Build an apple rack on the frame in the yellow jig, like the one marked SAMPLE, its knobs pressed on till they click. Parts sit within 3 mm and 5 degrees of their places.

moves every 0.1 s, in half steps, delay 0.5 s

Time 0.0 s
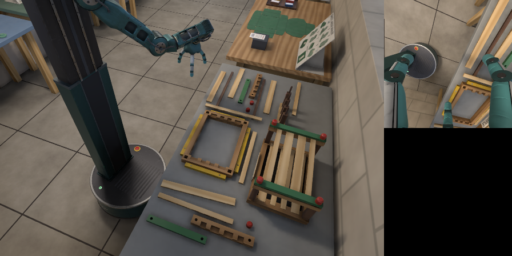C547 R504692545500600500585500447148t500416653i573542653m427542653e462637503

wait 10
B498500504
B492500514
B483500528
B475499541
R492498507 B468498554
B462498563
B457497569
B454497574
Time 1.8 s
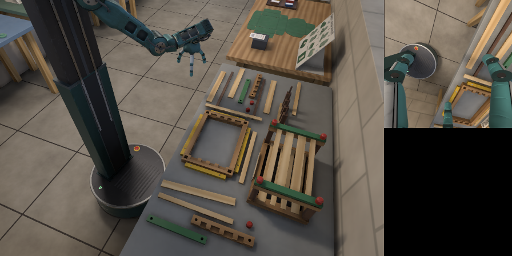C547 R503693547500600500586500448148t500416653i573542653m427542653e461637505

R498498500 B453497577
B453497576
B455497573
R500500498 B459497567
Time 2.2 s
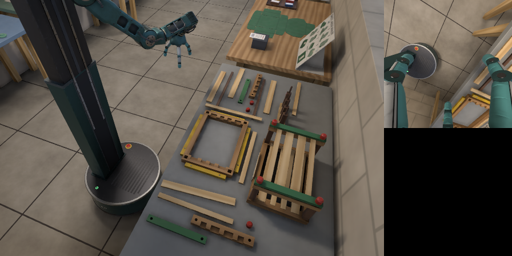C547 R480693569500600500592500461148t500416653i573542653m427542653e446637520

B464498558
B471498547
R505500495 B478499535
R507500497 B486499522
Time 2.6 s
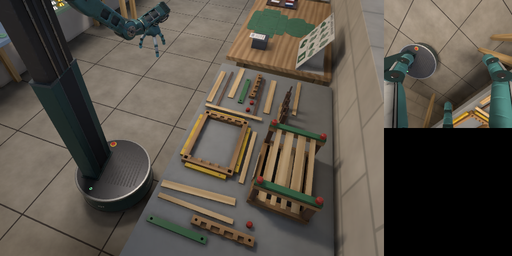C547 R442692594500600500598500483148t500416653i573542653m427542653e419637539

hold
R506500500 B505500504
B515500506
B524500511
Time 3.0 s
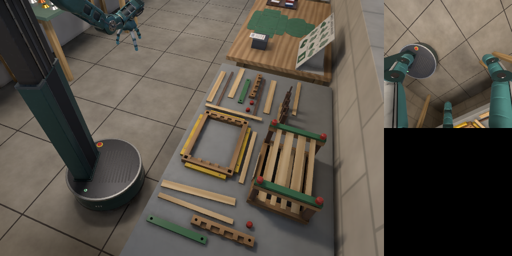C547 R407692608500600500600500500148t500416653i573542653m427542653e395637549

R506502500 B532500516
B540500521
B548501525
B554501528
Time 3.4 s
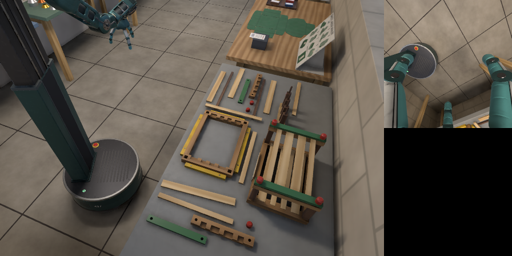C547 R400692610500600500600500504148t500416653i573542653m427542653e390637551

B560502529
B565502530
B569502531
B571502532
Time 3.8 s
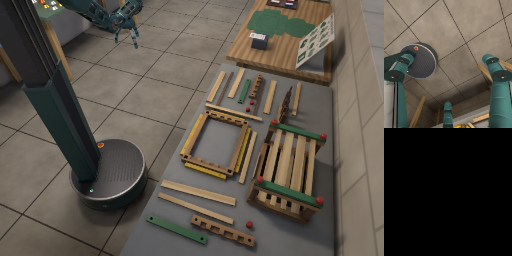C547 R409692612500600500600500508148t500416653i573542653m427542653e401637553

B572502533
B572502533
B571502532
B568502531
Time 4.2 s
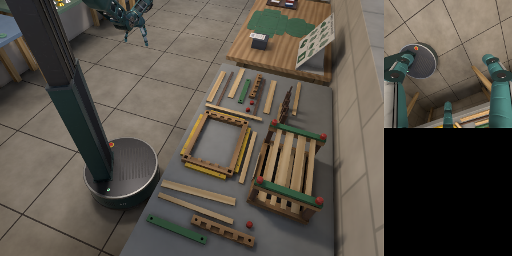C547 R424692619500600500599500516148t500416653i573542653m427542653e421637560

R497500501 B564502529
B559502527
B553502524
B546501520
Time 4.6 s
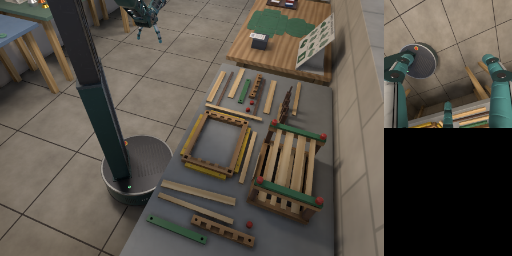C547 R442692629500600500597500526148t500416653i573542653m427542653e444637569

B539501516
R499498497 B530501513
B521501509
B512500503
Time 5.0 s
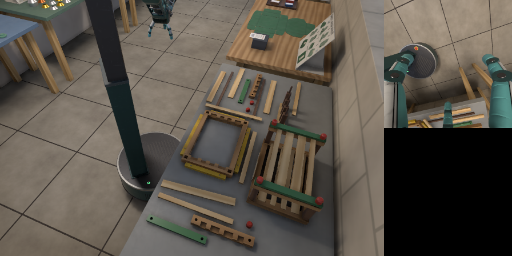C547 R458693640500600500594500534148t500416653i573542653m427542653e465637580

hold
hold
hold
hold
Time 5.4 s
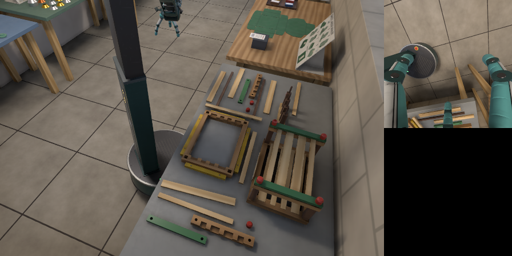C547 R467693647500600500592500539148t500416653i573542653m427542653e477637588

hold
hold
R520508497500510497500t500505500i496498500m504498500
R539516491499524494500t500510500i491495500m509495500
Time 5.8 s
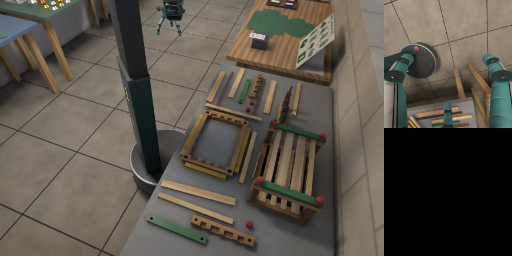C547 R469692648500600500592500540148t500416653i573542653m427542653e480637589

R565528483497538490500t500512500i490494500m510494500
R584536477495548489500t500510500i491495500m509495500
R594540469495556489500t500507500i491495500m509495500
R593540464497560488500t500505500i491495500m509495500
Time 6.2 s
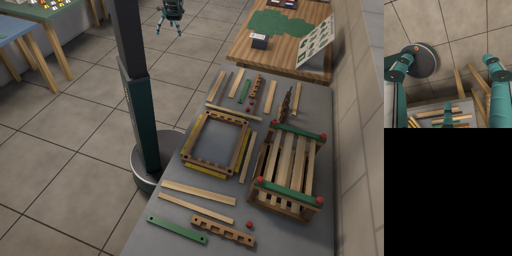C547 R469693648500600500592500539148t500416653i573542653m427542653e480637589

R591540457497560488500t500505500i491495500m509495500
R590538451495560489500t500506500i491495500m509495500
R586536446497562490500t500507500i490494500m510494500
R584536442497564490500t500508500i490494500m510494500
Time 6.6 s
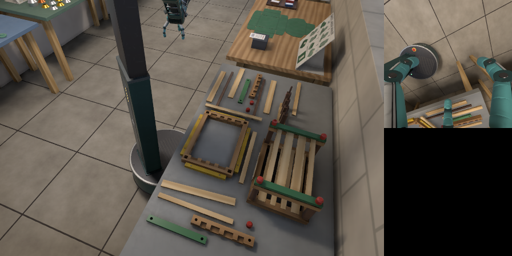C547 R481698645505600497599495516127t500428653i562536653m438536653e484641584

R577536438497564490500t500508500i490494500m510494500
R575534434499564492500t500508500i490494496m510494496
R568532431500564493500t500508499i490494491m510494491
R562528429499564494500t500508499i493496492m507496492
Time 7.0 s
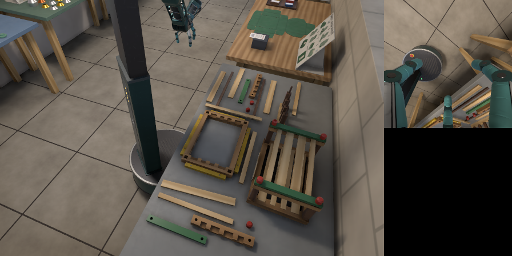C547 R503707634510599489593486467104t500436653i551529653m449529653e491648572

R557528428499564494500t500510498i496497493m504497493
R554526426502564494500t500512493
R549524422502564494500t500510492i499500500m501500500
R544522423505564494500t500506501i493496497m507496497
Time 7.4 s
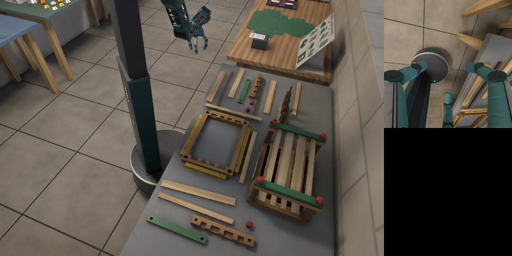C547 R518714623509598483571481432082t500445653i540523652m460523652e492651563

R539520422505564494500t500499500i500500499m500500499
R535518421506564495500t500503498i498499499m502499499
R531516423507564493500t500509494i493496497m507496497
R528516424509564494500t500502496i501500500m499500500
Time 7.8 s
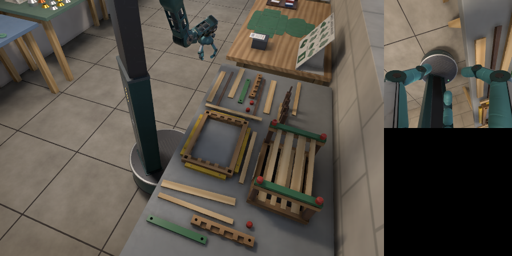C547 R530720607504598480532480407062t500456650i532519643m468519643e492655552

R524512423510564493500i503502501m497502501
R521512424511562491500t500496499
R516526430511558491500
R512540439510550493500
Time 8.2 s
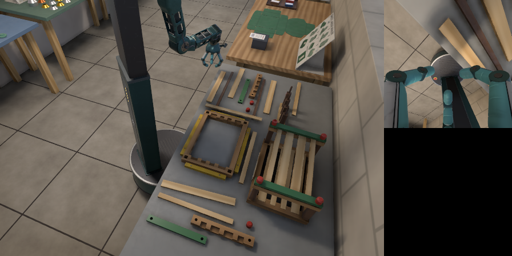C547 R538724591498599484485484403055t500461647i530517642m470517642e486658541

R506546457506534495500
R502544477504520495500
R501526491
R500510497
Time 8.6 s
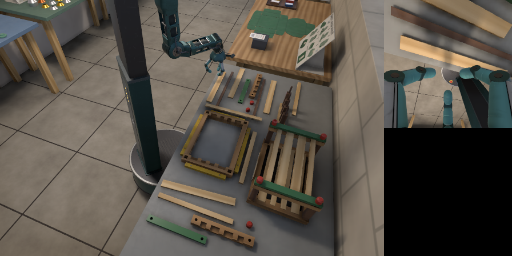C547 R544727575497600493442493419054t500464643i531518642m470518642e478659533

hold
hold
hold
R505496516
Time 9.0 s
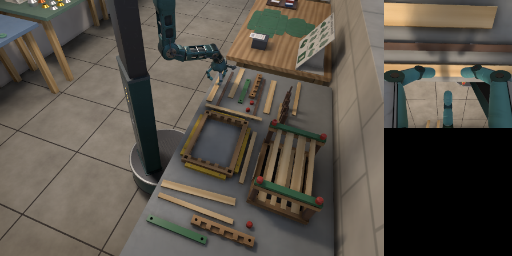C547 R546735566500600500422500438056t500463642i532518642m468518642e473659531

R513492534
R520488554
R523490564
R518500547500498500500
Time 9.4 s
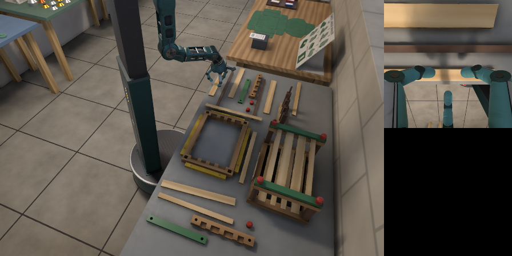C547 R546736566500600500421500439056t500463642i532518642m468518642e473659531

R510510524
R503510507
R500504503
hold
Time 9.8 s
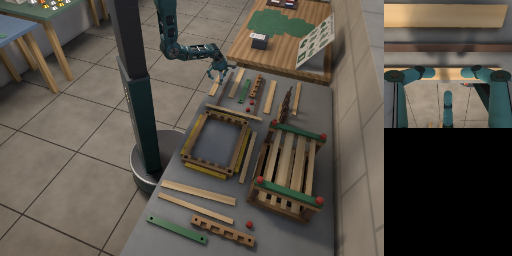C547 R548735572500600500421500438056t500463642i532518642m468518642e477659533

hold
hold
R506512499500502503500
R510524497
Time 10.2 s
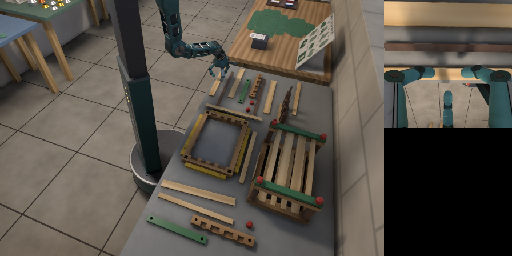C547 R550736579500600499422500438057t500463642i532518642m468518642e482659536

R508528499
R504526501
R502520501
R500514500t500502498i498499497m502499497
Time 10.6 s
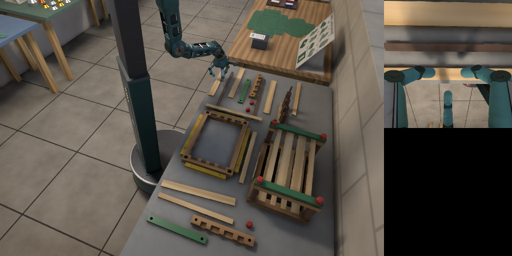C547 R551737579500600500421500438057t500463642i532518642m468518642e483659536

R500510500t500504497i497498499m503498499
R500510500t500506496i494497498m506497498
R500508500t500502497i499500499m501500499
R498508499t500500501i498499499m502499499
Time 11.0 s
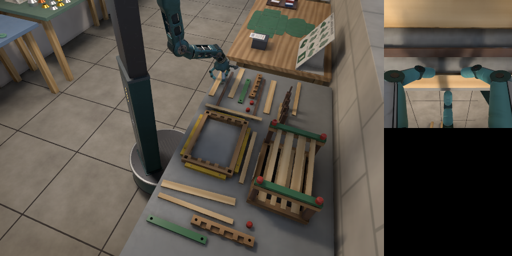C547 R552742578499600500421499438057t500463642i532518642m468518642e485658537

R498508499t500502501i496497498m505497498
Rt500504500i493496497m508496497
hold
Rt500504498i494496496m508496496
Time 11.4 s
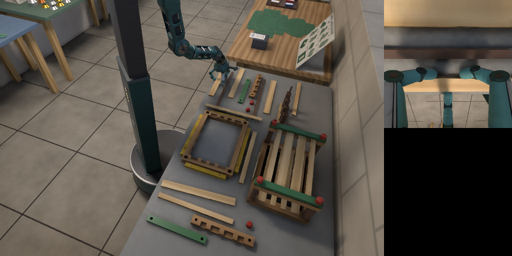C547 R552744579499600500421499438048t500468639i528516640m472516641e487658538

hold
Rt500503498m507496496
hold
hold
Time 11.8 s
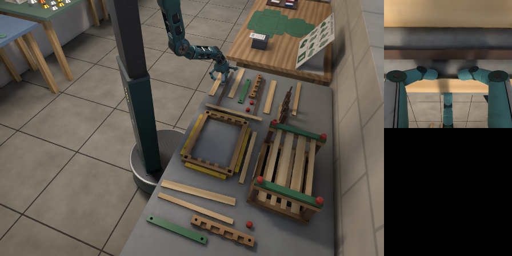C547 R552745579500600500421500438045t500469639i526515639m473516639e487658538

hold
R497482498
R493462490500494500500
R480450473500478500500
R461454452500460500500
R450466436500448500500
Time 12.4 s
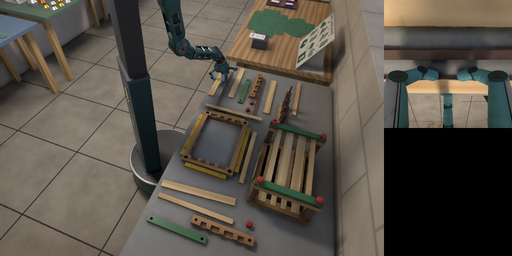C547 R552745579499600500421499438043t500470637i524514637m473516638e487658538

R447482430500440500500
R447492427500436500500
R445496426499436502500
R446496424499436502500
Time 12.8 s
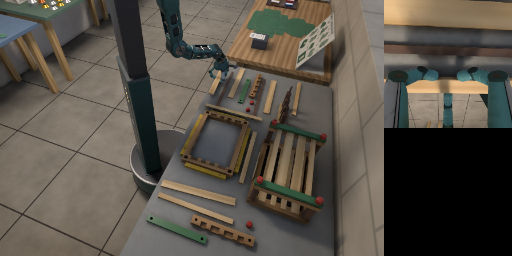C547 R550739576499600500425499433043t500470637i524514637m472516638e482659535

R449498421499434502500
R453498419499434502500
R454498417499434502500
R459498416498434503500
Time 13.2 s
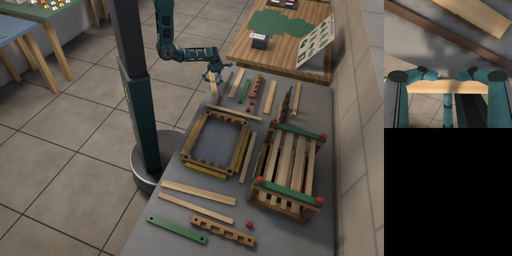C547 R539734562500600500459500409043t500470637i524514637m472516638e470659530

R463498414494436501500
R466496414489440492500
R468496415481444481500
R471498417477444481500
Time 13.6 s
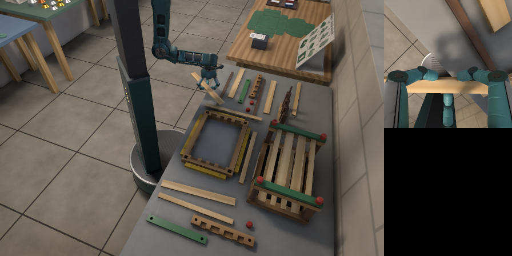C547 R528733545501600500505500400043t500470637i524514637m472516638e465659532

R477498419476442485500
R485498422477440494500
R492498423480438500500
R496498420484436508500
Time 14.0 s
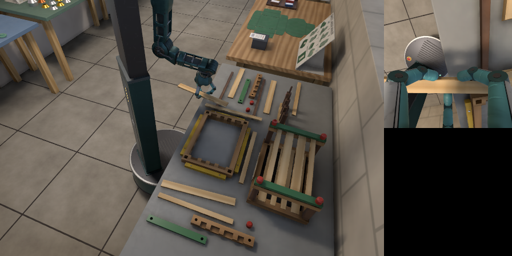C547 R520732528505600499549497413043t500470637i524514637m472516638e465659535

R497496419487438515500
R499496413494440523500
R504496406500442527500
R508496400506442526500
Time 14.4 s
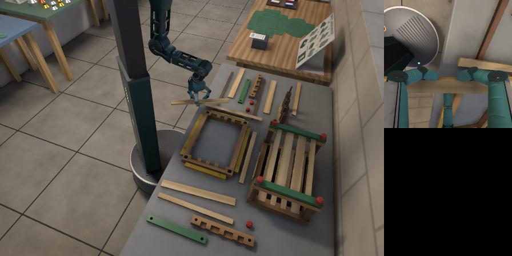C547 R515732512519598490578479442043t500470637i524514637m472516638e462658539

R511496397505442524500
R511494397502440514500
R512494398498436506500
R512498402496436502500
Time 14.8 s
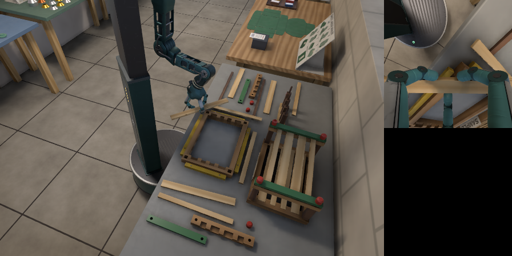C547 R514731495515599492597484483043t500470637i524514637m472516638e470659535

R510504411496442502500
R509514437496460499500
R507524466496480499500
R506518485496492499500
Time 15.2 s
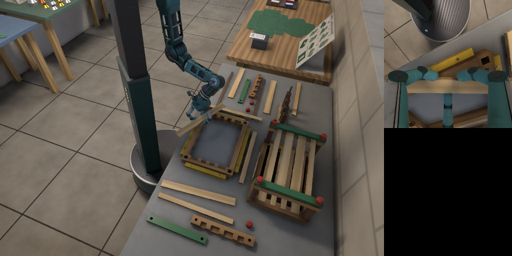C547 R516730475502600501597498525043t500470637i524514637m472516638e484658523

R504506495
hold
hold
hold
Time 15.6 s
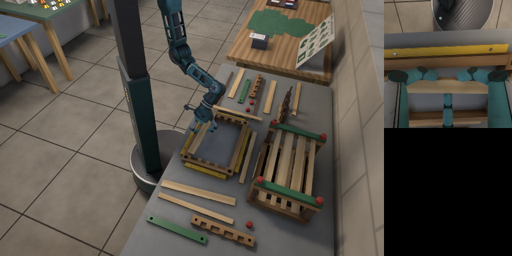C547 R517732458501600502580498560043t500470637i524514637m472516638e489657516

hold
hold
R500508500505500506500
R500516503509500511500
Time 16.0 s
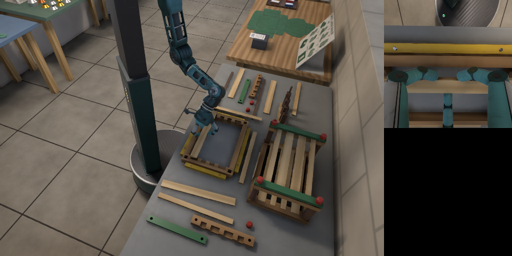C547 R518734457501600500578499563043t500470637i524514637m472516638e489657515

R500516503508500513500
R500512500505500511500
R498508496
R499504494
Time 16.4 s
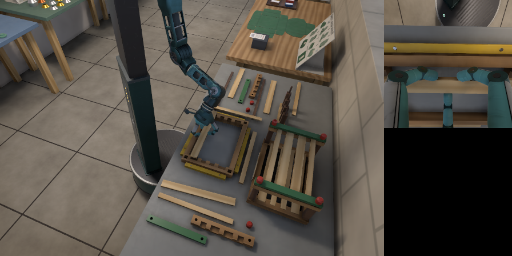C547 R518735457500600501578499563043t500470637i524514637m472516638e490656514

R498504496497500500500
R500504497494500501500
R503504500
R507504497
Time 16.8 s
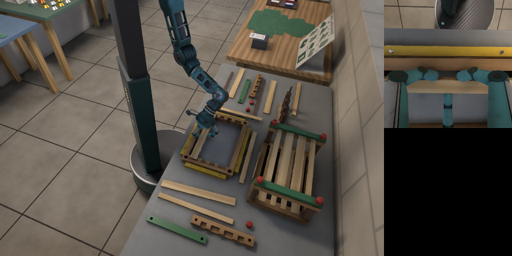C547 R518737457493600505578503563043t500470637i524514637m472516638e494654510

R506504499497500493500
R500502500495500489500t500502498
R499500502497500490500t500501499i499499500m505497499
Rt500498501i503502502m501500501
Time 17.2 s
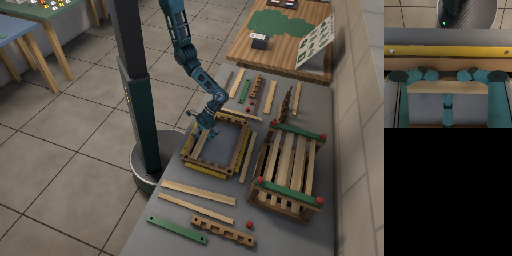C547 R517738456492600503578504563043t500471637i524514637m472516638e495654510

Rt500495503i506504503m498501502
Rt500494503i507504503m498501502
Rt500495502i507504503m498501501
Rt500496501
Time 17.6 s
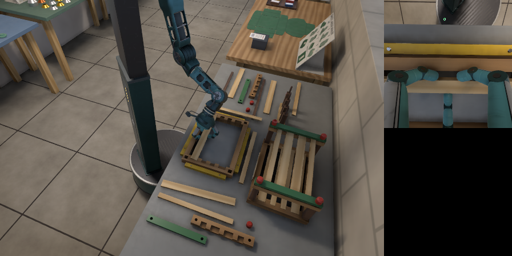C547 R518739456497600501578502563043t500471637i524514637m472516638e494655511

R496500502i505503502
R496496502t500498500i505503502
R498484503
R500470503t500501500
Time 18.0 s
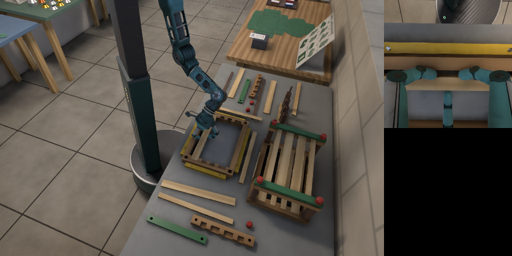C547 R519739456498600501578501563050t500466639i528516639m470517640e493655512

R506464499498502496500i501500500
R508466499i498499499
R506480499i497498499
hold
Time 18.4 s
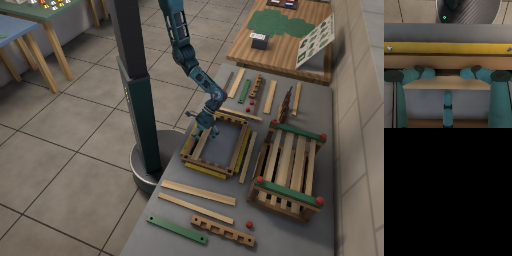C547 R519738456498600501578501563055t500463640i531518641m469518640e493655512

hold
hold
R510500510498490499500t500502498i497498496m502499496
R521498522498478499500t500505497i496497496m504497496
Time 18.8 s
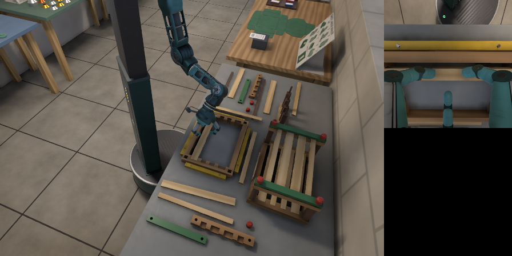C547 R519731456499600500579501562056t500465640i533519641m469518640e491656514

R539498541500460500500
R552498555500446500500t500500501i499499500m501499500
R560500563500436500500t500501500i496498498m504498498
R563500566501434498500t500501499i499500500m501500500
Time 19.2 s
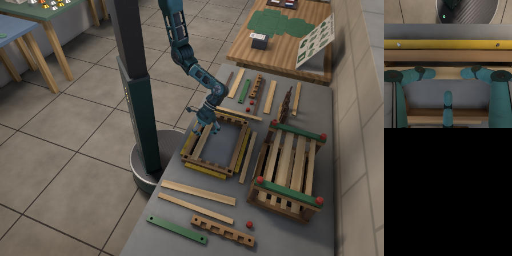C547 R520731456499600500578501562054t500465640i531518641m469518640e491656514

R565498567501432498500t500501499i496498498m504498498
R565498567501432498500t500500498i501501500m499500500
R565498567501434498500t500500499
R565498567501434498500
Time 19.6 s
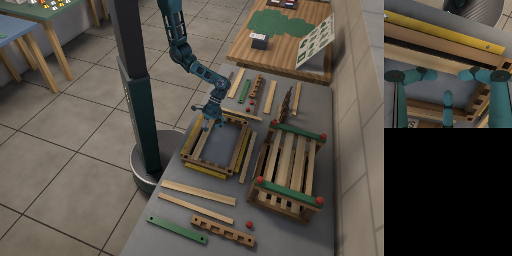C547 R529731465499600499555501584046t500468638i527516637m473516637e489657519

R565498567501432498500
R565498567501434498500
R563500563501436498500
R557506558503440500500
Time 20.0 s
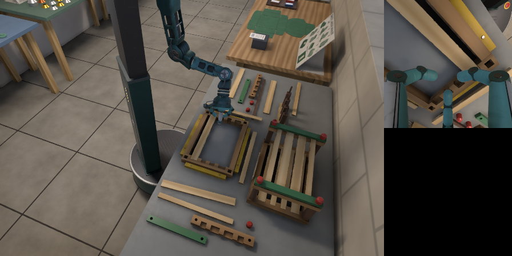C547 R542730479500600499508501600042t500469637i525514636m475514636e486658525

R539518541503458500500
R522526521501478498500
R507520507
R502508501
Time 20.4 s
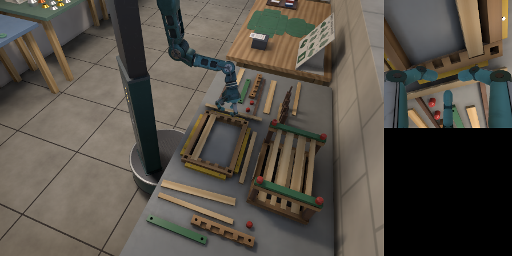C547 R558730495500600499455501590044t500469636i526515636m474515636e487658528

hold
hold
hold
R500514497
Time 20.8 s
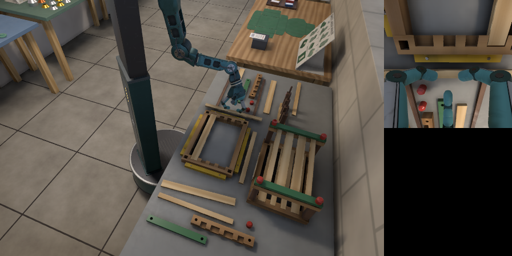C547 R563734501500600499438500578044t500469636i526515636m474515636e490658528

R496528495
R498532496
R498528499
R500522500
R500514500t500501500i498499500m502499500
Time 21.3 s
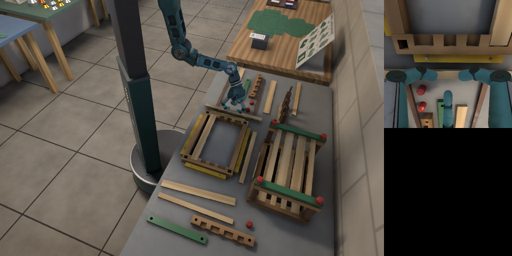C547 R563734501501600500438501578044t500469636i526515636m474515636e490658528

R500508503t500499501i499499500m501499500
R502506504t500503499i495497498m505497498
R502504504t500504500i497498500m502499500
R502504504t500503499i498499499m502499499
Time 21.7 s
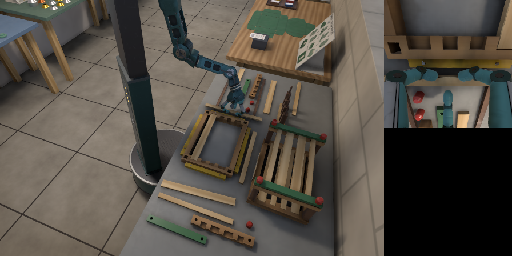C547 R563740500500600500438500579044t500469636i526515636m474515636e492658528

Rt500501500i500500501m500500501
Ri499500500m501499500
Rt500502499i497498499m503498499
Ri496498499
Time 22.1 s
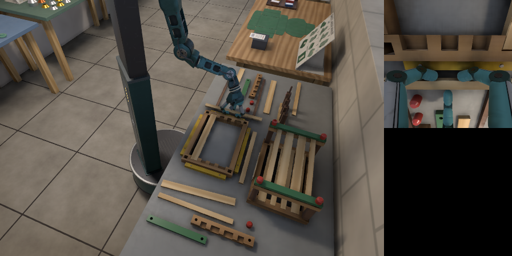C547 R563743501501600500438500579041t500469636i525514636m476514636e493657527

Rt500504499i495497498m504498498
Rm504498499
Rt500503500m504497499
Ri497498499
hold
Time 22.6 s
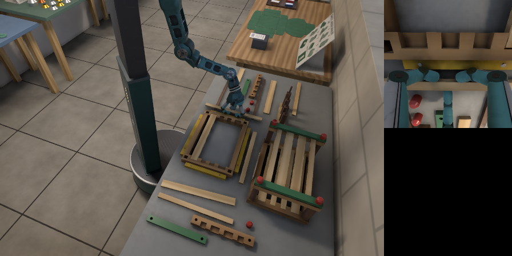C547 R563743501501600500438501579033t500474635i521512635m479512635e494657527

hold
hold
R498482499500502500500
R495464494500506500500
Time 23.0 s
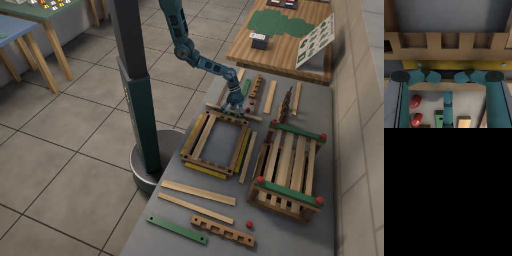C547 R563743501501600500438501579030t500476635i519511635m479512636e494657527

R482452474500522500500
R468452455500542500500m505497498
R460464439499554502500
R457480434499560502500
R456492431499562502500
R456496431499562502500
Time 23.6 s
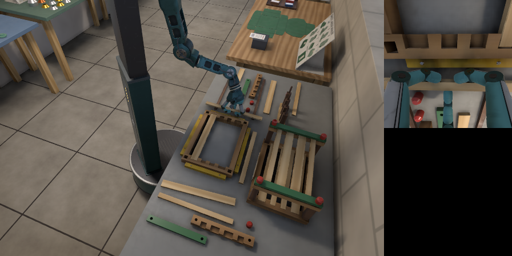C547 R563739501501600500440501580029t500476635i519511635m479512636e492658528

R455496433499560502500
R453496432499560502500
R453496432499562502500
R455498433499562502500
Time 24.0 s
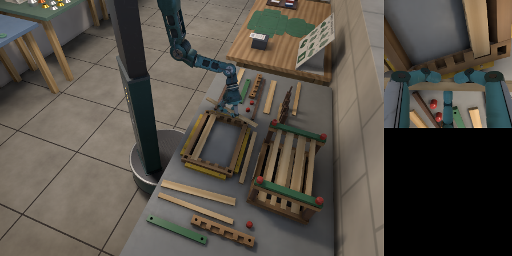C547 R555732489501600500471501596029t500476635i519511635m479512636e489658527

R455498433499560502500
R455496433499560502500
R457498437499558502500
R462504443499552502500
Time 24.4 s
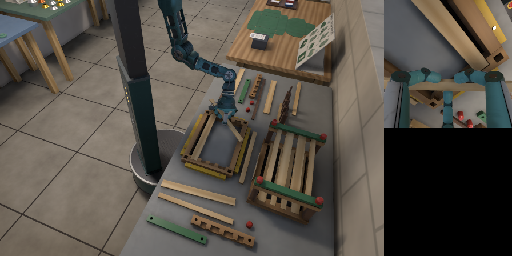C547 R545731475500600500516500599029t500476635i519511635m479512636e492657523

R474516461500534500500
R487524481500516500500
R496518495499506502500
R500506500
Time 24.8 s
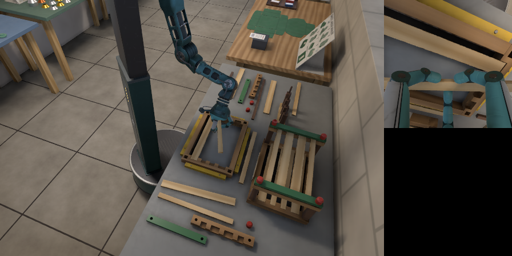C547 R536731460500600500557501582029t500476635i519511635m479512636e496655515

hold
hold
hold
hold
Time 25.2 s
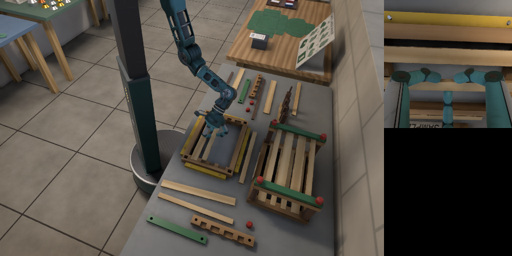C547 R530734452499600500577500564029t500476635i519511635m479512636e500652506

hold
R497508498501498508500
R494516498504498515500
R497516498504500515500
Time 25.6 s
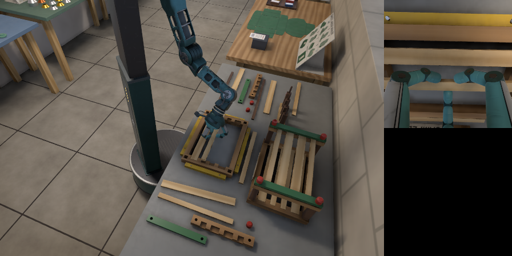C547 R530735452499600499577501563029t500476635i519511635m479512636e501651506

R498512499503500510500
R502506504
R501502508
R501502506503500500500
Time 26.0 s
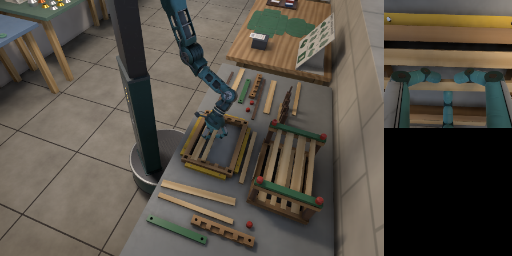C547 R529736452495600500577504564029t500476635i519511635m479512636e502650505

R500506503
R505504496503500500500
R506504495501500498500
R505506496497500493500
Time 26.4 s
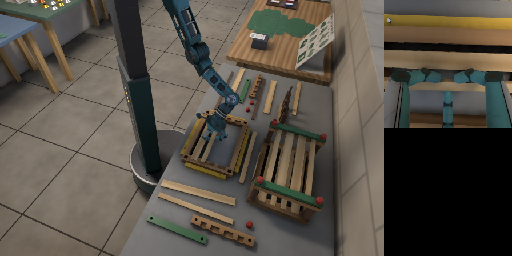C547 R529738452489599502576507564029t500476635i519511635m479512636e508646500

R500508500495500489500t500501499
R499504502497500490500t500500499i500500499m502499498
Rt500497501i503502501m499501500
Rt500495501i506503501m496502500
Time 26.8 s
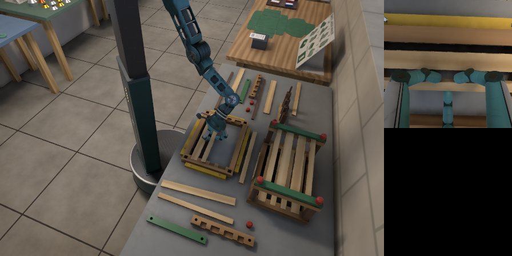C547 R530739452489599504576506564029t500477635i519511635m479512636e509645499

Rt500495502i506504502m496502501
Rt500497501
hold
hold
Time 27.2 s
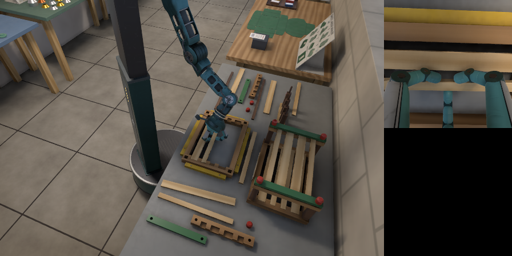C547 R530740452495600502577502564030t500476635i519511635m479512636e506647501

R500498500
R500498500
R500494500
R500480500498500499500
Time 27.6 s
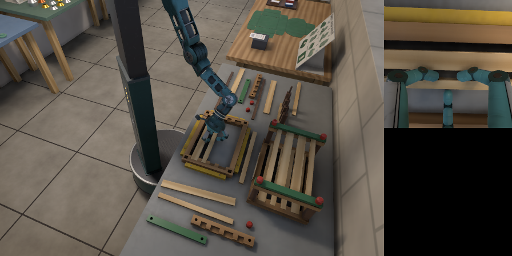C547 R530740452495600502577502564040t500471637i525514637m475514636e506647501

R500466500498502496500
R496462502497504493500
R496466502497504493500
R499478502498504496500
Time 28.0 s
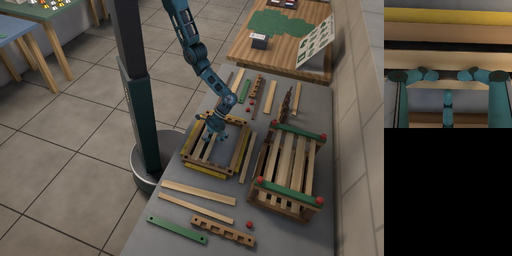C547 R530739452495600502577502564041t500471637i525514637m475514637e506648501

hold
R500500500500500500500
R500502500
R500500500
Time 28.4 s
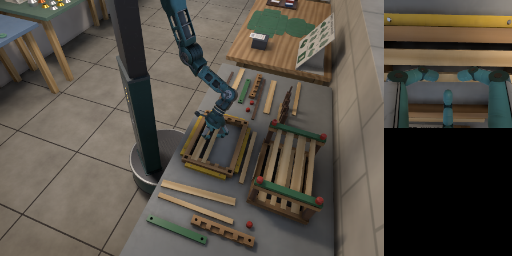C547 R529732452499600500578501562041t500471637i525514637m475514637e500652507

R500490500
R500482500
R500478500
R500478500
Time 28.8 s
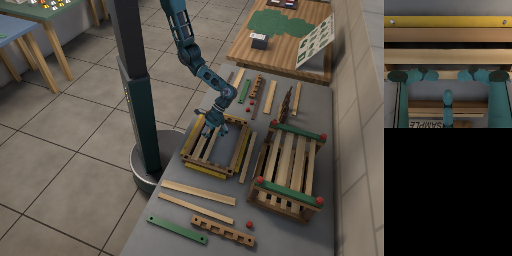C547 R530731452500600500579500562041t500471637i525514637m475514637e499652507

R500484500
hold
hold
hold
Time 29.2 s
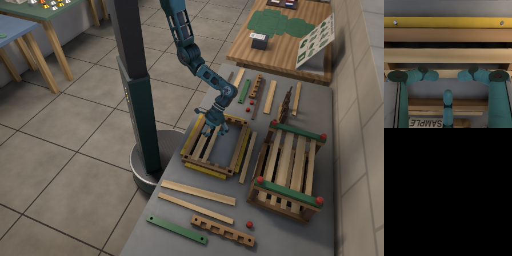C547 R530729452500600500579500562041t500471637i525514637m475514637e499652508

B502500497
B507500488
B514500475
B521499462
B528499450
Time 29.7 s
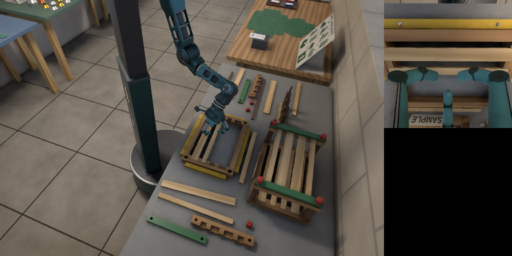C547 R530726452500600500579500562041t500471637i525514637m475514637e498653508

R503502499 B534498441
B539498434
B543497427
B545497423
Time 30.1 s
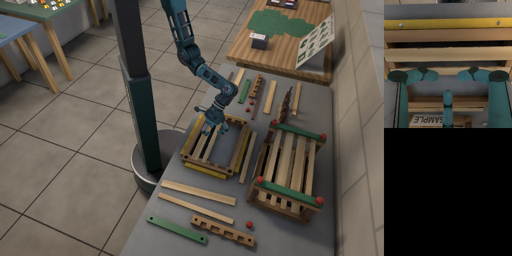C547 R529726450500600500581500559041t500471637i525514637m475514637e500653508

B545497421
B544497423
R498500499 B542497426
B539497432
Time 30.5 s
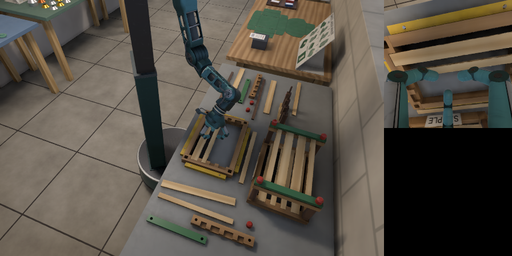C547 R529726443500600500590500543041t500471637i525514637m475514637e513653504

R498500500 B535498440
B530498450
B523499460
B516499473
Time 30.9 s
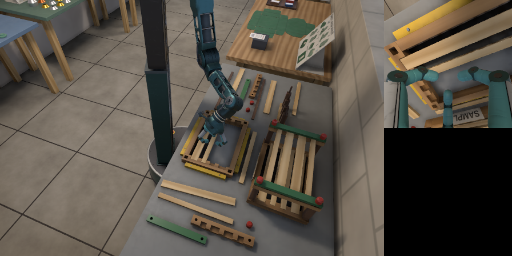C547 R527726435500600500597501523041t500471637i525514637m475514637e522653499

B508499486
R500498502
hold
hold
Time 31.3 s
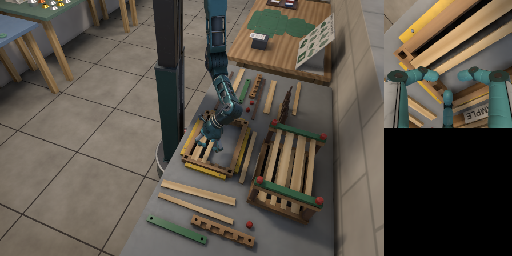C547 R524726428499600500600501505041t500471637i525514637m475514637e531653492

hold
hold
R517500515500510500500t500498500i502501500m498501500 B500500500
R531500535500522500500t500494503i507504505m493504505
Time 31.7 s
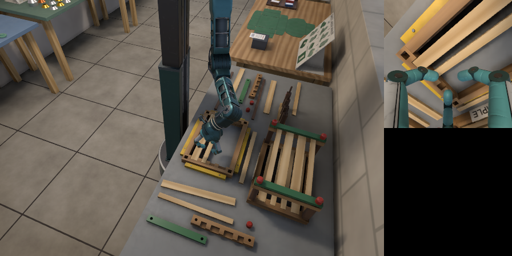C547 R524726426499600500600501500041t500471637i525514637m475514637e534653490

R550500556500534500500t500493506i507504506m493504506
R565500572500544500500t500494505i505503505
R573500581496546496500
R577500583490546492500
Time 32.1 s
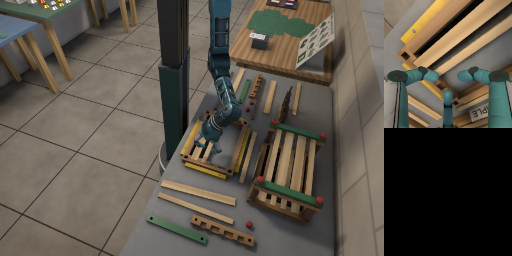C547 R524726426500600500600500500041t500471637i525514637m475514637e534653490

R575502585479542485500
R573502587471540475500
R573500587475544469500
R573498585483552469500
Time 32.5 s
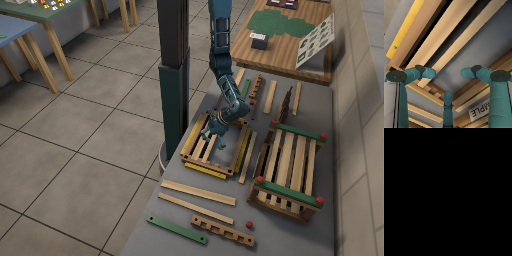C547 R533726437499600500597501478056t500464642i532518642m469518642e536655496

R571500579495558470500
R569502575505560472500
R571500571517562477500
R573500573525560485500
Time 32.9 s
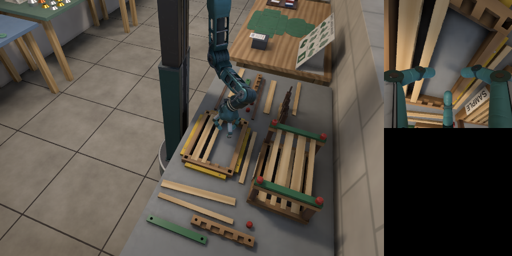C547 R549726454507599484585486450057t500463642i532518643m468518643e533659514

R575500575532556495500
R579500577536552503500
R581498579536544513500
R581500579533538519500
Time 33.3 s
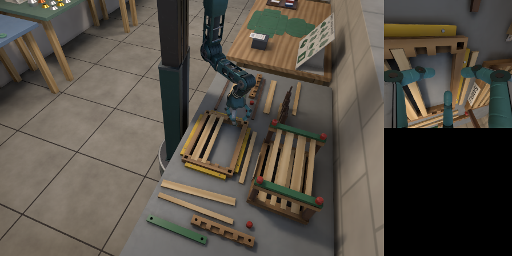C547 R566726473517595473549468419057t500463642i532518643m468518643e526659527

R581500581521540513500
R579500583508548504500
R577498585504552498500
R577498585502554498500
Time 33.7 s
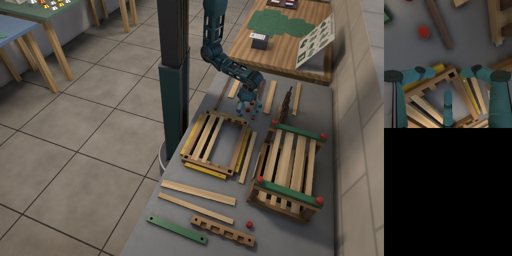C547 R579726487511598486516484403057t500463642i532518643m468518643e529659524

R579498583502554496500
R581500583502552496500
R579502581502552496500
R579506581500552496500
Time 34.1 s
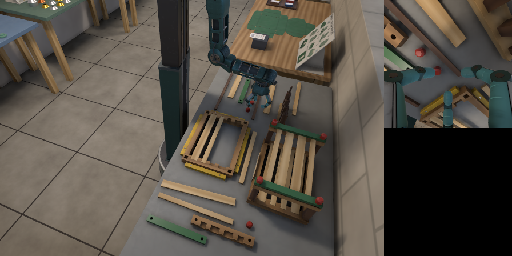C547 R596726505499600499487499401057t500463642i532518643m468518643e536659519

R571522575500548496500
R563536566502542496500
R539544539502526498500
R519542515500512498500
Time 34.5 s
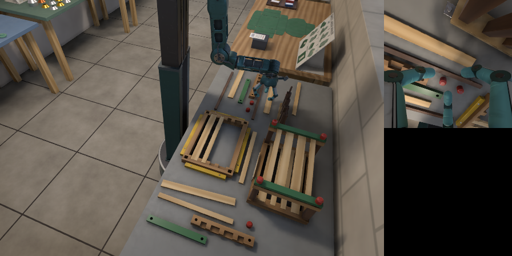C547 R613726525499600500447499415057t500463642i532518643m468518643e541659521

R506528502
hold
hold
hold
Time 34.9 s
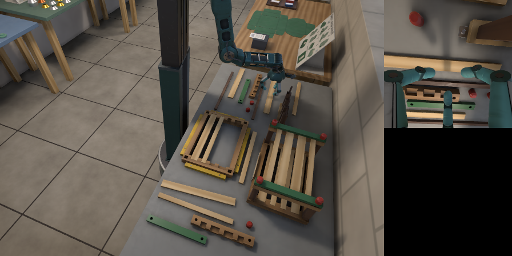C547 R625731538499600500425499434057t500463642i532518643m468518643e549657524

hold
hold
R506512498
R512524496
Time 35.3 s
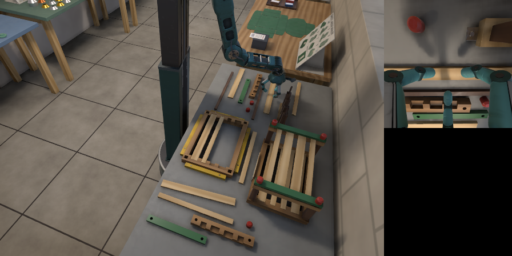C547 R628736540499600500421499438057t500463642i532518643m468518643e552656525

R510528498500498498500
R504524500
R500520500
R500514500t500502498i498499497m502499497
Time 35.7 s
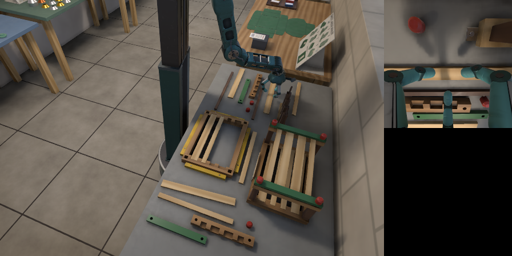C547 R628736540500600500421500438057t500463642i532518643m468518643e552656524

R500510500t500502499i497499499m503499499
R500508500t500504498i494497498m506497498
R500508500t500502496i498499496m502499496
R500510498t500501500i499499499m501499499
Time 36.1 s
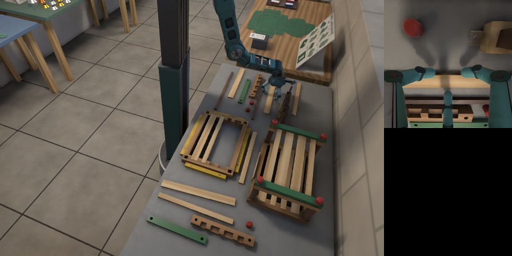C547 R630742540500600500422500438057t500463642i532518643m468518643e556655525

R500508498t500502501i497498499m504498499
Rt500504502i493496499m507496499
Ri493496498
Rt500505497i493496495m508495495
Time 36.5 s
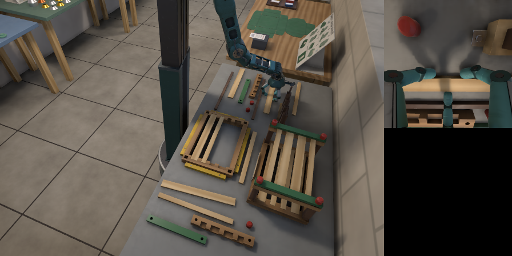C547 R630744540501600500422500438052t500465641i529517641m470517641e558655525

hold
Ri495497496
hold
Rt500502500
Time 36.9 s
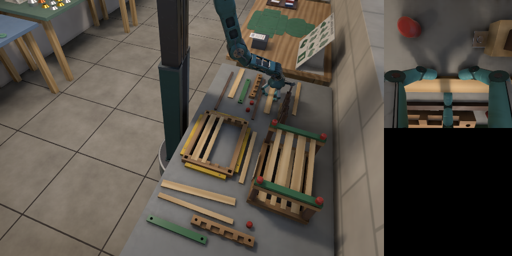C547 R630744540501600500422501438046t500468640i526515639m472516639e559654525

hold
R498500500
R498482500
R498458500
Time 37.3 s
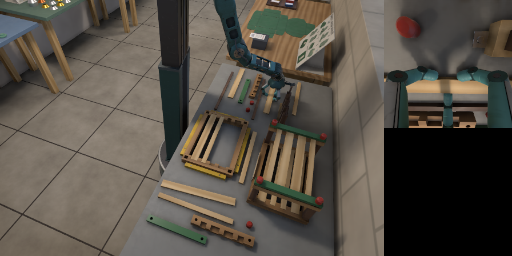C547 R630745540501600500422501438043t500470638i524514637m472516638e559654525

R500426500
R498406500
R498394498
R498392494500496502500
R491392486500488502500
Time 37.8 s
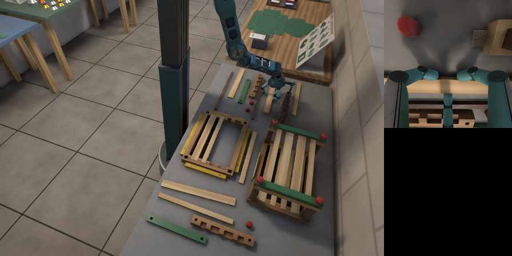C547 R630741540501600500422501438043t500470639i524514637m472516638e556655525

R481396477500476502500
R464412459500460502500
R454428444500448502500
R447452434500440502500
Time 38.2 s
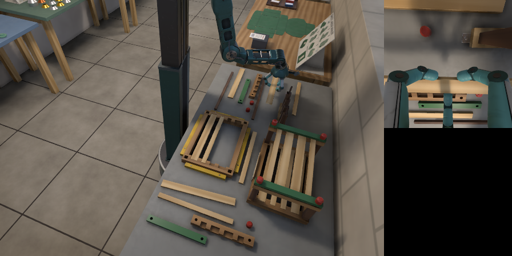C547 R629723539501600500422501438043t500470639i524514637m472516638e550657524

R443472430500434500500
R441492430500434498500
R439502428498440490500
R435512424491452474500
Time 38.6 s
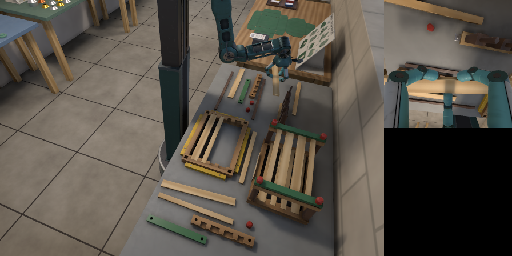C547 R624703533501600500437501422043t500470639i524514637m472516638e547657522

R431518425482462459500
R431518429470464459500
R438516436461460467500
R448516446455456478500
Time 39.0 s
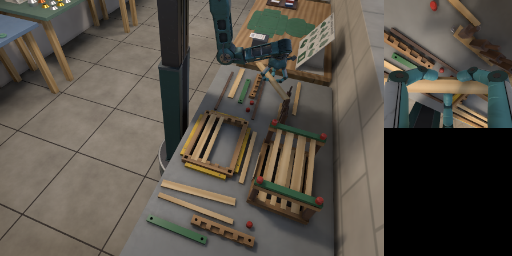C547 R612698519503600500477501403043t500470639i524514637m472516638e545658519

R456516452454456488500
R462514455454454496500
R464512457454452502500
R467510461456450508500
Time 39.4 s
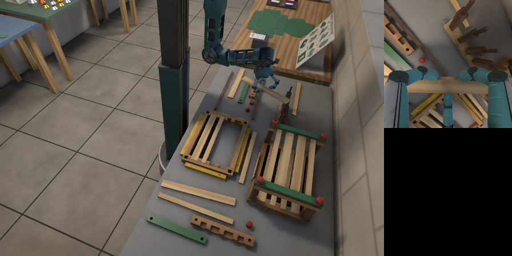C547 R599701503531595490505488401043t500470639i524514637m472516638e529659523

R467510463459450516500
R469510465463448521500
R471510465467448525500
R471510463471450529500
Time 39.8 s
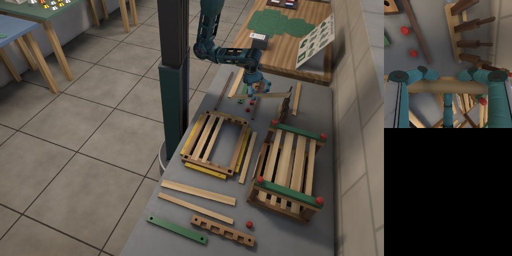C547 R590704492545586474533457416043t500470639i524514637m472516638e519658531

R471510461475450533500
R468510459481450539500
R468508455488452542500
R466510451494454544500
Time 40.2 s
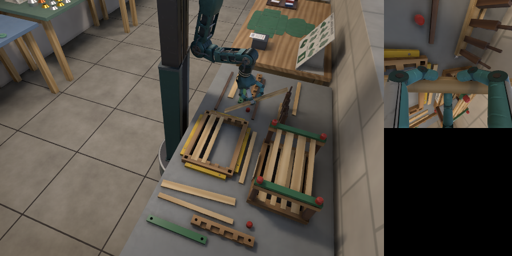C547 R582706483547582467568443454043t500470639i524514637m472516638e515657533

R462512447502454546500
R458514442512458548500
R453514434522462547500
R447518428528464541500
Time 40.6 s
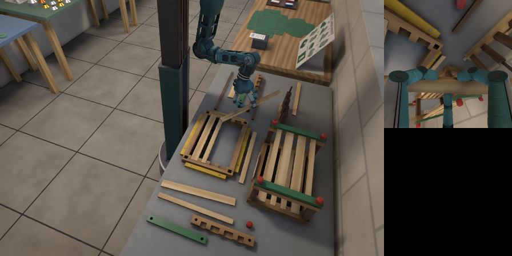C547 R576708476538588470589457487043t500470639i524514637m472516638e518658532

R443524426529464531500
R443538428519454519500
R445552434506446508500
R456570450498452502500
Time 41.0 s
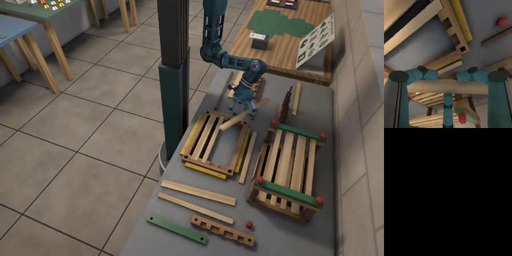C547 R567710465515597483598488517043t500470639i524514637m472516638e527659525

R471580467496466500500
R485572485498482498500
R496554494
R502530498
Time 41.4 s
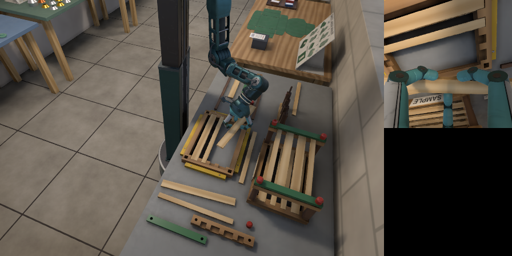C547 R555717450498600502589501545043t500470639i524514637m472516638e536659513

R502510498498500500500
hold
R500498502498500500500
hold
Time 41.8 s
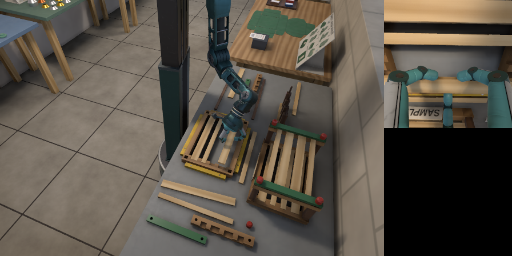C547 R549732444498600501578501563043t500470639i524514637m472516638e535659512

hold
hold
R506510498500500492500
R510518498497500486500
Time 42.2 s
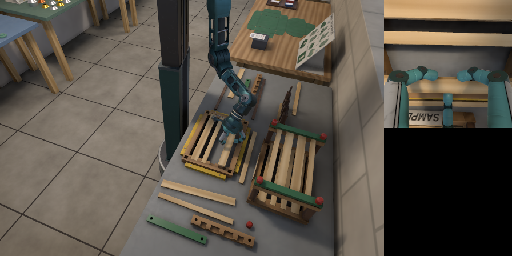C547 R549734444498600500578501563043t500470639i524514637m472516638e535658511

R506518498497500486500
R502514500498500490500
R498508498
R498504494498500498500
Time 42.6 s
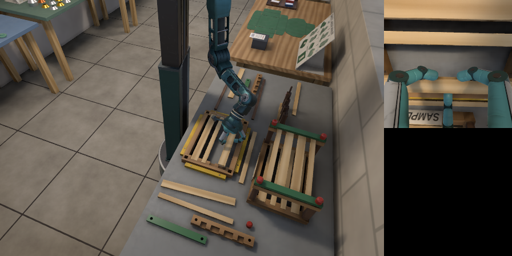C547 R550734444498600500578501563043t500470639i524514637m472516638e535658512

R500504494496500500500
R500506498494500502500
R496506504
R494502504i496498498
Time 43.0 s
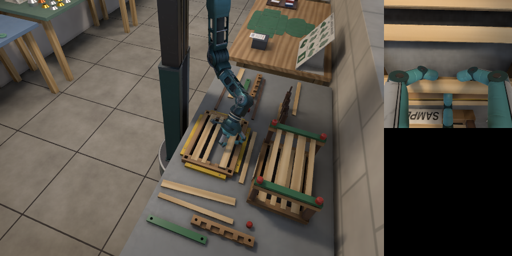C547 R551738444507600498578496563043t500470639i524514637m472516638e534659513

R496502504502500506500
R500500500504500512500t500502498m508496497
Rt500501498i499499499m505497498
R502498500t500497501i503502502m501500501
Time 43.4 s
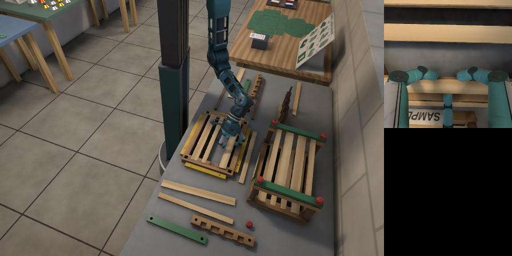C547 R551739443507600495577498563043t500470639i524514637m472516638e534659513

Rt500495502i506504503m498501502
Rt500495502i506504504m497502503
R500500500t500496501i505503503
Rt500499500i502501501m497502502
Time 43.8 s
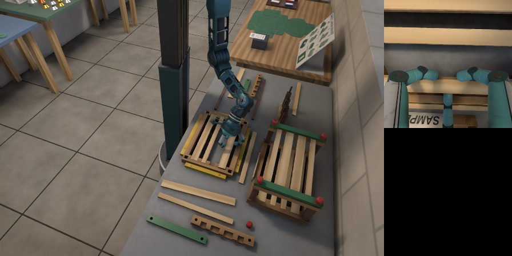C547 R550739443502600497578501563043t500470638i524514637m472516638e535659512

R500500500m497502502
R502496500
R502482500502502502500t500500501m497502502
R504470500m497502501
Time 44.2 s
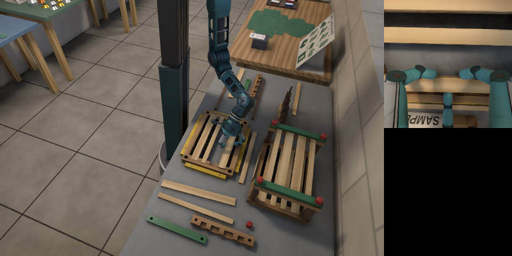C547 R550739443501600497578501563052t500465640i530517641m471517640e535658512

R508466498502502502500m499500500
R510470498504502502500m501499499
R508480498
hold
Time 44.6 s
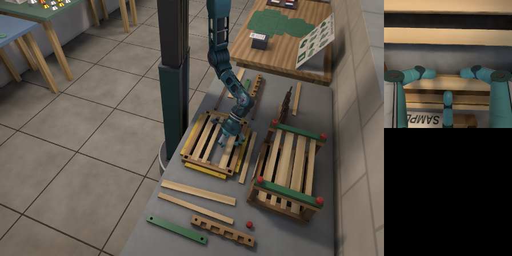C547 R550738443501600497578501563054t500465640i531518641m469518641e535658512

hold
R500500500
R500500502t500502497i498499496m503498496
R503500514t500504496i496498496m505497496
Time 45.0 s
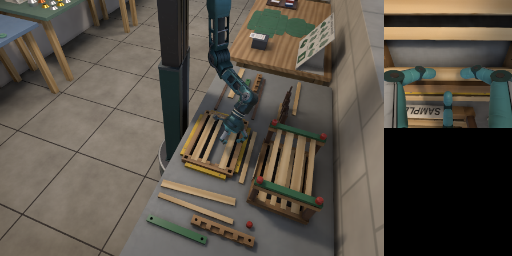C547 R552731443500600499579500562055t500465641i531518641m468518641e535658511

R505500532t500504496i496498496
R512500560500496500500i496498499m504498499
R517500581i496498499m504498499
R529500591500494500500t500501500i496498500m505497500
R543500586500492500500t500502500i496498500m505497500
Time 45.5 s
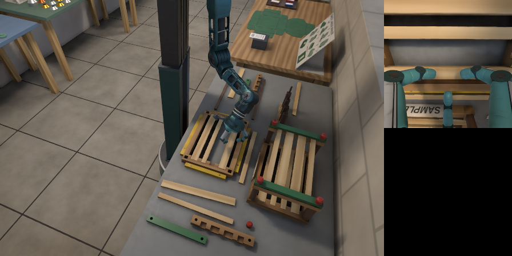C547 R552731444500600500579500562049t500467639i529517638m472516638e535658512

R564500566502492498500t500503500i496498500m504497500
R585502537502492498500t500505500i496498500m505497500
R598502504502492500500t500505500i496498500m505497500
R599502482502492500500t500505500i496498500m505497500
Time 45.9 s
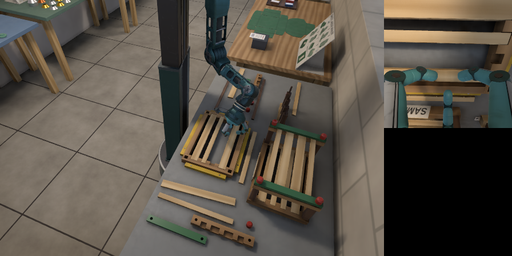C547 R555731457500600499577501563042t500469636i525514636m475514637e532659519

R593504468502494498500t500504500i496498500m505497500
R577508469502496498500t500504500i496498500m505497500
R547518478t500504500i496498500m505497500
R520524491t500504500i496498500m505497500
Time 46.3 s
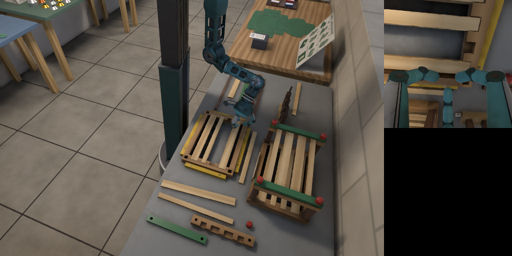C547 R569731469500600499573501568032t500473637i521512636m481511637e530659522

R504518498t500505500i496498500m505497500
Rt500505500i496498500m505497500
Rt500505500i496498500m505497499
Rt500505500i496498500m505497499
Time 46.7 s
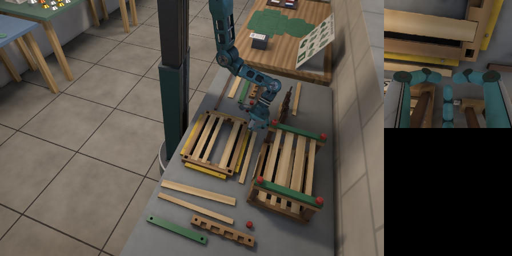C547 R587732463500600500571500571021t500478637i516509636m487508637e545657512

Rt500505500i496497500
Rt500505500i496497500m502499500
R500502500t500505500i495497500
R498514496t500505499i495497499
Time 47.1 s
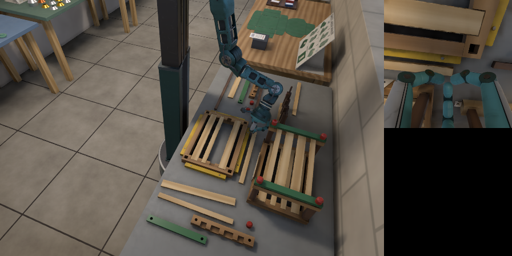C547 R588736462500600500571500571009t500484637i512507636m492504637e549656510

R498526494i497498499
R498530496t500503497i496497496m505497496
R500528498
R500520500
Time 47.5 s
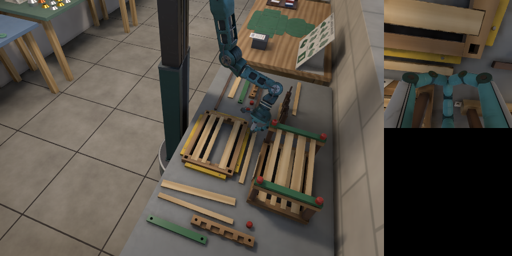C547 R588736462500600500571500571001t500489637i509505637m495503637e549656510

R500514500t500503498
Rm504497497
hold
Rt500505497i494496496m506496496
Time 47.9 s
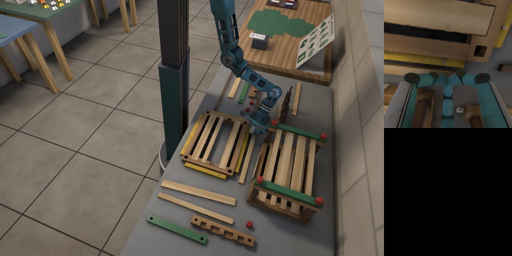C547 R588741462500600500571500571000t500491637i507504638m494503638e550655508

Rt500507495i491495493m509495493
R502502502
R506504512
R513504524
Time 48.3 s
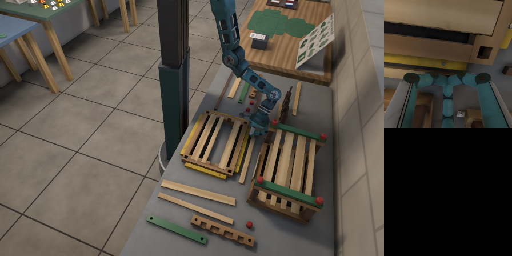C547 R588743461500600500571500571000t500491637i507504637m495503637e552655507

R519504537
R526504549t500506496i491495494
R530504553
R530502553
R530502551
R530502551
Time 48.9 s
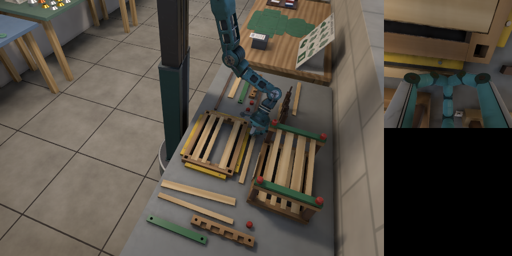C547 R589743463500600500571500571000t500492636i507504636m495503636e552655508

R530502551
R530504551
R530506551t500505497i493496495m507496495
R530504551t500502499i497498498m503498498
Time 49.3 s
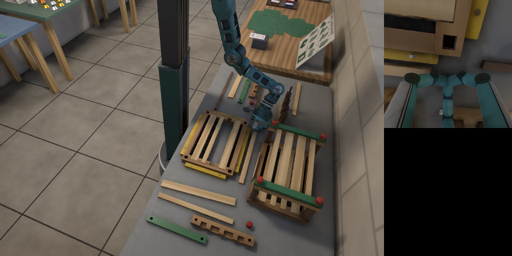C547 R595744474500600499571500571000t500492636i507504637m495503636e555655511

R528504551t500501499
R528502551
R530502551i497498497
R530502549500498500500t500502498
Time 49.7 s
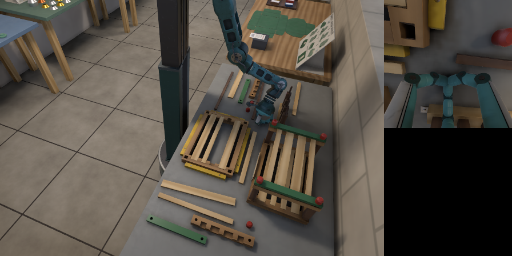C547 R601744485500600500571500571000t500492636i507504637m495503636e559654514

R524504541
R517506531t500503498i496498497m504497497
R509504518t500505497i493496495m507496495
Rt500506496i492495494m509495494
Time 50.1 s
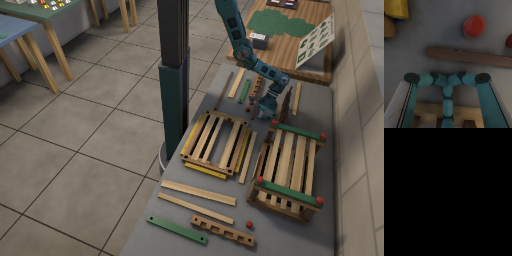C547 R607745496500600500571500571000t500491637i507504637m495503637e565651517

R500504500
R500504500
Rt500506496i491495494
hold
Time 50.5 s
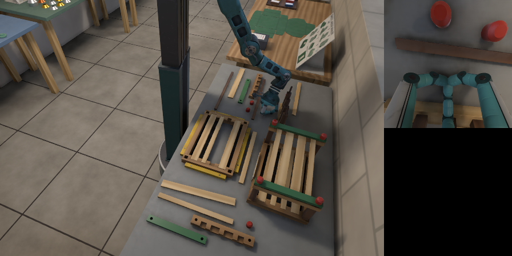C547 R612746504500600499570501571000t500491636i507504636m495503636e573648520

R500498498
R500492498t500506497i492495495m509495495
R498478496t500493506i503502505m497502505
R494462494t500465516i527516515m472516515
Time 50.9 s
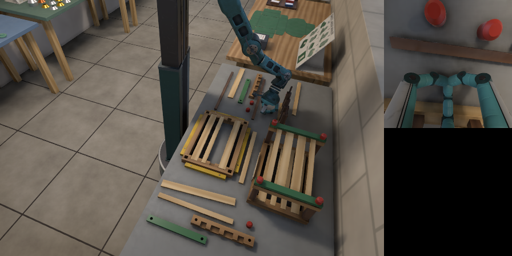C547 R613746505500600499570500571000t500492636i507504636m495503636e574647521

R475446479500496502500t500448516i547527516m448530516
R452436460500492504500t500452510i548528510
R434444444500488508500t500469501i533519502m466520502
R421458433500486510500
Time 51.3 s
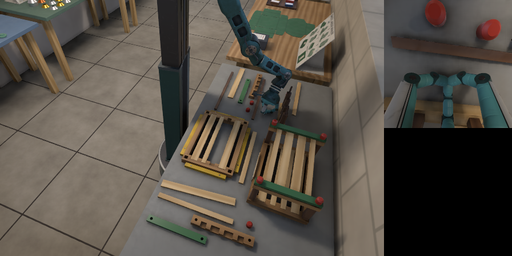C547 R613744505500600500570500571000t500492637i507504637m495503637e572648521

R417468427500486510500t500494499
R415472423500486508500t500497499
R417474421498484508500t500498500
R419474421498484510500
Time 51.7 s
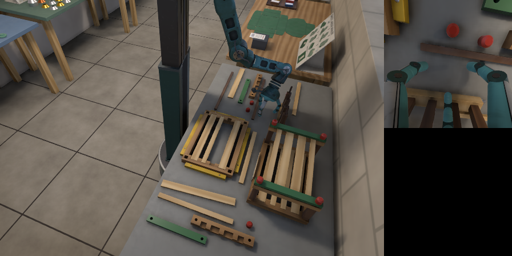C547 R607733499499600500567501574101t500441654i551529654m449529654e559654520

R423474419498484510500
R427474417496484510500
R431474413496484510500
R435474410496482510500
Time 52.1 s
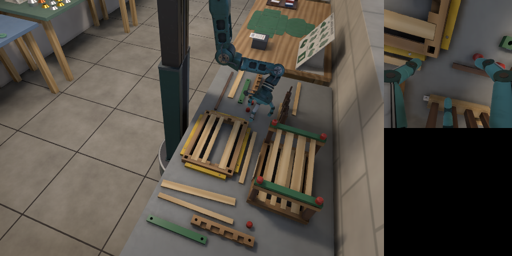C547 R589726484493600500559504581121t500432652i560534652m440535652e544658518

R437474408496482510500
R440474404496484508500
R446474400496484508500
R452474398494482510500
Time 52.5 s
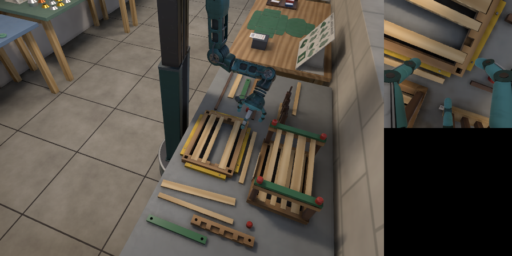C547 R573720467486599499549508587122t500431653i560535652m440535652e535659519

R456474396494482510500
R460474395494484508500
R466474393494484508500
R470474393494484508500
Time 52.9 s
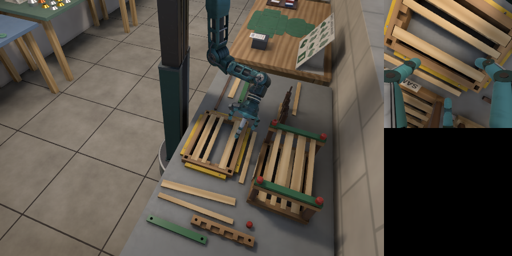C547 R560715448481598496538511592122t500431653i560535652m440535652e535659517

R472472391494484508500
R476472391494484508500
R478472389494484508500
R480474391494484506500
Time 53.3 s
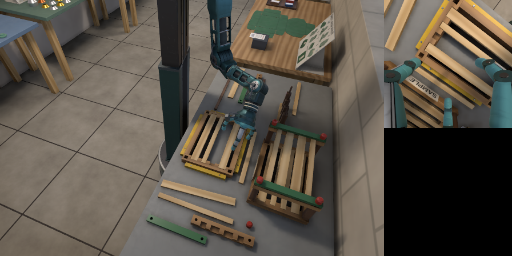C547 R551710426476597491525516595122t500431653i560535652m440535652e538658508

R482476395494484506500
R484482401494486506500
R491500428496490504500
R497518460496494502500
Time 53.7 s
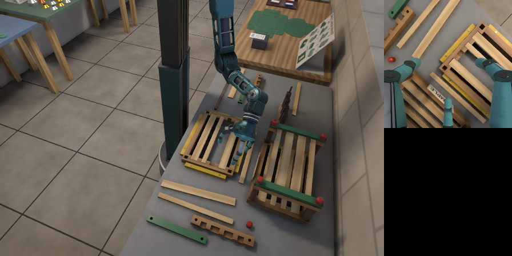C547 R545704403471595485513520597122t500431653i560535652m440535652e541653493

R499518486498496500500
hold
hold
hold
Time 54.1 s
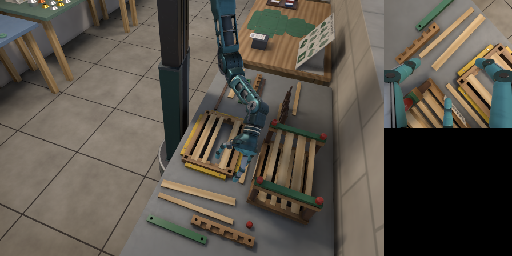C547 R542700381468593479502523597122t500431653i560535652m440535652e543644476

R500508500e500508500
R500522500e500522500
R500538500e500536500
R500550500e500542498
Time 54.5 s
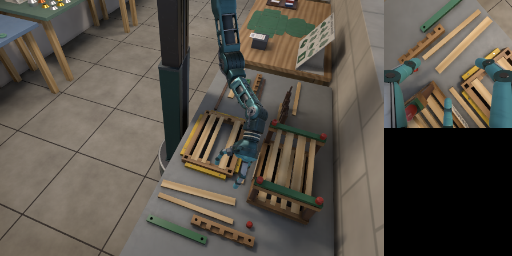C547 R541702378469592478500523597122t500431653i560535652m440535652e543641471

R500556500e502542496
R500548500e500542498
R500542500e500542500
R500538500e500542502
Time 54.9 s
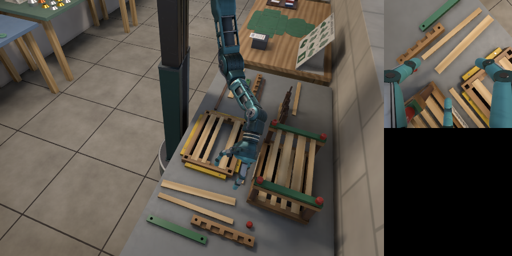C547 R541706378469592478500524597122t500431653i560535652m440535652e543643471

R500542500e500542500
R500542500e500544500
R500538500e500546502
R500526500e500542504
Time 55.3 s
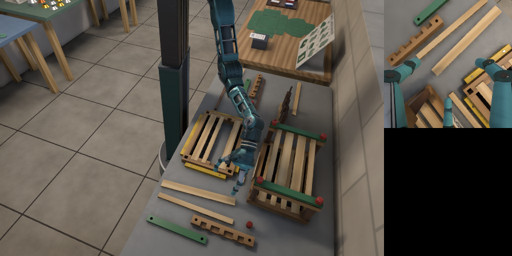C547 R541717378469592478500524597122t500431653i560535652m440535652e543654471

hold
hold
hold
hold
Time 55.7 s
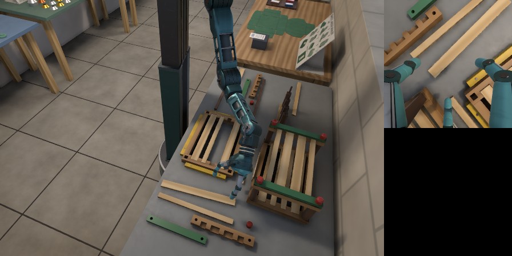C547 R541725378469592478500524597122t500431653i560535652m440535652e543660471

R500504500
R502518502
R504530502498500500500
R504530502
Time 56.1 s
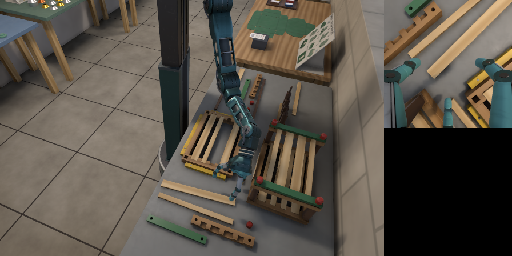C547 R541727378469592478500524597122t500431653i560535652m440535652e543666471

R504520502
R502514506
R502510508
R505506514
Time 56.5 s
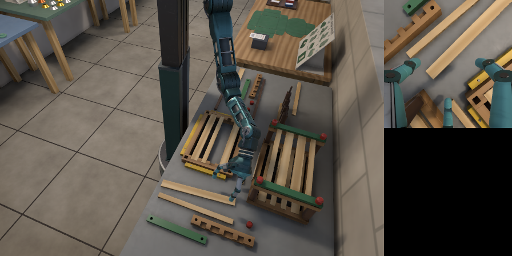C547 R542731378469592477500524597122t500431653i560535652m440535652e543665470

R509500518
R513500532
R518500541
R520502551
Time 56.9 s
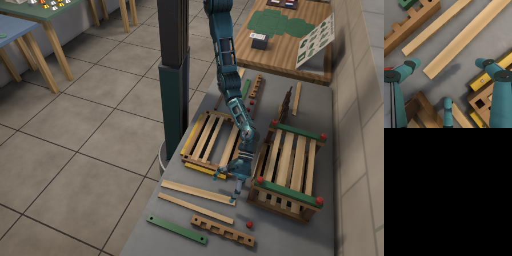C547 R542734379469592477500524597122t500431653i560535652m440535652e544665470

R520500555
R522500557
R522500555
R522502555
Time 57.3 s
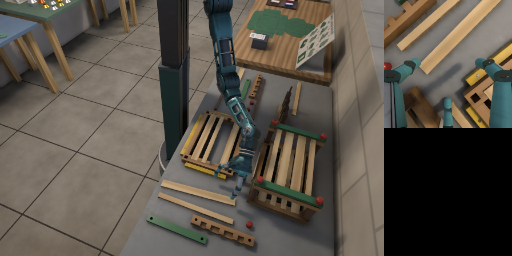C547 R544734384469592477500524597122t500431653i560535652m440535652e544668475

R522502555
R522500557
R522500557
R522500555
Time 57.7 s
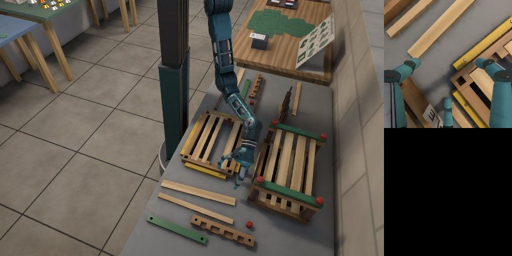C547 R549734396469592476500525597122t500431653i560535652m440535652e543675486

R522500555
R522500555
R522502555
R522502555
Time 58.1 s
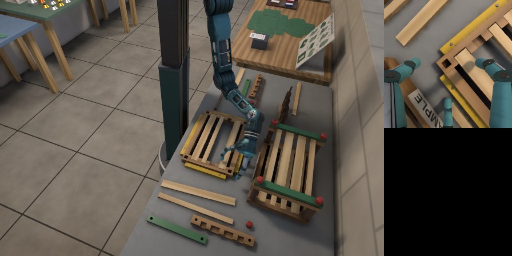C547 R553734407469592476500525597122t500431653i560535652m440535652e542679496

R522500553
R520500545
R513500534
R507500518
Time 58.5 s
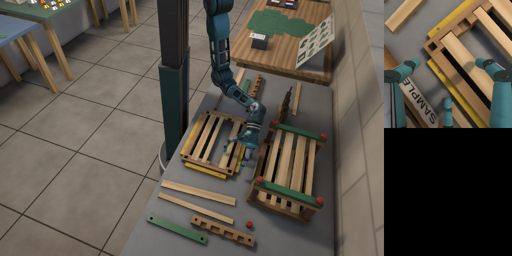C547 R559734421469592476500525597122t500431653i560535652m440535652e540682506

hold
hold
hold
R498496496
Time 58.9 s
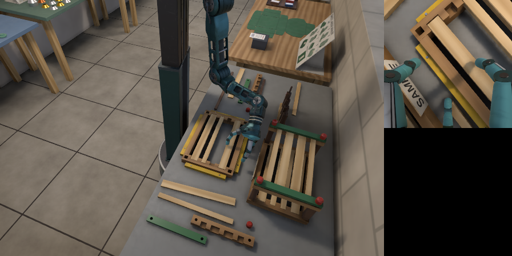C547 R562734430469592476500525597122t500431653i560535652m440535652e539683511

R498490494t500504500i497499500m503499500
R498476494t500509500i493496500m507496500
R500458498t500512500i489494500m511494500
R500432500i489494500m511494500
R500410500t500506500i489494500m511494500
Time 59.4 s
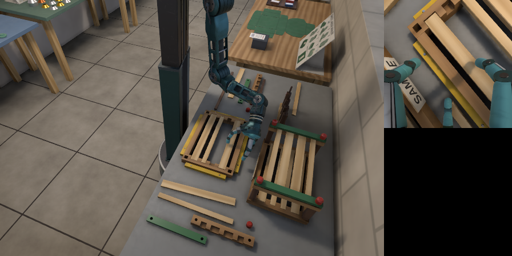C547 R563734431469592477500524597122t500431653i560535652m440535652e538683512

R502398500t500503500i489494500m511494500
R504396502t500504500i489494499m511494499
R512396508502500500500t500506500i490494494m510494494
R523400513504498498500t500508500i490494489m510494489
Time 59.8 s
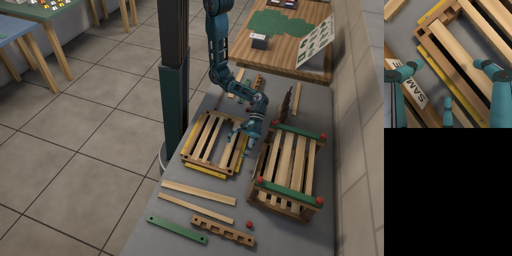C547 R563728430469592477500524597104t500440653i552530652m448530652e539683511

R539408525506496496500t500511497i489494485m511494485
R553422536508496494500t500512493i492495489m508495489
R568442545510496490500t500512489i497498494m504498494
R578460551510494490500t500512487i498499499m502499499
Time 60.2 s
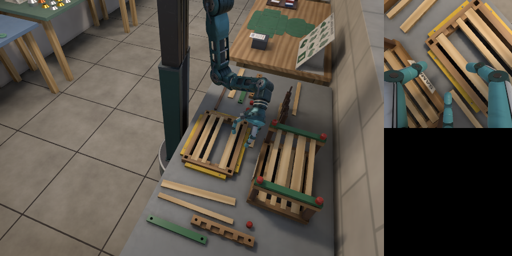C547 R563709430469592476500525597084t500445653i541524652m458524652e541682509

R586480555512494488500t500509495i497499499m503498499
R588494557512494488500t500502503i494497498m506497498
R586506557512494488500t500497503i500500499m500500499
R586512557512494488500t500500495i501501500m498501500
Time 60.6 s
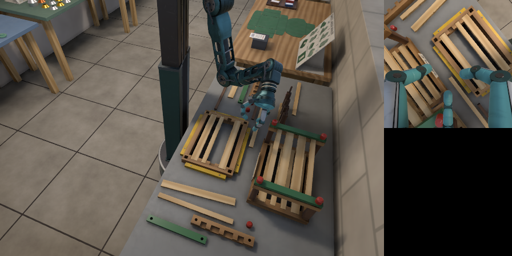C547 R570690435473594479498522598055t500457650i528516638m472516638e549679503

R586514557514494487500t500503494m497501501
R586514557511492486500t500502498i498499500m502499500
R586518557511492486500t500499501i501500501m500500501
R584524555512494488500t500500499i499499500m501499500
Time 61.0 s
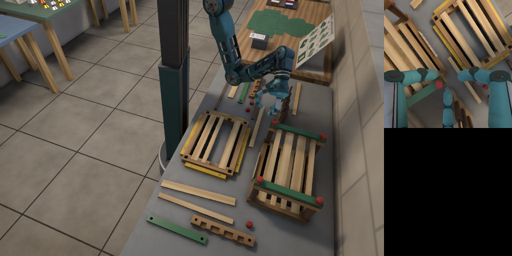C547 R590685448483597485495514599041t500468643i524514636m476514636e561676502

R574538547510494490500t500501498i502501501m498501501
R559550538508494490500
R533550523506498494500t500501499
R512542510
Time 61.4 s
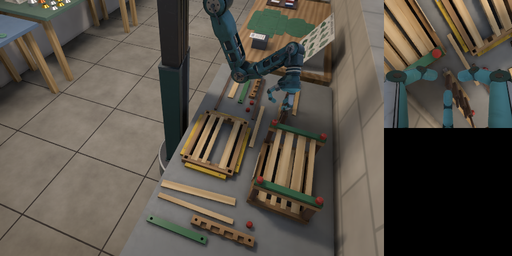C547 R609688461492599493490507599042t500469638i525514636m475514636e567674505

R500526502
hold
hold
hold
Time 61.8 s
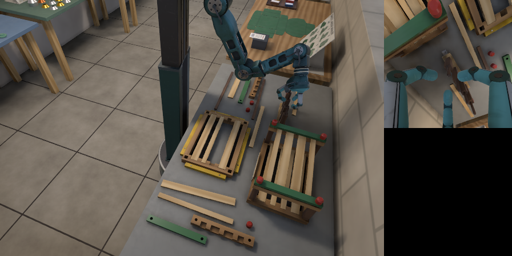C547 R622695470498600498487501599043t500469637i526515636m474515637e569673508

hold
R500516500
R500536500500500498500
R500558500
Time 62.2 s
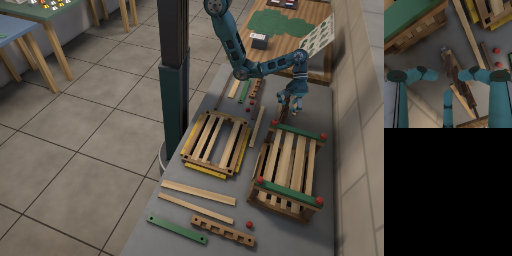C547 R624701471499600500487500599044t500469637i526515637m474515637e567674509

R500568500
R500562500
R500550500
R500534500
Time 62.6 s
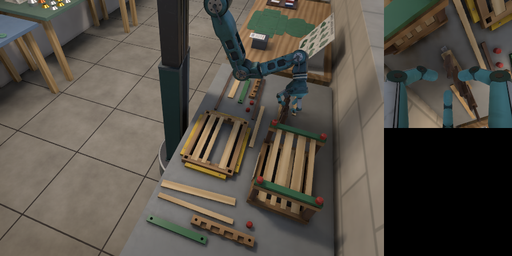C547 R624703471500600500487500599044t500469637i526515637m474515637e567674509

R500520500
R500508500
hold
hold
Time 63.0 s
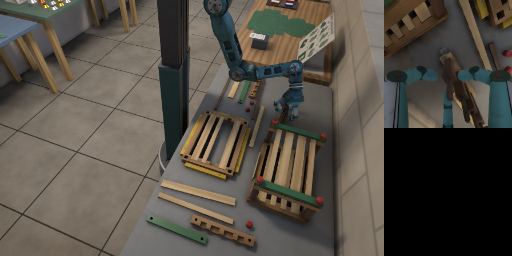C547 R624716471500600500487500599044t500469637i526515637m474515637e563677510

Rt500504500i497498500m503498500
Rt500506500i495497500m505497500
hold
Rt500504500i495497500m505497500
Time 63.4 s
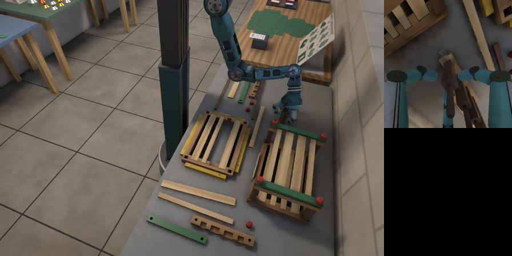C547 R624720471500600500487500599044t500469637i526515637m474515637e561677511

Rt500503500i495497500m505497500
Rm505497500
Rt500503500i495497500m505497500
Rt500499499i499499499m501499499
Rt500501498i497498497m503498497
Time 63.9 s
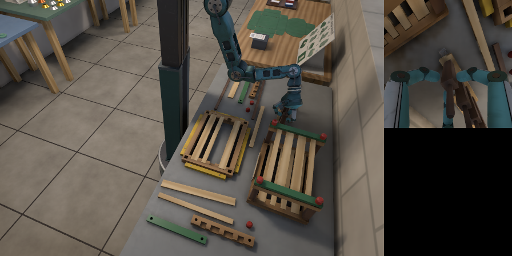C547 R624720471500600500487500599034t500475637i522513637m478513637e561677511

Rt500503497i495497496m505497495
Rt500505497i494496496m506496496
hold
hold
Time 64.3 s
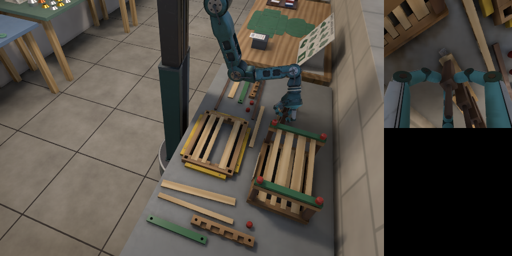C547 R624720471500600500487500599027t500477637i518511637m482510637e561677511

R500480500
R496458498500502500500m506496496
R480436499500506500500m506496496
R456430500500514500500
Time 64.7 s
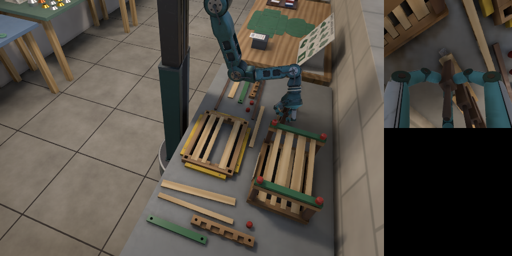C547 R624720471500600500487500599025t500477636i517510635m483510636e561677511

R426448501500522500500
R402472500500528502500
R390490498500532502500
R390498498500534502500
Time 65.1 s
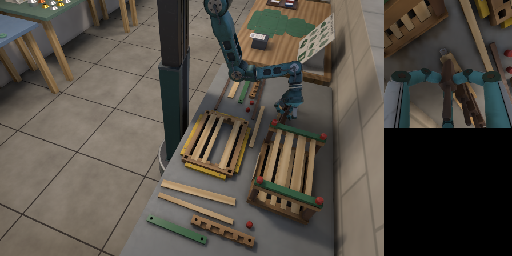C547 R623714471501600500488500599025t500477635i517510635m483510636e562677511

R390502494502534502500
R392502492500534502500i496497498m506495496
R391504488500534502500i496496498m506495496
R391504484500534502500i496496498m506495496
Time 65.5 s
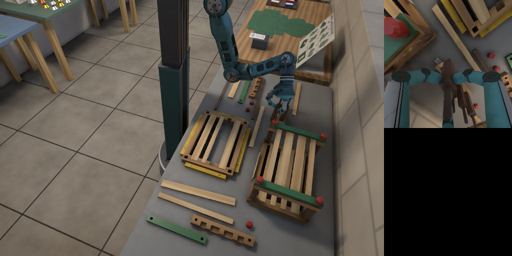C547 R607704471501600499505501600025t500477635i517510635m483510636e556679511

R391502480500534502500i496496498m506495496
R393502476500534502500i496496497m506495496
R395502470500534502500i496496497m505495496
R397502464500536502500i496496497m505495496
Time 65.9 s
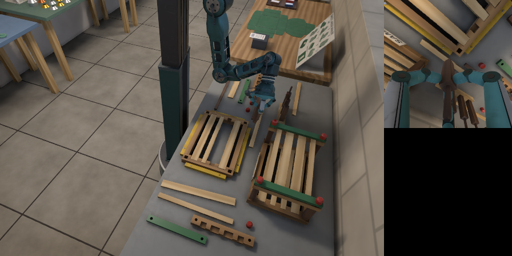C547 R584704469501600499529500596025t500477635i517510635m483510636e543683515

R398502458498536502500t500504499i496496498m505495496
R400502454498534502500i496496498m505494496
R404502450500534504500i496496497m505494495
R406502445500534504500t500504498i496496497m505494495
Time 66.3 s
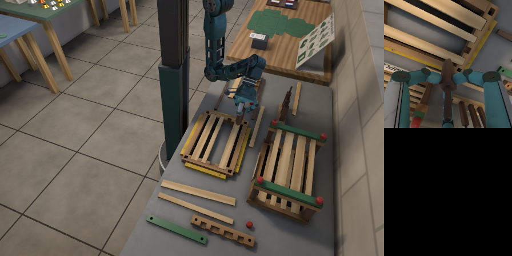C547 R562705465501600500551500586025t500477635i517510636m483510636e533684519

R410502439498534502500i496496497m505494495
R410502435498534502500i496496497m505494495
R413502431500534502500i496496497m505494495
R415502429500534502500i496496497m505494495
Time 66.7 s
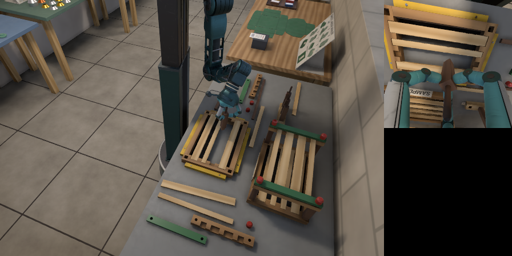C547 R541705456501600499571500570025t500477636i517510636m483510636e531684520

R415500427498534502500i496496498m505494496
R417502427498532502500i497496498m505494496
R423504429498530502500i497496498m505494496
R432508435498528502500i497496497m505494495
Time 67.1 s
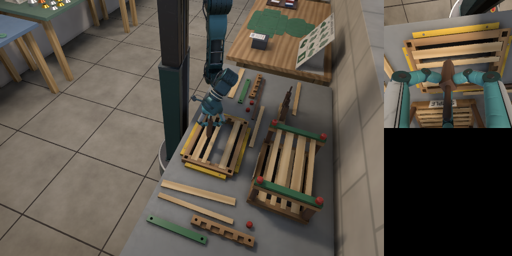C547 R522706443500600500586500550024t500477636i517510636m483510636e531683510

R452518454498520502500i497496497m505494495
R475526477500510502500i497496498m505494496
R492520492i497496498m505494496
Ri497496498m505494496
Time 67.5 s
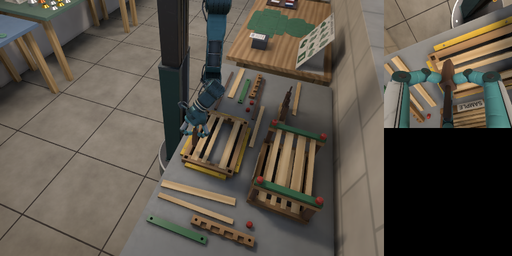C547 R504706429500600500596500529025t500477636i517510636m483510636e527679494

Ri497496498m505494496
Ri497496498m505494496
Ri497496498m505494496
Ri497496498m505494496
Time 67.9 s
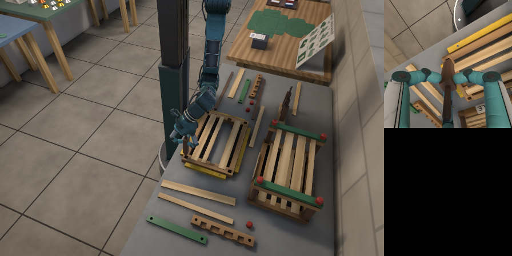C547 R496710421500600500599500517025t500477636i517510636m483510636e523675485

Ri497496498m505494496
Ri497496498m505493496
Ri497496498m505493495
Ri497496498m505493495
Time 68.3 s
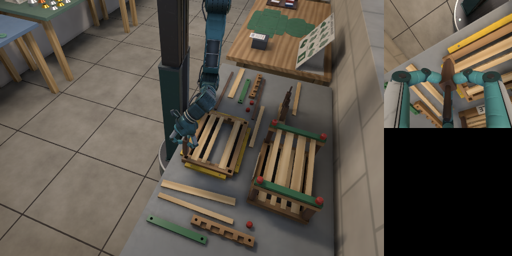C547 R496711420499600500599501517025t500477636i517510636m483510636e523675485

R500502500498500500500i497496498m505493495
R500506502496498498500i497496498m505493495
R502512502494496498500i497496498m505493495
R502514502494498498500i497496498m505493495
R500516502i497496498m505493495
R500516500i498496498m505493495
R500516500i498496498m505493495
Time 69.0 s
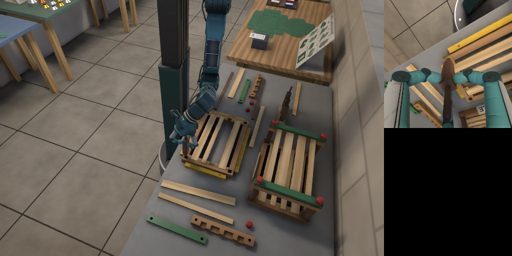C547 R496711420499600499599501517025t500477636i517510636m483510636e524675485

Ri498496498m505493495
Ri498496498m505493495
Ri498496498m505493495
Rt500505497i498496498m505493495
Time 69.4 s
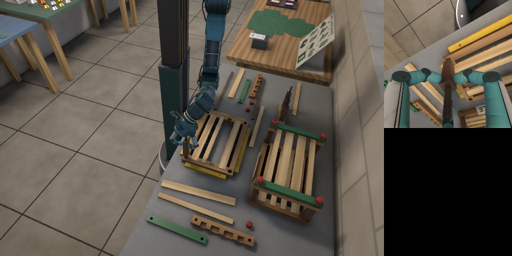C547 R496713421500600496598500518025t500477636i517510636m483510636e524677488

Ri498496498m505493495
Ri498496498m505493495
Rt500503498i499496499m504495496
Rt500502499i500497499m503496497
R500502500t500503499i500497500m503496497
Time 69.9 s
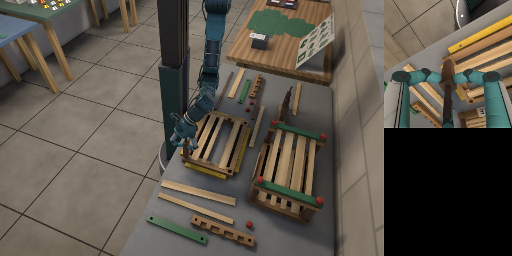C547 R496715421500600496598500518025t500477636i517510636m483510636e524677489

R500512500i499497499m503496497
R500520500t500502499i499497499m503497498
R500516500t500501499i500499499m501499499
Rt500499500i501500500m499500500
Rt500498500i501501500m499501500
Rt500498500i502501500m498501500
Rt500497500i503502500m498501500
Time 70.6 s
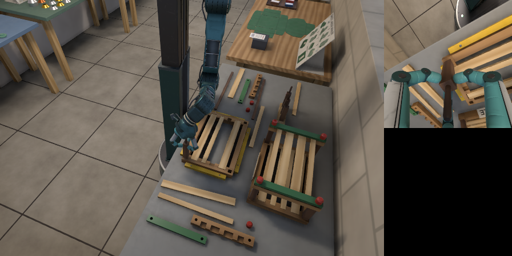C547 R496717421500600496598500518025t500477636i517510636m483510636e524677489

Rt500495500i506503500m494503500
Rt500497500
hold
Rt500500501i502501501
hold
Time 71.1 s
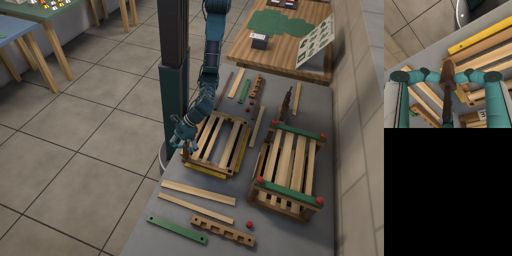C547 R496719421500600496598500518029t500475636i519511636m481511636e524677489

hold
hold
R500498500
R500494500
R500476502
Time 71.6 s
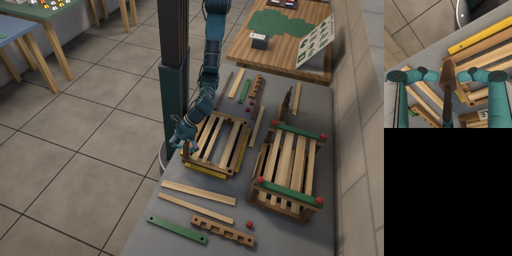C547 R496719421500600496598500518040t500471636i524514636m476514636e524677489

R502456502
R512430506500508500500
R525414513500516502500t500498500i502501500m498501500
R547420526490526506500
R570442541476530513500
R590474555463528519500
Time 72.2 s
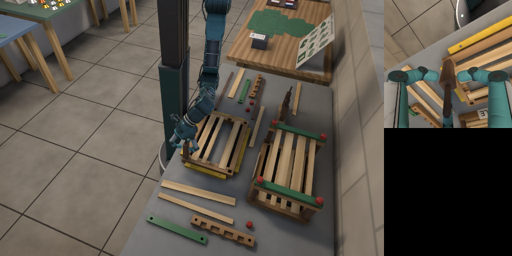C547 R496717421500600496598500518040t500472637i524514637m476514636e524677489

R598500560455524518500
R596522560448522506500
R588532557448518492500
R578536551451518474500
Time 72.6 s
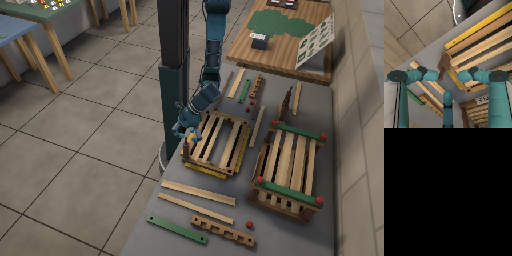C547 R503699424496599490600504504043t500470637i526515637m474515636e528677489

R570534545454520460500
R557530538464522449500
R549526532472524445500
R541522528482526443500
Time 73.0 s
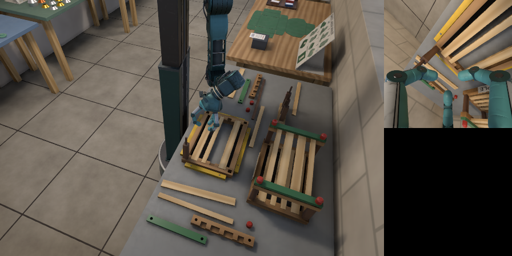C547 R520699434484592463598512486044t500470637i526515637m474515636e533683507

R537518525488528440500
R533516521496532440500
R531516519502534444500
R529514517508536446500
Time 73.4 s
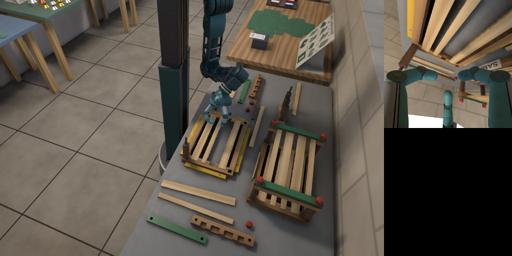C547 R535705443497578437594482472044t500470637i526515637m474515636e527684528

R529512517512536448500
R529512517516538447500
R529512517518538449500
R531514517522538453500
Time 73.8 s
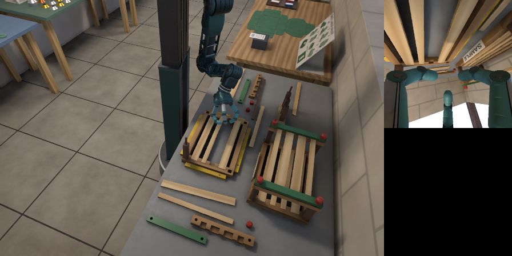C547 R544709448513569428570443458044t500470637i526515637m474515636e523683538

R533514517526538455500
R535514517532538457500
R537514519534538459500
R541516520535540463500
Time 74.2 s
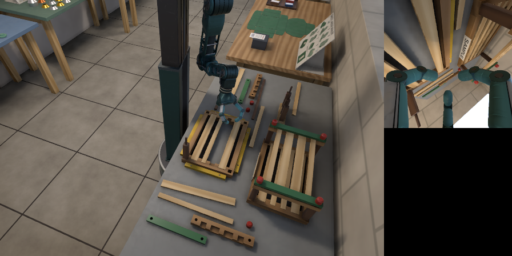C547 R551712452520568429524427436044t500470637i526515637m474515636e524682540

R545518524537540467500
R551520526545536476500
R557524528554530486500
R567528532558526498500
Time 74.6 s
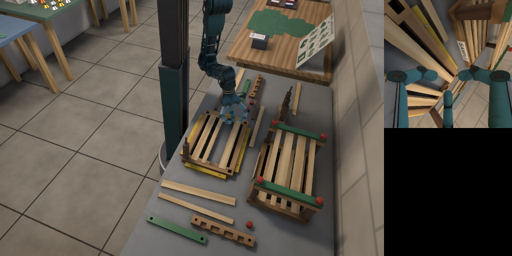C547 R557715455523574436486437423044t500470637i526515637m474515636e525683539

R577532535560522510500
R584534541557516526500
R586534543549516534500
R584536545531528525500
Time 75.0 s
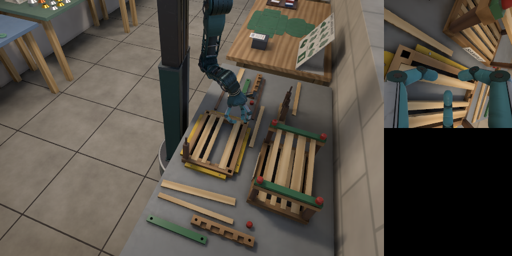C547 R568719462524586455449472419044t500470637i526515637m474515636e527684532

R576538543512542510500
R549540530502536500500
R523538515500520498500
R506526504
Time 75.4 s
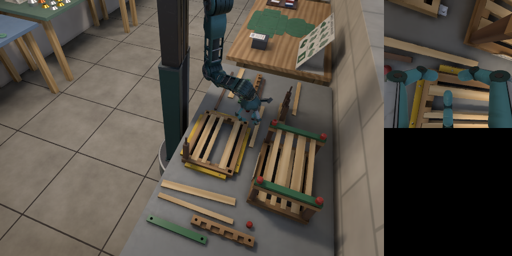C547 R582726469512598487439497421044t500470637i526515637m474515636e532684519

hold
hold
hold
hold
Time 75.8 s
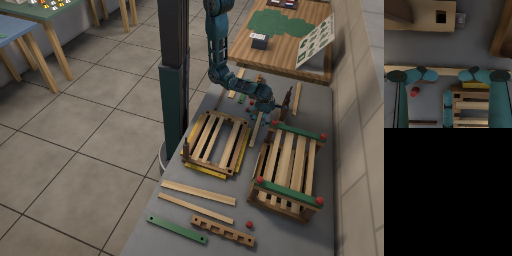C547 R596733478499600501422500437044t500470637i526515637m474515636e538683514

R498514500
R498530500
R498536500
R500532500
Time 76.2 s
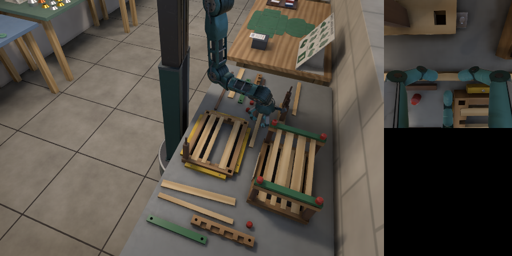C547 R597737479500600501420500440044t500470637i526515637m474515636e537684515

R500524500
R500516500t500502500i498499500m502499500
R500508500t500504499i497498499m503498499
R500504500t500502500i499499500m502499500
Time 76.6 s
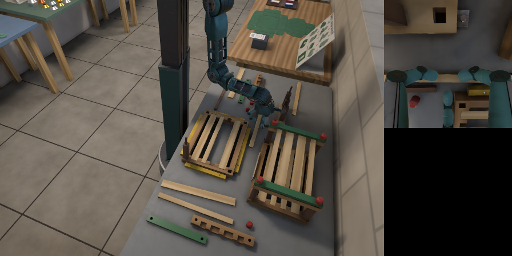C547 R597740479500600501420500440044t500470637i526515637m474515636e537684515

hold
hold
Rt500504500i496498500m504498500
hold
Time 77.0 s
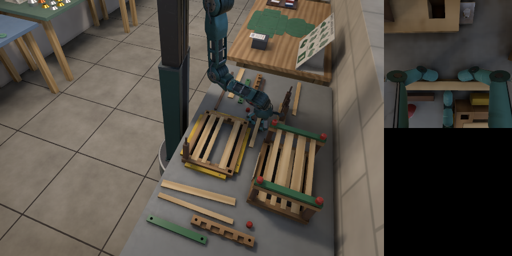C547 R597745479500600500420500440043t500470637i526515637m474515636e537684515

hold
Rt500503500i496498500m504498500
Rt500498500i496498500m499500500
Ri496498500
Ri496497500
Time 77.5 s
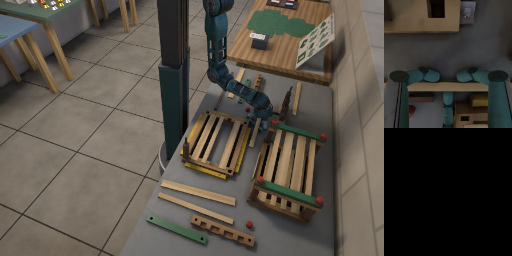C547 R597745479500600500420500440036t500474636i523513636m477513636e537684515

Ri496497500
Rt500502499i499499499m502499499
Rt500504499i497498498m505497498
Rt500505498i496498497m506496497
hold
Rt500503499
hold
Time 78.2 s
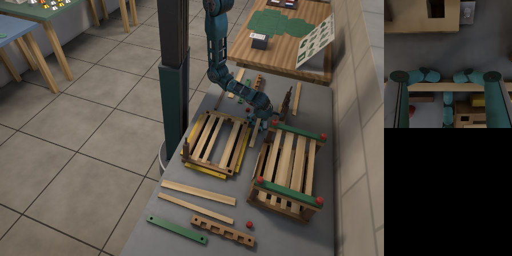C547 R597745479500600500420500440032t500474636i517510636m477513636e537684515

Ri496498498
hold
hold
R500496500
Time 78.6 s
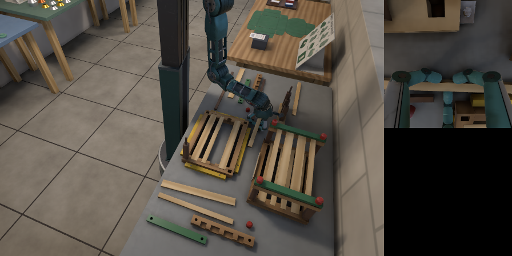C547 R597746479500600500420500440028t500478635i517510636m479512636e537684515

R500482500e498484502
R500468500e498466502
R500462500m506497498e500458500
R500470500e500466500
R500484500
hold
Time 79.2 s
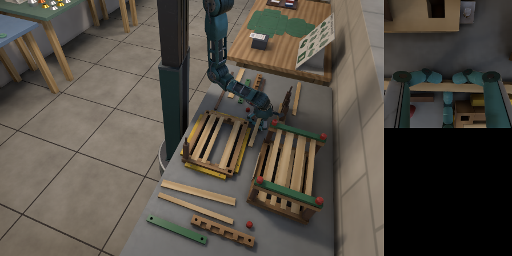C547 R597744479500600500420500440027t500478635i516509636m478512636e537683515

hold
hold
hold
R500476500
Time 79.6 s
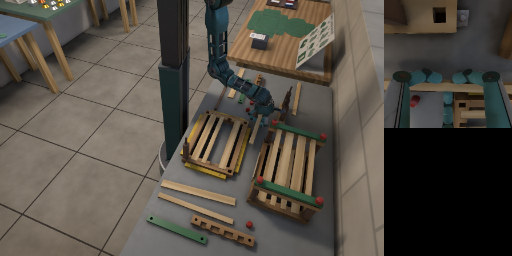C547 R597738479500600500420500440027t500478635i516509636m478512636e537676515

R500452500
R500424500
R500402500
R498390498500496500500
R492390496498490498500
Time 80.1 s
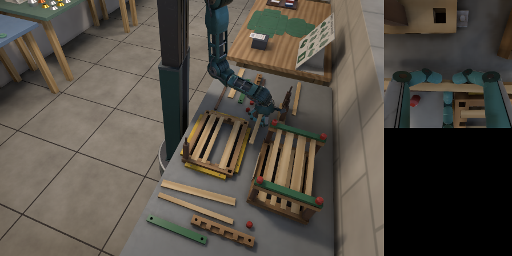C547 R597738479500600500420500440027t500478635i516509636m478512636e537676515

R480396491493486482500
R467408485487486464500
R451438480478482455500
R445466476468478453500
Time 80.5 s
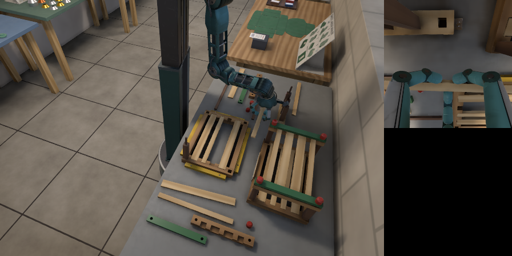C547 R597723479501600500420501440027t500478635i516509636m478512636e537676515

R445492478457474464500
R451508480447472478500
R459518482442470494500
R465522483442468508500
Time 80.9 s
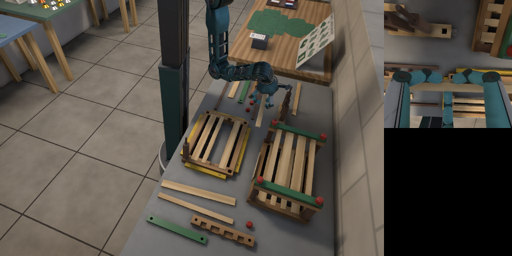C547 R594702477514599495426507433027t500478635i516509636m478512636e536676514

R471520487445466518500
R473516487447464524500
R478514489451462528500
R480512491455462532500
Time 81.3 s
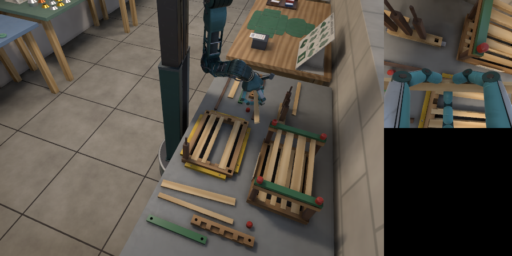C547 R583698471542586473442503419027t500478635i516509636m478512636e527677528

R482512493459460536500
R484510491463458539500
R484510491468458541500
R482510491470458541500
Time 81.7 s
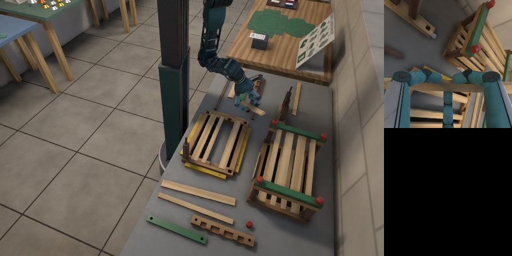C547 R577701468544575451465464413027t500478635i516509636m478512636e524675539

R482512491474456543500
R482510491478456545500
R484510489480456547500
R482510489484456549500
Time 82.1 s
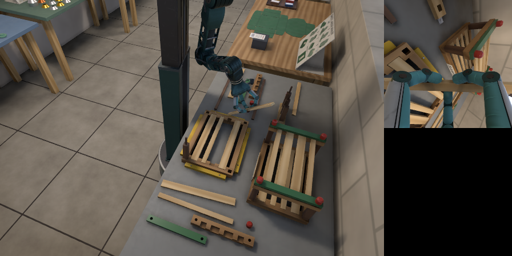C547 R572704465542569441508433426027t500478635i516509636m478512636e520674541

R479512487486454549500
R477512487488454546500
R477514487492454546500
R475514485498456548500
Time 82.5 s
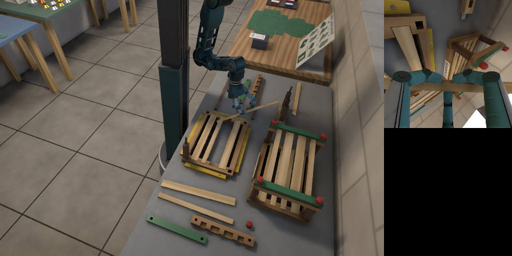C547 R568706463540571442551430449027t500478635i516509636m478512636e518675538

R473516481508458550500
R469518479520462549500
R465522475530464547500
R461524471538466543500
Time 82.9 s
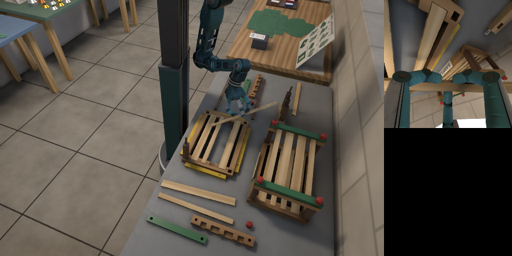C547 R564709460533578447584450479027t500478635i516509636m478512636e519675535

R455526470547468534500
R453526470551470526500
R455528472535458517500
R457532476516446507500
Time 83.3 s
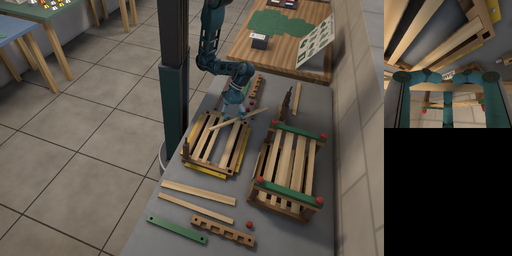C547 R558712457520589459598479502027t500478635i516509636m478512636e523676530

R459546482504440504500
R463560485500446502500
R478560491498466500500
R494550496498486498500
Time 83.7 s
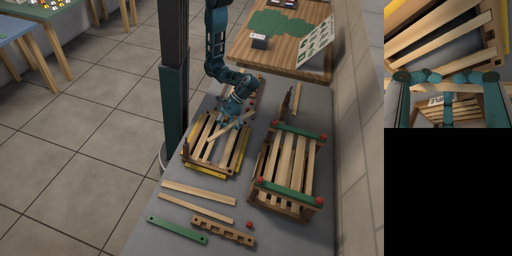C547 R548718452502600493597500523027t500478635i516509636m478512636e533676516

R502528500
R502510502498498500500
hold
hold
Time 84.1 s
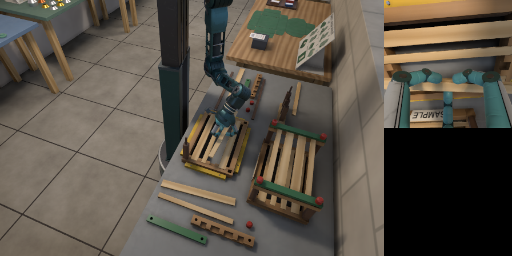C547 R540728447499600501581500559027t500478635i516509636m478512636e531677518

R500500500
hold
hold
hold
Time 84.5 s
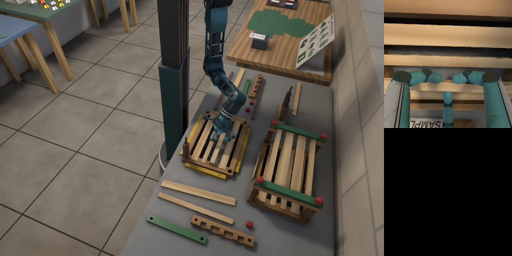C547 R539735447499600501577500564027t500478635i516509636m478512636e530677520

hold
R504508500498502492500
R506516500495502484500
R504518500495502486500
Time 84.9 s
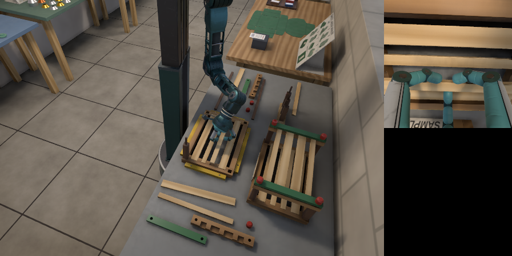C547 R539735447499600500577500564027t500478635i516509636m478512636e530677520

R500514500498500492500
R500508498
R498504494
R498504494496500502500
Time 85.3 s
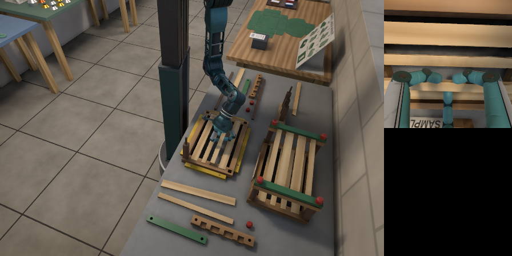C547 R540736447504600499577497564027t500478635i516509636m478512636e530677521

R498506498494500502500
R496504502
R494502502
R496502502502500504500
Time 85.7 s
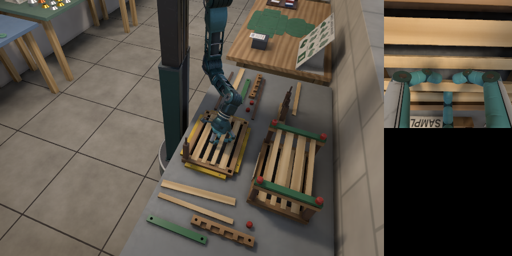C547 R540738446508600498577495564027t500479635i516509636m478512636e530677522

R500500500502500506500
Rt500499500i500500499m504498498
R500498500500500502500t500495501i505503500m500500499
Rt500493502i509505501m497502500
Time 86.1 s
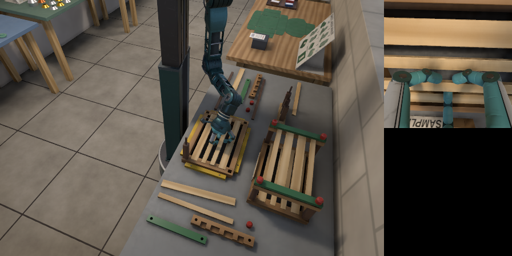C547 R539739446507600495577498564026t500479635i516509636m478513636e529677523

Rt500493502i509505501
Rt500496501m497502501
hold
Rm499500500
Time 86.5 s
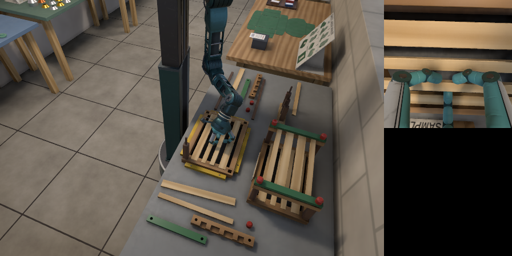C547 R539739446504600496577499564027t500478635i516509636m478513636e530677522

Ri499500500
hold
hold
R500498500
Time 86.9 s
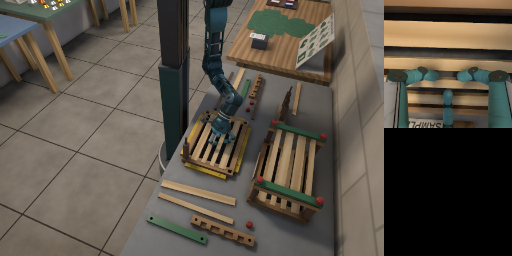C547 R539739446504600496577499564041t500471637i525515636m475514637e530677522

R502494500
R502480502502502502500
R502468504
R504464506504504504500
R504470508506504506500
R504480504
hold
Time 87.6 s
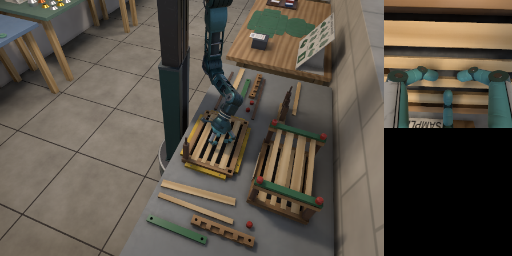C547 R539738446504600496577499564041t500471637i525514636m475514636e530677522

hold
R500500500500502500500
hold
hold
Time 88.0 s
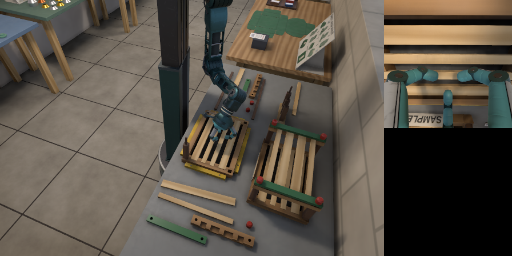C547 R539731448501600499579500562041t500471637i525514636m475514636e530677521

R516494509500512500500t500499499i502501500m499501500
R535486523500526500500
R559476536500542500500t500499500
R574470547498552498500
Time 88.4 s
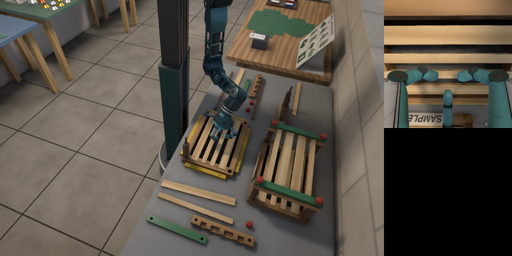C547 R540731448500600499579500561041t500471637i525514636m475514636e530677521

R582468553483544487500
R582468555467530475500
R578468557463524463500
R574468555466524453500
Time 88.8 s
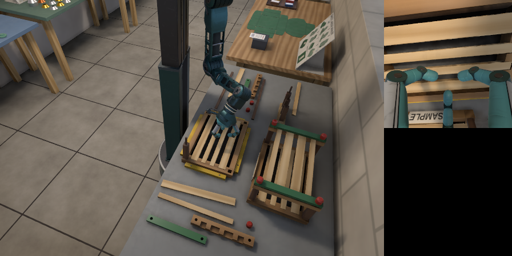C547 R544729451500600499586500551043t500470636i526515636m474515636e531677520

R566472550478528447500
R562476542488532442500
R555480536498534442500
R549482534506536446500
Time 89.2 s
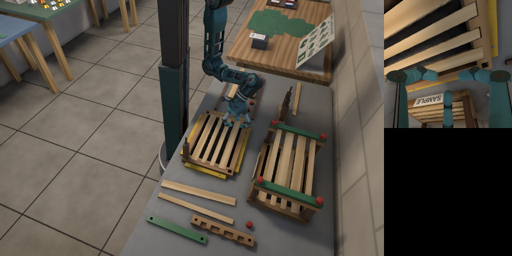C547 R562722461510598482597495525044t500470637i526515636m474515637e530677522

R545482530516540451500
R541482526524542457500
R539484525533544461500
R539484523537544465500
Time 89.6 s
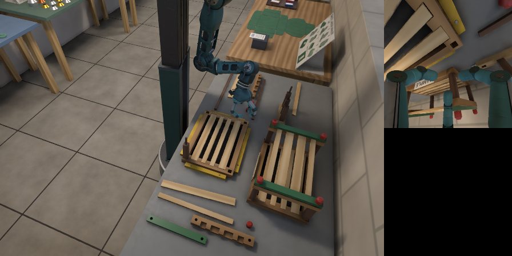C547 R577716471541583461590457504044t500470637i526515636m474515637e517675531

R539484521539542471500
R537486521541542472500
R537486523543542474500
R537484523545542476500
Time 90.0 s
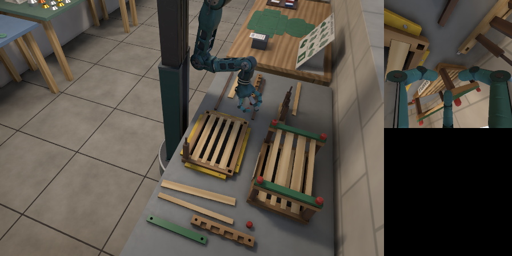C547 R585712477552574458572435475044t500470637i526515636m474515637e515675532

R539484523547540482500
R541484522550540486500
R545482524550538490500
R549478528552538496500
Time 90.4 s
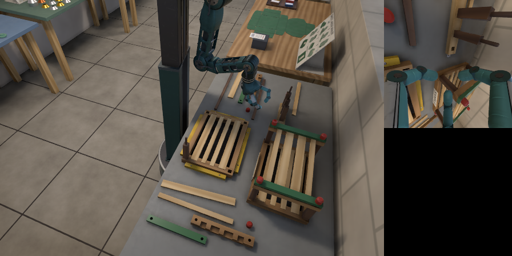C547 R594709481555574462543435437044t500470637i526515636m474515637e519676530

R557474532552534506500
R567472538553530516500
R580470543547528528500
R588466549539526537500
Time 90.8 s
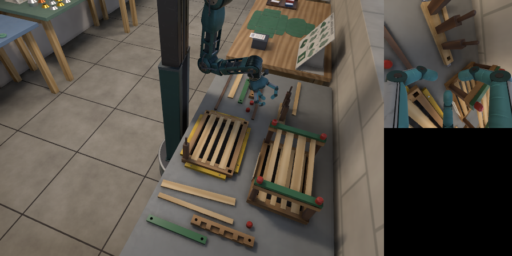C547 R602706487554579472513459410044t500470637i526515636m474515637e525677527

R592466553526524543500
R590470555516524545500
R586486553506526542500
R574508547499524534500
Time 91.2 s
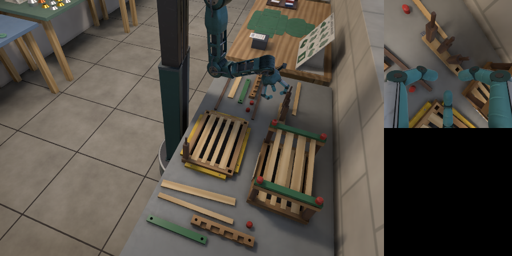C547 R614701495543590491491495401044t500470637i526515636m474515637e537676518

R543528528499516520500
R516536509500508506500
R500526498
R496512498
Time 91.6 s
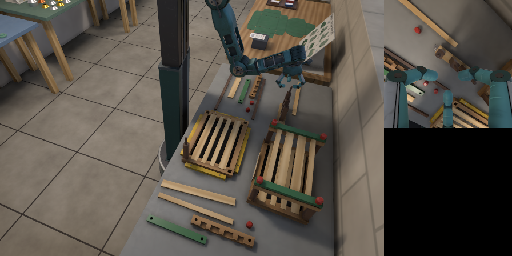C547 R633694506512599502472505404044t500470637i526515636m474515637e563669509

hold
hold
R502500500
hold
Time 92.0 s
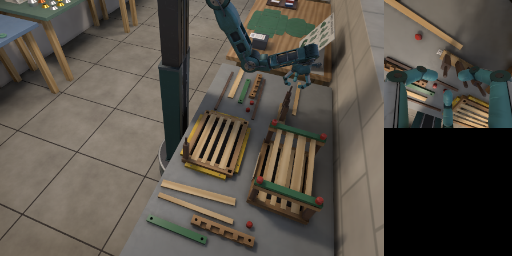C547 R641700511498600501462500407044t500470637i526515636m474515637e575663510

hold
hold
R496516504498500500500
R494536506498498498500
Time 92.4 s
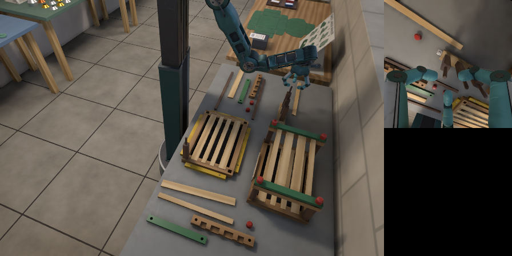C547 R640701511499600501462501407044t500470637i526515636m474515637e574664511

R494558506498498498500
R496568504
R498564502
R500550500
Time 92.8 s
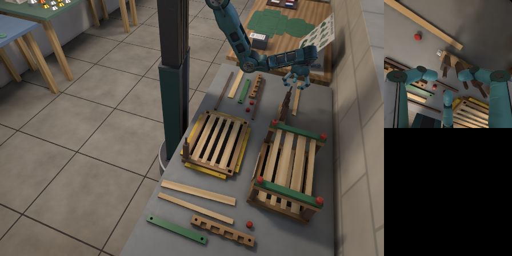C547 R641701511500600501462501407044t500470637i526515636m474515637e574664511

R500534500
R500520500
R500508500
hold
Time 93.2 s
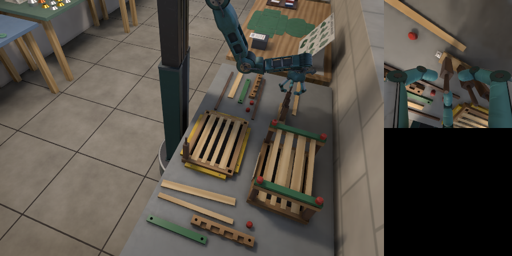C547 R639713512500600500463500407044t500470637i526515636m474515637e570666512

hold
Rt500506500i496498500m504497500
hold
R500500500i496498500
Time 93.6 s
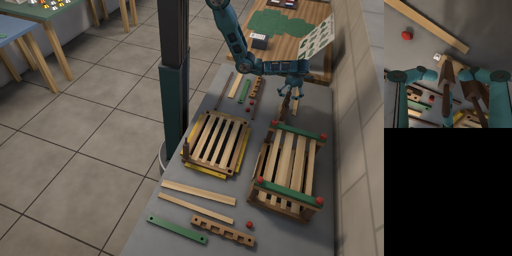C547 R640719512500600500463500407044t500470637i526515636m474515637e569666512

Rt500504500i496497500m504497500
Ri496498500m504497500
Rt500503500i496498500m504497500
Rt500503500i496497500m504497500
Rt500504500i496497500m505497500
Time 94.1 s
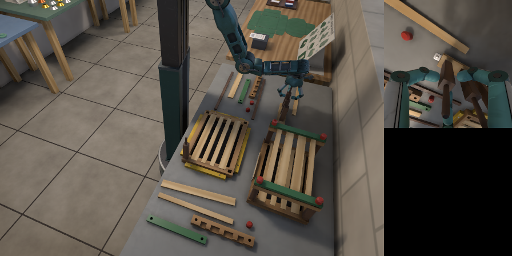C547 R640719512500600500463500407035t500475637i523513636m477513637e569666512

Rt500500499i498499499m502499499
Rt500501497i496498496m504497496
Rt500503496i493496495m507496494
Rt500504497
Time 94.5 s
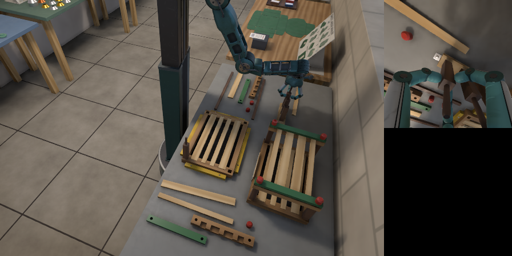C547 R640719512500600500463500407027t500478637i519511637m481511637e569666512

Rm506496496
Ri494497497
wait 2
R500478500
R498452500
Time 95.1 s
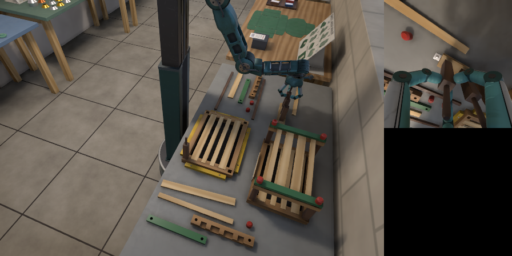C547 R640720512500600500463500407025t500479635i518510636m482510636e569666512

R488424498500502500500
R472412495500508502500
R442420488500516502500
R415440483500522502500
R395466478500526502500
R389486476500528502500
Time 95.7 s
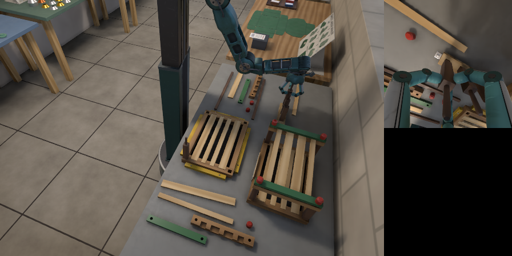C547 R639713512501600499463500407025t500479635i518510636m482510636e569666512

R387500474500528502500
R389506472500530502500
R389510466500532502500
R391510462498532500500
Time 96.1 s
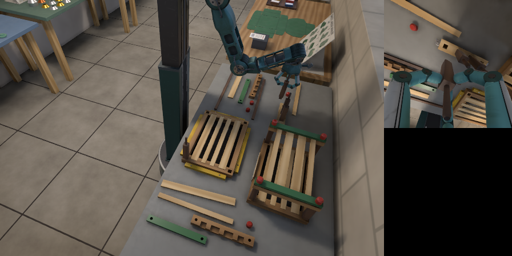C547 R626698509501600499452500412025t500479635i518510636m482510636e563669512

R392510458498534498500
R394510454498536496500
R402508448498538496500
R410508443496538494500
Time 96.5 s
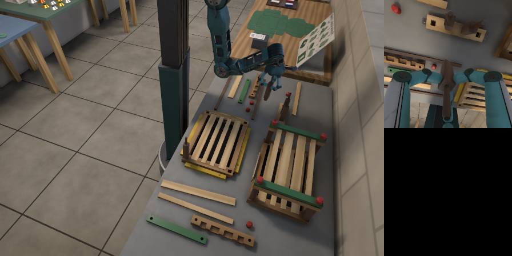C547 R603697504501600500435500424025t500479635i518510636m482510636e544675515

R420508439494538494500
R425510433492540496500
R431508423492540498500
R435508414494538498500
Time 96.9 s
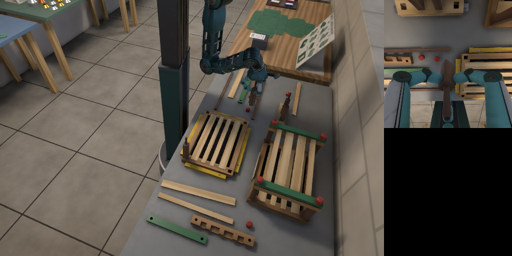C547 R581699494504600499418502443025t500479635i518510636m482510636e527677525

R442508404498536502500
R448510396502534506500
R458508389504528508500t500502499i494496496m506496496
R466508387508524508500
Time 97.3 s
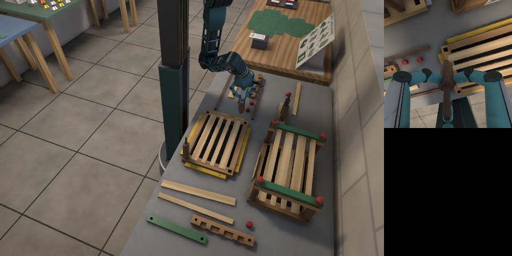C547 R564700481507600494405505468025t500479635i518510636m482510636e525676534

R474506387510522510500
R480506387510522510500
R484506387506524506500i494496496m506496496
R488506386502528502500i494496496m506496496
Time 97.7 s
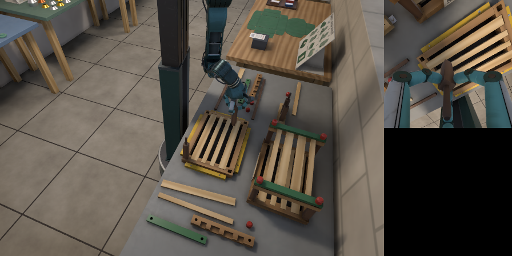C547 R553702461504600493400504492025t500479635i518510636m482510636e529677524

R490506388500528500500i494496496m506496496
R492508388498528500500i494496496m506495496
R496510390498528500500i494496496m506495496
R498514400498526500500i494496496m506495496
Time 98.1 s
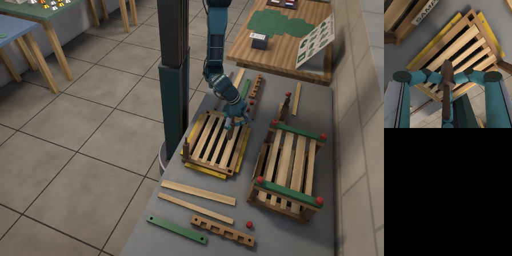C547 R547704434498600501401498511025t500479635i518510635m482510636e530673496

R497522432496516500500i494496496m506495496
R499530466496508500500i494495496m506495496
R500522488i495495496m506495496
Ri495495496m506495496
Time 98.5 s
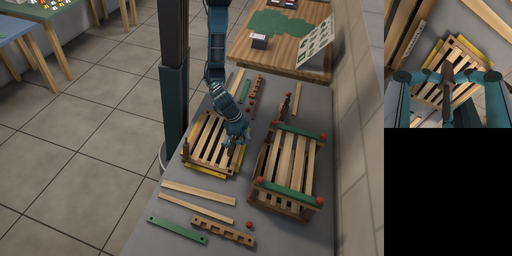C547 R545705414498600503404497529025t500479635i518510635m482510636e529667483

Ri495495496m506495496
Ri495495496m506495496
Ri495495496m506495496
Ri495495496m506495496
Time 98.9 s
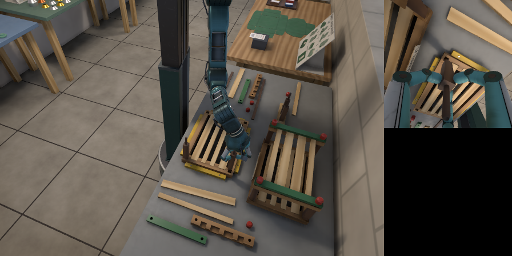C547 R545710401498600503408497539025t500479635i518510635m482510636e530660472

Rt500502500i495495497m506495496
Ri495495497m506495496
Ri495495496m506495496
Rt500503499i495495497m505495496
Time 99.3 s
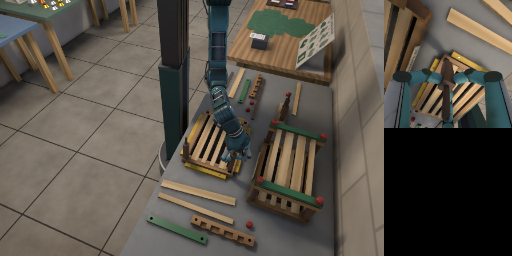C547 R545711401498600502408498539025t500479635i518510635m482510636e530661472

Ri495495496m505495496
R502506502i495495496m505495496
R506512502i495495496m506495496
R506514502i495495497m506495496
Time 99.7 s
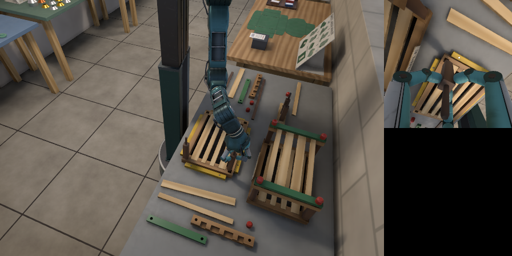C547 R545711401498600501408498539025t500478636i518510635m483510636e530661473

R502514500i495495497m505495496
R500514500i495495496m505495496
R498514500i495495496m505495496
R498510502i495495496m505495496
Ri495495498m505495497
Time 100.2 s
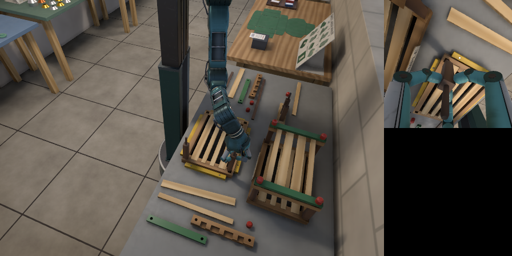C547 R545712401498600502408498539025t500478636i518510635m482510636e530661473

Rt500503498i495495498m505495497
Ri495495498m505495497
Ri495495497m505495497
Ri495495497m505495497
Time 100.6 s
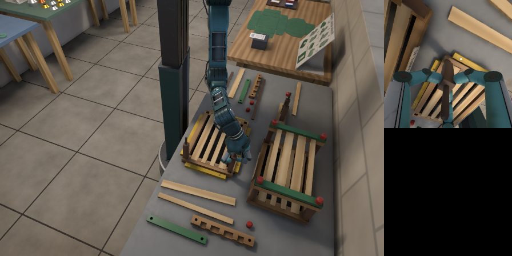C547 R546714401498600501408498539025t500478636i518510635m482510635e530661473

Ri495495497m505495497
Ri495495497m505495497
R500504500i495495497m505495497
R500500500i495495497m505495497
R500494500i496495497m505495497
R498488500498500496500i496495497m505495497
R496484498498500494500i496495497m505495497
R498490500498500494500i496495497m505495497
R500494500i496495498m505495497
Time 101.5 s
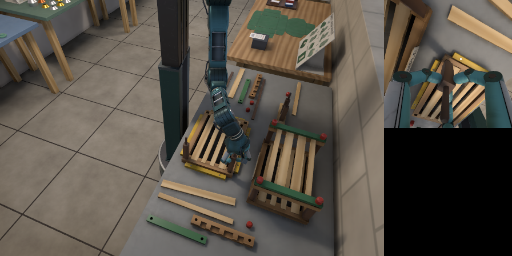C547 R546715401498600501408498539025t500478636i518510635m482510635e530661473

Rt500504498i496495498m505495497
Ri496495497m505495497
Ri495495497m505495497
Ri495495497m505495497
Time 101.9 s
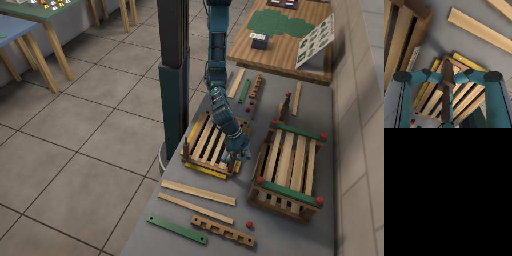C547 R545712401501600500408500539025t500478636i518510635m482510635e529661473

Ri495495497m505495497
R500500500i496495497m505495497
R500500500500498502500i496495497m505495497
R500502500500498504500i496495497m505495497
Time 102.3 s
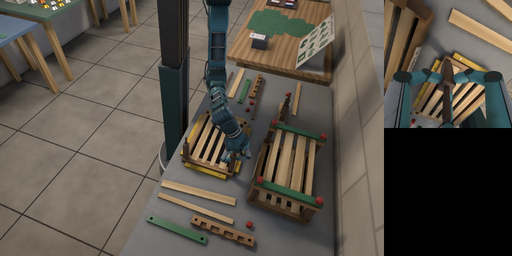C547 R545712401501600500408501539025t500479636i518510635m482510635e529661474

R502504502502498506500i496495497m505495497
R502508502i496495497m505495497
R500512500i496495497m505495497
R500516500i496495497m505495497
R500514500i496495497m505495497
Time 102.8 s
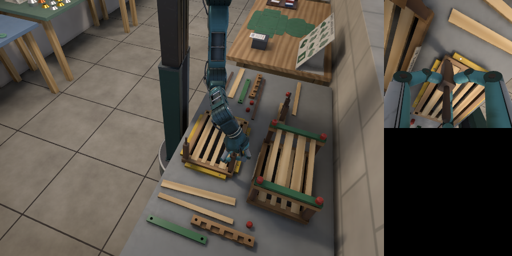C547 R545712401501600500408501538025t500479636i518510635m482510635e529661474

R500510502i496495497m505495497
Ri496495497m505495497
R500500500i496495497m505494497
Ri496495497m505494497
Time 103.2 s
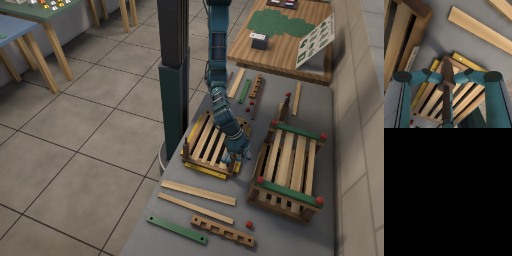C547 R545714401498600501407498538025t500479636i518510635m482510635e530661473

Ri496495497m505494497
Ri496495498m504495497
Ri496495498m504495497
Ri496495498m504494497
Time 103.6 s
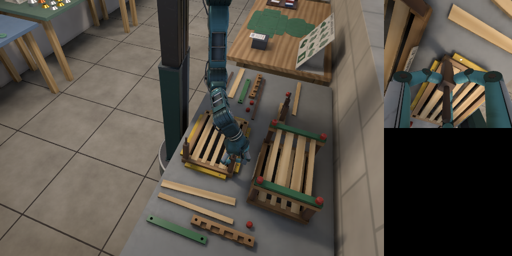C547 R545716401498600501407498538025t500479636i518510635m482510635e530661473

R500502500i496495497m504494497
R500510500i496495497m504494497
R500516500t500503498i497496498m503496498
R500512502t500501499i499499499m501499499
Rt500499500i501500500m499500500
R500500500t500498500i501501500
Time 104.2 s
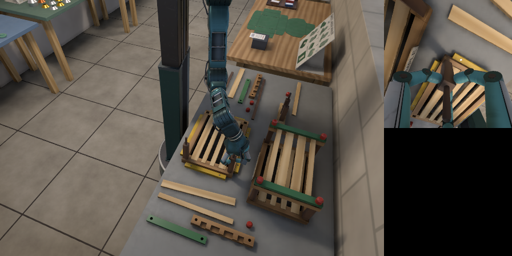C547 R545716401498600501407498538025t500479636i518511636m482510636e530661473

R500500500t500498500i502501500m499501500
Rt500497500i502501500m498501500
Rt500495500i505503500m494503500
hold
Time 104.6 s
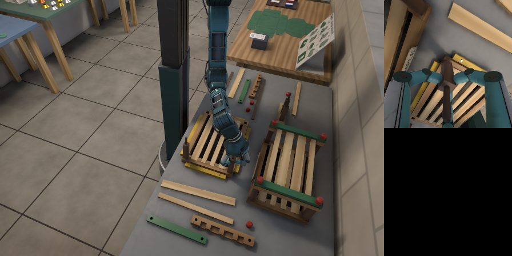C547 R545719401498600501407498538026t500478636i519511636m482510636e530661473

hold
hold
hold
R500498500
R500494500
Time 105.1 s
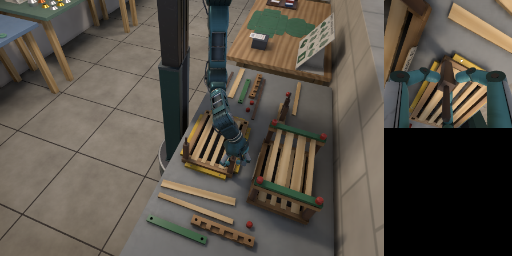C547 R545719401498600501407498538035t500474636i522513636m478513636e530661473

R500482500
R500468500
R500444500
R500422500
R500412500
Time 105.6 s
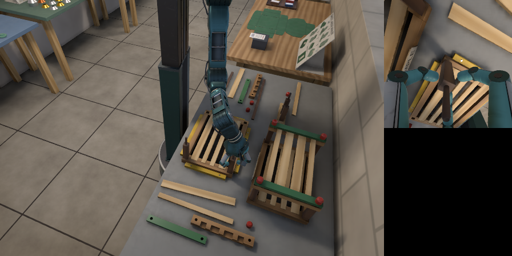C547 R545718401498600501407498538040t500472636i525514636m475514636e530661473

R500414500
R500430500
R500450500
R500474500
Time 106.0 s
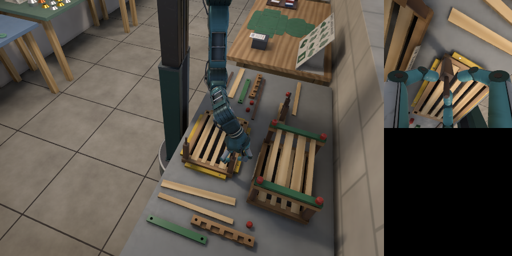C547 R545707401498600501407498538040t500472636i525514636m475514636e530661473

hold
hold
hold
B498500497
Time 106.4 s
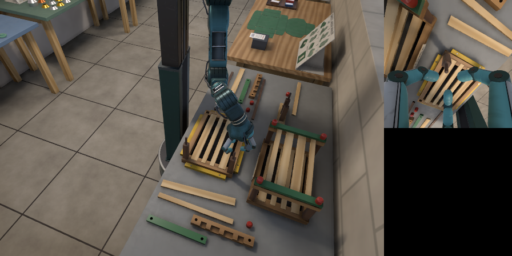C547 R545693401498600500407498538040t500472636i525514636m475514636e530659470

B492500489
B483500476
R494498500 B474501463
B465502451
B458502442
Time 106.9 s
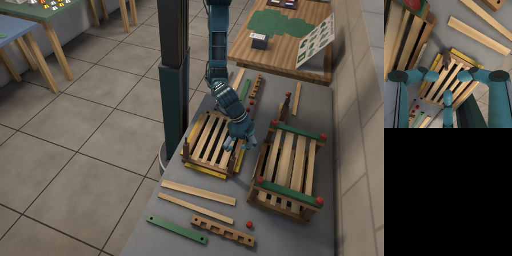C547 R545691401498600501407498538040t500472636i525514636m475514636e530658469

R494498503 B452503435
B448503428
B445504423
R499500502 B444504421
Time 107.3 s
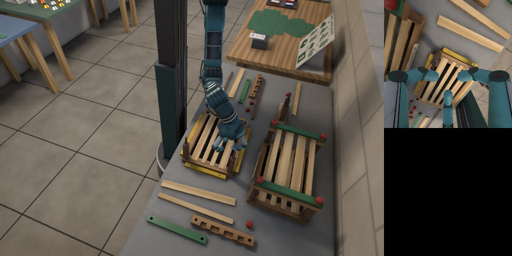C547 R528691401498600501411498545040t500472636i525514636m475514636e514657470

B444504421
B445504425
B449504429
B454503436
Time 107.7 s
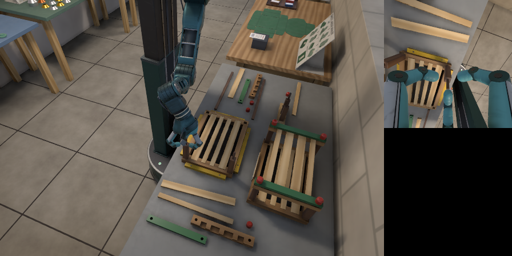C547 R488691406499600502420498559040t500472636i525514636m475514636e490657475

R504498500 B460502446
B467502456
R505500496 B475501466
B485501479
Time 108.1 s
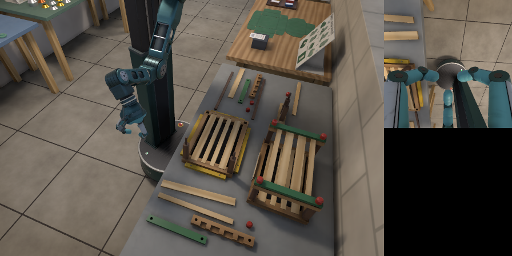C547 R439691422499600502435498576040t500472636i525514636m475514636e457657489

R506502495 B494501491
B502501492
B508501484
R501500499 B513500470
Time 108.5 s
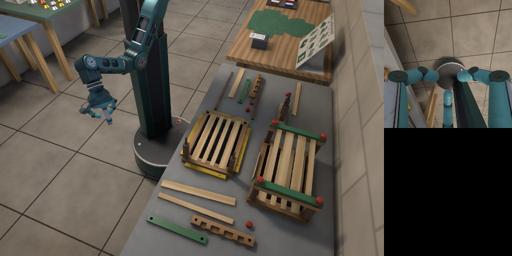C547 R406691442500600502449499586040t500472636i525514636m475514636e434657505

B518500457
B522499447
B526499438
R500500500 B530498430
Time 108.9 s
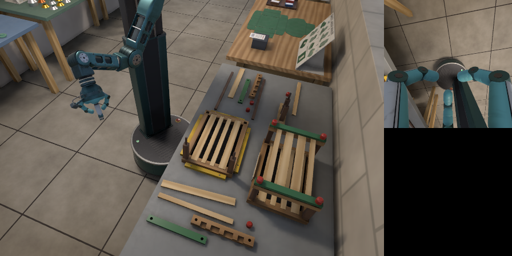C547 R399691447500600501452499588040t500472636i525514636m475514636e430658509

B533498423
R498500499 B535498418
B537497416
B537497414
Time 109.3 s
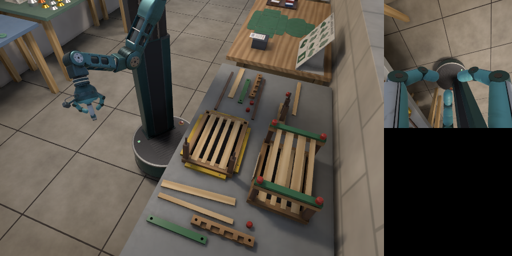C547 R391691447500600502462498592040t500472636i525514636m475514636e428658505

B537497416
B535497419
B534497423
B531497429
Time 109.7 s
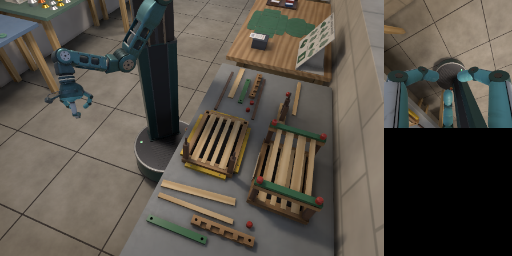C547 R374691451500600502482498598040t500472636i525514636m475514636e423658500

B528498438
B523498449
R502500500 B519499459
B514499470
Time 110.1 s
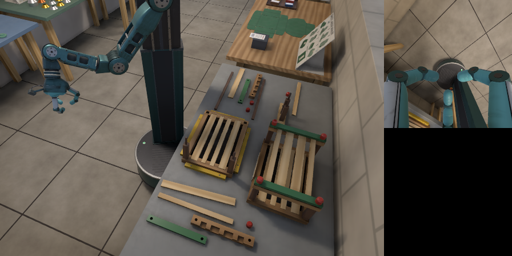C547 R355691461500600502508498600040t500472636i525514636m475514636e413657496

R502500500 B509499482
hold
R502498500 B503499505
R502498500 B506499515
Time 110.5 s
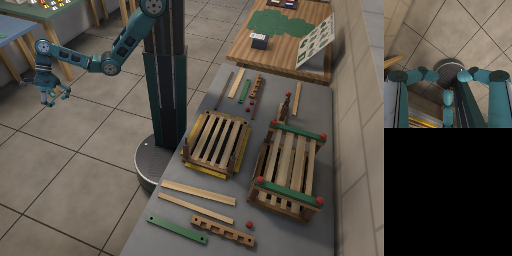C547 R344691469501600502524498597040t500472636i525514636m475514636e409657494

B511499525
R500502494 B515500535
B519500545
R501500494 B523500553
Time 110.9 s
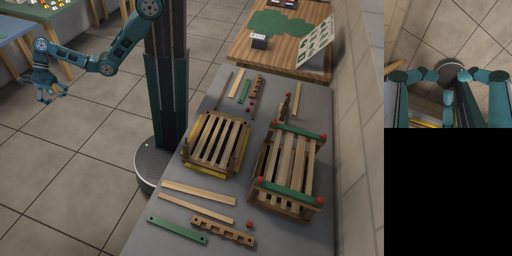C547 R341691472501600502530498595040t500472636i525514636m475514636e407658493

B527501560
B530501568
B533502574
B535502579
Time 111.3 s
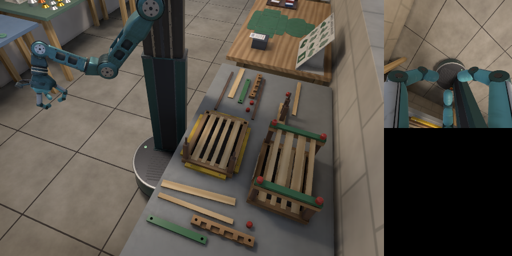C547 R343691461501600501524498597040t500472636i525514636m475514636e408658486

R503500497 B537503584
B538503586
B539503587
B539503587
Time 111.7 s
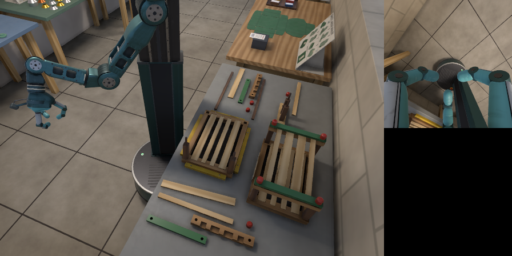C547 R353691431501600502508498600040t500472636i525514636m475514636e413658466

B538504587
B538504585
B536503580
B535503574
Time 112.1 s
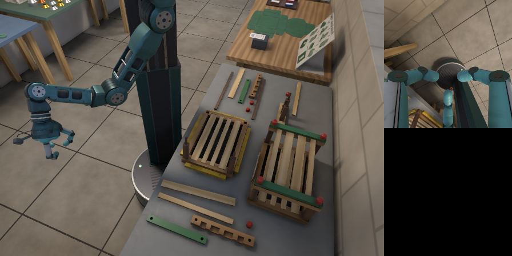C547 R375691392500600502485498599040t500472636i525514636m475514636e425658441

B532503570
B530503564
B526502555
R497500502 B522502546
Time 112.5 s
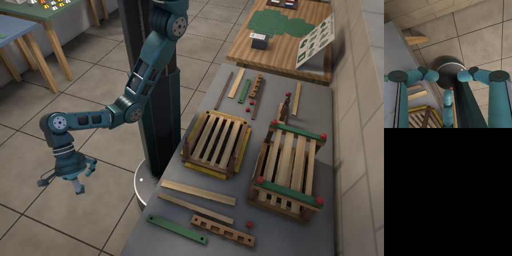C547 R408691358500600502461498592040t500472636i525514636m475514636e444658417

B518502539
B515501530
B511501520
R498498501 B506501512
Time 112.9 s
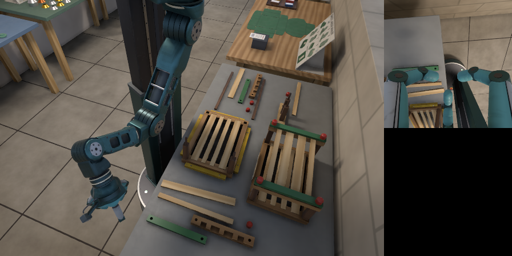C547 R442691336499600502443498582040t500472636i525514636m475514636e465658401

R496498502
hold
hold
hold
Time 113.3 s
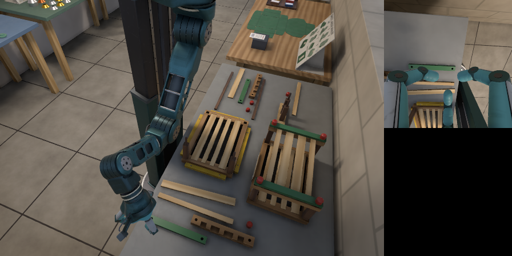C547 R463691327499600502433498574040t500472636i525514636m475514636e478658394

hold
R521500510500496500500t500498500i501501500m498501500 B500500500
R541500524500492500500
R566500541500486500500
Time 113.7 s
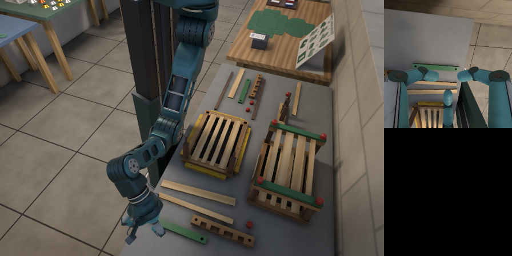C547 R466691325499600502432498573040t500472636i525514636m475514636e480658393

R585500553500482500500
R595500559500480500500
R598500560502480499500
R597500558502480499500
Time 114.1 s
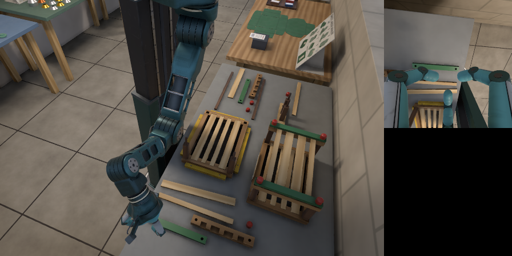C547 R467691326499600501431498572041t500471636i525514636m475514636e481658394

R597500558502480499500
R596500561502478499500
R595500564501478497500
R595500564501480497500
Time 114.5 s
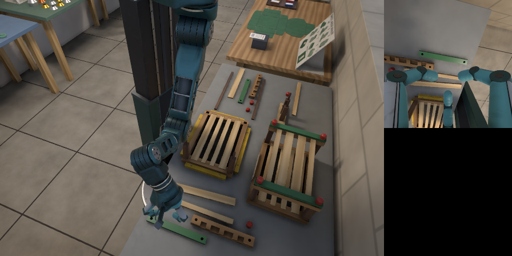C547 R483691336498600501423498564044t500470636i526515636m474515636e489665402

R594500565502480499500
R594500565500480500500
R592500565499478498500
R591500568501478497500
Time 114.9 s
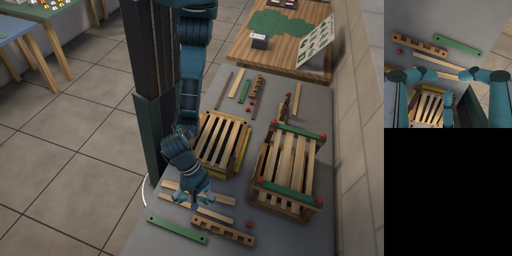C547 R504691349498600501414498551044t500470636i526515636m474515636e498671411

R590500571501480497500
R588500572502480499500
R586500573502478499500
R586498573501478497500
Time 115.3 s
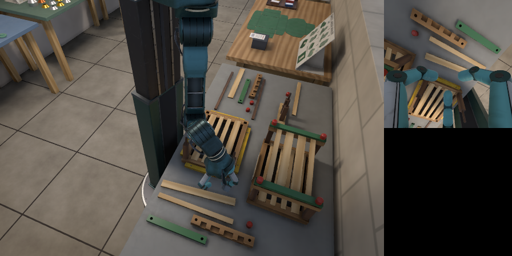C547 R524691363498600500407498538044t500470636i526515636m474515636e504674420

R586500575501480497500
R583500579501480497500
R581500580501478497500
R581498580501478497500
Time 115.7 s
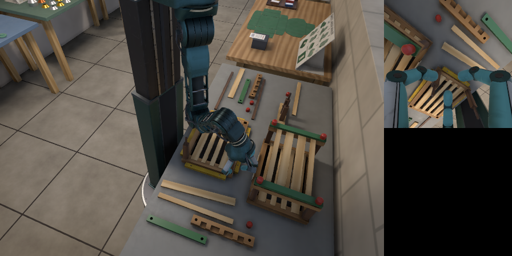C547 R543691377498600500403498523044t500470636i526515636m474515636e508675428

R579498581502480499500
R579500583502480499500
R577500584502478499500
R575498585501478497500
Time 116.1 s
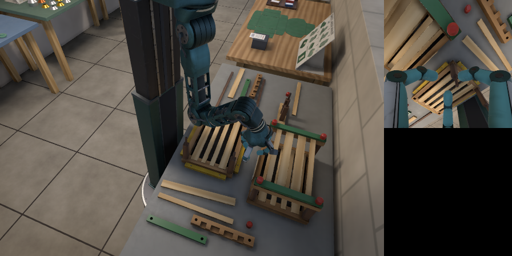C547 R561691394498600500400498508044t500470636i526515636m474515636e511676433

R572498589501480497500
R571500590501480497500
R571500590502480499500
R569500591502480499500
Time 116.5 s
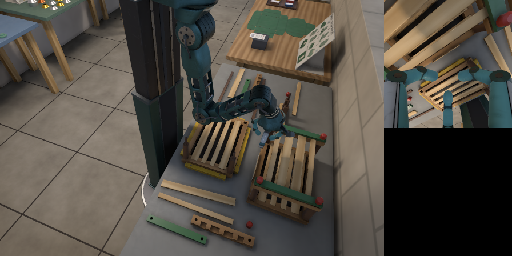C547 R577691411498600500400498492044t500470636i526515636m474515636e517675434

R567498592501478497500
R565498592501478497500
R565498592502480499500
R565500592502480499500
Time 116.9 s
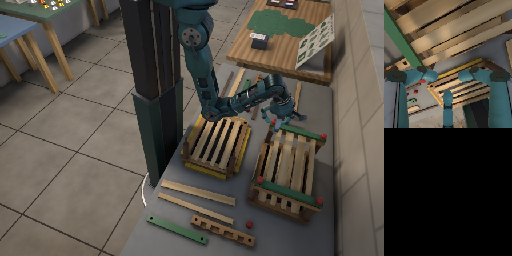C547 R594690432499600499403499475044t500470636i526515636m474515636e528673438

R564500595501480497500
R564502595501480497500
R561506593502480499500
R557520585502480499500
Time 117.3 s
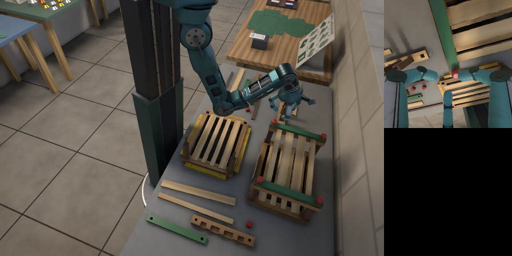C547 R606690449499600499408499462044t500470636i526515636m474515636e536670443

R548536572501484497500
R531546543501490497500
R513544516
R503526501
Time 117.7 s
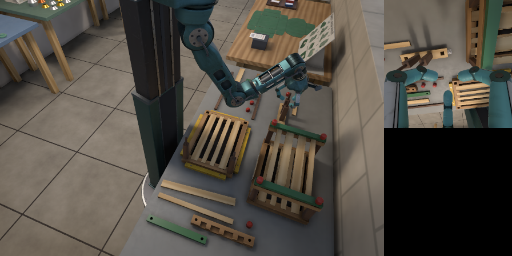C547 R620691469499600499414499449044t500470636i526515636m474515636e548664450

R501510497
hold
hold
hold
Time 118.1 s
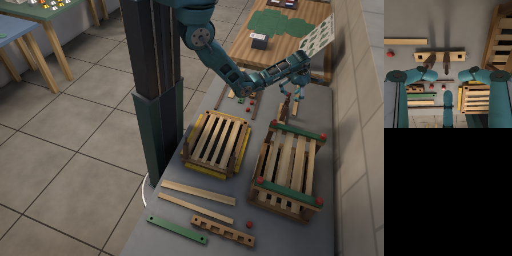C547 R630698485499600499421499439044t500470636i526515636m474515636e554658457

R497516499502498499500
R496536497502496499500
R496558497
R499568498500498500500
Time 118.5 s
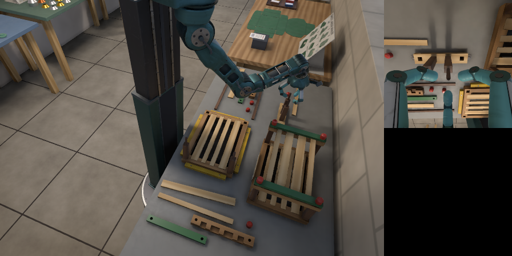C547 R630701485500600499421500439044t500470636i526515636m474515636e554658457

R500564500
R500550500
R500532500
R499520498
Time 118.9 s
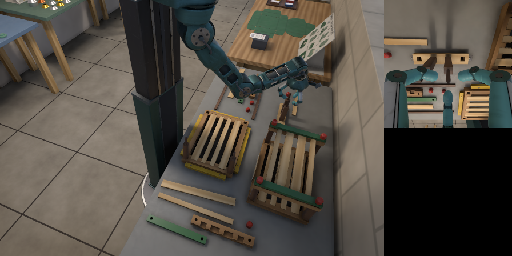C547 R629704485500600500422500438044t500470636i526515636m474515636e553659456

hold
R500502500
hold
Rt500506500i496498500m504498500
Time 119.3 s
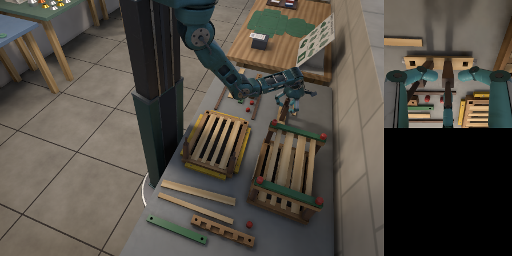C547 R629717485500600500422500437044t500470636i526515636m474515636e552660456

hold
Ri496498500m504498500
Rt500503500i496498500m504498500
Rt500502500i496498500m504498500
Rt500502500i496498500m504498500
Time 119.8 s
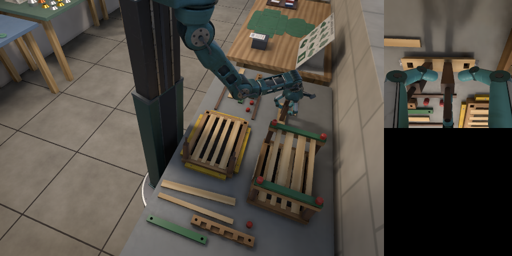C547 R629720485500600500422500437044t500470636i526515636m474515636e552660456

Rt500503500i496498500m504498500
Rt500503500i496498500m504498500
Rt500499500i499500500m501500500
Rt500500499i497498498m503499498
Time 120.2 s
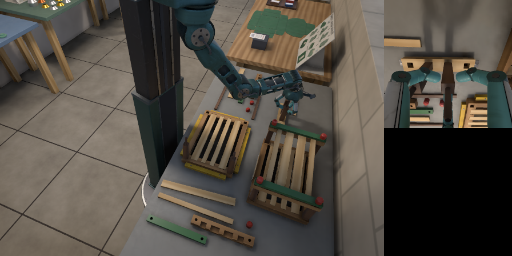C547 R629720485500600500422500437034t500476636i522513636m478513636e552660456

Rt500502497i495497496m505497496
Rt500505497i493496495m507496495
Rm505497497
Rt500505498i494496497m505497498
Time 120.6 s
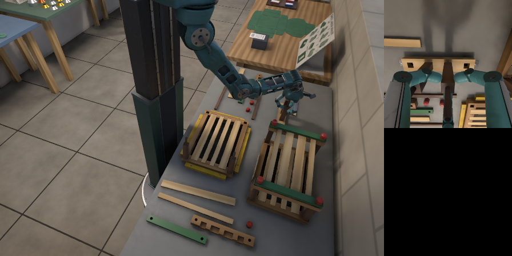C547 R629719485500600500422500437027t500478637i518511637m481511637e552660456

hold
hold
R500478500
R496454500500498500500
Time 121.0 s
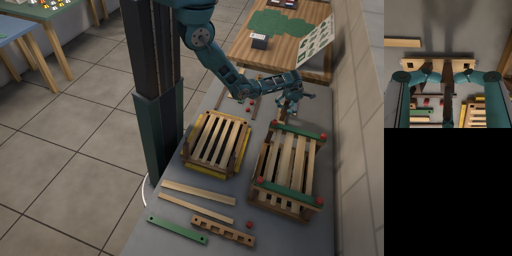C547 R629720485500600500422500437025t500478636i517510636m483510635e552660456

R475436504500490500500
R447432507500478500500
R418448511500466500500
R397474514499456503500
R387494517499452503500
R387500517501450502500i494495496m505496497
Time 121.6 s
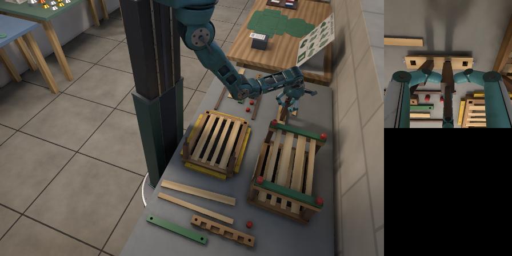C547 R629713485500600500423500436025t500478636i517510636m483510636e552660456

R385504516501450502500
R385504516499450503500
R385504516498452501500
R385504516500450500500i494495496m505496497
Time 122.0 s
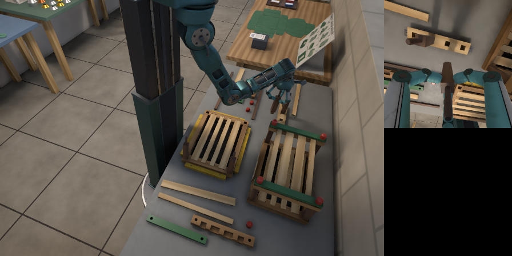C547 R611704487501600500442501419025t500478636i517510636m483510636e542666454

R385504516501450502500i494495496m505496497
R387502515499450503500i494495496
R387502517499452503500i494495496
R387504517501452502500i494495495m505496497
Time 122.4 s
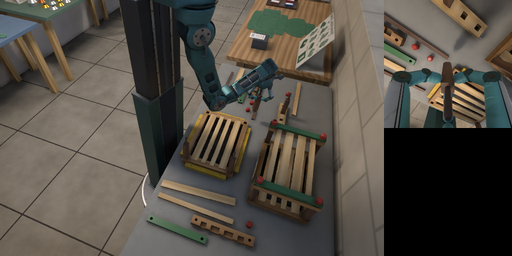C547 R587705490501600500474500404025t500478636i517510636m483510636e527673451

R385504516501452502500i494495495m505496497
R385504516501450502500i494494495m505496497
R389506516501452502500i494494496m505496498
R402510514501458502500i494494496m504496498
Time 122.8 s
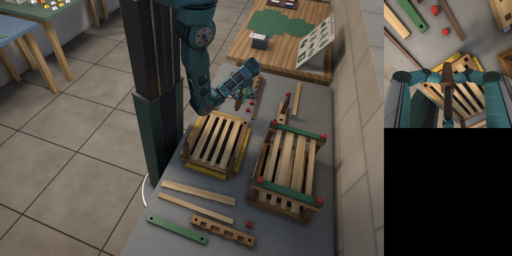C547 R563705493502600500509500400025t500478636i517510636m483510636e513676448

R431520510500470504500i494494496m504496498
R462528506500484504500i494494495m505496497
R486522503501494502500i494494495m505496497
Ri494494495m505496497
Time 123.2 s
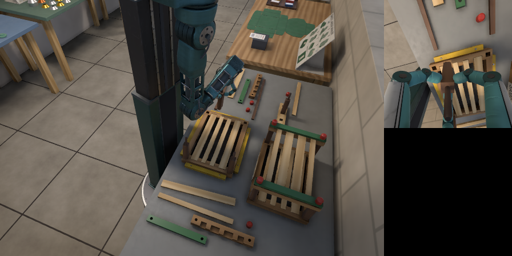C547 R537706497502600501546500411025t500478636i517510636m483510636e500677440

Ri494494495m504496497
Ri494494495m504496497
Ri494494495m504496497
Ri494494495m504496497
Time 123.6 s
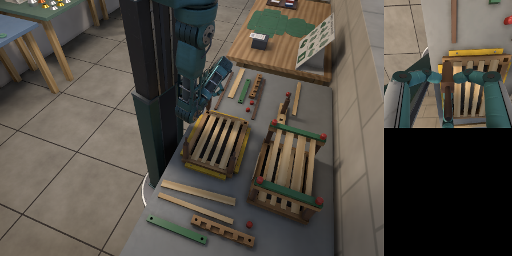C547 R527710498501600501558500419025t500478636i517510636m483510636e498676437

Ri494494495m504496497
Ri494494495m504496497
Ri494494495m504496497
Ri494494495m504496497
R500500500i494494495m504496497
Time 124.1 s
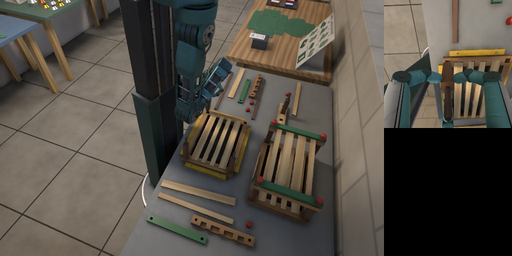C547 R527711499501600501559501419025t500478636i517510636m483510636e497676436

R502506499i494494495m504496497
R504512498i494494495m504496498
R502516499t500505498i494494495m504496498
R502516499i494494495m504496498
R500514500i494494495m504496497
R500512500i494494495m504496497
R500508500i494494495m504496497
Ri494493495m504496497
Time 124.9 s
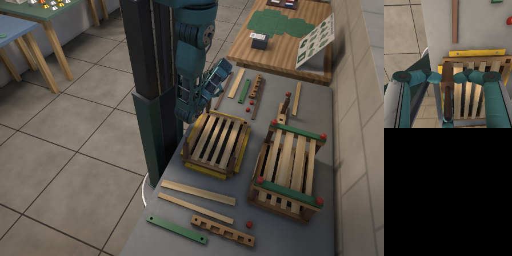C547 R527712498501600501559501419025t500478636i517510636m483510636e497676436

Ri494493495m504496498
Ri494493495m504496498
Ri494493495m503496498
Ri494493495m503496498
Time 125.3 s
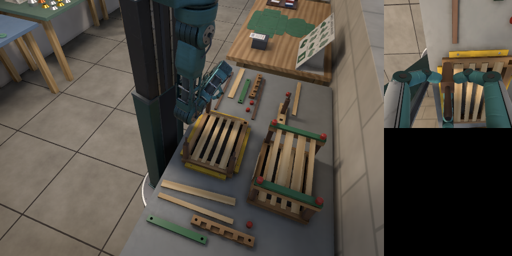C547 R527715498501600501559501419024t500478636i517510636m483510636e497676435

R500500500i495493495m503496498
Ri495493495m503496498
Ri495493495m503496498
R500506500i495493495m503496498
R500512500i495493495m503496498
R499514498i495493495m503496498
R499514498t500504498i496495496m502497498
Rt500501500i499498499m501499500
Rt500499500i501500500m499500500
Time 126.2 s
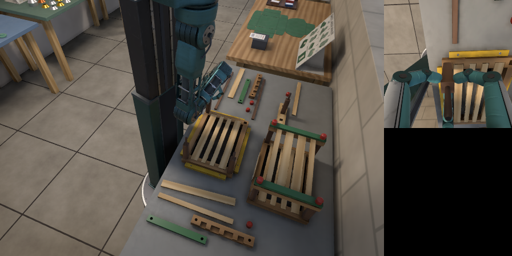C547 R527716498501600501559501419025t500478636i517510636m483510636e496676435

R500502500t500498500i501501500
Rt500498500i502501500m498501500
Rt500498500i502501500m498501500
Rt500494500i506503500m494503500
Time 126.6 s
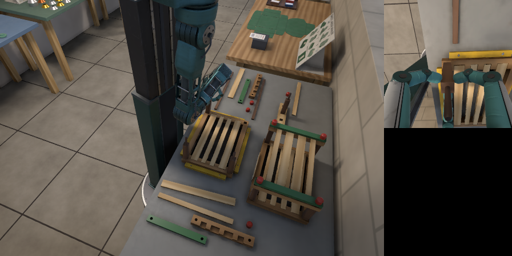C547 R527718498501600501559501419025t500478636i517510636m483510636e496676434

Rt500496500
hold
hold
hold
hold
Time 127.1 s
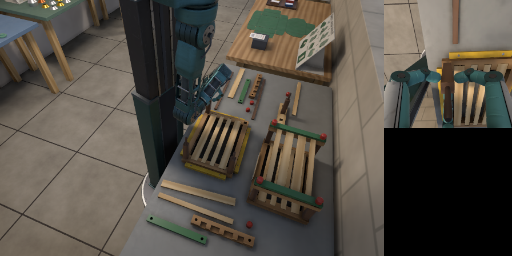C547 R527718498501600501559501419029t500476636i519511636m481511636e496676434

hold
R500498500
R500494500
R503476501
R512458501500504500500
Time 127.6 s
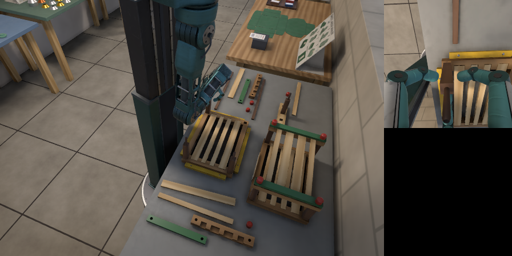C547 R527718498501600501559501419040t500472636i524514636m476514636e496676434

R542446499500518500500
R574446500500532500500t500498500i502501500m498501500
R599458501498540501500
R610476500498544501500
R614486500498546501500
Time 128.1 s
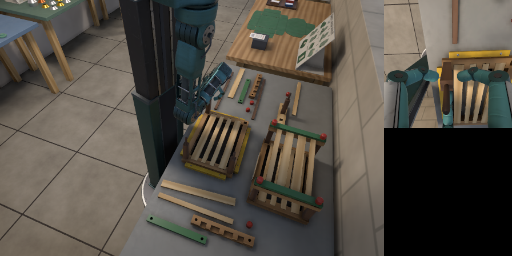C547 R528714498501600501558501418040t500472636i524514636m476514636e497676436

R613488501500548500500
R613488501499548498500
R614488498499548498500
R614488498499548498500
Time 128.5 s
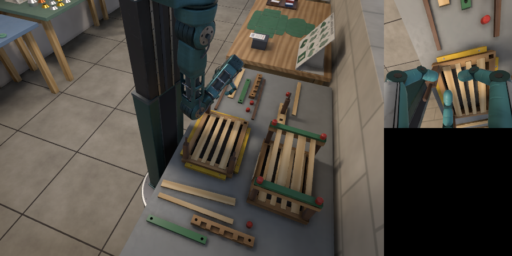C547 R544705498500600501538501408043t500470636i526515636m474515636e503677443

R614488500499548498500
R613490501499546498500
R613488501499546498500
R614488500499548498500
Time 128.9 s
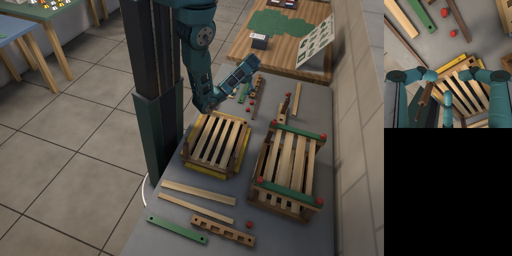C547 R568703498500600501504501400044t500470636i526515636m474515636e516675450

R614488500499548498500
R613490501501548497500
R613490501501546497500
R610492500499546498500
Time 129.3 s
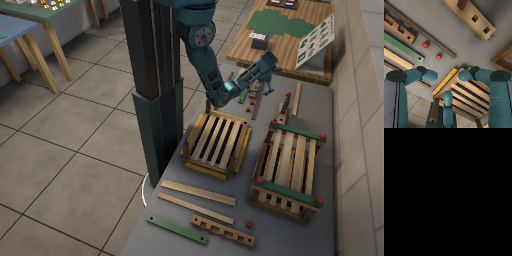C547 R592701498499600500470500405044t500470636i526515636m474515636e531671455

R600496503499542498500
R569512503501528497500
R537524501500516496500
R512520501
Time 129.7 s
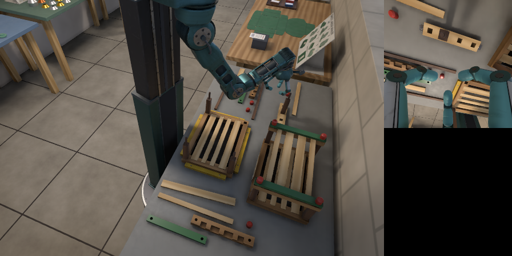C547 R616698498499600500439500421044t500470636i526515636m474515636e546663460

R501508502
hold
hold
hold
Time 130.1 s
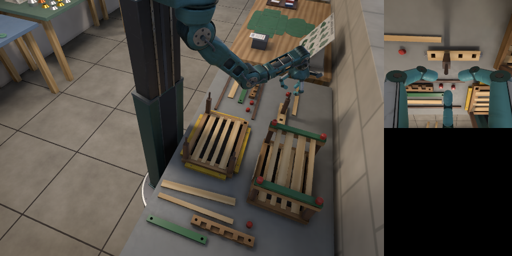C547 R634699498498600501421499439044t500470636i526515636m474515636e559652464

R499518503500498500500
R497536504500494500500
R497558504
R500568500
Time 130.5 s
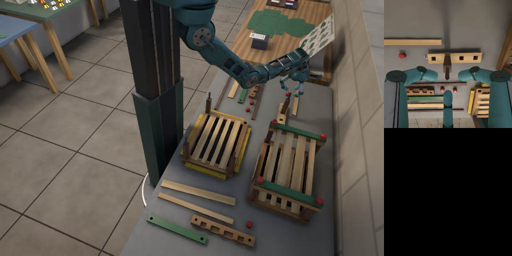C547 R635701498500600500420500440044t500470636i526515636m474515636e560651464

R500564500
R500548500500500500500
R500532500
R500520500
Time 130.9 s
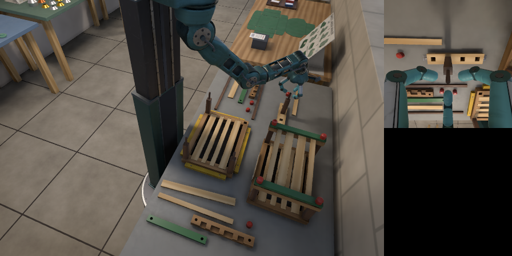C547 R635706499500600500421500438044t500470636i526515636m474515636e559652464

hold
R500502500
hold
Rt500504500i498499500m502499500
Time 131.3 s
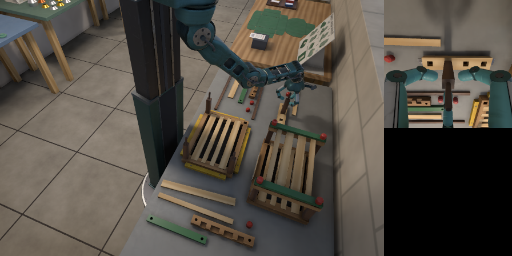C547 R635718499499600500422499438044t500470636i526515636m474515636e560651464

Rt500506500i496498500m504498500
hold
Rt500504500i496498500m504498500
Ri496498500m504498500
Rt500502500i496498500m504498500
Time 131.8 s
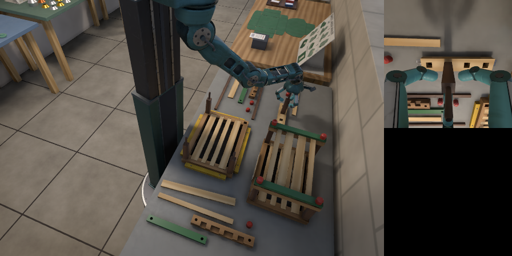C547 R635720499500600500422500438044t500470636i526515636m474515636e560651465

Rt500503500i496498500m504498500
Ri496498500m504498500
Rt500503500i498499500m504498500
Rt500500499i499499499m501499499
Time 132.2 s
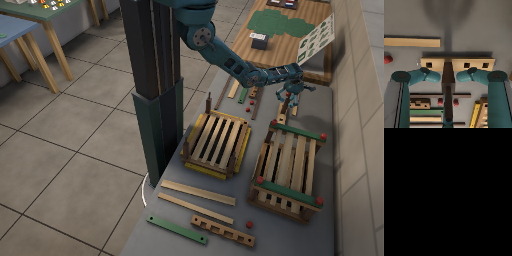C547 R635720499500600500422500438034t500476636i523513636m478513636e560651465

Rt500501498i496498497m504498497
Rt500503498i494496496m505497496
Rt500503498i495497497m504498497
Rm503498499
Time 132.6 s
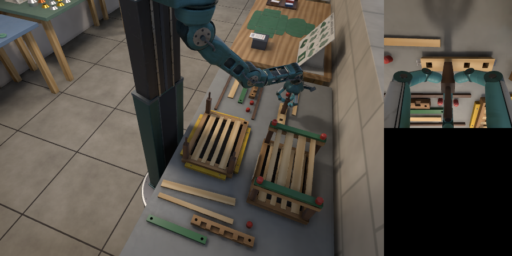C547 R635720499500600500422500438026t500478637i519511637m482510637e560651464

Rt500503499i495497498
hold
Rm504498498
R500496500t500504498i495496497
R500482500i495496497
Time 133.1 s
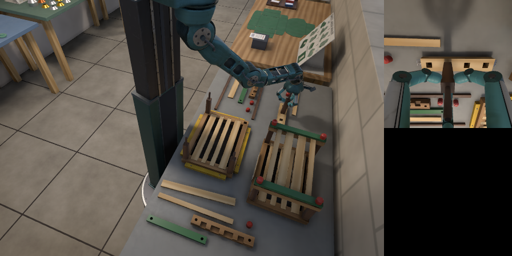C547 R635720499500600500422500438025t500478636i518511636m483510636e560651464

R497468499i495496497
R480458492i494496497
R458456483i494496496m504497497
R431468475i494495496m505497497
R411482467t500505497i493495495
R400490461i493495495
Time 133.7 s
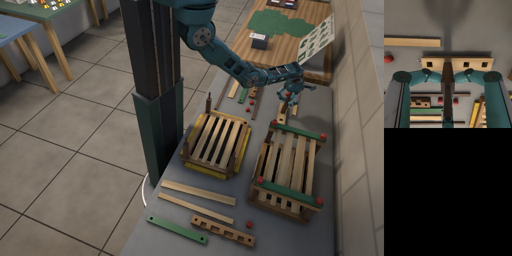C547 R635716499500600500422500438025t500478636i518510636m483510636e559651464

R397492461i493495495
R397494461498502501500i493495495
R397494461i494495495
R397494461i494495495
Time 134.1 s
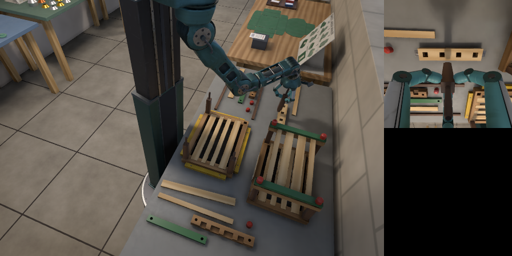C547 R622709494501600500422501438024t500478636i518510636m484509635e547663459

R398496462i494494495
R403500464i494494496m504497498
R416504467i494494496m504497498
R444516479i494494496m504497498
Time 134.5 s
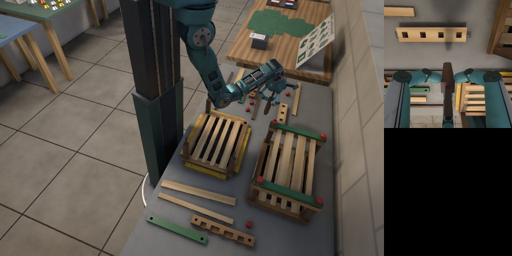C547 R603708487501600500421501439024t500478636i518510636m484509635e533671454

R475524490i494494495
R495520498i494494495m504497497
Ri494494495m504497498
Ri494494495m504497498
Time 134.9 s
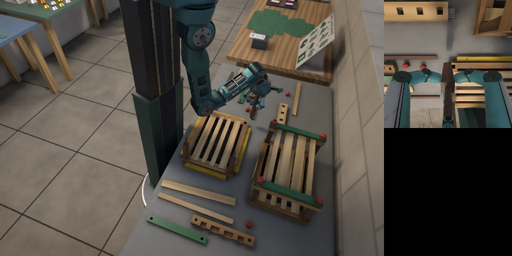C547 R580707478501600500421501439024t500478636i518510636m484510636e510676445

Ri494494495m504497498
Ri494494495m504497498
Ri494494495m504497498
Ri494494495m504497498
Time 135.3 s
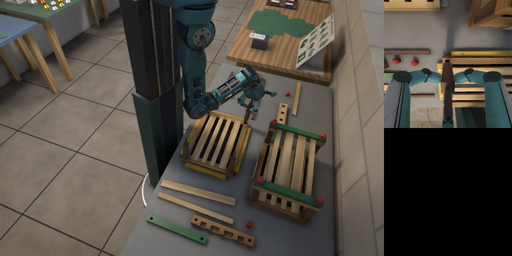C547 R577711477500600500421500439024t500478636i518510636m484510635e506677444

Ri494494495m504497498
Ri494493495m504497498
Ri494493495m504497498
R500500500i494493495m504497498
R500506500i494493495m503497498
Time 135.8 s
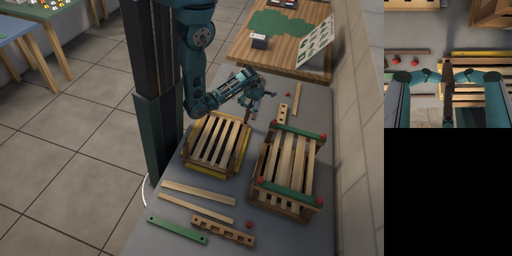C547 R577711477500600500421500439024t500478636i518510636m484510636e506677444

R502512499i494493495m503497498
R502516499i494493495m503497498
R500516500i494493495m503497498
R500516500i494493495m503497498
R500516500i494493495m503497498
Ri494493494m503497498
Ri494493495m503497499
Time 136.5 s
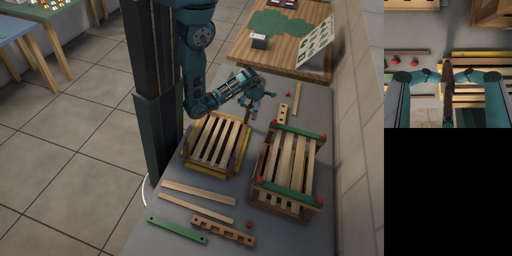C547 R577712477500600499421500439024t500478636i518510636m483510636e506677444

Ri494493495m503497499
R500500500i494493495m503497499
Ri494493495m503497498
Ri494493495m503497498
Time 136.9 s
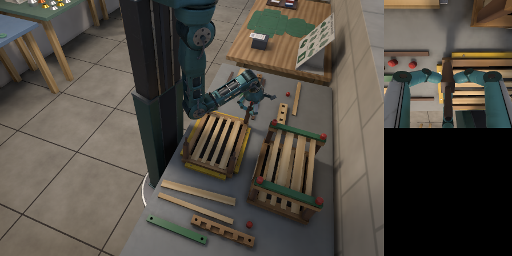C547 R577715477500600499421500439024t500478636i518510636m483510636e505677443

Ri494493495m503497498
Ri494493495m503497499
R500502500i494493495m503497499
R500510500i494493495m503497499
R500520500t500504498i495494496m502498499
R500516500t500501500i498498499m501499500
Rt500499500i501500500m499500500
Rt500498500i501501500m499501500
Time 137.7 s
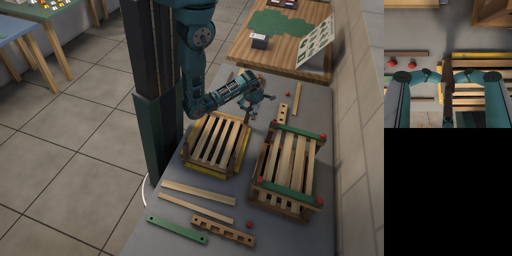C547 R578716477500600500421500439024t500478636i518510636m483510636e504677443

Rt500498500i502501500m498501500
Rt500497500i502501500m497501500
Rt500494500i505503500m494504500
Rt500496500
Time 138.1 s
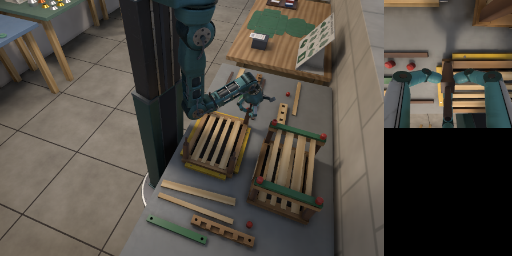C547 R578718477500600500421500439025t500478636i518510636m483510636e504677443

hold
hold
Rm499501500
R500498500
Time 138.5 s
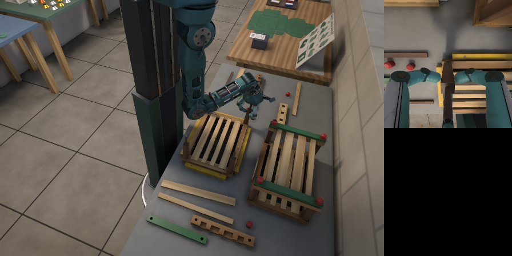C547 R578719477500600500421500439030t500475636i520512636m481511636e504677443

R500494500
R499478498
R498456496500502500500
R496430488
R493412477500502500500t500497500i502501500m498501500
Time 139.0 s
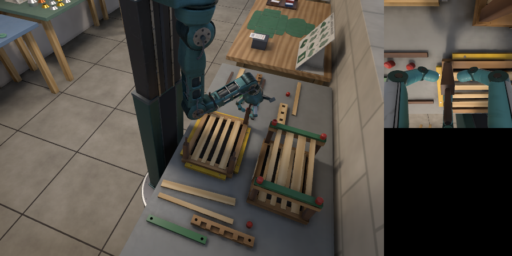C547 R578719477500600500421500439039t500472636i524514636m476514636e504677443

R486412455500506500500t500493504i507504506m493504506
R478422435499508503500t500491508i509505508m491505508
R473440417499508503500
R470458405498510501500t500497504
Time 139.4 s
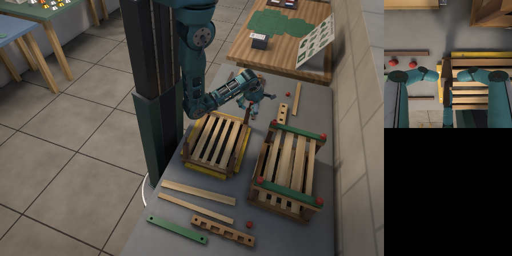C547 R577712476500600500421500439040t500472636i524514636m476514636e505677443

R466476398498512501500t500499501
R465488397499512503500t500498501
R464498395499510503500t500500499
R464502395498510501500
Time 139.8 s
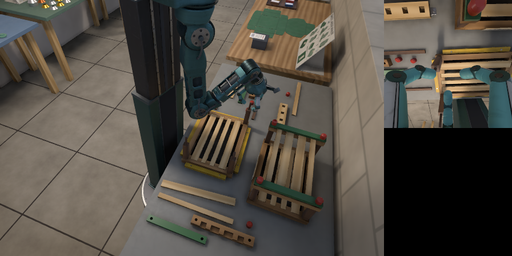C547 R574695466501600500418501442055t500464642i531518642m469518642e507677444

R464506395498512501500t500500501
R466506394498512501500t500499501
R466506394499512498500
R464506395497514495500
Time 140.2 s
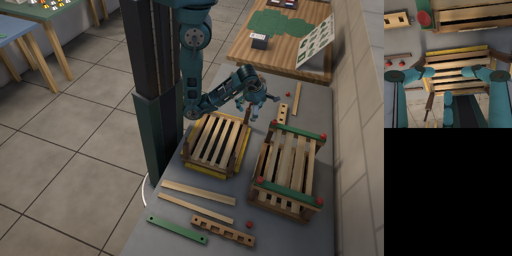C547 R567690445500600500414501449060t500462645i533519644m467519644e504677442

R464506395496516493500
R464506395494518492500
R464508395494520492500
R464508395494520492500
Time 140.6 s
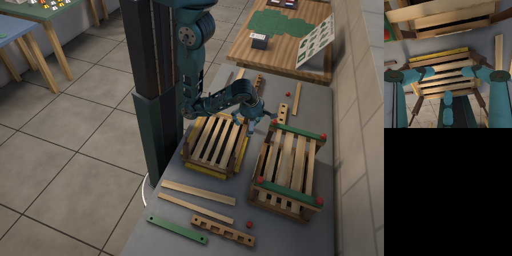C547 R560691423501600500410501456060t500462645i533519644m467519644e502677443

R464506395493518495500
R464506395494516496500
R466506394496514500500
R466508394497512504500
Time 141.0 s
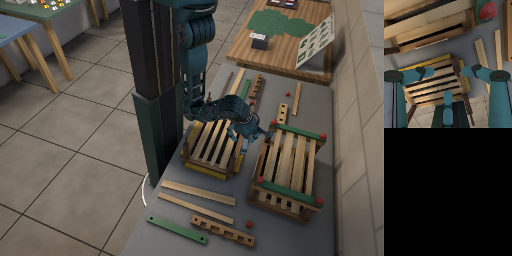C547 R552692401507600498406506467060t500462645i533519644m467519644e504677441

R467512396499510507500
R468518397502506508500
R469528399507502510500
R470540405511498512500
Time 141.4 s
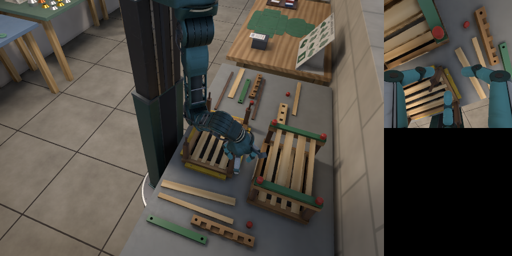C547 R545693379511599493403509479060t500462645i533519644m467519644e506676432

R473558417507500510500
R478574430503504505500
R483586453
R490588471498502501500
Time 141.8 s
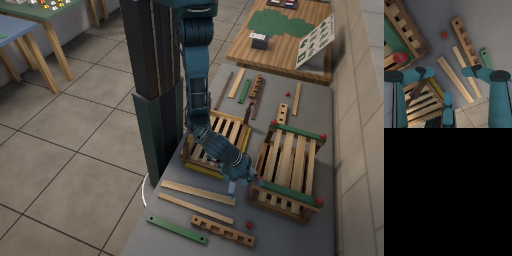C547 R538696357506600495401505485060t500462645i533519644m467519644e507673417

R495574487
R500554496
R500530500
hold
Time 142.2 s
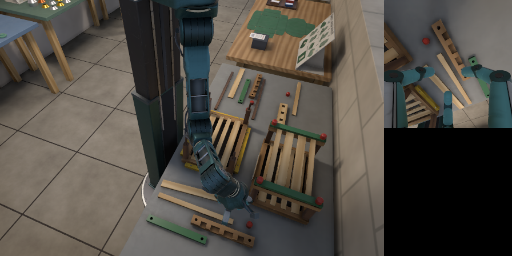C547 R533710341500600501401500486060t500462645i533519644m467519644e508667403

hold
hold
R500504500
R500518500e500518500
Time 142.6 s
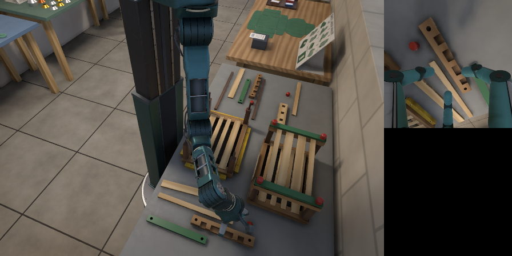C547 R532724338500600500401500486060t500462645i533519644m467519644e507666401

R500534500e500536500
R501544502e500546500
R500540500e500544500
R500528500e500532500
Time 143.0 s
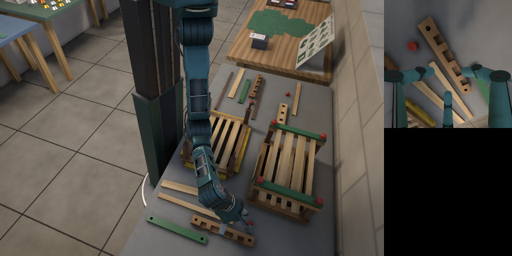C547 R532724338500600500401500486060t500462645i533519644m467519644e507666402

R500512500
hold
hold
hold
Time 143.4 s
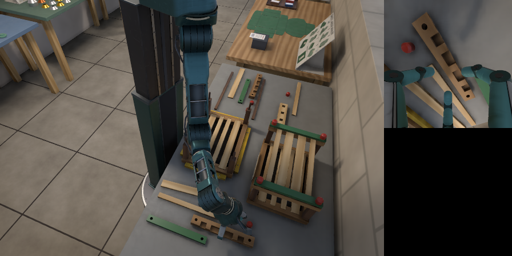C547 R532731338500600500401500486060t500462645i533519644m467519644e507672402

R500514500
R502528499
R500532500502500499500
R500528500
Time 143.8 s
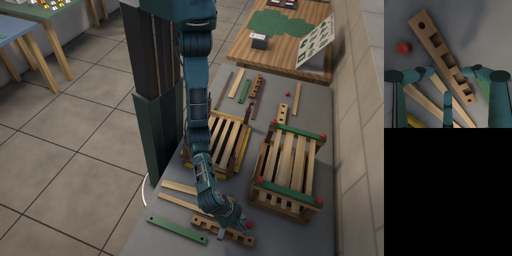C547 R532734338500600500401500486060t500462645i533519644m467519644e507676402

R500522500
R501516502t500502498i498499497m502499497
R500510500t500503499i497498499m503498499
R500508500t500506498i494496498m507496498
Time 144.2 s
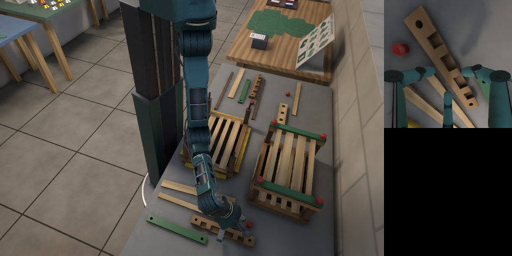C547 R532738338500600500401500486060t500462645i533519644m467519644e507676401

R500506500t500502496i498499497m502499497
R501508502t500502499i497498498m503498498
Rt500503499i493496497m506497497
Rt500507499i488493496m510494496
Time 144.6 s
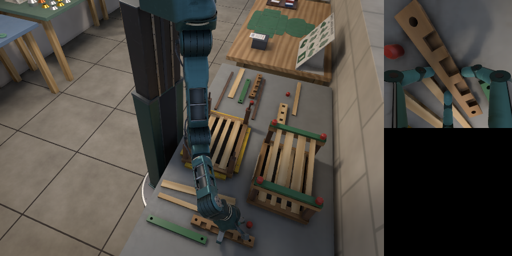C547 R532742338500600501401500486057t500463643i532518643m468518643e507676401

R500500500i489494496
Rt500507496i489494494m509495495
hold
Rt500504497
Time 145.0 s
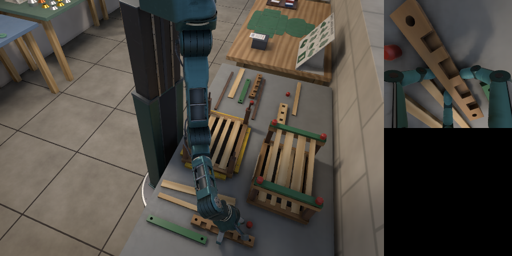C547 R532743338500600500401500486051t500466641i530517641m472516641e507676400

hold
hold
R500494500t500502499i490494495m505497497
R500480500t500500501i492495496m503498498e501484502
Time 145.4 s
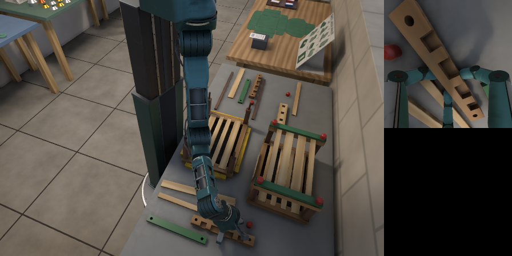C547 R532744338500600500401500486044t500471640i529517641m475514639e507676401

R500464500e501466502
R500456500e500456500
R500458500t500501499e500458500
R500470500t500502498i490494495m505497497e500466500
Rt500504498i488493495m507496497
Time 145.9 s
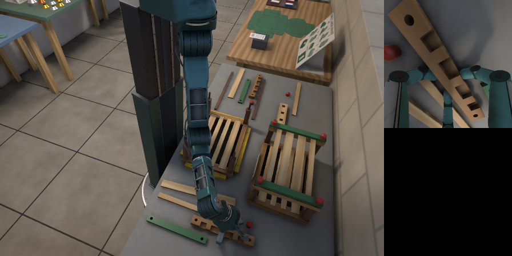C547 R532743338500600500401500486044t500471639i529517640m476514639e507676400

hold
hold
hold
hold
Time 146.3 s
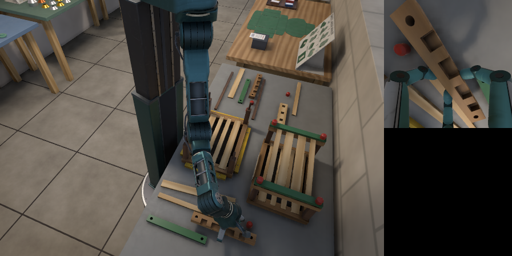C547 R532735338500600500401500486045t500470640i529517640m475514639e507668401

R499478503
R499452503
R500424500
R500404500
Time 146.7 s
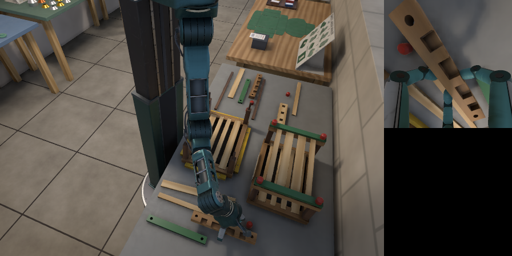C547 R532734338500600500401500486044t500471640i529517640m476514639e507666400

R504392503500496500500
R509390509497492499500
R518392518489488492500
R527398531478486484500
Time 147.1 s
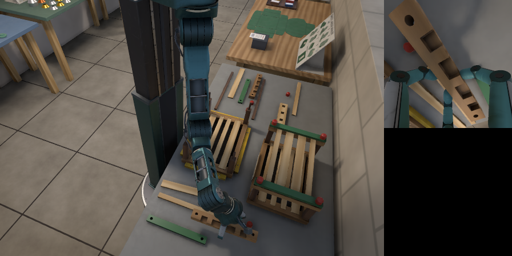C547 R532725338500600500401500486044t500471640i529517640m476514639e507666402

R541414549468478476500
R551432561462468470500
R561456570465458471500
R564476573467450474500
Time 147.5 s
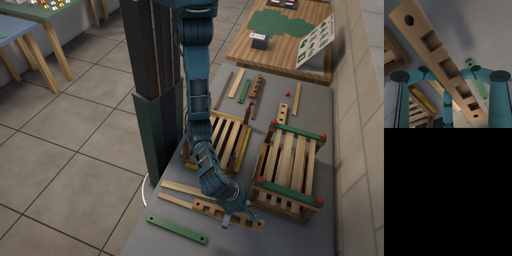C547 R533705339501600498402501483044t500471640i529517640m476514639e507666400

R564492573465446480500
R561502570463446485500
R557504568459448490500
R552504566458450492500
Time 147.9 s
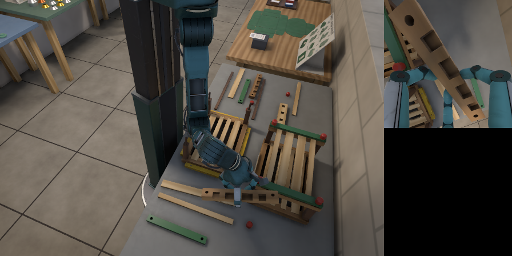C547 R542688349521595476408512463044t500471640i529517640m476514639e507670410

R545504562456452498500
R538504557453454501500
R532504549451456505500
R526504543451458509500
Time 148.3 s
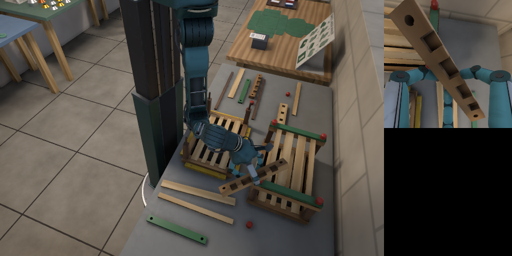C547 R556686364544583465430508429044t500471640i529517640m476514639e506675424

R524502539451460514500
R520500535450460517500
R516500532449460519500
R515502529453460522500
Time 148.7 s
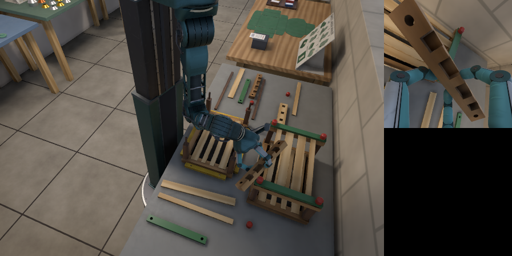C547 R566687376558569457458480411044t500471640i529517640m476514639e505677437

R514502527454462524500
R512502523456462527500
R512500523455462530500
R511498521455462530500
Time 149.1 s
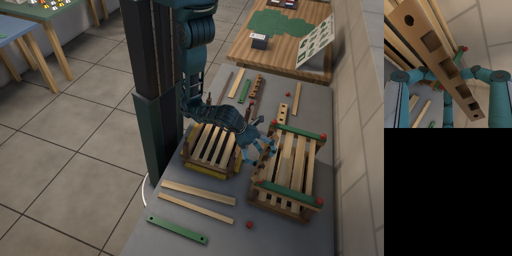C547 R570687384565559452488445417044t500471640i529517640m476514639e501677445

R509500522456462532500
R508500521456464532500
R508500521456464532500
R506500521457464531500
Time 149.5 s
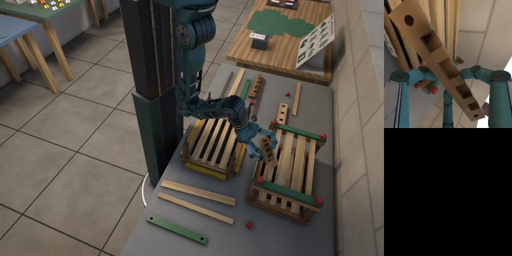C547 R573687389569555452522422442043t500471640i529517640m476514639e498677447

R507500523457464531500
R507500523458462533500
R507500523457462535500
R508500525459462534500
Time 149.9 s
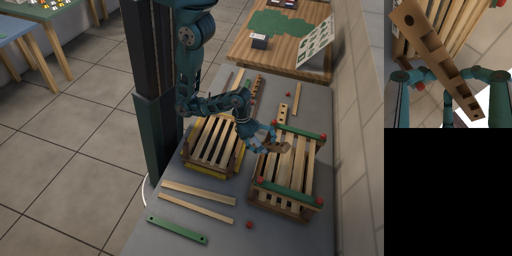C547 R576687394569554453551417480043t500471640i529517640m476514639e497677446

R510500529462462535500
R509500531464462539500
R510500533465462541500
R510500537467462541500
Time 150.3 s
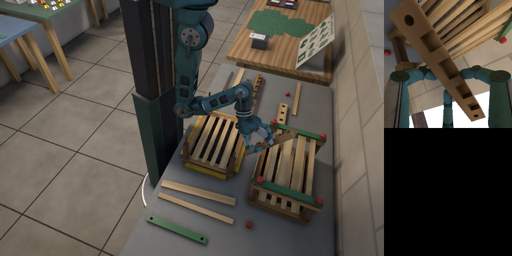C547 R577687400569557455571435526043t500471640i529517640m476514639e495677444

R509500545470460542500
R508500550474458542500
R506500555479456542500
R503502563481452541500
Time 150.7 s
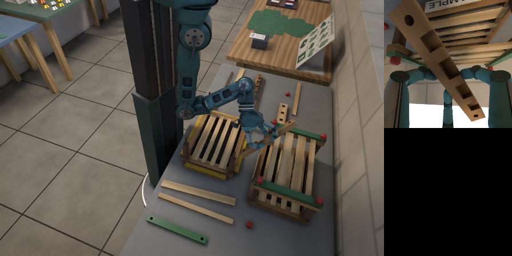C547 R579688406564564458572467561043t500471640i529517640m476514639e497677442

R500502570484450539500
R496502576488448538500
R491500579493446535500
R489502575497446533500
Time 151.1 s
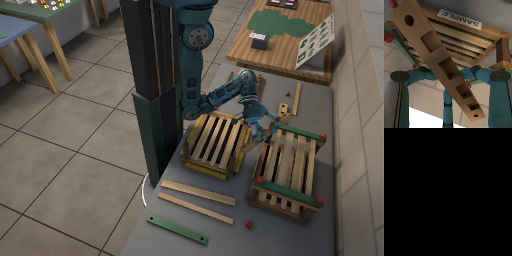C547 R581688415556573461558499582043t500471640i529517640m476514639e500677442

R491500549499466521500
hold
R499500503503498501500
hold
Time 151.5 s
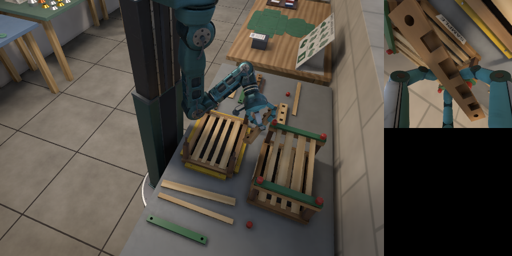C547 R580689431546584471522521595043t500471640i529517640m476514639e504677443

hold
R491500531499476512500
R482502565499452525500
R475502583499440530500
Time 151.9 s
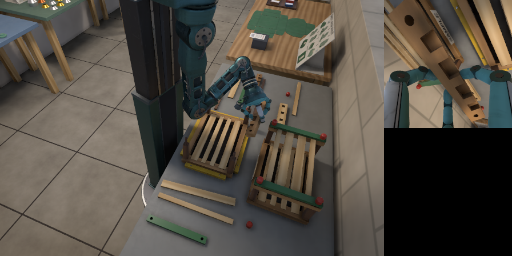C547 R578689439540589479499523597043t500471640i529517640m476514639e505677443

R474500581499440530500
R472502577500440527500
R469502576500438527500
R468502575501438524500
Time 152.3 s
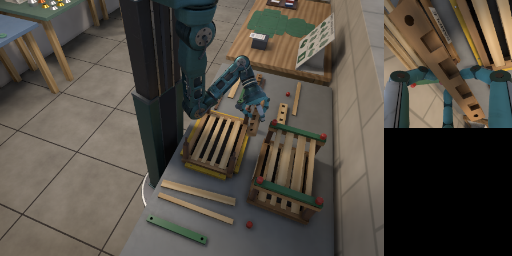C547 R577690444537591484487522597043t500471640i529517640m476514639e505677443

R468500573498438523500
R467502571497438521500
R467502571497436521500
R466502569498436514500
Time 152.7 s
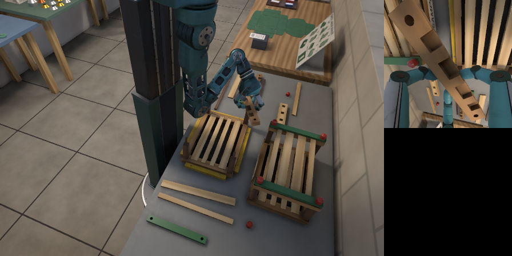C547 R571690461522598496443516581043t500471640i529517640m476514639e507677445

R466502565499436507500
R466504560502436504500
R469508554501442502500
R479520538503460501500
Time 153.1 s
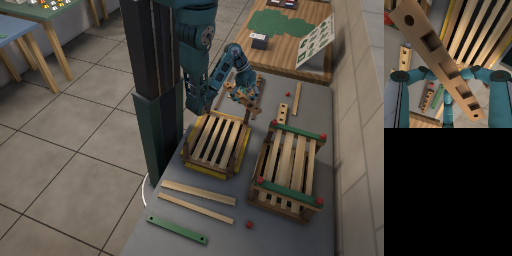C547 R563691477506600500412505546043t500471640i529517640m476514639e509677448

R490528521503480501500
R496522506501492502500
R498508501500498500500
hold
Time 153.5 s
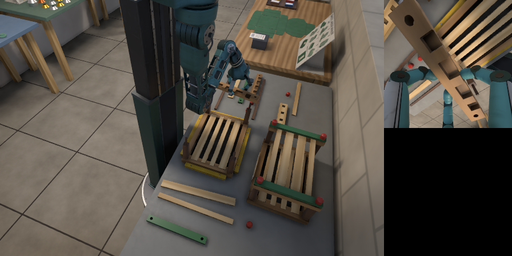C547 R556692490500600500400500501043t500471640i529517640m476514639e508676450

hold
hold
hold
hold
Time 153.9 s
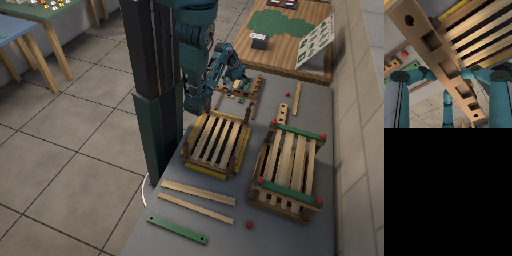C547 R554696494500600500401500486043t500471640i529517640m476514639e506677448

R498502492
R495504485502502499500
R493506481
R492506484501500497500
R495504489
hold
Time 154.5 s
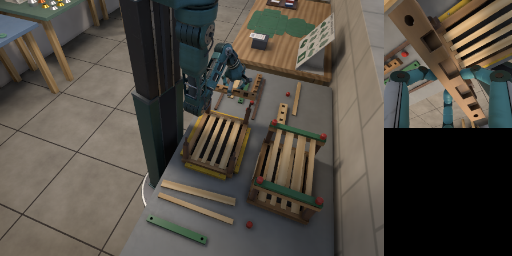C547 R554696494500600500401500487043t500471640i529517640m476514639e506677447

hold
hold
hold
hold
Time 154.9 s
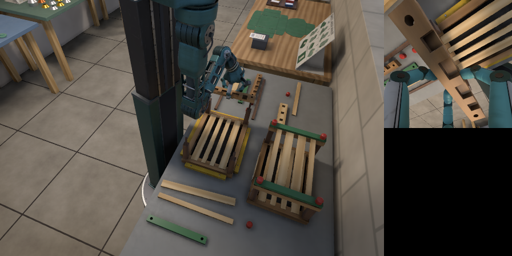C547 R552698491501600501401501487043t500471640i529517640m476514639e503677443

R499508498
R500516496
R501520497
R500518500
R500512500
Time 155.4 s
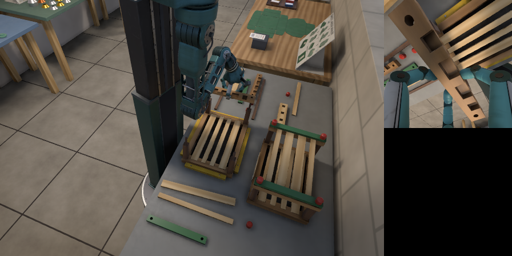C547 R552698491501600501401502487043t500471640i529517640m476514639e503677443

hold
hold
hold
hold
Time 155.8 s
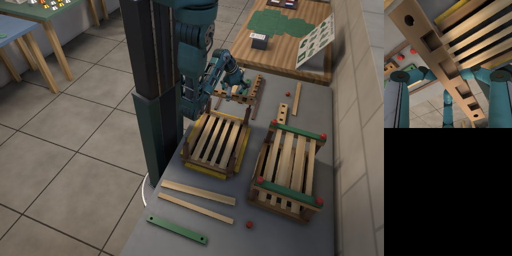C547 R552701490501600501401501487043t500471640i529517640m476514639e501677440

R500508500
R499518498
R499522498
R500520500
R500520500
R499522498
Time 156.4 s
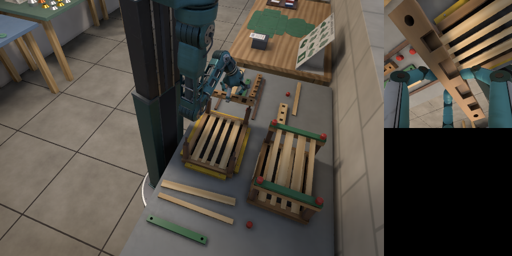C547 R553703490501600501401502487043t500471640i529517640m476514639e501677440

R499522498
R500520500t500502498
Rt500498502i492495497m502499499
Rt500493504i498499502m496502503
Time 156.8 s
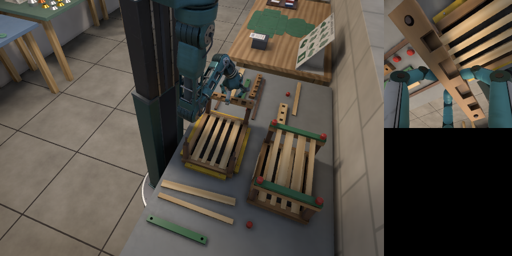C547 R552707490501600501401501487043t500471640i529517640m476514639e500677438

Rt500491505i503502504m491505506
Rt500489504i504502504m490506505
Rt500495501i504502503m491505504
Rt500499500m497502501
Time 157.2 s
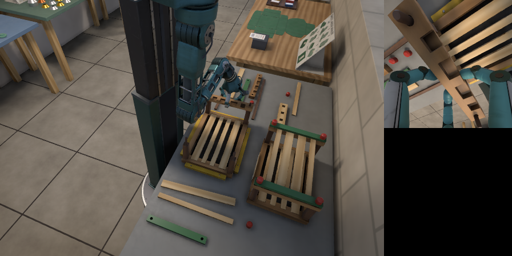C547 R552711490501600501401501487044t500471640i530517640m476514639e498677436

Rt500501500i501500500
Rt500502499
R500498500
R500494500t500500499
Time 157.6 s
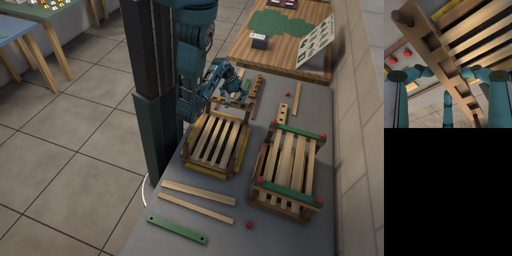C547 R552711490501600501401502487059t500461645i532519644m468518644e498677436

R500480500t500499501
R500464500t500499501
R500440500
R500424500
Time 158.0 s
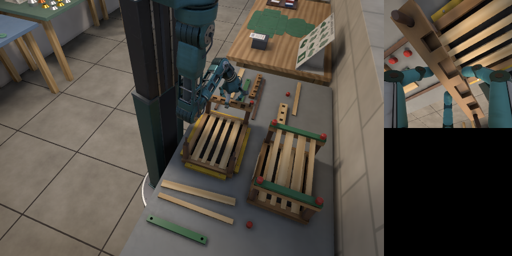C547 R552711490501600501401502487061t500462644i533519645m466520645e498677436

R500430500
R500448500
R500472500
R500490500
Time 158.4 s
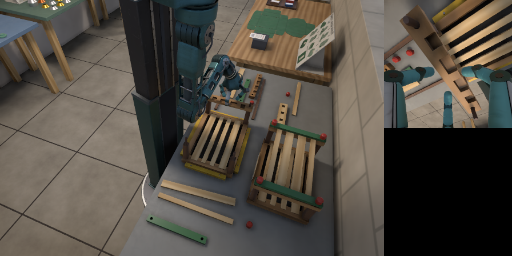C547 R552706490501600501401502487061t500461645i533519644m466520645e499677438

hold
hold
B499500498
B497500492
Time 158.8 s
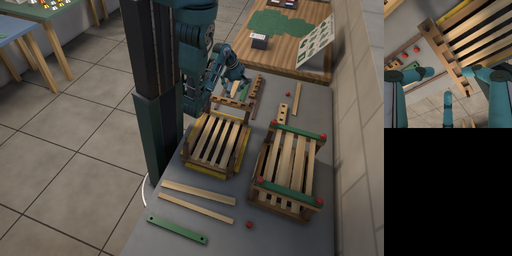C547 R552692490502600501401502487061t500461645i533519644m466520645e504677444

B495500482
B492500471
B489500462
B486501454
R500500500 B484501446
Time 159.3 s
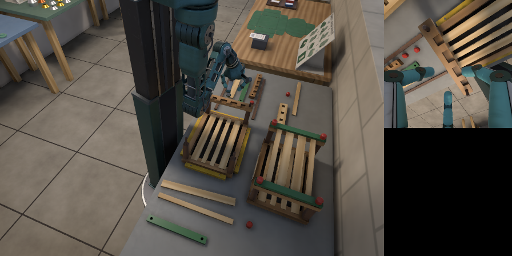C547 R552692490501600501401502487061t500461645i533519644m466520645e505677446

B481501439
R500500500500502500500 B479501433
B478501427
B477502422
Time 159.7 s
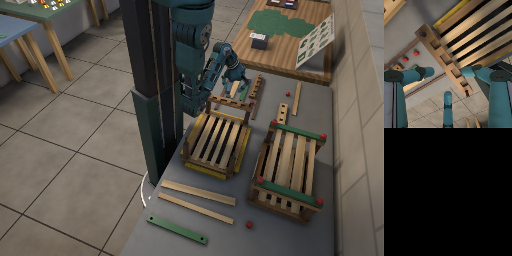C547 R552692487501600501400501495061t500461645i533519644m466520645e502677446

R500500500 B476502419
B475502418
R500500500 B474502417
B474502416
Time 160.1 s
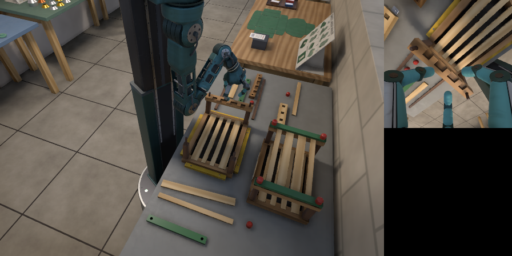C547 R552692480502600501401501513061t500461645i533519644m466520645e494677449

B475502417
B476502420
B477502424
B478502428
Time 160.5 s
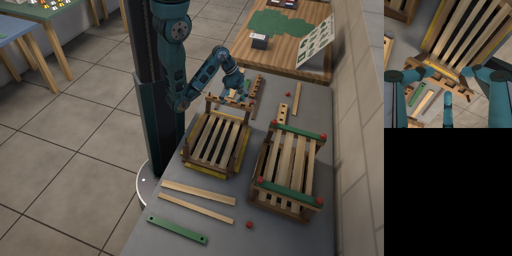C547 R549692472502600500407501536061t500461645i533519644m466520645e486677455

B479502433
B481501440
B484501448
B487501455
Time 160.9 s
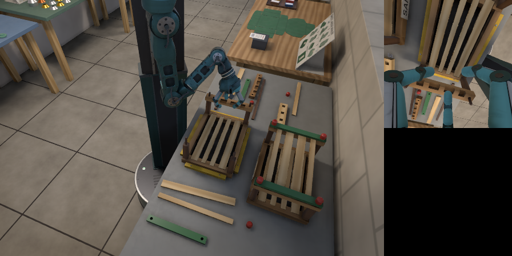C547 R543692464502600500418502557061t500461645i533519644m466520645e479677463

B489501463
B491501472
R500500500 B494501482
R502500502500498500500
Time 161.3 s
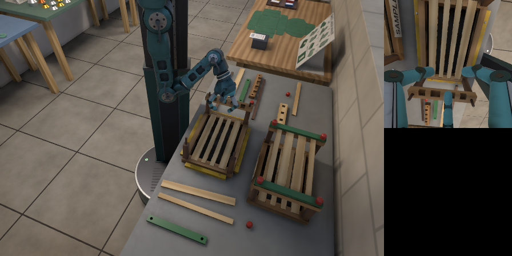C547 R538692459502600500431502572061t500461645i533519644m466520645e474677471

B497501503
R500500498 B491500513
B483500526
B475500538
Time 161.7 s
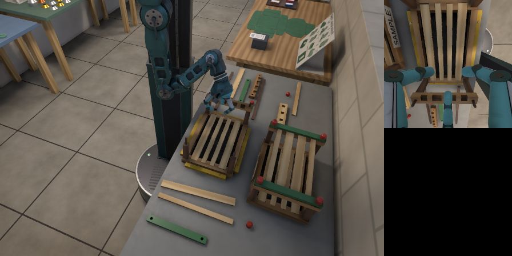C547 R534692457502600499440502580061t500461645i533519644m466520645e472677476

B467499550
R501500508 B460498561
B455497569
B451497575
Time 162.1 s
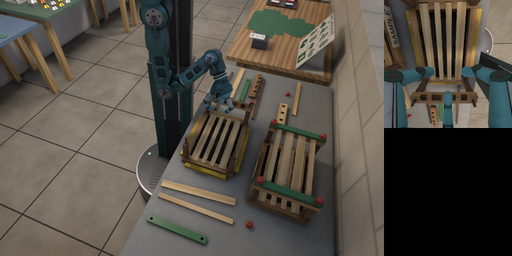C547 R535692458502600500439501579061t500461645i533519644m466520645e473677478

B448496579
R499498502 B445495583
B443495584
B443495582
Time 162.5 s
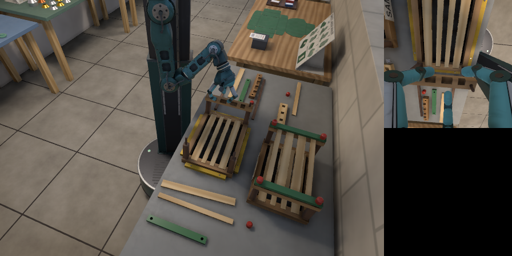C547 R541692480502600500430501571061t500461645i533519644m466520645e477677491

B445495580
B448495576
B452496569
B456497561
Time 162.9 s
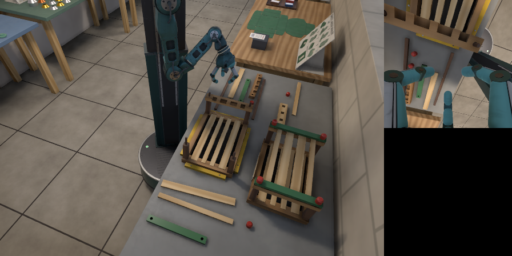C547 R544692518502600500416501554061t500461645i533519644m466520645e479677514

B462497553
R500500497 B469498544
B476498533
B484498521
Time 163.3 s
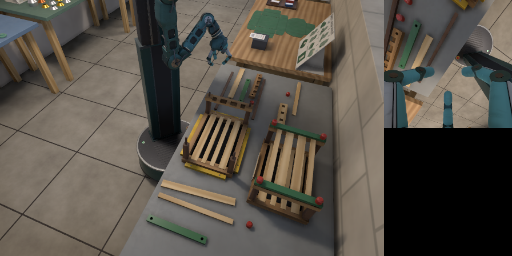C547 R539692558502600500405502532061t500461645i533519644m466520645e477677538

R502500493 B492499510
B502499505
B512499511
B523499523
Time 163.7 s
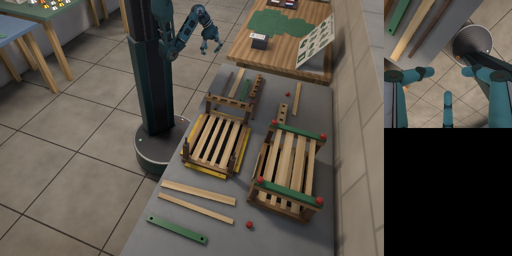C547 R529692584502600500401502516061t500461645i533519644m466520645e471677555

B534500536
B543501547
B551502554
B558503559
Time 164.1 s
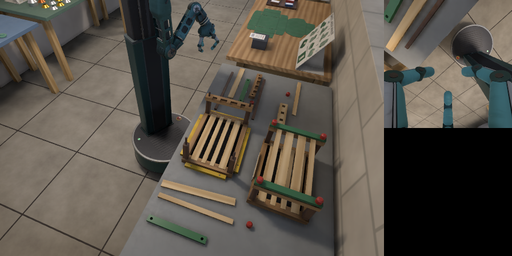C547 R526692590502600500401502512061t500461645i533519644m466520645e469677558

R503500500 B564504563
B568504566
B570505567
B570505567
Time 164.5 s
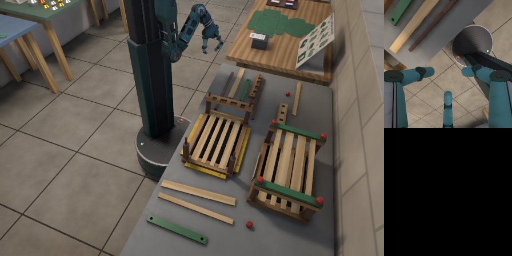C547 R532692585502600501400502505061t500461645i533519644m466520645e478677549

B568505564
B564504559
B558504554
B551503547
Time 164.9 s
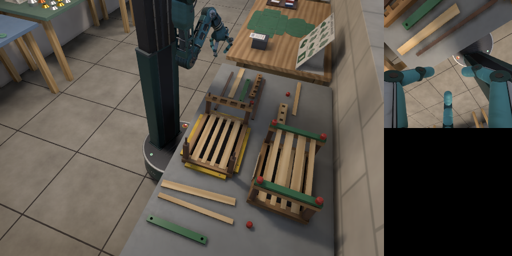C547 R546692578502600501401502488061t500461645i533519644m466520645e499677534

B543503538
B534502529
B523502519
B512501508
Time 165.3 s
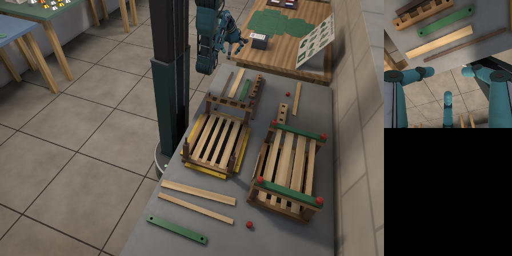C547 R563692573501600501405501470061t500461645i533519644m466520645e524677521

hold
hold
hold
hold
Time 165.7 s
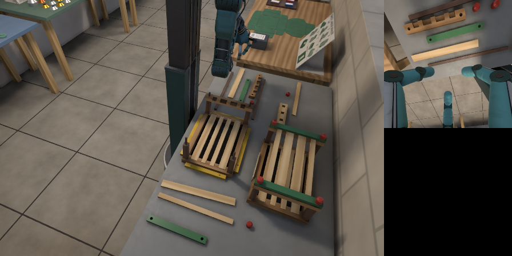C547 R574692572501600502409501458061t500461645i533519644m466520645e543677515

hold
R504502499500506500500 B500500500
R504504499500516500500
R504508499500534500500
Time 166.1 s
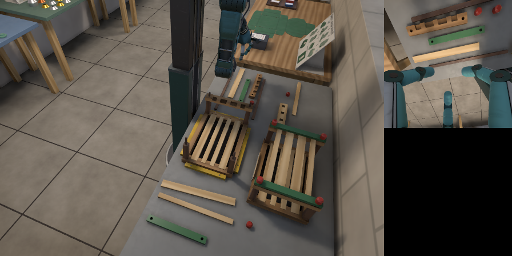C547 R575692572501600501410501457061t500461645i533519644m466520645e544677515

R508512499500550500500
R514516498504562497500
R517518495507566493500
R517522495516566485500
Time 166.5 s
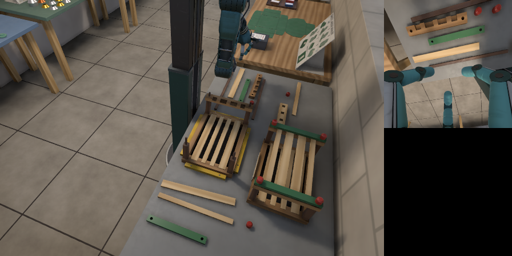C547 R576692571501600501409502459061t500461645i533519644m466520645e544677515

R517524493525564480500
R517524491533562479500
R517524493538560482500
R519526495541560490500
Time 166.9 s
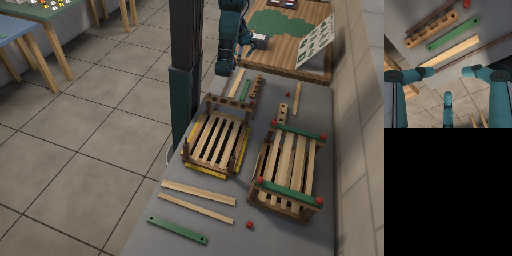C547 R577694571502600502400502490061t500461645i533519644m466520645e545677517

R519526495546558497500
R517522493547556503500
R515520494548554509500
R515518494547554515500
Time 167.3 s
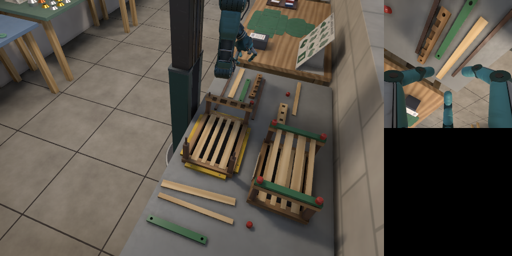C547 R582699570518597515408511538061t500461645i533519644m466520645e543677512

R514516496546556519500
R512512498542556524500
R510512498539556526500
R510512498535556529500
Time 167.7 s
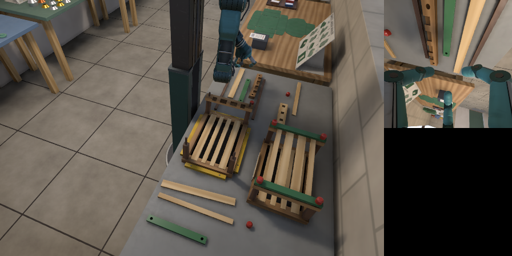C547 R586704569532589534433496574061t500461645i533519644m466520645e541677503

R510512496535556531500
R510512496535558531500
R510512496533558531500
R510510498531556532500
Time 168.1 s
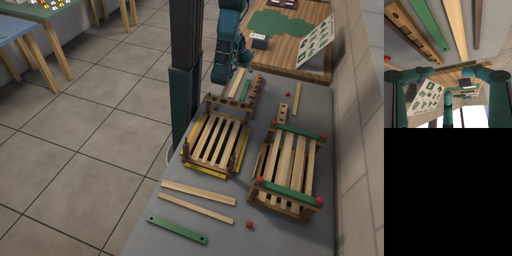C547 R589708569537580548469462587061t500461645i533519644m466520645e538676499

R510510500531558532500
R510510500530558534500
R508510499528558534500
R510510498524558537500
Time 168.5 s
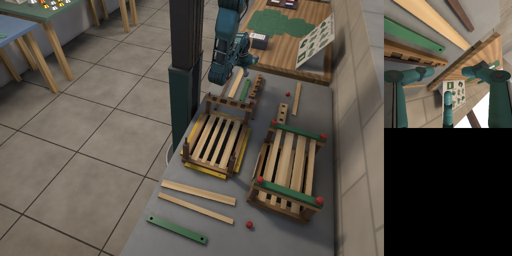C547 R591710568542575552516438577061t500461645i533519644m466520645e535676499

R510510498520558537500
R512512498514558540500
R514512500509556545500
R516514499503556546500
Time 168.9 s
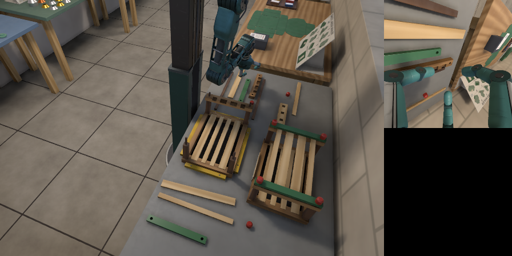C547 R593712568546574550558433546061t500461645i533519644m466520645e534676501

R518514499499556547500
R518516499493556548500
R518516499491552544500
R512510498492532528500
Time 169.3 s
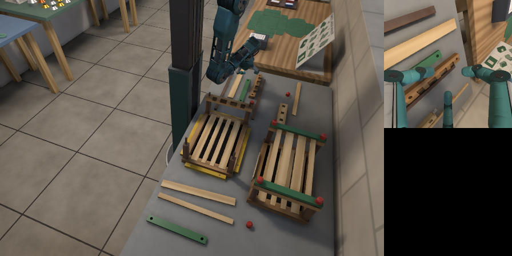C547 R595715568545579541586449505061t500461645i533519644m466520645e535676504

R504504499497512509500
R498500498500502500500
hold
R500500500498502502500
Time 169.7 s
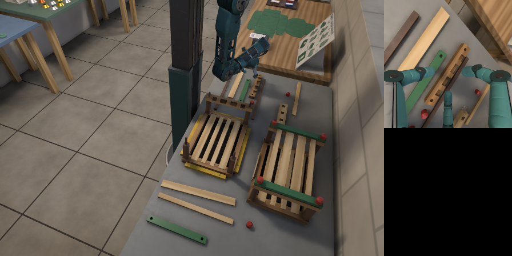C547 R598719567526594523592484463061t500461645i533519644m466520645e547677513

R510508500489520518500
R520518501481542533500
R524522500479554534500
R522520499484560525500
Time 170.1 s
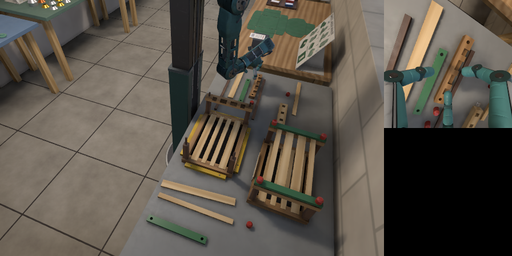C547 R599720567521596519588490454061t500461645i533519644m466520645e548677514

R518518497492566513500
R515518496497572505500
R513520494500570500500
R514522496502564498500
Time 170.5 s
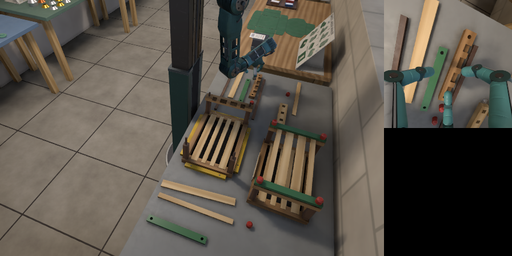C547 R601721567511599510582497442061t500461645i533519644m466520645e554676517

R510530498500546498500
R506534499500524498500
R502524500500510498500
hold
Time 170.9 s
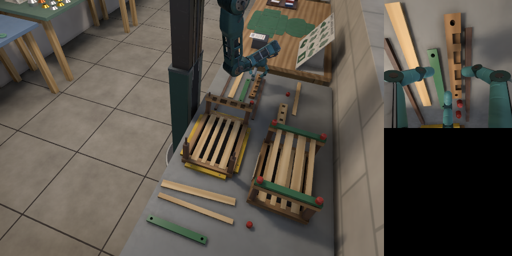C547 R605726566499600499540500408061t500461645i533519644m466520645e555676517

hold
hold
hold
R500514498
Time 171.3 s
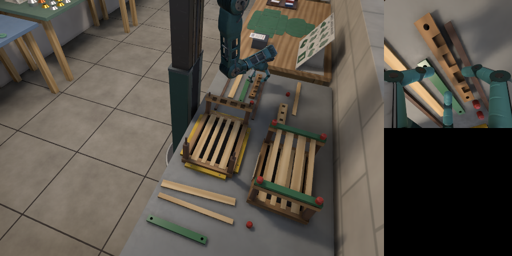C547 R607732565499600500513500401061t500461645i533519644m466520645e552676516

R499528496
R499532496
R500528498
R500520500
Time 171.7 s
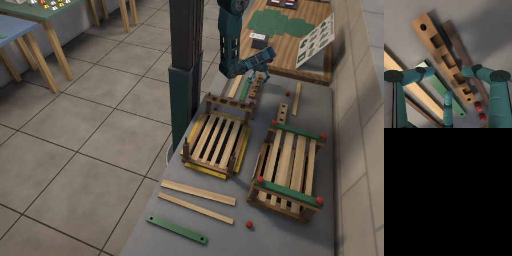C547 R607733565500600500512499401061t500461645i533519644m466520645e551676516

R500514502t500502498i498499497m503498497
R500510502t500503499i497498499m503498499
R500508500t500506498i493496498m507496498
R500508500t500502496i498499496m502499496
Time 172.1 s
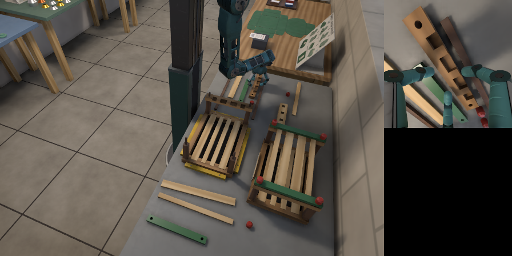C547 R607738565500600499512499401061t500461645i533519644m466520645e551676515

R500508500t500502499i498499499m502499499
Rt500503500i494497498m505497498
Rt500507500i489494497m510494497
Rm511494496
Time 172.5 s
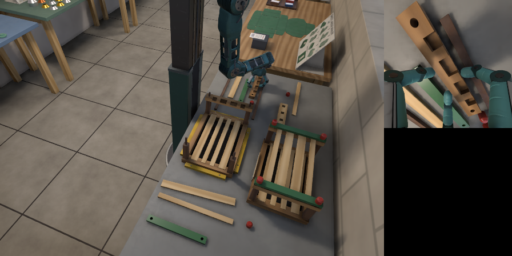C547 R607741565500600499512499401056t500464643i531518643m469518643e552676516

Rt500507496i489493493m510494494
hold
hold
R500486500t500504498m507496496
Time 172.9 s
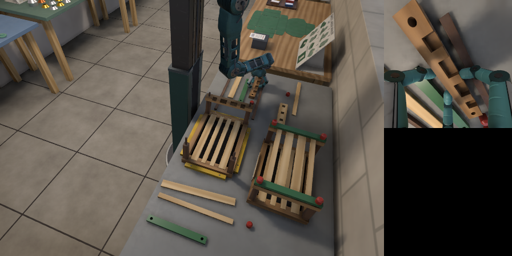C547 R607742565500600500512499401049t500467642i529517641m472516641e552676516

R500468500t500503498
R500446500
R500430498
R500420498
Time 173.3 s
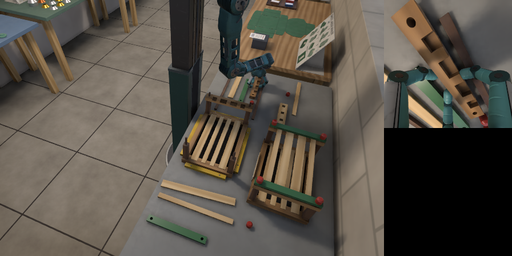C547 R607742565500600499512499401044t500471640i529517640m476514639e552676516

R500420500
R500436502
R500454502
R500476500
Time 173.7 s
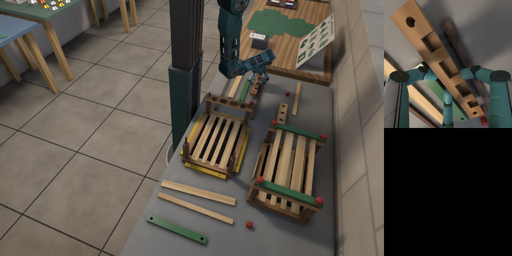C547 R607734565500600500512500401044t500471640i529517640m476514639e551676515

hold
hold
hold
R500494500
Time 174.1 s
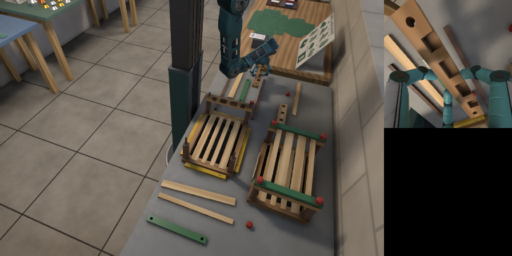C547 R607720565500600500512500401044t500471640i529517640m476514639e552676516

R500482500e500484500
R500466500e500466500
R500452500e500456500
R500448500e502456502
R500450500e502456502
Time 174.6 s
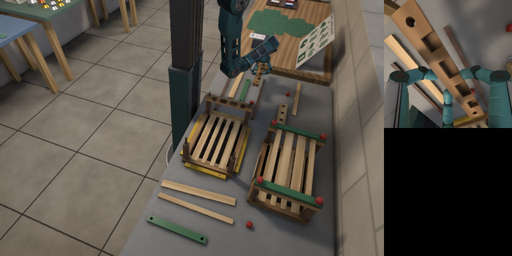C547 R607718565500600500512500401044t500471640i529517640m476514639e553676516

R500454500e500456500
R500456500e500456500
R500460500e500456500
R500470500e498458498
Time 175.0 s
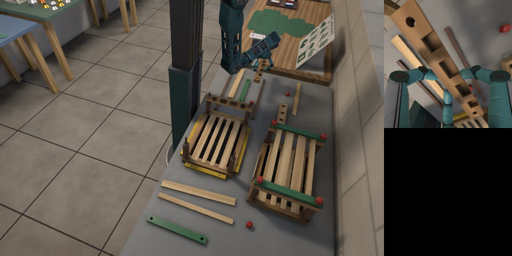C547 R607710565500600500512500401044t500471640i529517640m476514639e553670517

hold
hold
hold
hold
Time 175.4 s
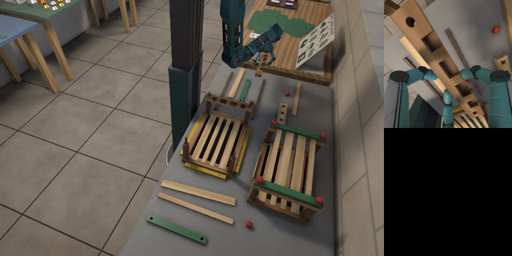C547 R607700565500600500512500401044t500471640i529517640m476514639e553661517

hold
B499500500
B492500502
B481500504
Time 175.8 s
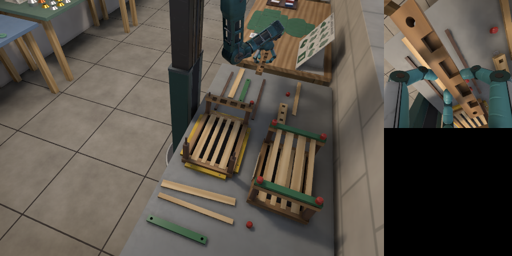C547 R607698565500600499512499401044t500471640i529517640m476514639e553656517

B468500507
B456500510
B446499513
B439499514
B435499514
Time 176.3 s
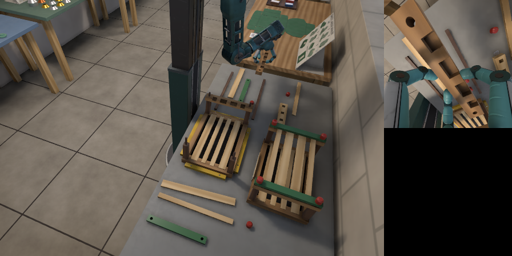C547 R606698565500600500512500401044t500471640i529517640m476514639e552656517

B434499514
B436499514
B441499512
B448499511
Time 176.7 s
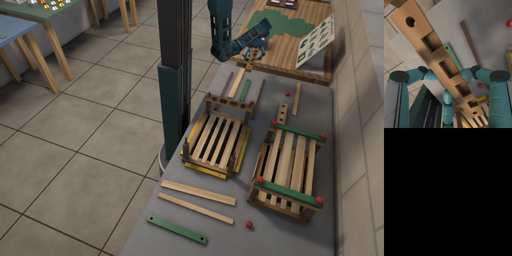C547 R589697574500600500515500401044t500471640i529517640m476514639e536656524

B458500509
B470500505
B483500503
B496500499
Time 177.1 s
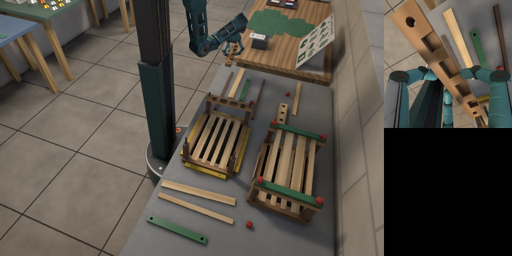C547 R560697586500600499519499402044t500471640i529517640m476514639e510656534

B507500489
B516500476
B523499461
R504500496 B530498448
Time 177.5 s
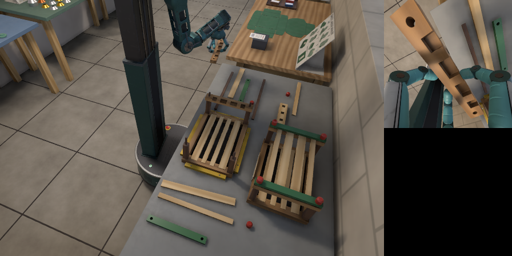C547 R541697593501600499522499402044t500471640i529517640m476514639e493656540

B537498439
R501498496502502502500 B542497433
B545497427
R503500497500500500500 B547497423
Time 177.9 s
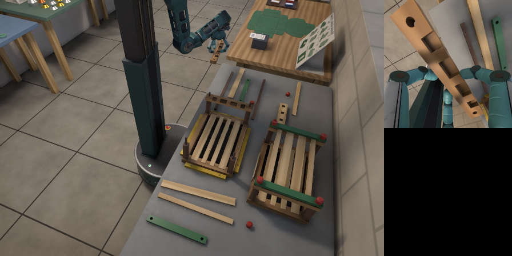C547 R544697591500600499519499402044t500471640i529517640m476514639e494656538

B547497424
B545497425
B541497431
B537497439
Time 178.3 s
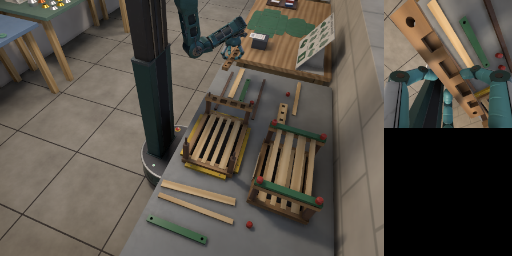C547 R566697570500600500501500400044t500471640i529517640m476514639e507656528

B531498450
R497498502 B524499463
B516499476
R496498505 B508499487
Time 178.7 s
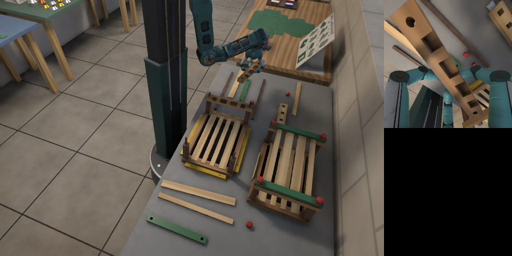C547 R589698539500600500479500402044t500471640i529517640m476514639e522656511

R498498507
hold
hold
hold
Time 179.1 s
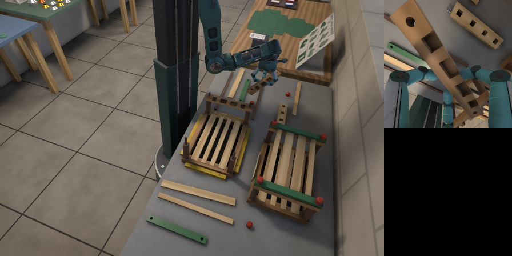C547 R600697514500600500464500407044t500471640i529517640m476514639e529656497

hold
R497484487 B500500500
R492468473
R483466445
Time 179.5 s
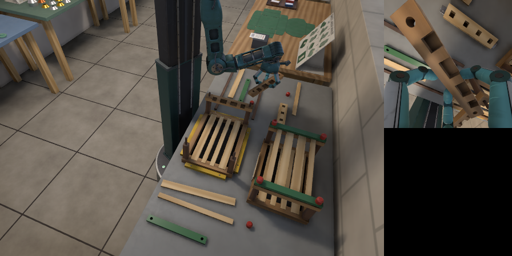C547 R601697512500600500462500407044t500471640i529517640m476514639e530656495

R475476416
R469488398
R466496392
R463498394499504498500
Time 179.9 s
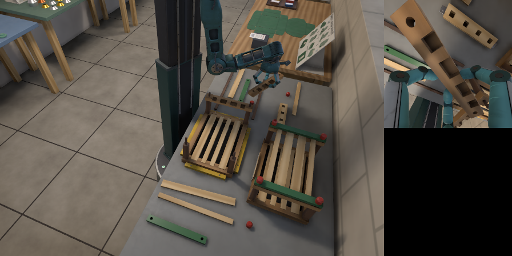C547 R601696511500600500462500407044t500471640i529517640m476514639e530656495

R460498397498508491500
R456500398495512484500
R451500398490514477500
R445500401482510474500
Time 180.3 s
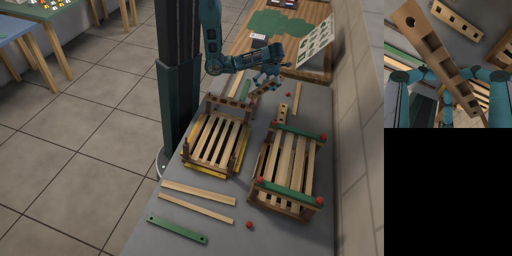C547 R596691495500600500462500407044t500471640i529517640m476514639e529656493

R442500406472502471500
R441502414459490474500
R442502426448478479500
R448502439444470490500
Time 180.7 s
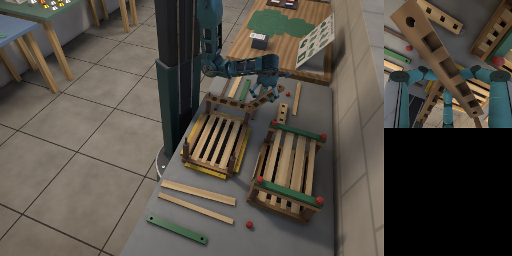C547 R588691473507600500458503409044t500471640i529517640m476514639e525656491

R455500452443468501500
R461500460446464512500
R465502464449460519500
R467502467455458527500
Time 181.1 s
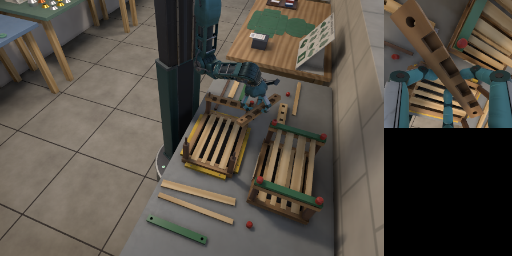C547 R577691453528594482456496410044t500471640i529517640m476514639e517657498

R469500471460456534500
R472500474465456537500
R472500474470456539500
R472498474472456539500
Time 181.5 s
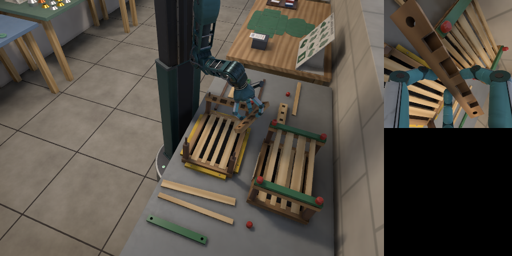C547 R568691441537581455478461411044t500471640i529517640m476514639e513656507

R472498477474456541500
R472498477476456544500
R470500475480456546500
R469498473484458548500
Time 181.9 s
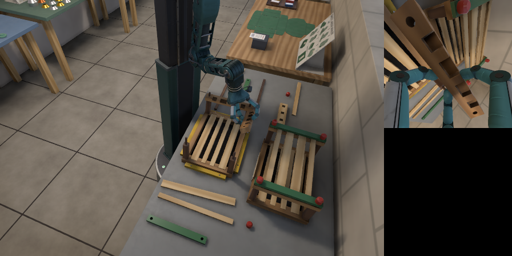C547 R561691434537574444516436425044t500471640i529517640m476514639e511655508

R466498473488458547500
R462498471498460550500
R457498468508464552500
R450498463519466551500
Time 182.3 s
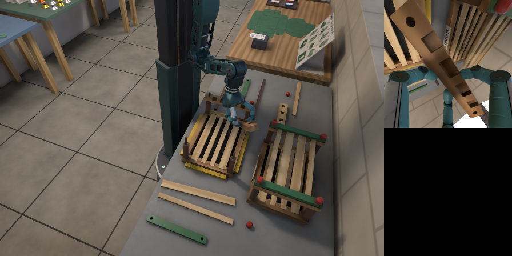C547 R555691429534574442557435450044t500471640i529517640m476514639e511656507

R443498456528468549500
R433498450538470542500
R423498446547474534500
R419500444552478521500
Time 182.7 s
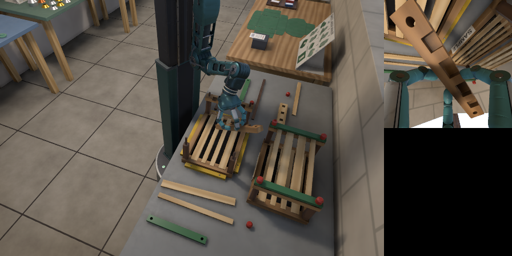C547 R547690423525580445588457478044t500471640i529517640m476514639e513656503

R422504449550480509500
R444516467532484503500
R471524485513488500500
R492518499
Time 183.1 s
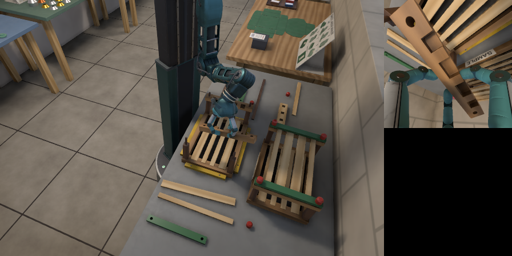C547 R535691415506594466600492497044t500471640i529517640m476514639e521657490

R501506502497498500500
hold
hold
R499500498
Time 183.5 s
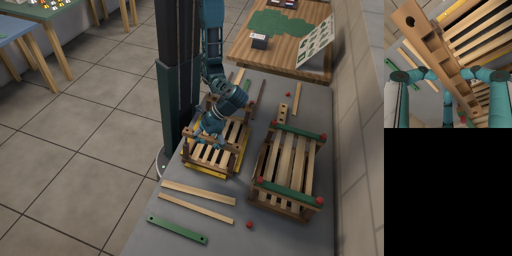C547 R519692406500600499599501511044t500471640i529517640m476514639e524653471

hold
hold
hold
hold
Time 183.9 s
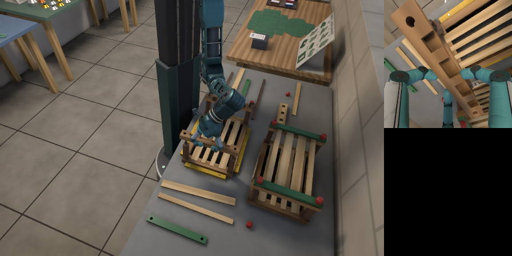C547 R518695405500600499599500514044t500471640i529517640m476514639e523653471

hold
R503504508502502499500
R507506512500502497500
R508508517500502497500
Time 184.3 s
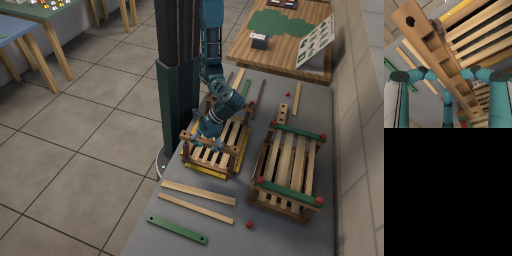C547 R518695405500600499599500514044t500471640i529517640m476514639e523653471

R508506517500502497500
R506504511
hold
hold
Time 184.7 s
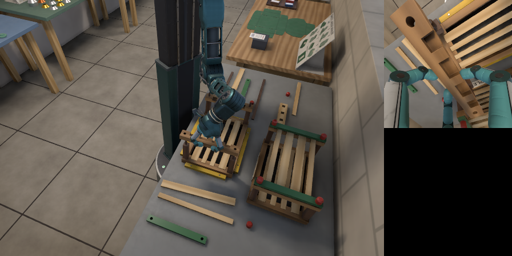C547 R518695406500600499599500513044t500471640i529517640m476514639e523653472

hold
hold
hold
R500506500
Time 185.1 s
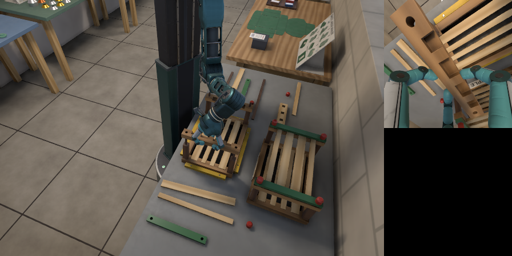C547 R520697409502600499599498512044t500471640i529517640m476514639e523654474

R500512500
R500514500
R500514500
R500514500
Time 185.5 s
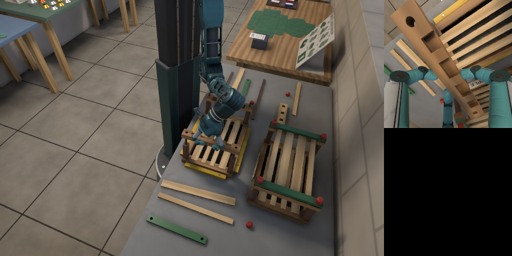C547 R520697409502600499599498512044t500471640i529517640m476514639e523654474

R500512500
R500506500
R500502500
hold
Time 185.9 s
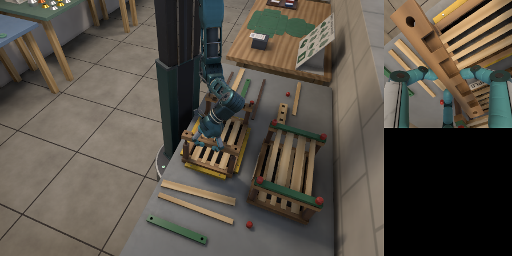C547 R520700408502600499599498512044t500471640i529517640m476514639e523654474

hold
hold
R500508500
R500518500
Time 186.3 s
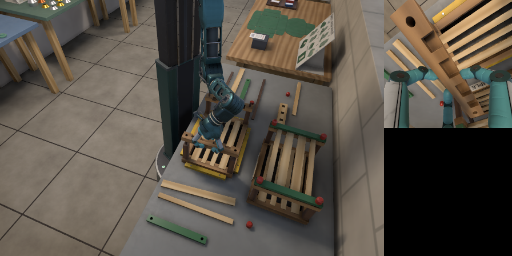C547 R520701409502600499599498512044t500471640i529517640m476514639e523654475

R500522500
R499520498
R500520500
R500522500
R500522500
R500520500i488493495m506497497
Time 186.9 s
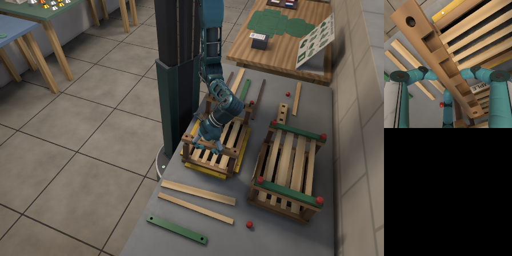C547 R520704409502600500599498512044t500471640i529517640m476514639e523654475

R500512500t500498502i492495497m502499499
Rt500494504i498499502m496502503
Rt500491505i503502504m491505506
Rt500492503i504502505m490506506
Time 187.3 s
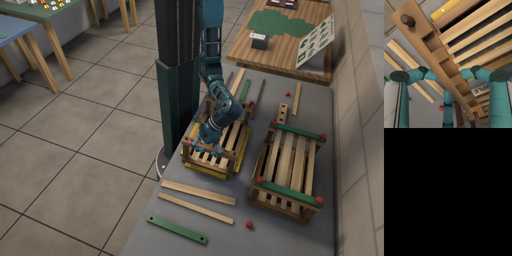C547 R520709408502600499599498512044t500471640i529517640m476514639e523654475

Rt500493502i504502503m491505504
Rt500498500m497502501
Rt500499501
R500498500t500502500i500500499
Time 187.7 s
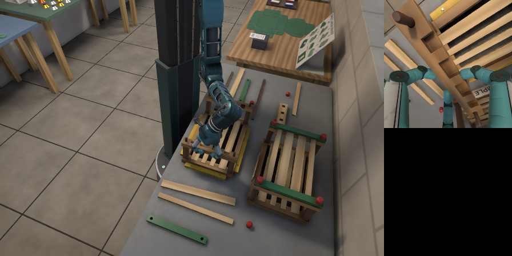C547 R520711408502600499599498512047t500467642i530517641m475515640e523654475

hold
R500492500t500502498i498499498m502499498
R501472502t500504498i496498500m505497499
R505448506500496500500t500501498i499499499m502499498
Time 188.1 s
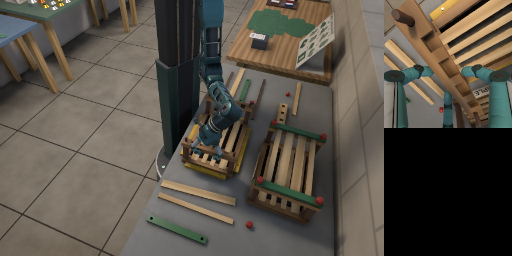C547 R520711408502600499599498512062t500460645i534519645m466520645e523654475

R523426530500478500500t500502500i496498499m504498499
R544416557500458500500t500505499i492496497m507496498
R565434586500438500500t500499499i501501499m499501499
R578464604500426500500t500498499m497502500
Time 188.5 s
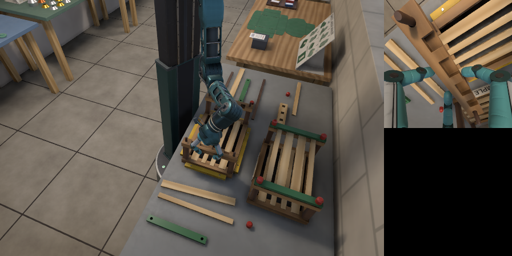C547 R520709408502600499599498512059t500463644i533519643m467519644e523654475

R583488613501420502500i505503501
R583500616503416500500
R579504618502416499500
R578506619502416499500t500501500
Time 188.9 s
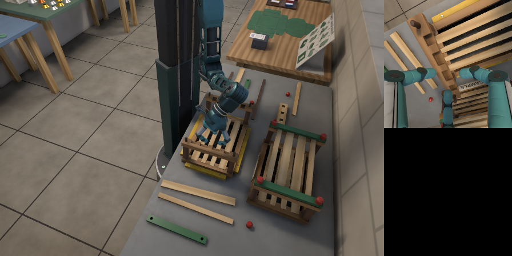C547 R528693419502600499592499538047t500467643i527515642m473516642e522656485

R573506620503416498500
R570506623503414498500t500499500
R566508626503414498500t500499500
R562508629503414498500
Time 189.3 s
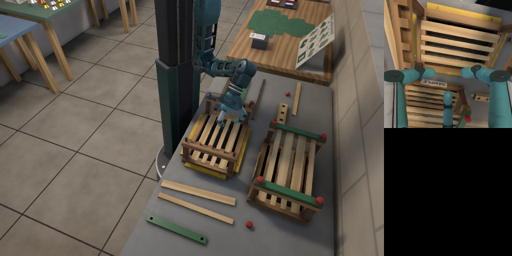C547 R544691440500600500561500579056t500463642i531518642m468518643e516657499

R556508631503414498500
R550506633502416499500
R546506634503416500500
R541506638503414500500
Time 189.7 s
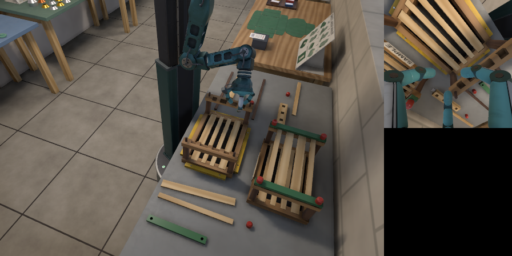C547 R559692465500600500505500600056t500464642i531518643m468518643e501655502

R535506640504414499500
R531506641504414499500
R527508642503416500500
R522508642503416500500
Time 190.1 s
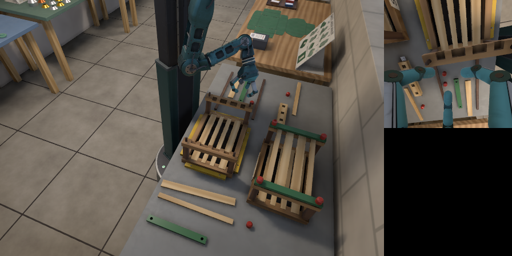C547 R570693492500600499447501584057t500463642i531518643m468518643e499654491

R518514643503416500500
R515526643503418500500
R512544635503422500500
R510562627504426499500
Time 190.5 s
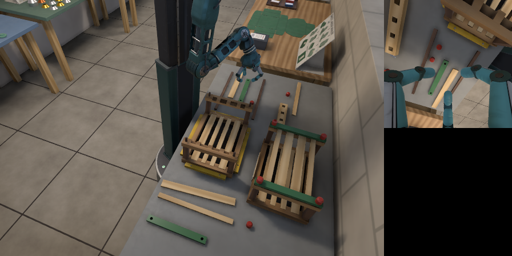C547 R577694521500600500407500538057t500463642i531518643m468518643e509656489

R507586606504438499500
R505608585504452499500
R502622554503470500500
R499620528503484500500
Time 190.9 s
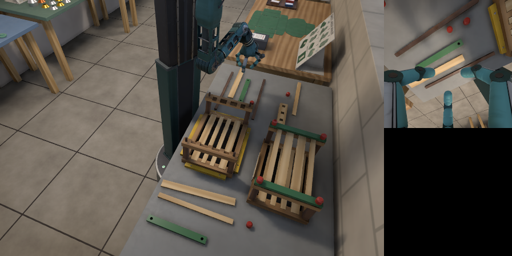C547 R580698550499600499402499479057t500463642i531518643m468518643e520657497

R499598511
R498568504504498499500
R497536500
hold
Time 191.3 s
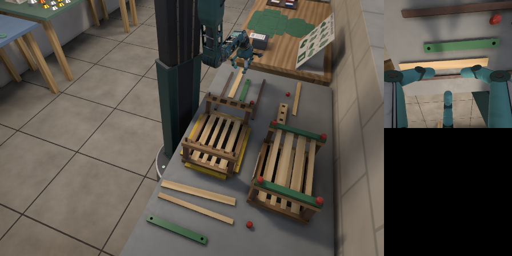C547 R582717571499600499418499442057t500463642i532518643m468518643e528655507

hold
hold
hold
R504514502
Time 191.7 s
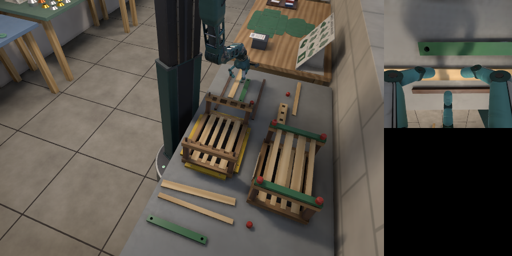C547 R582736573499600500421499438057t500463642i532518643m468518643e531654513

R504526502
R503530500
R500524500
R500518500
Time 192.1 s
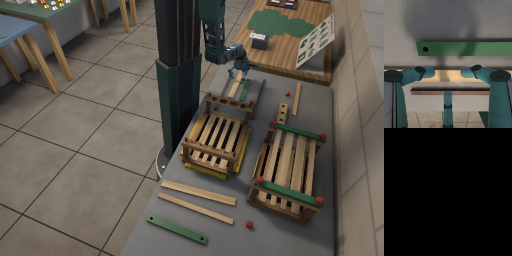C547 R581736573499600501421500438057t500463642i532518643m468518643e531654512

R500514500t500502498i498499497m502499497
R503510500t500502499i498499499m502499499
R504508499t500505498i495497498m506497498
R504508499t500502497i498499496m502499496
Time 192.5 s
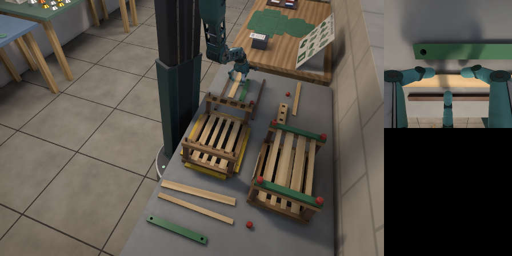C547 R582741573499600500421500438057t500463642i532518643m468518643e533653515

R503510498t500502499i499499499m501499499
Rt500501501i497498499m503498499
Rt500503502i494496499m507496499
Rt500504501i493496498m508496498
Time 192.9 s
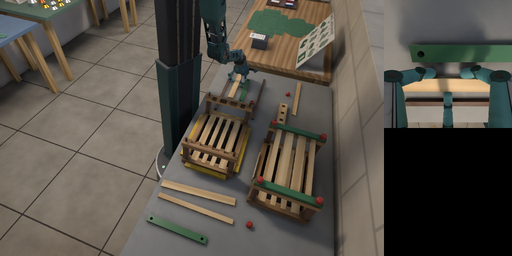C547 R582744573499600501421500439053t500465641i530517641m470518641e534653516

Rt500505498i493496495m508495495
hold
Ri495497496
hold
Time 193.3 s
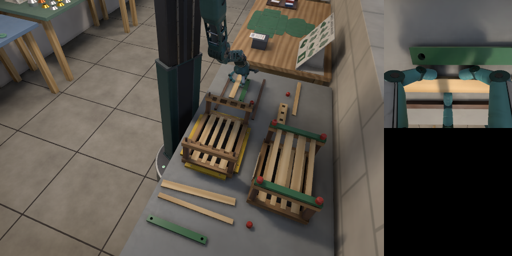C547 R583745574500600501421501438048t500468639i527516639m472516639e535652517

hold
hold
R500482497
R502458496500502500500
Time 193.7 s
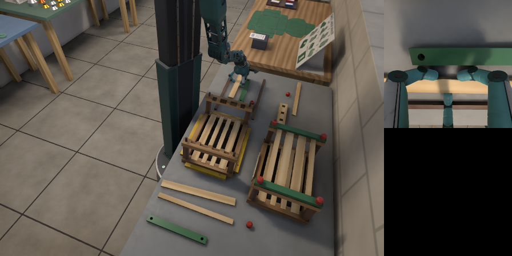C547 R583745573500600501421500438043t500470638i524514637m473516638e535652517

R501430489500508500500
R500410477500514500500
R500404462500524500500
R503410445500534500500
R505422428498546501500i496498498
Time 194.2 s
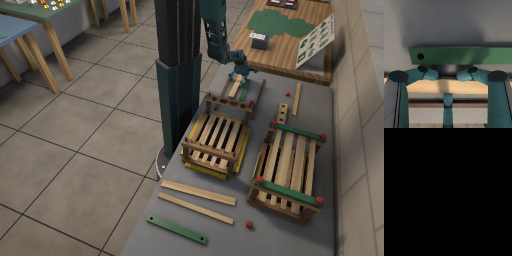C547 R583743573499600501421500439043t500470638i524514637m472516638e535653516

R506434417498554501500
R504448408498560501500
R502458402498564501500
R500466399498564501500
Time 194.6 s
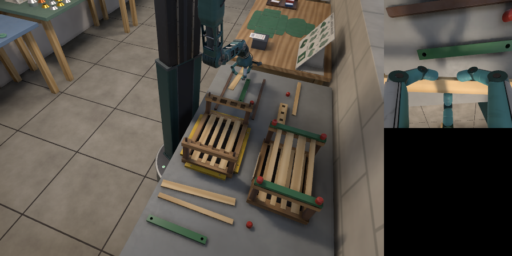C547 R583724567500600501414501450043t500470639i524514637m472516638e528655507

R497472398497564500500
R494478401497566500500
R492478402499566498500
R488478403499566498500
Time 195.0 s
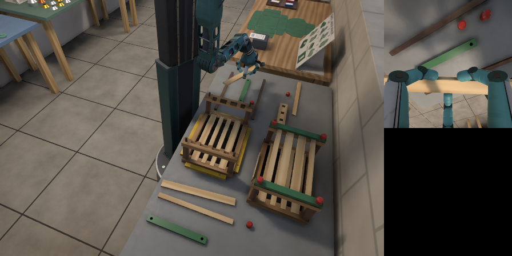C547 R584712549500600502401500487043t500470639i524514637m472516638e522657499

R483478404498566501500
R479478405498566501500
R476478407497566500500
R470478409497566500500
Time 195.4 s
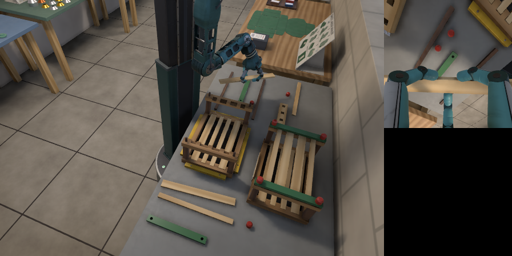C547 R583706528500600502406500533043t500470639i524514637m472516638e516657493

R466478410498566501500
R461478411498566501500
R458478414497566500500
R454478414497564500500
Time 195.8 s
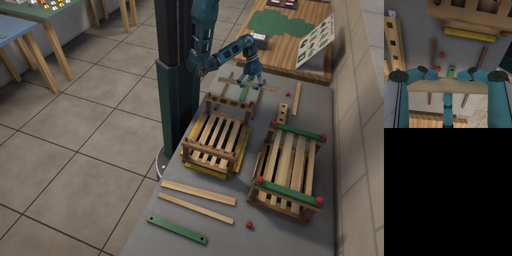C547 R579701508501600502431499572043t500470639i524514637m472516638e510656490

R449478415498564501500
R445478416498566501500
R442480416496566501500
R438482417494566499500
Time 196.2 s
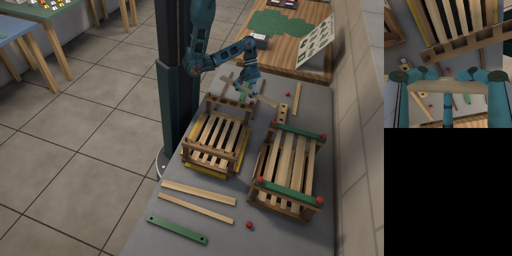C547 R572696490502600502472499596043t500470639i524514637m472516638e504655492

R436484418496566498500
R434496419497564500500
R438514424500562503500
R449542438501552504500
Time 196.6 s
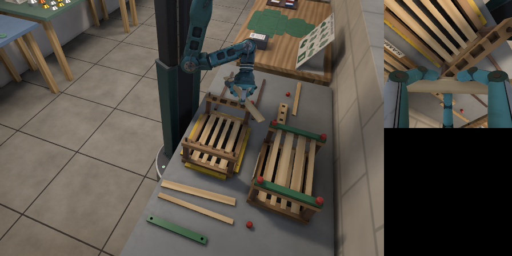C547 R561691472502600501518499598043t500470639i524514637m472516638e501655497

R464564454498538504500
R479564473497520502500
R491550489498508501500
R499526498
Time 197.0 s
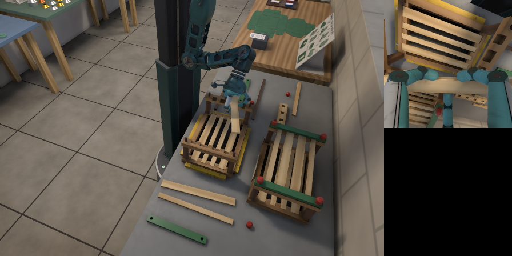C547 R547690456503600499560499580043t500470639i524514637m472516638e504655504

R500510500
hold
R500500500
hold
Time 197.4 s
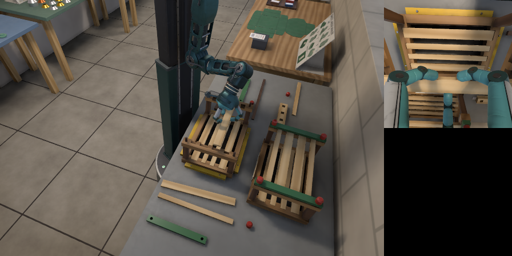C547 R541701447501600499577500564043t500470639i524514637m472516638e508655506

hold
hold
R503510500497500492500
R504520502495500486500
R502520503495502486500
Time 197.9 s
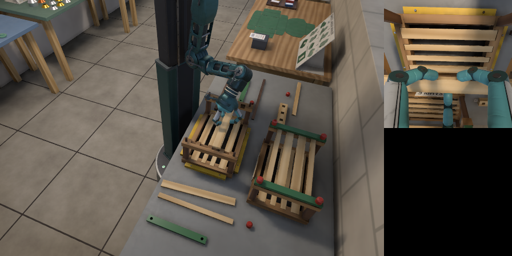C547 R541703447501600499577500563043t500470639i524514637m472516638e508655506

R501514502495502491500
R500508497
R498504494499500498500
R498504494497500500500
R499506498496500501500
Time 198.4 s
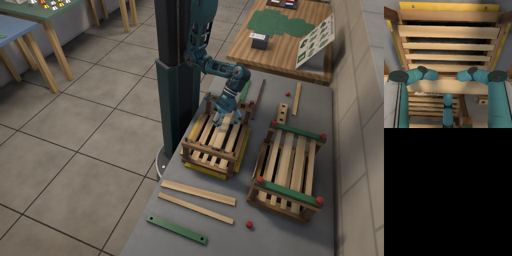C547 R541706448506600497577498563043t500470639i524514637m472516638e506655508

R497506502
R494504505498498501500
R495504504502500506500
R500504500504500512500t500502498
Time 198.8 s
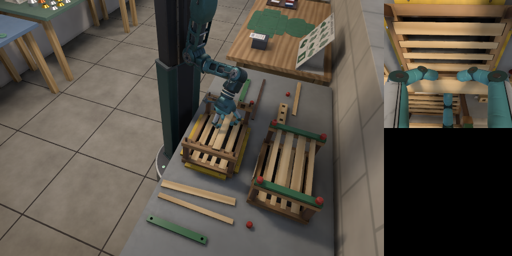C547 R541708447510599494578496563043t500470639i524514637m472516638e505654510

Rt500501498i499499499m505497498
R502500499501500504500t500497501i503502502m501500501
Rt500495502i506504503m498501502
Ri507504504m497502502
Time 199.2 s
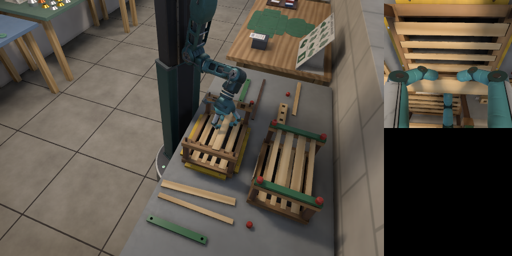C547 R541709447510599493577497563043t500470639i524514637m472516638e504654511

Rt500497501i506503503
Rt500499500i502501501
R500498500
R500494500
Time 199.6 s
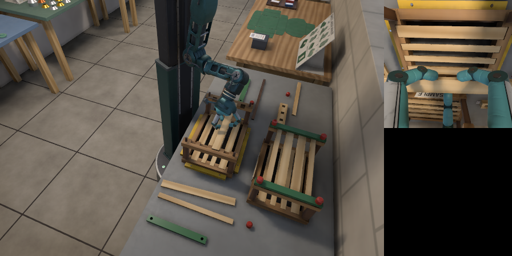C547 R541709447504600494578500563044t500470638i524514637m472516638e505655509

R500478500503500500500t500499501
R504464499504502502500
R509460498506502505500
R510466497508502507500
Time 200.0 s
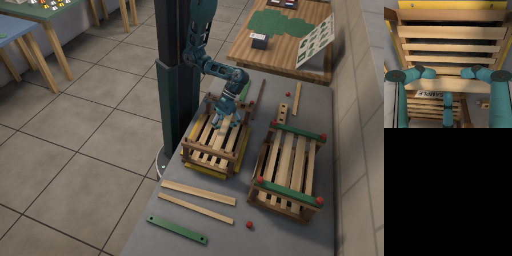C547 R540709447504600494578501563054t500465640i531518641m469518640e505655508

R508480497
hold
R500500500501500502500
hold
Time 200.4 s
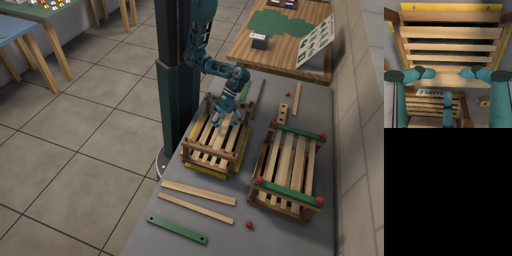C547 R541704447503600496578500562055t500465641i531518641m469518640e508655506

hold
R519494505495506496500t500502497i497498496m503498496
R544488511487514490500t500503498i498499499m502499499
R572482520476514476500t500504498i495497498m505497498
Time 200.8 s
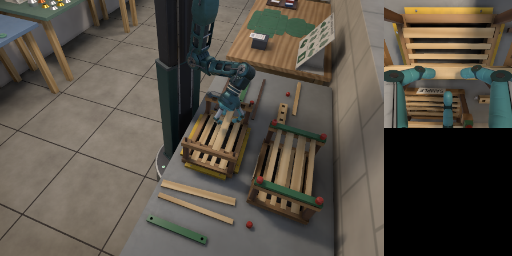C547 R542700447500600499578500562055t500464641i531518641m469518640e510656504

R587480526468512462500t500504497i497498498m503498498
R593476531472518451500t500500501i498499499m503498499
R593476531483524442500t500502500i496498497m504497497
R588480528496528440500t500501499i500500499m500500499
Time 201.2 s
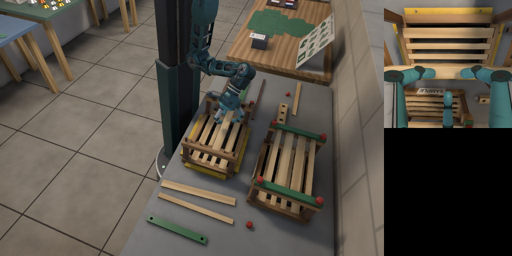C547 R543700447501600498579501561054t500465640i530517640m470518640e510656503

R578482525507532441500t500501499i497498498m502499498
R568484523518538448500t500500499i502501501m498501501
R563484522527542456500
R556486520533542461500i502501501
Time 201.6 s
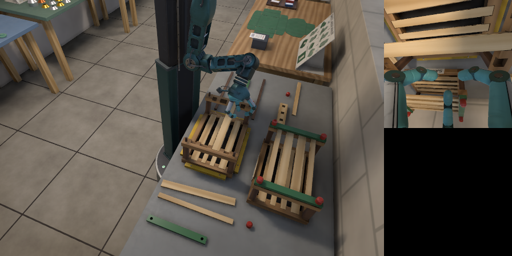C547 R561696452523595477585492552044t500469637i526515637m474515637e505655502

R550488519539542465500
R546488517540544466500
R544488517541544468500
R542488518543542471500
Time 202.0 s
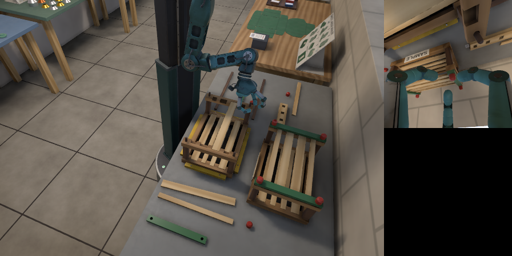C547 R578691457552580470585456530041t500470637i524514636m475514636e503655500

R540488519546542477500
R543488520549542482500
R544488521550542486500
R547486522551542493500
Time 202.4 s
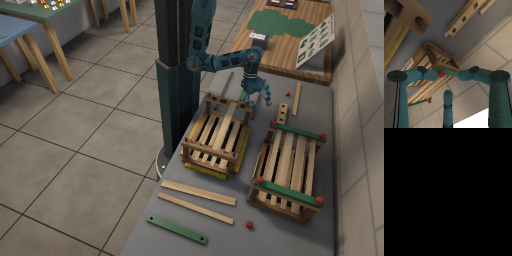C547 R590688461562572471573433490044t500470637i526515637m474515637e509656499

R550486525553540499500
R555484528553538507500
R560482532554536514500
R569480540551536523500
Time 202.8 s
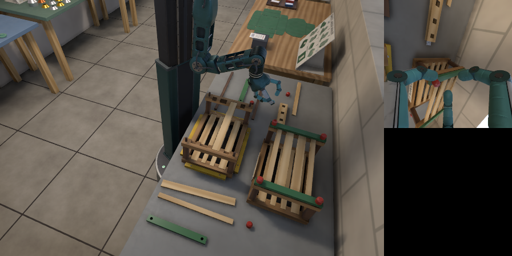C547 R599686466566571474551432447044t500470637i526515637m474515637e514657497

R577478547546534533500
R585474558536530543500
R586472565527524550500
R584472569513520553500
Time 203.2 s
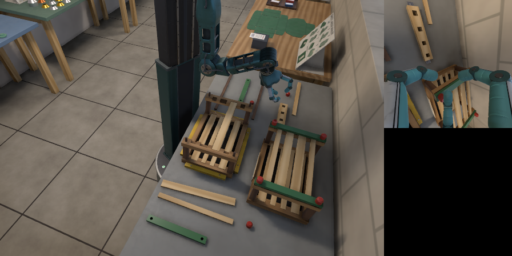C547 R609683471560578482528459413044t500470637i526515637m474515637e525656492

R580474570503516553500
R575472576501528537500
R571472579501546517500
R568474581501558504500
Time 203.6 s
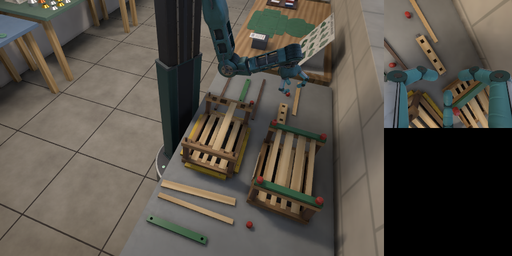C547 R624679481537593498510494401044t500470637i526515637m474515637e548651485

R567472582500562500500
R568474584499564498500
R568476584499564496500
R565480584499562496500
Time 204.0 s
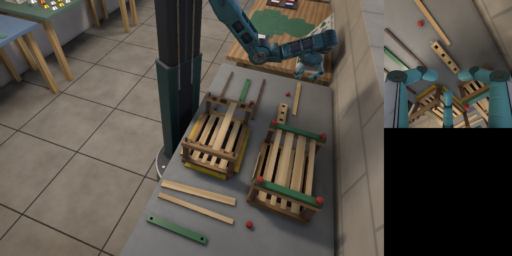C547 R641673497502600501494501400044t500470637i526515637m474515637e576634487

R563482580499558496500
R545498558499542496500
R525518532499524496500
R509522508
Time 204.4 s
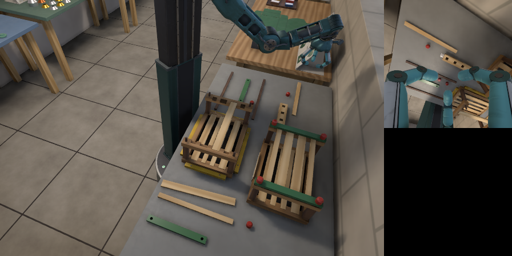C547 R655667514498600500453499412044t500470637i526515637m474515637e584626497

R502510499499504498500
hold
hold
R500502500
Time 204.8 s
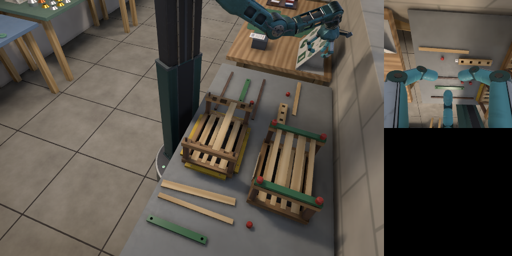C547 R667664531499600501423500437044t500470637i526515637m474515637e590617508

R502504499
R502510499e499512498
R499520498e499522498
R499530498e499532498
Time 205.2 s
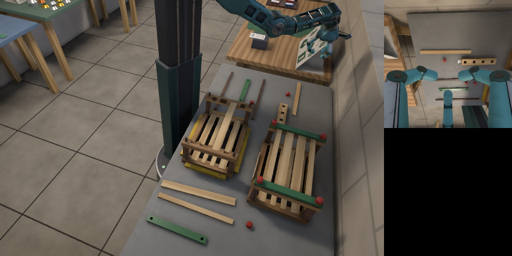C547 R669666532500600500420500441044t500470637i526515637m474515637e590616509

R500536500e500536500
R500544500e500542500
R500550500e499544498
R500552500e499546498
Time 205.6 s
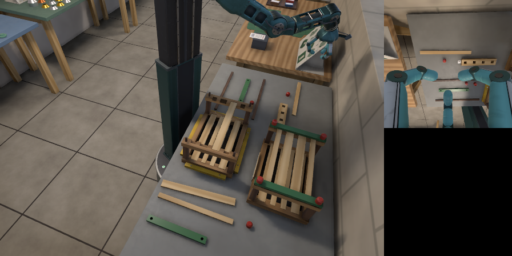C547 R669667532500600500420500441044t500470637i526515637m474515637e590617509

R500550500e499546498
R500546500e499546498
R500544500e499546498
R500544500e499546498
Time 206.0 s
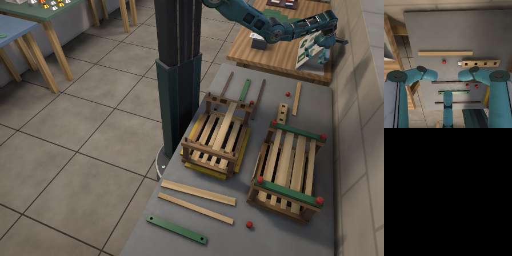C547 R669675532500600500420500441044t500470637i526515637m474515637e590625509

R500544500e499546498
R500544500e499546498
R500546500e499546498
R500544500e500544500
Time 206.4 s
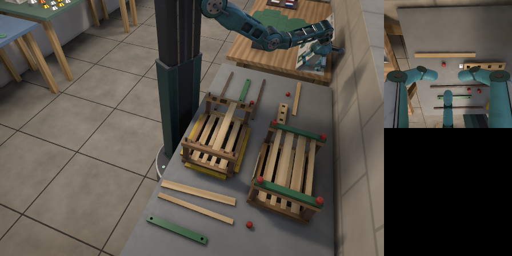C547 R669686532500600500420500441044t500470637i526515637m474515637e590634509

R500544500e499544498
R500544500e499544498
R500542500e499544498
R500542500e499544498
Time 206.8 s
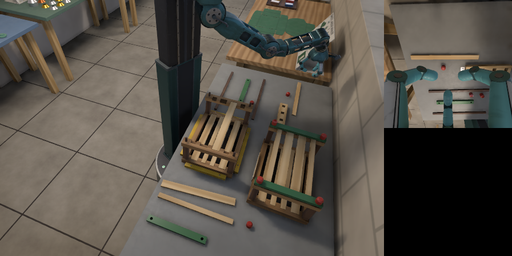C547 R669696532500600500420500441044t500470637i526515637m474515637e590644509

R500544500e499544498
R500542500e499544498
R500544500e499546498
R500546500e499546498
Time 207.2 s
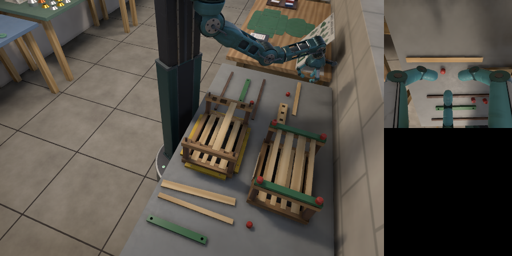C547 R669706532500600500420500441044t500470637i526515637m474515637e590656509

R499544498e499546498
R500542500e499544498
R500544500e499544498
R500544500e500544500
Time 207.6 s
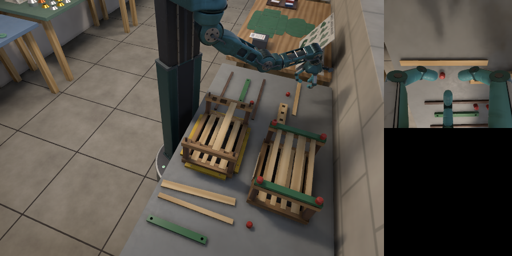C547 R669714532500600500420500441044t500470637i526515637m474515637e590663509

R500542500e499546498
R500540500e500546500
R500534500e500544500
R500526500e500534500
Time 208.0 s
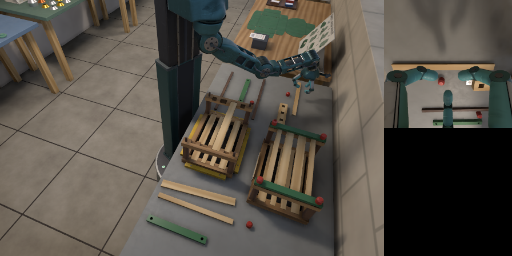C547 R669724532500600500420500441044t500470637i526515637m474515637e590672509

R500516500e500518500
hold
hold
hold
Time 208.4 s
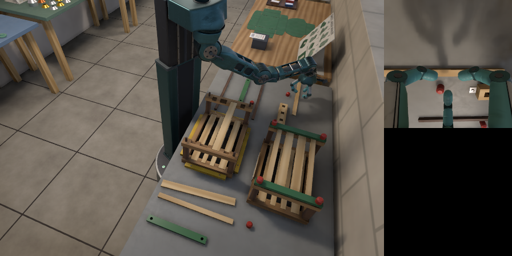C547 R669733532500600500420500441044t500470637i526515637m474515637e590682509

hold
R496518501
R495534504500498500500
R495540504
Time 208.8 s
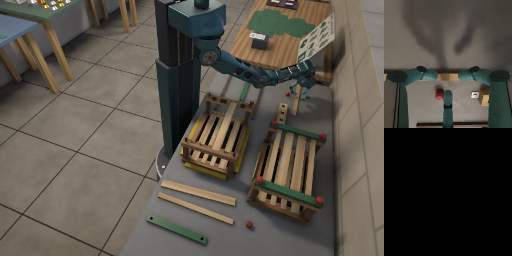C547 R669736532500600500420500441044t500470637i526515637m474515637e590686509

R498532501
R500524500
R500516500t500501500i499500500m501500500
R500508500t500504498i496498498m503498498
R500506500t500502500i498499500m501499500
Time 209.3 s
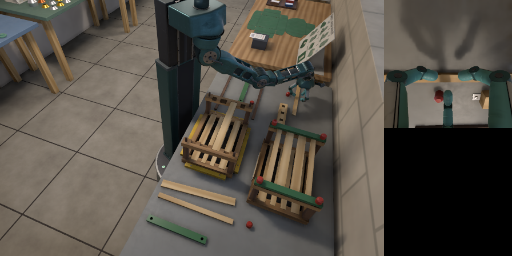C547 R668740532500600500420500440044t500470637i526515637m474515637e590687509

Rt500503499i497498499m503498499
Rt500503499i496498498m505497498
Rt500504499i495497498
hold
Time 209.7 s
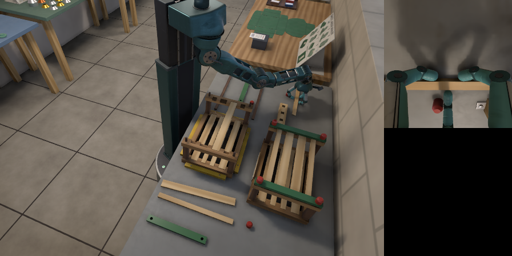C547 R668745533500600500420500440044t500470637i526515637m474515637e589688509

Rt500503500i497498499m503498499
hold
Rm504498499
Rt500502499i497498499
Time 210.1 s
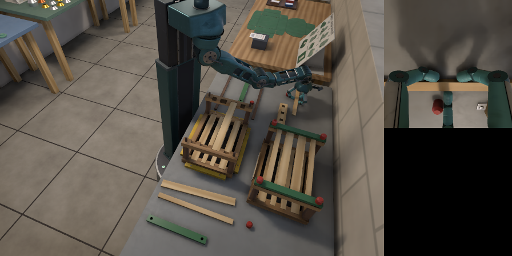C547 R668746533500600500420500440036t500473636i523513636m477513635e589688509

R499496498
R499488498e499490498
R500478500e500476500
R501468502e500466500
R498462501e500464500
R500452500e500460500
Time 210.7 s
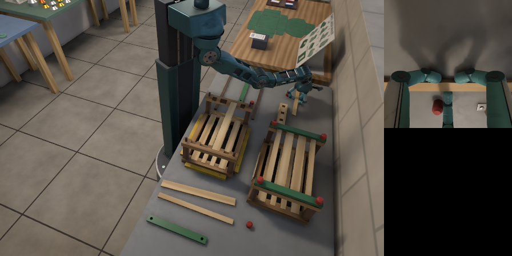C547 R668746533500600500420500440030t500477635i519511634m479512635e589688509

R500448500e500458500
R500450500e500458500
R500458500e500458500
R500460500e500458500
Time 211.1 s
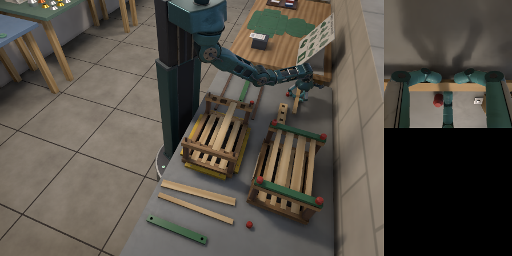C547 R668741533500600500420500440029t500477635i519511634m479512635e589684509

R500458500e500458500
R500456500e499458498
R500460500e499458498
R500458500e500460500
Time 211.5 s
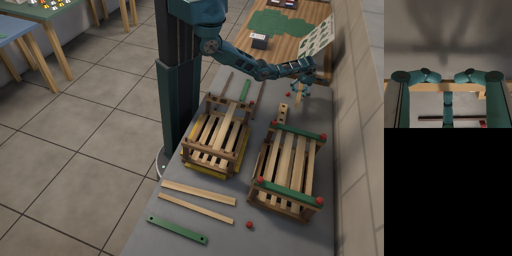C547 R668730533500600500420500440029t500477635i519511634m479512635e589675509

R500462500e500462500
R500462500e499462498
R499462498e499460498
R500456500e499458498
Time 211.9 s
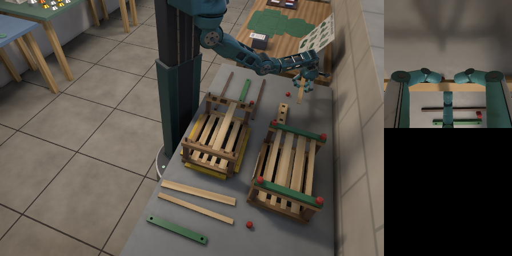C547 R668721533500600500420500440029t500477635i519511634m479512635e589666509

R500458500e500458500
R500458500e500460500
R500460500e499462498
R500462500e499462498
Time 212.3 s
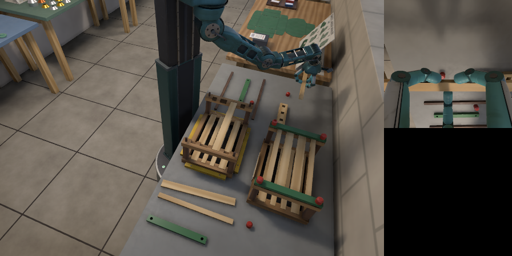C547 R668713533500600500420500440029t500477635i519511634m479512635e589658509

R500462500e499462498
R500462500e499462498
R499464498e499462498
R499462498e499460498
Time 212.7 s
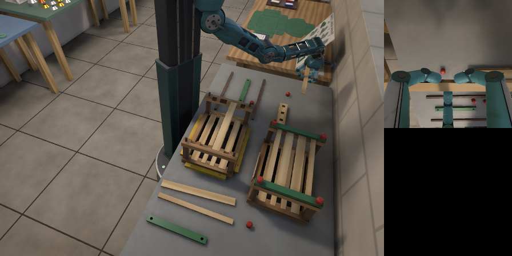C547 R668704533500600500420500440029t500477635i519511634m479512635e589649509

R500460500e500458500
R500458500e500460500
R498460501e500462500
R498462501e499462498
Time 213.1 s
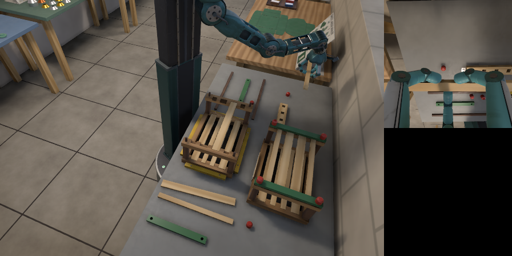C547 R668697533500600500420500440029t500477635i519511634m479512635e589641509

R500460500e500460500
R500460500e500460500
R500462500e500460500
R500468500e499460498
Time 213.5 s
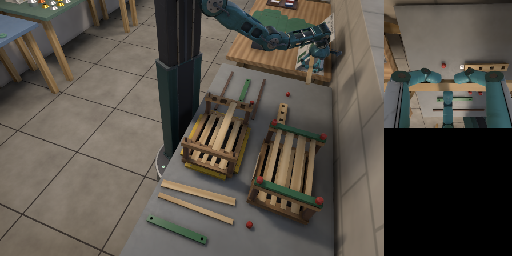C547 R668688533500600500420500440029t500477635i519511634m479512635e589633509

R500476500e499466498
R499486498e499480498
hold
hold
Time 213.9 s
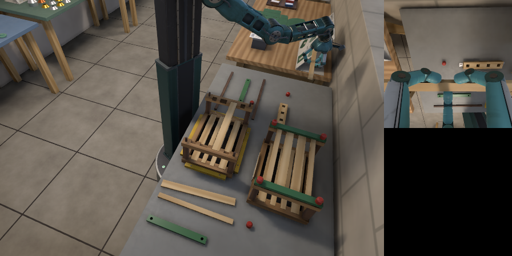C547 R668679533500600500420500440029t500477635i519511634m479512635e589623509

hold
hold
R495496481500490500500
R490492457500478500500
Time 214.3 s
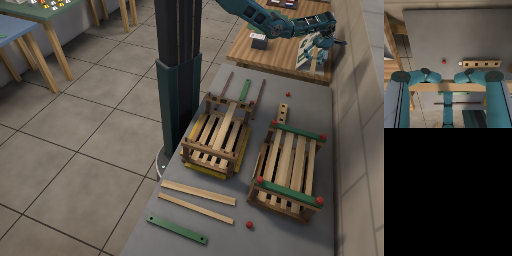C547 R668676533500600500420500440029t500477635i519511634m479512635e589618509

R481488426500464500500
R476486404501454502500
R472484392501446502500
R471482391501444502500t500502500
R468482393500442500500
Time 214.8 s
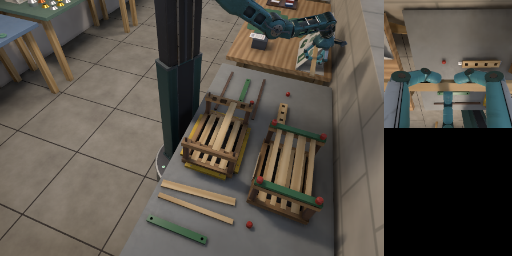C547 R668676531500600500422500438029t500477635i519511634m479512635e589618508

R464482396500442500500
R460482397500440503500
R457482399500442500500
R457486412497460487500
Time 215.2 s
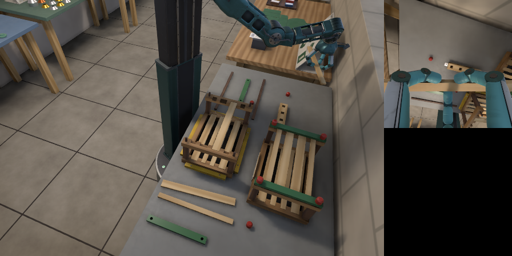C547 R663673513500600500445500417029t500477635i519511634m479512635e587622497

R458490426497480470500
R454492437492490458500
R449490441486494450500
R442488439479492448500
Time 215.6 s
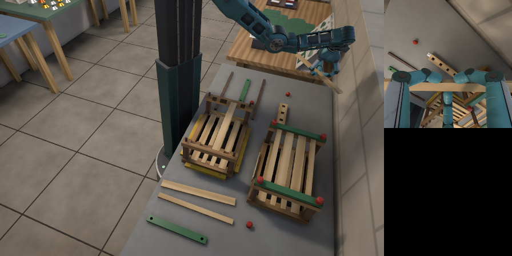C547 R656670491501600500484500401029t500478635i519511634m479512635e588621484

R435488436474486447500
R435490442463480453500
R435492449455476459500
R439492461450474468500
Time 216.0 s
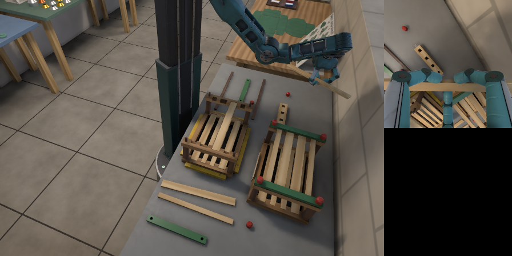C547 R648667475521598499504498400029t500478635i519511634m479512635e576632477

R444492470446472476500
R452494477442472484500
R457496480441472493500
R462496484440472501500
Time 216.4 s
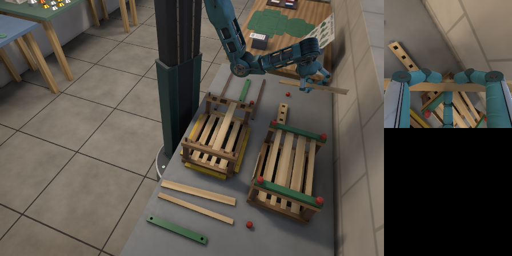C547 R636664462557581486509477403029t500478635i519511634m479512635e554647478

R465496487438474505500
R469496489440474511500
R471496492441474515500
R472496494442476520500
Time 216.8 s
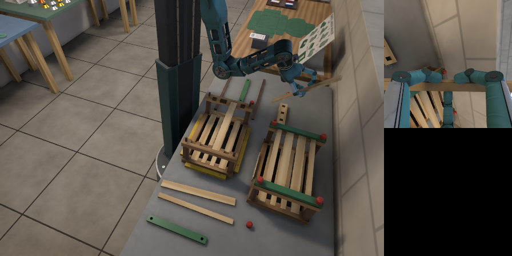C547 R624662454575560472519440422029t500478635i519511634m479512635e537654484

R475496494443476524500
R477496493445478530500
R477496493447478533500
R476496496448480538500
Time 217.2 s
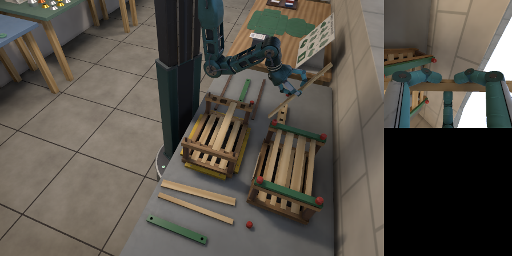C547 R616661450580547464536413466029t500478635i519511634m479512635e527656491

R476496496450482539500
R476494496452482542500
R476494496454484546500
R475494497460486549500
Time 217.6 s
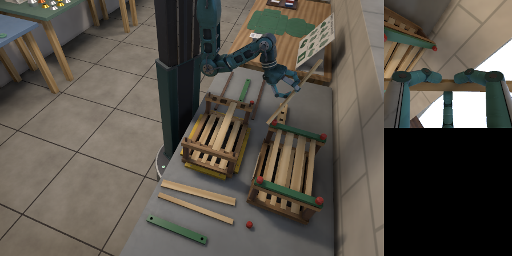C547 R611660449579546459552415505029t500478635i519511634m479512635e524657493

R474496495462488552500
R471494495465490555500
R466492496467492556500
R458492498471492558500
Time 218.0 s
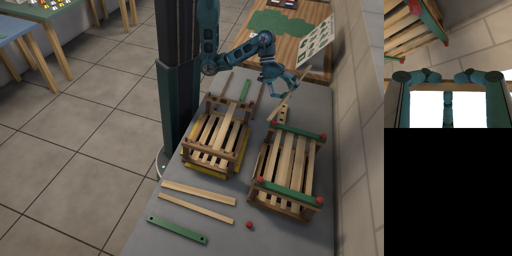C547 R606659448572552453570441541029t500478635i519511634m479512635e524657494

R450494498474494561500
R436494496480496562500
R421496496487496561500
R405504498498496552500
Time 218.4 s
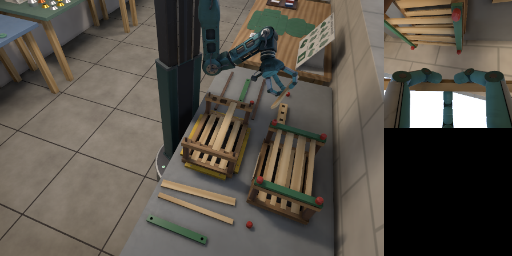C547 R600658447555561443579484560029t500478635i519511634m479512635e526656495

R395514498510494538500
R396532497529496521500
R404550497545500508500
R423570499554508501500
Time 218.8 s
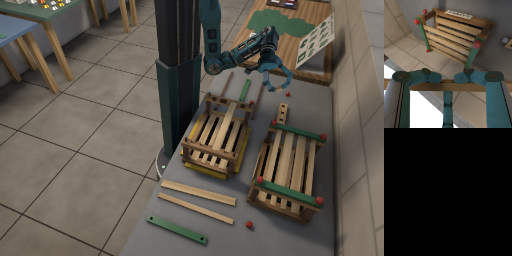C547 R588657446530569433572530562029t500478635i519511634m479512635e527656495

R446584499557514499500
R472566499542514498500
R490528500519508498500
hold
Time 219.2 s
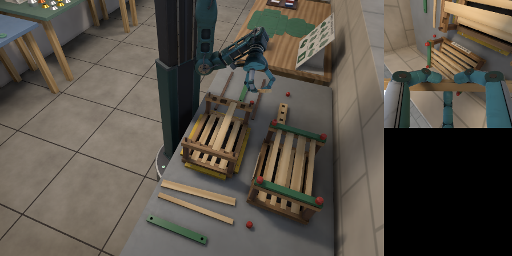C547 R567661446511579440558544568029t500478635i519511634m479512635e514657496

R500498500
R500500500
R499532498511506501500
R496578495528516503500
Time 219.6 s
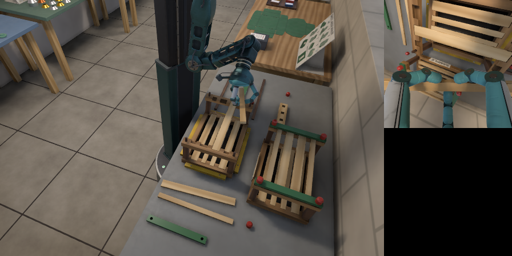C547 R554676446509596472564516575029t500478635i519511634m479512635e508656500

R497604492535524506500
R499604496533526510500
R502584499522518508500
R500560500512510506500
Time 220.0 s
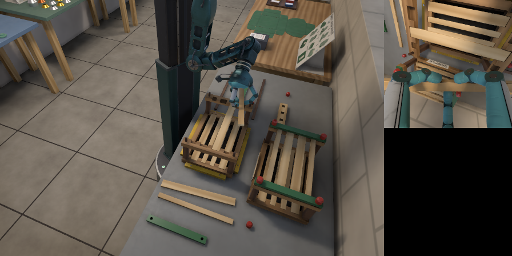C547 R554677447509596474565514575029t500478635i519511634m479512635e509656500

R498534501505506504500
hold
hold
hold
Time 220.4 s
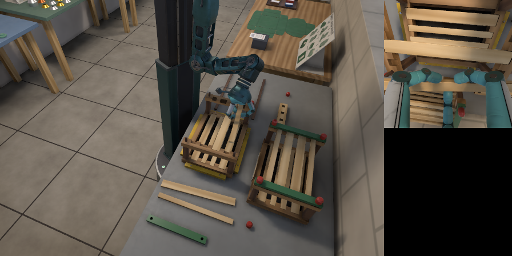C547 R553696446502600494575502566029t500478635i519511634m479512635e514657499

hold
hold
hold
R500506500506498508500
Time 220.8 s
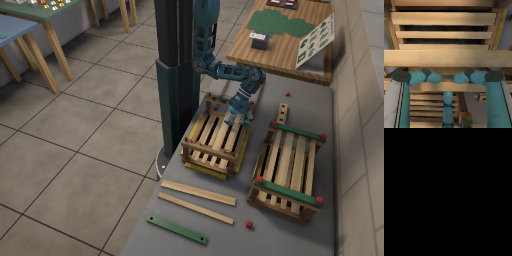C547 R553705447499600500578501562029t500478635i519511634m479512635e516657497

R498514501509496515500
R500516500509498515500
R500512500507500512500
R498508497503500508500
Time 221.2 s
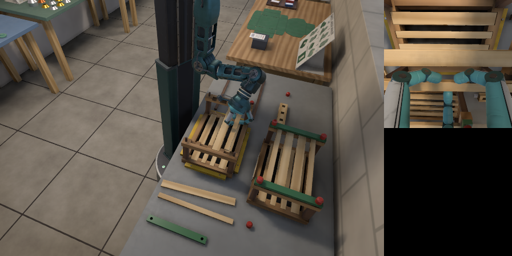C547 R553704446499600500578501562029t500478635i519511634m479512635e516657497

R498504494
R496504495497500500500
R499506498496500501500
R503506500
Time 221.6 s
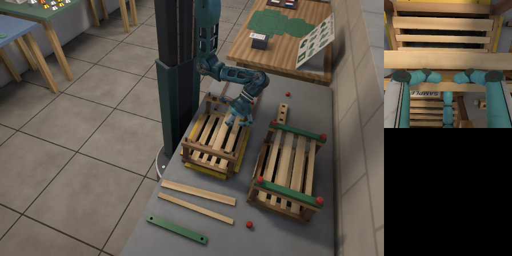C547 R553707447489599506577505563029t500478635i519511634m479512635e520657494

R507504499497500500500
R506504498495500491500
R501504502493500485500t500501499
R498502501496500488500t500499500i501500500m502499499
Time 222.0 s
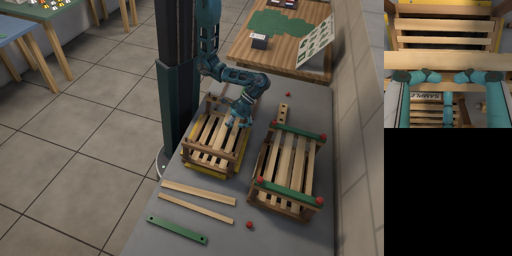C547 R552708446488599505577506563029t500478635i519511634m479512635e521657494

Rt500496500i504502501m499501500
Rt500494501i506504502m496502501
Rt500494501i506504502
hold
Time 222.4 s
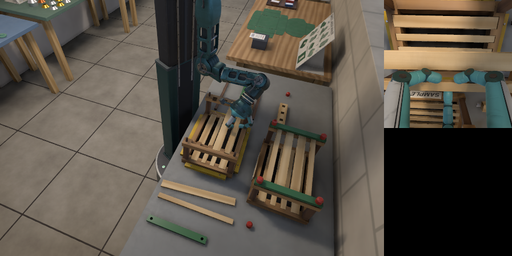C547 R554709446493600502577504563029t500478635i518511634m479512635e519657495

R500498500
hold
hold
hold
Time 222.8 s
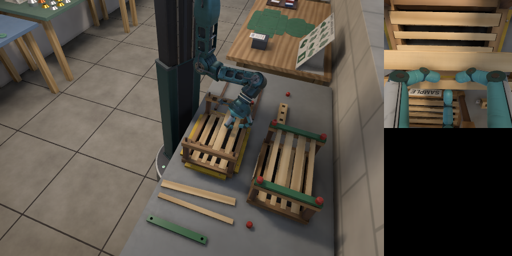C547 R553709446495600501577503563036t500473636i522513636m477513636e518657496

Rt500501500
hold
R500494500
R498478497499500498500
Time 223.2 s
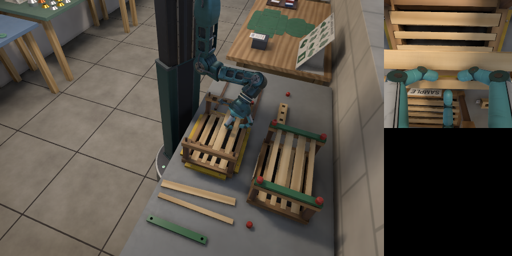C547 R553709446495600501577503563042t500471636i525515636m475514636e518657496

R497464492498500497500
R493462488498502494500
R491466485498502491500
R493480488498502494500
hold
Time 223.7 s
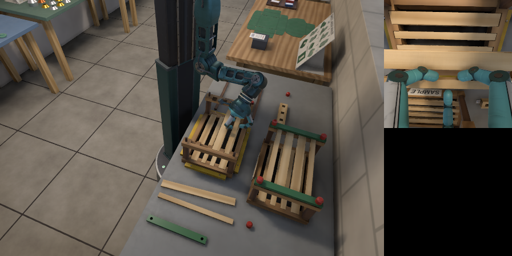C547 R553709446495600501577503563041t500471636i525515636m475514636e518657496

hold
hold
hold
R500480500498498497500
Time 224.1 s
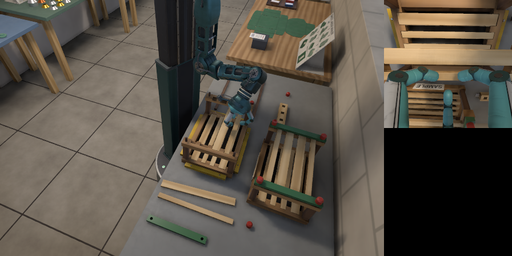C547 R552701443500600500578500562041t500471636i525515636m475514636e517657497

R500460500495494496500
R498452501490492497500
R498456501489490496500
R500474503
R500490500497498500500
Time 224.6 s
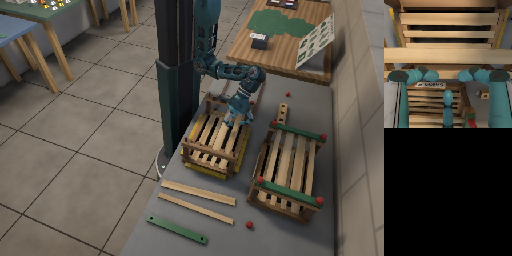C547 R552701443500600499578501562041t500471636i525515636m475514636e517657496

hold
hold
hold
hold
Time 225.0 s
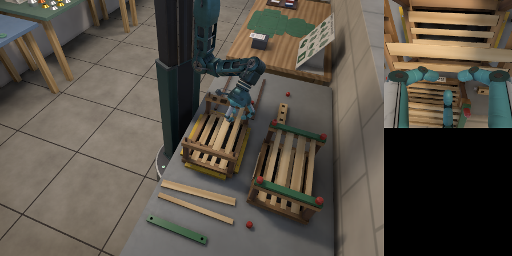C547 R552692443503600493575502566041t500471636i525515636m475514636e516657498

B498500503
B491500512
B482500524
B472499538
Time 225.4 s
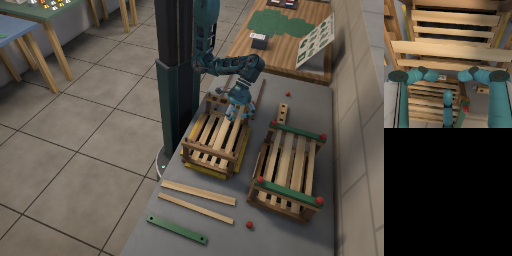C547 R552690442503600492574503567041t500471636i525515636m475514636e515657498

R496498508 B463498550
B455498559
B449497565
R498498501 B444496573
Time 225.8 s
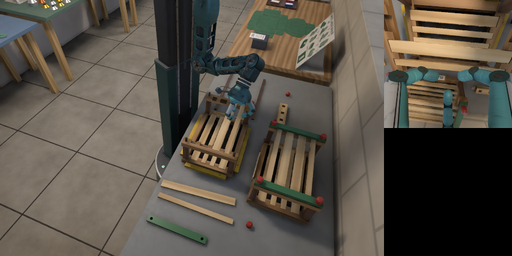C547 R552691445503600493573503569041t500471636i525515636m475514636e515657499

B441496578
R500500500499498498500 B440496578
B441496578
B443496575
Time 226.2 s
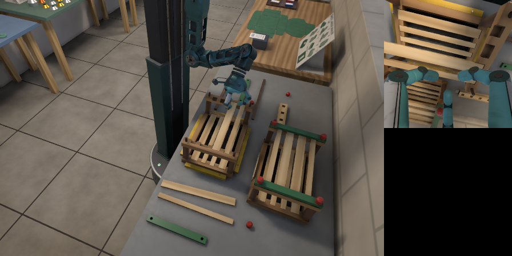C547 R550691465504600493562503579041t500471636i525515636m475514636e506657511

B447496569
B452497562
R501500496 B459498553
B467498542
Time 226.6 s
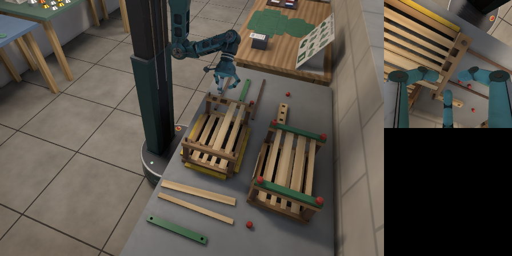C547 R542691494506600494542503591041t500471636i525515636m475514636e488657528

B476499531
R504502498 B486499517
R504502496500502502500
B500499496
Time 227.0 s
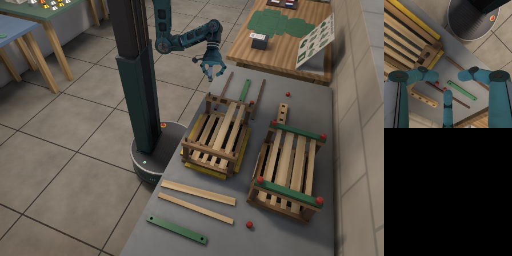C547 R529690516508600495523503597041t500471636i525515636m475514636e469657540

B500499490
B498499484
B497499477
B497499470
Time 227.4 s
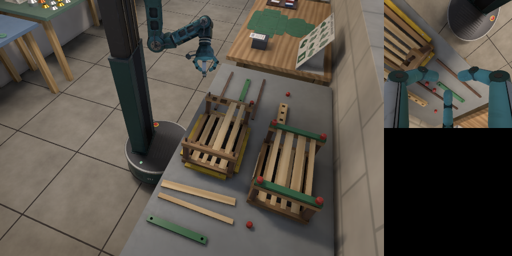C547 R522690525508600496515503599041t500471636i525515636m475514636e459657544

B496499464
B495500459
B495500453
R500500498 B494500448
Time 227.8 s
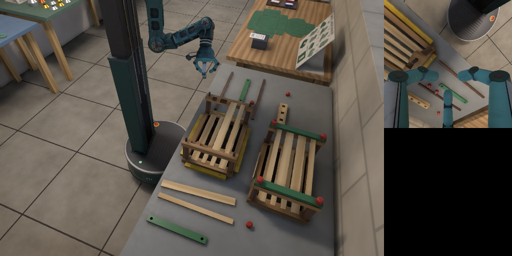C547 R522691521507600495519503598041t500471636i525515636m475514636e459657544

B493500443
B493500438
B493500433
B492500429
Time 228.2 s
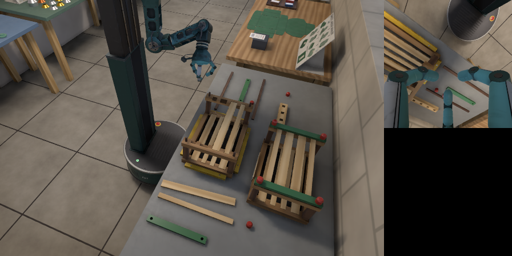C547 R516691514507600495530503595041t500471636i525515636m475514636e456657543

B491500425
B491500421
R498500501 B490500418
B490500415
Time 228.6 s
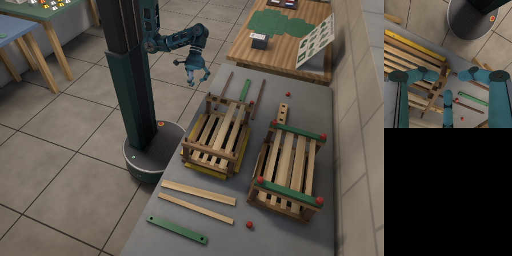C547 R505690501506600493547503588041t500471636i525515636m475514636e452657541

B490500412
B490500410
B489500409
B489500408
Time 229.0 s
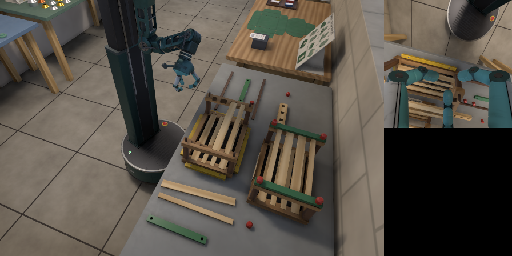C547 R490691490504600492566503575041t500471636i525515636m475514636e447657541

B490500408
B490500408
B489500408
B489500409
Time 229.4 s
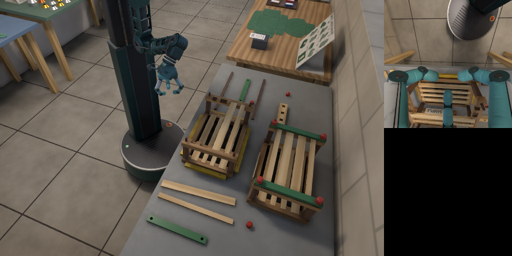C547 R473691482502600492580503559041t500471636i525515636m475514636e442657541

B490500410
B490500412
B490500415
B490500418
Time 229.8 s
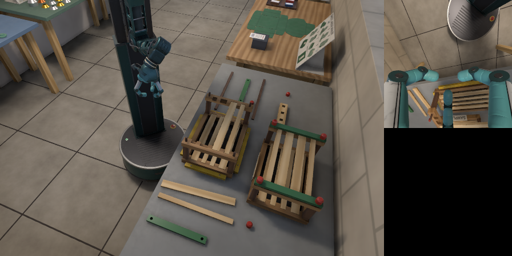C547 R451691478500600491593503537041t500471636i525515636m475514636e437657543

B490500421
B491500425
B492500429
B492500434
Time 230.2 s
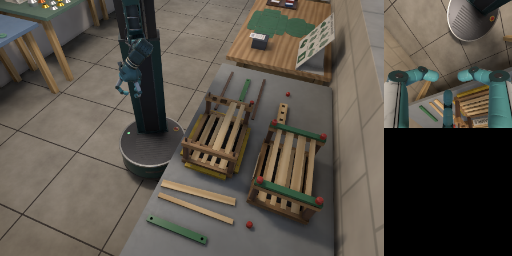C547 R430691480498600492599503513041t500471636i525515636m475514636e432657546

B492500438
B493500443
B494500449
B495499456
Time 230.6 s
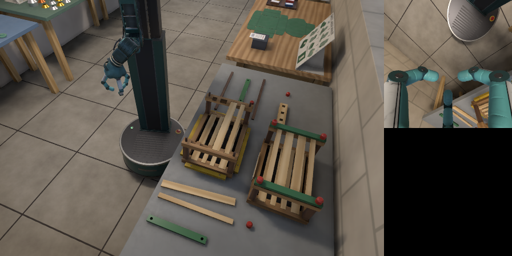C547 R412691486496600492600503491041t500471636i525515636m475514636e428657550

B495499461
B496499467
R502500500 B496499474
B497499481
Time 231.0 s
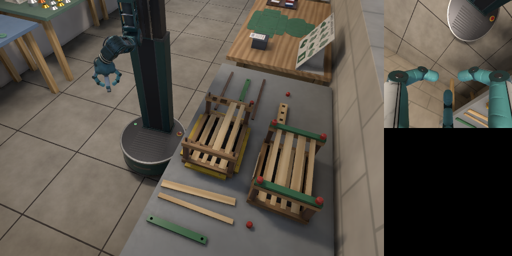C547 R399691493495600493596503474041t500471636i525515636m475514636e426657554

B498499487
B499499493
R500500498 B501499501
B507499510
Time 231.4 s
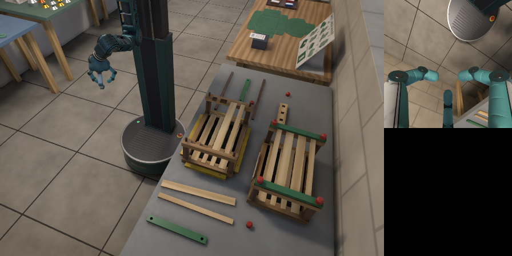C547 R391691499494600494593503463041t500471636i525515636m475514636e425657556

B514499520
B521500532
R499502494 B528501543
R501502494 B535501552
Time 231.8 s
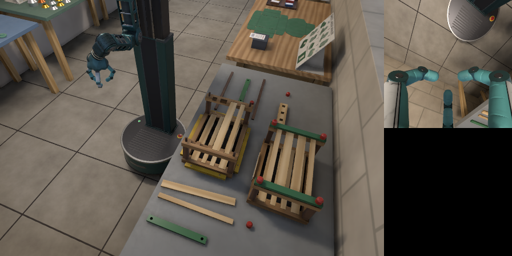C547 R390691501494600494592503460041t500471636i525515636m475514636e425657557

B541502560
R502500498500498500500 B547503568
B552504575
B557505579
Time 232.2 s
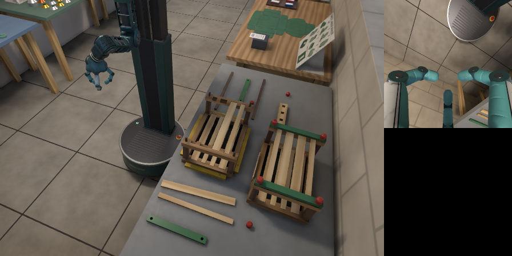C547 R390690493494600493593503464041t500471636i525515636m475514636e423657552

B561506583
B565507585
R502502496 B567507586
B569508586
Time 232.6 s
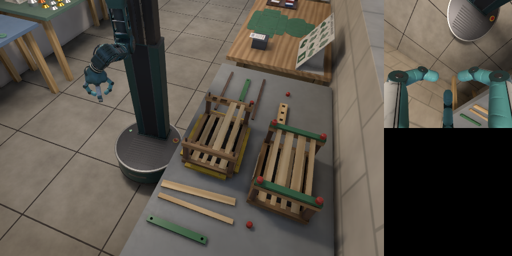C547 R396690471495600492598503480041t500471636i525515636m475514636e419657536

B571508586
B571508585
B571508583
B570507581
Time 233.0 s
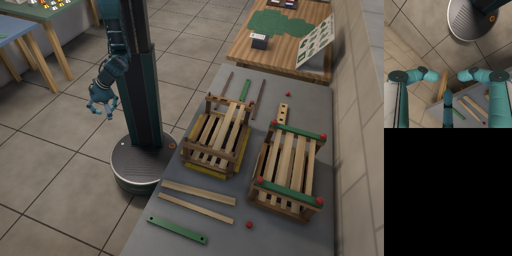C547 R413691437498600491600503506041t500471636i525515636m475514636e419657503

B568507577
B565506575
B562506571
B558505566
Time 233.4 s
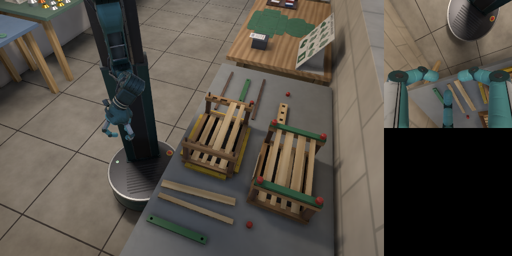C547 R435691411499600491596503528041t500471636i525515636m475514636e425657481

B553505562
B548504555
R497498503 B543504547
B536503538
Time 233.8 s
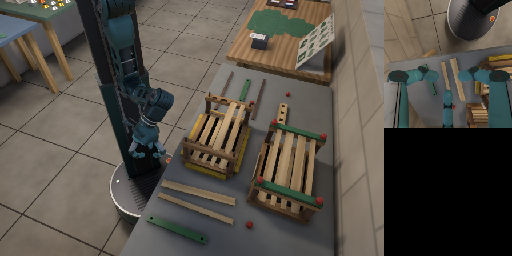C547 R464691389501600491586503550041t500471636i525515636m475514636e438657455

B530503530
B523502521
B517502511
R497500502500502500500 B509501504
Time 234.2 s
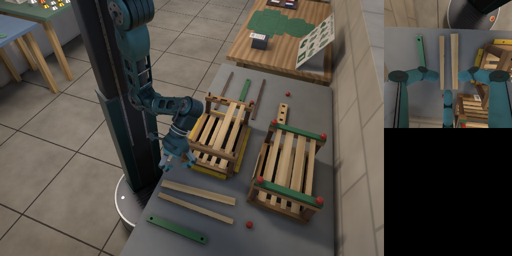C547 R490691378503600492575503566041t500471636i525515636m475514636e452657436

hold
hold
hold
R500498500
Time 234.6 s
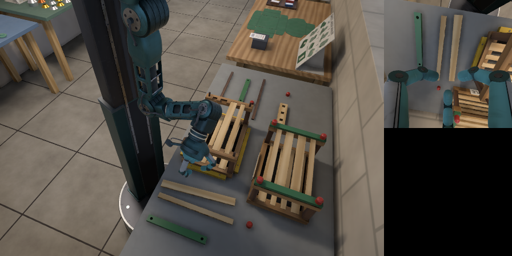C547 R505691374504600492568503573041t500471636i525515636m475514636e462657427

hold
hold
hold
hold
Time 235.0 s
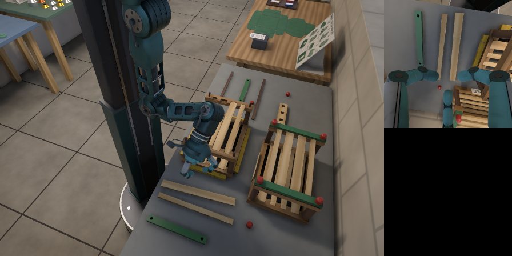C547 R505691373504600492569503572041t500471636i525515636m475514636e464657425

hold
R501514502500508500500t500496501i504502501m496502501 B500500500
R503534505499516498500t500492506i507504506m493504506
R507558507499528496500
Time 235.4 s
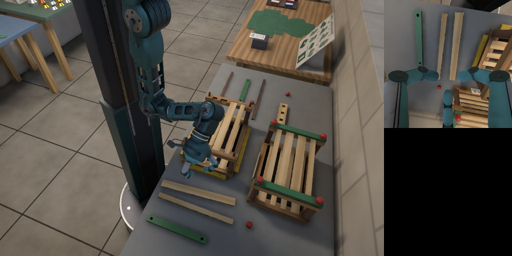C547 R506691373504600492569503573041t500471636i525515636m475514636e464657425

R508578509501540494500
R508590509504546495500
R507594507508548497500
R506596506511546502500
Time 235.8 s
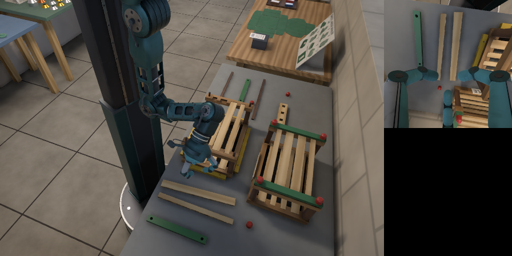C547 R506693373504600492571503570044t500470637i527515637m474515637e464657425

R505596504514540507500
R504590502511526505500
R503578501504512502500
R498558501500504500500
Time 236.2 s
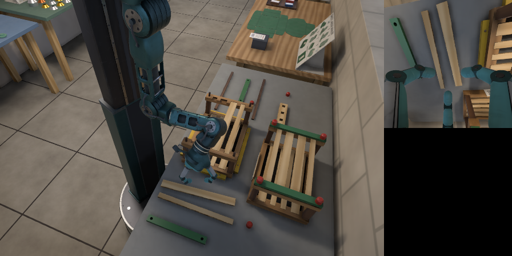C547 R507709375504600492588500547057t500464643i532519642m468518642e465657425

R498538501
R498520501
hold
hold
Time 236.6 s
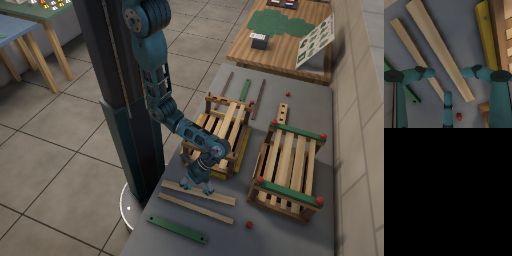C547 R508729376500600500597500524057t500464642i532519642m468518642e473657419

hold
hold
R499512498
R497524495
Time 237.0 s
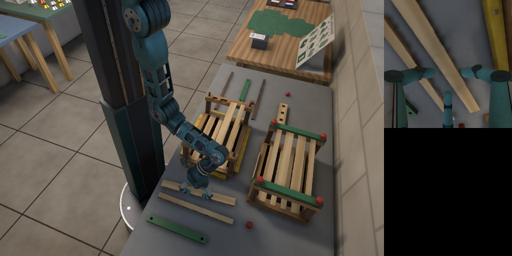C547 R508736376500600500597500523057t500464642i532519642m468518642e475656417

R499528496
R501524497
R500518500
R498514501t500502498i497499497m502499497
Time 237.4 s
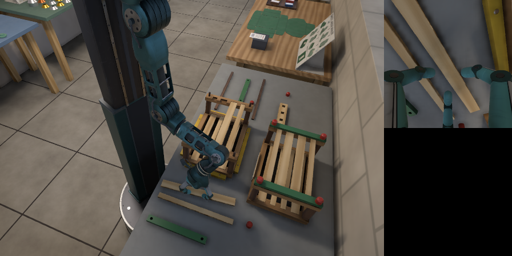C547 R508737376500600500597500523057t500464642i532519642m468518642e475656418

R500510500i497498499m502499499
R500508500t500505497i494497498m506497498
R502508499t500502496i498499496m502499496
R500508500t500501501i498499499m502499499
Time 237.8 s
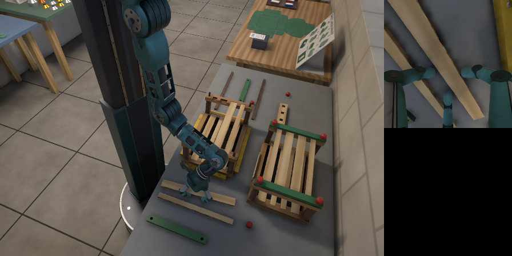C547 R508742376500600500597500523057t500464642i532519642m468518642e477656416

R500506500t500501501i496498498m504498498
Rt500504501i492496498m507496498
hold
Rt500505497i492495495m507496495
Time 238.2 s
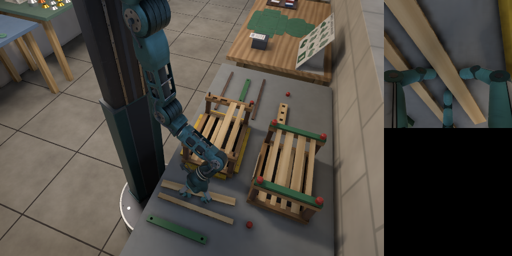C547 R508744376500600500597500523049t500467640i529517641m472516640e478656415

hold
Rt500503498
Rm505497497
R500500500
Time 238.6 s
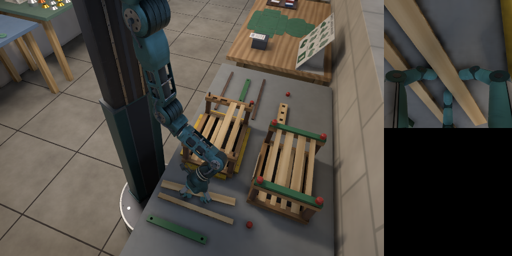C547 R507745375500600499597500523045t500469639i527516639m474515638e479656415

hold
hold
R500488500
R500474500
R500460500
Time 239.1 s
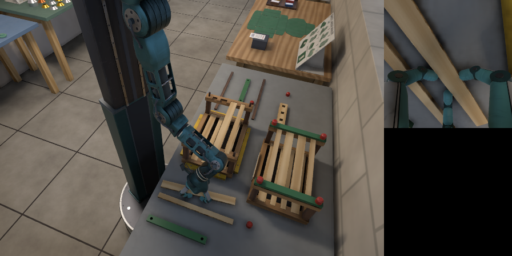C547 R508745376500600500597500523043t500470638i528516637m476514637e479656415

R500450500
R498454501
R500464500
R500482500
R500494500
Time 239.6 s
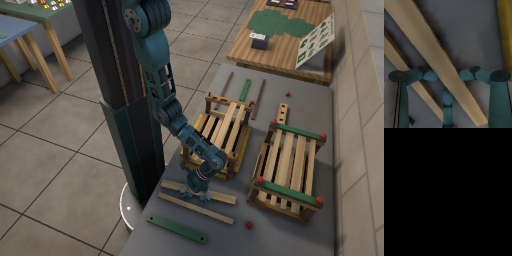C547 R508743376500600500597500523043t500470638i528516637m476514637e477656416

hold
hold
B496500495
B486500481
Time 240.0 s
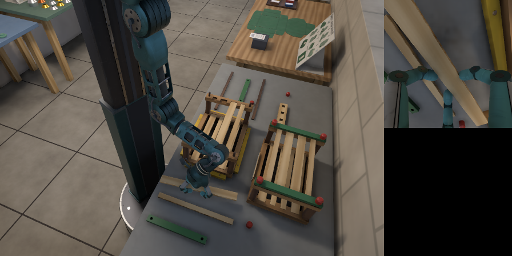C547 R508733376500600499597500523043t500470638i528516637m476514637e474656418

B473501463
B463502451
B459502448
R495496504 B463501454
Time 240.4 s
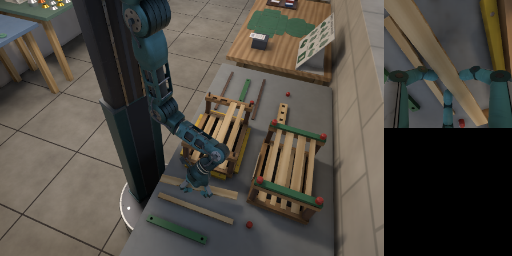C547 R508733376500600500597500523043t500470638i528516637m476514637e474656418

B474501467
B488500484
hold
R507504493
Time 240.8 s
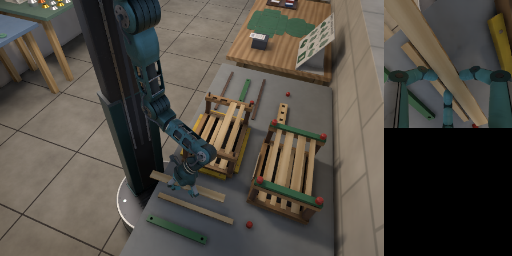C547 R489733379500600500600500509043t500470638i528516637m476514637e462656426

R503502497501500501500
R497498503
hold
hold
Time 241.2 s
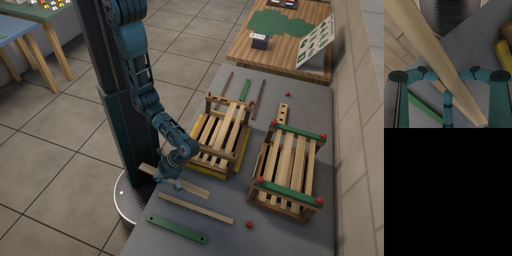C547 R481732384500600499600500503043t500470638i528516637m476514637e457656431

hold
hold
hold
hold
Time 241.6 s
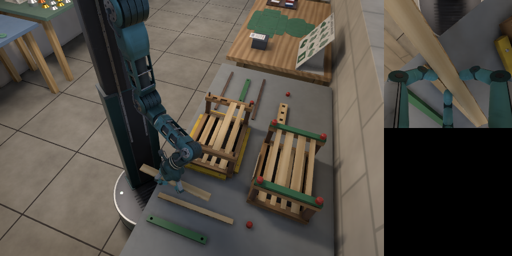C547 R481733382500600500600500503043t500470638i528516637m476514637e457656431

R499478501
R500452503499498499500
R506424506490486493500
R514406511483474486500
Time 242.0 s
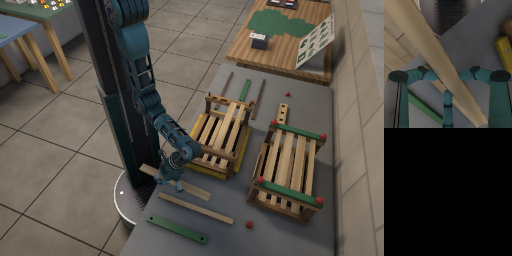C547 R481733382499600500600501503043t500470638i528516637m476514637e457656431

R527400524480460486500
R541406535477448489500
R555420547480440491500
R566436555484436496500
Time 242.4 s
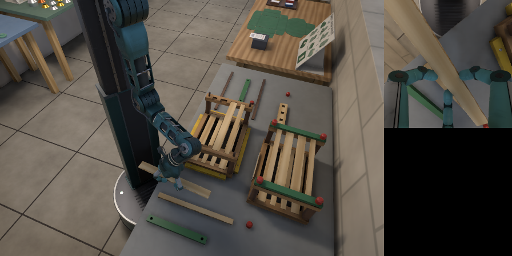C547 R482724383502600497600498507043t500470638i528516637m476514637e454657434

R575452564490434499500
R578466572493434501500
R576476579496436501500
R575484584497438503500
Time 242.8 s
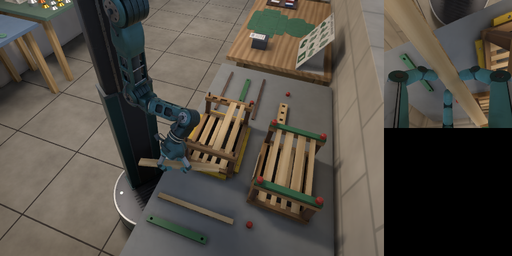C547 R488706388512598485593494536043t500470638i528516637m476514636e447656441

R573490588501442504500
R571496591501444507500
R565498593503446508500
R562496596501448510500
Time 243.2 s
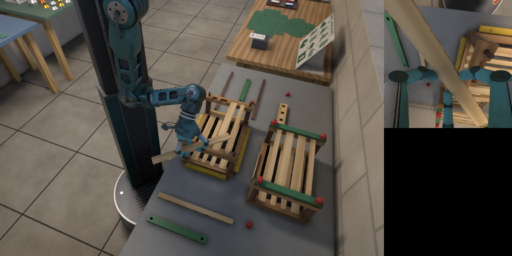C547 R504696402519597485567498574043t500470638i528516637m476514636e442656440

R558498601501450513500
R552504601503452514500
R544518595504462518500
R535534584501472521500
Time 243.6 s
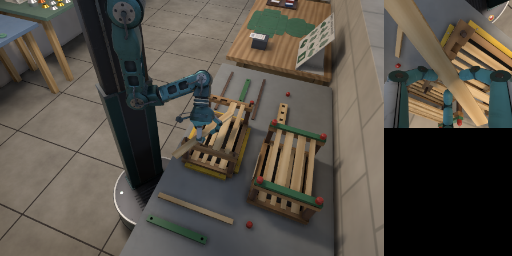C547 R518694420519598493531501595043t500470638i528516637m476514636e448657437

R521544552501486518500
R508542520
R500526503
R497510500
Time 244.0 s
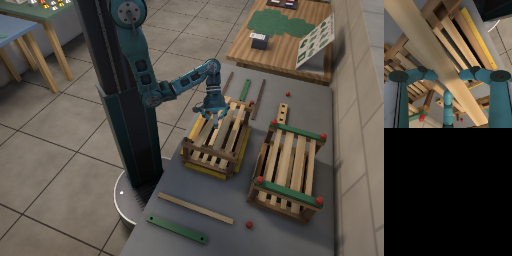C547 R529695441511599499497502600043t500471638i528516637m476514636e460656440

R499500499500500500500
R500500500
hold
hold
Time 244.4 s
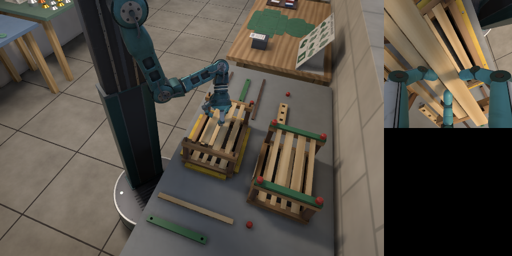C547 R533703451500600499488501599043t500471638i528516637m476514636e470654444

hold
hold
R499506496499500504500
R499514496499500507500
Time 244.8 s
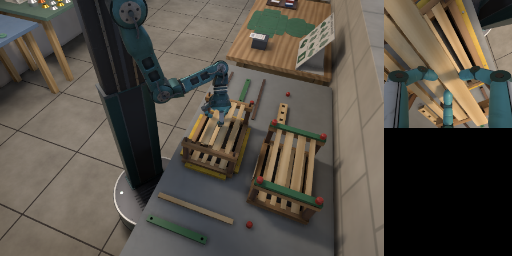C547 R533704451500600500488500599043t500471638i528516637m476514636e470655444

R500518497497500503500
R501514501497500497500
R503508508499500496500
R504504513
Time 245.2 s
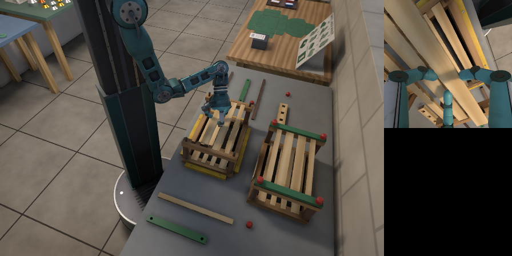C547 R533704451500600500488500599043t500471638i528516637m476514636e470655444

R504504510501500499500
R501506504504500499500
R496506501
R493506501
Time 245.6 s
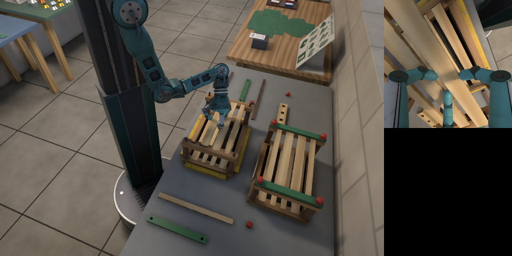C547 R533707450499600498488502599043t500470638i528516637m476514636e470654444

R494506500503500506500
R497506500506500511500t500502498i492496497
R497506500504500510500t500501499i495497499m502499500
R497504500t500497502i499499502m497502503
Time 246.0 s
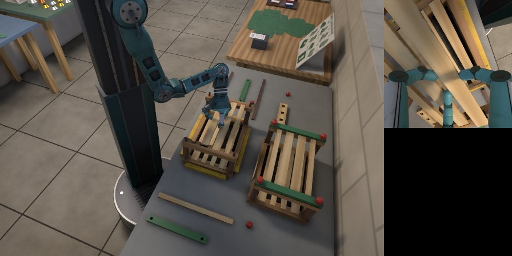C547 R533708452500600500488501599043t500471638i528516637m476514636e470654445

Rt500495502i502501502m494504504
Rt500495502i502501503m493504505
Rt500496500i502501501m494503503
Rt500498500m497501501
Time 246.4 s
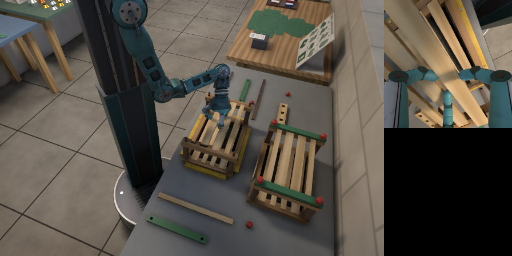C547 R533708452496600502488497599042t500471637i528516637m476514636e471654445

R500498500
R500494500
R500480500499500499500t500500501
R499466499497498497500
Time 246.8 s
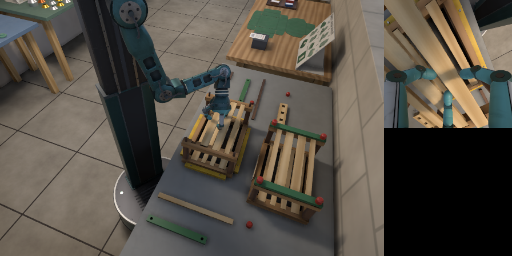C547 R532709452495600502488497599051t500466639i530517640m471517640e472654445

R497462497497496494500t500500502
R497468497497496492500
R499482499
hold
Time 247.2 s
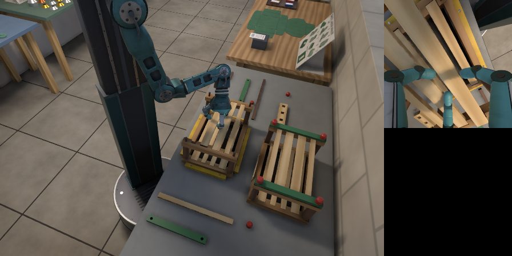C547 R533708452495600502488497599054t500465639i531518641m469518641e472654445

hold
R501500499
R500498500t500498502i502501503m498501503
R501486504500496494500t500492510i507504511m493504511
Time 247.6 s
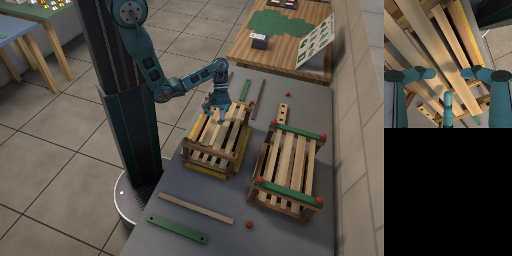C547 R532700452500600500486500599054t500465641i531518641m469518641e470655444

R504474516500490492500t500490511i507504511m493504511
R514472548501484493500i506503508m494503508
R525476582500480494500t500497503
R534482602500478497500
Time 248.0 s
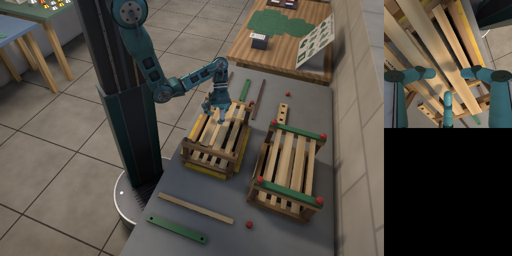C547 R532700451500600500486500599054t500465641i531518641m469518641e470655444

R537488608500480503500
R535496606499484507500
R531508599497488508500
R521524572500490506500
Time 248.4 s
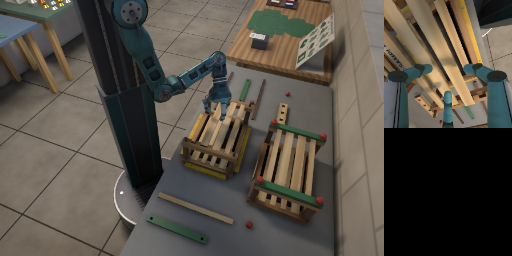C547 R534695458505600501478500597073t500455652i539522652m461523652e470654445

R513536544
R506526517501496501500
R501510504
R501500499501500499500
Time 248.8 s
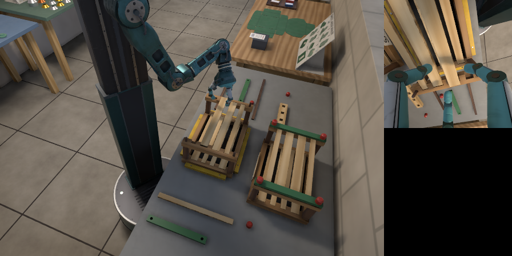C547 R542694480502600499465501594074t500455652i539523652m461523652e480649457

R499500499
hold
R500502500
R501510499
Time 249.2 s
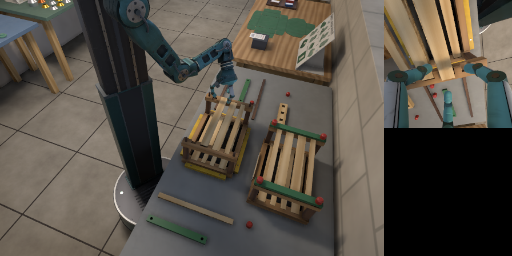C547 R544699489499600499461501592074t500455652i539523652m461523652e486645464

R501518499
R500518500
R500514500
R499508501
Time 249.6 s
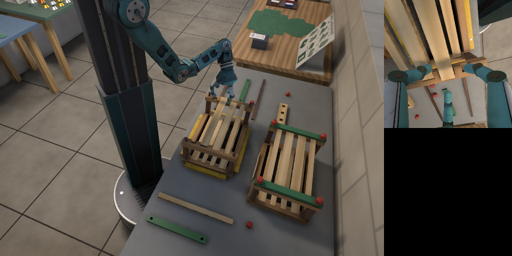C547 R544699489500600500461500592074t500455652i539523652m461523652e485645464

R496504501
R493500501
R493498501
R493500501
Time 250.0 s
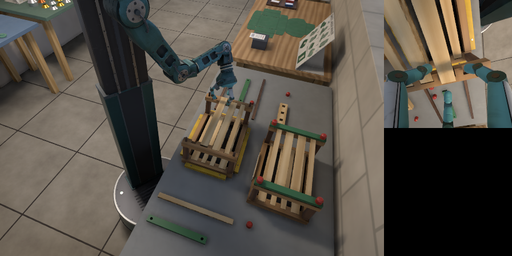C547 R544703488500600500461500592074t500455652i539523652m461523652e486645464

R494500503
hold
hold
hold
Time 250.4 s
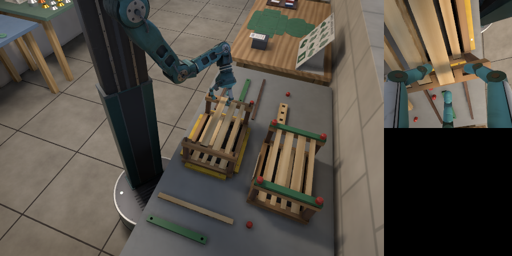C547 R543703489500600500461500592074t500455652i539523652m461523652e485645464

R500496500
R500488500t500504496i496498496m502499499
R499476499t500506493i494497493m504498496
R497468494m506497493
R492462472500502497500t500504494i496498494m505497493
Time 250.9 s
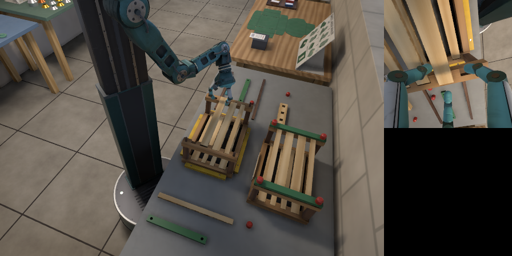C547 R542703489500600500461500592074t500455652i539523652m461523652e484646464

R486462446503506494500t500503497i499499498
R479478422503510494500t500503499i497498499m503499501
R476496408501514496500t500499500i500500499m501500498
R473512402500518497500t500500502i498499499m502499499
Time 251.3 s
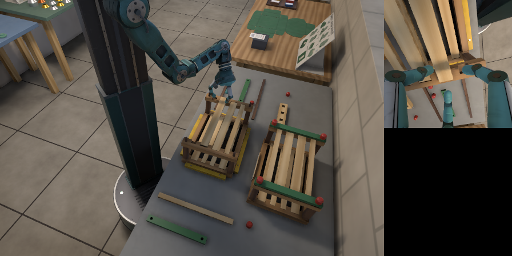C547 R542700489500600500461500592065t500460647i535520647m463521650e484646464

R476518405499520501500t500503501i495497498m506497497
R478520412499520504500t500501499i501500500m499500500
R480520424497520506500i502501500m499501499
R486520446497516506500t500498498i503502500
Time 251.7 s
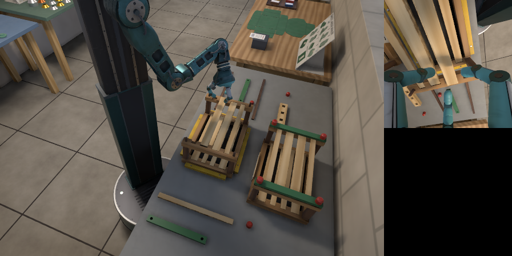C547 R539694477504600501466500594057t500464644i532518644m468519645e479650457

R492518469497510506500t500499499
R497510486
R499504496499502501500
hold
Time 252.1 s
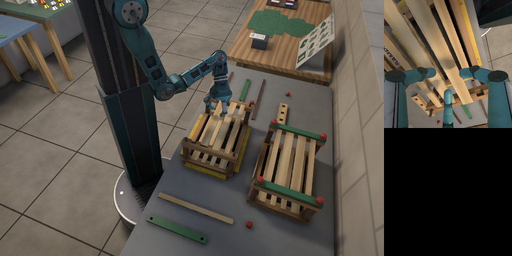C547 R534697458503600501480500598052t500465644i529517643m471517643e472654447

hold
hold
R501486507501496496500t500498503i502501504m497502504
R506472520501490490500t500492509i507504509m493504509
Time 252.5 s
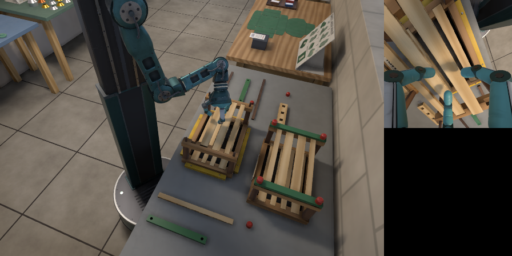C547 R533700451500600500486500599057t500463643i532518643m469518643e470654444

R514466548501482490500t500492509i507504509m493504509
R522468579500476492500
R531476602500476497500
R534488608500480503500
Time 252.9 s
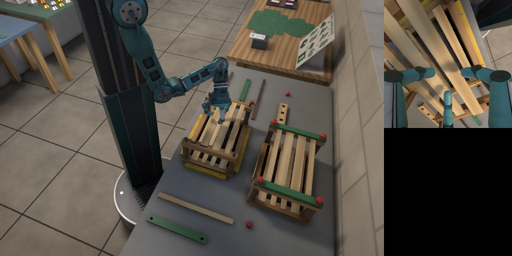C547 R533699452501600500485500599058t500463643i532519643m468519643e470654445

R535502606500486508500
R532514598499490510500
R522528574499492507500
R511536542500494503500
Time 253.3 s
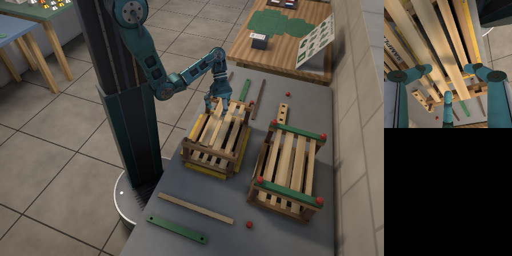C547 R537693467507600500471502596074t500455652i539523652m461523652e474653450

R503526517
R501510504
hold
hold
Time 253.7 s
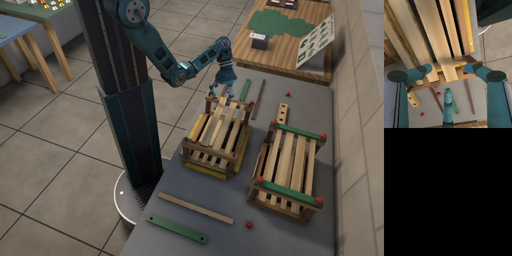C547 R543695485501600499463501593074t500455652i539523652m461523652e483647460

R500510500
R499518501503498500500
R499518501
R499514499
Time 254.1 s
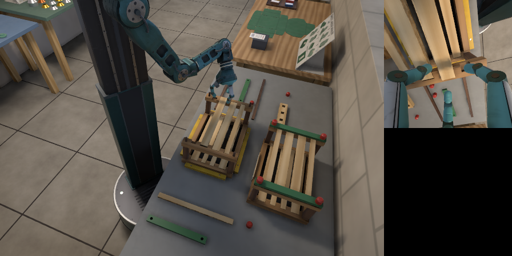C547 R544699489500600499461501592074t500455652i539523652m461523652e486645464

R497508500
R496504501
R494500503
R494500503
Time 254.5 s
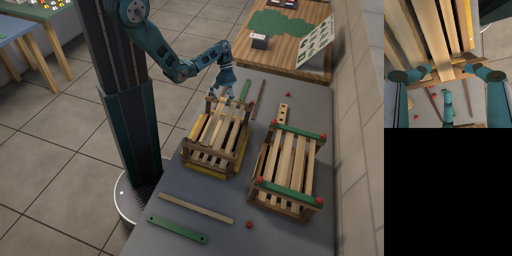C547 R544702489500600500461500592074t500455652i539523652m461523652e485645464

R494500503
R493500501
hold
hold
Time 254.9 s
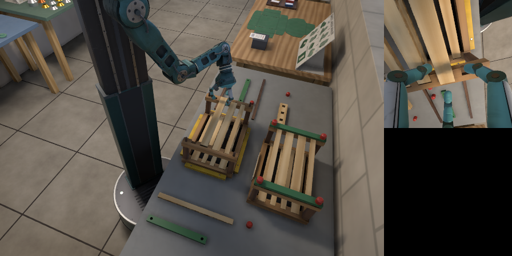C547 R543703489500600501461500592074t500455652i539523652m461523652e485645464

R500500500
hold
hold
R500494500
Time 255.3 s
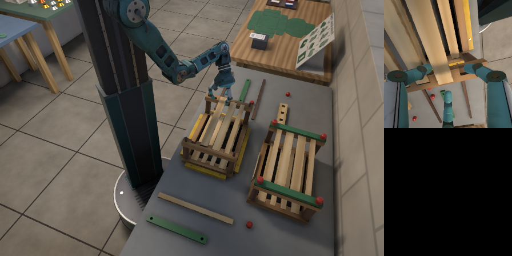C547 R542703490500600501461500592074t500455652i539523652m461523652e484646464

R500488500t500501500i498499498m503498496
R499478496500502500500i496498495m505497493
R497470489i495497493m505497493
R490470462500506500500i495497493m504498493
R482476431500512497500t500502499i499499500m501499500
R476482411500514494500t500507498i496498501m504497500
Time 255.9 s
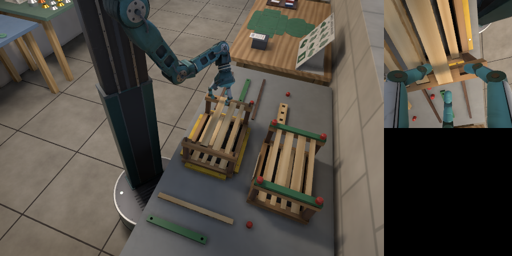C547 R542702490500600501461500592074t500455652i539523652m461523652e484646464

R475486404501512493500t500505494i499499498m501500499
R473492402501512493500t500504494
R475498404499514496500t500502494
R478512415499518501500t500502498i500500499m501499499
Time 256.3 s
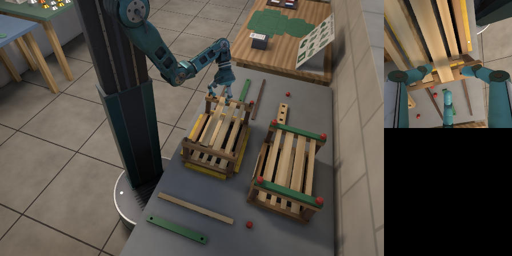C547 R541697484501600501464500593064t500455652i533519645m467519644e483647462

R483524432499520507500t500503500i495497498m505497498
R492528458499516510500t500501498i500500499m499500500
R496526482497512508500t500500498
R499516496
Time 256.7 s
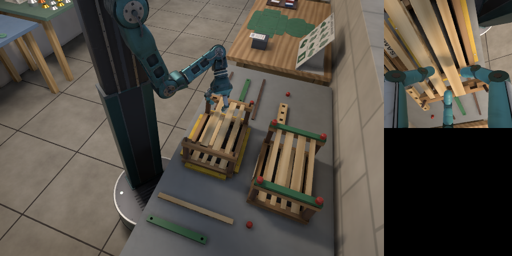C547 R535694464506600502473500596057t500462646i531518643m469518643e473653450

R500506500499502501500t500499499
hold
hold
hold
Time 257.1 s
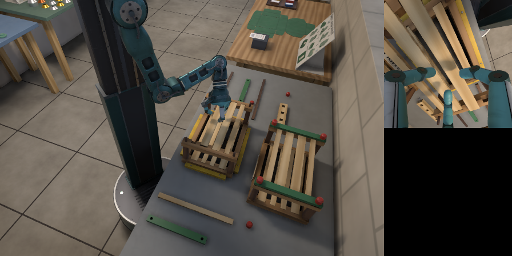C547 R532699452501600501485499599052t500464644i529517642m471517642e469655444

R501486504500494497500t500498503i503502504m498501504
R504474516500488494500t500493510i506503510m494504510
R514470542500478497500t500492509i507504509m493504509
R522476571500470503500i505503506
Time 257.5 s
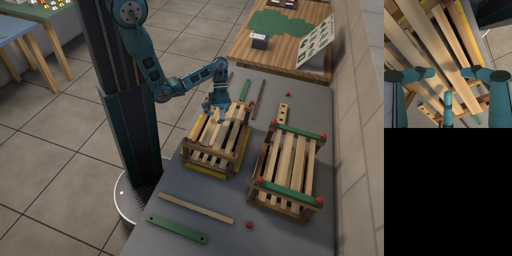C547 R532700452500600500486500599056t500463642i531518642m468518643e470654444

R528482588499462504500t500498502
R531488593500458503500
R531498593501458501500
R527510586500460500500
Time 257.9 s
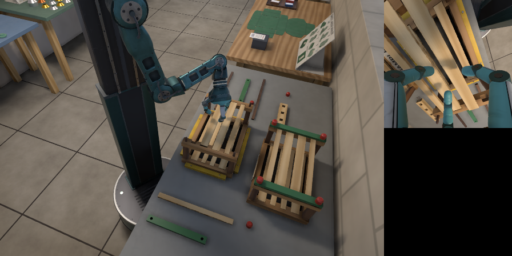C547 R533697454502600500481500598066t500459649i536521648m464521649e469655445

R518526561500472500500
R511534534501484499500
R504524513
R500510503501498499500
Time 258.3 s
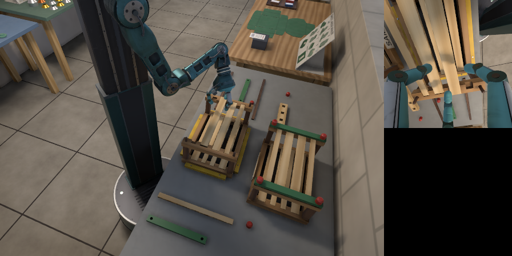C547 R539694472500600499454500589074t500455653i540523652m461523652e476652452

hold
hold
R500508500
R500518500
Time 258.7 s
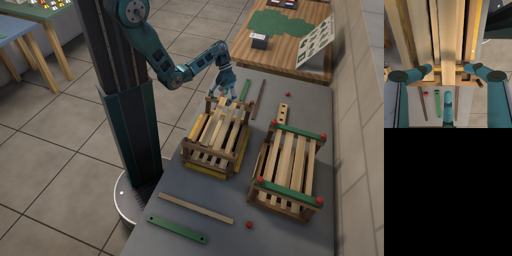C547 R543699484500600499439501579074t500455653i540523652m461523652e480649458

R500520500
R501516499
R499508496
R497502494
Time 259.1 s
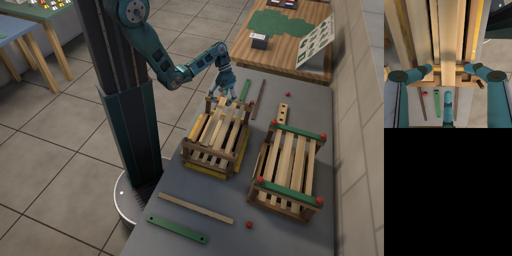C547 R543700484500600500439501579074t500455653i540523652m461523652e479649458

R496500493
R499500493
R499500493
R497498494
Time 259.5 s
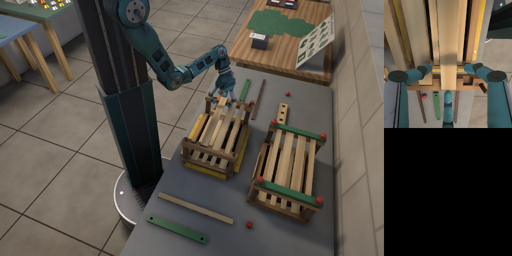C547 R543703484500600499439501579074t500455653i540523652m461523652e479649458

hold
R500500497
hold
R500500500
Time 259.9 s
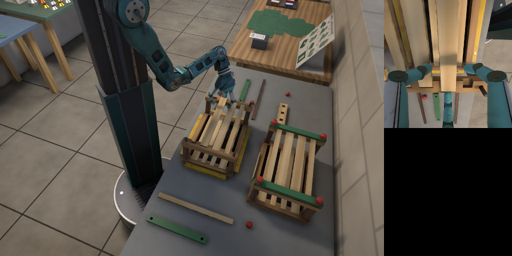C547 R542703482500600500439501579074t500455653i540523652m460523652e478650457

hold
R500494500
R500488500t500503497i496498496m502499498
R499478496500502500500t500505494i494497493m504498495
R496470487500506500500t500505493m505497493
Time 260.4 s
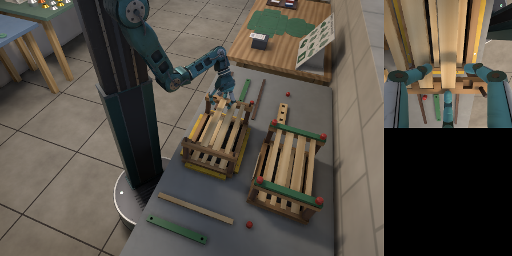C547 R542703482500600500439501579074t500455653i540523652m460523652e478650456

R487468459500520500500t500505494i496498494m505497494
R478472429500534500500t500503497i498499499m502499499
R470480408500544500500t500504500i495497498m505497499
R469488401500546500500t500501499i500500499m500500499
R470504408500542497500t500501501i497498498m504498498
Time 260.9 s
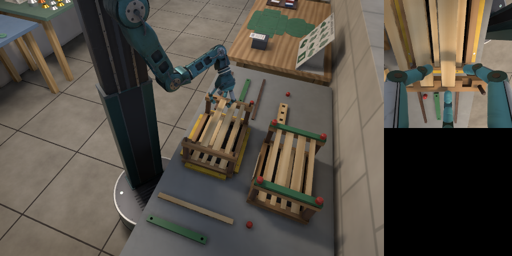C547 R542701481500600500439501579068t500458650i536521649m463522650e478650456

R476518422500536497500t500504499i494497497m506496497
R485528450499526501500t500499499i501500500m499501500
R493530476499516504500t500502498i498499499m501499499
R499520493499508504500t500497498i504503501m496502499
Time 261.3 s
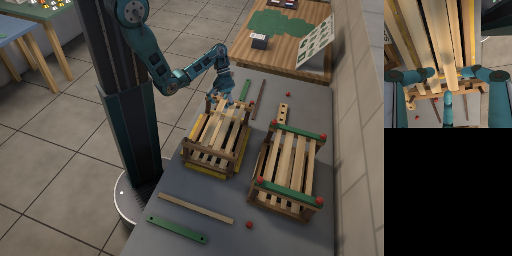C547 R538695469501600500458501591058t500463645i532518644m467519646e475652451

hold
hold
hold
R493500479500506497500t500502498i499499496m502499496
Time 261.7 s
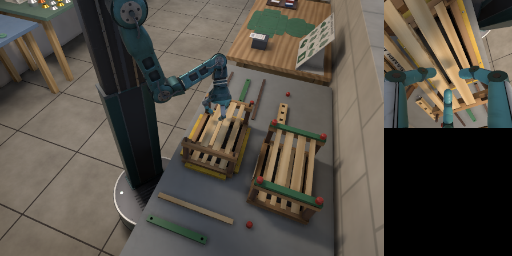C547 R533698452502600500483500598049t500466644i527516642m472516643e469655445

R486500455500516494500t500506494i496498494m504498494
R476498428500528492500m504498495
R470496408501536490500i497498497m503498497
R466498398500542492500
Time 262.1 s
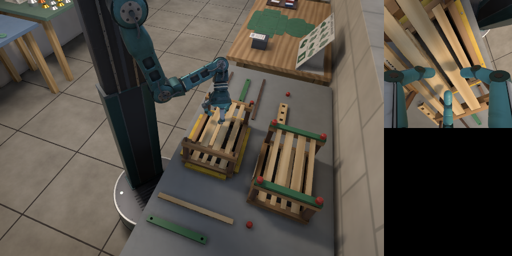C547 R533700452500600500486500599056t500463642i531518643m469518642e470654444

R466498395497544492500
R466498395496546493500t500499502i498499499m501499499
R468498394497548494500t500500502i495497498m505497498
R468496394499548496500t500499501i499500500m501500500
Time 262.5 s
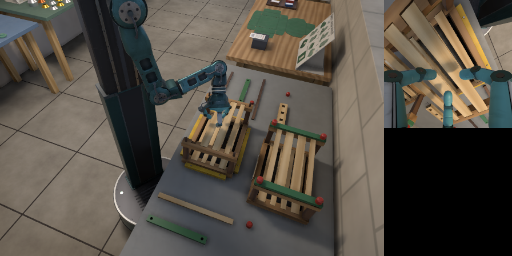C547 R529700440505600500501500600047t500469637i528516637m472516637e463656440

R468496394497548497500t500502498i497498499m503498499
R468498394497548497500t500501498i502501501m498501501
R466500392497550497500t500501499
R469502392497550497500
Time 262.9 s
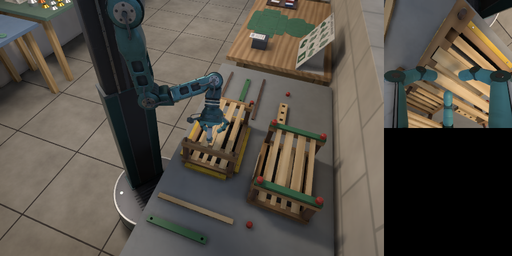C547 R522700418510599497533499595045t500468637i526515636m474515636e458657437

R471508394499552499500
R469520395503554500500
R471534400506556503500
R476550411511554509500
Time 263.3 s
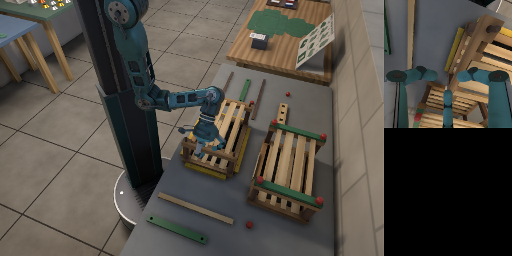C547 R515699396511599493563498577041t500470636i524514636m476514636e460656434

R483564424517552514500
R487578445514540511500
R490584465507524507500
R492574486501510501500
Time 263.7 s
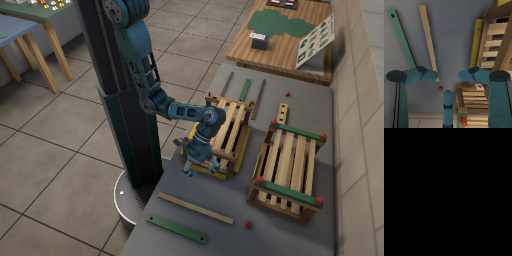C547 R509701376510599491585496552043t500469636i526515636m474515636e465655428

R497554497500504500500
R499530501
hold
hold
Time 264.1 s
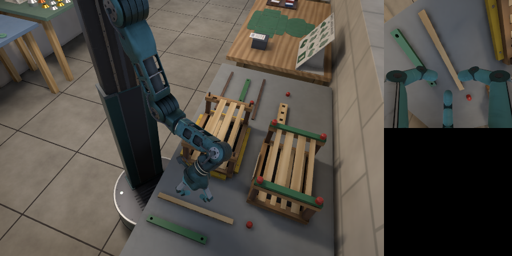C547 R505714360501600499598499519043t500469636i526515636m474515636e476649411

hold
R499502501
R499510501e499510501
R500526500e499526501
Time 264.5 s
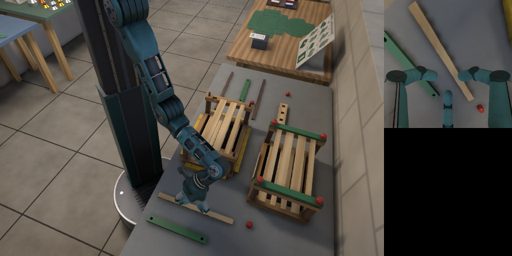C547 R504726358499600501599500513043t500469636i526515636m474515636e480646406

R500538500e499542501
R500542500e499546501
R500538500e499540501
R501522499e499524501
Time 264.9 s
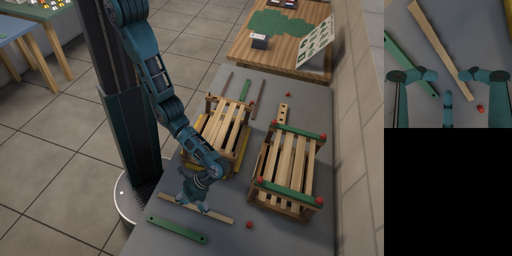C547 R504727358500600500599500514043t500469636i526515636m474515636e480646406

Re500508500
hold
hold
hold
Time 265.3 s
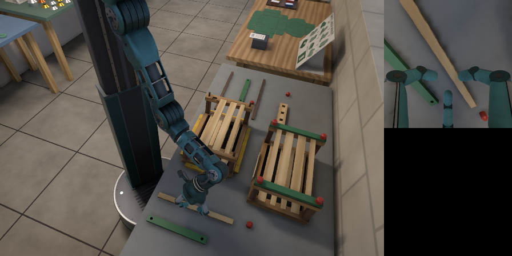C547 R504734359500600500599500514043t500469636i526515636m474515636e480653406

R500504500
R496516501499500499500
R496528501
R494534503
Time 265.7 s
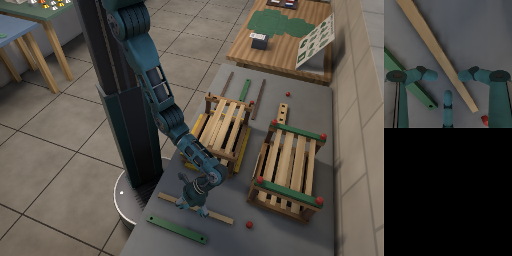C547 R504736358500600500599500514043t500469636i526515636m474515636e480656406

R500532500
R500526500
R501516499t500501500
R500508500t500503499i497498499m503498499
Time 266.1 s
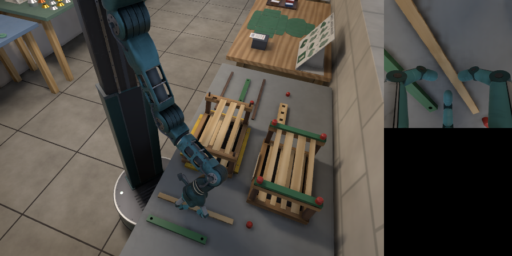C547 R503740359500600500599500514043t500469636i526515636m474515636e480656406

R500504500t500502500i499499500m501499500
Rt500502499i497498499m502499499
Rt500500501i500500501m500500501
Rt500502501i498499501m502499501
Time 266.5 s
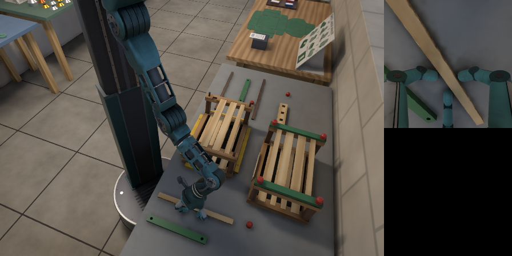C547 R503745359500600500599500514043t500470636i526515636m474515636e482654403

Rt500504501i496498501m504498501
Rt500505500
R500502500500498500500t500504500i496498500m504497500
Rt500503500i500500499m504497500
Rt500499500i499499500m501500500
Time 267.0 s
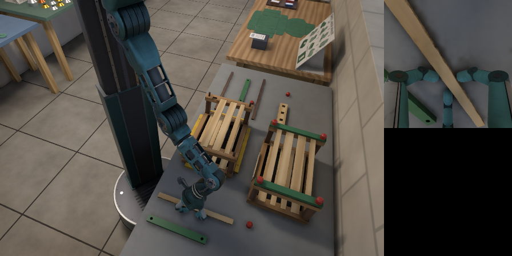C547 R503746359500600500599500514039t500472636i523514636m476514636e483653403

Rt500500499i496498498m503499498
Rt500502498i493496497m504498497
hold
Rm505497497
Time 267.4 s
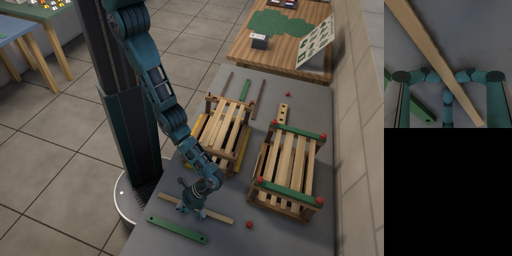C547 R503745359500600500599500514032t500476637i521512637m479512637e483654403

hold
hold
R499496499t500502499e501492499
R500482500e501480499
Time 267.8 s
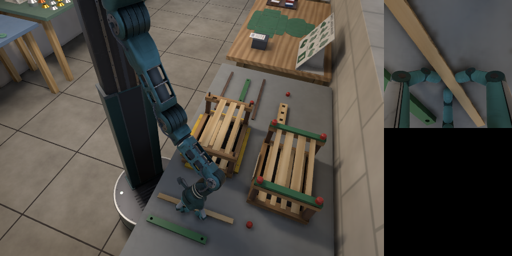C547 R503746359500600500599500515029t500477635i520512636m481511636e483654403

R500466500e500466500
R499456501m504498498e499460501
R499458501e501454499
R500470500e503466497
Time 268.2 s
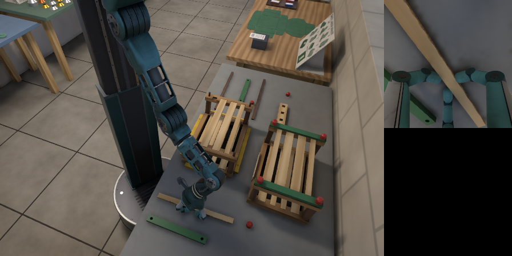C547 R503746359500600500599500515028t500477635i521512636m482511635e483654403

Re501484499
hold
hold
hold
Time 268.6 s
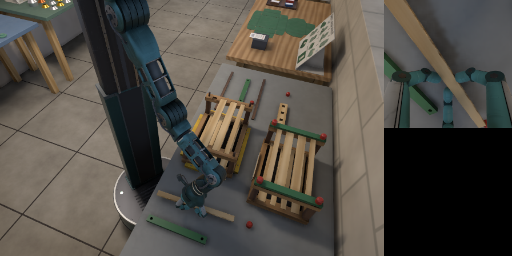C547 R503738359500600500599500514028t500477635i521512636m482511635e482648403

hold
B493500505
B480500515
B466499525
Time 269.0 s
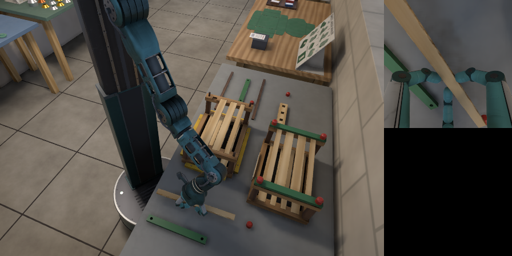C547 R503736359500600500599500515028t500477635i521512636m482511636e483643403

R497494508 B460499528
B465499523
B480500512
hold
hold
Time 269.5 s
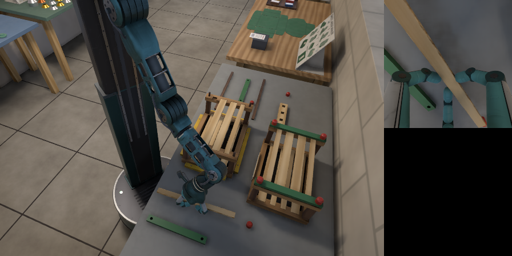C547 R504737364500600500598500518028t500477635i521512636m482511636e481643411

hold
hold
hold
R494494508
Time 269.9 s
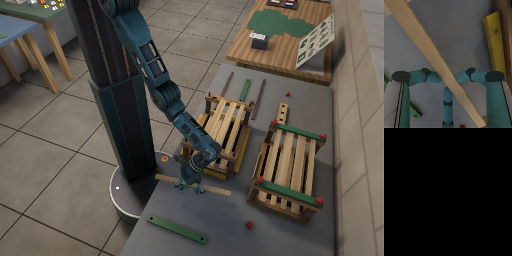C547 R500735380501600499597500523028t500477635i521512636m482510635e477643421

hold
hold
hold
hold
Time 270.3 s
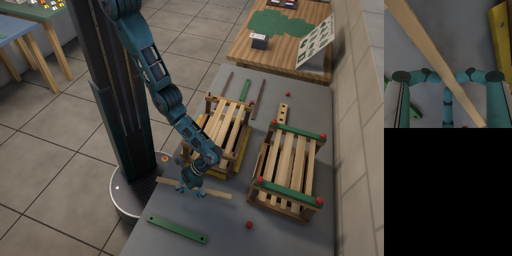C547 R502736377500600500597500523028t500477635i521512636m482510635e477643420

R500478503
R498454504
R498424501
R500404500500498500500
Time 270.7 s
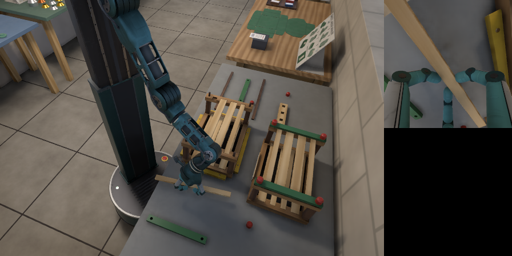C547 R501736378500600500597500523028t500477635i521512636m482510635e477643421

R504394505495490494500
R506394516488480489500
R512398537483464488500
R523406556478450489500
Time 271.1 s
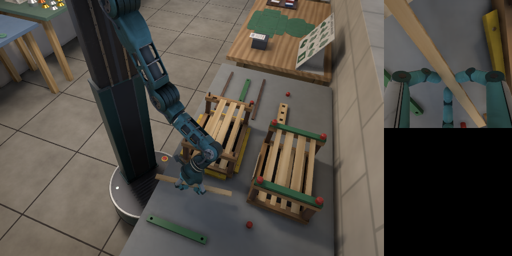C547 R502731378500600500597500523028t500477635i521512636m482510635e475646423

R533426577482442494500
R539448590489442499500
R541472599495442504500
R539490603501444507500
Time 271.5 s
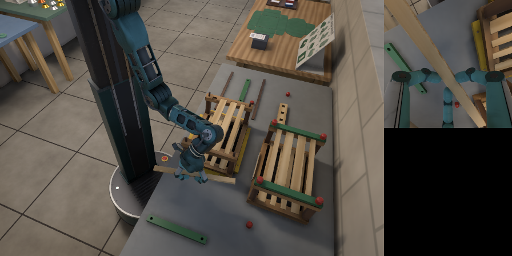C547 R503710379505600495595497530028t500477635i521512636m482510635e467651431

R536504608505448509500
R533510608506450511500
R528516609507450512500
R525518612507450512500
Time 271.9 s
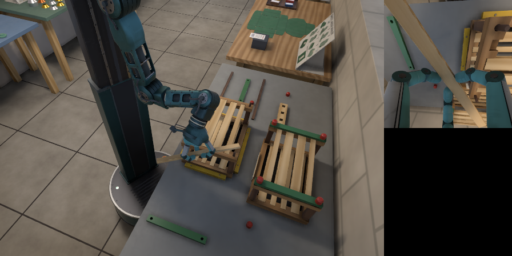C547 R509694394513598487577498564028t500477635i521512636m482510635e459655443

R521520613507450515500
R517520611507452515500
R511522608505450512500
R508524600502450506500
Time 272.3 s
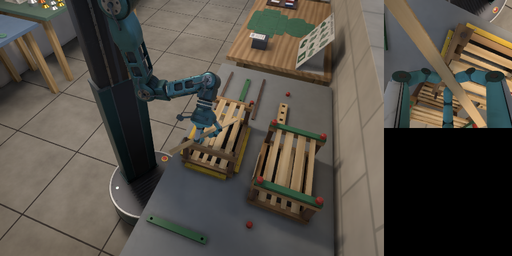C547 R516694416511599493547501588028t500477635i521512636m482510635e456656449

R504530570503464503500
R501534536503482500500
R500524513503492500500
hold
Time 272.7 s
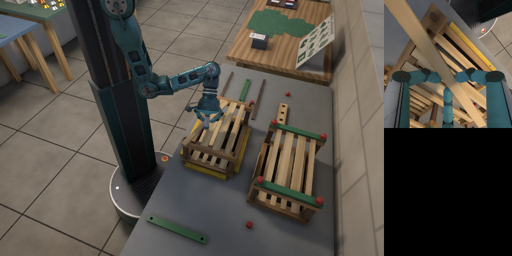C547 R520697440502600499514501599028t500477635i521512636m482510635e458656453

hold
hold
hold
hold
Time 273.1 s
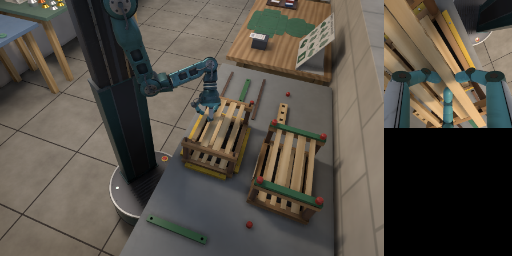C547 R521703455499600500488500599028t500477635i521512636m482510635e457656455

hold
R498508494494502492500
R495514491488502486500
R496516495490502485500
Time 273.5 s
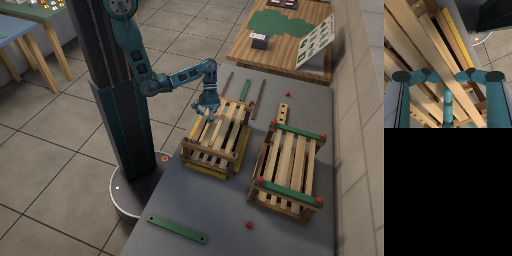C547 R521704455499600500486499599028t500477635i521512636m482510635e457656455

R497512500495500488500
R501508504
R502506506500500497500
R504506505
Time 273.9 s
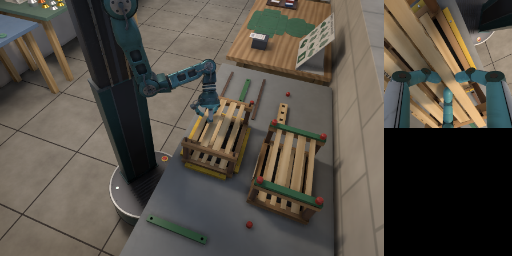C547 R521706455502600497487503599028t500477635i521512636m482510635e456656455

R501506502503500497500
R496504501
R493504501503500500500
R496504501505500509500
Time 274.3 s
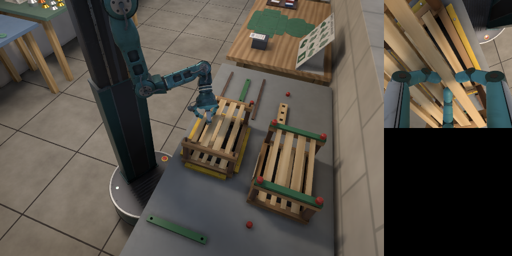C547 R521708455509599494488507599028t500477635i521512636m482510635e451656454

R500502500506500516500
R502500499505500512500t500499500i496498498m500500499
Rt500496501i501500499m496502501
R499498498501500502500t500493502i504502500m493504502
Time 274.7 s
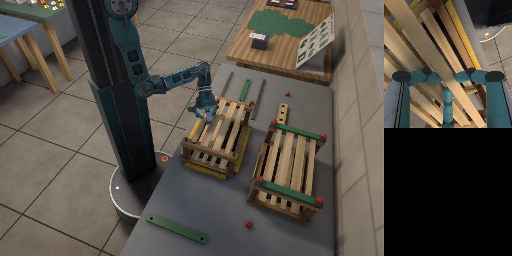C547 R521709455510599496488506599027t500478635i521512636m483510635e450656454

Ri504502500m493504502
Rt500496501i504502500m494503501
Ri502501500m497501500
hold
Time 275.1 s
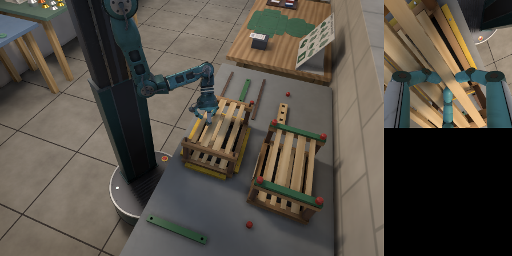C547 R520709455503600499487501599028t500478635i521512637m482510635e453656455

hold
hold
hold
R500498500
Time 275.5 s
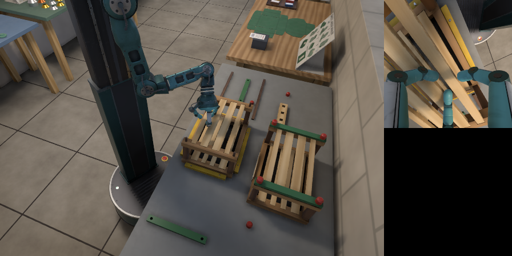C547 R520709455502600500487501599041t500471637i525514636m475514637e453656455

R500494500t500501500
R501482502
R501468502
R503462503500498503500
R503464503501498504500
R503478503
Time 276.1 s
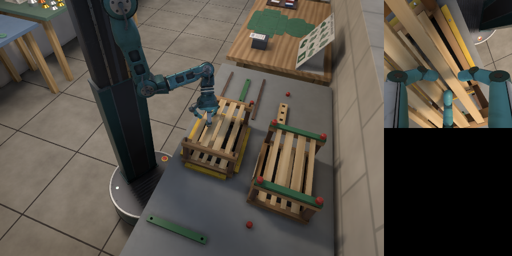C547 R520709455502600499487501599042t500471637i525515636m475515637e453656455

hold
hold
hold
R500490500
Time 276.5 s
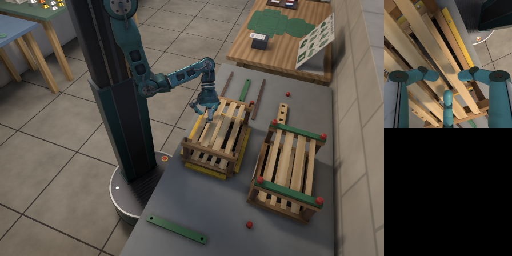C547 R520702456501600500487501599041t500471637i525515636m475515637e455656455

R500482500
R500476500
R500478500
R500486500
hold
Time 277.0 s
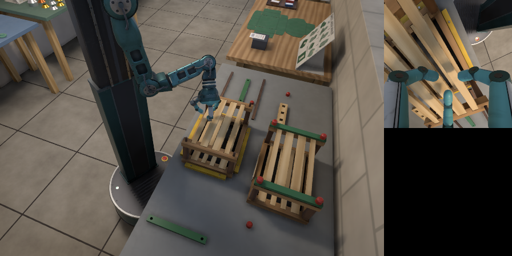C547 R521700456500600500486500599041t500471637i525515636m475515637e456656455

hold
hold
B507500504
B519500512
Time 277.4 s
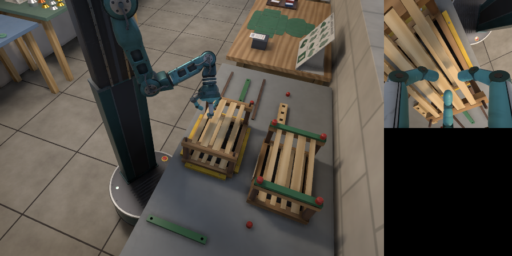C547 R521696456501600500486500599041t500471637i525515636m475515637e457656456

B533501520
B544501527
B554501532
B561502537
R503500500 B564502541
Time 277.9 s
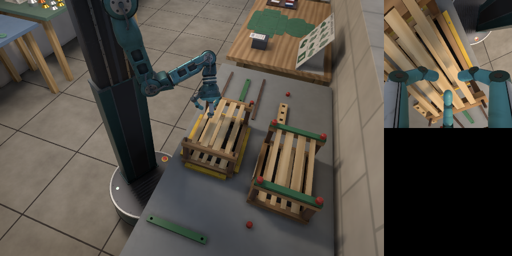C547 R521695456501600500485500599041t500471637i525515636m475515637e458656455

B564502541
B561502539
B555502537
B547501531
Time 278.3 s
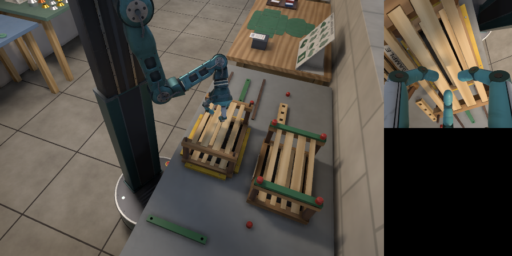C547 R535696448501600500477500597041t500471637i525515636m475515637e470656444

B535501522
B522500514
R495498502
hold
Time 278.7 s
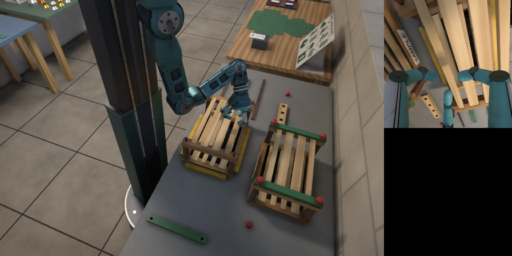C547 R555696441500600500465500594041t500471637i525515636m475515637e490656429

hold
R496498502
hold
hold
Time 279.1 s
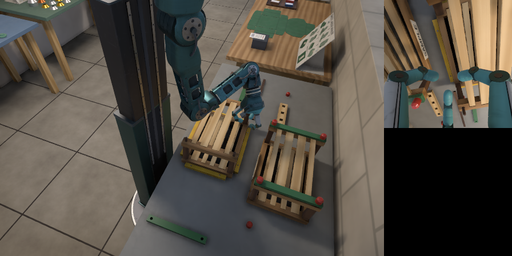C547 R565696438500600500460500592041t500471637i525515636m475515637e503656421

hold
hold
R498496501t500499500
R497478497501498493500t500495502i504502502m496502502
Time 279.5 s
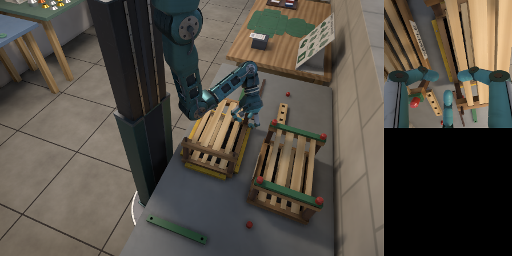C547 R563695439501600500460500592041t500471637i525515636m475515637e503656421

R496460486502498486500
R491452456501508478500
R485454426500524471500
R476476406500540476500
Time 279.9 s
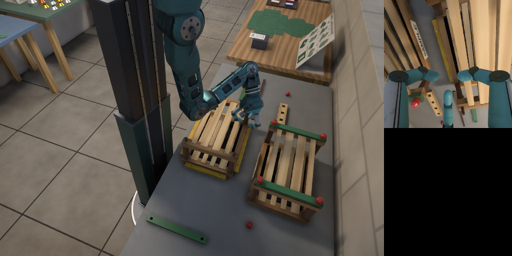C547 R564696439500600500460500592041t500471637i525515636m475515637e503656421

R469502396503552483500
R465520395504558489500
R462526399505562491500
R459528402506564493500
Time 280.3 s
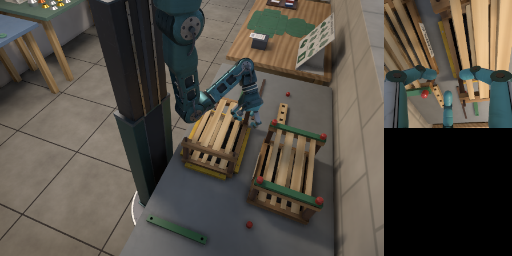C547 R563687433513599501464504593050t500467639i529517638m471517638e498656418

R453528403505564496500
R446528404505564498500
R443530407505566498500
R441530410505568498500
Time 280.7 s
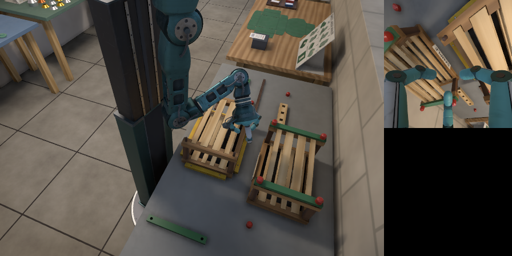C547 R557688411524597497501503600050t500467639i529517638m471517638e486657412

R438528414506568499500
R435528417504568500500
R432528421504568500500
R429528424504568498500
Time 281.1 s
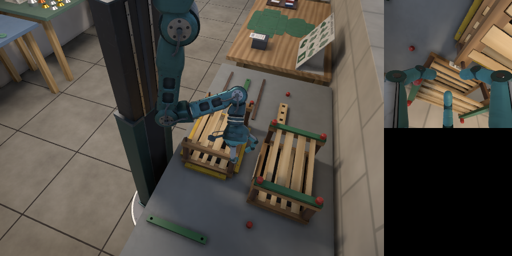C547 R546694390524597490546497589050t500467639i529517638m471517638e478656413

R426526428504568498500
R423526431503568497500
R421528435503568497500
R420528437503568497500
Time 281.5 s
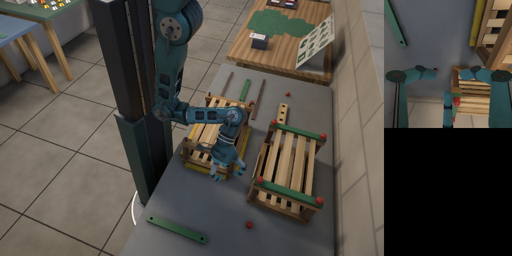C547 R533700372519597484582493556050t500467639i529517638m471517638e477656419

R419528442502568495500
R420532448502568495500
R422540452504566494500
R426552456511566495500
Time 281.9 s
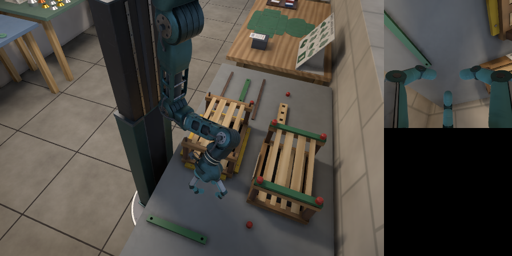C547 R517705357514597479599488511050t500467639i529517638m471517638e483656421

R434564464518564496500
R453570473526552499500
R472570482531540501500
R487558490526524504500
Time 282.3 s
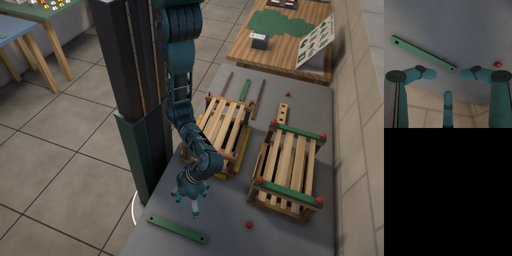C547 R499712346507597477591484463050t500467639i529517638m471517638e489657416

R495544498517512503500
R499526503
R499510503
hold
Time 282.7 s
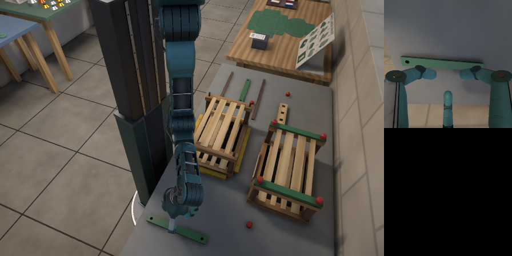C547 R487725339502599490568491427050t500467639i529517638m471517638e492656400

hold
hold
R499502498500508500500
R499504498500518500500
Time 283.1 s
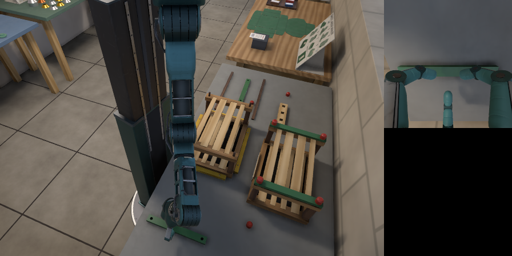C547 R486734339500600500561500421050t500467639i529517638m471517638e492652386

R500504500500526500500
R500504500500532500500
R499502498500538500500
R499502498500540500500
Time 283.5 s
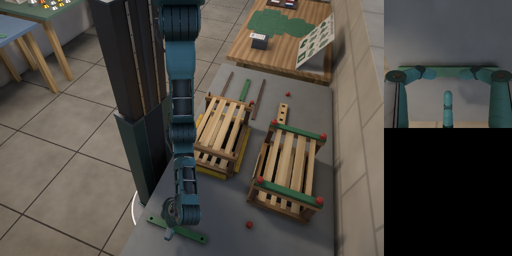C547 R486734339500600500561500421050t500467639i529517638m471517638e492652387

R500502500500540500500
R500502500500538500500
R499502498500538500500
R499502498500540500500
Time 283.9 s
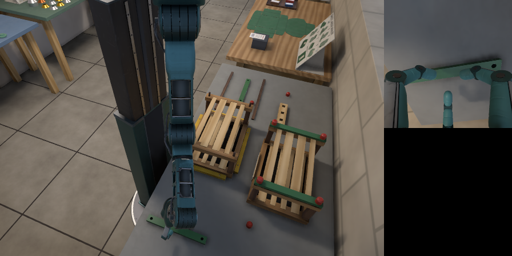C547 R486735339500600500543500410050t500467639i529517638m471517638e492652384

R499502498500540500500
R500502500499538498500
R500502500499538498500
R500500500500540500500
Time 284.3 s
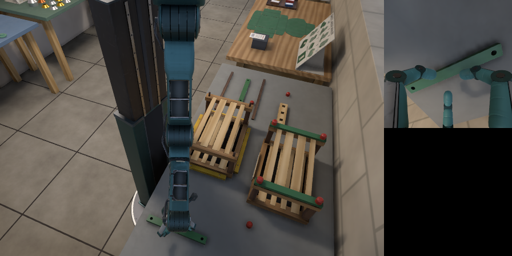C547 R486735339500600500516500401050t500467639i529517638m471517638e490651382

R500500500500540500500
R500502500500538500500
R500502500500538500500
R497502499499540498500
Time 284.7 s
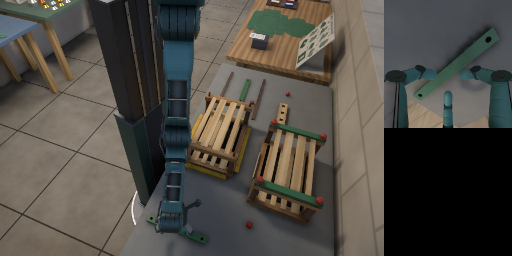C547 R486736338500600500487500401050t500467639i529517638m471517638e488650381

R497502499499540498500
R499502498500538500500
R501502497500538500500
R500502500500540500500
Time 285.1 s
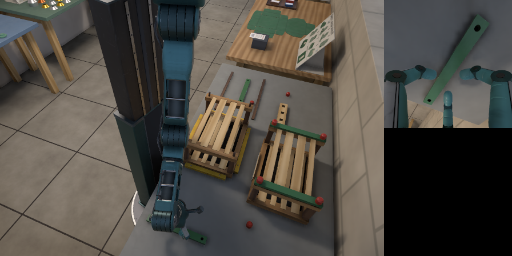C547 R486736338499600500459500409050t500467639i529517638m471517638e487651381

R498502501500540500500
R500502500500538500500
R499500498497538499500
R500500500498540501500
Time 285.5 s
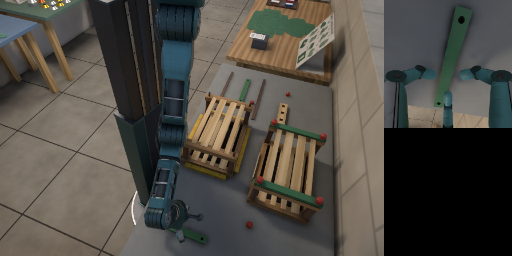C547 R485736338500600500435500424050t500467639i529517638m471517638e485651383

R500502500500540500500
R499502498500538500500
R498502501500538500500
R500502500500538500500
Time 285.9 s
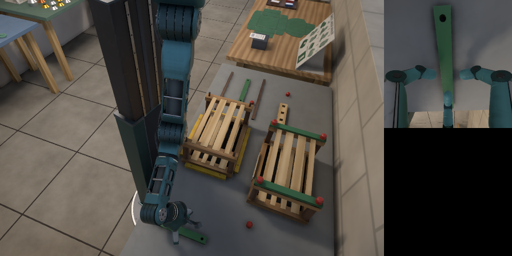C547 R485737338500600500414500449050t500467639i529517638m471517638e484653387

R499502498498540501500
R500502500498540501500
R500500500499538498500
R500502500499538498500
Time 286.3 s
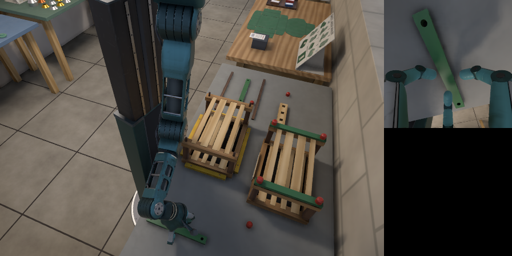C547 R485737338500600501403500476050t500467639i529517638m471517638e484654392

R499502498498540501500
R498502501498540501500
R500502500500538500500
R500502500500538500500
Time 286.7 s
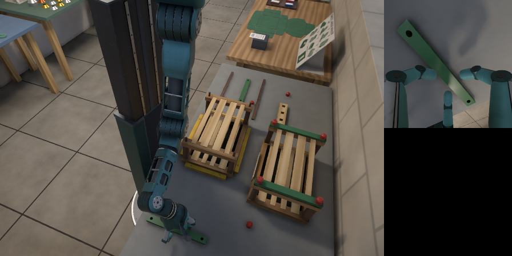C547 R485737338500600500400500501050t500467639i529517638m471517638e485655396

R499502498500538500500
R500502500500540500500
R499502498498540501500
R500502500498538501500
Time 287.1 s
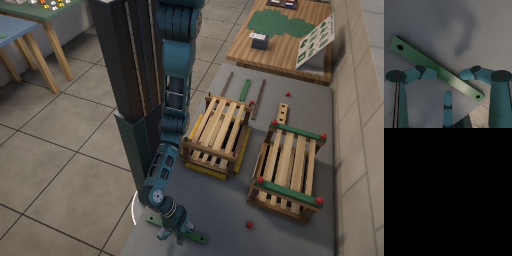C547 R485738338500600500406500533050t500467639i529517638m471517638e487656402

R500504500500538500500
R500506500500536500500
R500518500501526502500
R500528500499516503500
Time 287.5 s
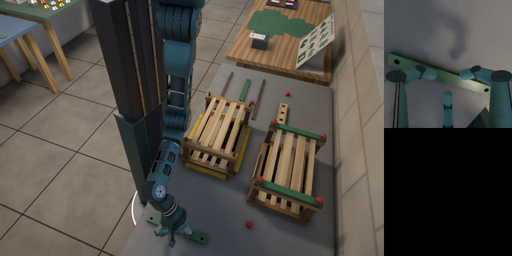C547 R485738337500600500417500556050t500467639i529517638m471517638e488656405

R500528500
R500520500
R500510500499500498500
hold
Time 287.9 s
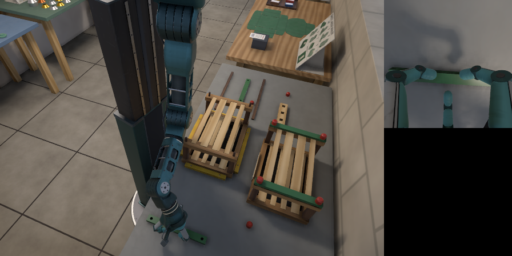C547 R485739337501600500435500576050t500467639i529517638m471517638e489657409

R500500500500500500500
hold
hold
R500502500t500502498i498499498m502499498
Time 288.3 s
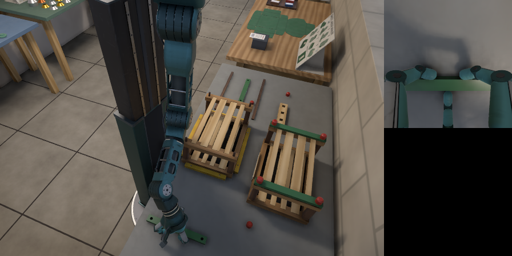C547 R485744337500600500438500579050t500467639i529517638m471517638e489657408

Rt500503498i497499499m503499499
R500504500i498499498m501499498
Rt500500499i499500500m501500500
R500502500t500502498i496498497m504498497
Rt500502500i495497500m505497500
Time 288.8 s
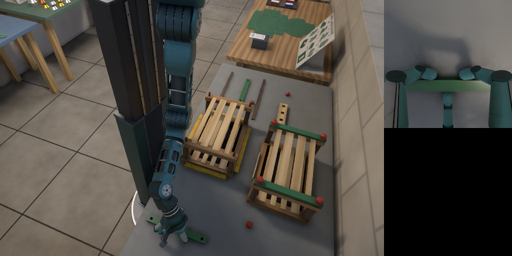C547 R485744337500600500438500579050t500467639i529517638m471517638e489657408

Rt500503500
Rt500504501i499500501m499500501
Rt500505500i502501500
hold
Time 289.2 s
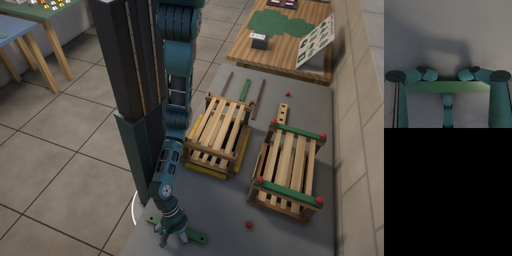C547 R485745337500600500438500579045t500469637i527515637m473516637e489657407

Rt500504500
Rt500503500
Rt500503500
Rt500499500i498499500m502499499
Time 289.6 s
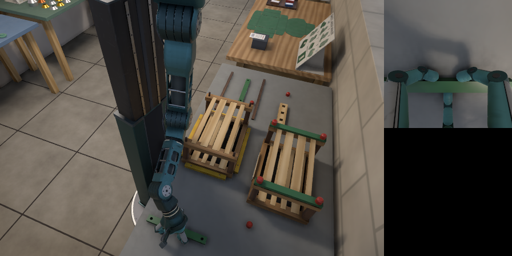C547 R485745337500600500438500579039t500472636i523513637m475514637e489657407

Rt500500498i496497498m505497497
Rt500501497i494497497m507496496
Rt500503498
Ri497498499m505497498
hold
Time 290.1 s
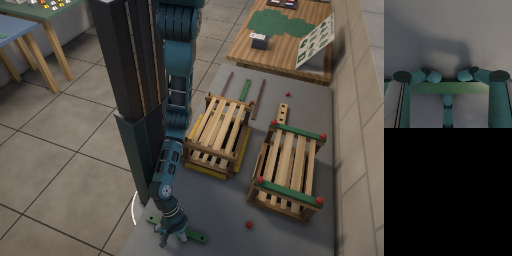C547 R485745337500600500438500579039t500477637i525515636m473515637e489657407

hold
hold
R500478500
R500454500
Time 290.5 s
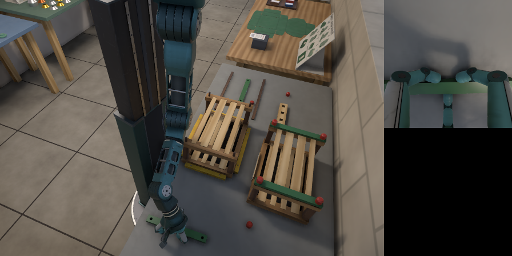C547 R485745337500600500438500579035t500476635i522513635m475514636e489657407

R503426503500498500500
R507406506500496500500
R518396512500490500500
R532398518500484500500
R548408529502476499500m505496498
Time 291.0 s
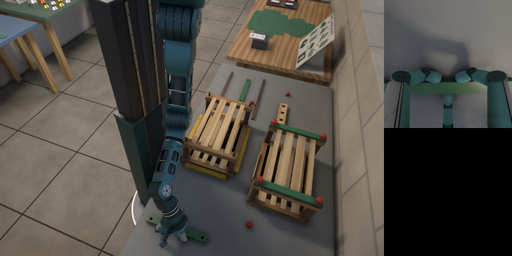C547 R485744337500600500438500579035t500477636i522513635m475515636e489657408

R563418538502468499500m505496498
R575434546502462499500m505496498
R584446552502456499500m505496498
R589460557502454499500m505496498
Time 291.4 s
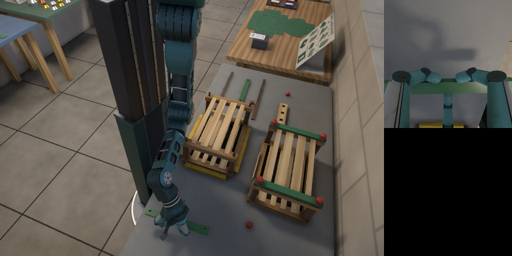C547 R486725338500600499435501576035t500477636i522513635m475515636e491657415

R590470561502450499500m505496498
R589480563502448499500m505496498
R591486567501448497500m505495498
R590490569501446497500m505495498
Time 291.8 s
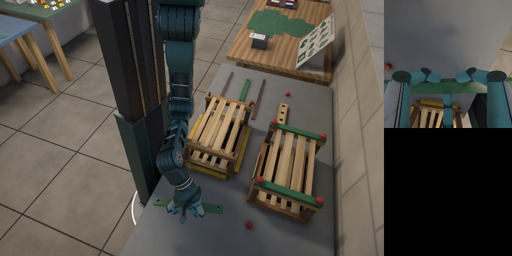C547 R499708346500600499421500561035t500477636i522513635m475515636e491656422

R587490573501444497500m505495498
R582490577501444497500m505495497
R580490581501444497500i499499499m505495497
R575492585502442499500i499499499m505495497
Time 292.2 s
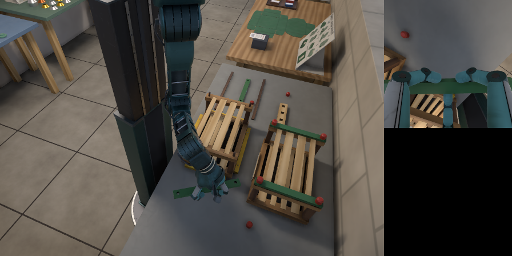C547 R517701358499600499404499530035t500477636i522513635m475515636e488656427

R569492592502440499500i499499499m505495497
R562490595501440497500i499499499m505495497
R555490598503440497500i499499499m504495497
R548490603504440498500i499499499m504495497
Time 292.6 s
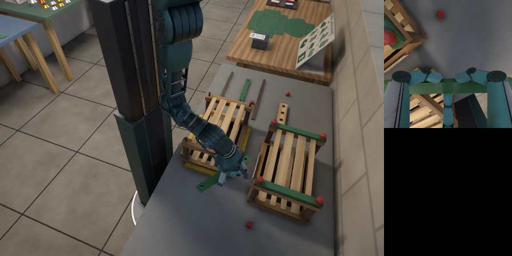C547 R535699373500600499400500491035t500477636i522513635m475514636e482655426

R541490607502440499500m504495498
R533490608502440499500m505495498
R525490611504440498500m505495498
R517490613504442498500m505495498
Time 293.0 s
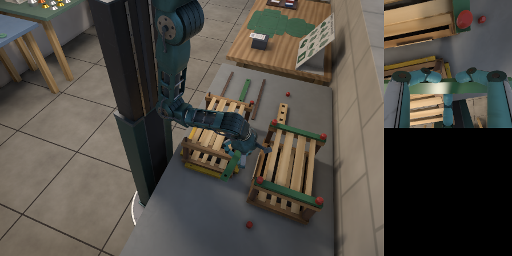C547 R549697392500600498413499451035t500477636i522513635m475514636e481656420

R509490614503442501500m505495497
R505490614503444501500m505495497
R500490614502444499500i499499500m505495497
R494490614504446498500m504495498
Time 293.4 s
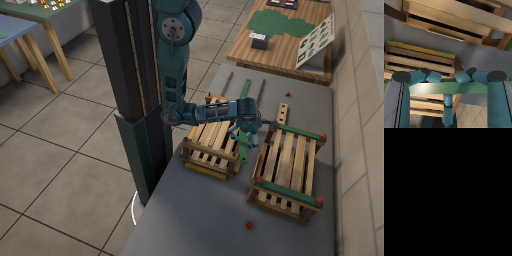C547 R557694414501600498441499419035t500477636i522513635m475514636e485657415

R492490615504446500500m504495498
R488490615503448501500m505495497
R485490614503448501500m505495497
R482492613503448501500i499499499m505494497
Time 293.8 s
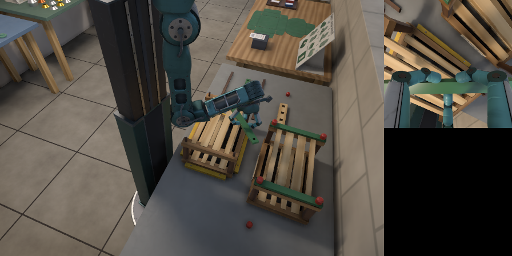C547 R559692437501600499479499402035t500477636i522513635m475514636e493657414

R481496611503450501500m504495497
R481514605503454501500m504495497
R483530589503460501500m504495497
R489540555503476501500m504494497
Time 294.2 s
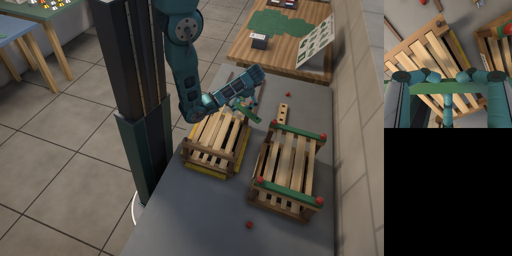C547 R557690463502600500521499402035t500477636i522513636m475514636e505655421

R497540523502490499500m504494498
R500528504m504494498
Rm504495498
Rt500503498m505494497
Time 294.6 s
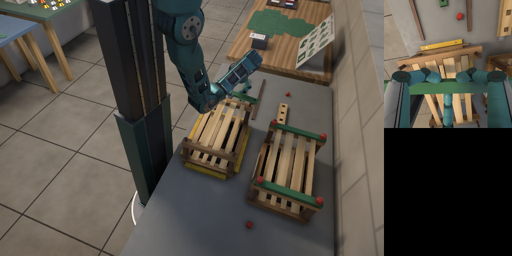C547 R554690483501600501550500414035t500477636i522513635m475514636e512653429

Rm505494497
Rm505494497
Ri500499500m504495498
Ri500499500m504495498
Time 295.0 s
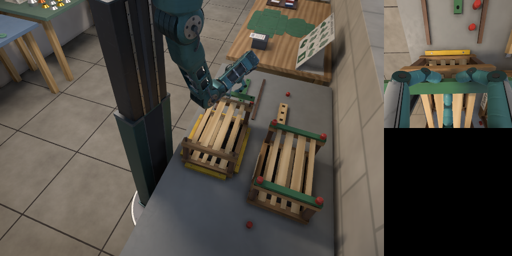C547 R552698490501600501560500420035t500477636i522513635m475514636e513651433

Ri500499500m504495498
Ri499499500m505494498
Ri499499499m505494497
Rt500502499i499499499m505494497
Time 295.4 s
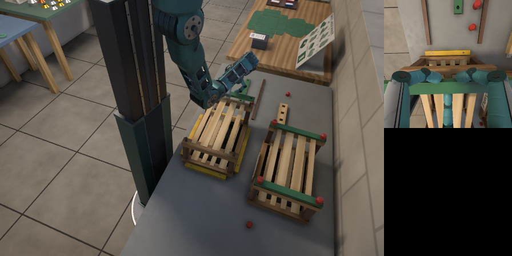C547 R552698490501600501560500420035t500477635i522513635m475514636e513652433

R499502498i499499499m504495497
R500504496502502499500m504495498
R500508496m504495498
R502510499m504495498
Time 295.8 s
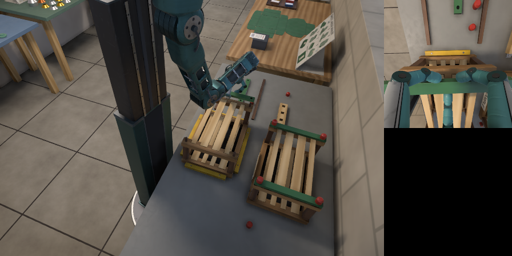C547 R552698490501600501560500420035t500477635i522513636m475514636e513652433

R500514500m505494497
R500516500m505494497
R500518500m505494497
R500518500m504495498
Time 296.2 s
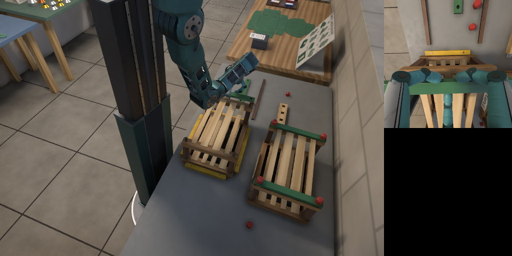C547 R552699490501600502559501419035t500477635i522513635m475514636e512652432

Ri500499500m504495498
R500508500i500499500m504495498
Ri500499500m504495498
Ri500499500m504495499
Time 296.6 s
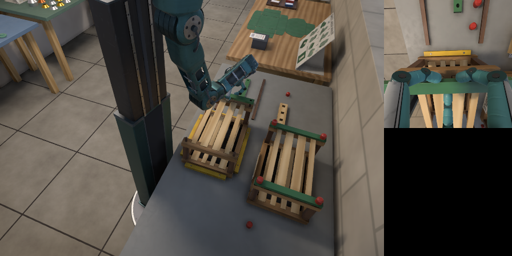C547 R552701490501600502559501419035t500477635i522513635m475514636e512652432

Ri499499500m504495499
Ri499499500m504495498
Ri500499500m504495498
Ri500499500m504495497
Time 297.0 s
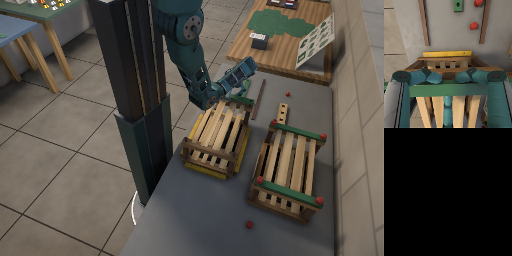C547 R552703490502600502559501419034t500478635i522513635m475514635e512652432

R499496498i500499500m504495497
R500488500i500499500m504495497
R500480500i500499500m504495498
R500482500t500501500i500499500m504495498
R501492497m504495498
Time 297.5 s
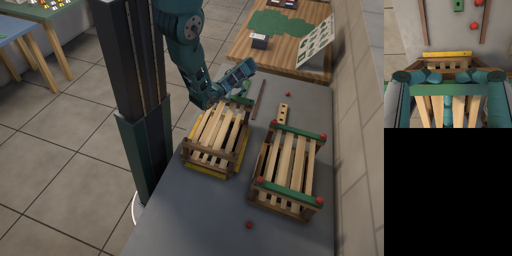C547 R553704490502600502559501419034t500478635i522513635m475514636e512652432

Ri500499499m504495497
Ri500499499m504495497
Ri500499499m504495497
Ri500499500m504495498
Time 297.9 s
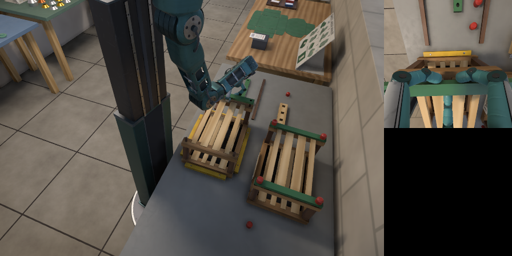C547 R552702490502600502559501419034t500478635i522513635m475514636e512652432

Ri500499500m504495498
Ri500499500m504495498
Rm504495498
Rm504495498
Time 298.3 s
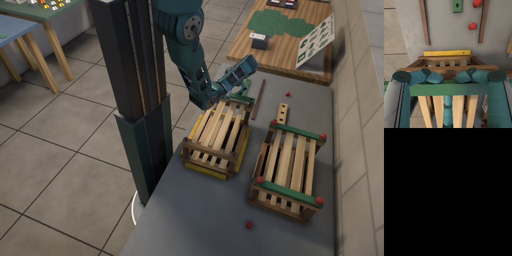C547 R553701489502600502559501419034t500478635i522513635m475514636e512652432

R500500500m504495498
R499508503497500503500m505495497
R499516503496500506500m505495497
R499520503m505495497
R500518500m504495498
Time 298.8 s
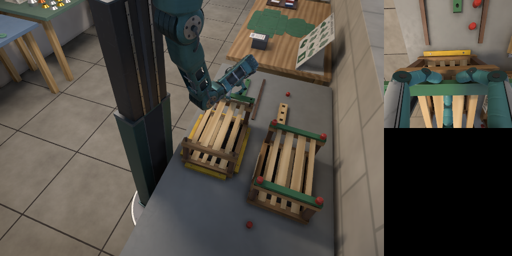C547 R553701489502600502559501419035t500478635i522513635m475514636e512652432

R500512500m504495498
Rt500500499m504496498
Rm504496498
Rm504496498
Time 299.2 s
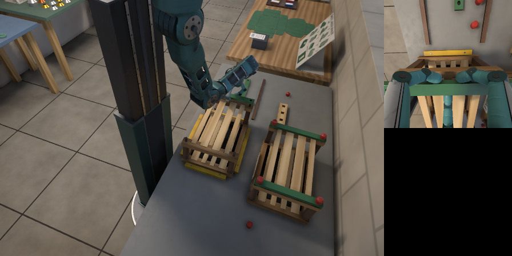C547 R552703490499600500559501419035t500478635i522513635m475514636e513651433

Rm504496498
Rm504496498
Rm504496498
Rm504496498
Rm504496498
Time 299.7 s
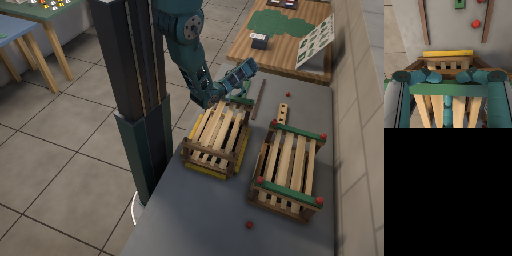C547 R553705490499600500559501419035t500477635i522513635m475514636e513651433

R498500501501500506500m504496498
R498498501503500512500m504496498
R501498502502498510500m504496498
R501500502t500501500m504496498
R498500501500502500500m504496498
R497500497502504499500m504496498
R498502495500504500500i500500501m504496498
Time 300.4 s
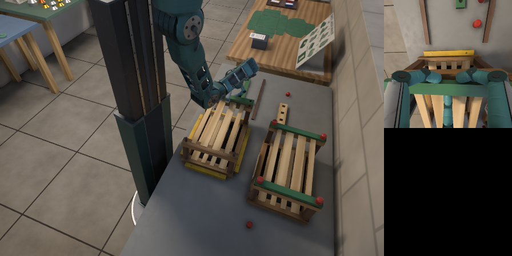C547 R552705490496600501559503419035t500477635i522513635m475514636e514651433

Rm504496498
R501500502500500500500i500499500m504496498
R502500504500496500500i499499499m504496497
Ri499499499m504496497
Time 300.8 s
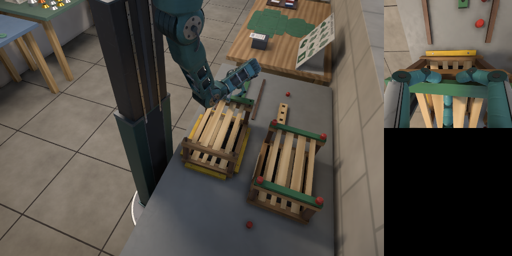C547 R552705490494600502559505419035t500477635i522513635m475514636e515651433

Ri500499500m503496498
Ri500499500m503496498
Ri500499500m503496498
Ri500499500m503496498
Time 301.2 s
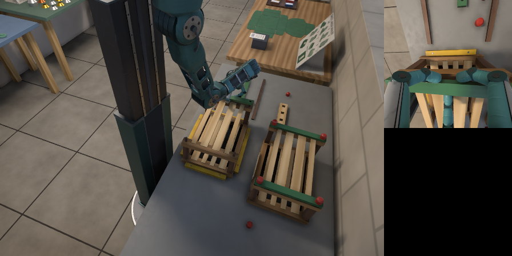C547 R552705490494600502558505419035t500477636i523513636m475514636e515651433

Ri500499500m503496498
Ri500499500m503496498
Ri500499500m503496498
Ri500499500m503496499
R500504500i500499500m503496499
R500508500i500499500m503496499
R500508500i500499500m504496498
R500506500i500499500m504496498
Ri500499500m504496498
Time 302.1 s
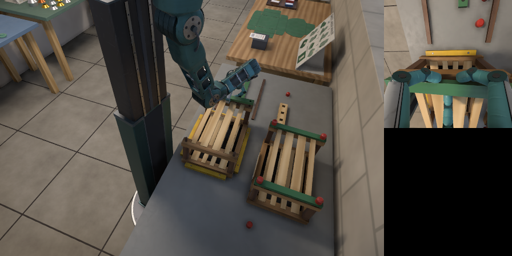C547 R552705490494600502559505419035t500477636i523513635m475514636e515651433

Ri500499500m504496498
Ri500499500m504496498
Ri500499500m504496498
Ri500499500m504496498
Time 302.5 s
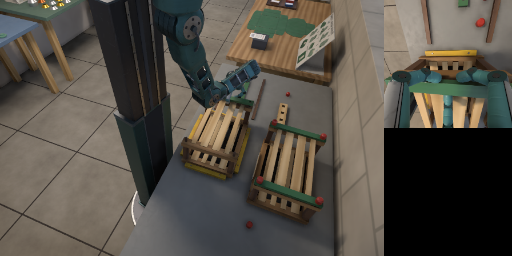C547 R552707490493600502559505419035t500477636i523513636m475514636e515651433

Ri500499500m504496498
R498502501i500499500m504496498
R498508501i500499500m504496498
R500514500i500499500m503497498
Rt500501500m501499500
Rt500499500i501500500m500500501
Rt500498501i502501501m499501501
Rt500497501i503502501m498501501
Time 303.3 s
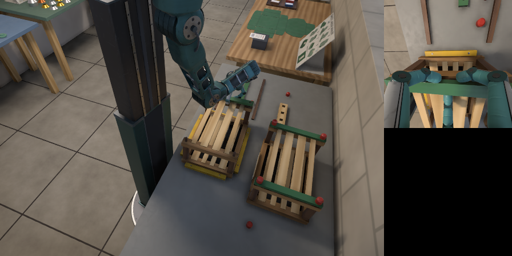C547 R552707490494600502559505419035t500477636i523513636m475514636e515651433

Rt500497500m497502501
Rt500495500i505503502m495503504
Ri506504503m494503505
Rt500498500i507504503m494503506
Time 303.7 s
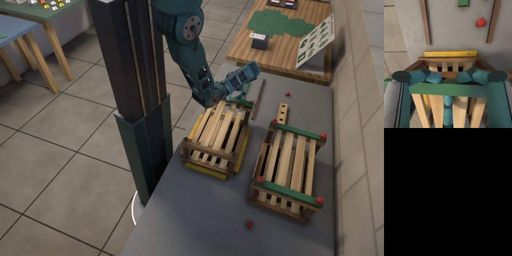C547 R552708490494600502559505419036t500477635i522513635m475515636e515651433

Ri506504503m494504506
Rm493504506
Ri499499499m493504506
Rm492504506
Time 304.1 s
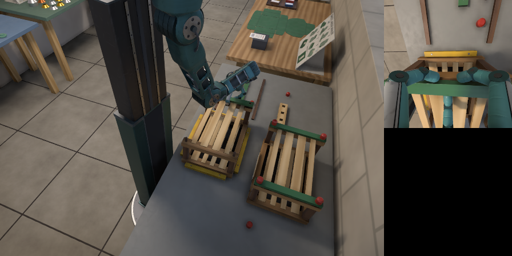C547 R552708490494600502559505419042t500472636i525514635m473515636e515651433

Ri497498498
Rm492505506
R497508499
R497504497m491505507
R498488495503502501500
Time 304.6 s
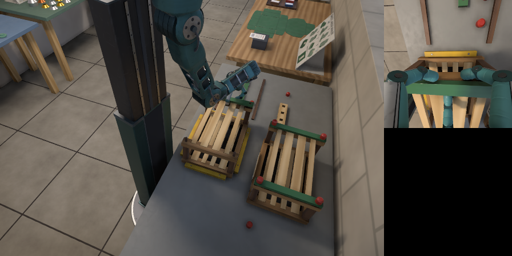C547 R552708490494600501559505419047t500471636i529517637m472516638e515651434

R497470488503506501500t500501501i498499501m496502503
R501452462502518499500t500501500i499500500m503498498
R503444433499534498500t500503499i497498499m510494495
R502458407499546498500t500501500i497498500m505497494
R503474394498552501500m504498496
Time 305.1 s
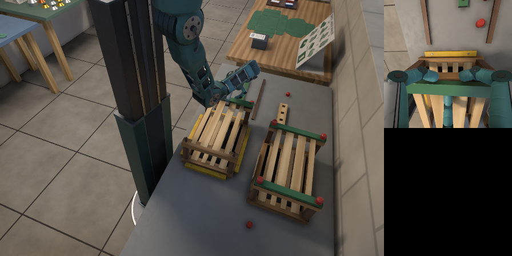C547 R552707490494600501559505419047t500471636i527516636m469518640e515651434

R503484389498554501500i499499501m502499497
R506488390497556499500m503498499
R506490390497556499500
R505490388497556499500t500501500i499499500m502499499
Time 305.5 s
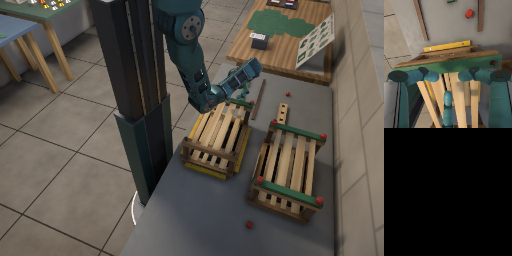C547 R553697481495600503544505411043t500473636i525515635m471517640e511653428

R503490389497556499500t500499500i500500501m502499500
R503490389496556500500t500499500
R505490388496556500500t500499500
R505490388496556500500
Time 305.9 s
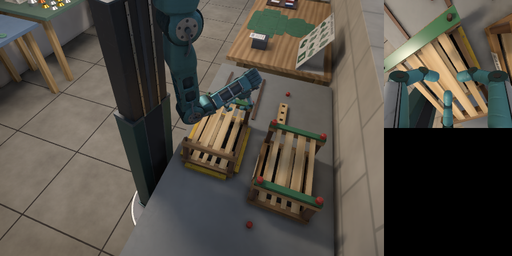C547 R554694458496600505507505400040t500473636i524514636m474515637e499656417

R506490390496554500500
R506490390496554500500i500500499
R505490388496556500500
R505490388496556502500
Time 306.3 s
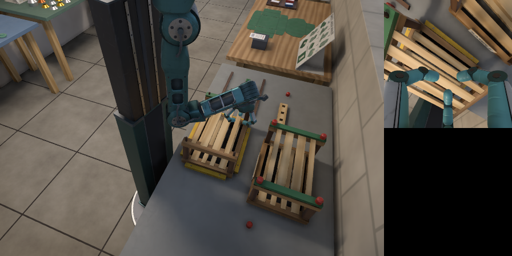C547 R555691432499600506462505408039t500472636i524514637m476514637e487657413

R505490388496556502500
R505490388496556502500
R505492388496556502500
R505492388496556502500
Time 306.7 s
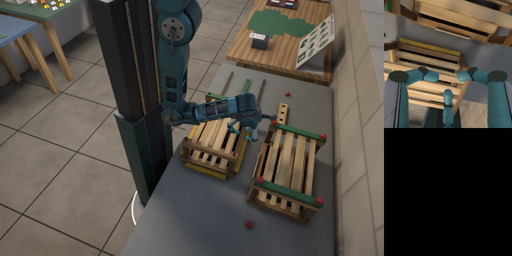C547 R556689412501600505433504426038t500472636i524514637m476514637e485657415

R505496388496556502500
R505504388496556502500
R506516390496554502500
R505528393496552502500
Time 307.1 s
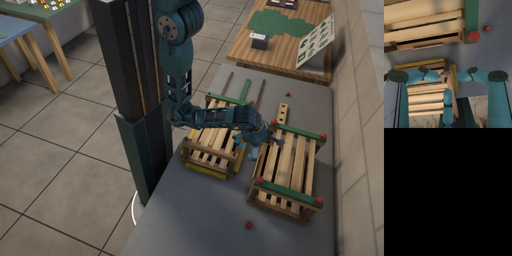C547 R557687389501600503409503458038t500472636i524514636m476514637e489657414

R505548402496548502500
R504566415496544502500
R503584433496534502500
R502596451498524501500
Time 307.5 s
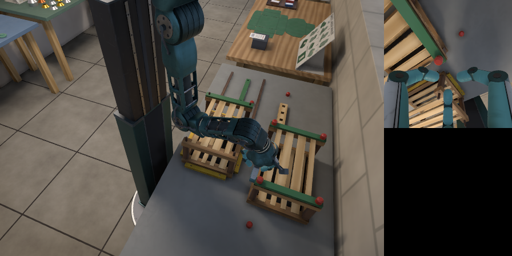C547 R558687366501600502400501497038t500472636i524514636m476514637e496656408

R501604473497514499500
R500608489
R498606496
R499598498
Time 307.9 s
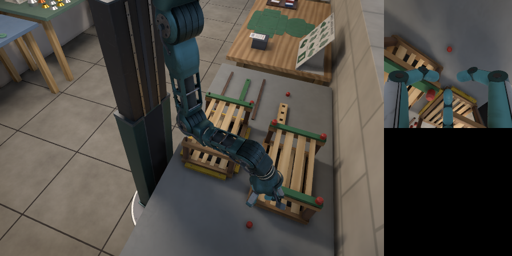C547 R559698347500600501405500530038t500472636i524514636m476514637e500655402

R500578500
R500554500
R500528500
hold
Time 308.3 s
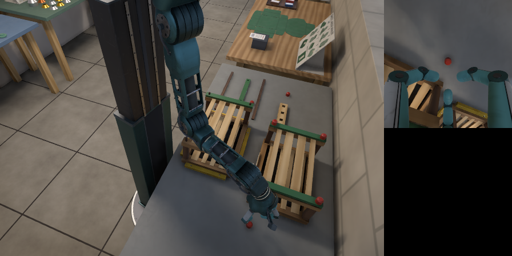C547 R559720342500600501407500538038t500472636i524514636m476514637e501655400

hold
hold
hold
R502516499501500502500
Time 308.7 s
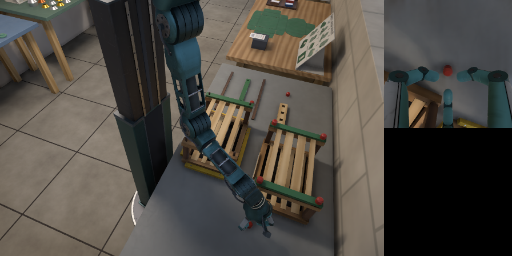C547 R559734342500600500407500538038t500472636i524514636m476514637e503654397

R503532501
R503538501
R500534500
R500524500
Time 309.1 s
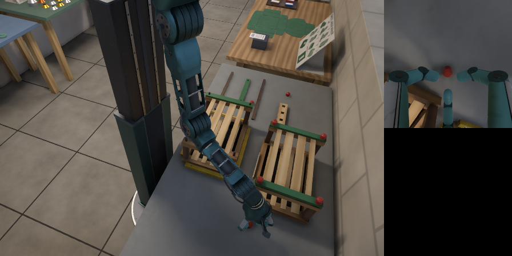C547 R559735342501600500407501538038t500472636i524514636m476514637e503654397

R500516500
R500508500
hold
hold
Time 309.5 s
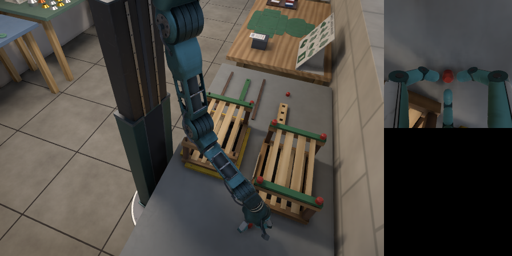C547 R559741342500600500407500538038t500472636i524514636m476514637e506653395

Rt500503500i498499500m503498500
Rt500505500i496498500m505497500
hold
Rt500504500i496498500m505497500
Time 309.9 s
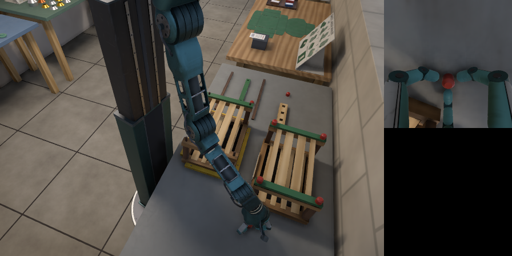C547 R559744342500600500407500538038t500472636i524514636m476514637e507653393

Rt500503500i496498500m505497500
Rt500503500i496498500m505497500
Rt500503500i496498500m505497500
Rt500504500i496498500m505497500
Rt500500499i499500500m501499499
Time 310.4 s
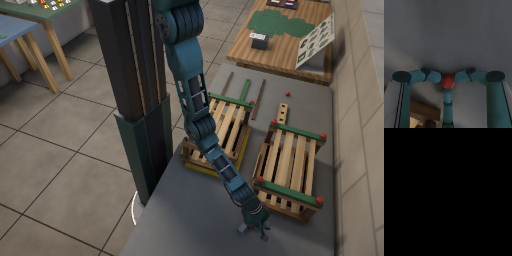C547 R559744342500600500407500538029t500477636i520512636m481511637e507653393

Rt500502498i496498497m504497496
Rt500504496i492496494m508495493
Rt500506496i491495493m510494493
Rm509495494
Ri492495495
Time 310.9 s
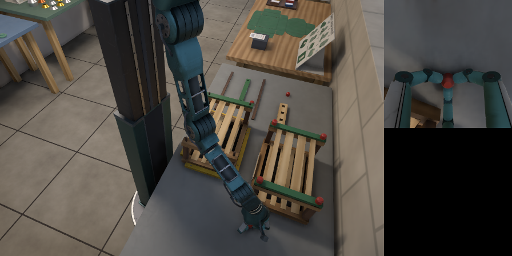C547 R559744342500600500407500538021t500480637i517510637m486508638e507653393

hold
hold
R502480499
R502456499
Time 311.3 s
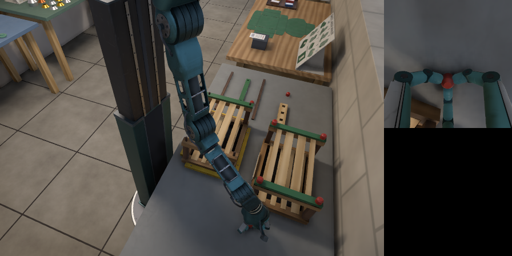C547 R559744342500600500407500538019t500481635i516509635m487508636e507653393

R500426500
R496406502
R499394503
R498394505500496500500
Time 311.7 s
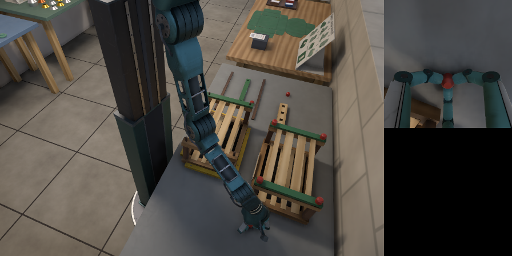C547 R559744342500600500407500538019t500481635i516509635m487508636e507653393

R497394517501488502500
R492398532501480502500
R490408552501466502500
R487422569503454501500
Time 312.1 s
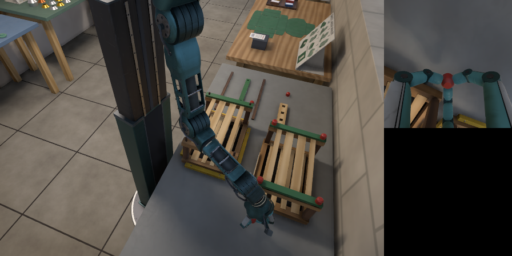C547 R559727342500600500407500538019t500481635i516509635m487508636e503655398

R483438584503446501500
R480454594501438502500
R478470599501434502500
R479482601503434501500
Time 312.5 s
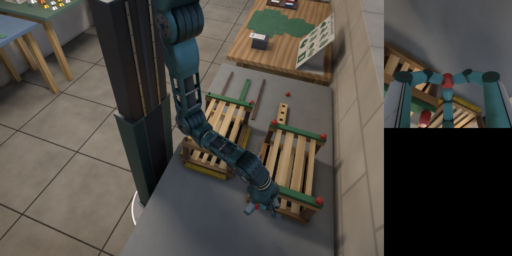C547 R558705347500600499404501528019t500481635i516509635m487508636e500656402

R479492601503434501500
R479500601503432501500
R480502603503432501500
R480502603503434501500
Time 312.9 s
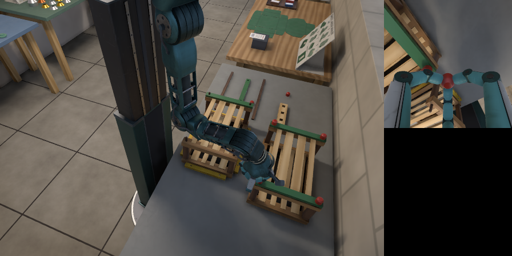C547 R553692367500600498402500482019t500481635i516509635m487508636e493657410

R479504601503434501500
R479504601502434499500
R480504603502434499500
R479504606503434501500
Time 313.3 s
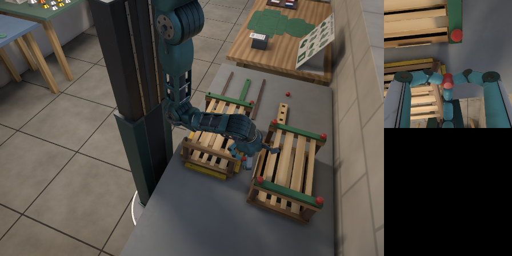C547 R549691386500600499418499443019t500481635i516509635m487508636e488657415

R479502606503434501500
R478502608503438501500
R479502610504448500500
R479504610504458500500
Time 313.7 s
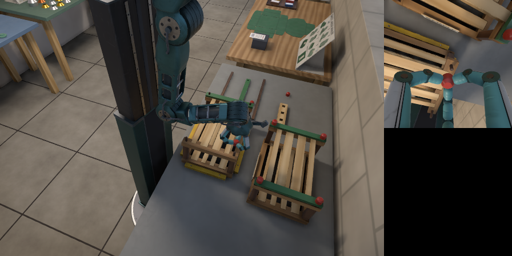C547 R545692407500600498452498412019t500481635i516509635m487508636e481656418

R477504611503472501500
R477504611502484499500
R477502611t500505498i492494494
R479502610504496500500
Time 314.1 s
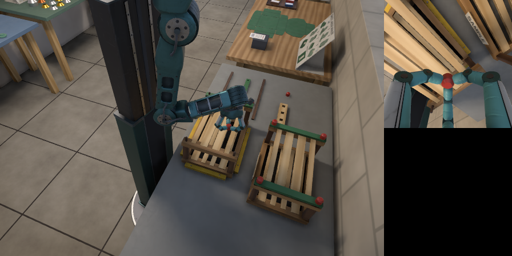C547 R540692429500600498495498400019t500481635i516509635m487508636e477656414

R477502611
R477502611
R477502611
R477504611
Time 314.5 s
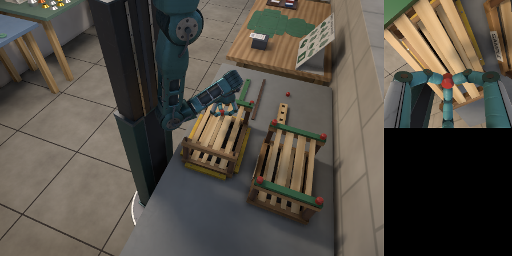C547 R535693451501600497513497401019t500481635i516509635m487508636e480656409

R478506608i492494494
R479510597i492494494
R485520566i492494494
R491528535502500499500i492494494
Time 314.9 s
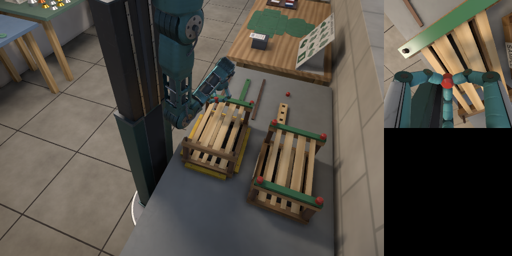C547 R531693474501600498514498401019t500481635i516509635m487508636e489657411

R497520512i492494494
Ri492494494
Ri492494494
Ri492494494
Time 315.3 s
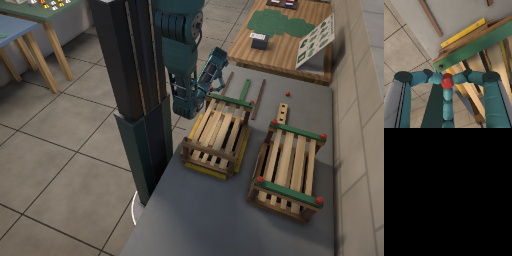C547 R526695495501600498514498401019t500481635i516509635m487508636e496656422

R501502502i492494494
Ri492494494
Ri492494494
Ri492494494
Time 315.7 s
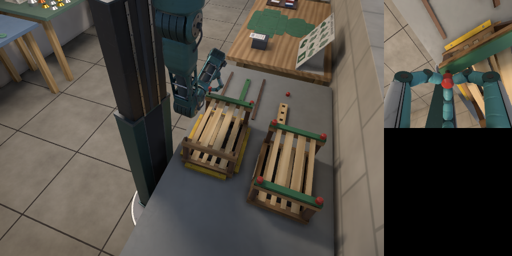C547 R526698497501600499514499401019t500481635i516509635m487508636e497656424

Ri492494494
Ri492494494
Rt500507497i490492493m510493493
R502506499t500511493i484489487m516490487
R501512497501500502500t500513492i483488485m518489485
R499516498i482488485
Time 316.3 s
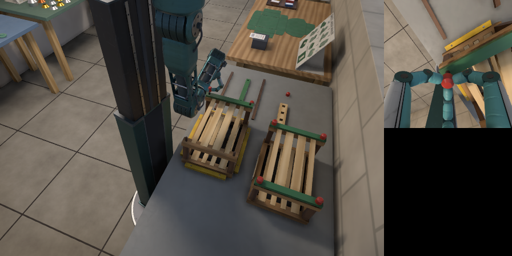C547 R526698497501600499514499401019t500481635i516509635m487508636e497656424

R500516500t500509494i486490489m514491489
R500516500t500508495i488491490m513492490
R499514498i488491490m513492490
Ri488491490m513492490
R500502500i488491490m513492490
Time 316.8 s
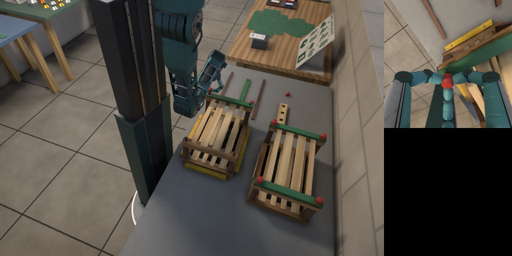C547 R526700497500600499514499401018t500481635i516509635m487508636e496656424

Ri488491490m513492490
Ri488491490m513492490
R500502500i488491490m513492490
R500506500i488491490m513492490
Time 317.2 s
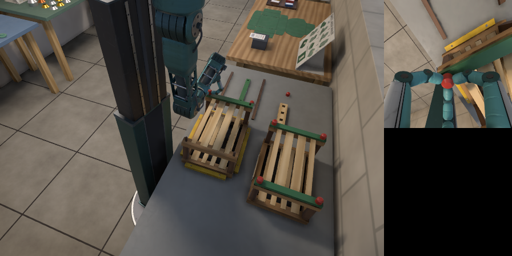C547 R526703497500600499514499401018t500481635i516509635m487508636e496656423

R500510500i488491490m513492490
R500512500i488491490m513492490
R499516498t500510495i486490489m514491489
R499520498t500511493i484489487m516490487
R499522498t500513493i483488486m518489486
Rt500513492m518489486
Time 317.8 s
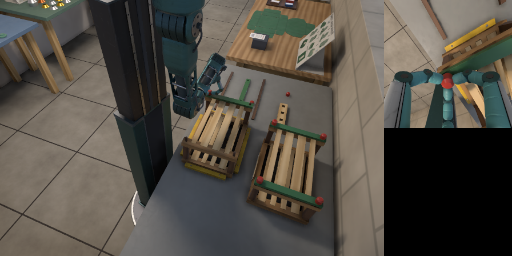C547 R526703497500600499514499401018t500481635i516509635m487508636e496656423

hold
hold
R499512498
R499504498t500510494i486492491m514492490
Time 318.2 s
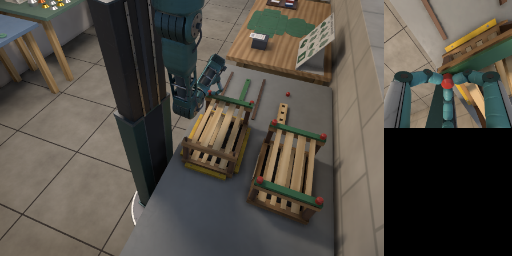C547 R526704497501600500514500401019t500481635i516509635m487508635e496656423

R499502498t500503498i495497497m505497497
R499502498t500499500i500500499m500500499
R499500498t500498500i501501500m499501500
R499496498t500498500i502501500m498501500
R500486500t500498500i502501500m498501500
R500476500t500496500i504502500m497502500
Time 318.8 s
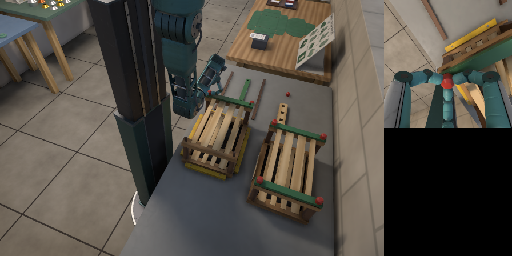C547 R526704497500600500514500401019t500481635i516509635m487508635e496656423

R500462500i503502500
R500452500i502501501m495503501
R500454500t500499501i501501501
R500466500m496502501
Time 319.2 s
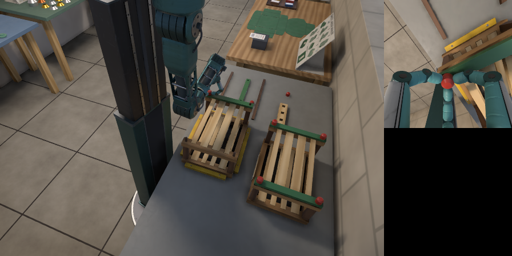C547 R526704497500600499514499401022t500479635i517510635m485508635e496656423

R501482502i501501501
R501494502
hold
hold
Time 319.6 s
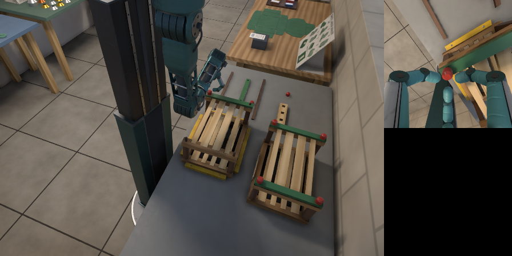C547 R526696497500600500514500401029t500475635i520512635m482510635e497656424

B499500498
B496500491
B491500481
B486500471
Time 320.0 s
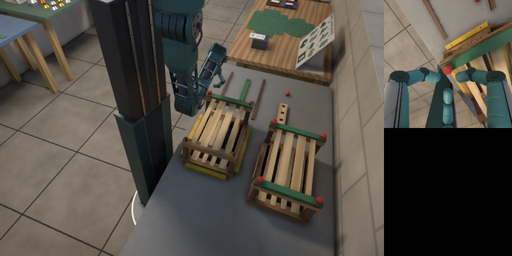C547 R526692497500600499514499401033t500475636i522512636m479512636e497656426

R498500501 B482501461
B478501451
B474502443
B470502435
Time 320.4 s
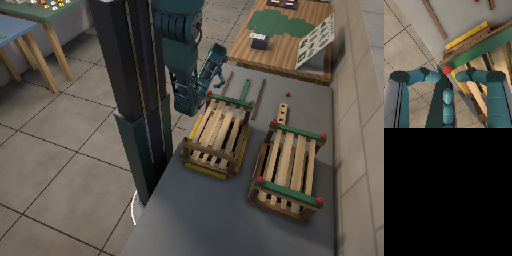C547 R526692497500600499513499401033t500475636i522513636m479512636e497656426

R500500500 B467503428
B464503423
R500500500 B462503419
B460504417
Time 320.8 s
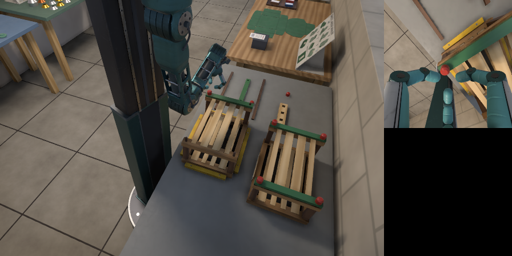C547 R527692496500600499502499400033t500475636i522513636m479512636e491656428

B460504414
B459504414
B459504415
B459504416
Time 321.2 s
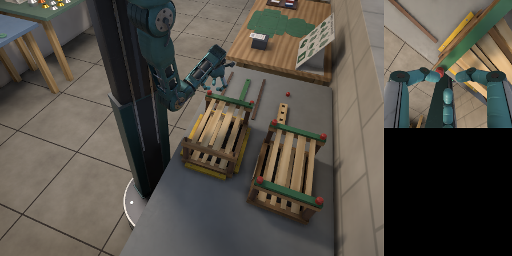C547 R530692493500600499482499402033t500475636i522513636m479512636e482656434

B460504419
B462504424
B464503429
B467503435
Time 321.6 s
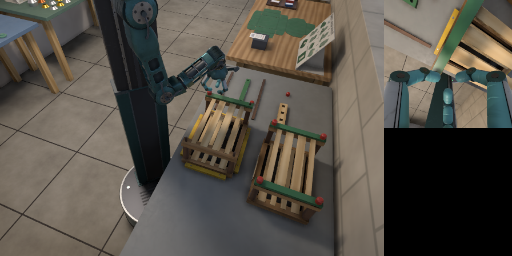C547 R533692488500600499455499411033t500475636i522513636m479512636e469656446

B470503440
R500500500 B474503447
R500500500 B477502457
B481502466
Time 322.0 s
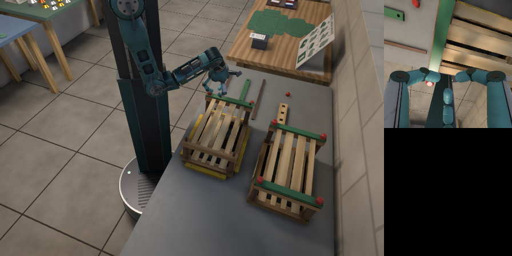C547 R534692484500600499438499422033t500475636i522513636m479512636e463656455

B486502474
B491501482
R500500498 B496501490
B497501499
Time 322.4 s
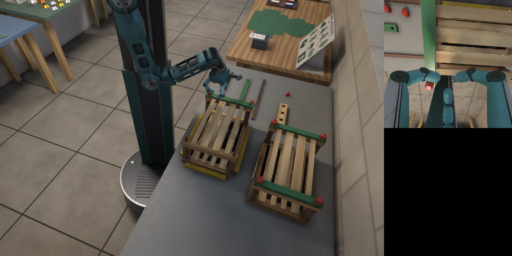C547 R534692481500600499425499434033t500475636i522513636m479512636e459656465

B492501510
B483501523
R501500508 B474500539
B466499553
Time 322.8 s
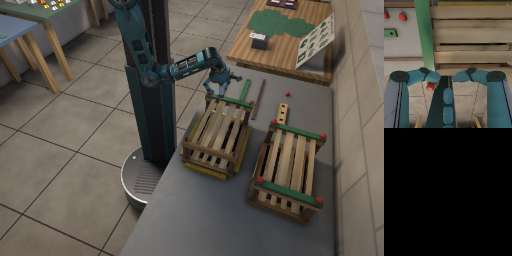C547 R534692481500600499421499439033t500475636i522513636m479512636e458656470

B459498565
B453498573
B449497580
B445496585
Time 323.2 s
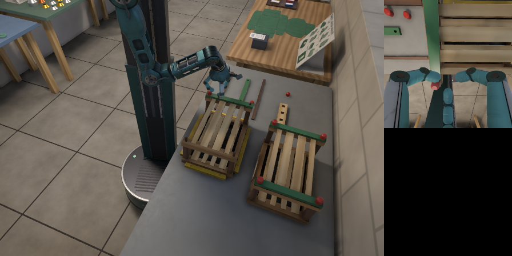C547 R535692487500600500423500437034t500475636i522513636m479512636e459656474

B443495589
B441494589
R498500504 B442494587
B443494582
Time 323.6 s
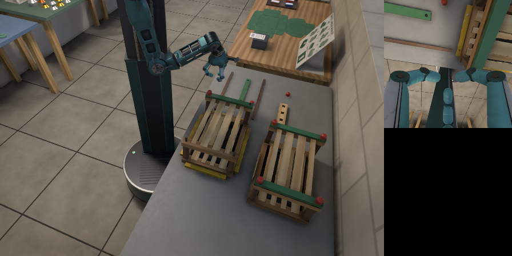C547 R535692521500600500434499425034t500475636i522513636m479512636e462656493

R497498498 B446495577
B451495570
B456496562
B462496551
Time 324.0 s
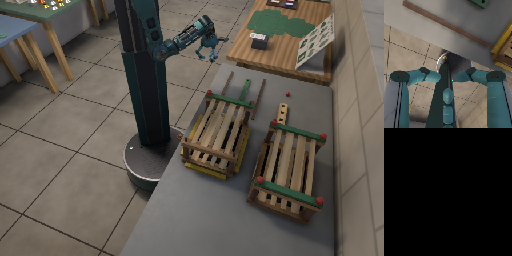C547 R526692566500600499455499411034t500475636i522513636m479512636e462656520

R501500496 B470497539
B478498527
R503500495 B486498515
R505500493 B495498507
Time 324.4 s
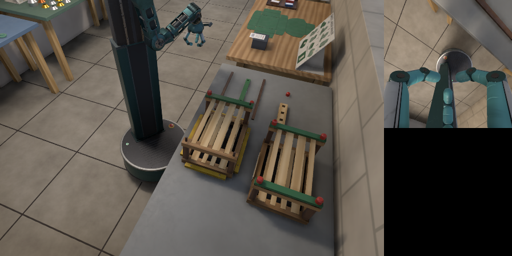C547 R508692604500600499475499403034t500475636i522513636m479512636e456656545

B504498507
B512498516
B519499531
R502500499 B525499544
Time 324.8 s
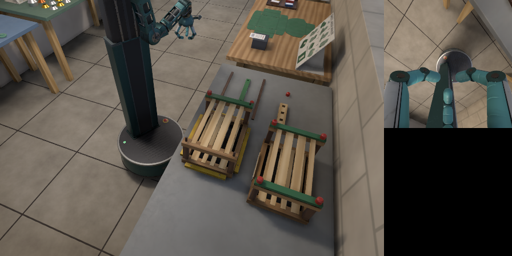C547 R495692622500600499486499401034t500475636i522513636m479512636e449656559

B532500555
R500500500 B538501565
B544502575
B548503581
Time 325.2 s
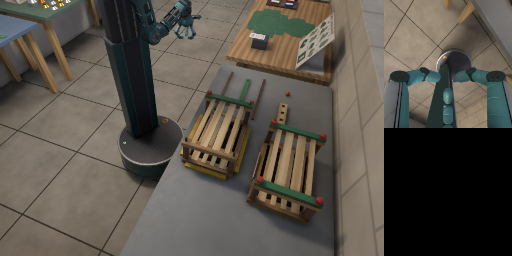C547 R496692621500600499488499401034t500475636i522513636m479512636e450656559

R502500499 B551504586
B554505589
B556505590
B557505589
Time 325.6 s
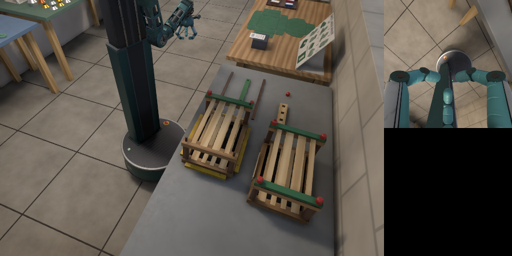C547 R496692619500600499505499400034t500475636i522513636m479512636e462656551

B556506588
B554506585
B551505579
B548505571
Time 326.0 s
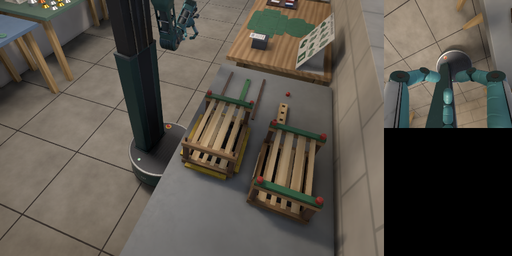C547 R497692618500600499528499404034t500475636i522513636m479512636e480656543

B544504565
B539504555
R500500500 B533503545
B526503535
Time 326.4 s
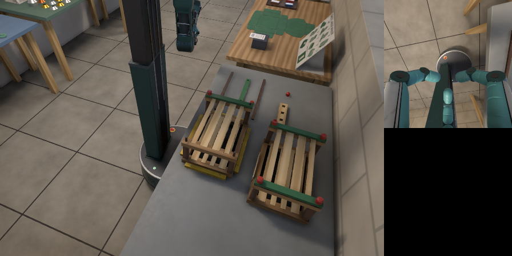C547 R499692617500600500548499412034t500475636i522513636m479512636e495656541

B518502524
B511502513
R498500502
R498500500
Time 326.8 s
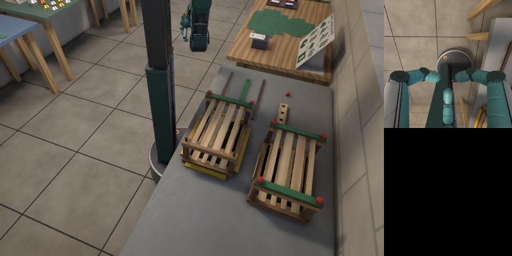C547 R500692617500600500564499423034t500475636i522513636m479512636e511656541

hold
hold
hold
hold
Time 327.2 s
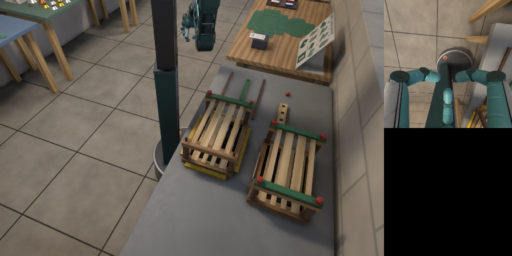C547 R502692616500600500568499427034t500475636i522513636m479512636e519656542

R518506493500504500500t500498500i502501500m498501500 B500500500
R538512483500510498500
R565518472502516498500
R584524465502520498500
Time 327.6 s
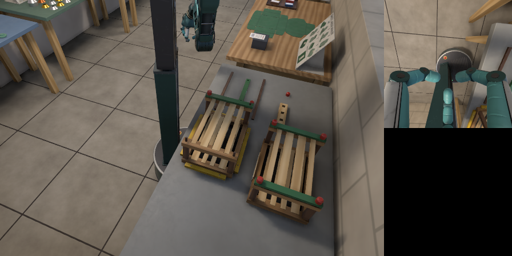C547 R501692616501600500568499427034t500475636i522513636m479512636e519656542

R593528461503524496500
R596530457503524496500
R594530455503524496500
R593530453501526494500
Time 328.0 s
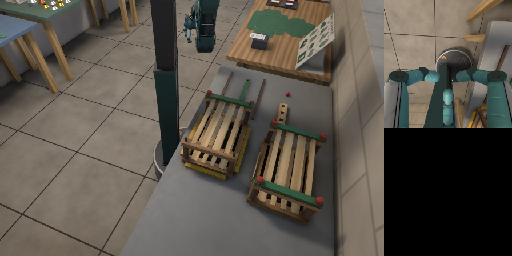C547 R507693614501600500565499424037t500473636i523513636m477513636e520656539

R591528450501526494500
R590530446501526494500
R588530444501526494500
R585530439501526494500
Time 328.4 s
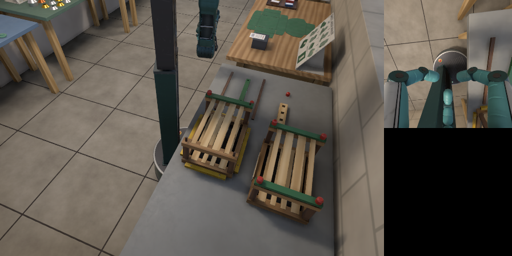C547 R526699606502600502551500414038t500473636i524514636m477513636e520657528

R582530434501526496500
R577530429499524496500
R573530427499526494500
R570530422499526494500
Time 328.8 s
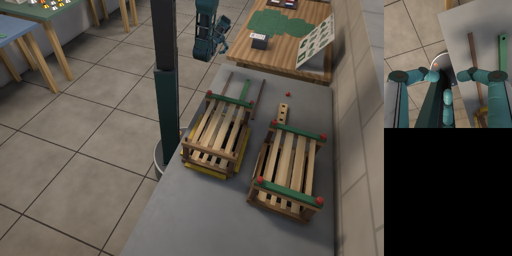C547 R545705595505600502534500406038t500473636i524514636m477513636e517656521

R567530419499526494500
R563530416499526494500
R557530413499526496500
R554530411497524495500
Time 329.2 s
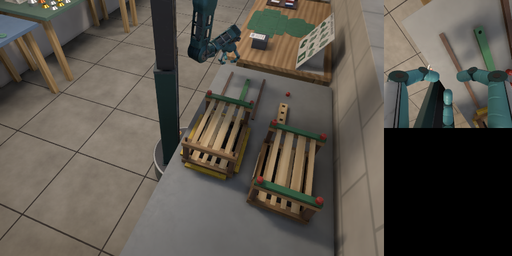C547 R562712581508600502516501401038t500473636i524514636m477513636e511656519

R552530408497524495500
R551530406497526495500
R549528406497526495500
R546528407497524495500
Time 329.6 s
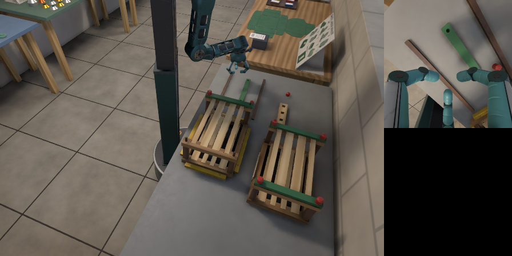C547 R576718564511599501496501400038t500473636i524514636m477513636e507656522

R542532410497522495500
R536534417497520495500
R525536444498514498500
R513534474
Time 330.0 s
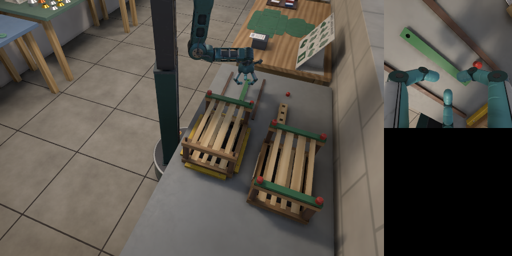C547 R588725542514599497476501403038t500473636i524514636m477513636e511656528

R505522493498502500500
R500506498
hold
hold
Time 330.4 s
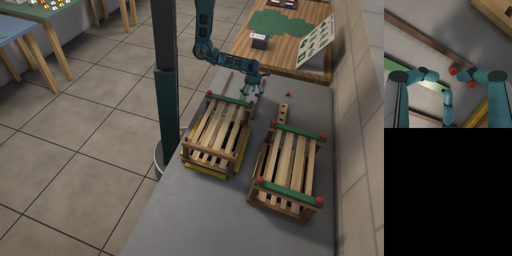C547 R595731526516599495463501407038t500473636i524514636m477513636e517657529

hold
R499516496
R497532493
R499538496
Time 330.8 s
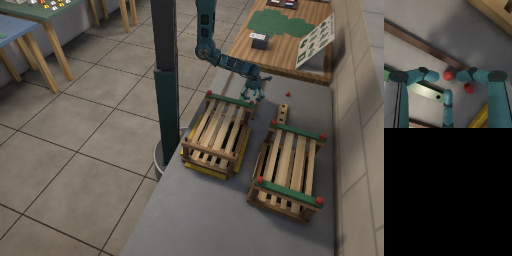C547 R596735524516599494462501408038t500473636i524514636m477513636e520657528

R498534498
R500526500
R500516500
R500508500
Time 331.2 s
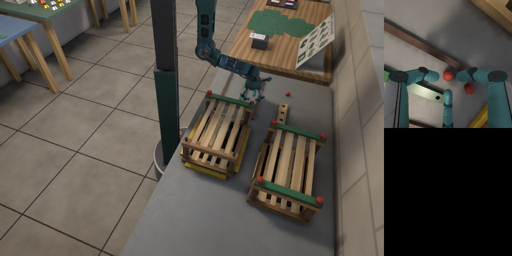C547 R595737524515599494462500408038t500473636i524514636m477513636e520657528

hold
hold
Rt500504500i498499500m502499500
Rt500506500i496498500m504498500
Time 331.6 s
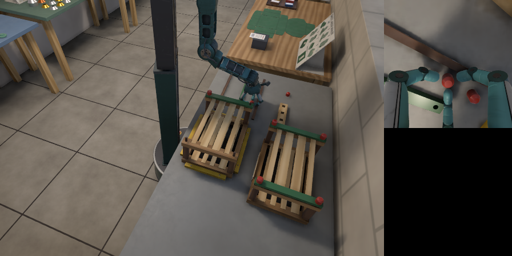C547 R595743523516599494462500408038t500473636i524514636m477513636e523657527

hold
Rt500504500i496498500m504498500
Ri496498500m504498500
Rt500502500i496498500m504498500
Rt500503500i496498500m504498500
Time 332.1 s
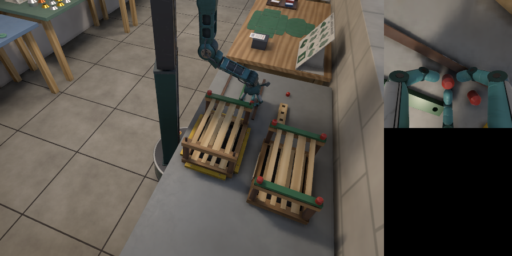C547 R595744523516599494462500408035t500474636i523513636m477513636e523657527

Rt500504500i496498500m504498500
Rt500499500i499500500m501500500
Rt500504497i493496495m507496495
R500500500t500510492i486492488m514492488
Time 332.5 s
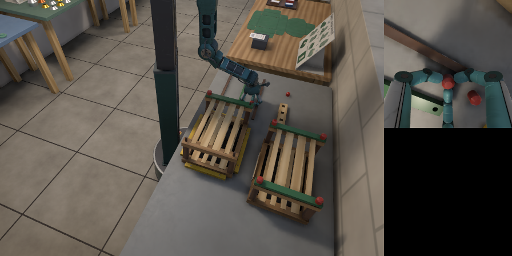C547 R595744523516599494462500408024t500480636i518510636m483510636e523657527

Rt500514490i481489484m519489484
Ri482490486
Ri483490488
hold
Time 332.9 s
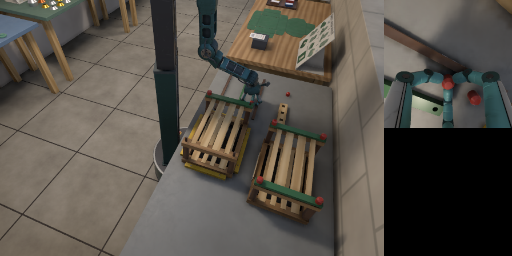C547 R595744523516599494462500408021t500481637i516510637m484509637e523657527

Rt500512492
hold
R500496500
R500478500
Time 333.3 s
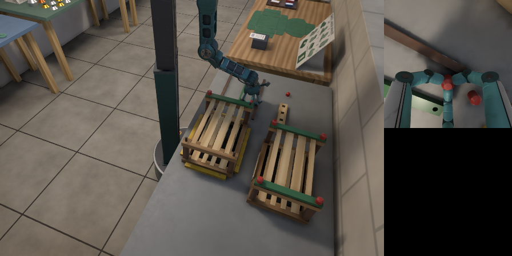C547 R595744523516599494462500408018t500482635i515509634m485509636e523657527

R498456498
R498428491500506500500
R493408484500512500500
R487398471500520502500
R482400456501528504500
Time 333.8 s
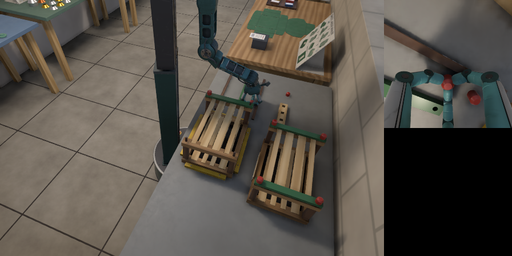C547 R595743523516599494462500408018t500482635i515509635m485509636e523657527

R477410441501538504500
R473422430501546504500
R467436418503554505500
R464444410503558505500
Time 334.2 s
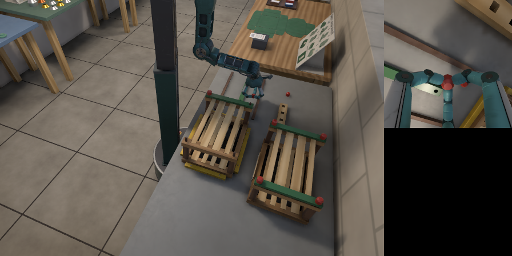C547 R594727521515599493457501410018t500482635i515509635m485509636e517657529

R463452405503562505500m519489483
R462456403503564505500
R463462405505562505500
R466470412503556505500
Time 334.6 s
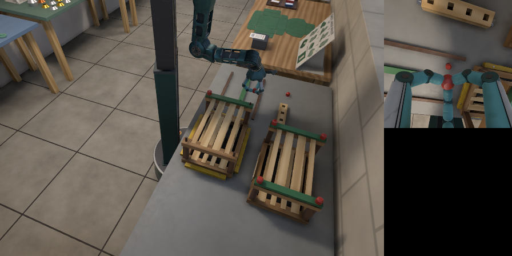C547 R589709508511599491433501426018t500482635i515509635m485509636e513656531

R476492436502540502500
R486512465500522502500
R494516487500510500500
hold
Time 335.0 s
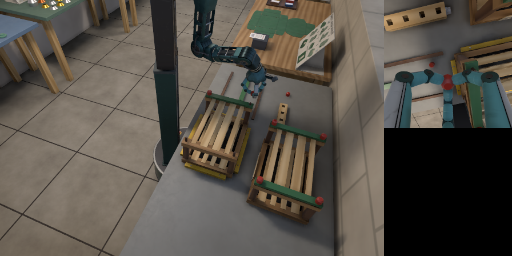C547 R581699489504600492408501462018t500482635i515509635m485509636e515657532

hold
hold
hold
hold
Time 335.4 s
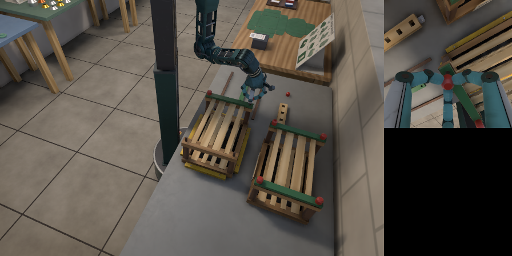C547 R576698477501600493401500485018t500482635i515509635m485509636e519657530

hold
R502506500
R504512499
R502516498502500500500
R500514500
R500514500
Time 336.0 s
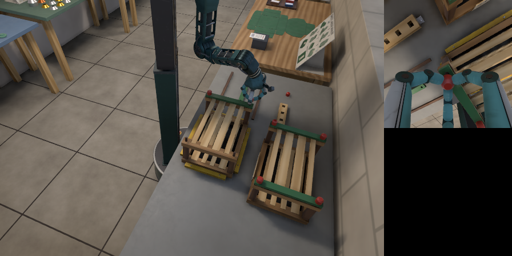C547 R576698477501600493401500486018t500482635i515509635m485509636e519657530

R500514500t500512493i484491489
R500510500
hold
hold
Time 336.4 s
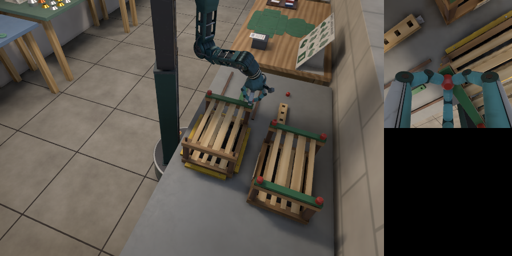C547 R577700477501600493401500486018t500482635i515509635m485509636e519657530

Rm519488482
R500500500
R500504500
R500510500
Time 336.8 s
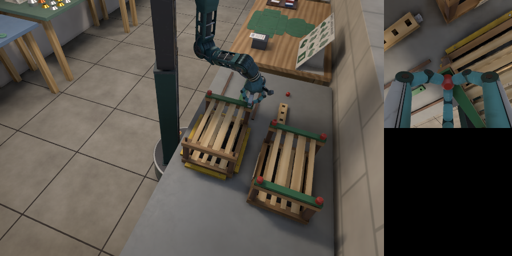C547 R577703477501600494401500486018t500482635i515509635m485509636e519657530

R500514500
R500516500
R500520502
R500522500
R500520500t500512492i483490487m518490486
R500520500
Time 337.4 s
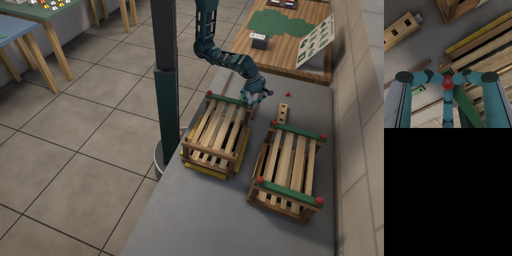C547 R577704477501600494401501486018t500482635i515509635m485509636e519657530

hold
hold
R500510500
R500502500t500510495i486492492m514492491
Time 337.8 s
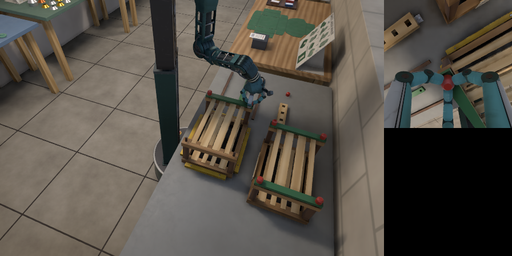C547 R577704477502600493401501486019t500482635i515509634m485509634e519657530

R500500500t500503498i495497497m505497497
Rt500499500i500500499m500500499
R500500500t500498500i501500500m499500500
R500496500t500498500i501501500m498501500
R500478502t500498499i502501500
R501460506500498500500m499501499
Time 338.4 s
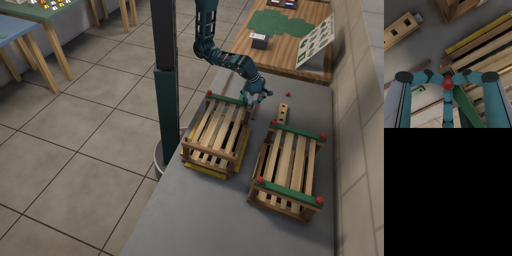C547 R577704477501600494401500486018t500482634i515509634m485509635e519657530

R505444525500494500500t500493501i507504501m493504500
R508444553502490500500t500488504i511506504m489506503
R511474580502484500500i510506504m490506504
R514510594502482500500t500493503i507504503m493504503
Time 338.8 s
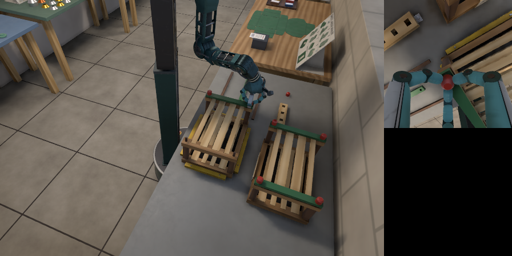C547 R577703477501600494401500486023t500480635i516509634m483510635e519657530

R516538599504480501500
R516548595504480501500i502501501
R515554592504482501500
R515556592504482501500
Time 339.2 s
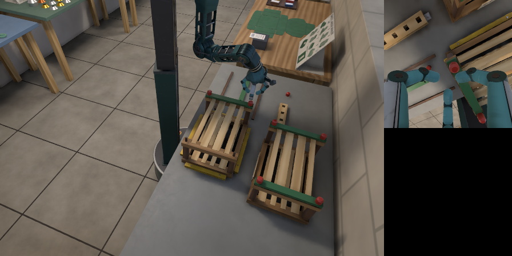C547 R578693485502600494402500481040t500471636i524514636m476514636e518657530

R515556591502482498500
R515556592502482498500
R515556592504482501500
R515556592504482501500
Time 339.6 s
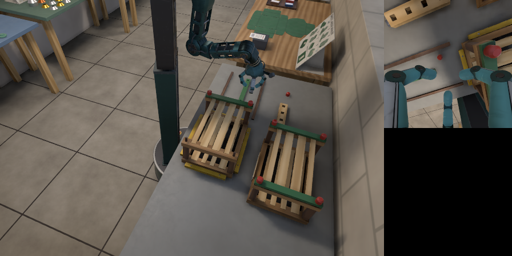C547 R582702508501600496406499466050t500466638i529517638m471517638e507655535

R517556591504482499500
R517556591504482499500
R516556587504482501500
R513556578502484500500
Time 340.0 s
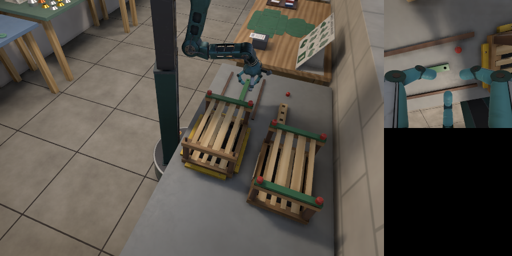C547 R584712525501600497411499455050t500467638i529517639m471517638e503655532

R508550553502490498500
R506540523502496498500
R503524507
hold
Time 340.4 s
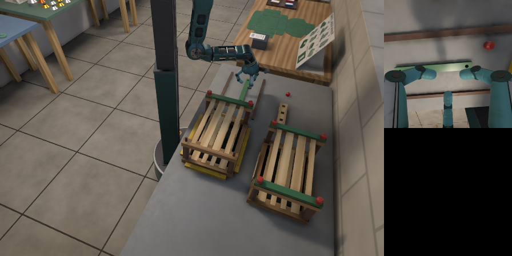C547 R587724544500600499417499444050t500467638i529517639m471517638e507656526

hold
hold
hold
R506518499
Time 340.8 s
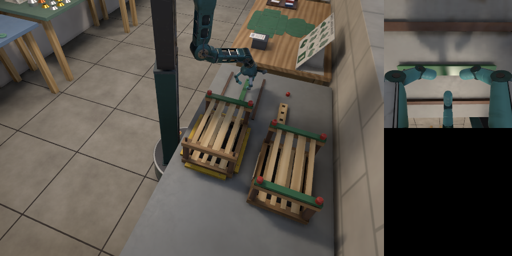C547 R589734553500600499421500438050t500467638i529517639m471517638e514657526

R513536496502500502500
R513544496
R506542499
R502532500
R500520500t500502498i498499498m502499498
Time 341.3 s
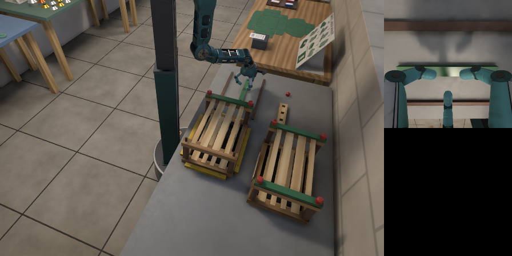C547 R589734553500600500421500438050t500467638i529517639m471517638e514656526

R500510500t500503498i498499499m502499499
R500506500i499499498
R500504500t500500501i499500500
Rt500502499i496498498m504498498
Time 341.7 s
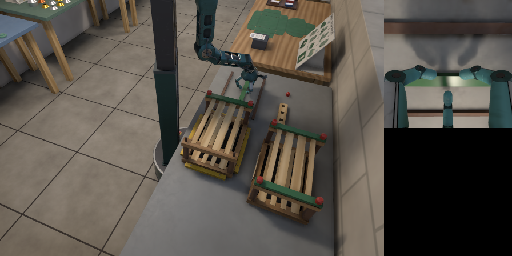C547 R591742553499600500421499439050t500467638i529517639m471517638e519657527

R500502500t500500501i499500499m501499499
Rt500500499i496498498m504498498
Rt500504498i493496497m507496497
Ri493496498
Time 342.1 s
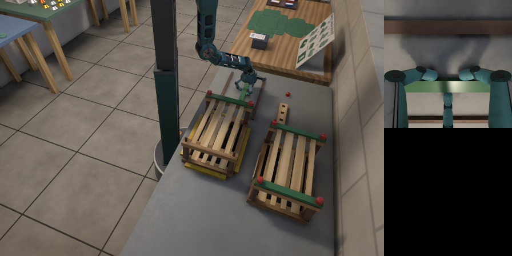C547 R591745553499600500421500439046t500469636i527516637m473516637e520657528

hold
Rm506497498
hold
hold
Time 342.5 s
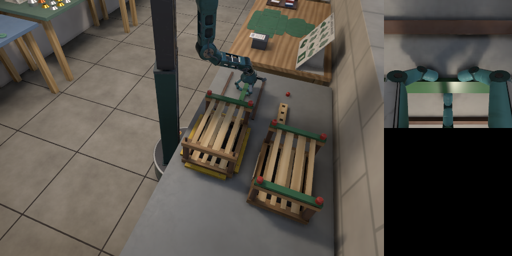C547 R591745553500600500421500438042t500470636i525515636m475515636e520657528

R500478500
R500452500
R500422500
R498402500
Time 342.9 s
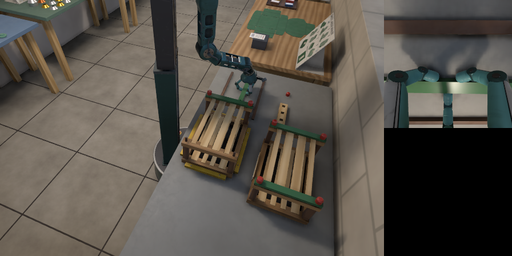C547 R591745553499600500421500438037t500472635i522513635m476514636e520657528

R498390498
R496388491
R490390478
R483398462
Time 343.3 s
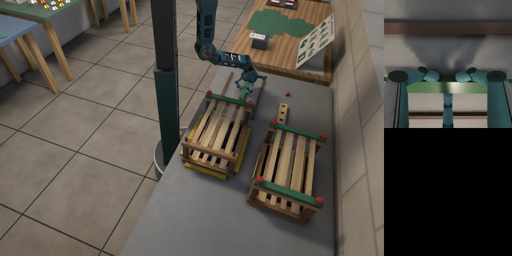C547 R591739553500600500421500438037t500472635i522513636m476514636e516657527

R474410444
R463424428
R457442414
R453460405
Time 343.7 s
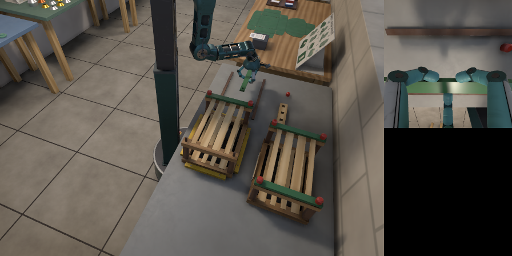C547 R590719552500600501421500438037t500472635i522513635m476514636e512656526

R452474401
R450484399
R451494397
R451500395498502500500
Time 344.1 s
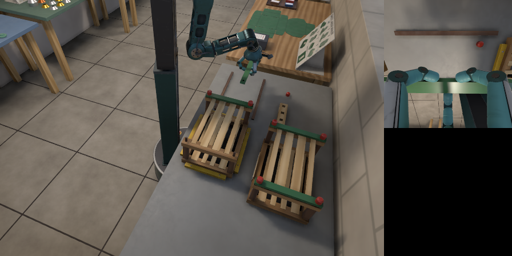C547 R585699541500600501421501439037t500472635i522513635m476514636e506656527

R451502395498506500500
R449502394500512502500
R449502394500520502500
R449502394498530502500
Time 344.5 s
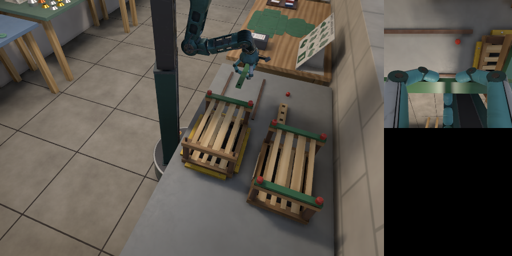C547 R575693521500600501421501439037t500472635i522513635m476514636e503655535

R449502394498540502500
R449502394500548502500
R449502394500552502500
R449502394498554502500
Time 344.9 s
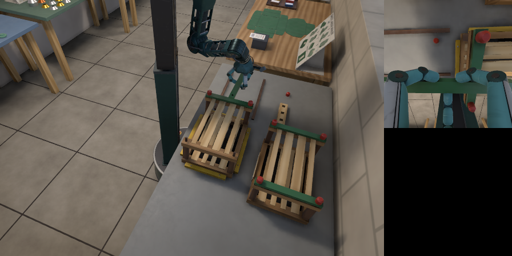C547 R564693499501600501418501442037t500472635i522513635m476514636e512656539

R449502394498554502500
R449502394498554502500
R449502394498554502500
R449502394498554502500
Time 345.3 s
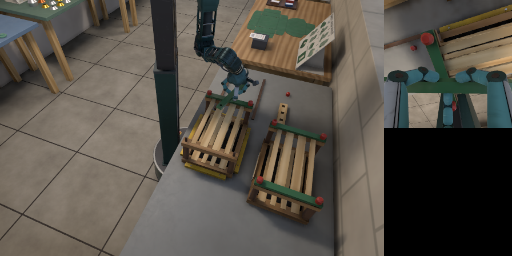C547 R554693478501600501406501466037t500472635i522513635m476514636e519657531

R449500394498554502500
R449500394498554500500
R449500394498554500500
R449502396498554502500
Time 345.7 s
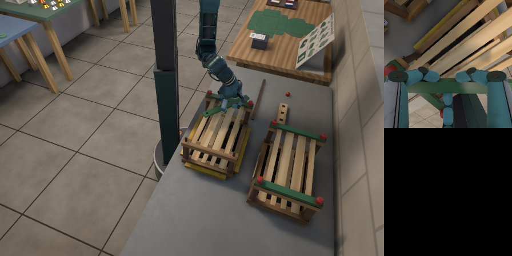C547 R543693456501600501400501504037t500472635i522513635m476514636e521656519

R450504399498552502500
R455508408498546502500
R468518435498532502500
R484526464498518502500
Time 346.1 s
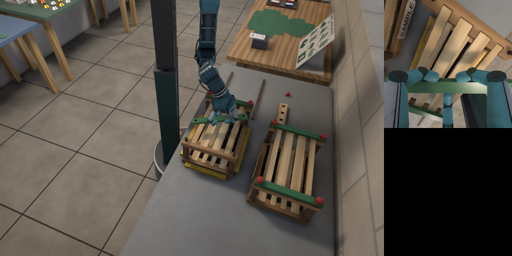C547 R532693434501600500409500542037t500472635i522513635m476514636e519654505

R494520487
R498508498498502500500
hold
R500500502498500500500
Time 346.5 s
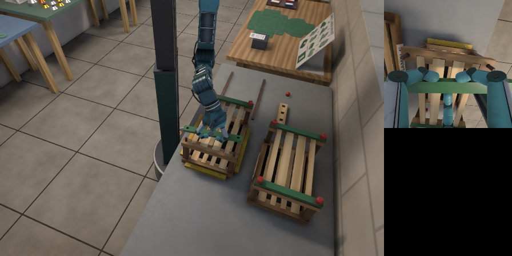C547 R522694414500600501430500572037t500472635i522513635m476514636e516648491

R500500500
hold
hold
hold
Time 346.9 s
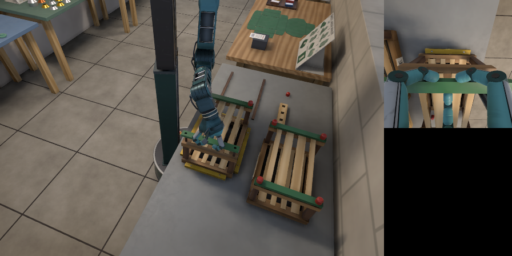C547 R520698409500600500437500577037t500472635i522513635m476514636e516647488

R502506498500500502500
R504514499
R504518499
R502518500
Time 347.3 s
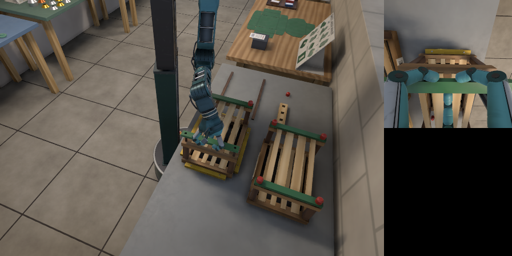C547 R520698409500600499436501577037t500472635i522513635m476514636e516647489

R500518500
R500516500
R500510500
hold
R500500500
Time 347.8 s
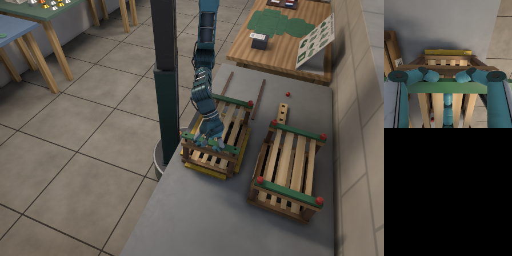C547 R521701409499600499436500577037t500472635i522513635m476514636e516647489

hold
hold
R500508500
R500514500
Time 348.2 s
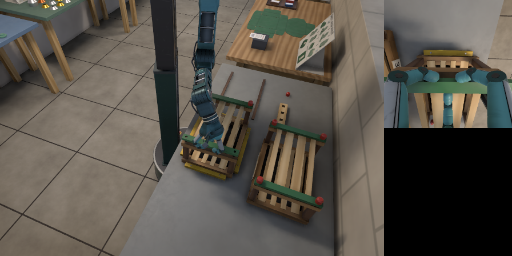C547 R521704409499600499436500577037t500472635i522513635m476514636e516647489

R500518500
R500518500
Rt500499500i499500499m504498499
Rt500497501i503502500m499500500
Rt500495501i506503501m496502500
Rt500496501i506504501m496502500
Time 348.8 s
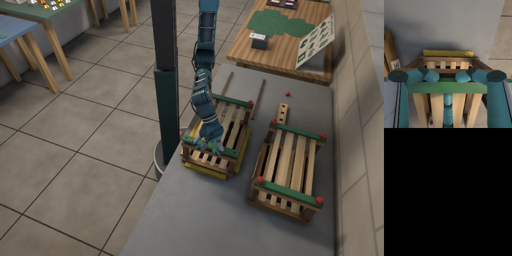C547 R521706409499600499436500577037t500472635i522513635m476514636e516647489

Rt500497501i505503501m496502500
Rm498501500
R500498500i501500500
R500492500
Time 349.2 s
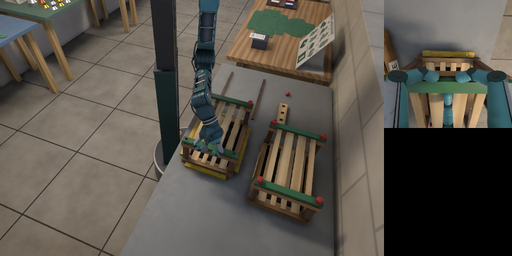C547 R521708409499600499436500577038t500472635i522513635m476514636e516647489

R500476500t500501500m501500500
R503458505502498500500t500503500i497498500m503498500
R517436518502494500500t500505499i495497500m505497500
R532424533500490500500
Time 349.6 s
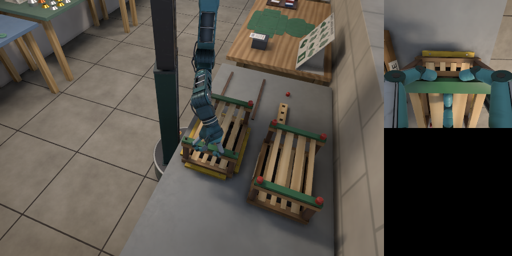C547 R521708409499600499436500577049t500467636i528516636m472516636e516647489

R553436553500484500500t500503500
R568458568502478500500t500503499i498499499m501499499
R577480576502476500500t500501500i499500500m500500501
R579494578502474500500
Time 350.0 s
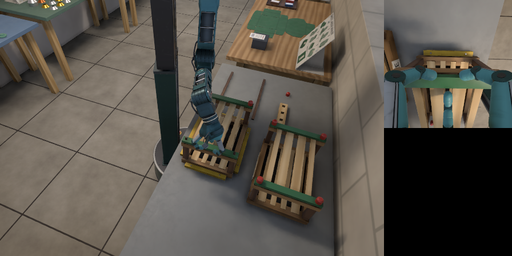C547 R521703409499600499436500577048t500468637i528516636m472516636e516647489

R579504578502474498500m500500501
R579506578502474498500
R577508578502474498500
R579508578500474500500
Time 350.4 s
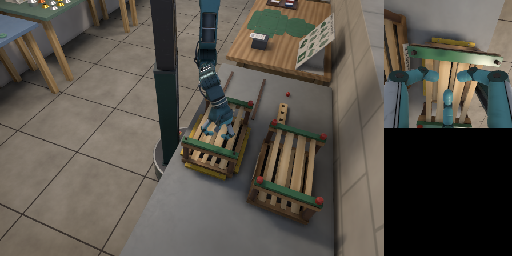C547 R531690419499600499428500569038t500473636i524514636m476514636e520651496

R579508578500476500500
R579508578502476498500
R577508576502474498500
R577508576500474498500
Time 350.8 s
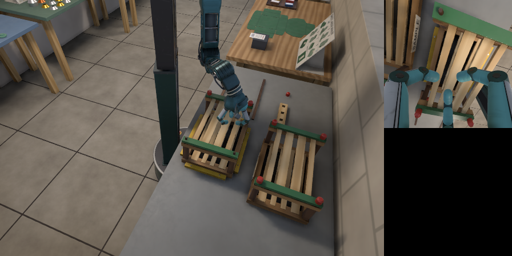C547 R547690436499600499416500555038t500473636i523513636m476514637e523654507

R577508576500474498500
R579508578502474498500
R579506578502474498500
R579506578500476498500
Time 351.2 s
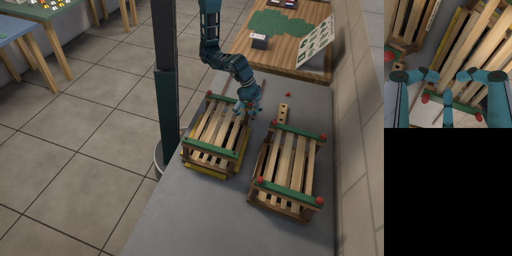C547 R564691452499600499408499539038t500473636i523513636m476514637e525656517

R579508576500476498500
R579508576502474498500
R579506576502474498500
R579506576500474498500
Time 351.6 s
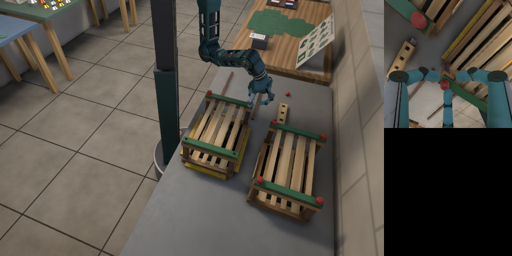C547 R580693468499600499402499520038t500473636i523513636m476514637e525656522

R579508576500476498500
R579508576502476498500
R579506576502474498500
R579506576502474498500
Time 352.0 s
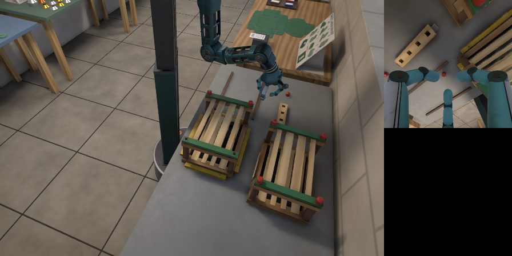C547 R599695487499600499400499499038t500473636i523513636m476514637e529656522

R579506576502474498500
R579506576502474498500
R579506578500474498500
R579508578500474498500
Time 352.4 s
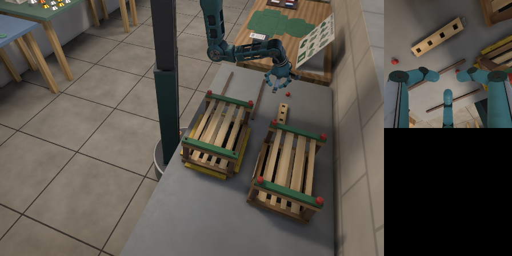C547 R613696501499600499401499483038t500473636i523513636m476514637e536655522

R579506576502476498500
R577506576502476498500
R573510573500476498500
R567514566500478498500
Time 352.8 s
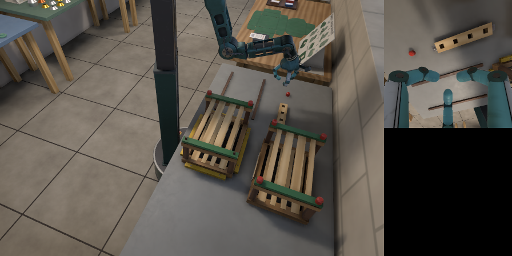C547 R629698518499600500406499465038t500473636i523513636m476514637e549652523

R545522541500486498500
R521526518502494498500
R506520503
hold
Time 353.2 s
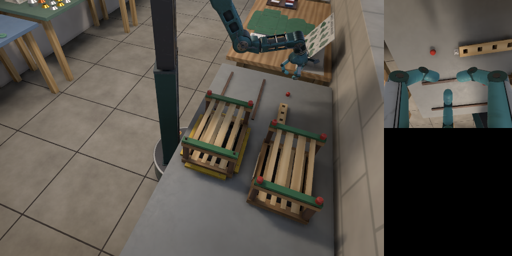C547 R646699534499600500414499448038t500473636i523513636m476514637e565644527

hold
hold
hold
hold
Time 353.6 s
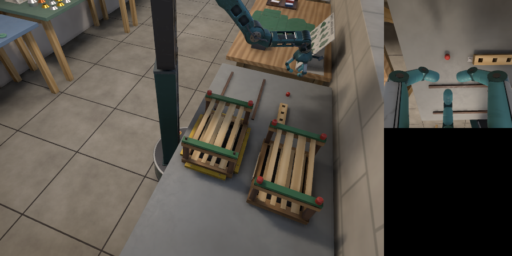C547 R655704544499600500421499439038t500473636i523513636m476514637e576636530

R500504500
R500514500e502512500
R500528500e500530500
R500542500e500542500
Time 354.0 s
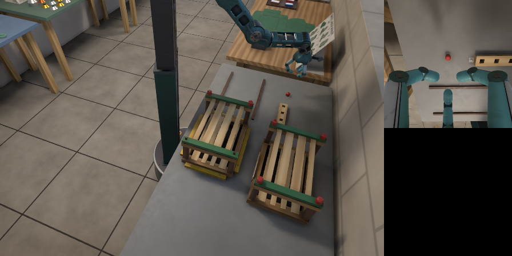C547 R656705544500600500421500439038t500473636i523513636m476514637e577636530

R500552500e502542500
R500552500e502540500
R500544500e502540500
R500540500e500540500
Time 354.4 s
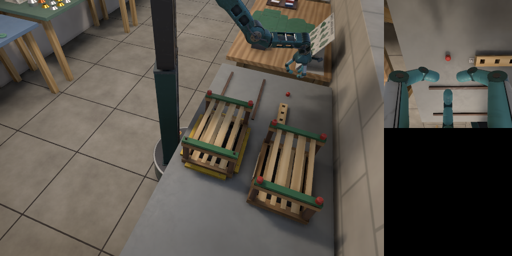C547 R656706544500600500420500439038t500473636i523513636m476514637e577636530

R500538500e500540500
R500540500e500540500
R500538500e500542500
R500540500e500542500
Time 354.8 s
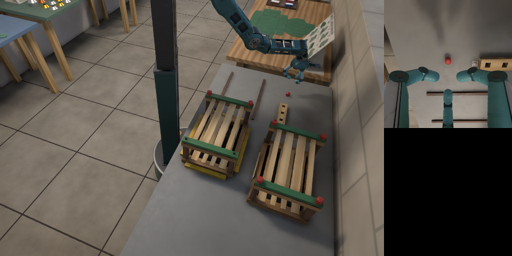C547 R656717544500600500420500439038t500473636i523513636m476514637e577647530

R500542500e500542500
R500538500e500542500
R500526500e498544500
R500512500e498528500
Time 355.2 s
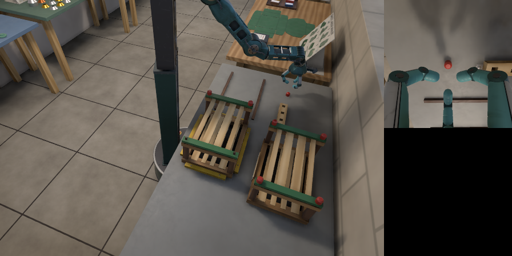C547 R656725544500600500420500439038t500473636i523513636m476514637e577653530

hold
hold
hold
hold
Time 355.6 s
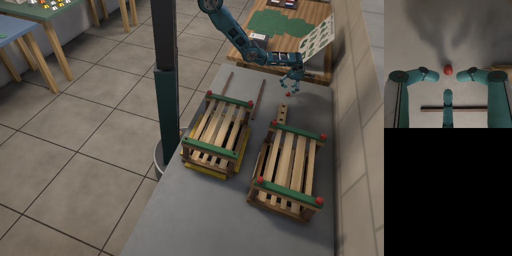C547 R656733544500600500420500439038t500473636i523513636m476514637e577662530

R500516498498498500500
R498532498
R498540500
R500536500
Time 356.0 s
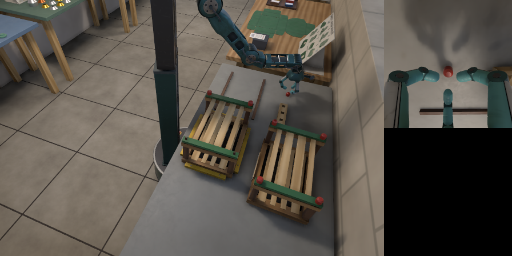C547 R656735544500600500421500439038t500473636i523513636m476514637e577666530

R500526500
R500516500
hold
R500502500
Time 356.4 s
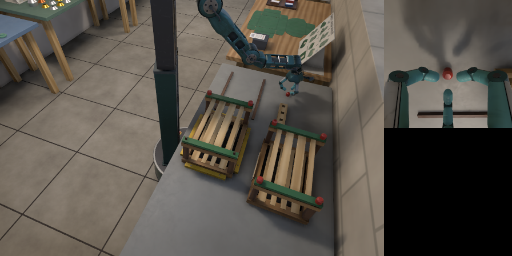C547 R656739544500600499421500439038t500473636i523513636m476514637e578664530

hold
Rt500505500i496498500m505497499
hold
Ri496498500m505497500
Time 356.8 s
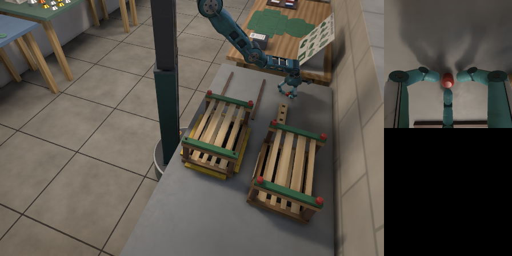C547 R656744544500600499421500439038t500473636i523513636m476514637e580663530

Rt500503500i496498500m504498500
Ri496498500m504498500
Rt500503500i496498500m504498500
Rt500503500i496498500m504498500
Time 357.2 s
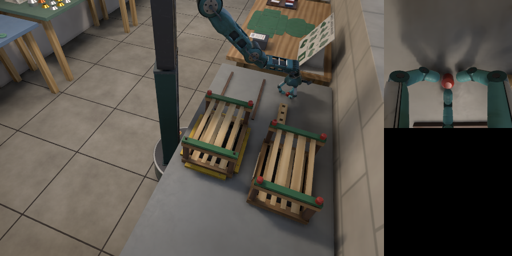C547 R656744544500600499421500439031t500476636i521512636m479512636e580663530

Rt500504500i496498500m504498500
Rt500500499i498499498m502499498
Rt500503498i495497496m505497496
Rt500505496i491495493m509495493
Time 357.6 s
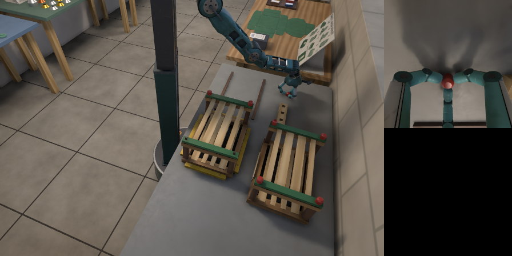C547 R656744544500600499421500439024t500479636i517510636m483510636e580663530

Rt500506496
hold
R500500500
hold
hold
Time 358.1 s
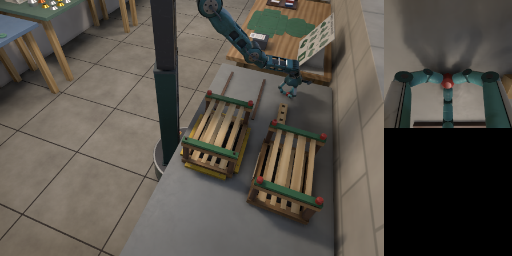C547 R656744544500600499421500439020t500480636i515509636m485509636e580663530

R500496500e502494500
R500482500e502480500
R500464500e502464500
R500456500e500454500
R498458500e502456500
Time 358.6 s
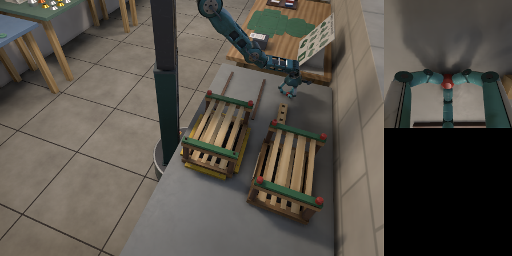C547 R656744544500600499421500439019t500481635i515509636m485508636e580663530

R498472500e500470500
R500488500
hold
hold
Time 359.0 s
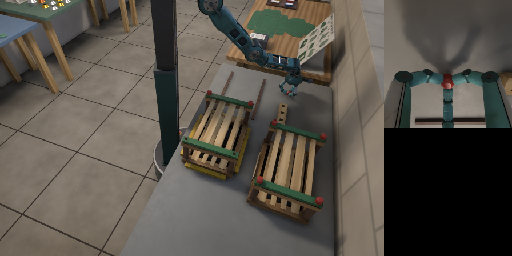C547 R656740544500600499421500439019t500481635i515509636m485508636e580659530

hold
hold
R500476500
R498446498500498500500
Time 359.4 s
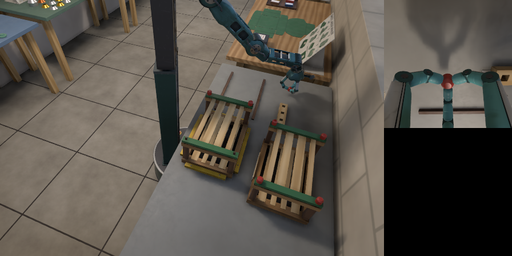C547 R655734544500600499421500439019t500481635i515509636m485508636e580652530

R494414487500494500500
R491392474500488502500
R482386454500476502500
R474396432500466502500
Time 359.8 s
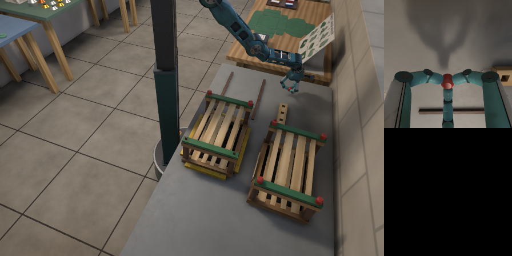C547 R656732544500600500421500439019t500481635i515509636m485508636e579653530

R466414410502454502500
R461430397502446502500
R457448386500440502500
R452462381498440500500
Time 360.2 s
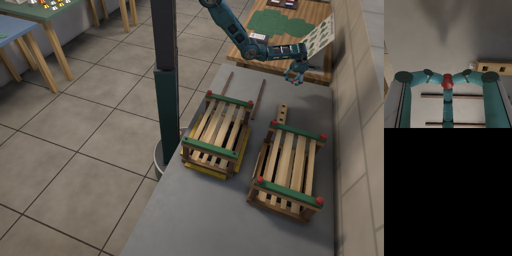C547 R654715540501600499425500434019t500481635i515509636m485508636e575657529

R448474380497450485500
R442482381494464468500
R435488382483476452500
R433490385472482446500
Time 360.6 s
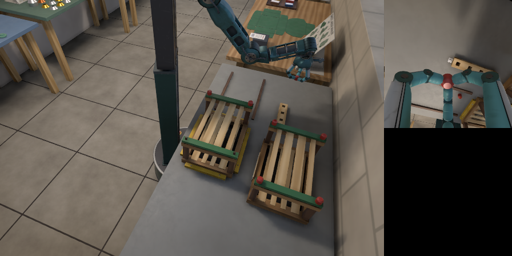C547 R647698521501600500452500412019t500481635i515509636m485508636e575657519

R431490393457480449500
R434492400443476456500
R441494413434472471500
R447494427430470484500
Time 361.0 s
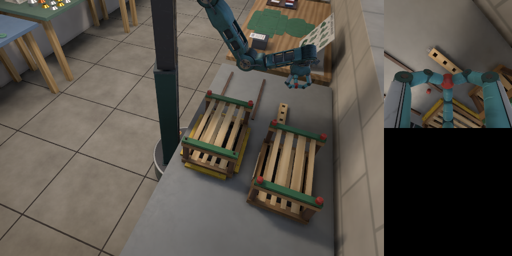C547 R636692496518598497482501402019t500481635i515509636m485508636e569658507

R455494438427468496500
R460496445430466505500
R462498452431464517500
R466498457434462526500
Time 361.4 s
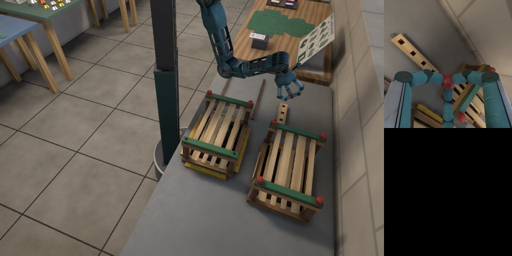C547 R621690471555578470496467406019t500481635i515509636m485508636e544671508

R469496461440462535500
R468496463445464542500
R468494463448464549500
R468494463451464552500
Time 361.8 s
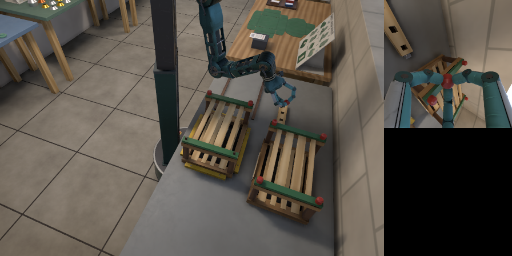C547 R613688460564560452514430430019t500481635i515509636m485508636e537674513

R467494461458464557500
R465494459466466563500
R462492456475468566500
R457492451484470570500
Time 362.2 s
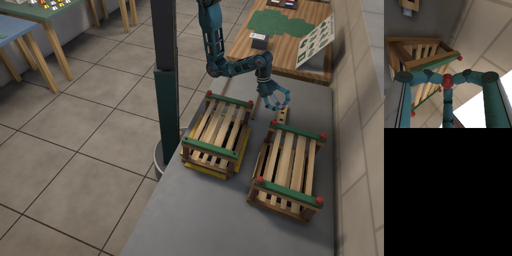C547 R606687451563555445548417473019t500481635i515509636m485508636e535674515

R446488441496472573500
R435488435506474573500
R421486424519478569500
R410484416531482561500
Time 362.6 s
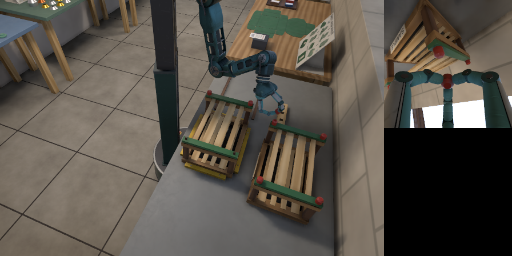C547 R597686442551566445584448514019t500481635i515509636m485508636e539673512

R403484414544484547500
R398488415549486532500
R396498417547480519500
R397512421541474510500
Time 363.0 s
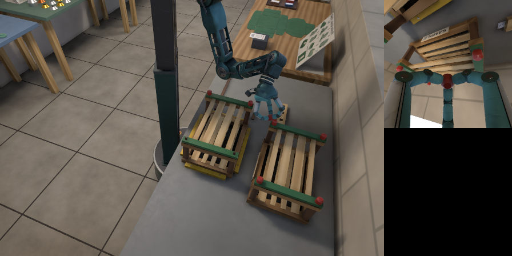C547 R585684431526584453594488531019t500481635i515509636m485508636e546669504

R412542436524470505500
R434568453508468502500
R464572477500478500500
R489558492496490499500
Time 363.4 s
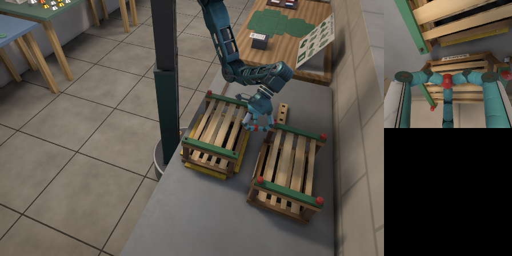C547 R564682414501599484591505542019t500481635i515509636m485508636e549658483

R502534500
R504514503
hold
hold
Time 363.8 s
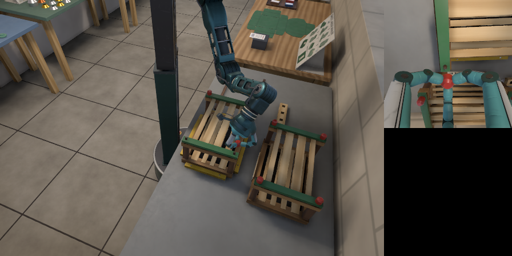C547 R546692401499600501580500560019t500481635i515509636m485508636e541652471

hold
hold
hold
R500506498t500508495i487492490m513492489
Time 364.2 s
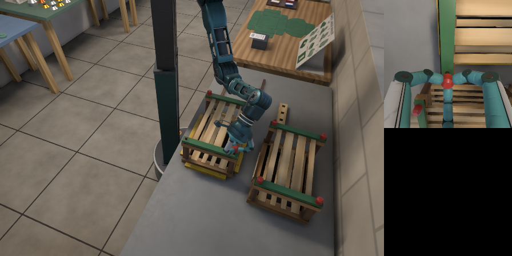C547 R546698401499600499578501562019t500481635i515509636m485508636e539654473

R500512498498500498500t500512493i483489486m517489485
R500516498t500512492i482489485
R500516500m518489485
R500516500
R500514500
R500508500
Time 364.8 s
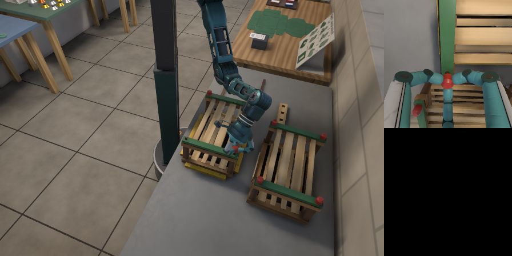C547 R546699401500600499578501562019t500481635i515509635m485508635e539655474

hold
hold
R500506500
R500512500
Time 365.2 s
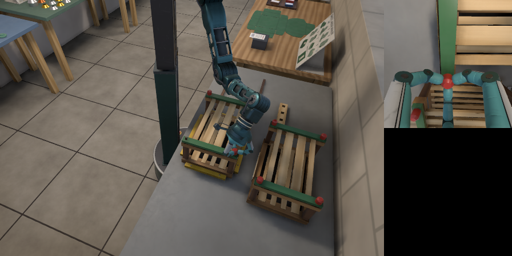C547 R546702401500600499578501562019t500481635i515509635m485508635e539655474

R500514500
R500516502
R500520502
R500522500
R500522500
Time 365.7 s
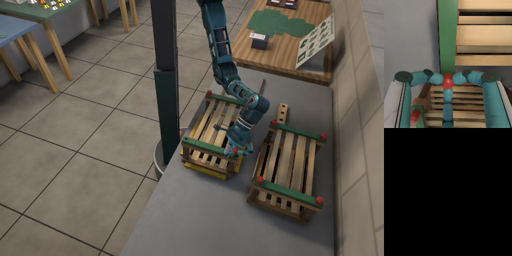C547 R546703401500600498578501562019t500481635i515509635m485508635e539656474

hold
hold
R500512502
R500502502t500510494i486492490m514492490
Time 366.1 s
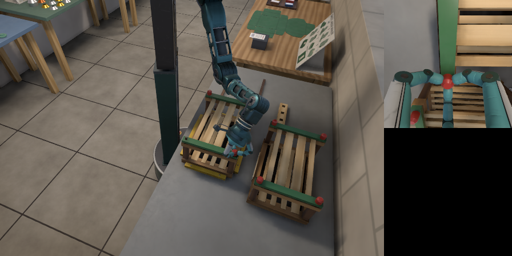C547 R546704401501600497578501562019t500481635i515509635m485508635e539656474

R500500500t500503498i495497497m505497497
R500500500t500499500i500500499m500500499
R500498502t500498500i501501500m499501500
R500494502t500498500i502501500m498501500
R502476502t500498500i502501500m498501500
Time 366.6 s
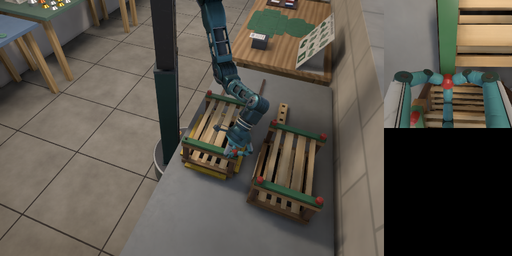C547 R546704401501600498578501562019t500481635i515509635m485508635e539656474

R509458506500498500500
R531450528500490500500t500495500i506503500m494504500
R555454553500482500500t500495501i506503501m494504501
R572472573500476500500
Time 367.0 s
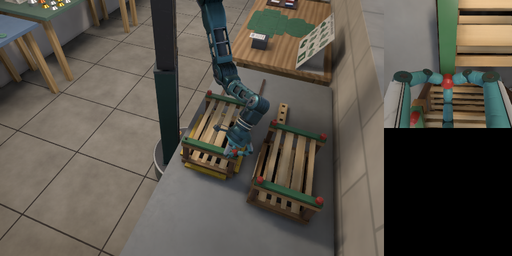C547 R546704401500600498578501562021t500480635i516509635m485509635e539656475

R578488582502474500500
R577500586502472500500
R575504586502472500500
R568504589502472500500
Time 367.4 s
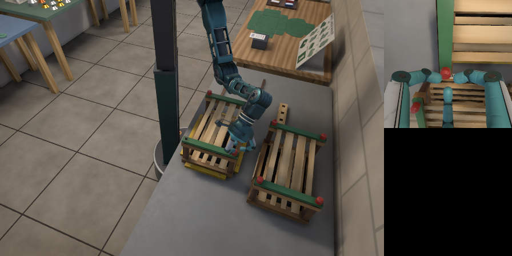C547 R549696403501600498577501564026t500477635i518511635m482510635e540656475

R564502592502472500500
R559502597502470500500
R552504602502470498500
R543504604502470498500
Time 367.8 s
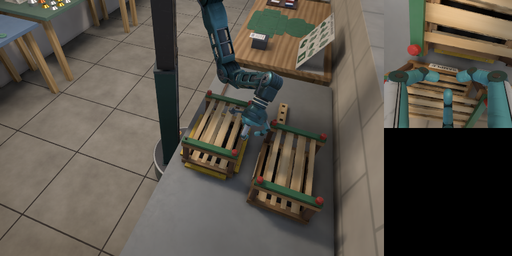C547 R567693422501600498561501579037t500473636i523513636m477513636e546663489

R536504607502470500500
R528504609502470500500
R519504612502472500500
R511508610502472500500
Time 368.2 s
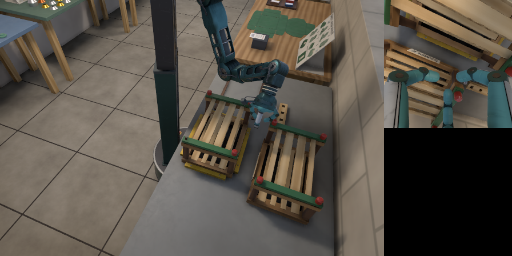C547 R578693439500600498546501589037t500473636i523513636m477513636e547667498

R505516611502472500500
R501528610502474500500
R498538606502474498500
R496554597502476498500
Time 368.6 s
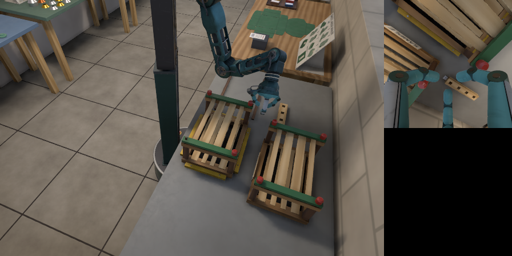C547 R586694462500600499525501597037t500473636i523513636m477513636e545671511

R494570586502480500500
R495588568502484500500
R497598548502488500500
R498604530
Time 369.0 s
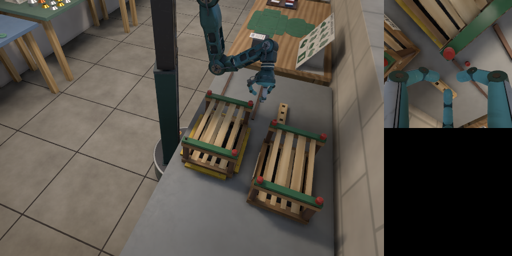C547 R588697485500600499505501600037t500473636i523513636m477513636e536675522

R499600514502498498500
R499580506
R500556502
R500530500
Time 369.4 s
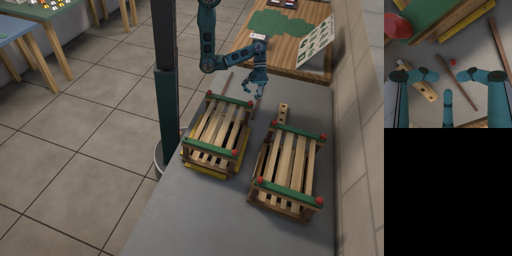C547 R587711503500600499490501599037t500473636i523513636m477513636e524677527

hold
hold
hold
hold
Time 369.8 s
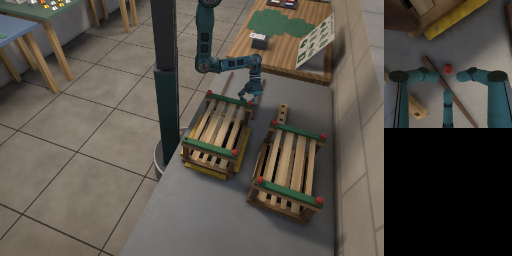C547 R586731508500600500487500599037t500473636i523513636m477513636e518677528

R500516500498498500500
R502532502
R502536502
R502532502
R500524500
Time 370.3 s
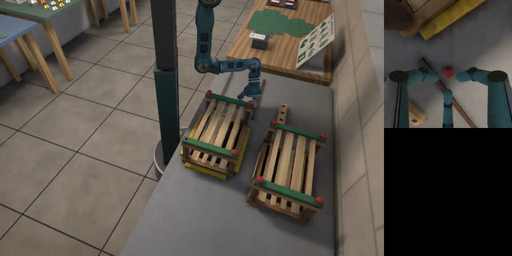C547 R586735508500600500487500599037t500473636i523513636m477513636e518677528

R500516500
hold
R500502500
hold
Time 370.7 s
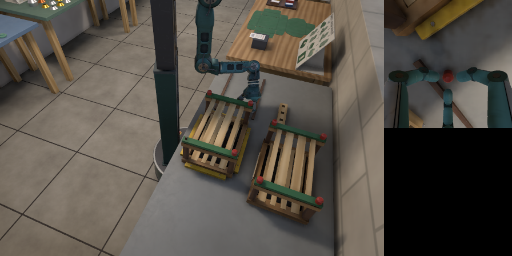C547 R587740508500600499486501599037t500473636i523513636m477513636e518677528

Rt500506500i496498500m504498500
hold
Rm504498500
Rt500503500i496498500m504498500
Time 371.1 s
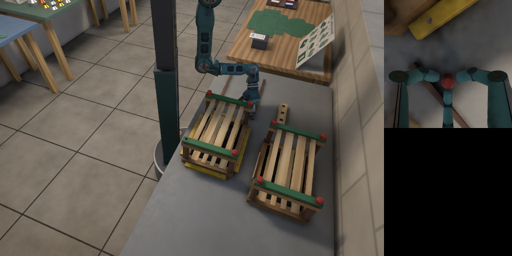C547 R587744508500600499486501599037t500473636i523513636m477513636e519677528

Rt500503500i496498500m504498500
Ri496498500m504498500
Rt500503500i496498500m504498500
Rt500501500i500500501m500500501
Rt500501499i497498498m503498498
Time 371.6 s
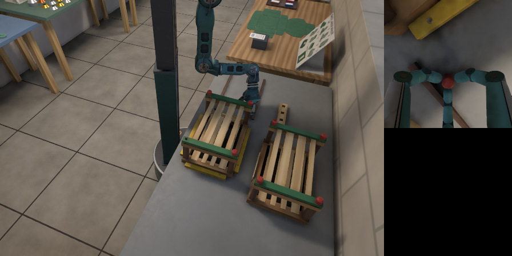C547 R587744508500600499486501599028t500479636i520511636m480511636e519677528

Rt500504497i493496495m507496495
Rt500506496i490494493m510494493
Ri491495494m509495494
hold
hold
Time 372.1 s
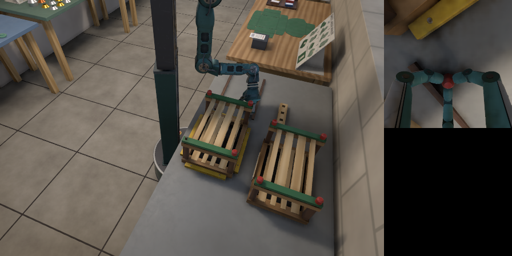C547 R587744508500600499486501599021t500481637i516509637m484509637e519677528

R500480500
R500458500
R500430500
R500408500
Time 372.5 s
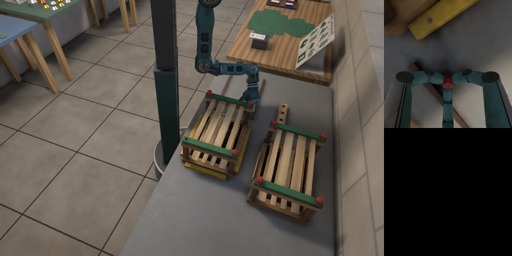C547 R587744508500600499486501599019t500482635i515509636m485509636e519677528

R498396500
R495394495500502502500
R488396488500504502500
R478400477500508502500
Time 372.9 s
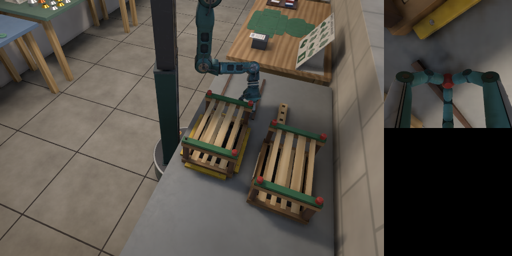C547 R587739508501600499486501599019t500482636i515509636m485509636e518677528

R464408465500512500500
R450420452500516500500
R438438441498518500500
R429454433496520499500
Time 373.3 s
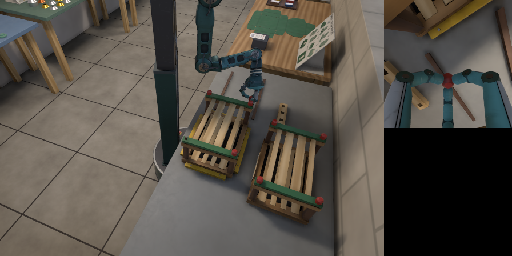C547 R586716507501600499487501599019t500482636i515509636m485509636e520677528

R424468428498524500500
R423480426500526502500
R423490424501528504500
R423496422503528505500
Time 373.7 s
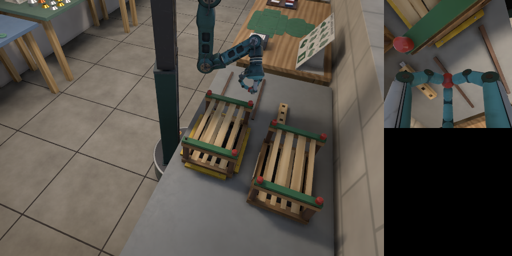C547 R579700501501600499494501600019t500482636i515509636m485509636e522677527

R423500422502528502500
R421502422500528502500
R421502424500526502500
R421502424500526502500
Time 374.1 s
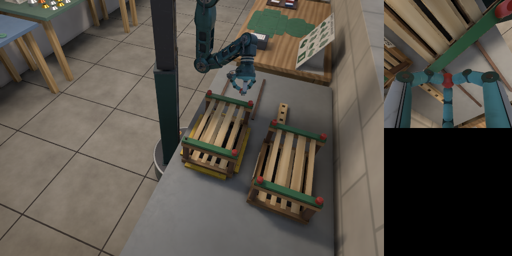C547 R564692486502600498511501599019t500482636i515509636m485509636e519677528

R421502424498526502500
R421502422498526502500
R421504422498526502500
R421504422500528502500
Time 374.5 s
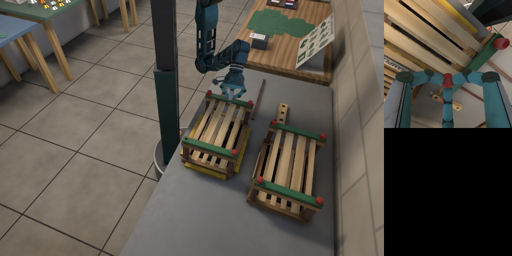C547 R548692471501600501530499595019t500482636i515509636m485509636e521677526

R421502424500528502500
R421502424500526502500
R421502422498526502500
R421504422498526502500
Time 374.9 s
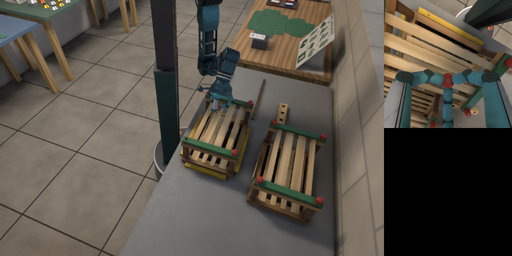C547 R529692453501600501549499587019t500482636i515509636m485509636e523676515

R425506426500526502500
R431510434500522502500
R452520454498516502500
R476528477498508502500
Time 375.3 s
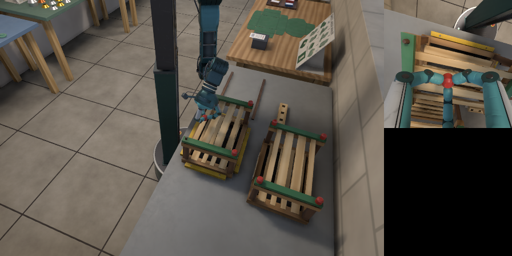C547 R513693437501600502565498576019t500482636i515509636m485509636e521673501

R493520493
hold
hold
Ri493494495m507495495
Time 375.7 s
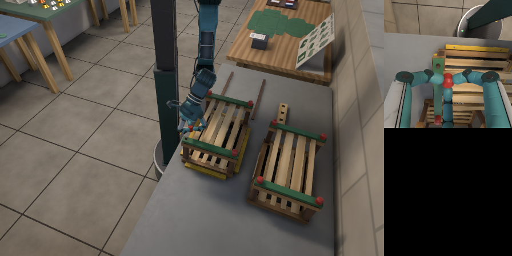C547 R499694424500600502576498565019t500482636i515509636m485509636e517669492

hold
hold
R500500500
hold
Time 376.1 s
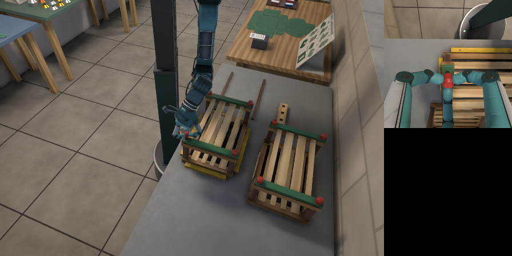C547 R496697421500600501578499562019t500482636i515509636m485509636e516668491

hold
R500506500503500494500t500509494i488492491m512492491
R500512500507500487500t500513491i483489486m517489486
R500516500i483489486m517489486
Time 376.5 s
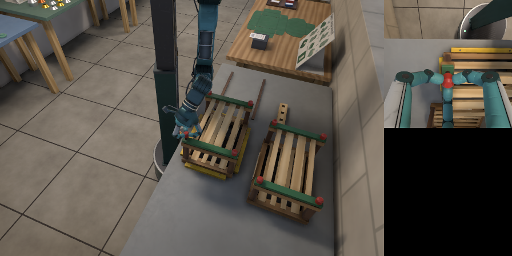C547 R496698421500600501578500562019t500482636i515509636m485509636e516668491

R500516498i483489485m517489485
R500514500t500513490i483489485m517489485
R500514500i483489485m517489485
Ri483489486m517489485
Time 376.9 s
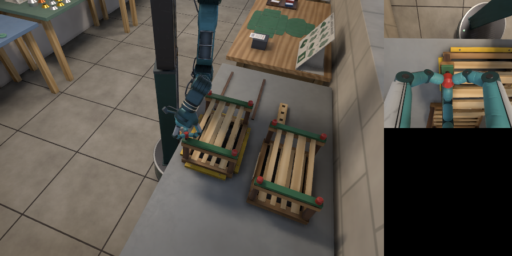C547 R496699421503600502578497562019t500482636i515509636m485509636e516668490

Ri483489486m517489486
R500500500i483489486m517489486
Ri483489486m517489486
Ri483489486m517489486
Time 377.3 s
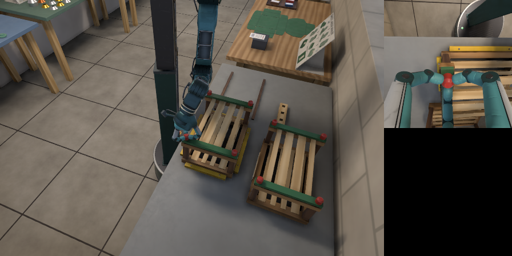C547 R496702421506600504578493562018t500482636i515509635m485509636e515668490

R500506500i483489486m517489486
R500510500i483489486m517489486
R500516502i483488486m517489486
R502520502i483488486m517489486
R502524500i483488486m517489486
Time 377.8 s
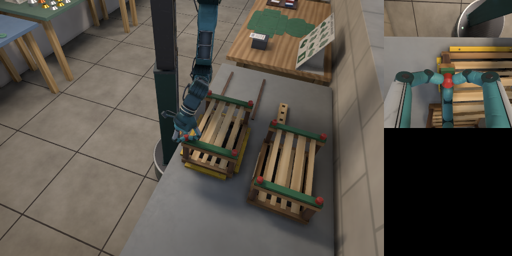C547 R496703421506600504578493562019t500482636i515509635m485509636e515668491

R502524500i483488487m517489487
hold
R502524502
hold
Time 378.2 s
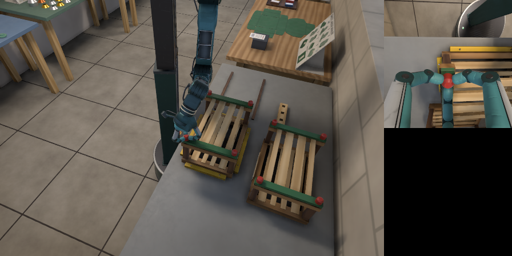C547 R496703421505600503578494562019t500482635i515509635m485509635e515668491

hold
R502514502
R502504502t500510494i486492491m514492491
R500502500t500503498i495497497m505497497
R500502500t500499500i500500499m500500499
Rt500498500i501501500m499501500
R502496502t500498500i502501500m498501500
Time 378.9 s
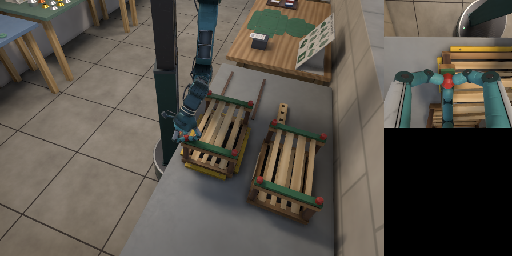C547 R496703421505600502578495562019t500482635i516509634m485509635e515668491

R502484502t500497500i502501500m498501500
R503468505500496500500m498501500
R513448519498486502500t500492500i507504500m493504500
R526434536497474504500t500488503i512507504m488507504
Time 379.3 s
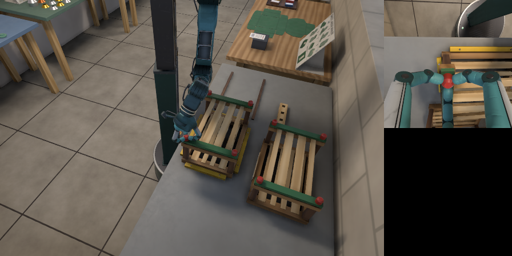C547 R496703421506600504578493562020t500481635i516509635m485509635e515668491

R534430547497468504500t500486508i516509512m485509511
R535430552497466504500t500485515i515508516m488507513
R533438549497466504500m490506512
R530450543497470504500
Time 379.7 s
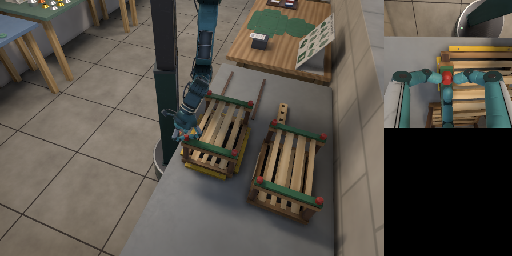C547 R497700421505600504577493563025t500478635i518510635m483510635e515668490

R523468531500478502500t500498502
R512484521500486502500t500498501
R506494509500492500500t500499500
hold
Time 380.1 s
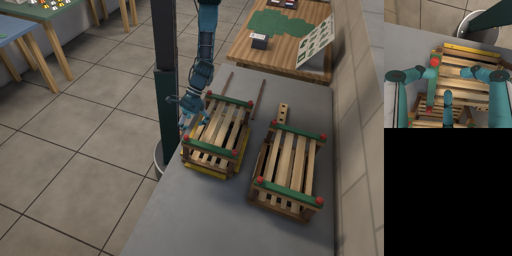C547 R503685430502600501563498578058t500463644i533519645m468518644e517670494

hold
hold
hold
hold
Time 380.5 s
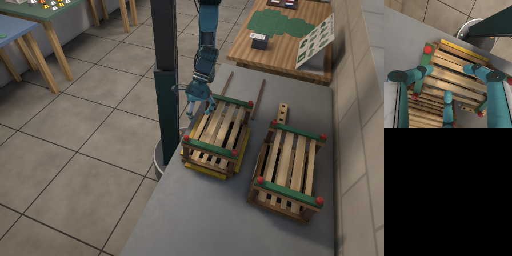C547 R507678437499600499549501587069t500457651i537521651m463521651e519670496

hold
hold
hold
hold
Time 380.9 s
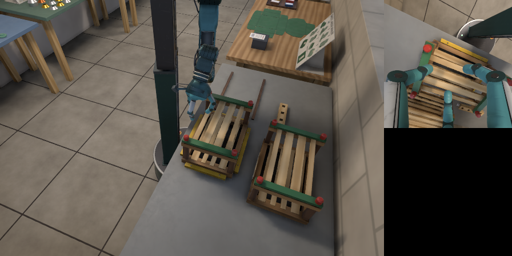C547 R508678437500600500548501588069t500457651i537521651m463521651e518670496

hold
hold
hold
hold
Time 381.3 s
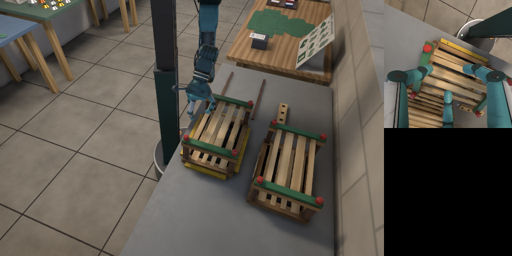C547 R508678437500600500548500588069t500457651i537521651m463521651e518670496

hold
hold
hold
hold
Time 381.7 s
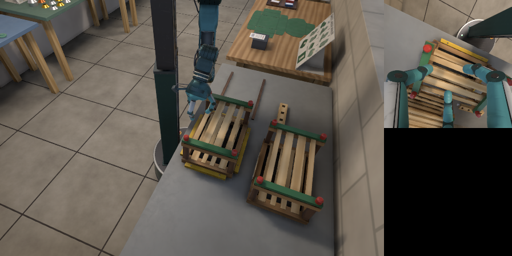C547 R508678437500600500548500588069t500457651i537521651m463521651e518670496

done
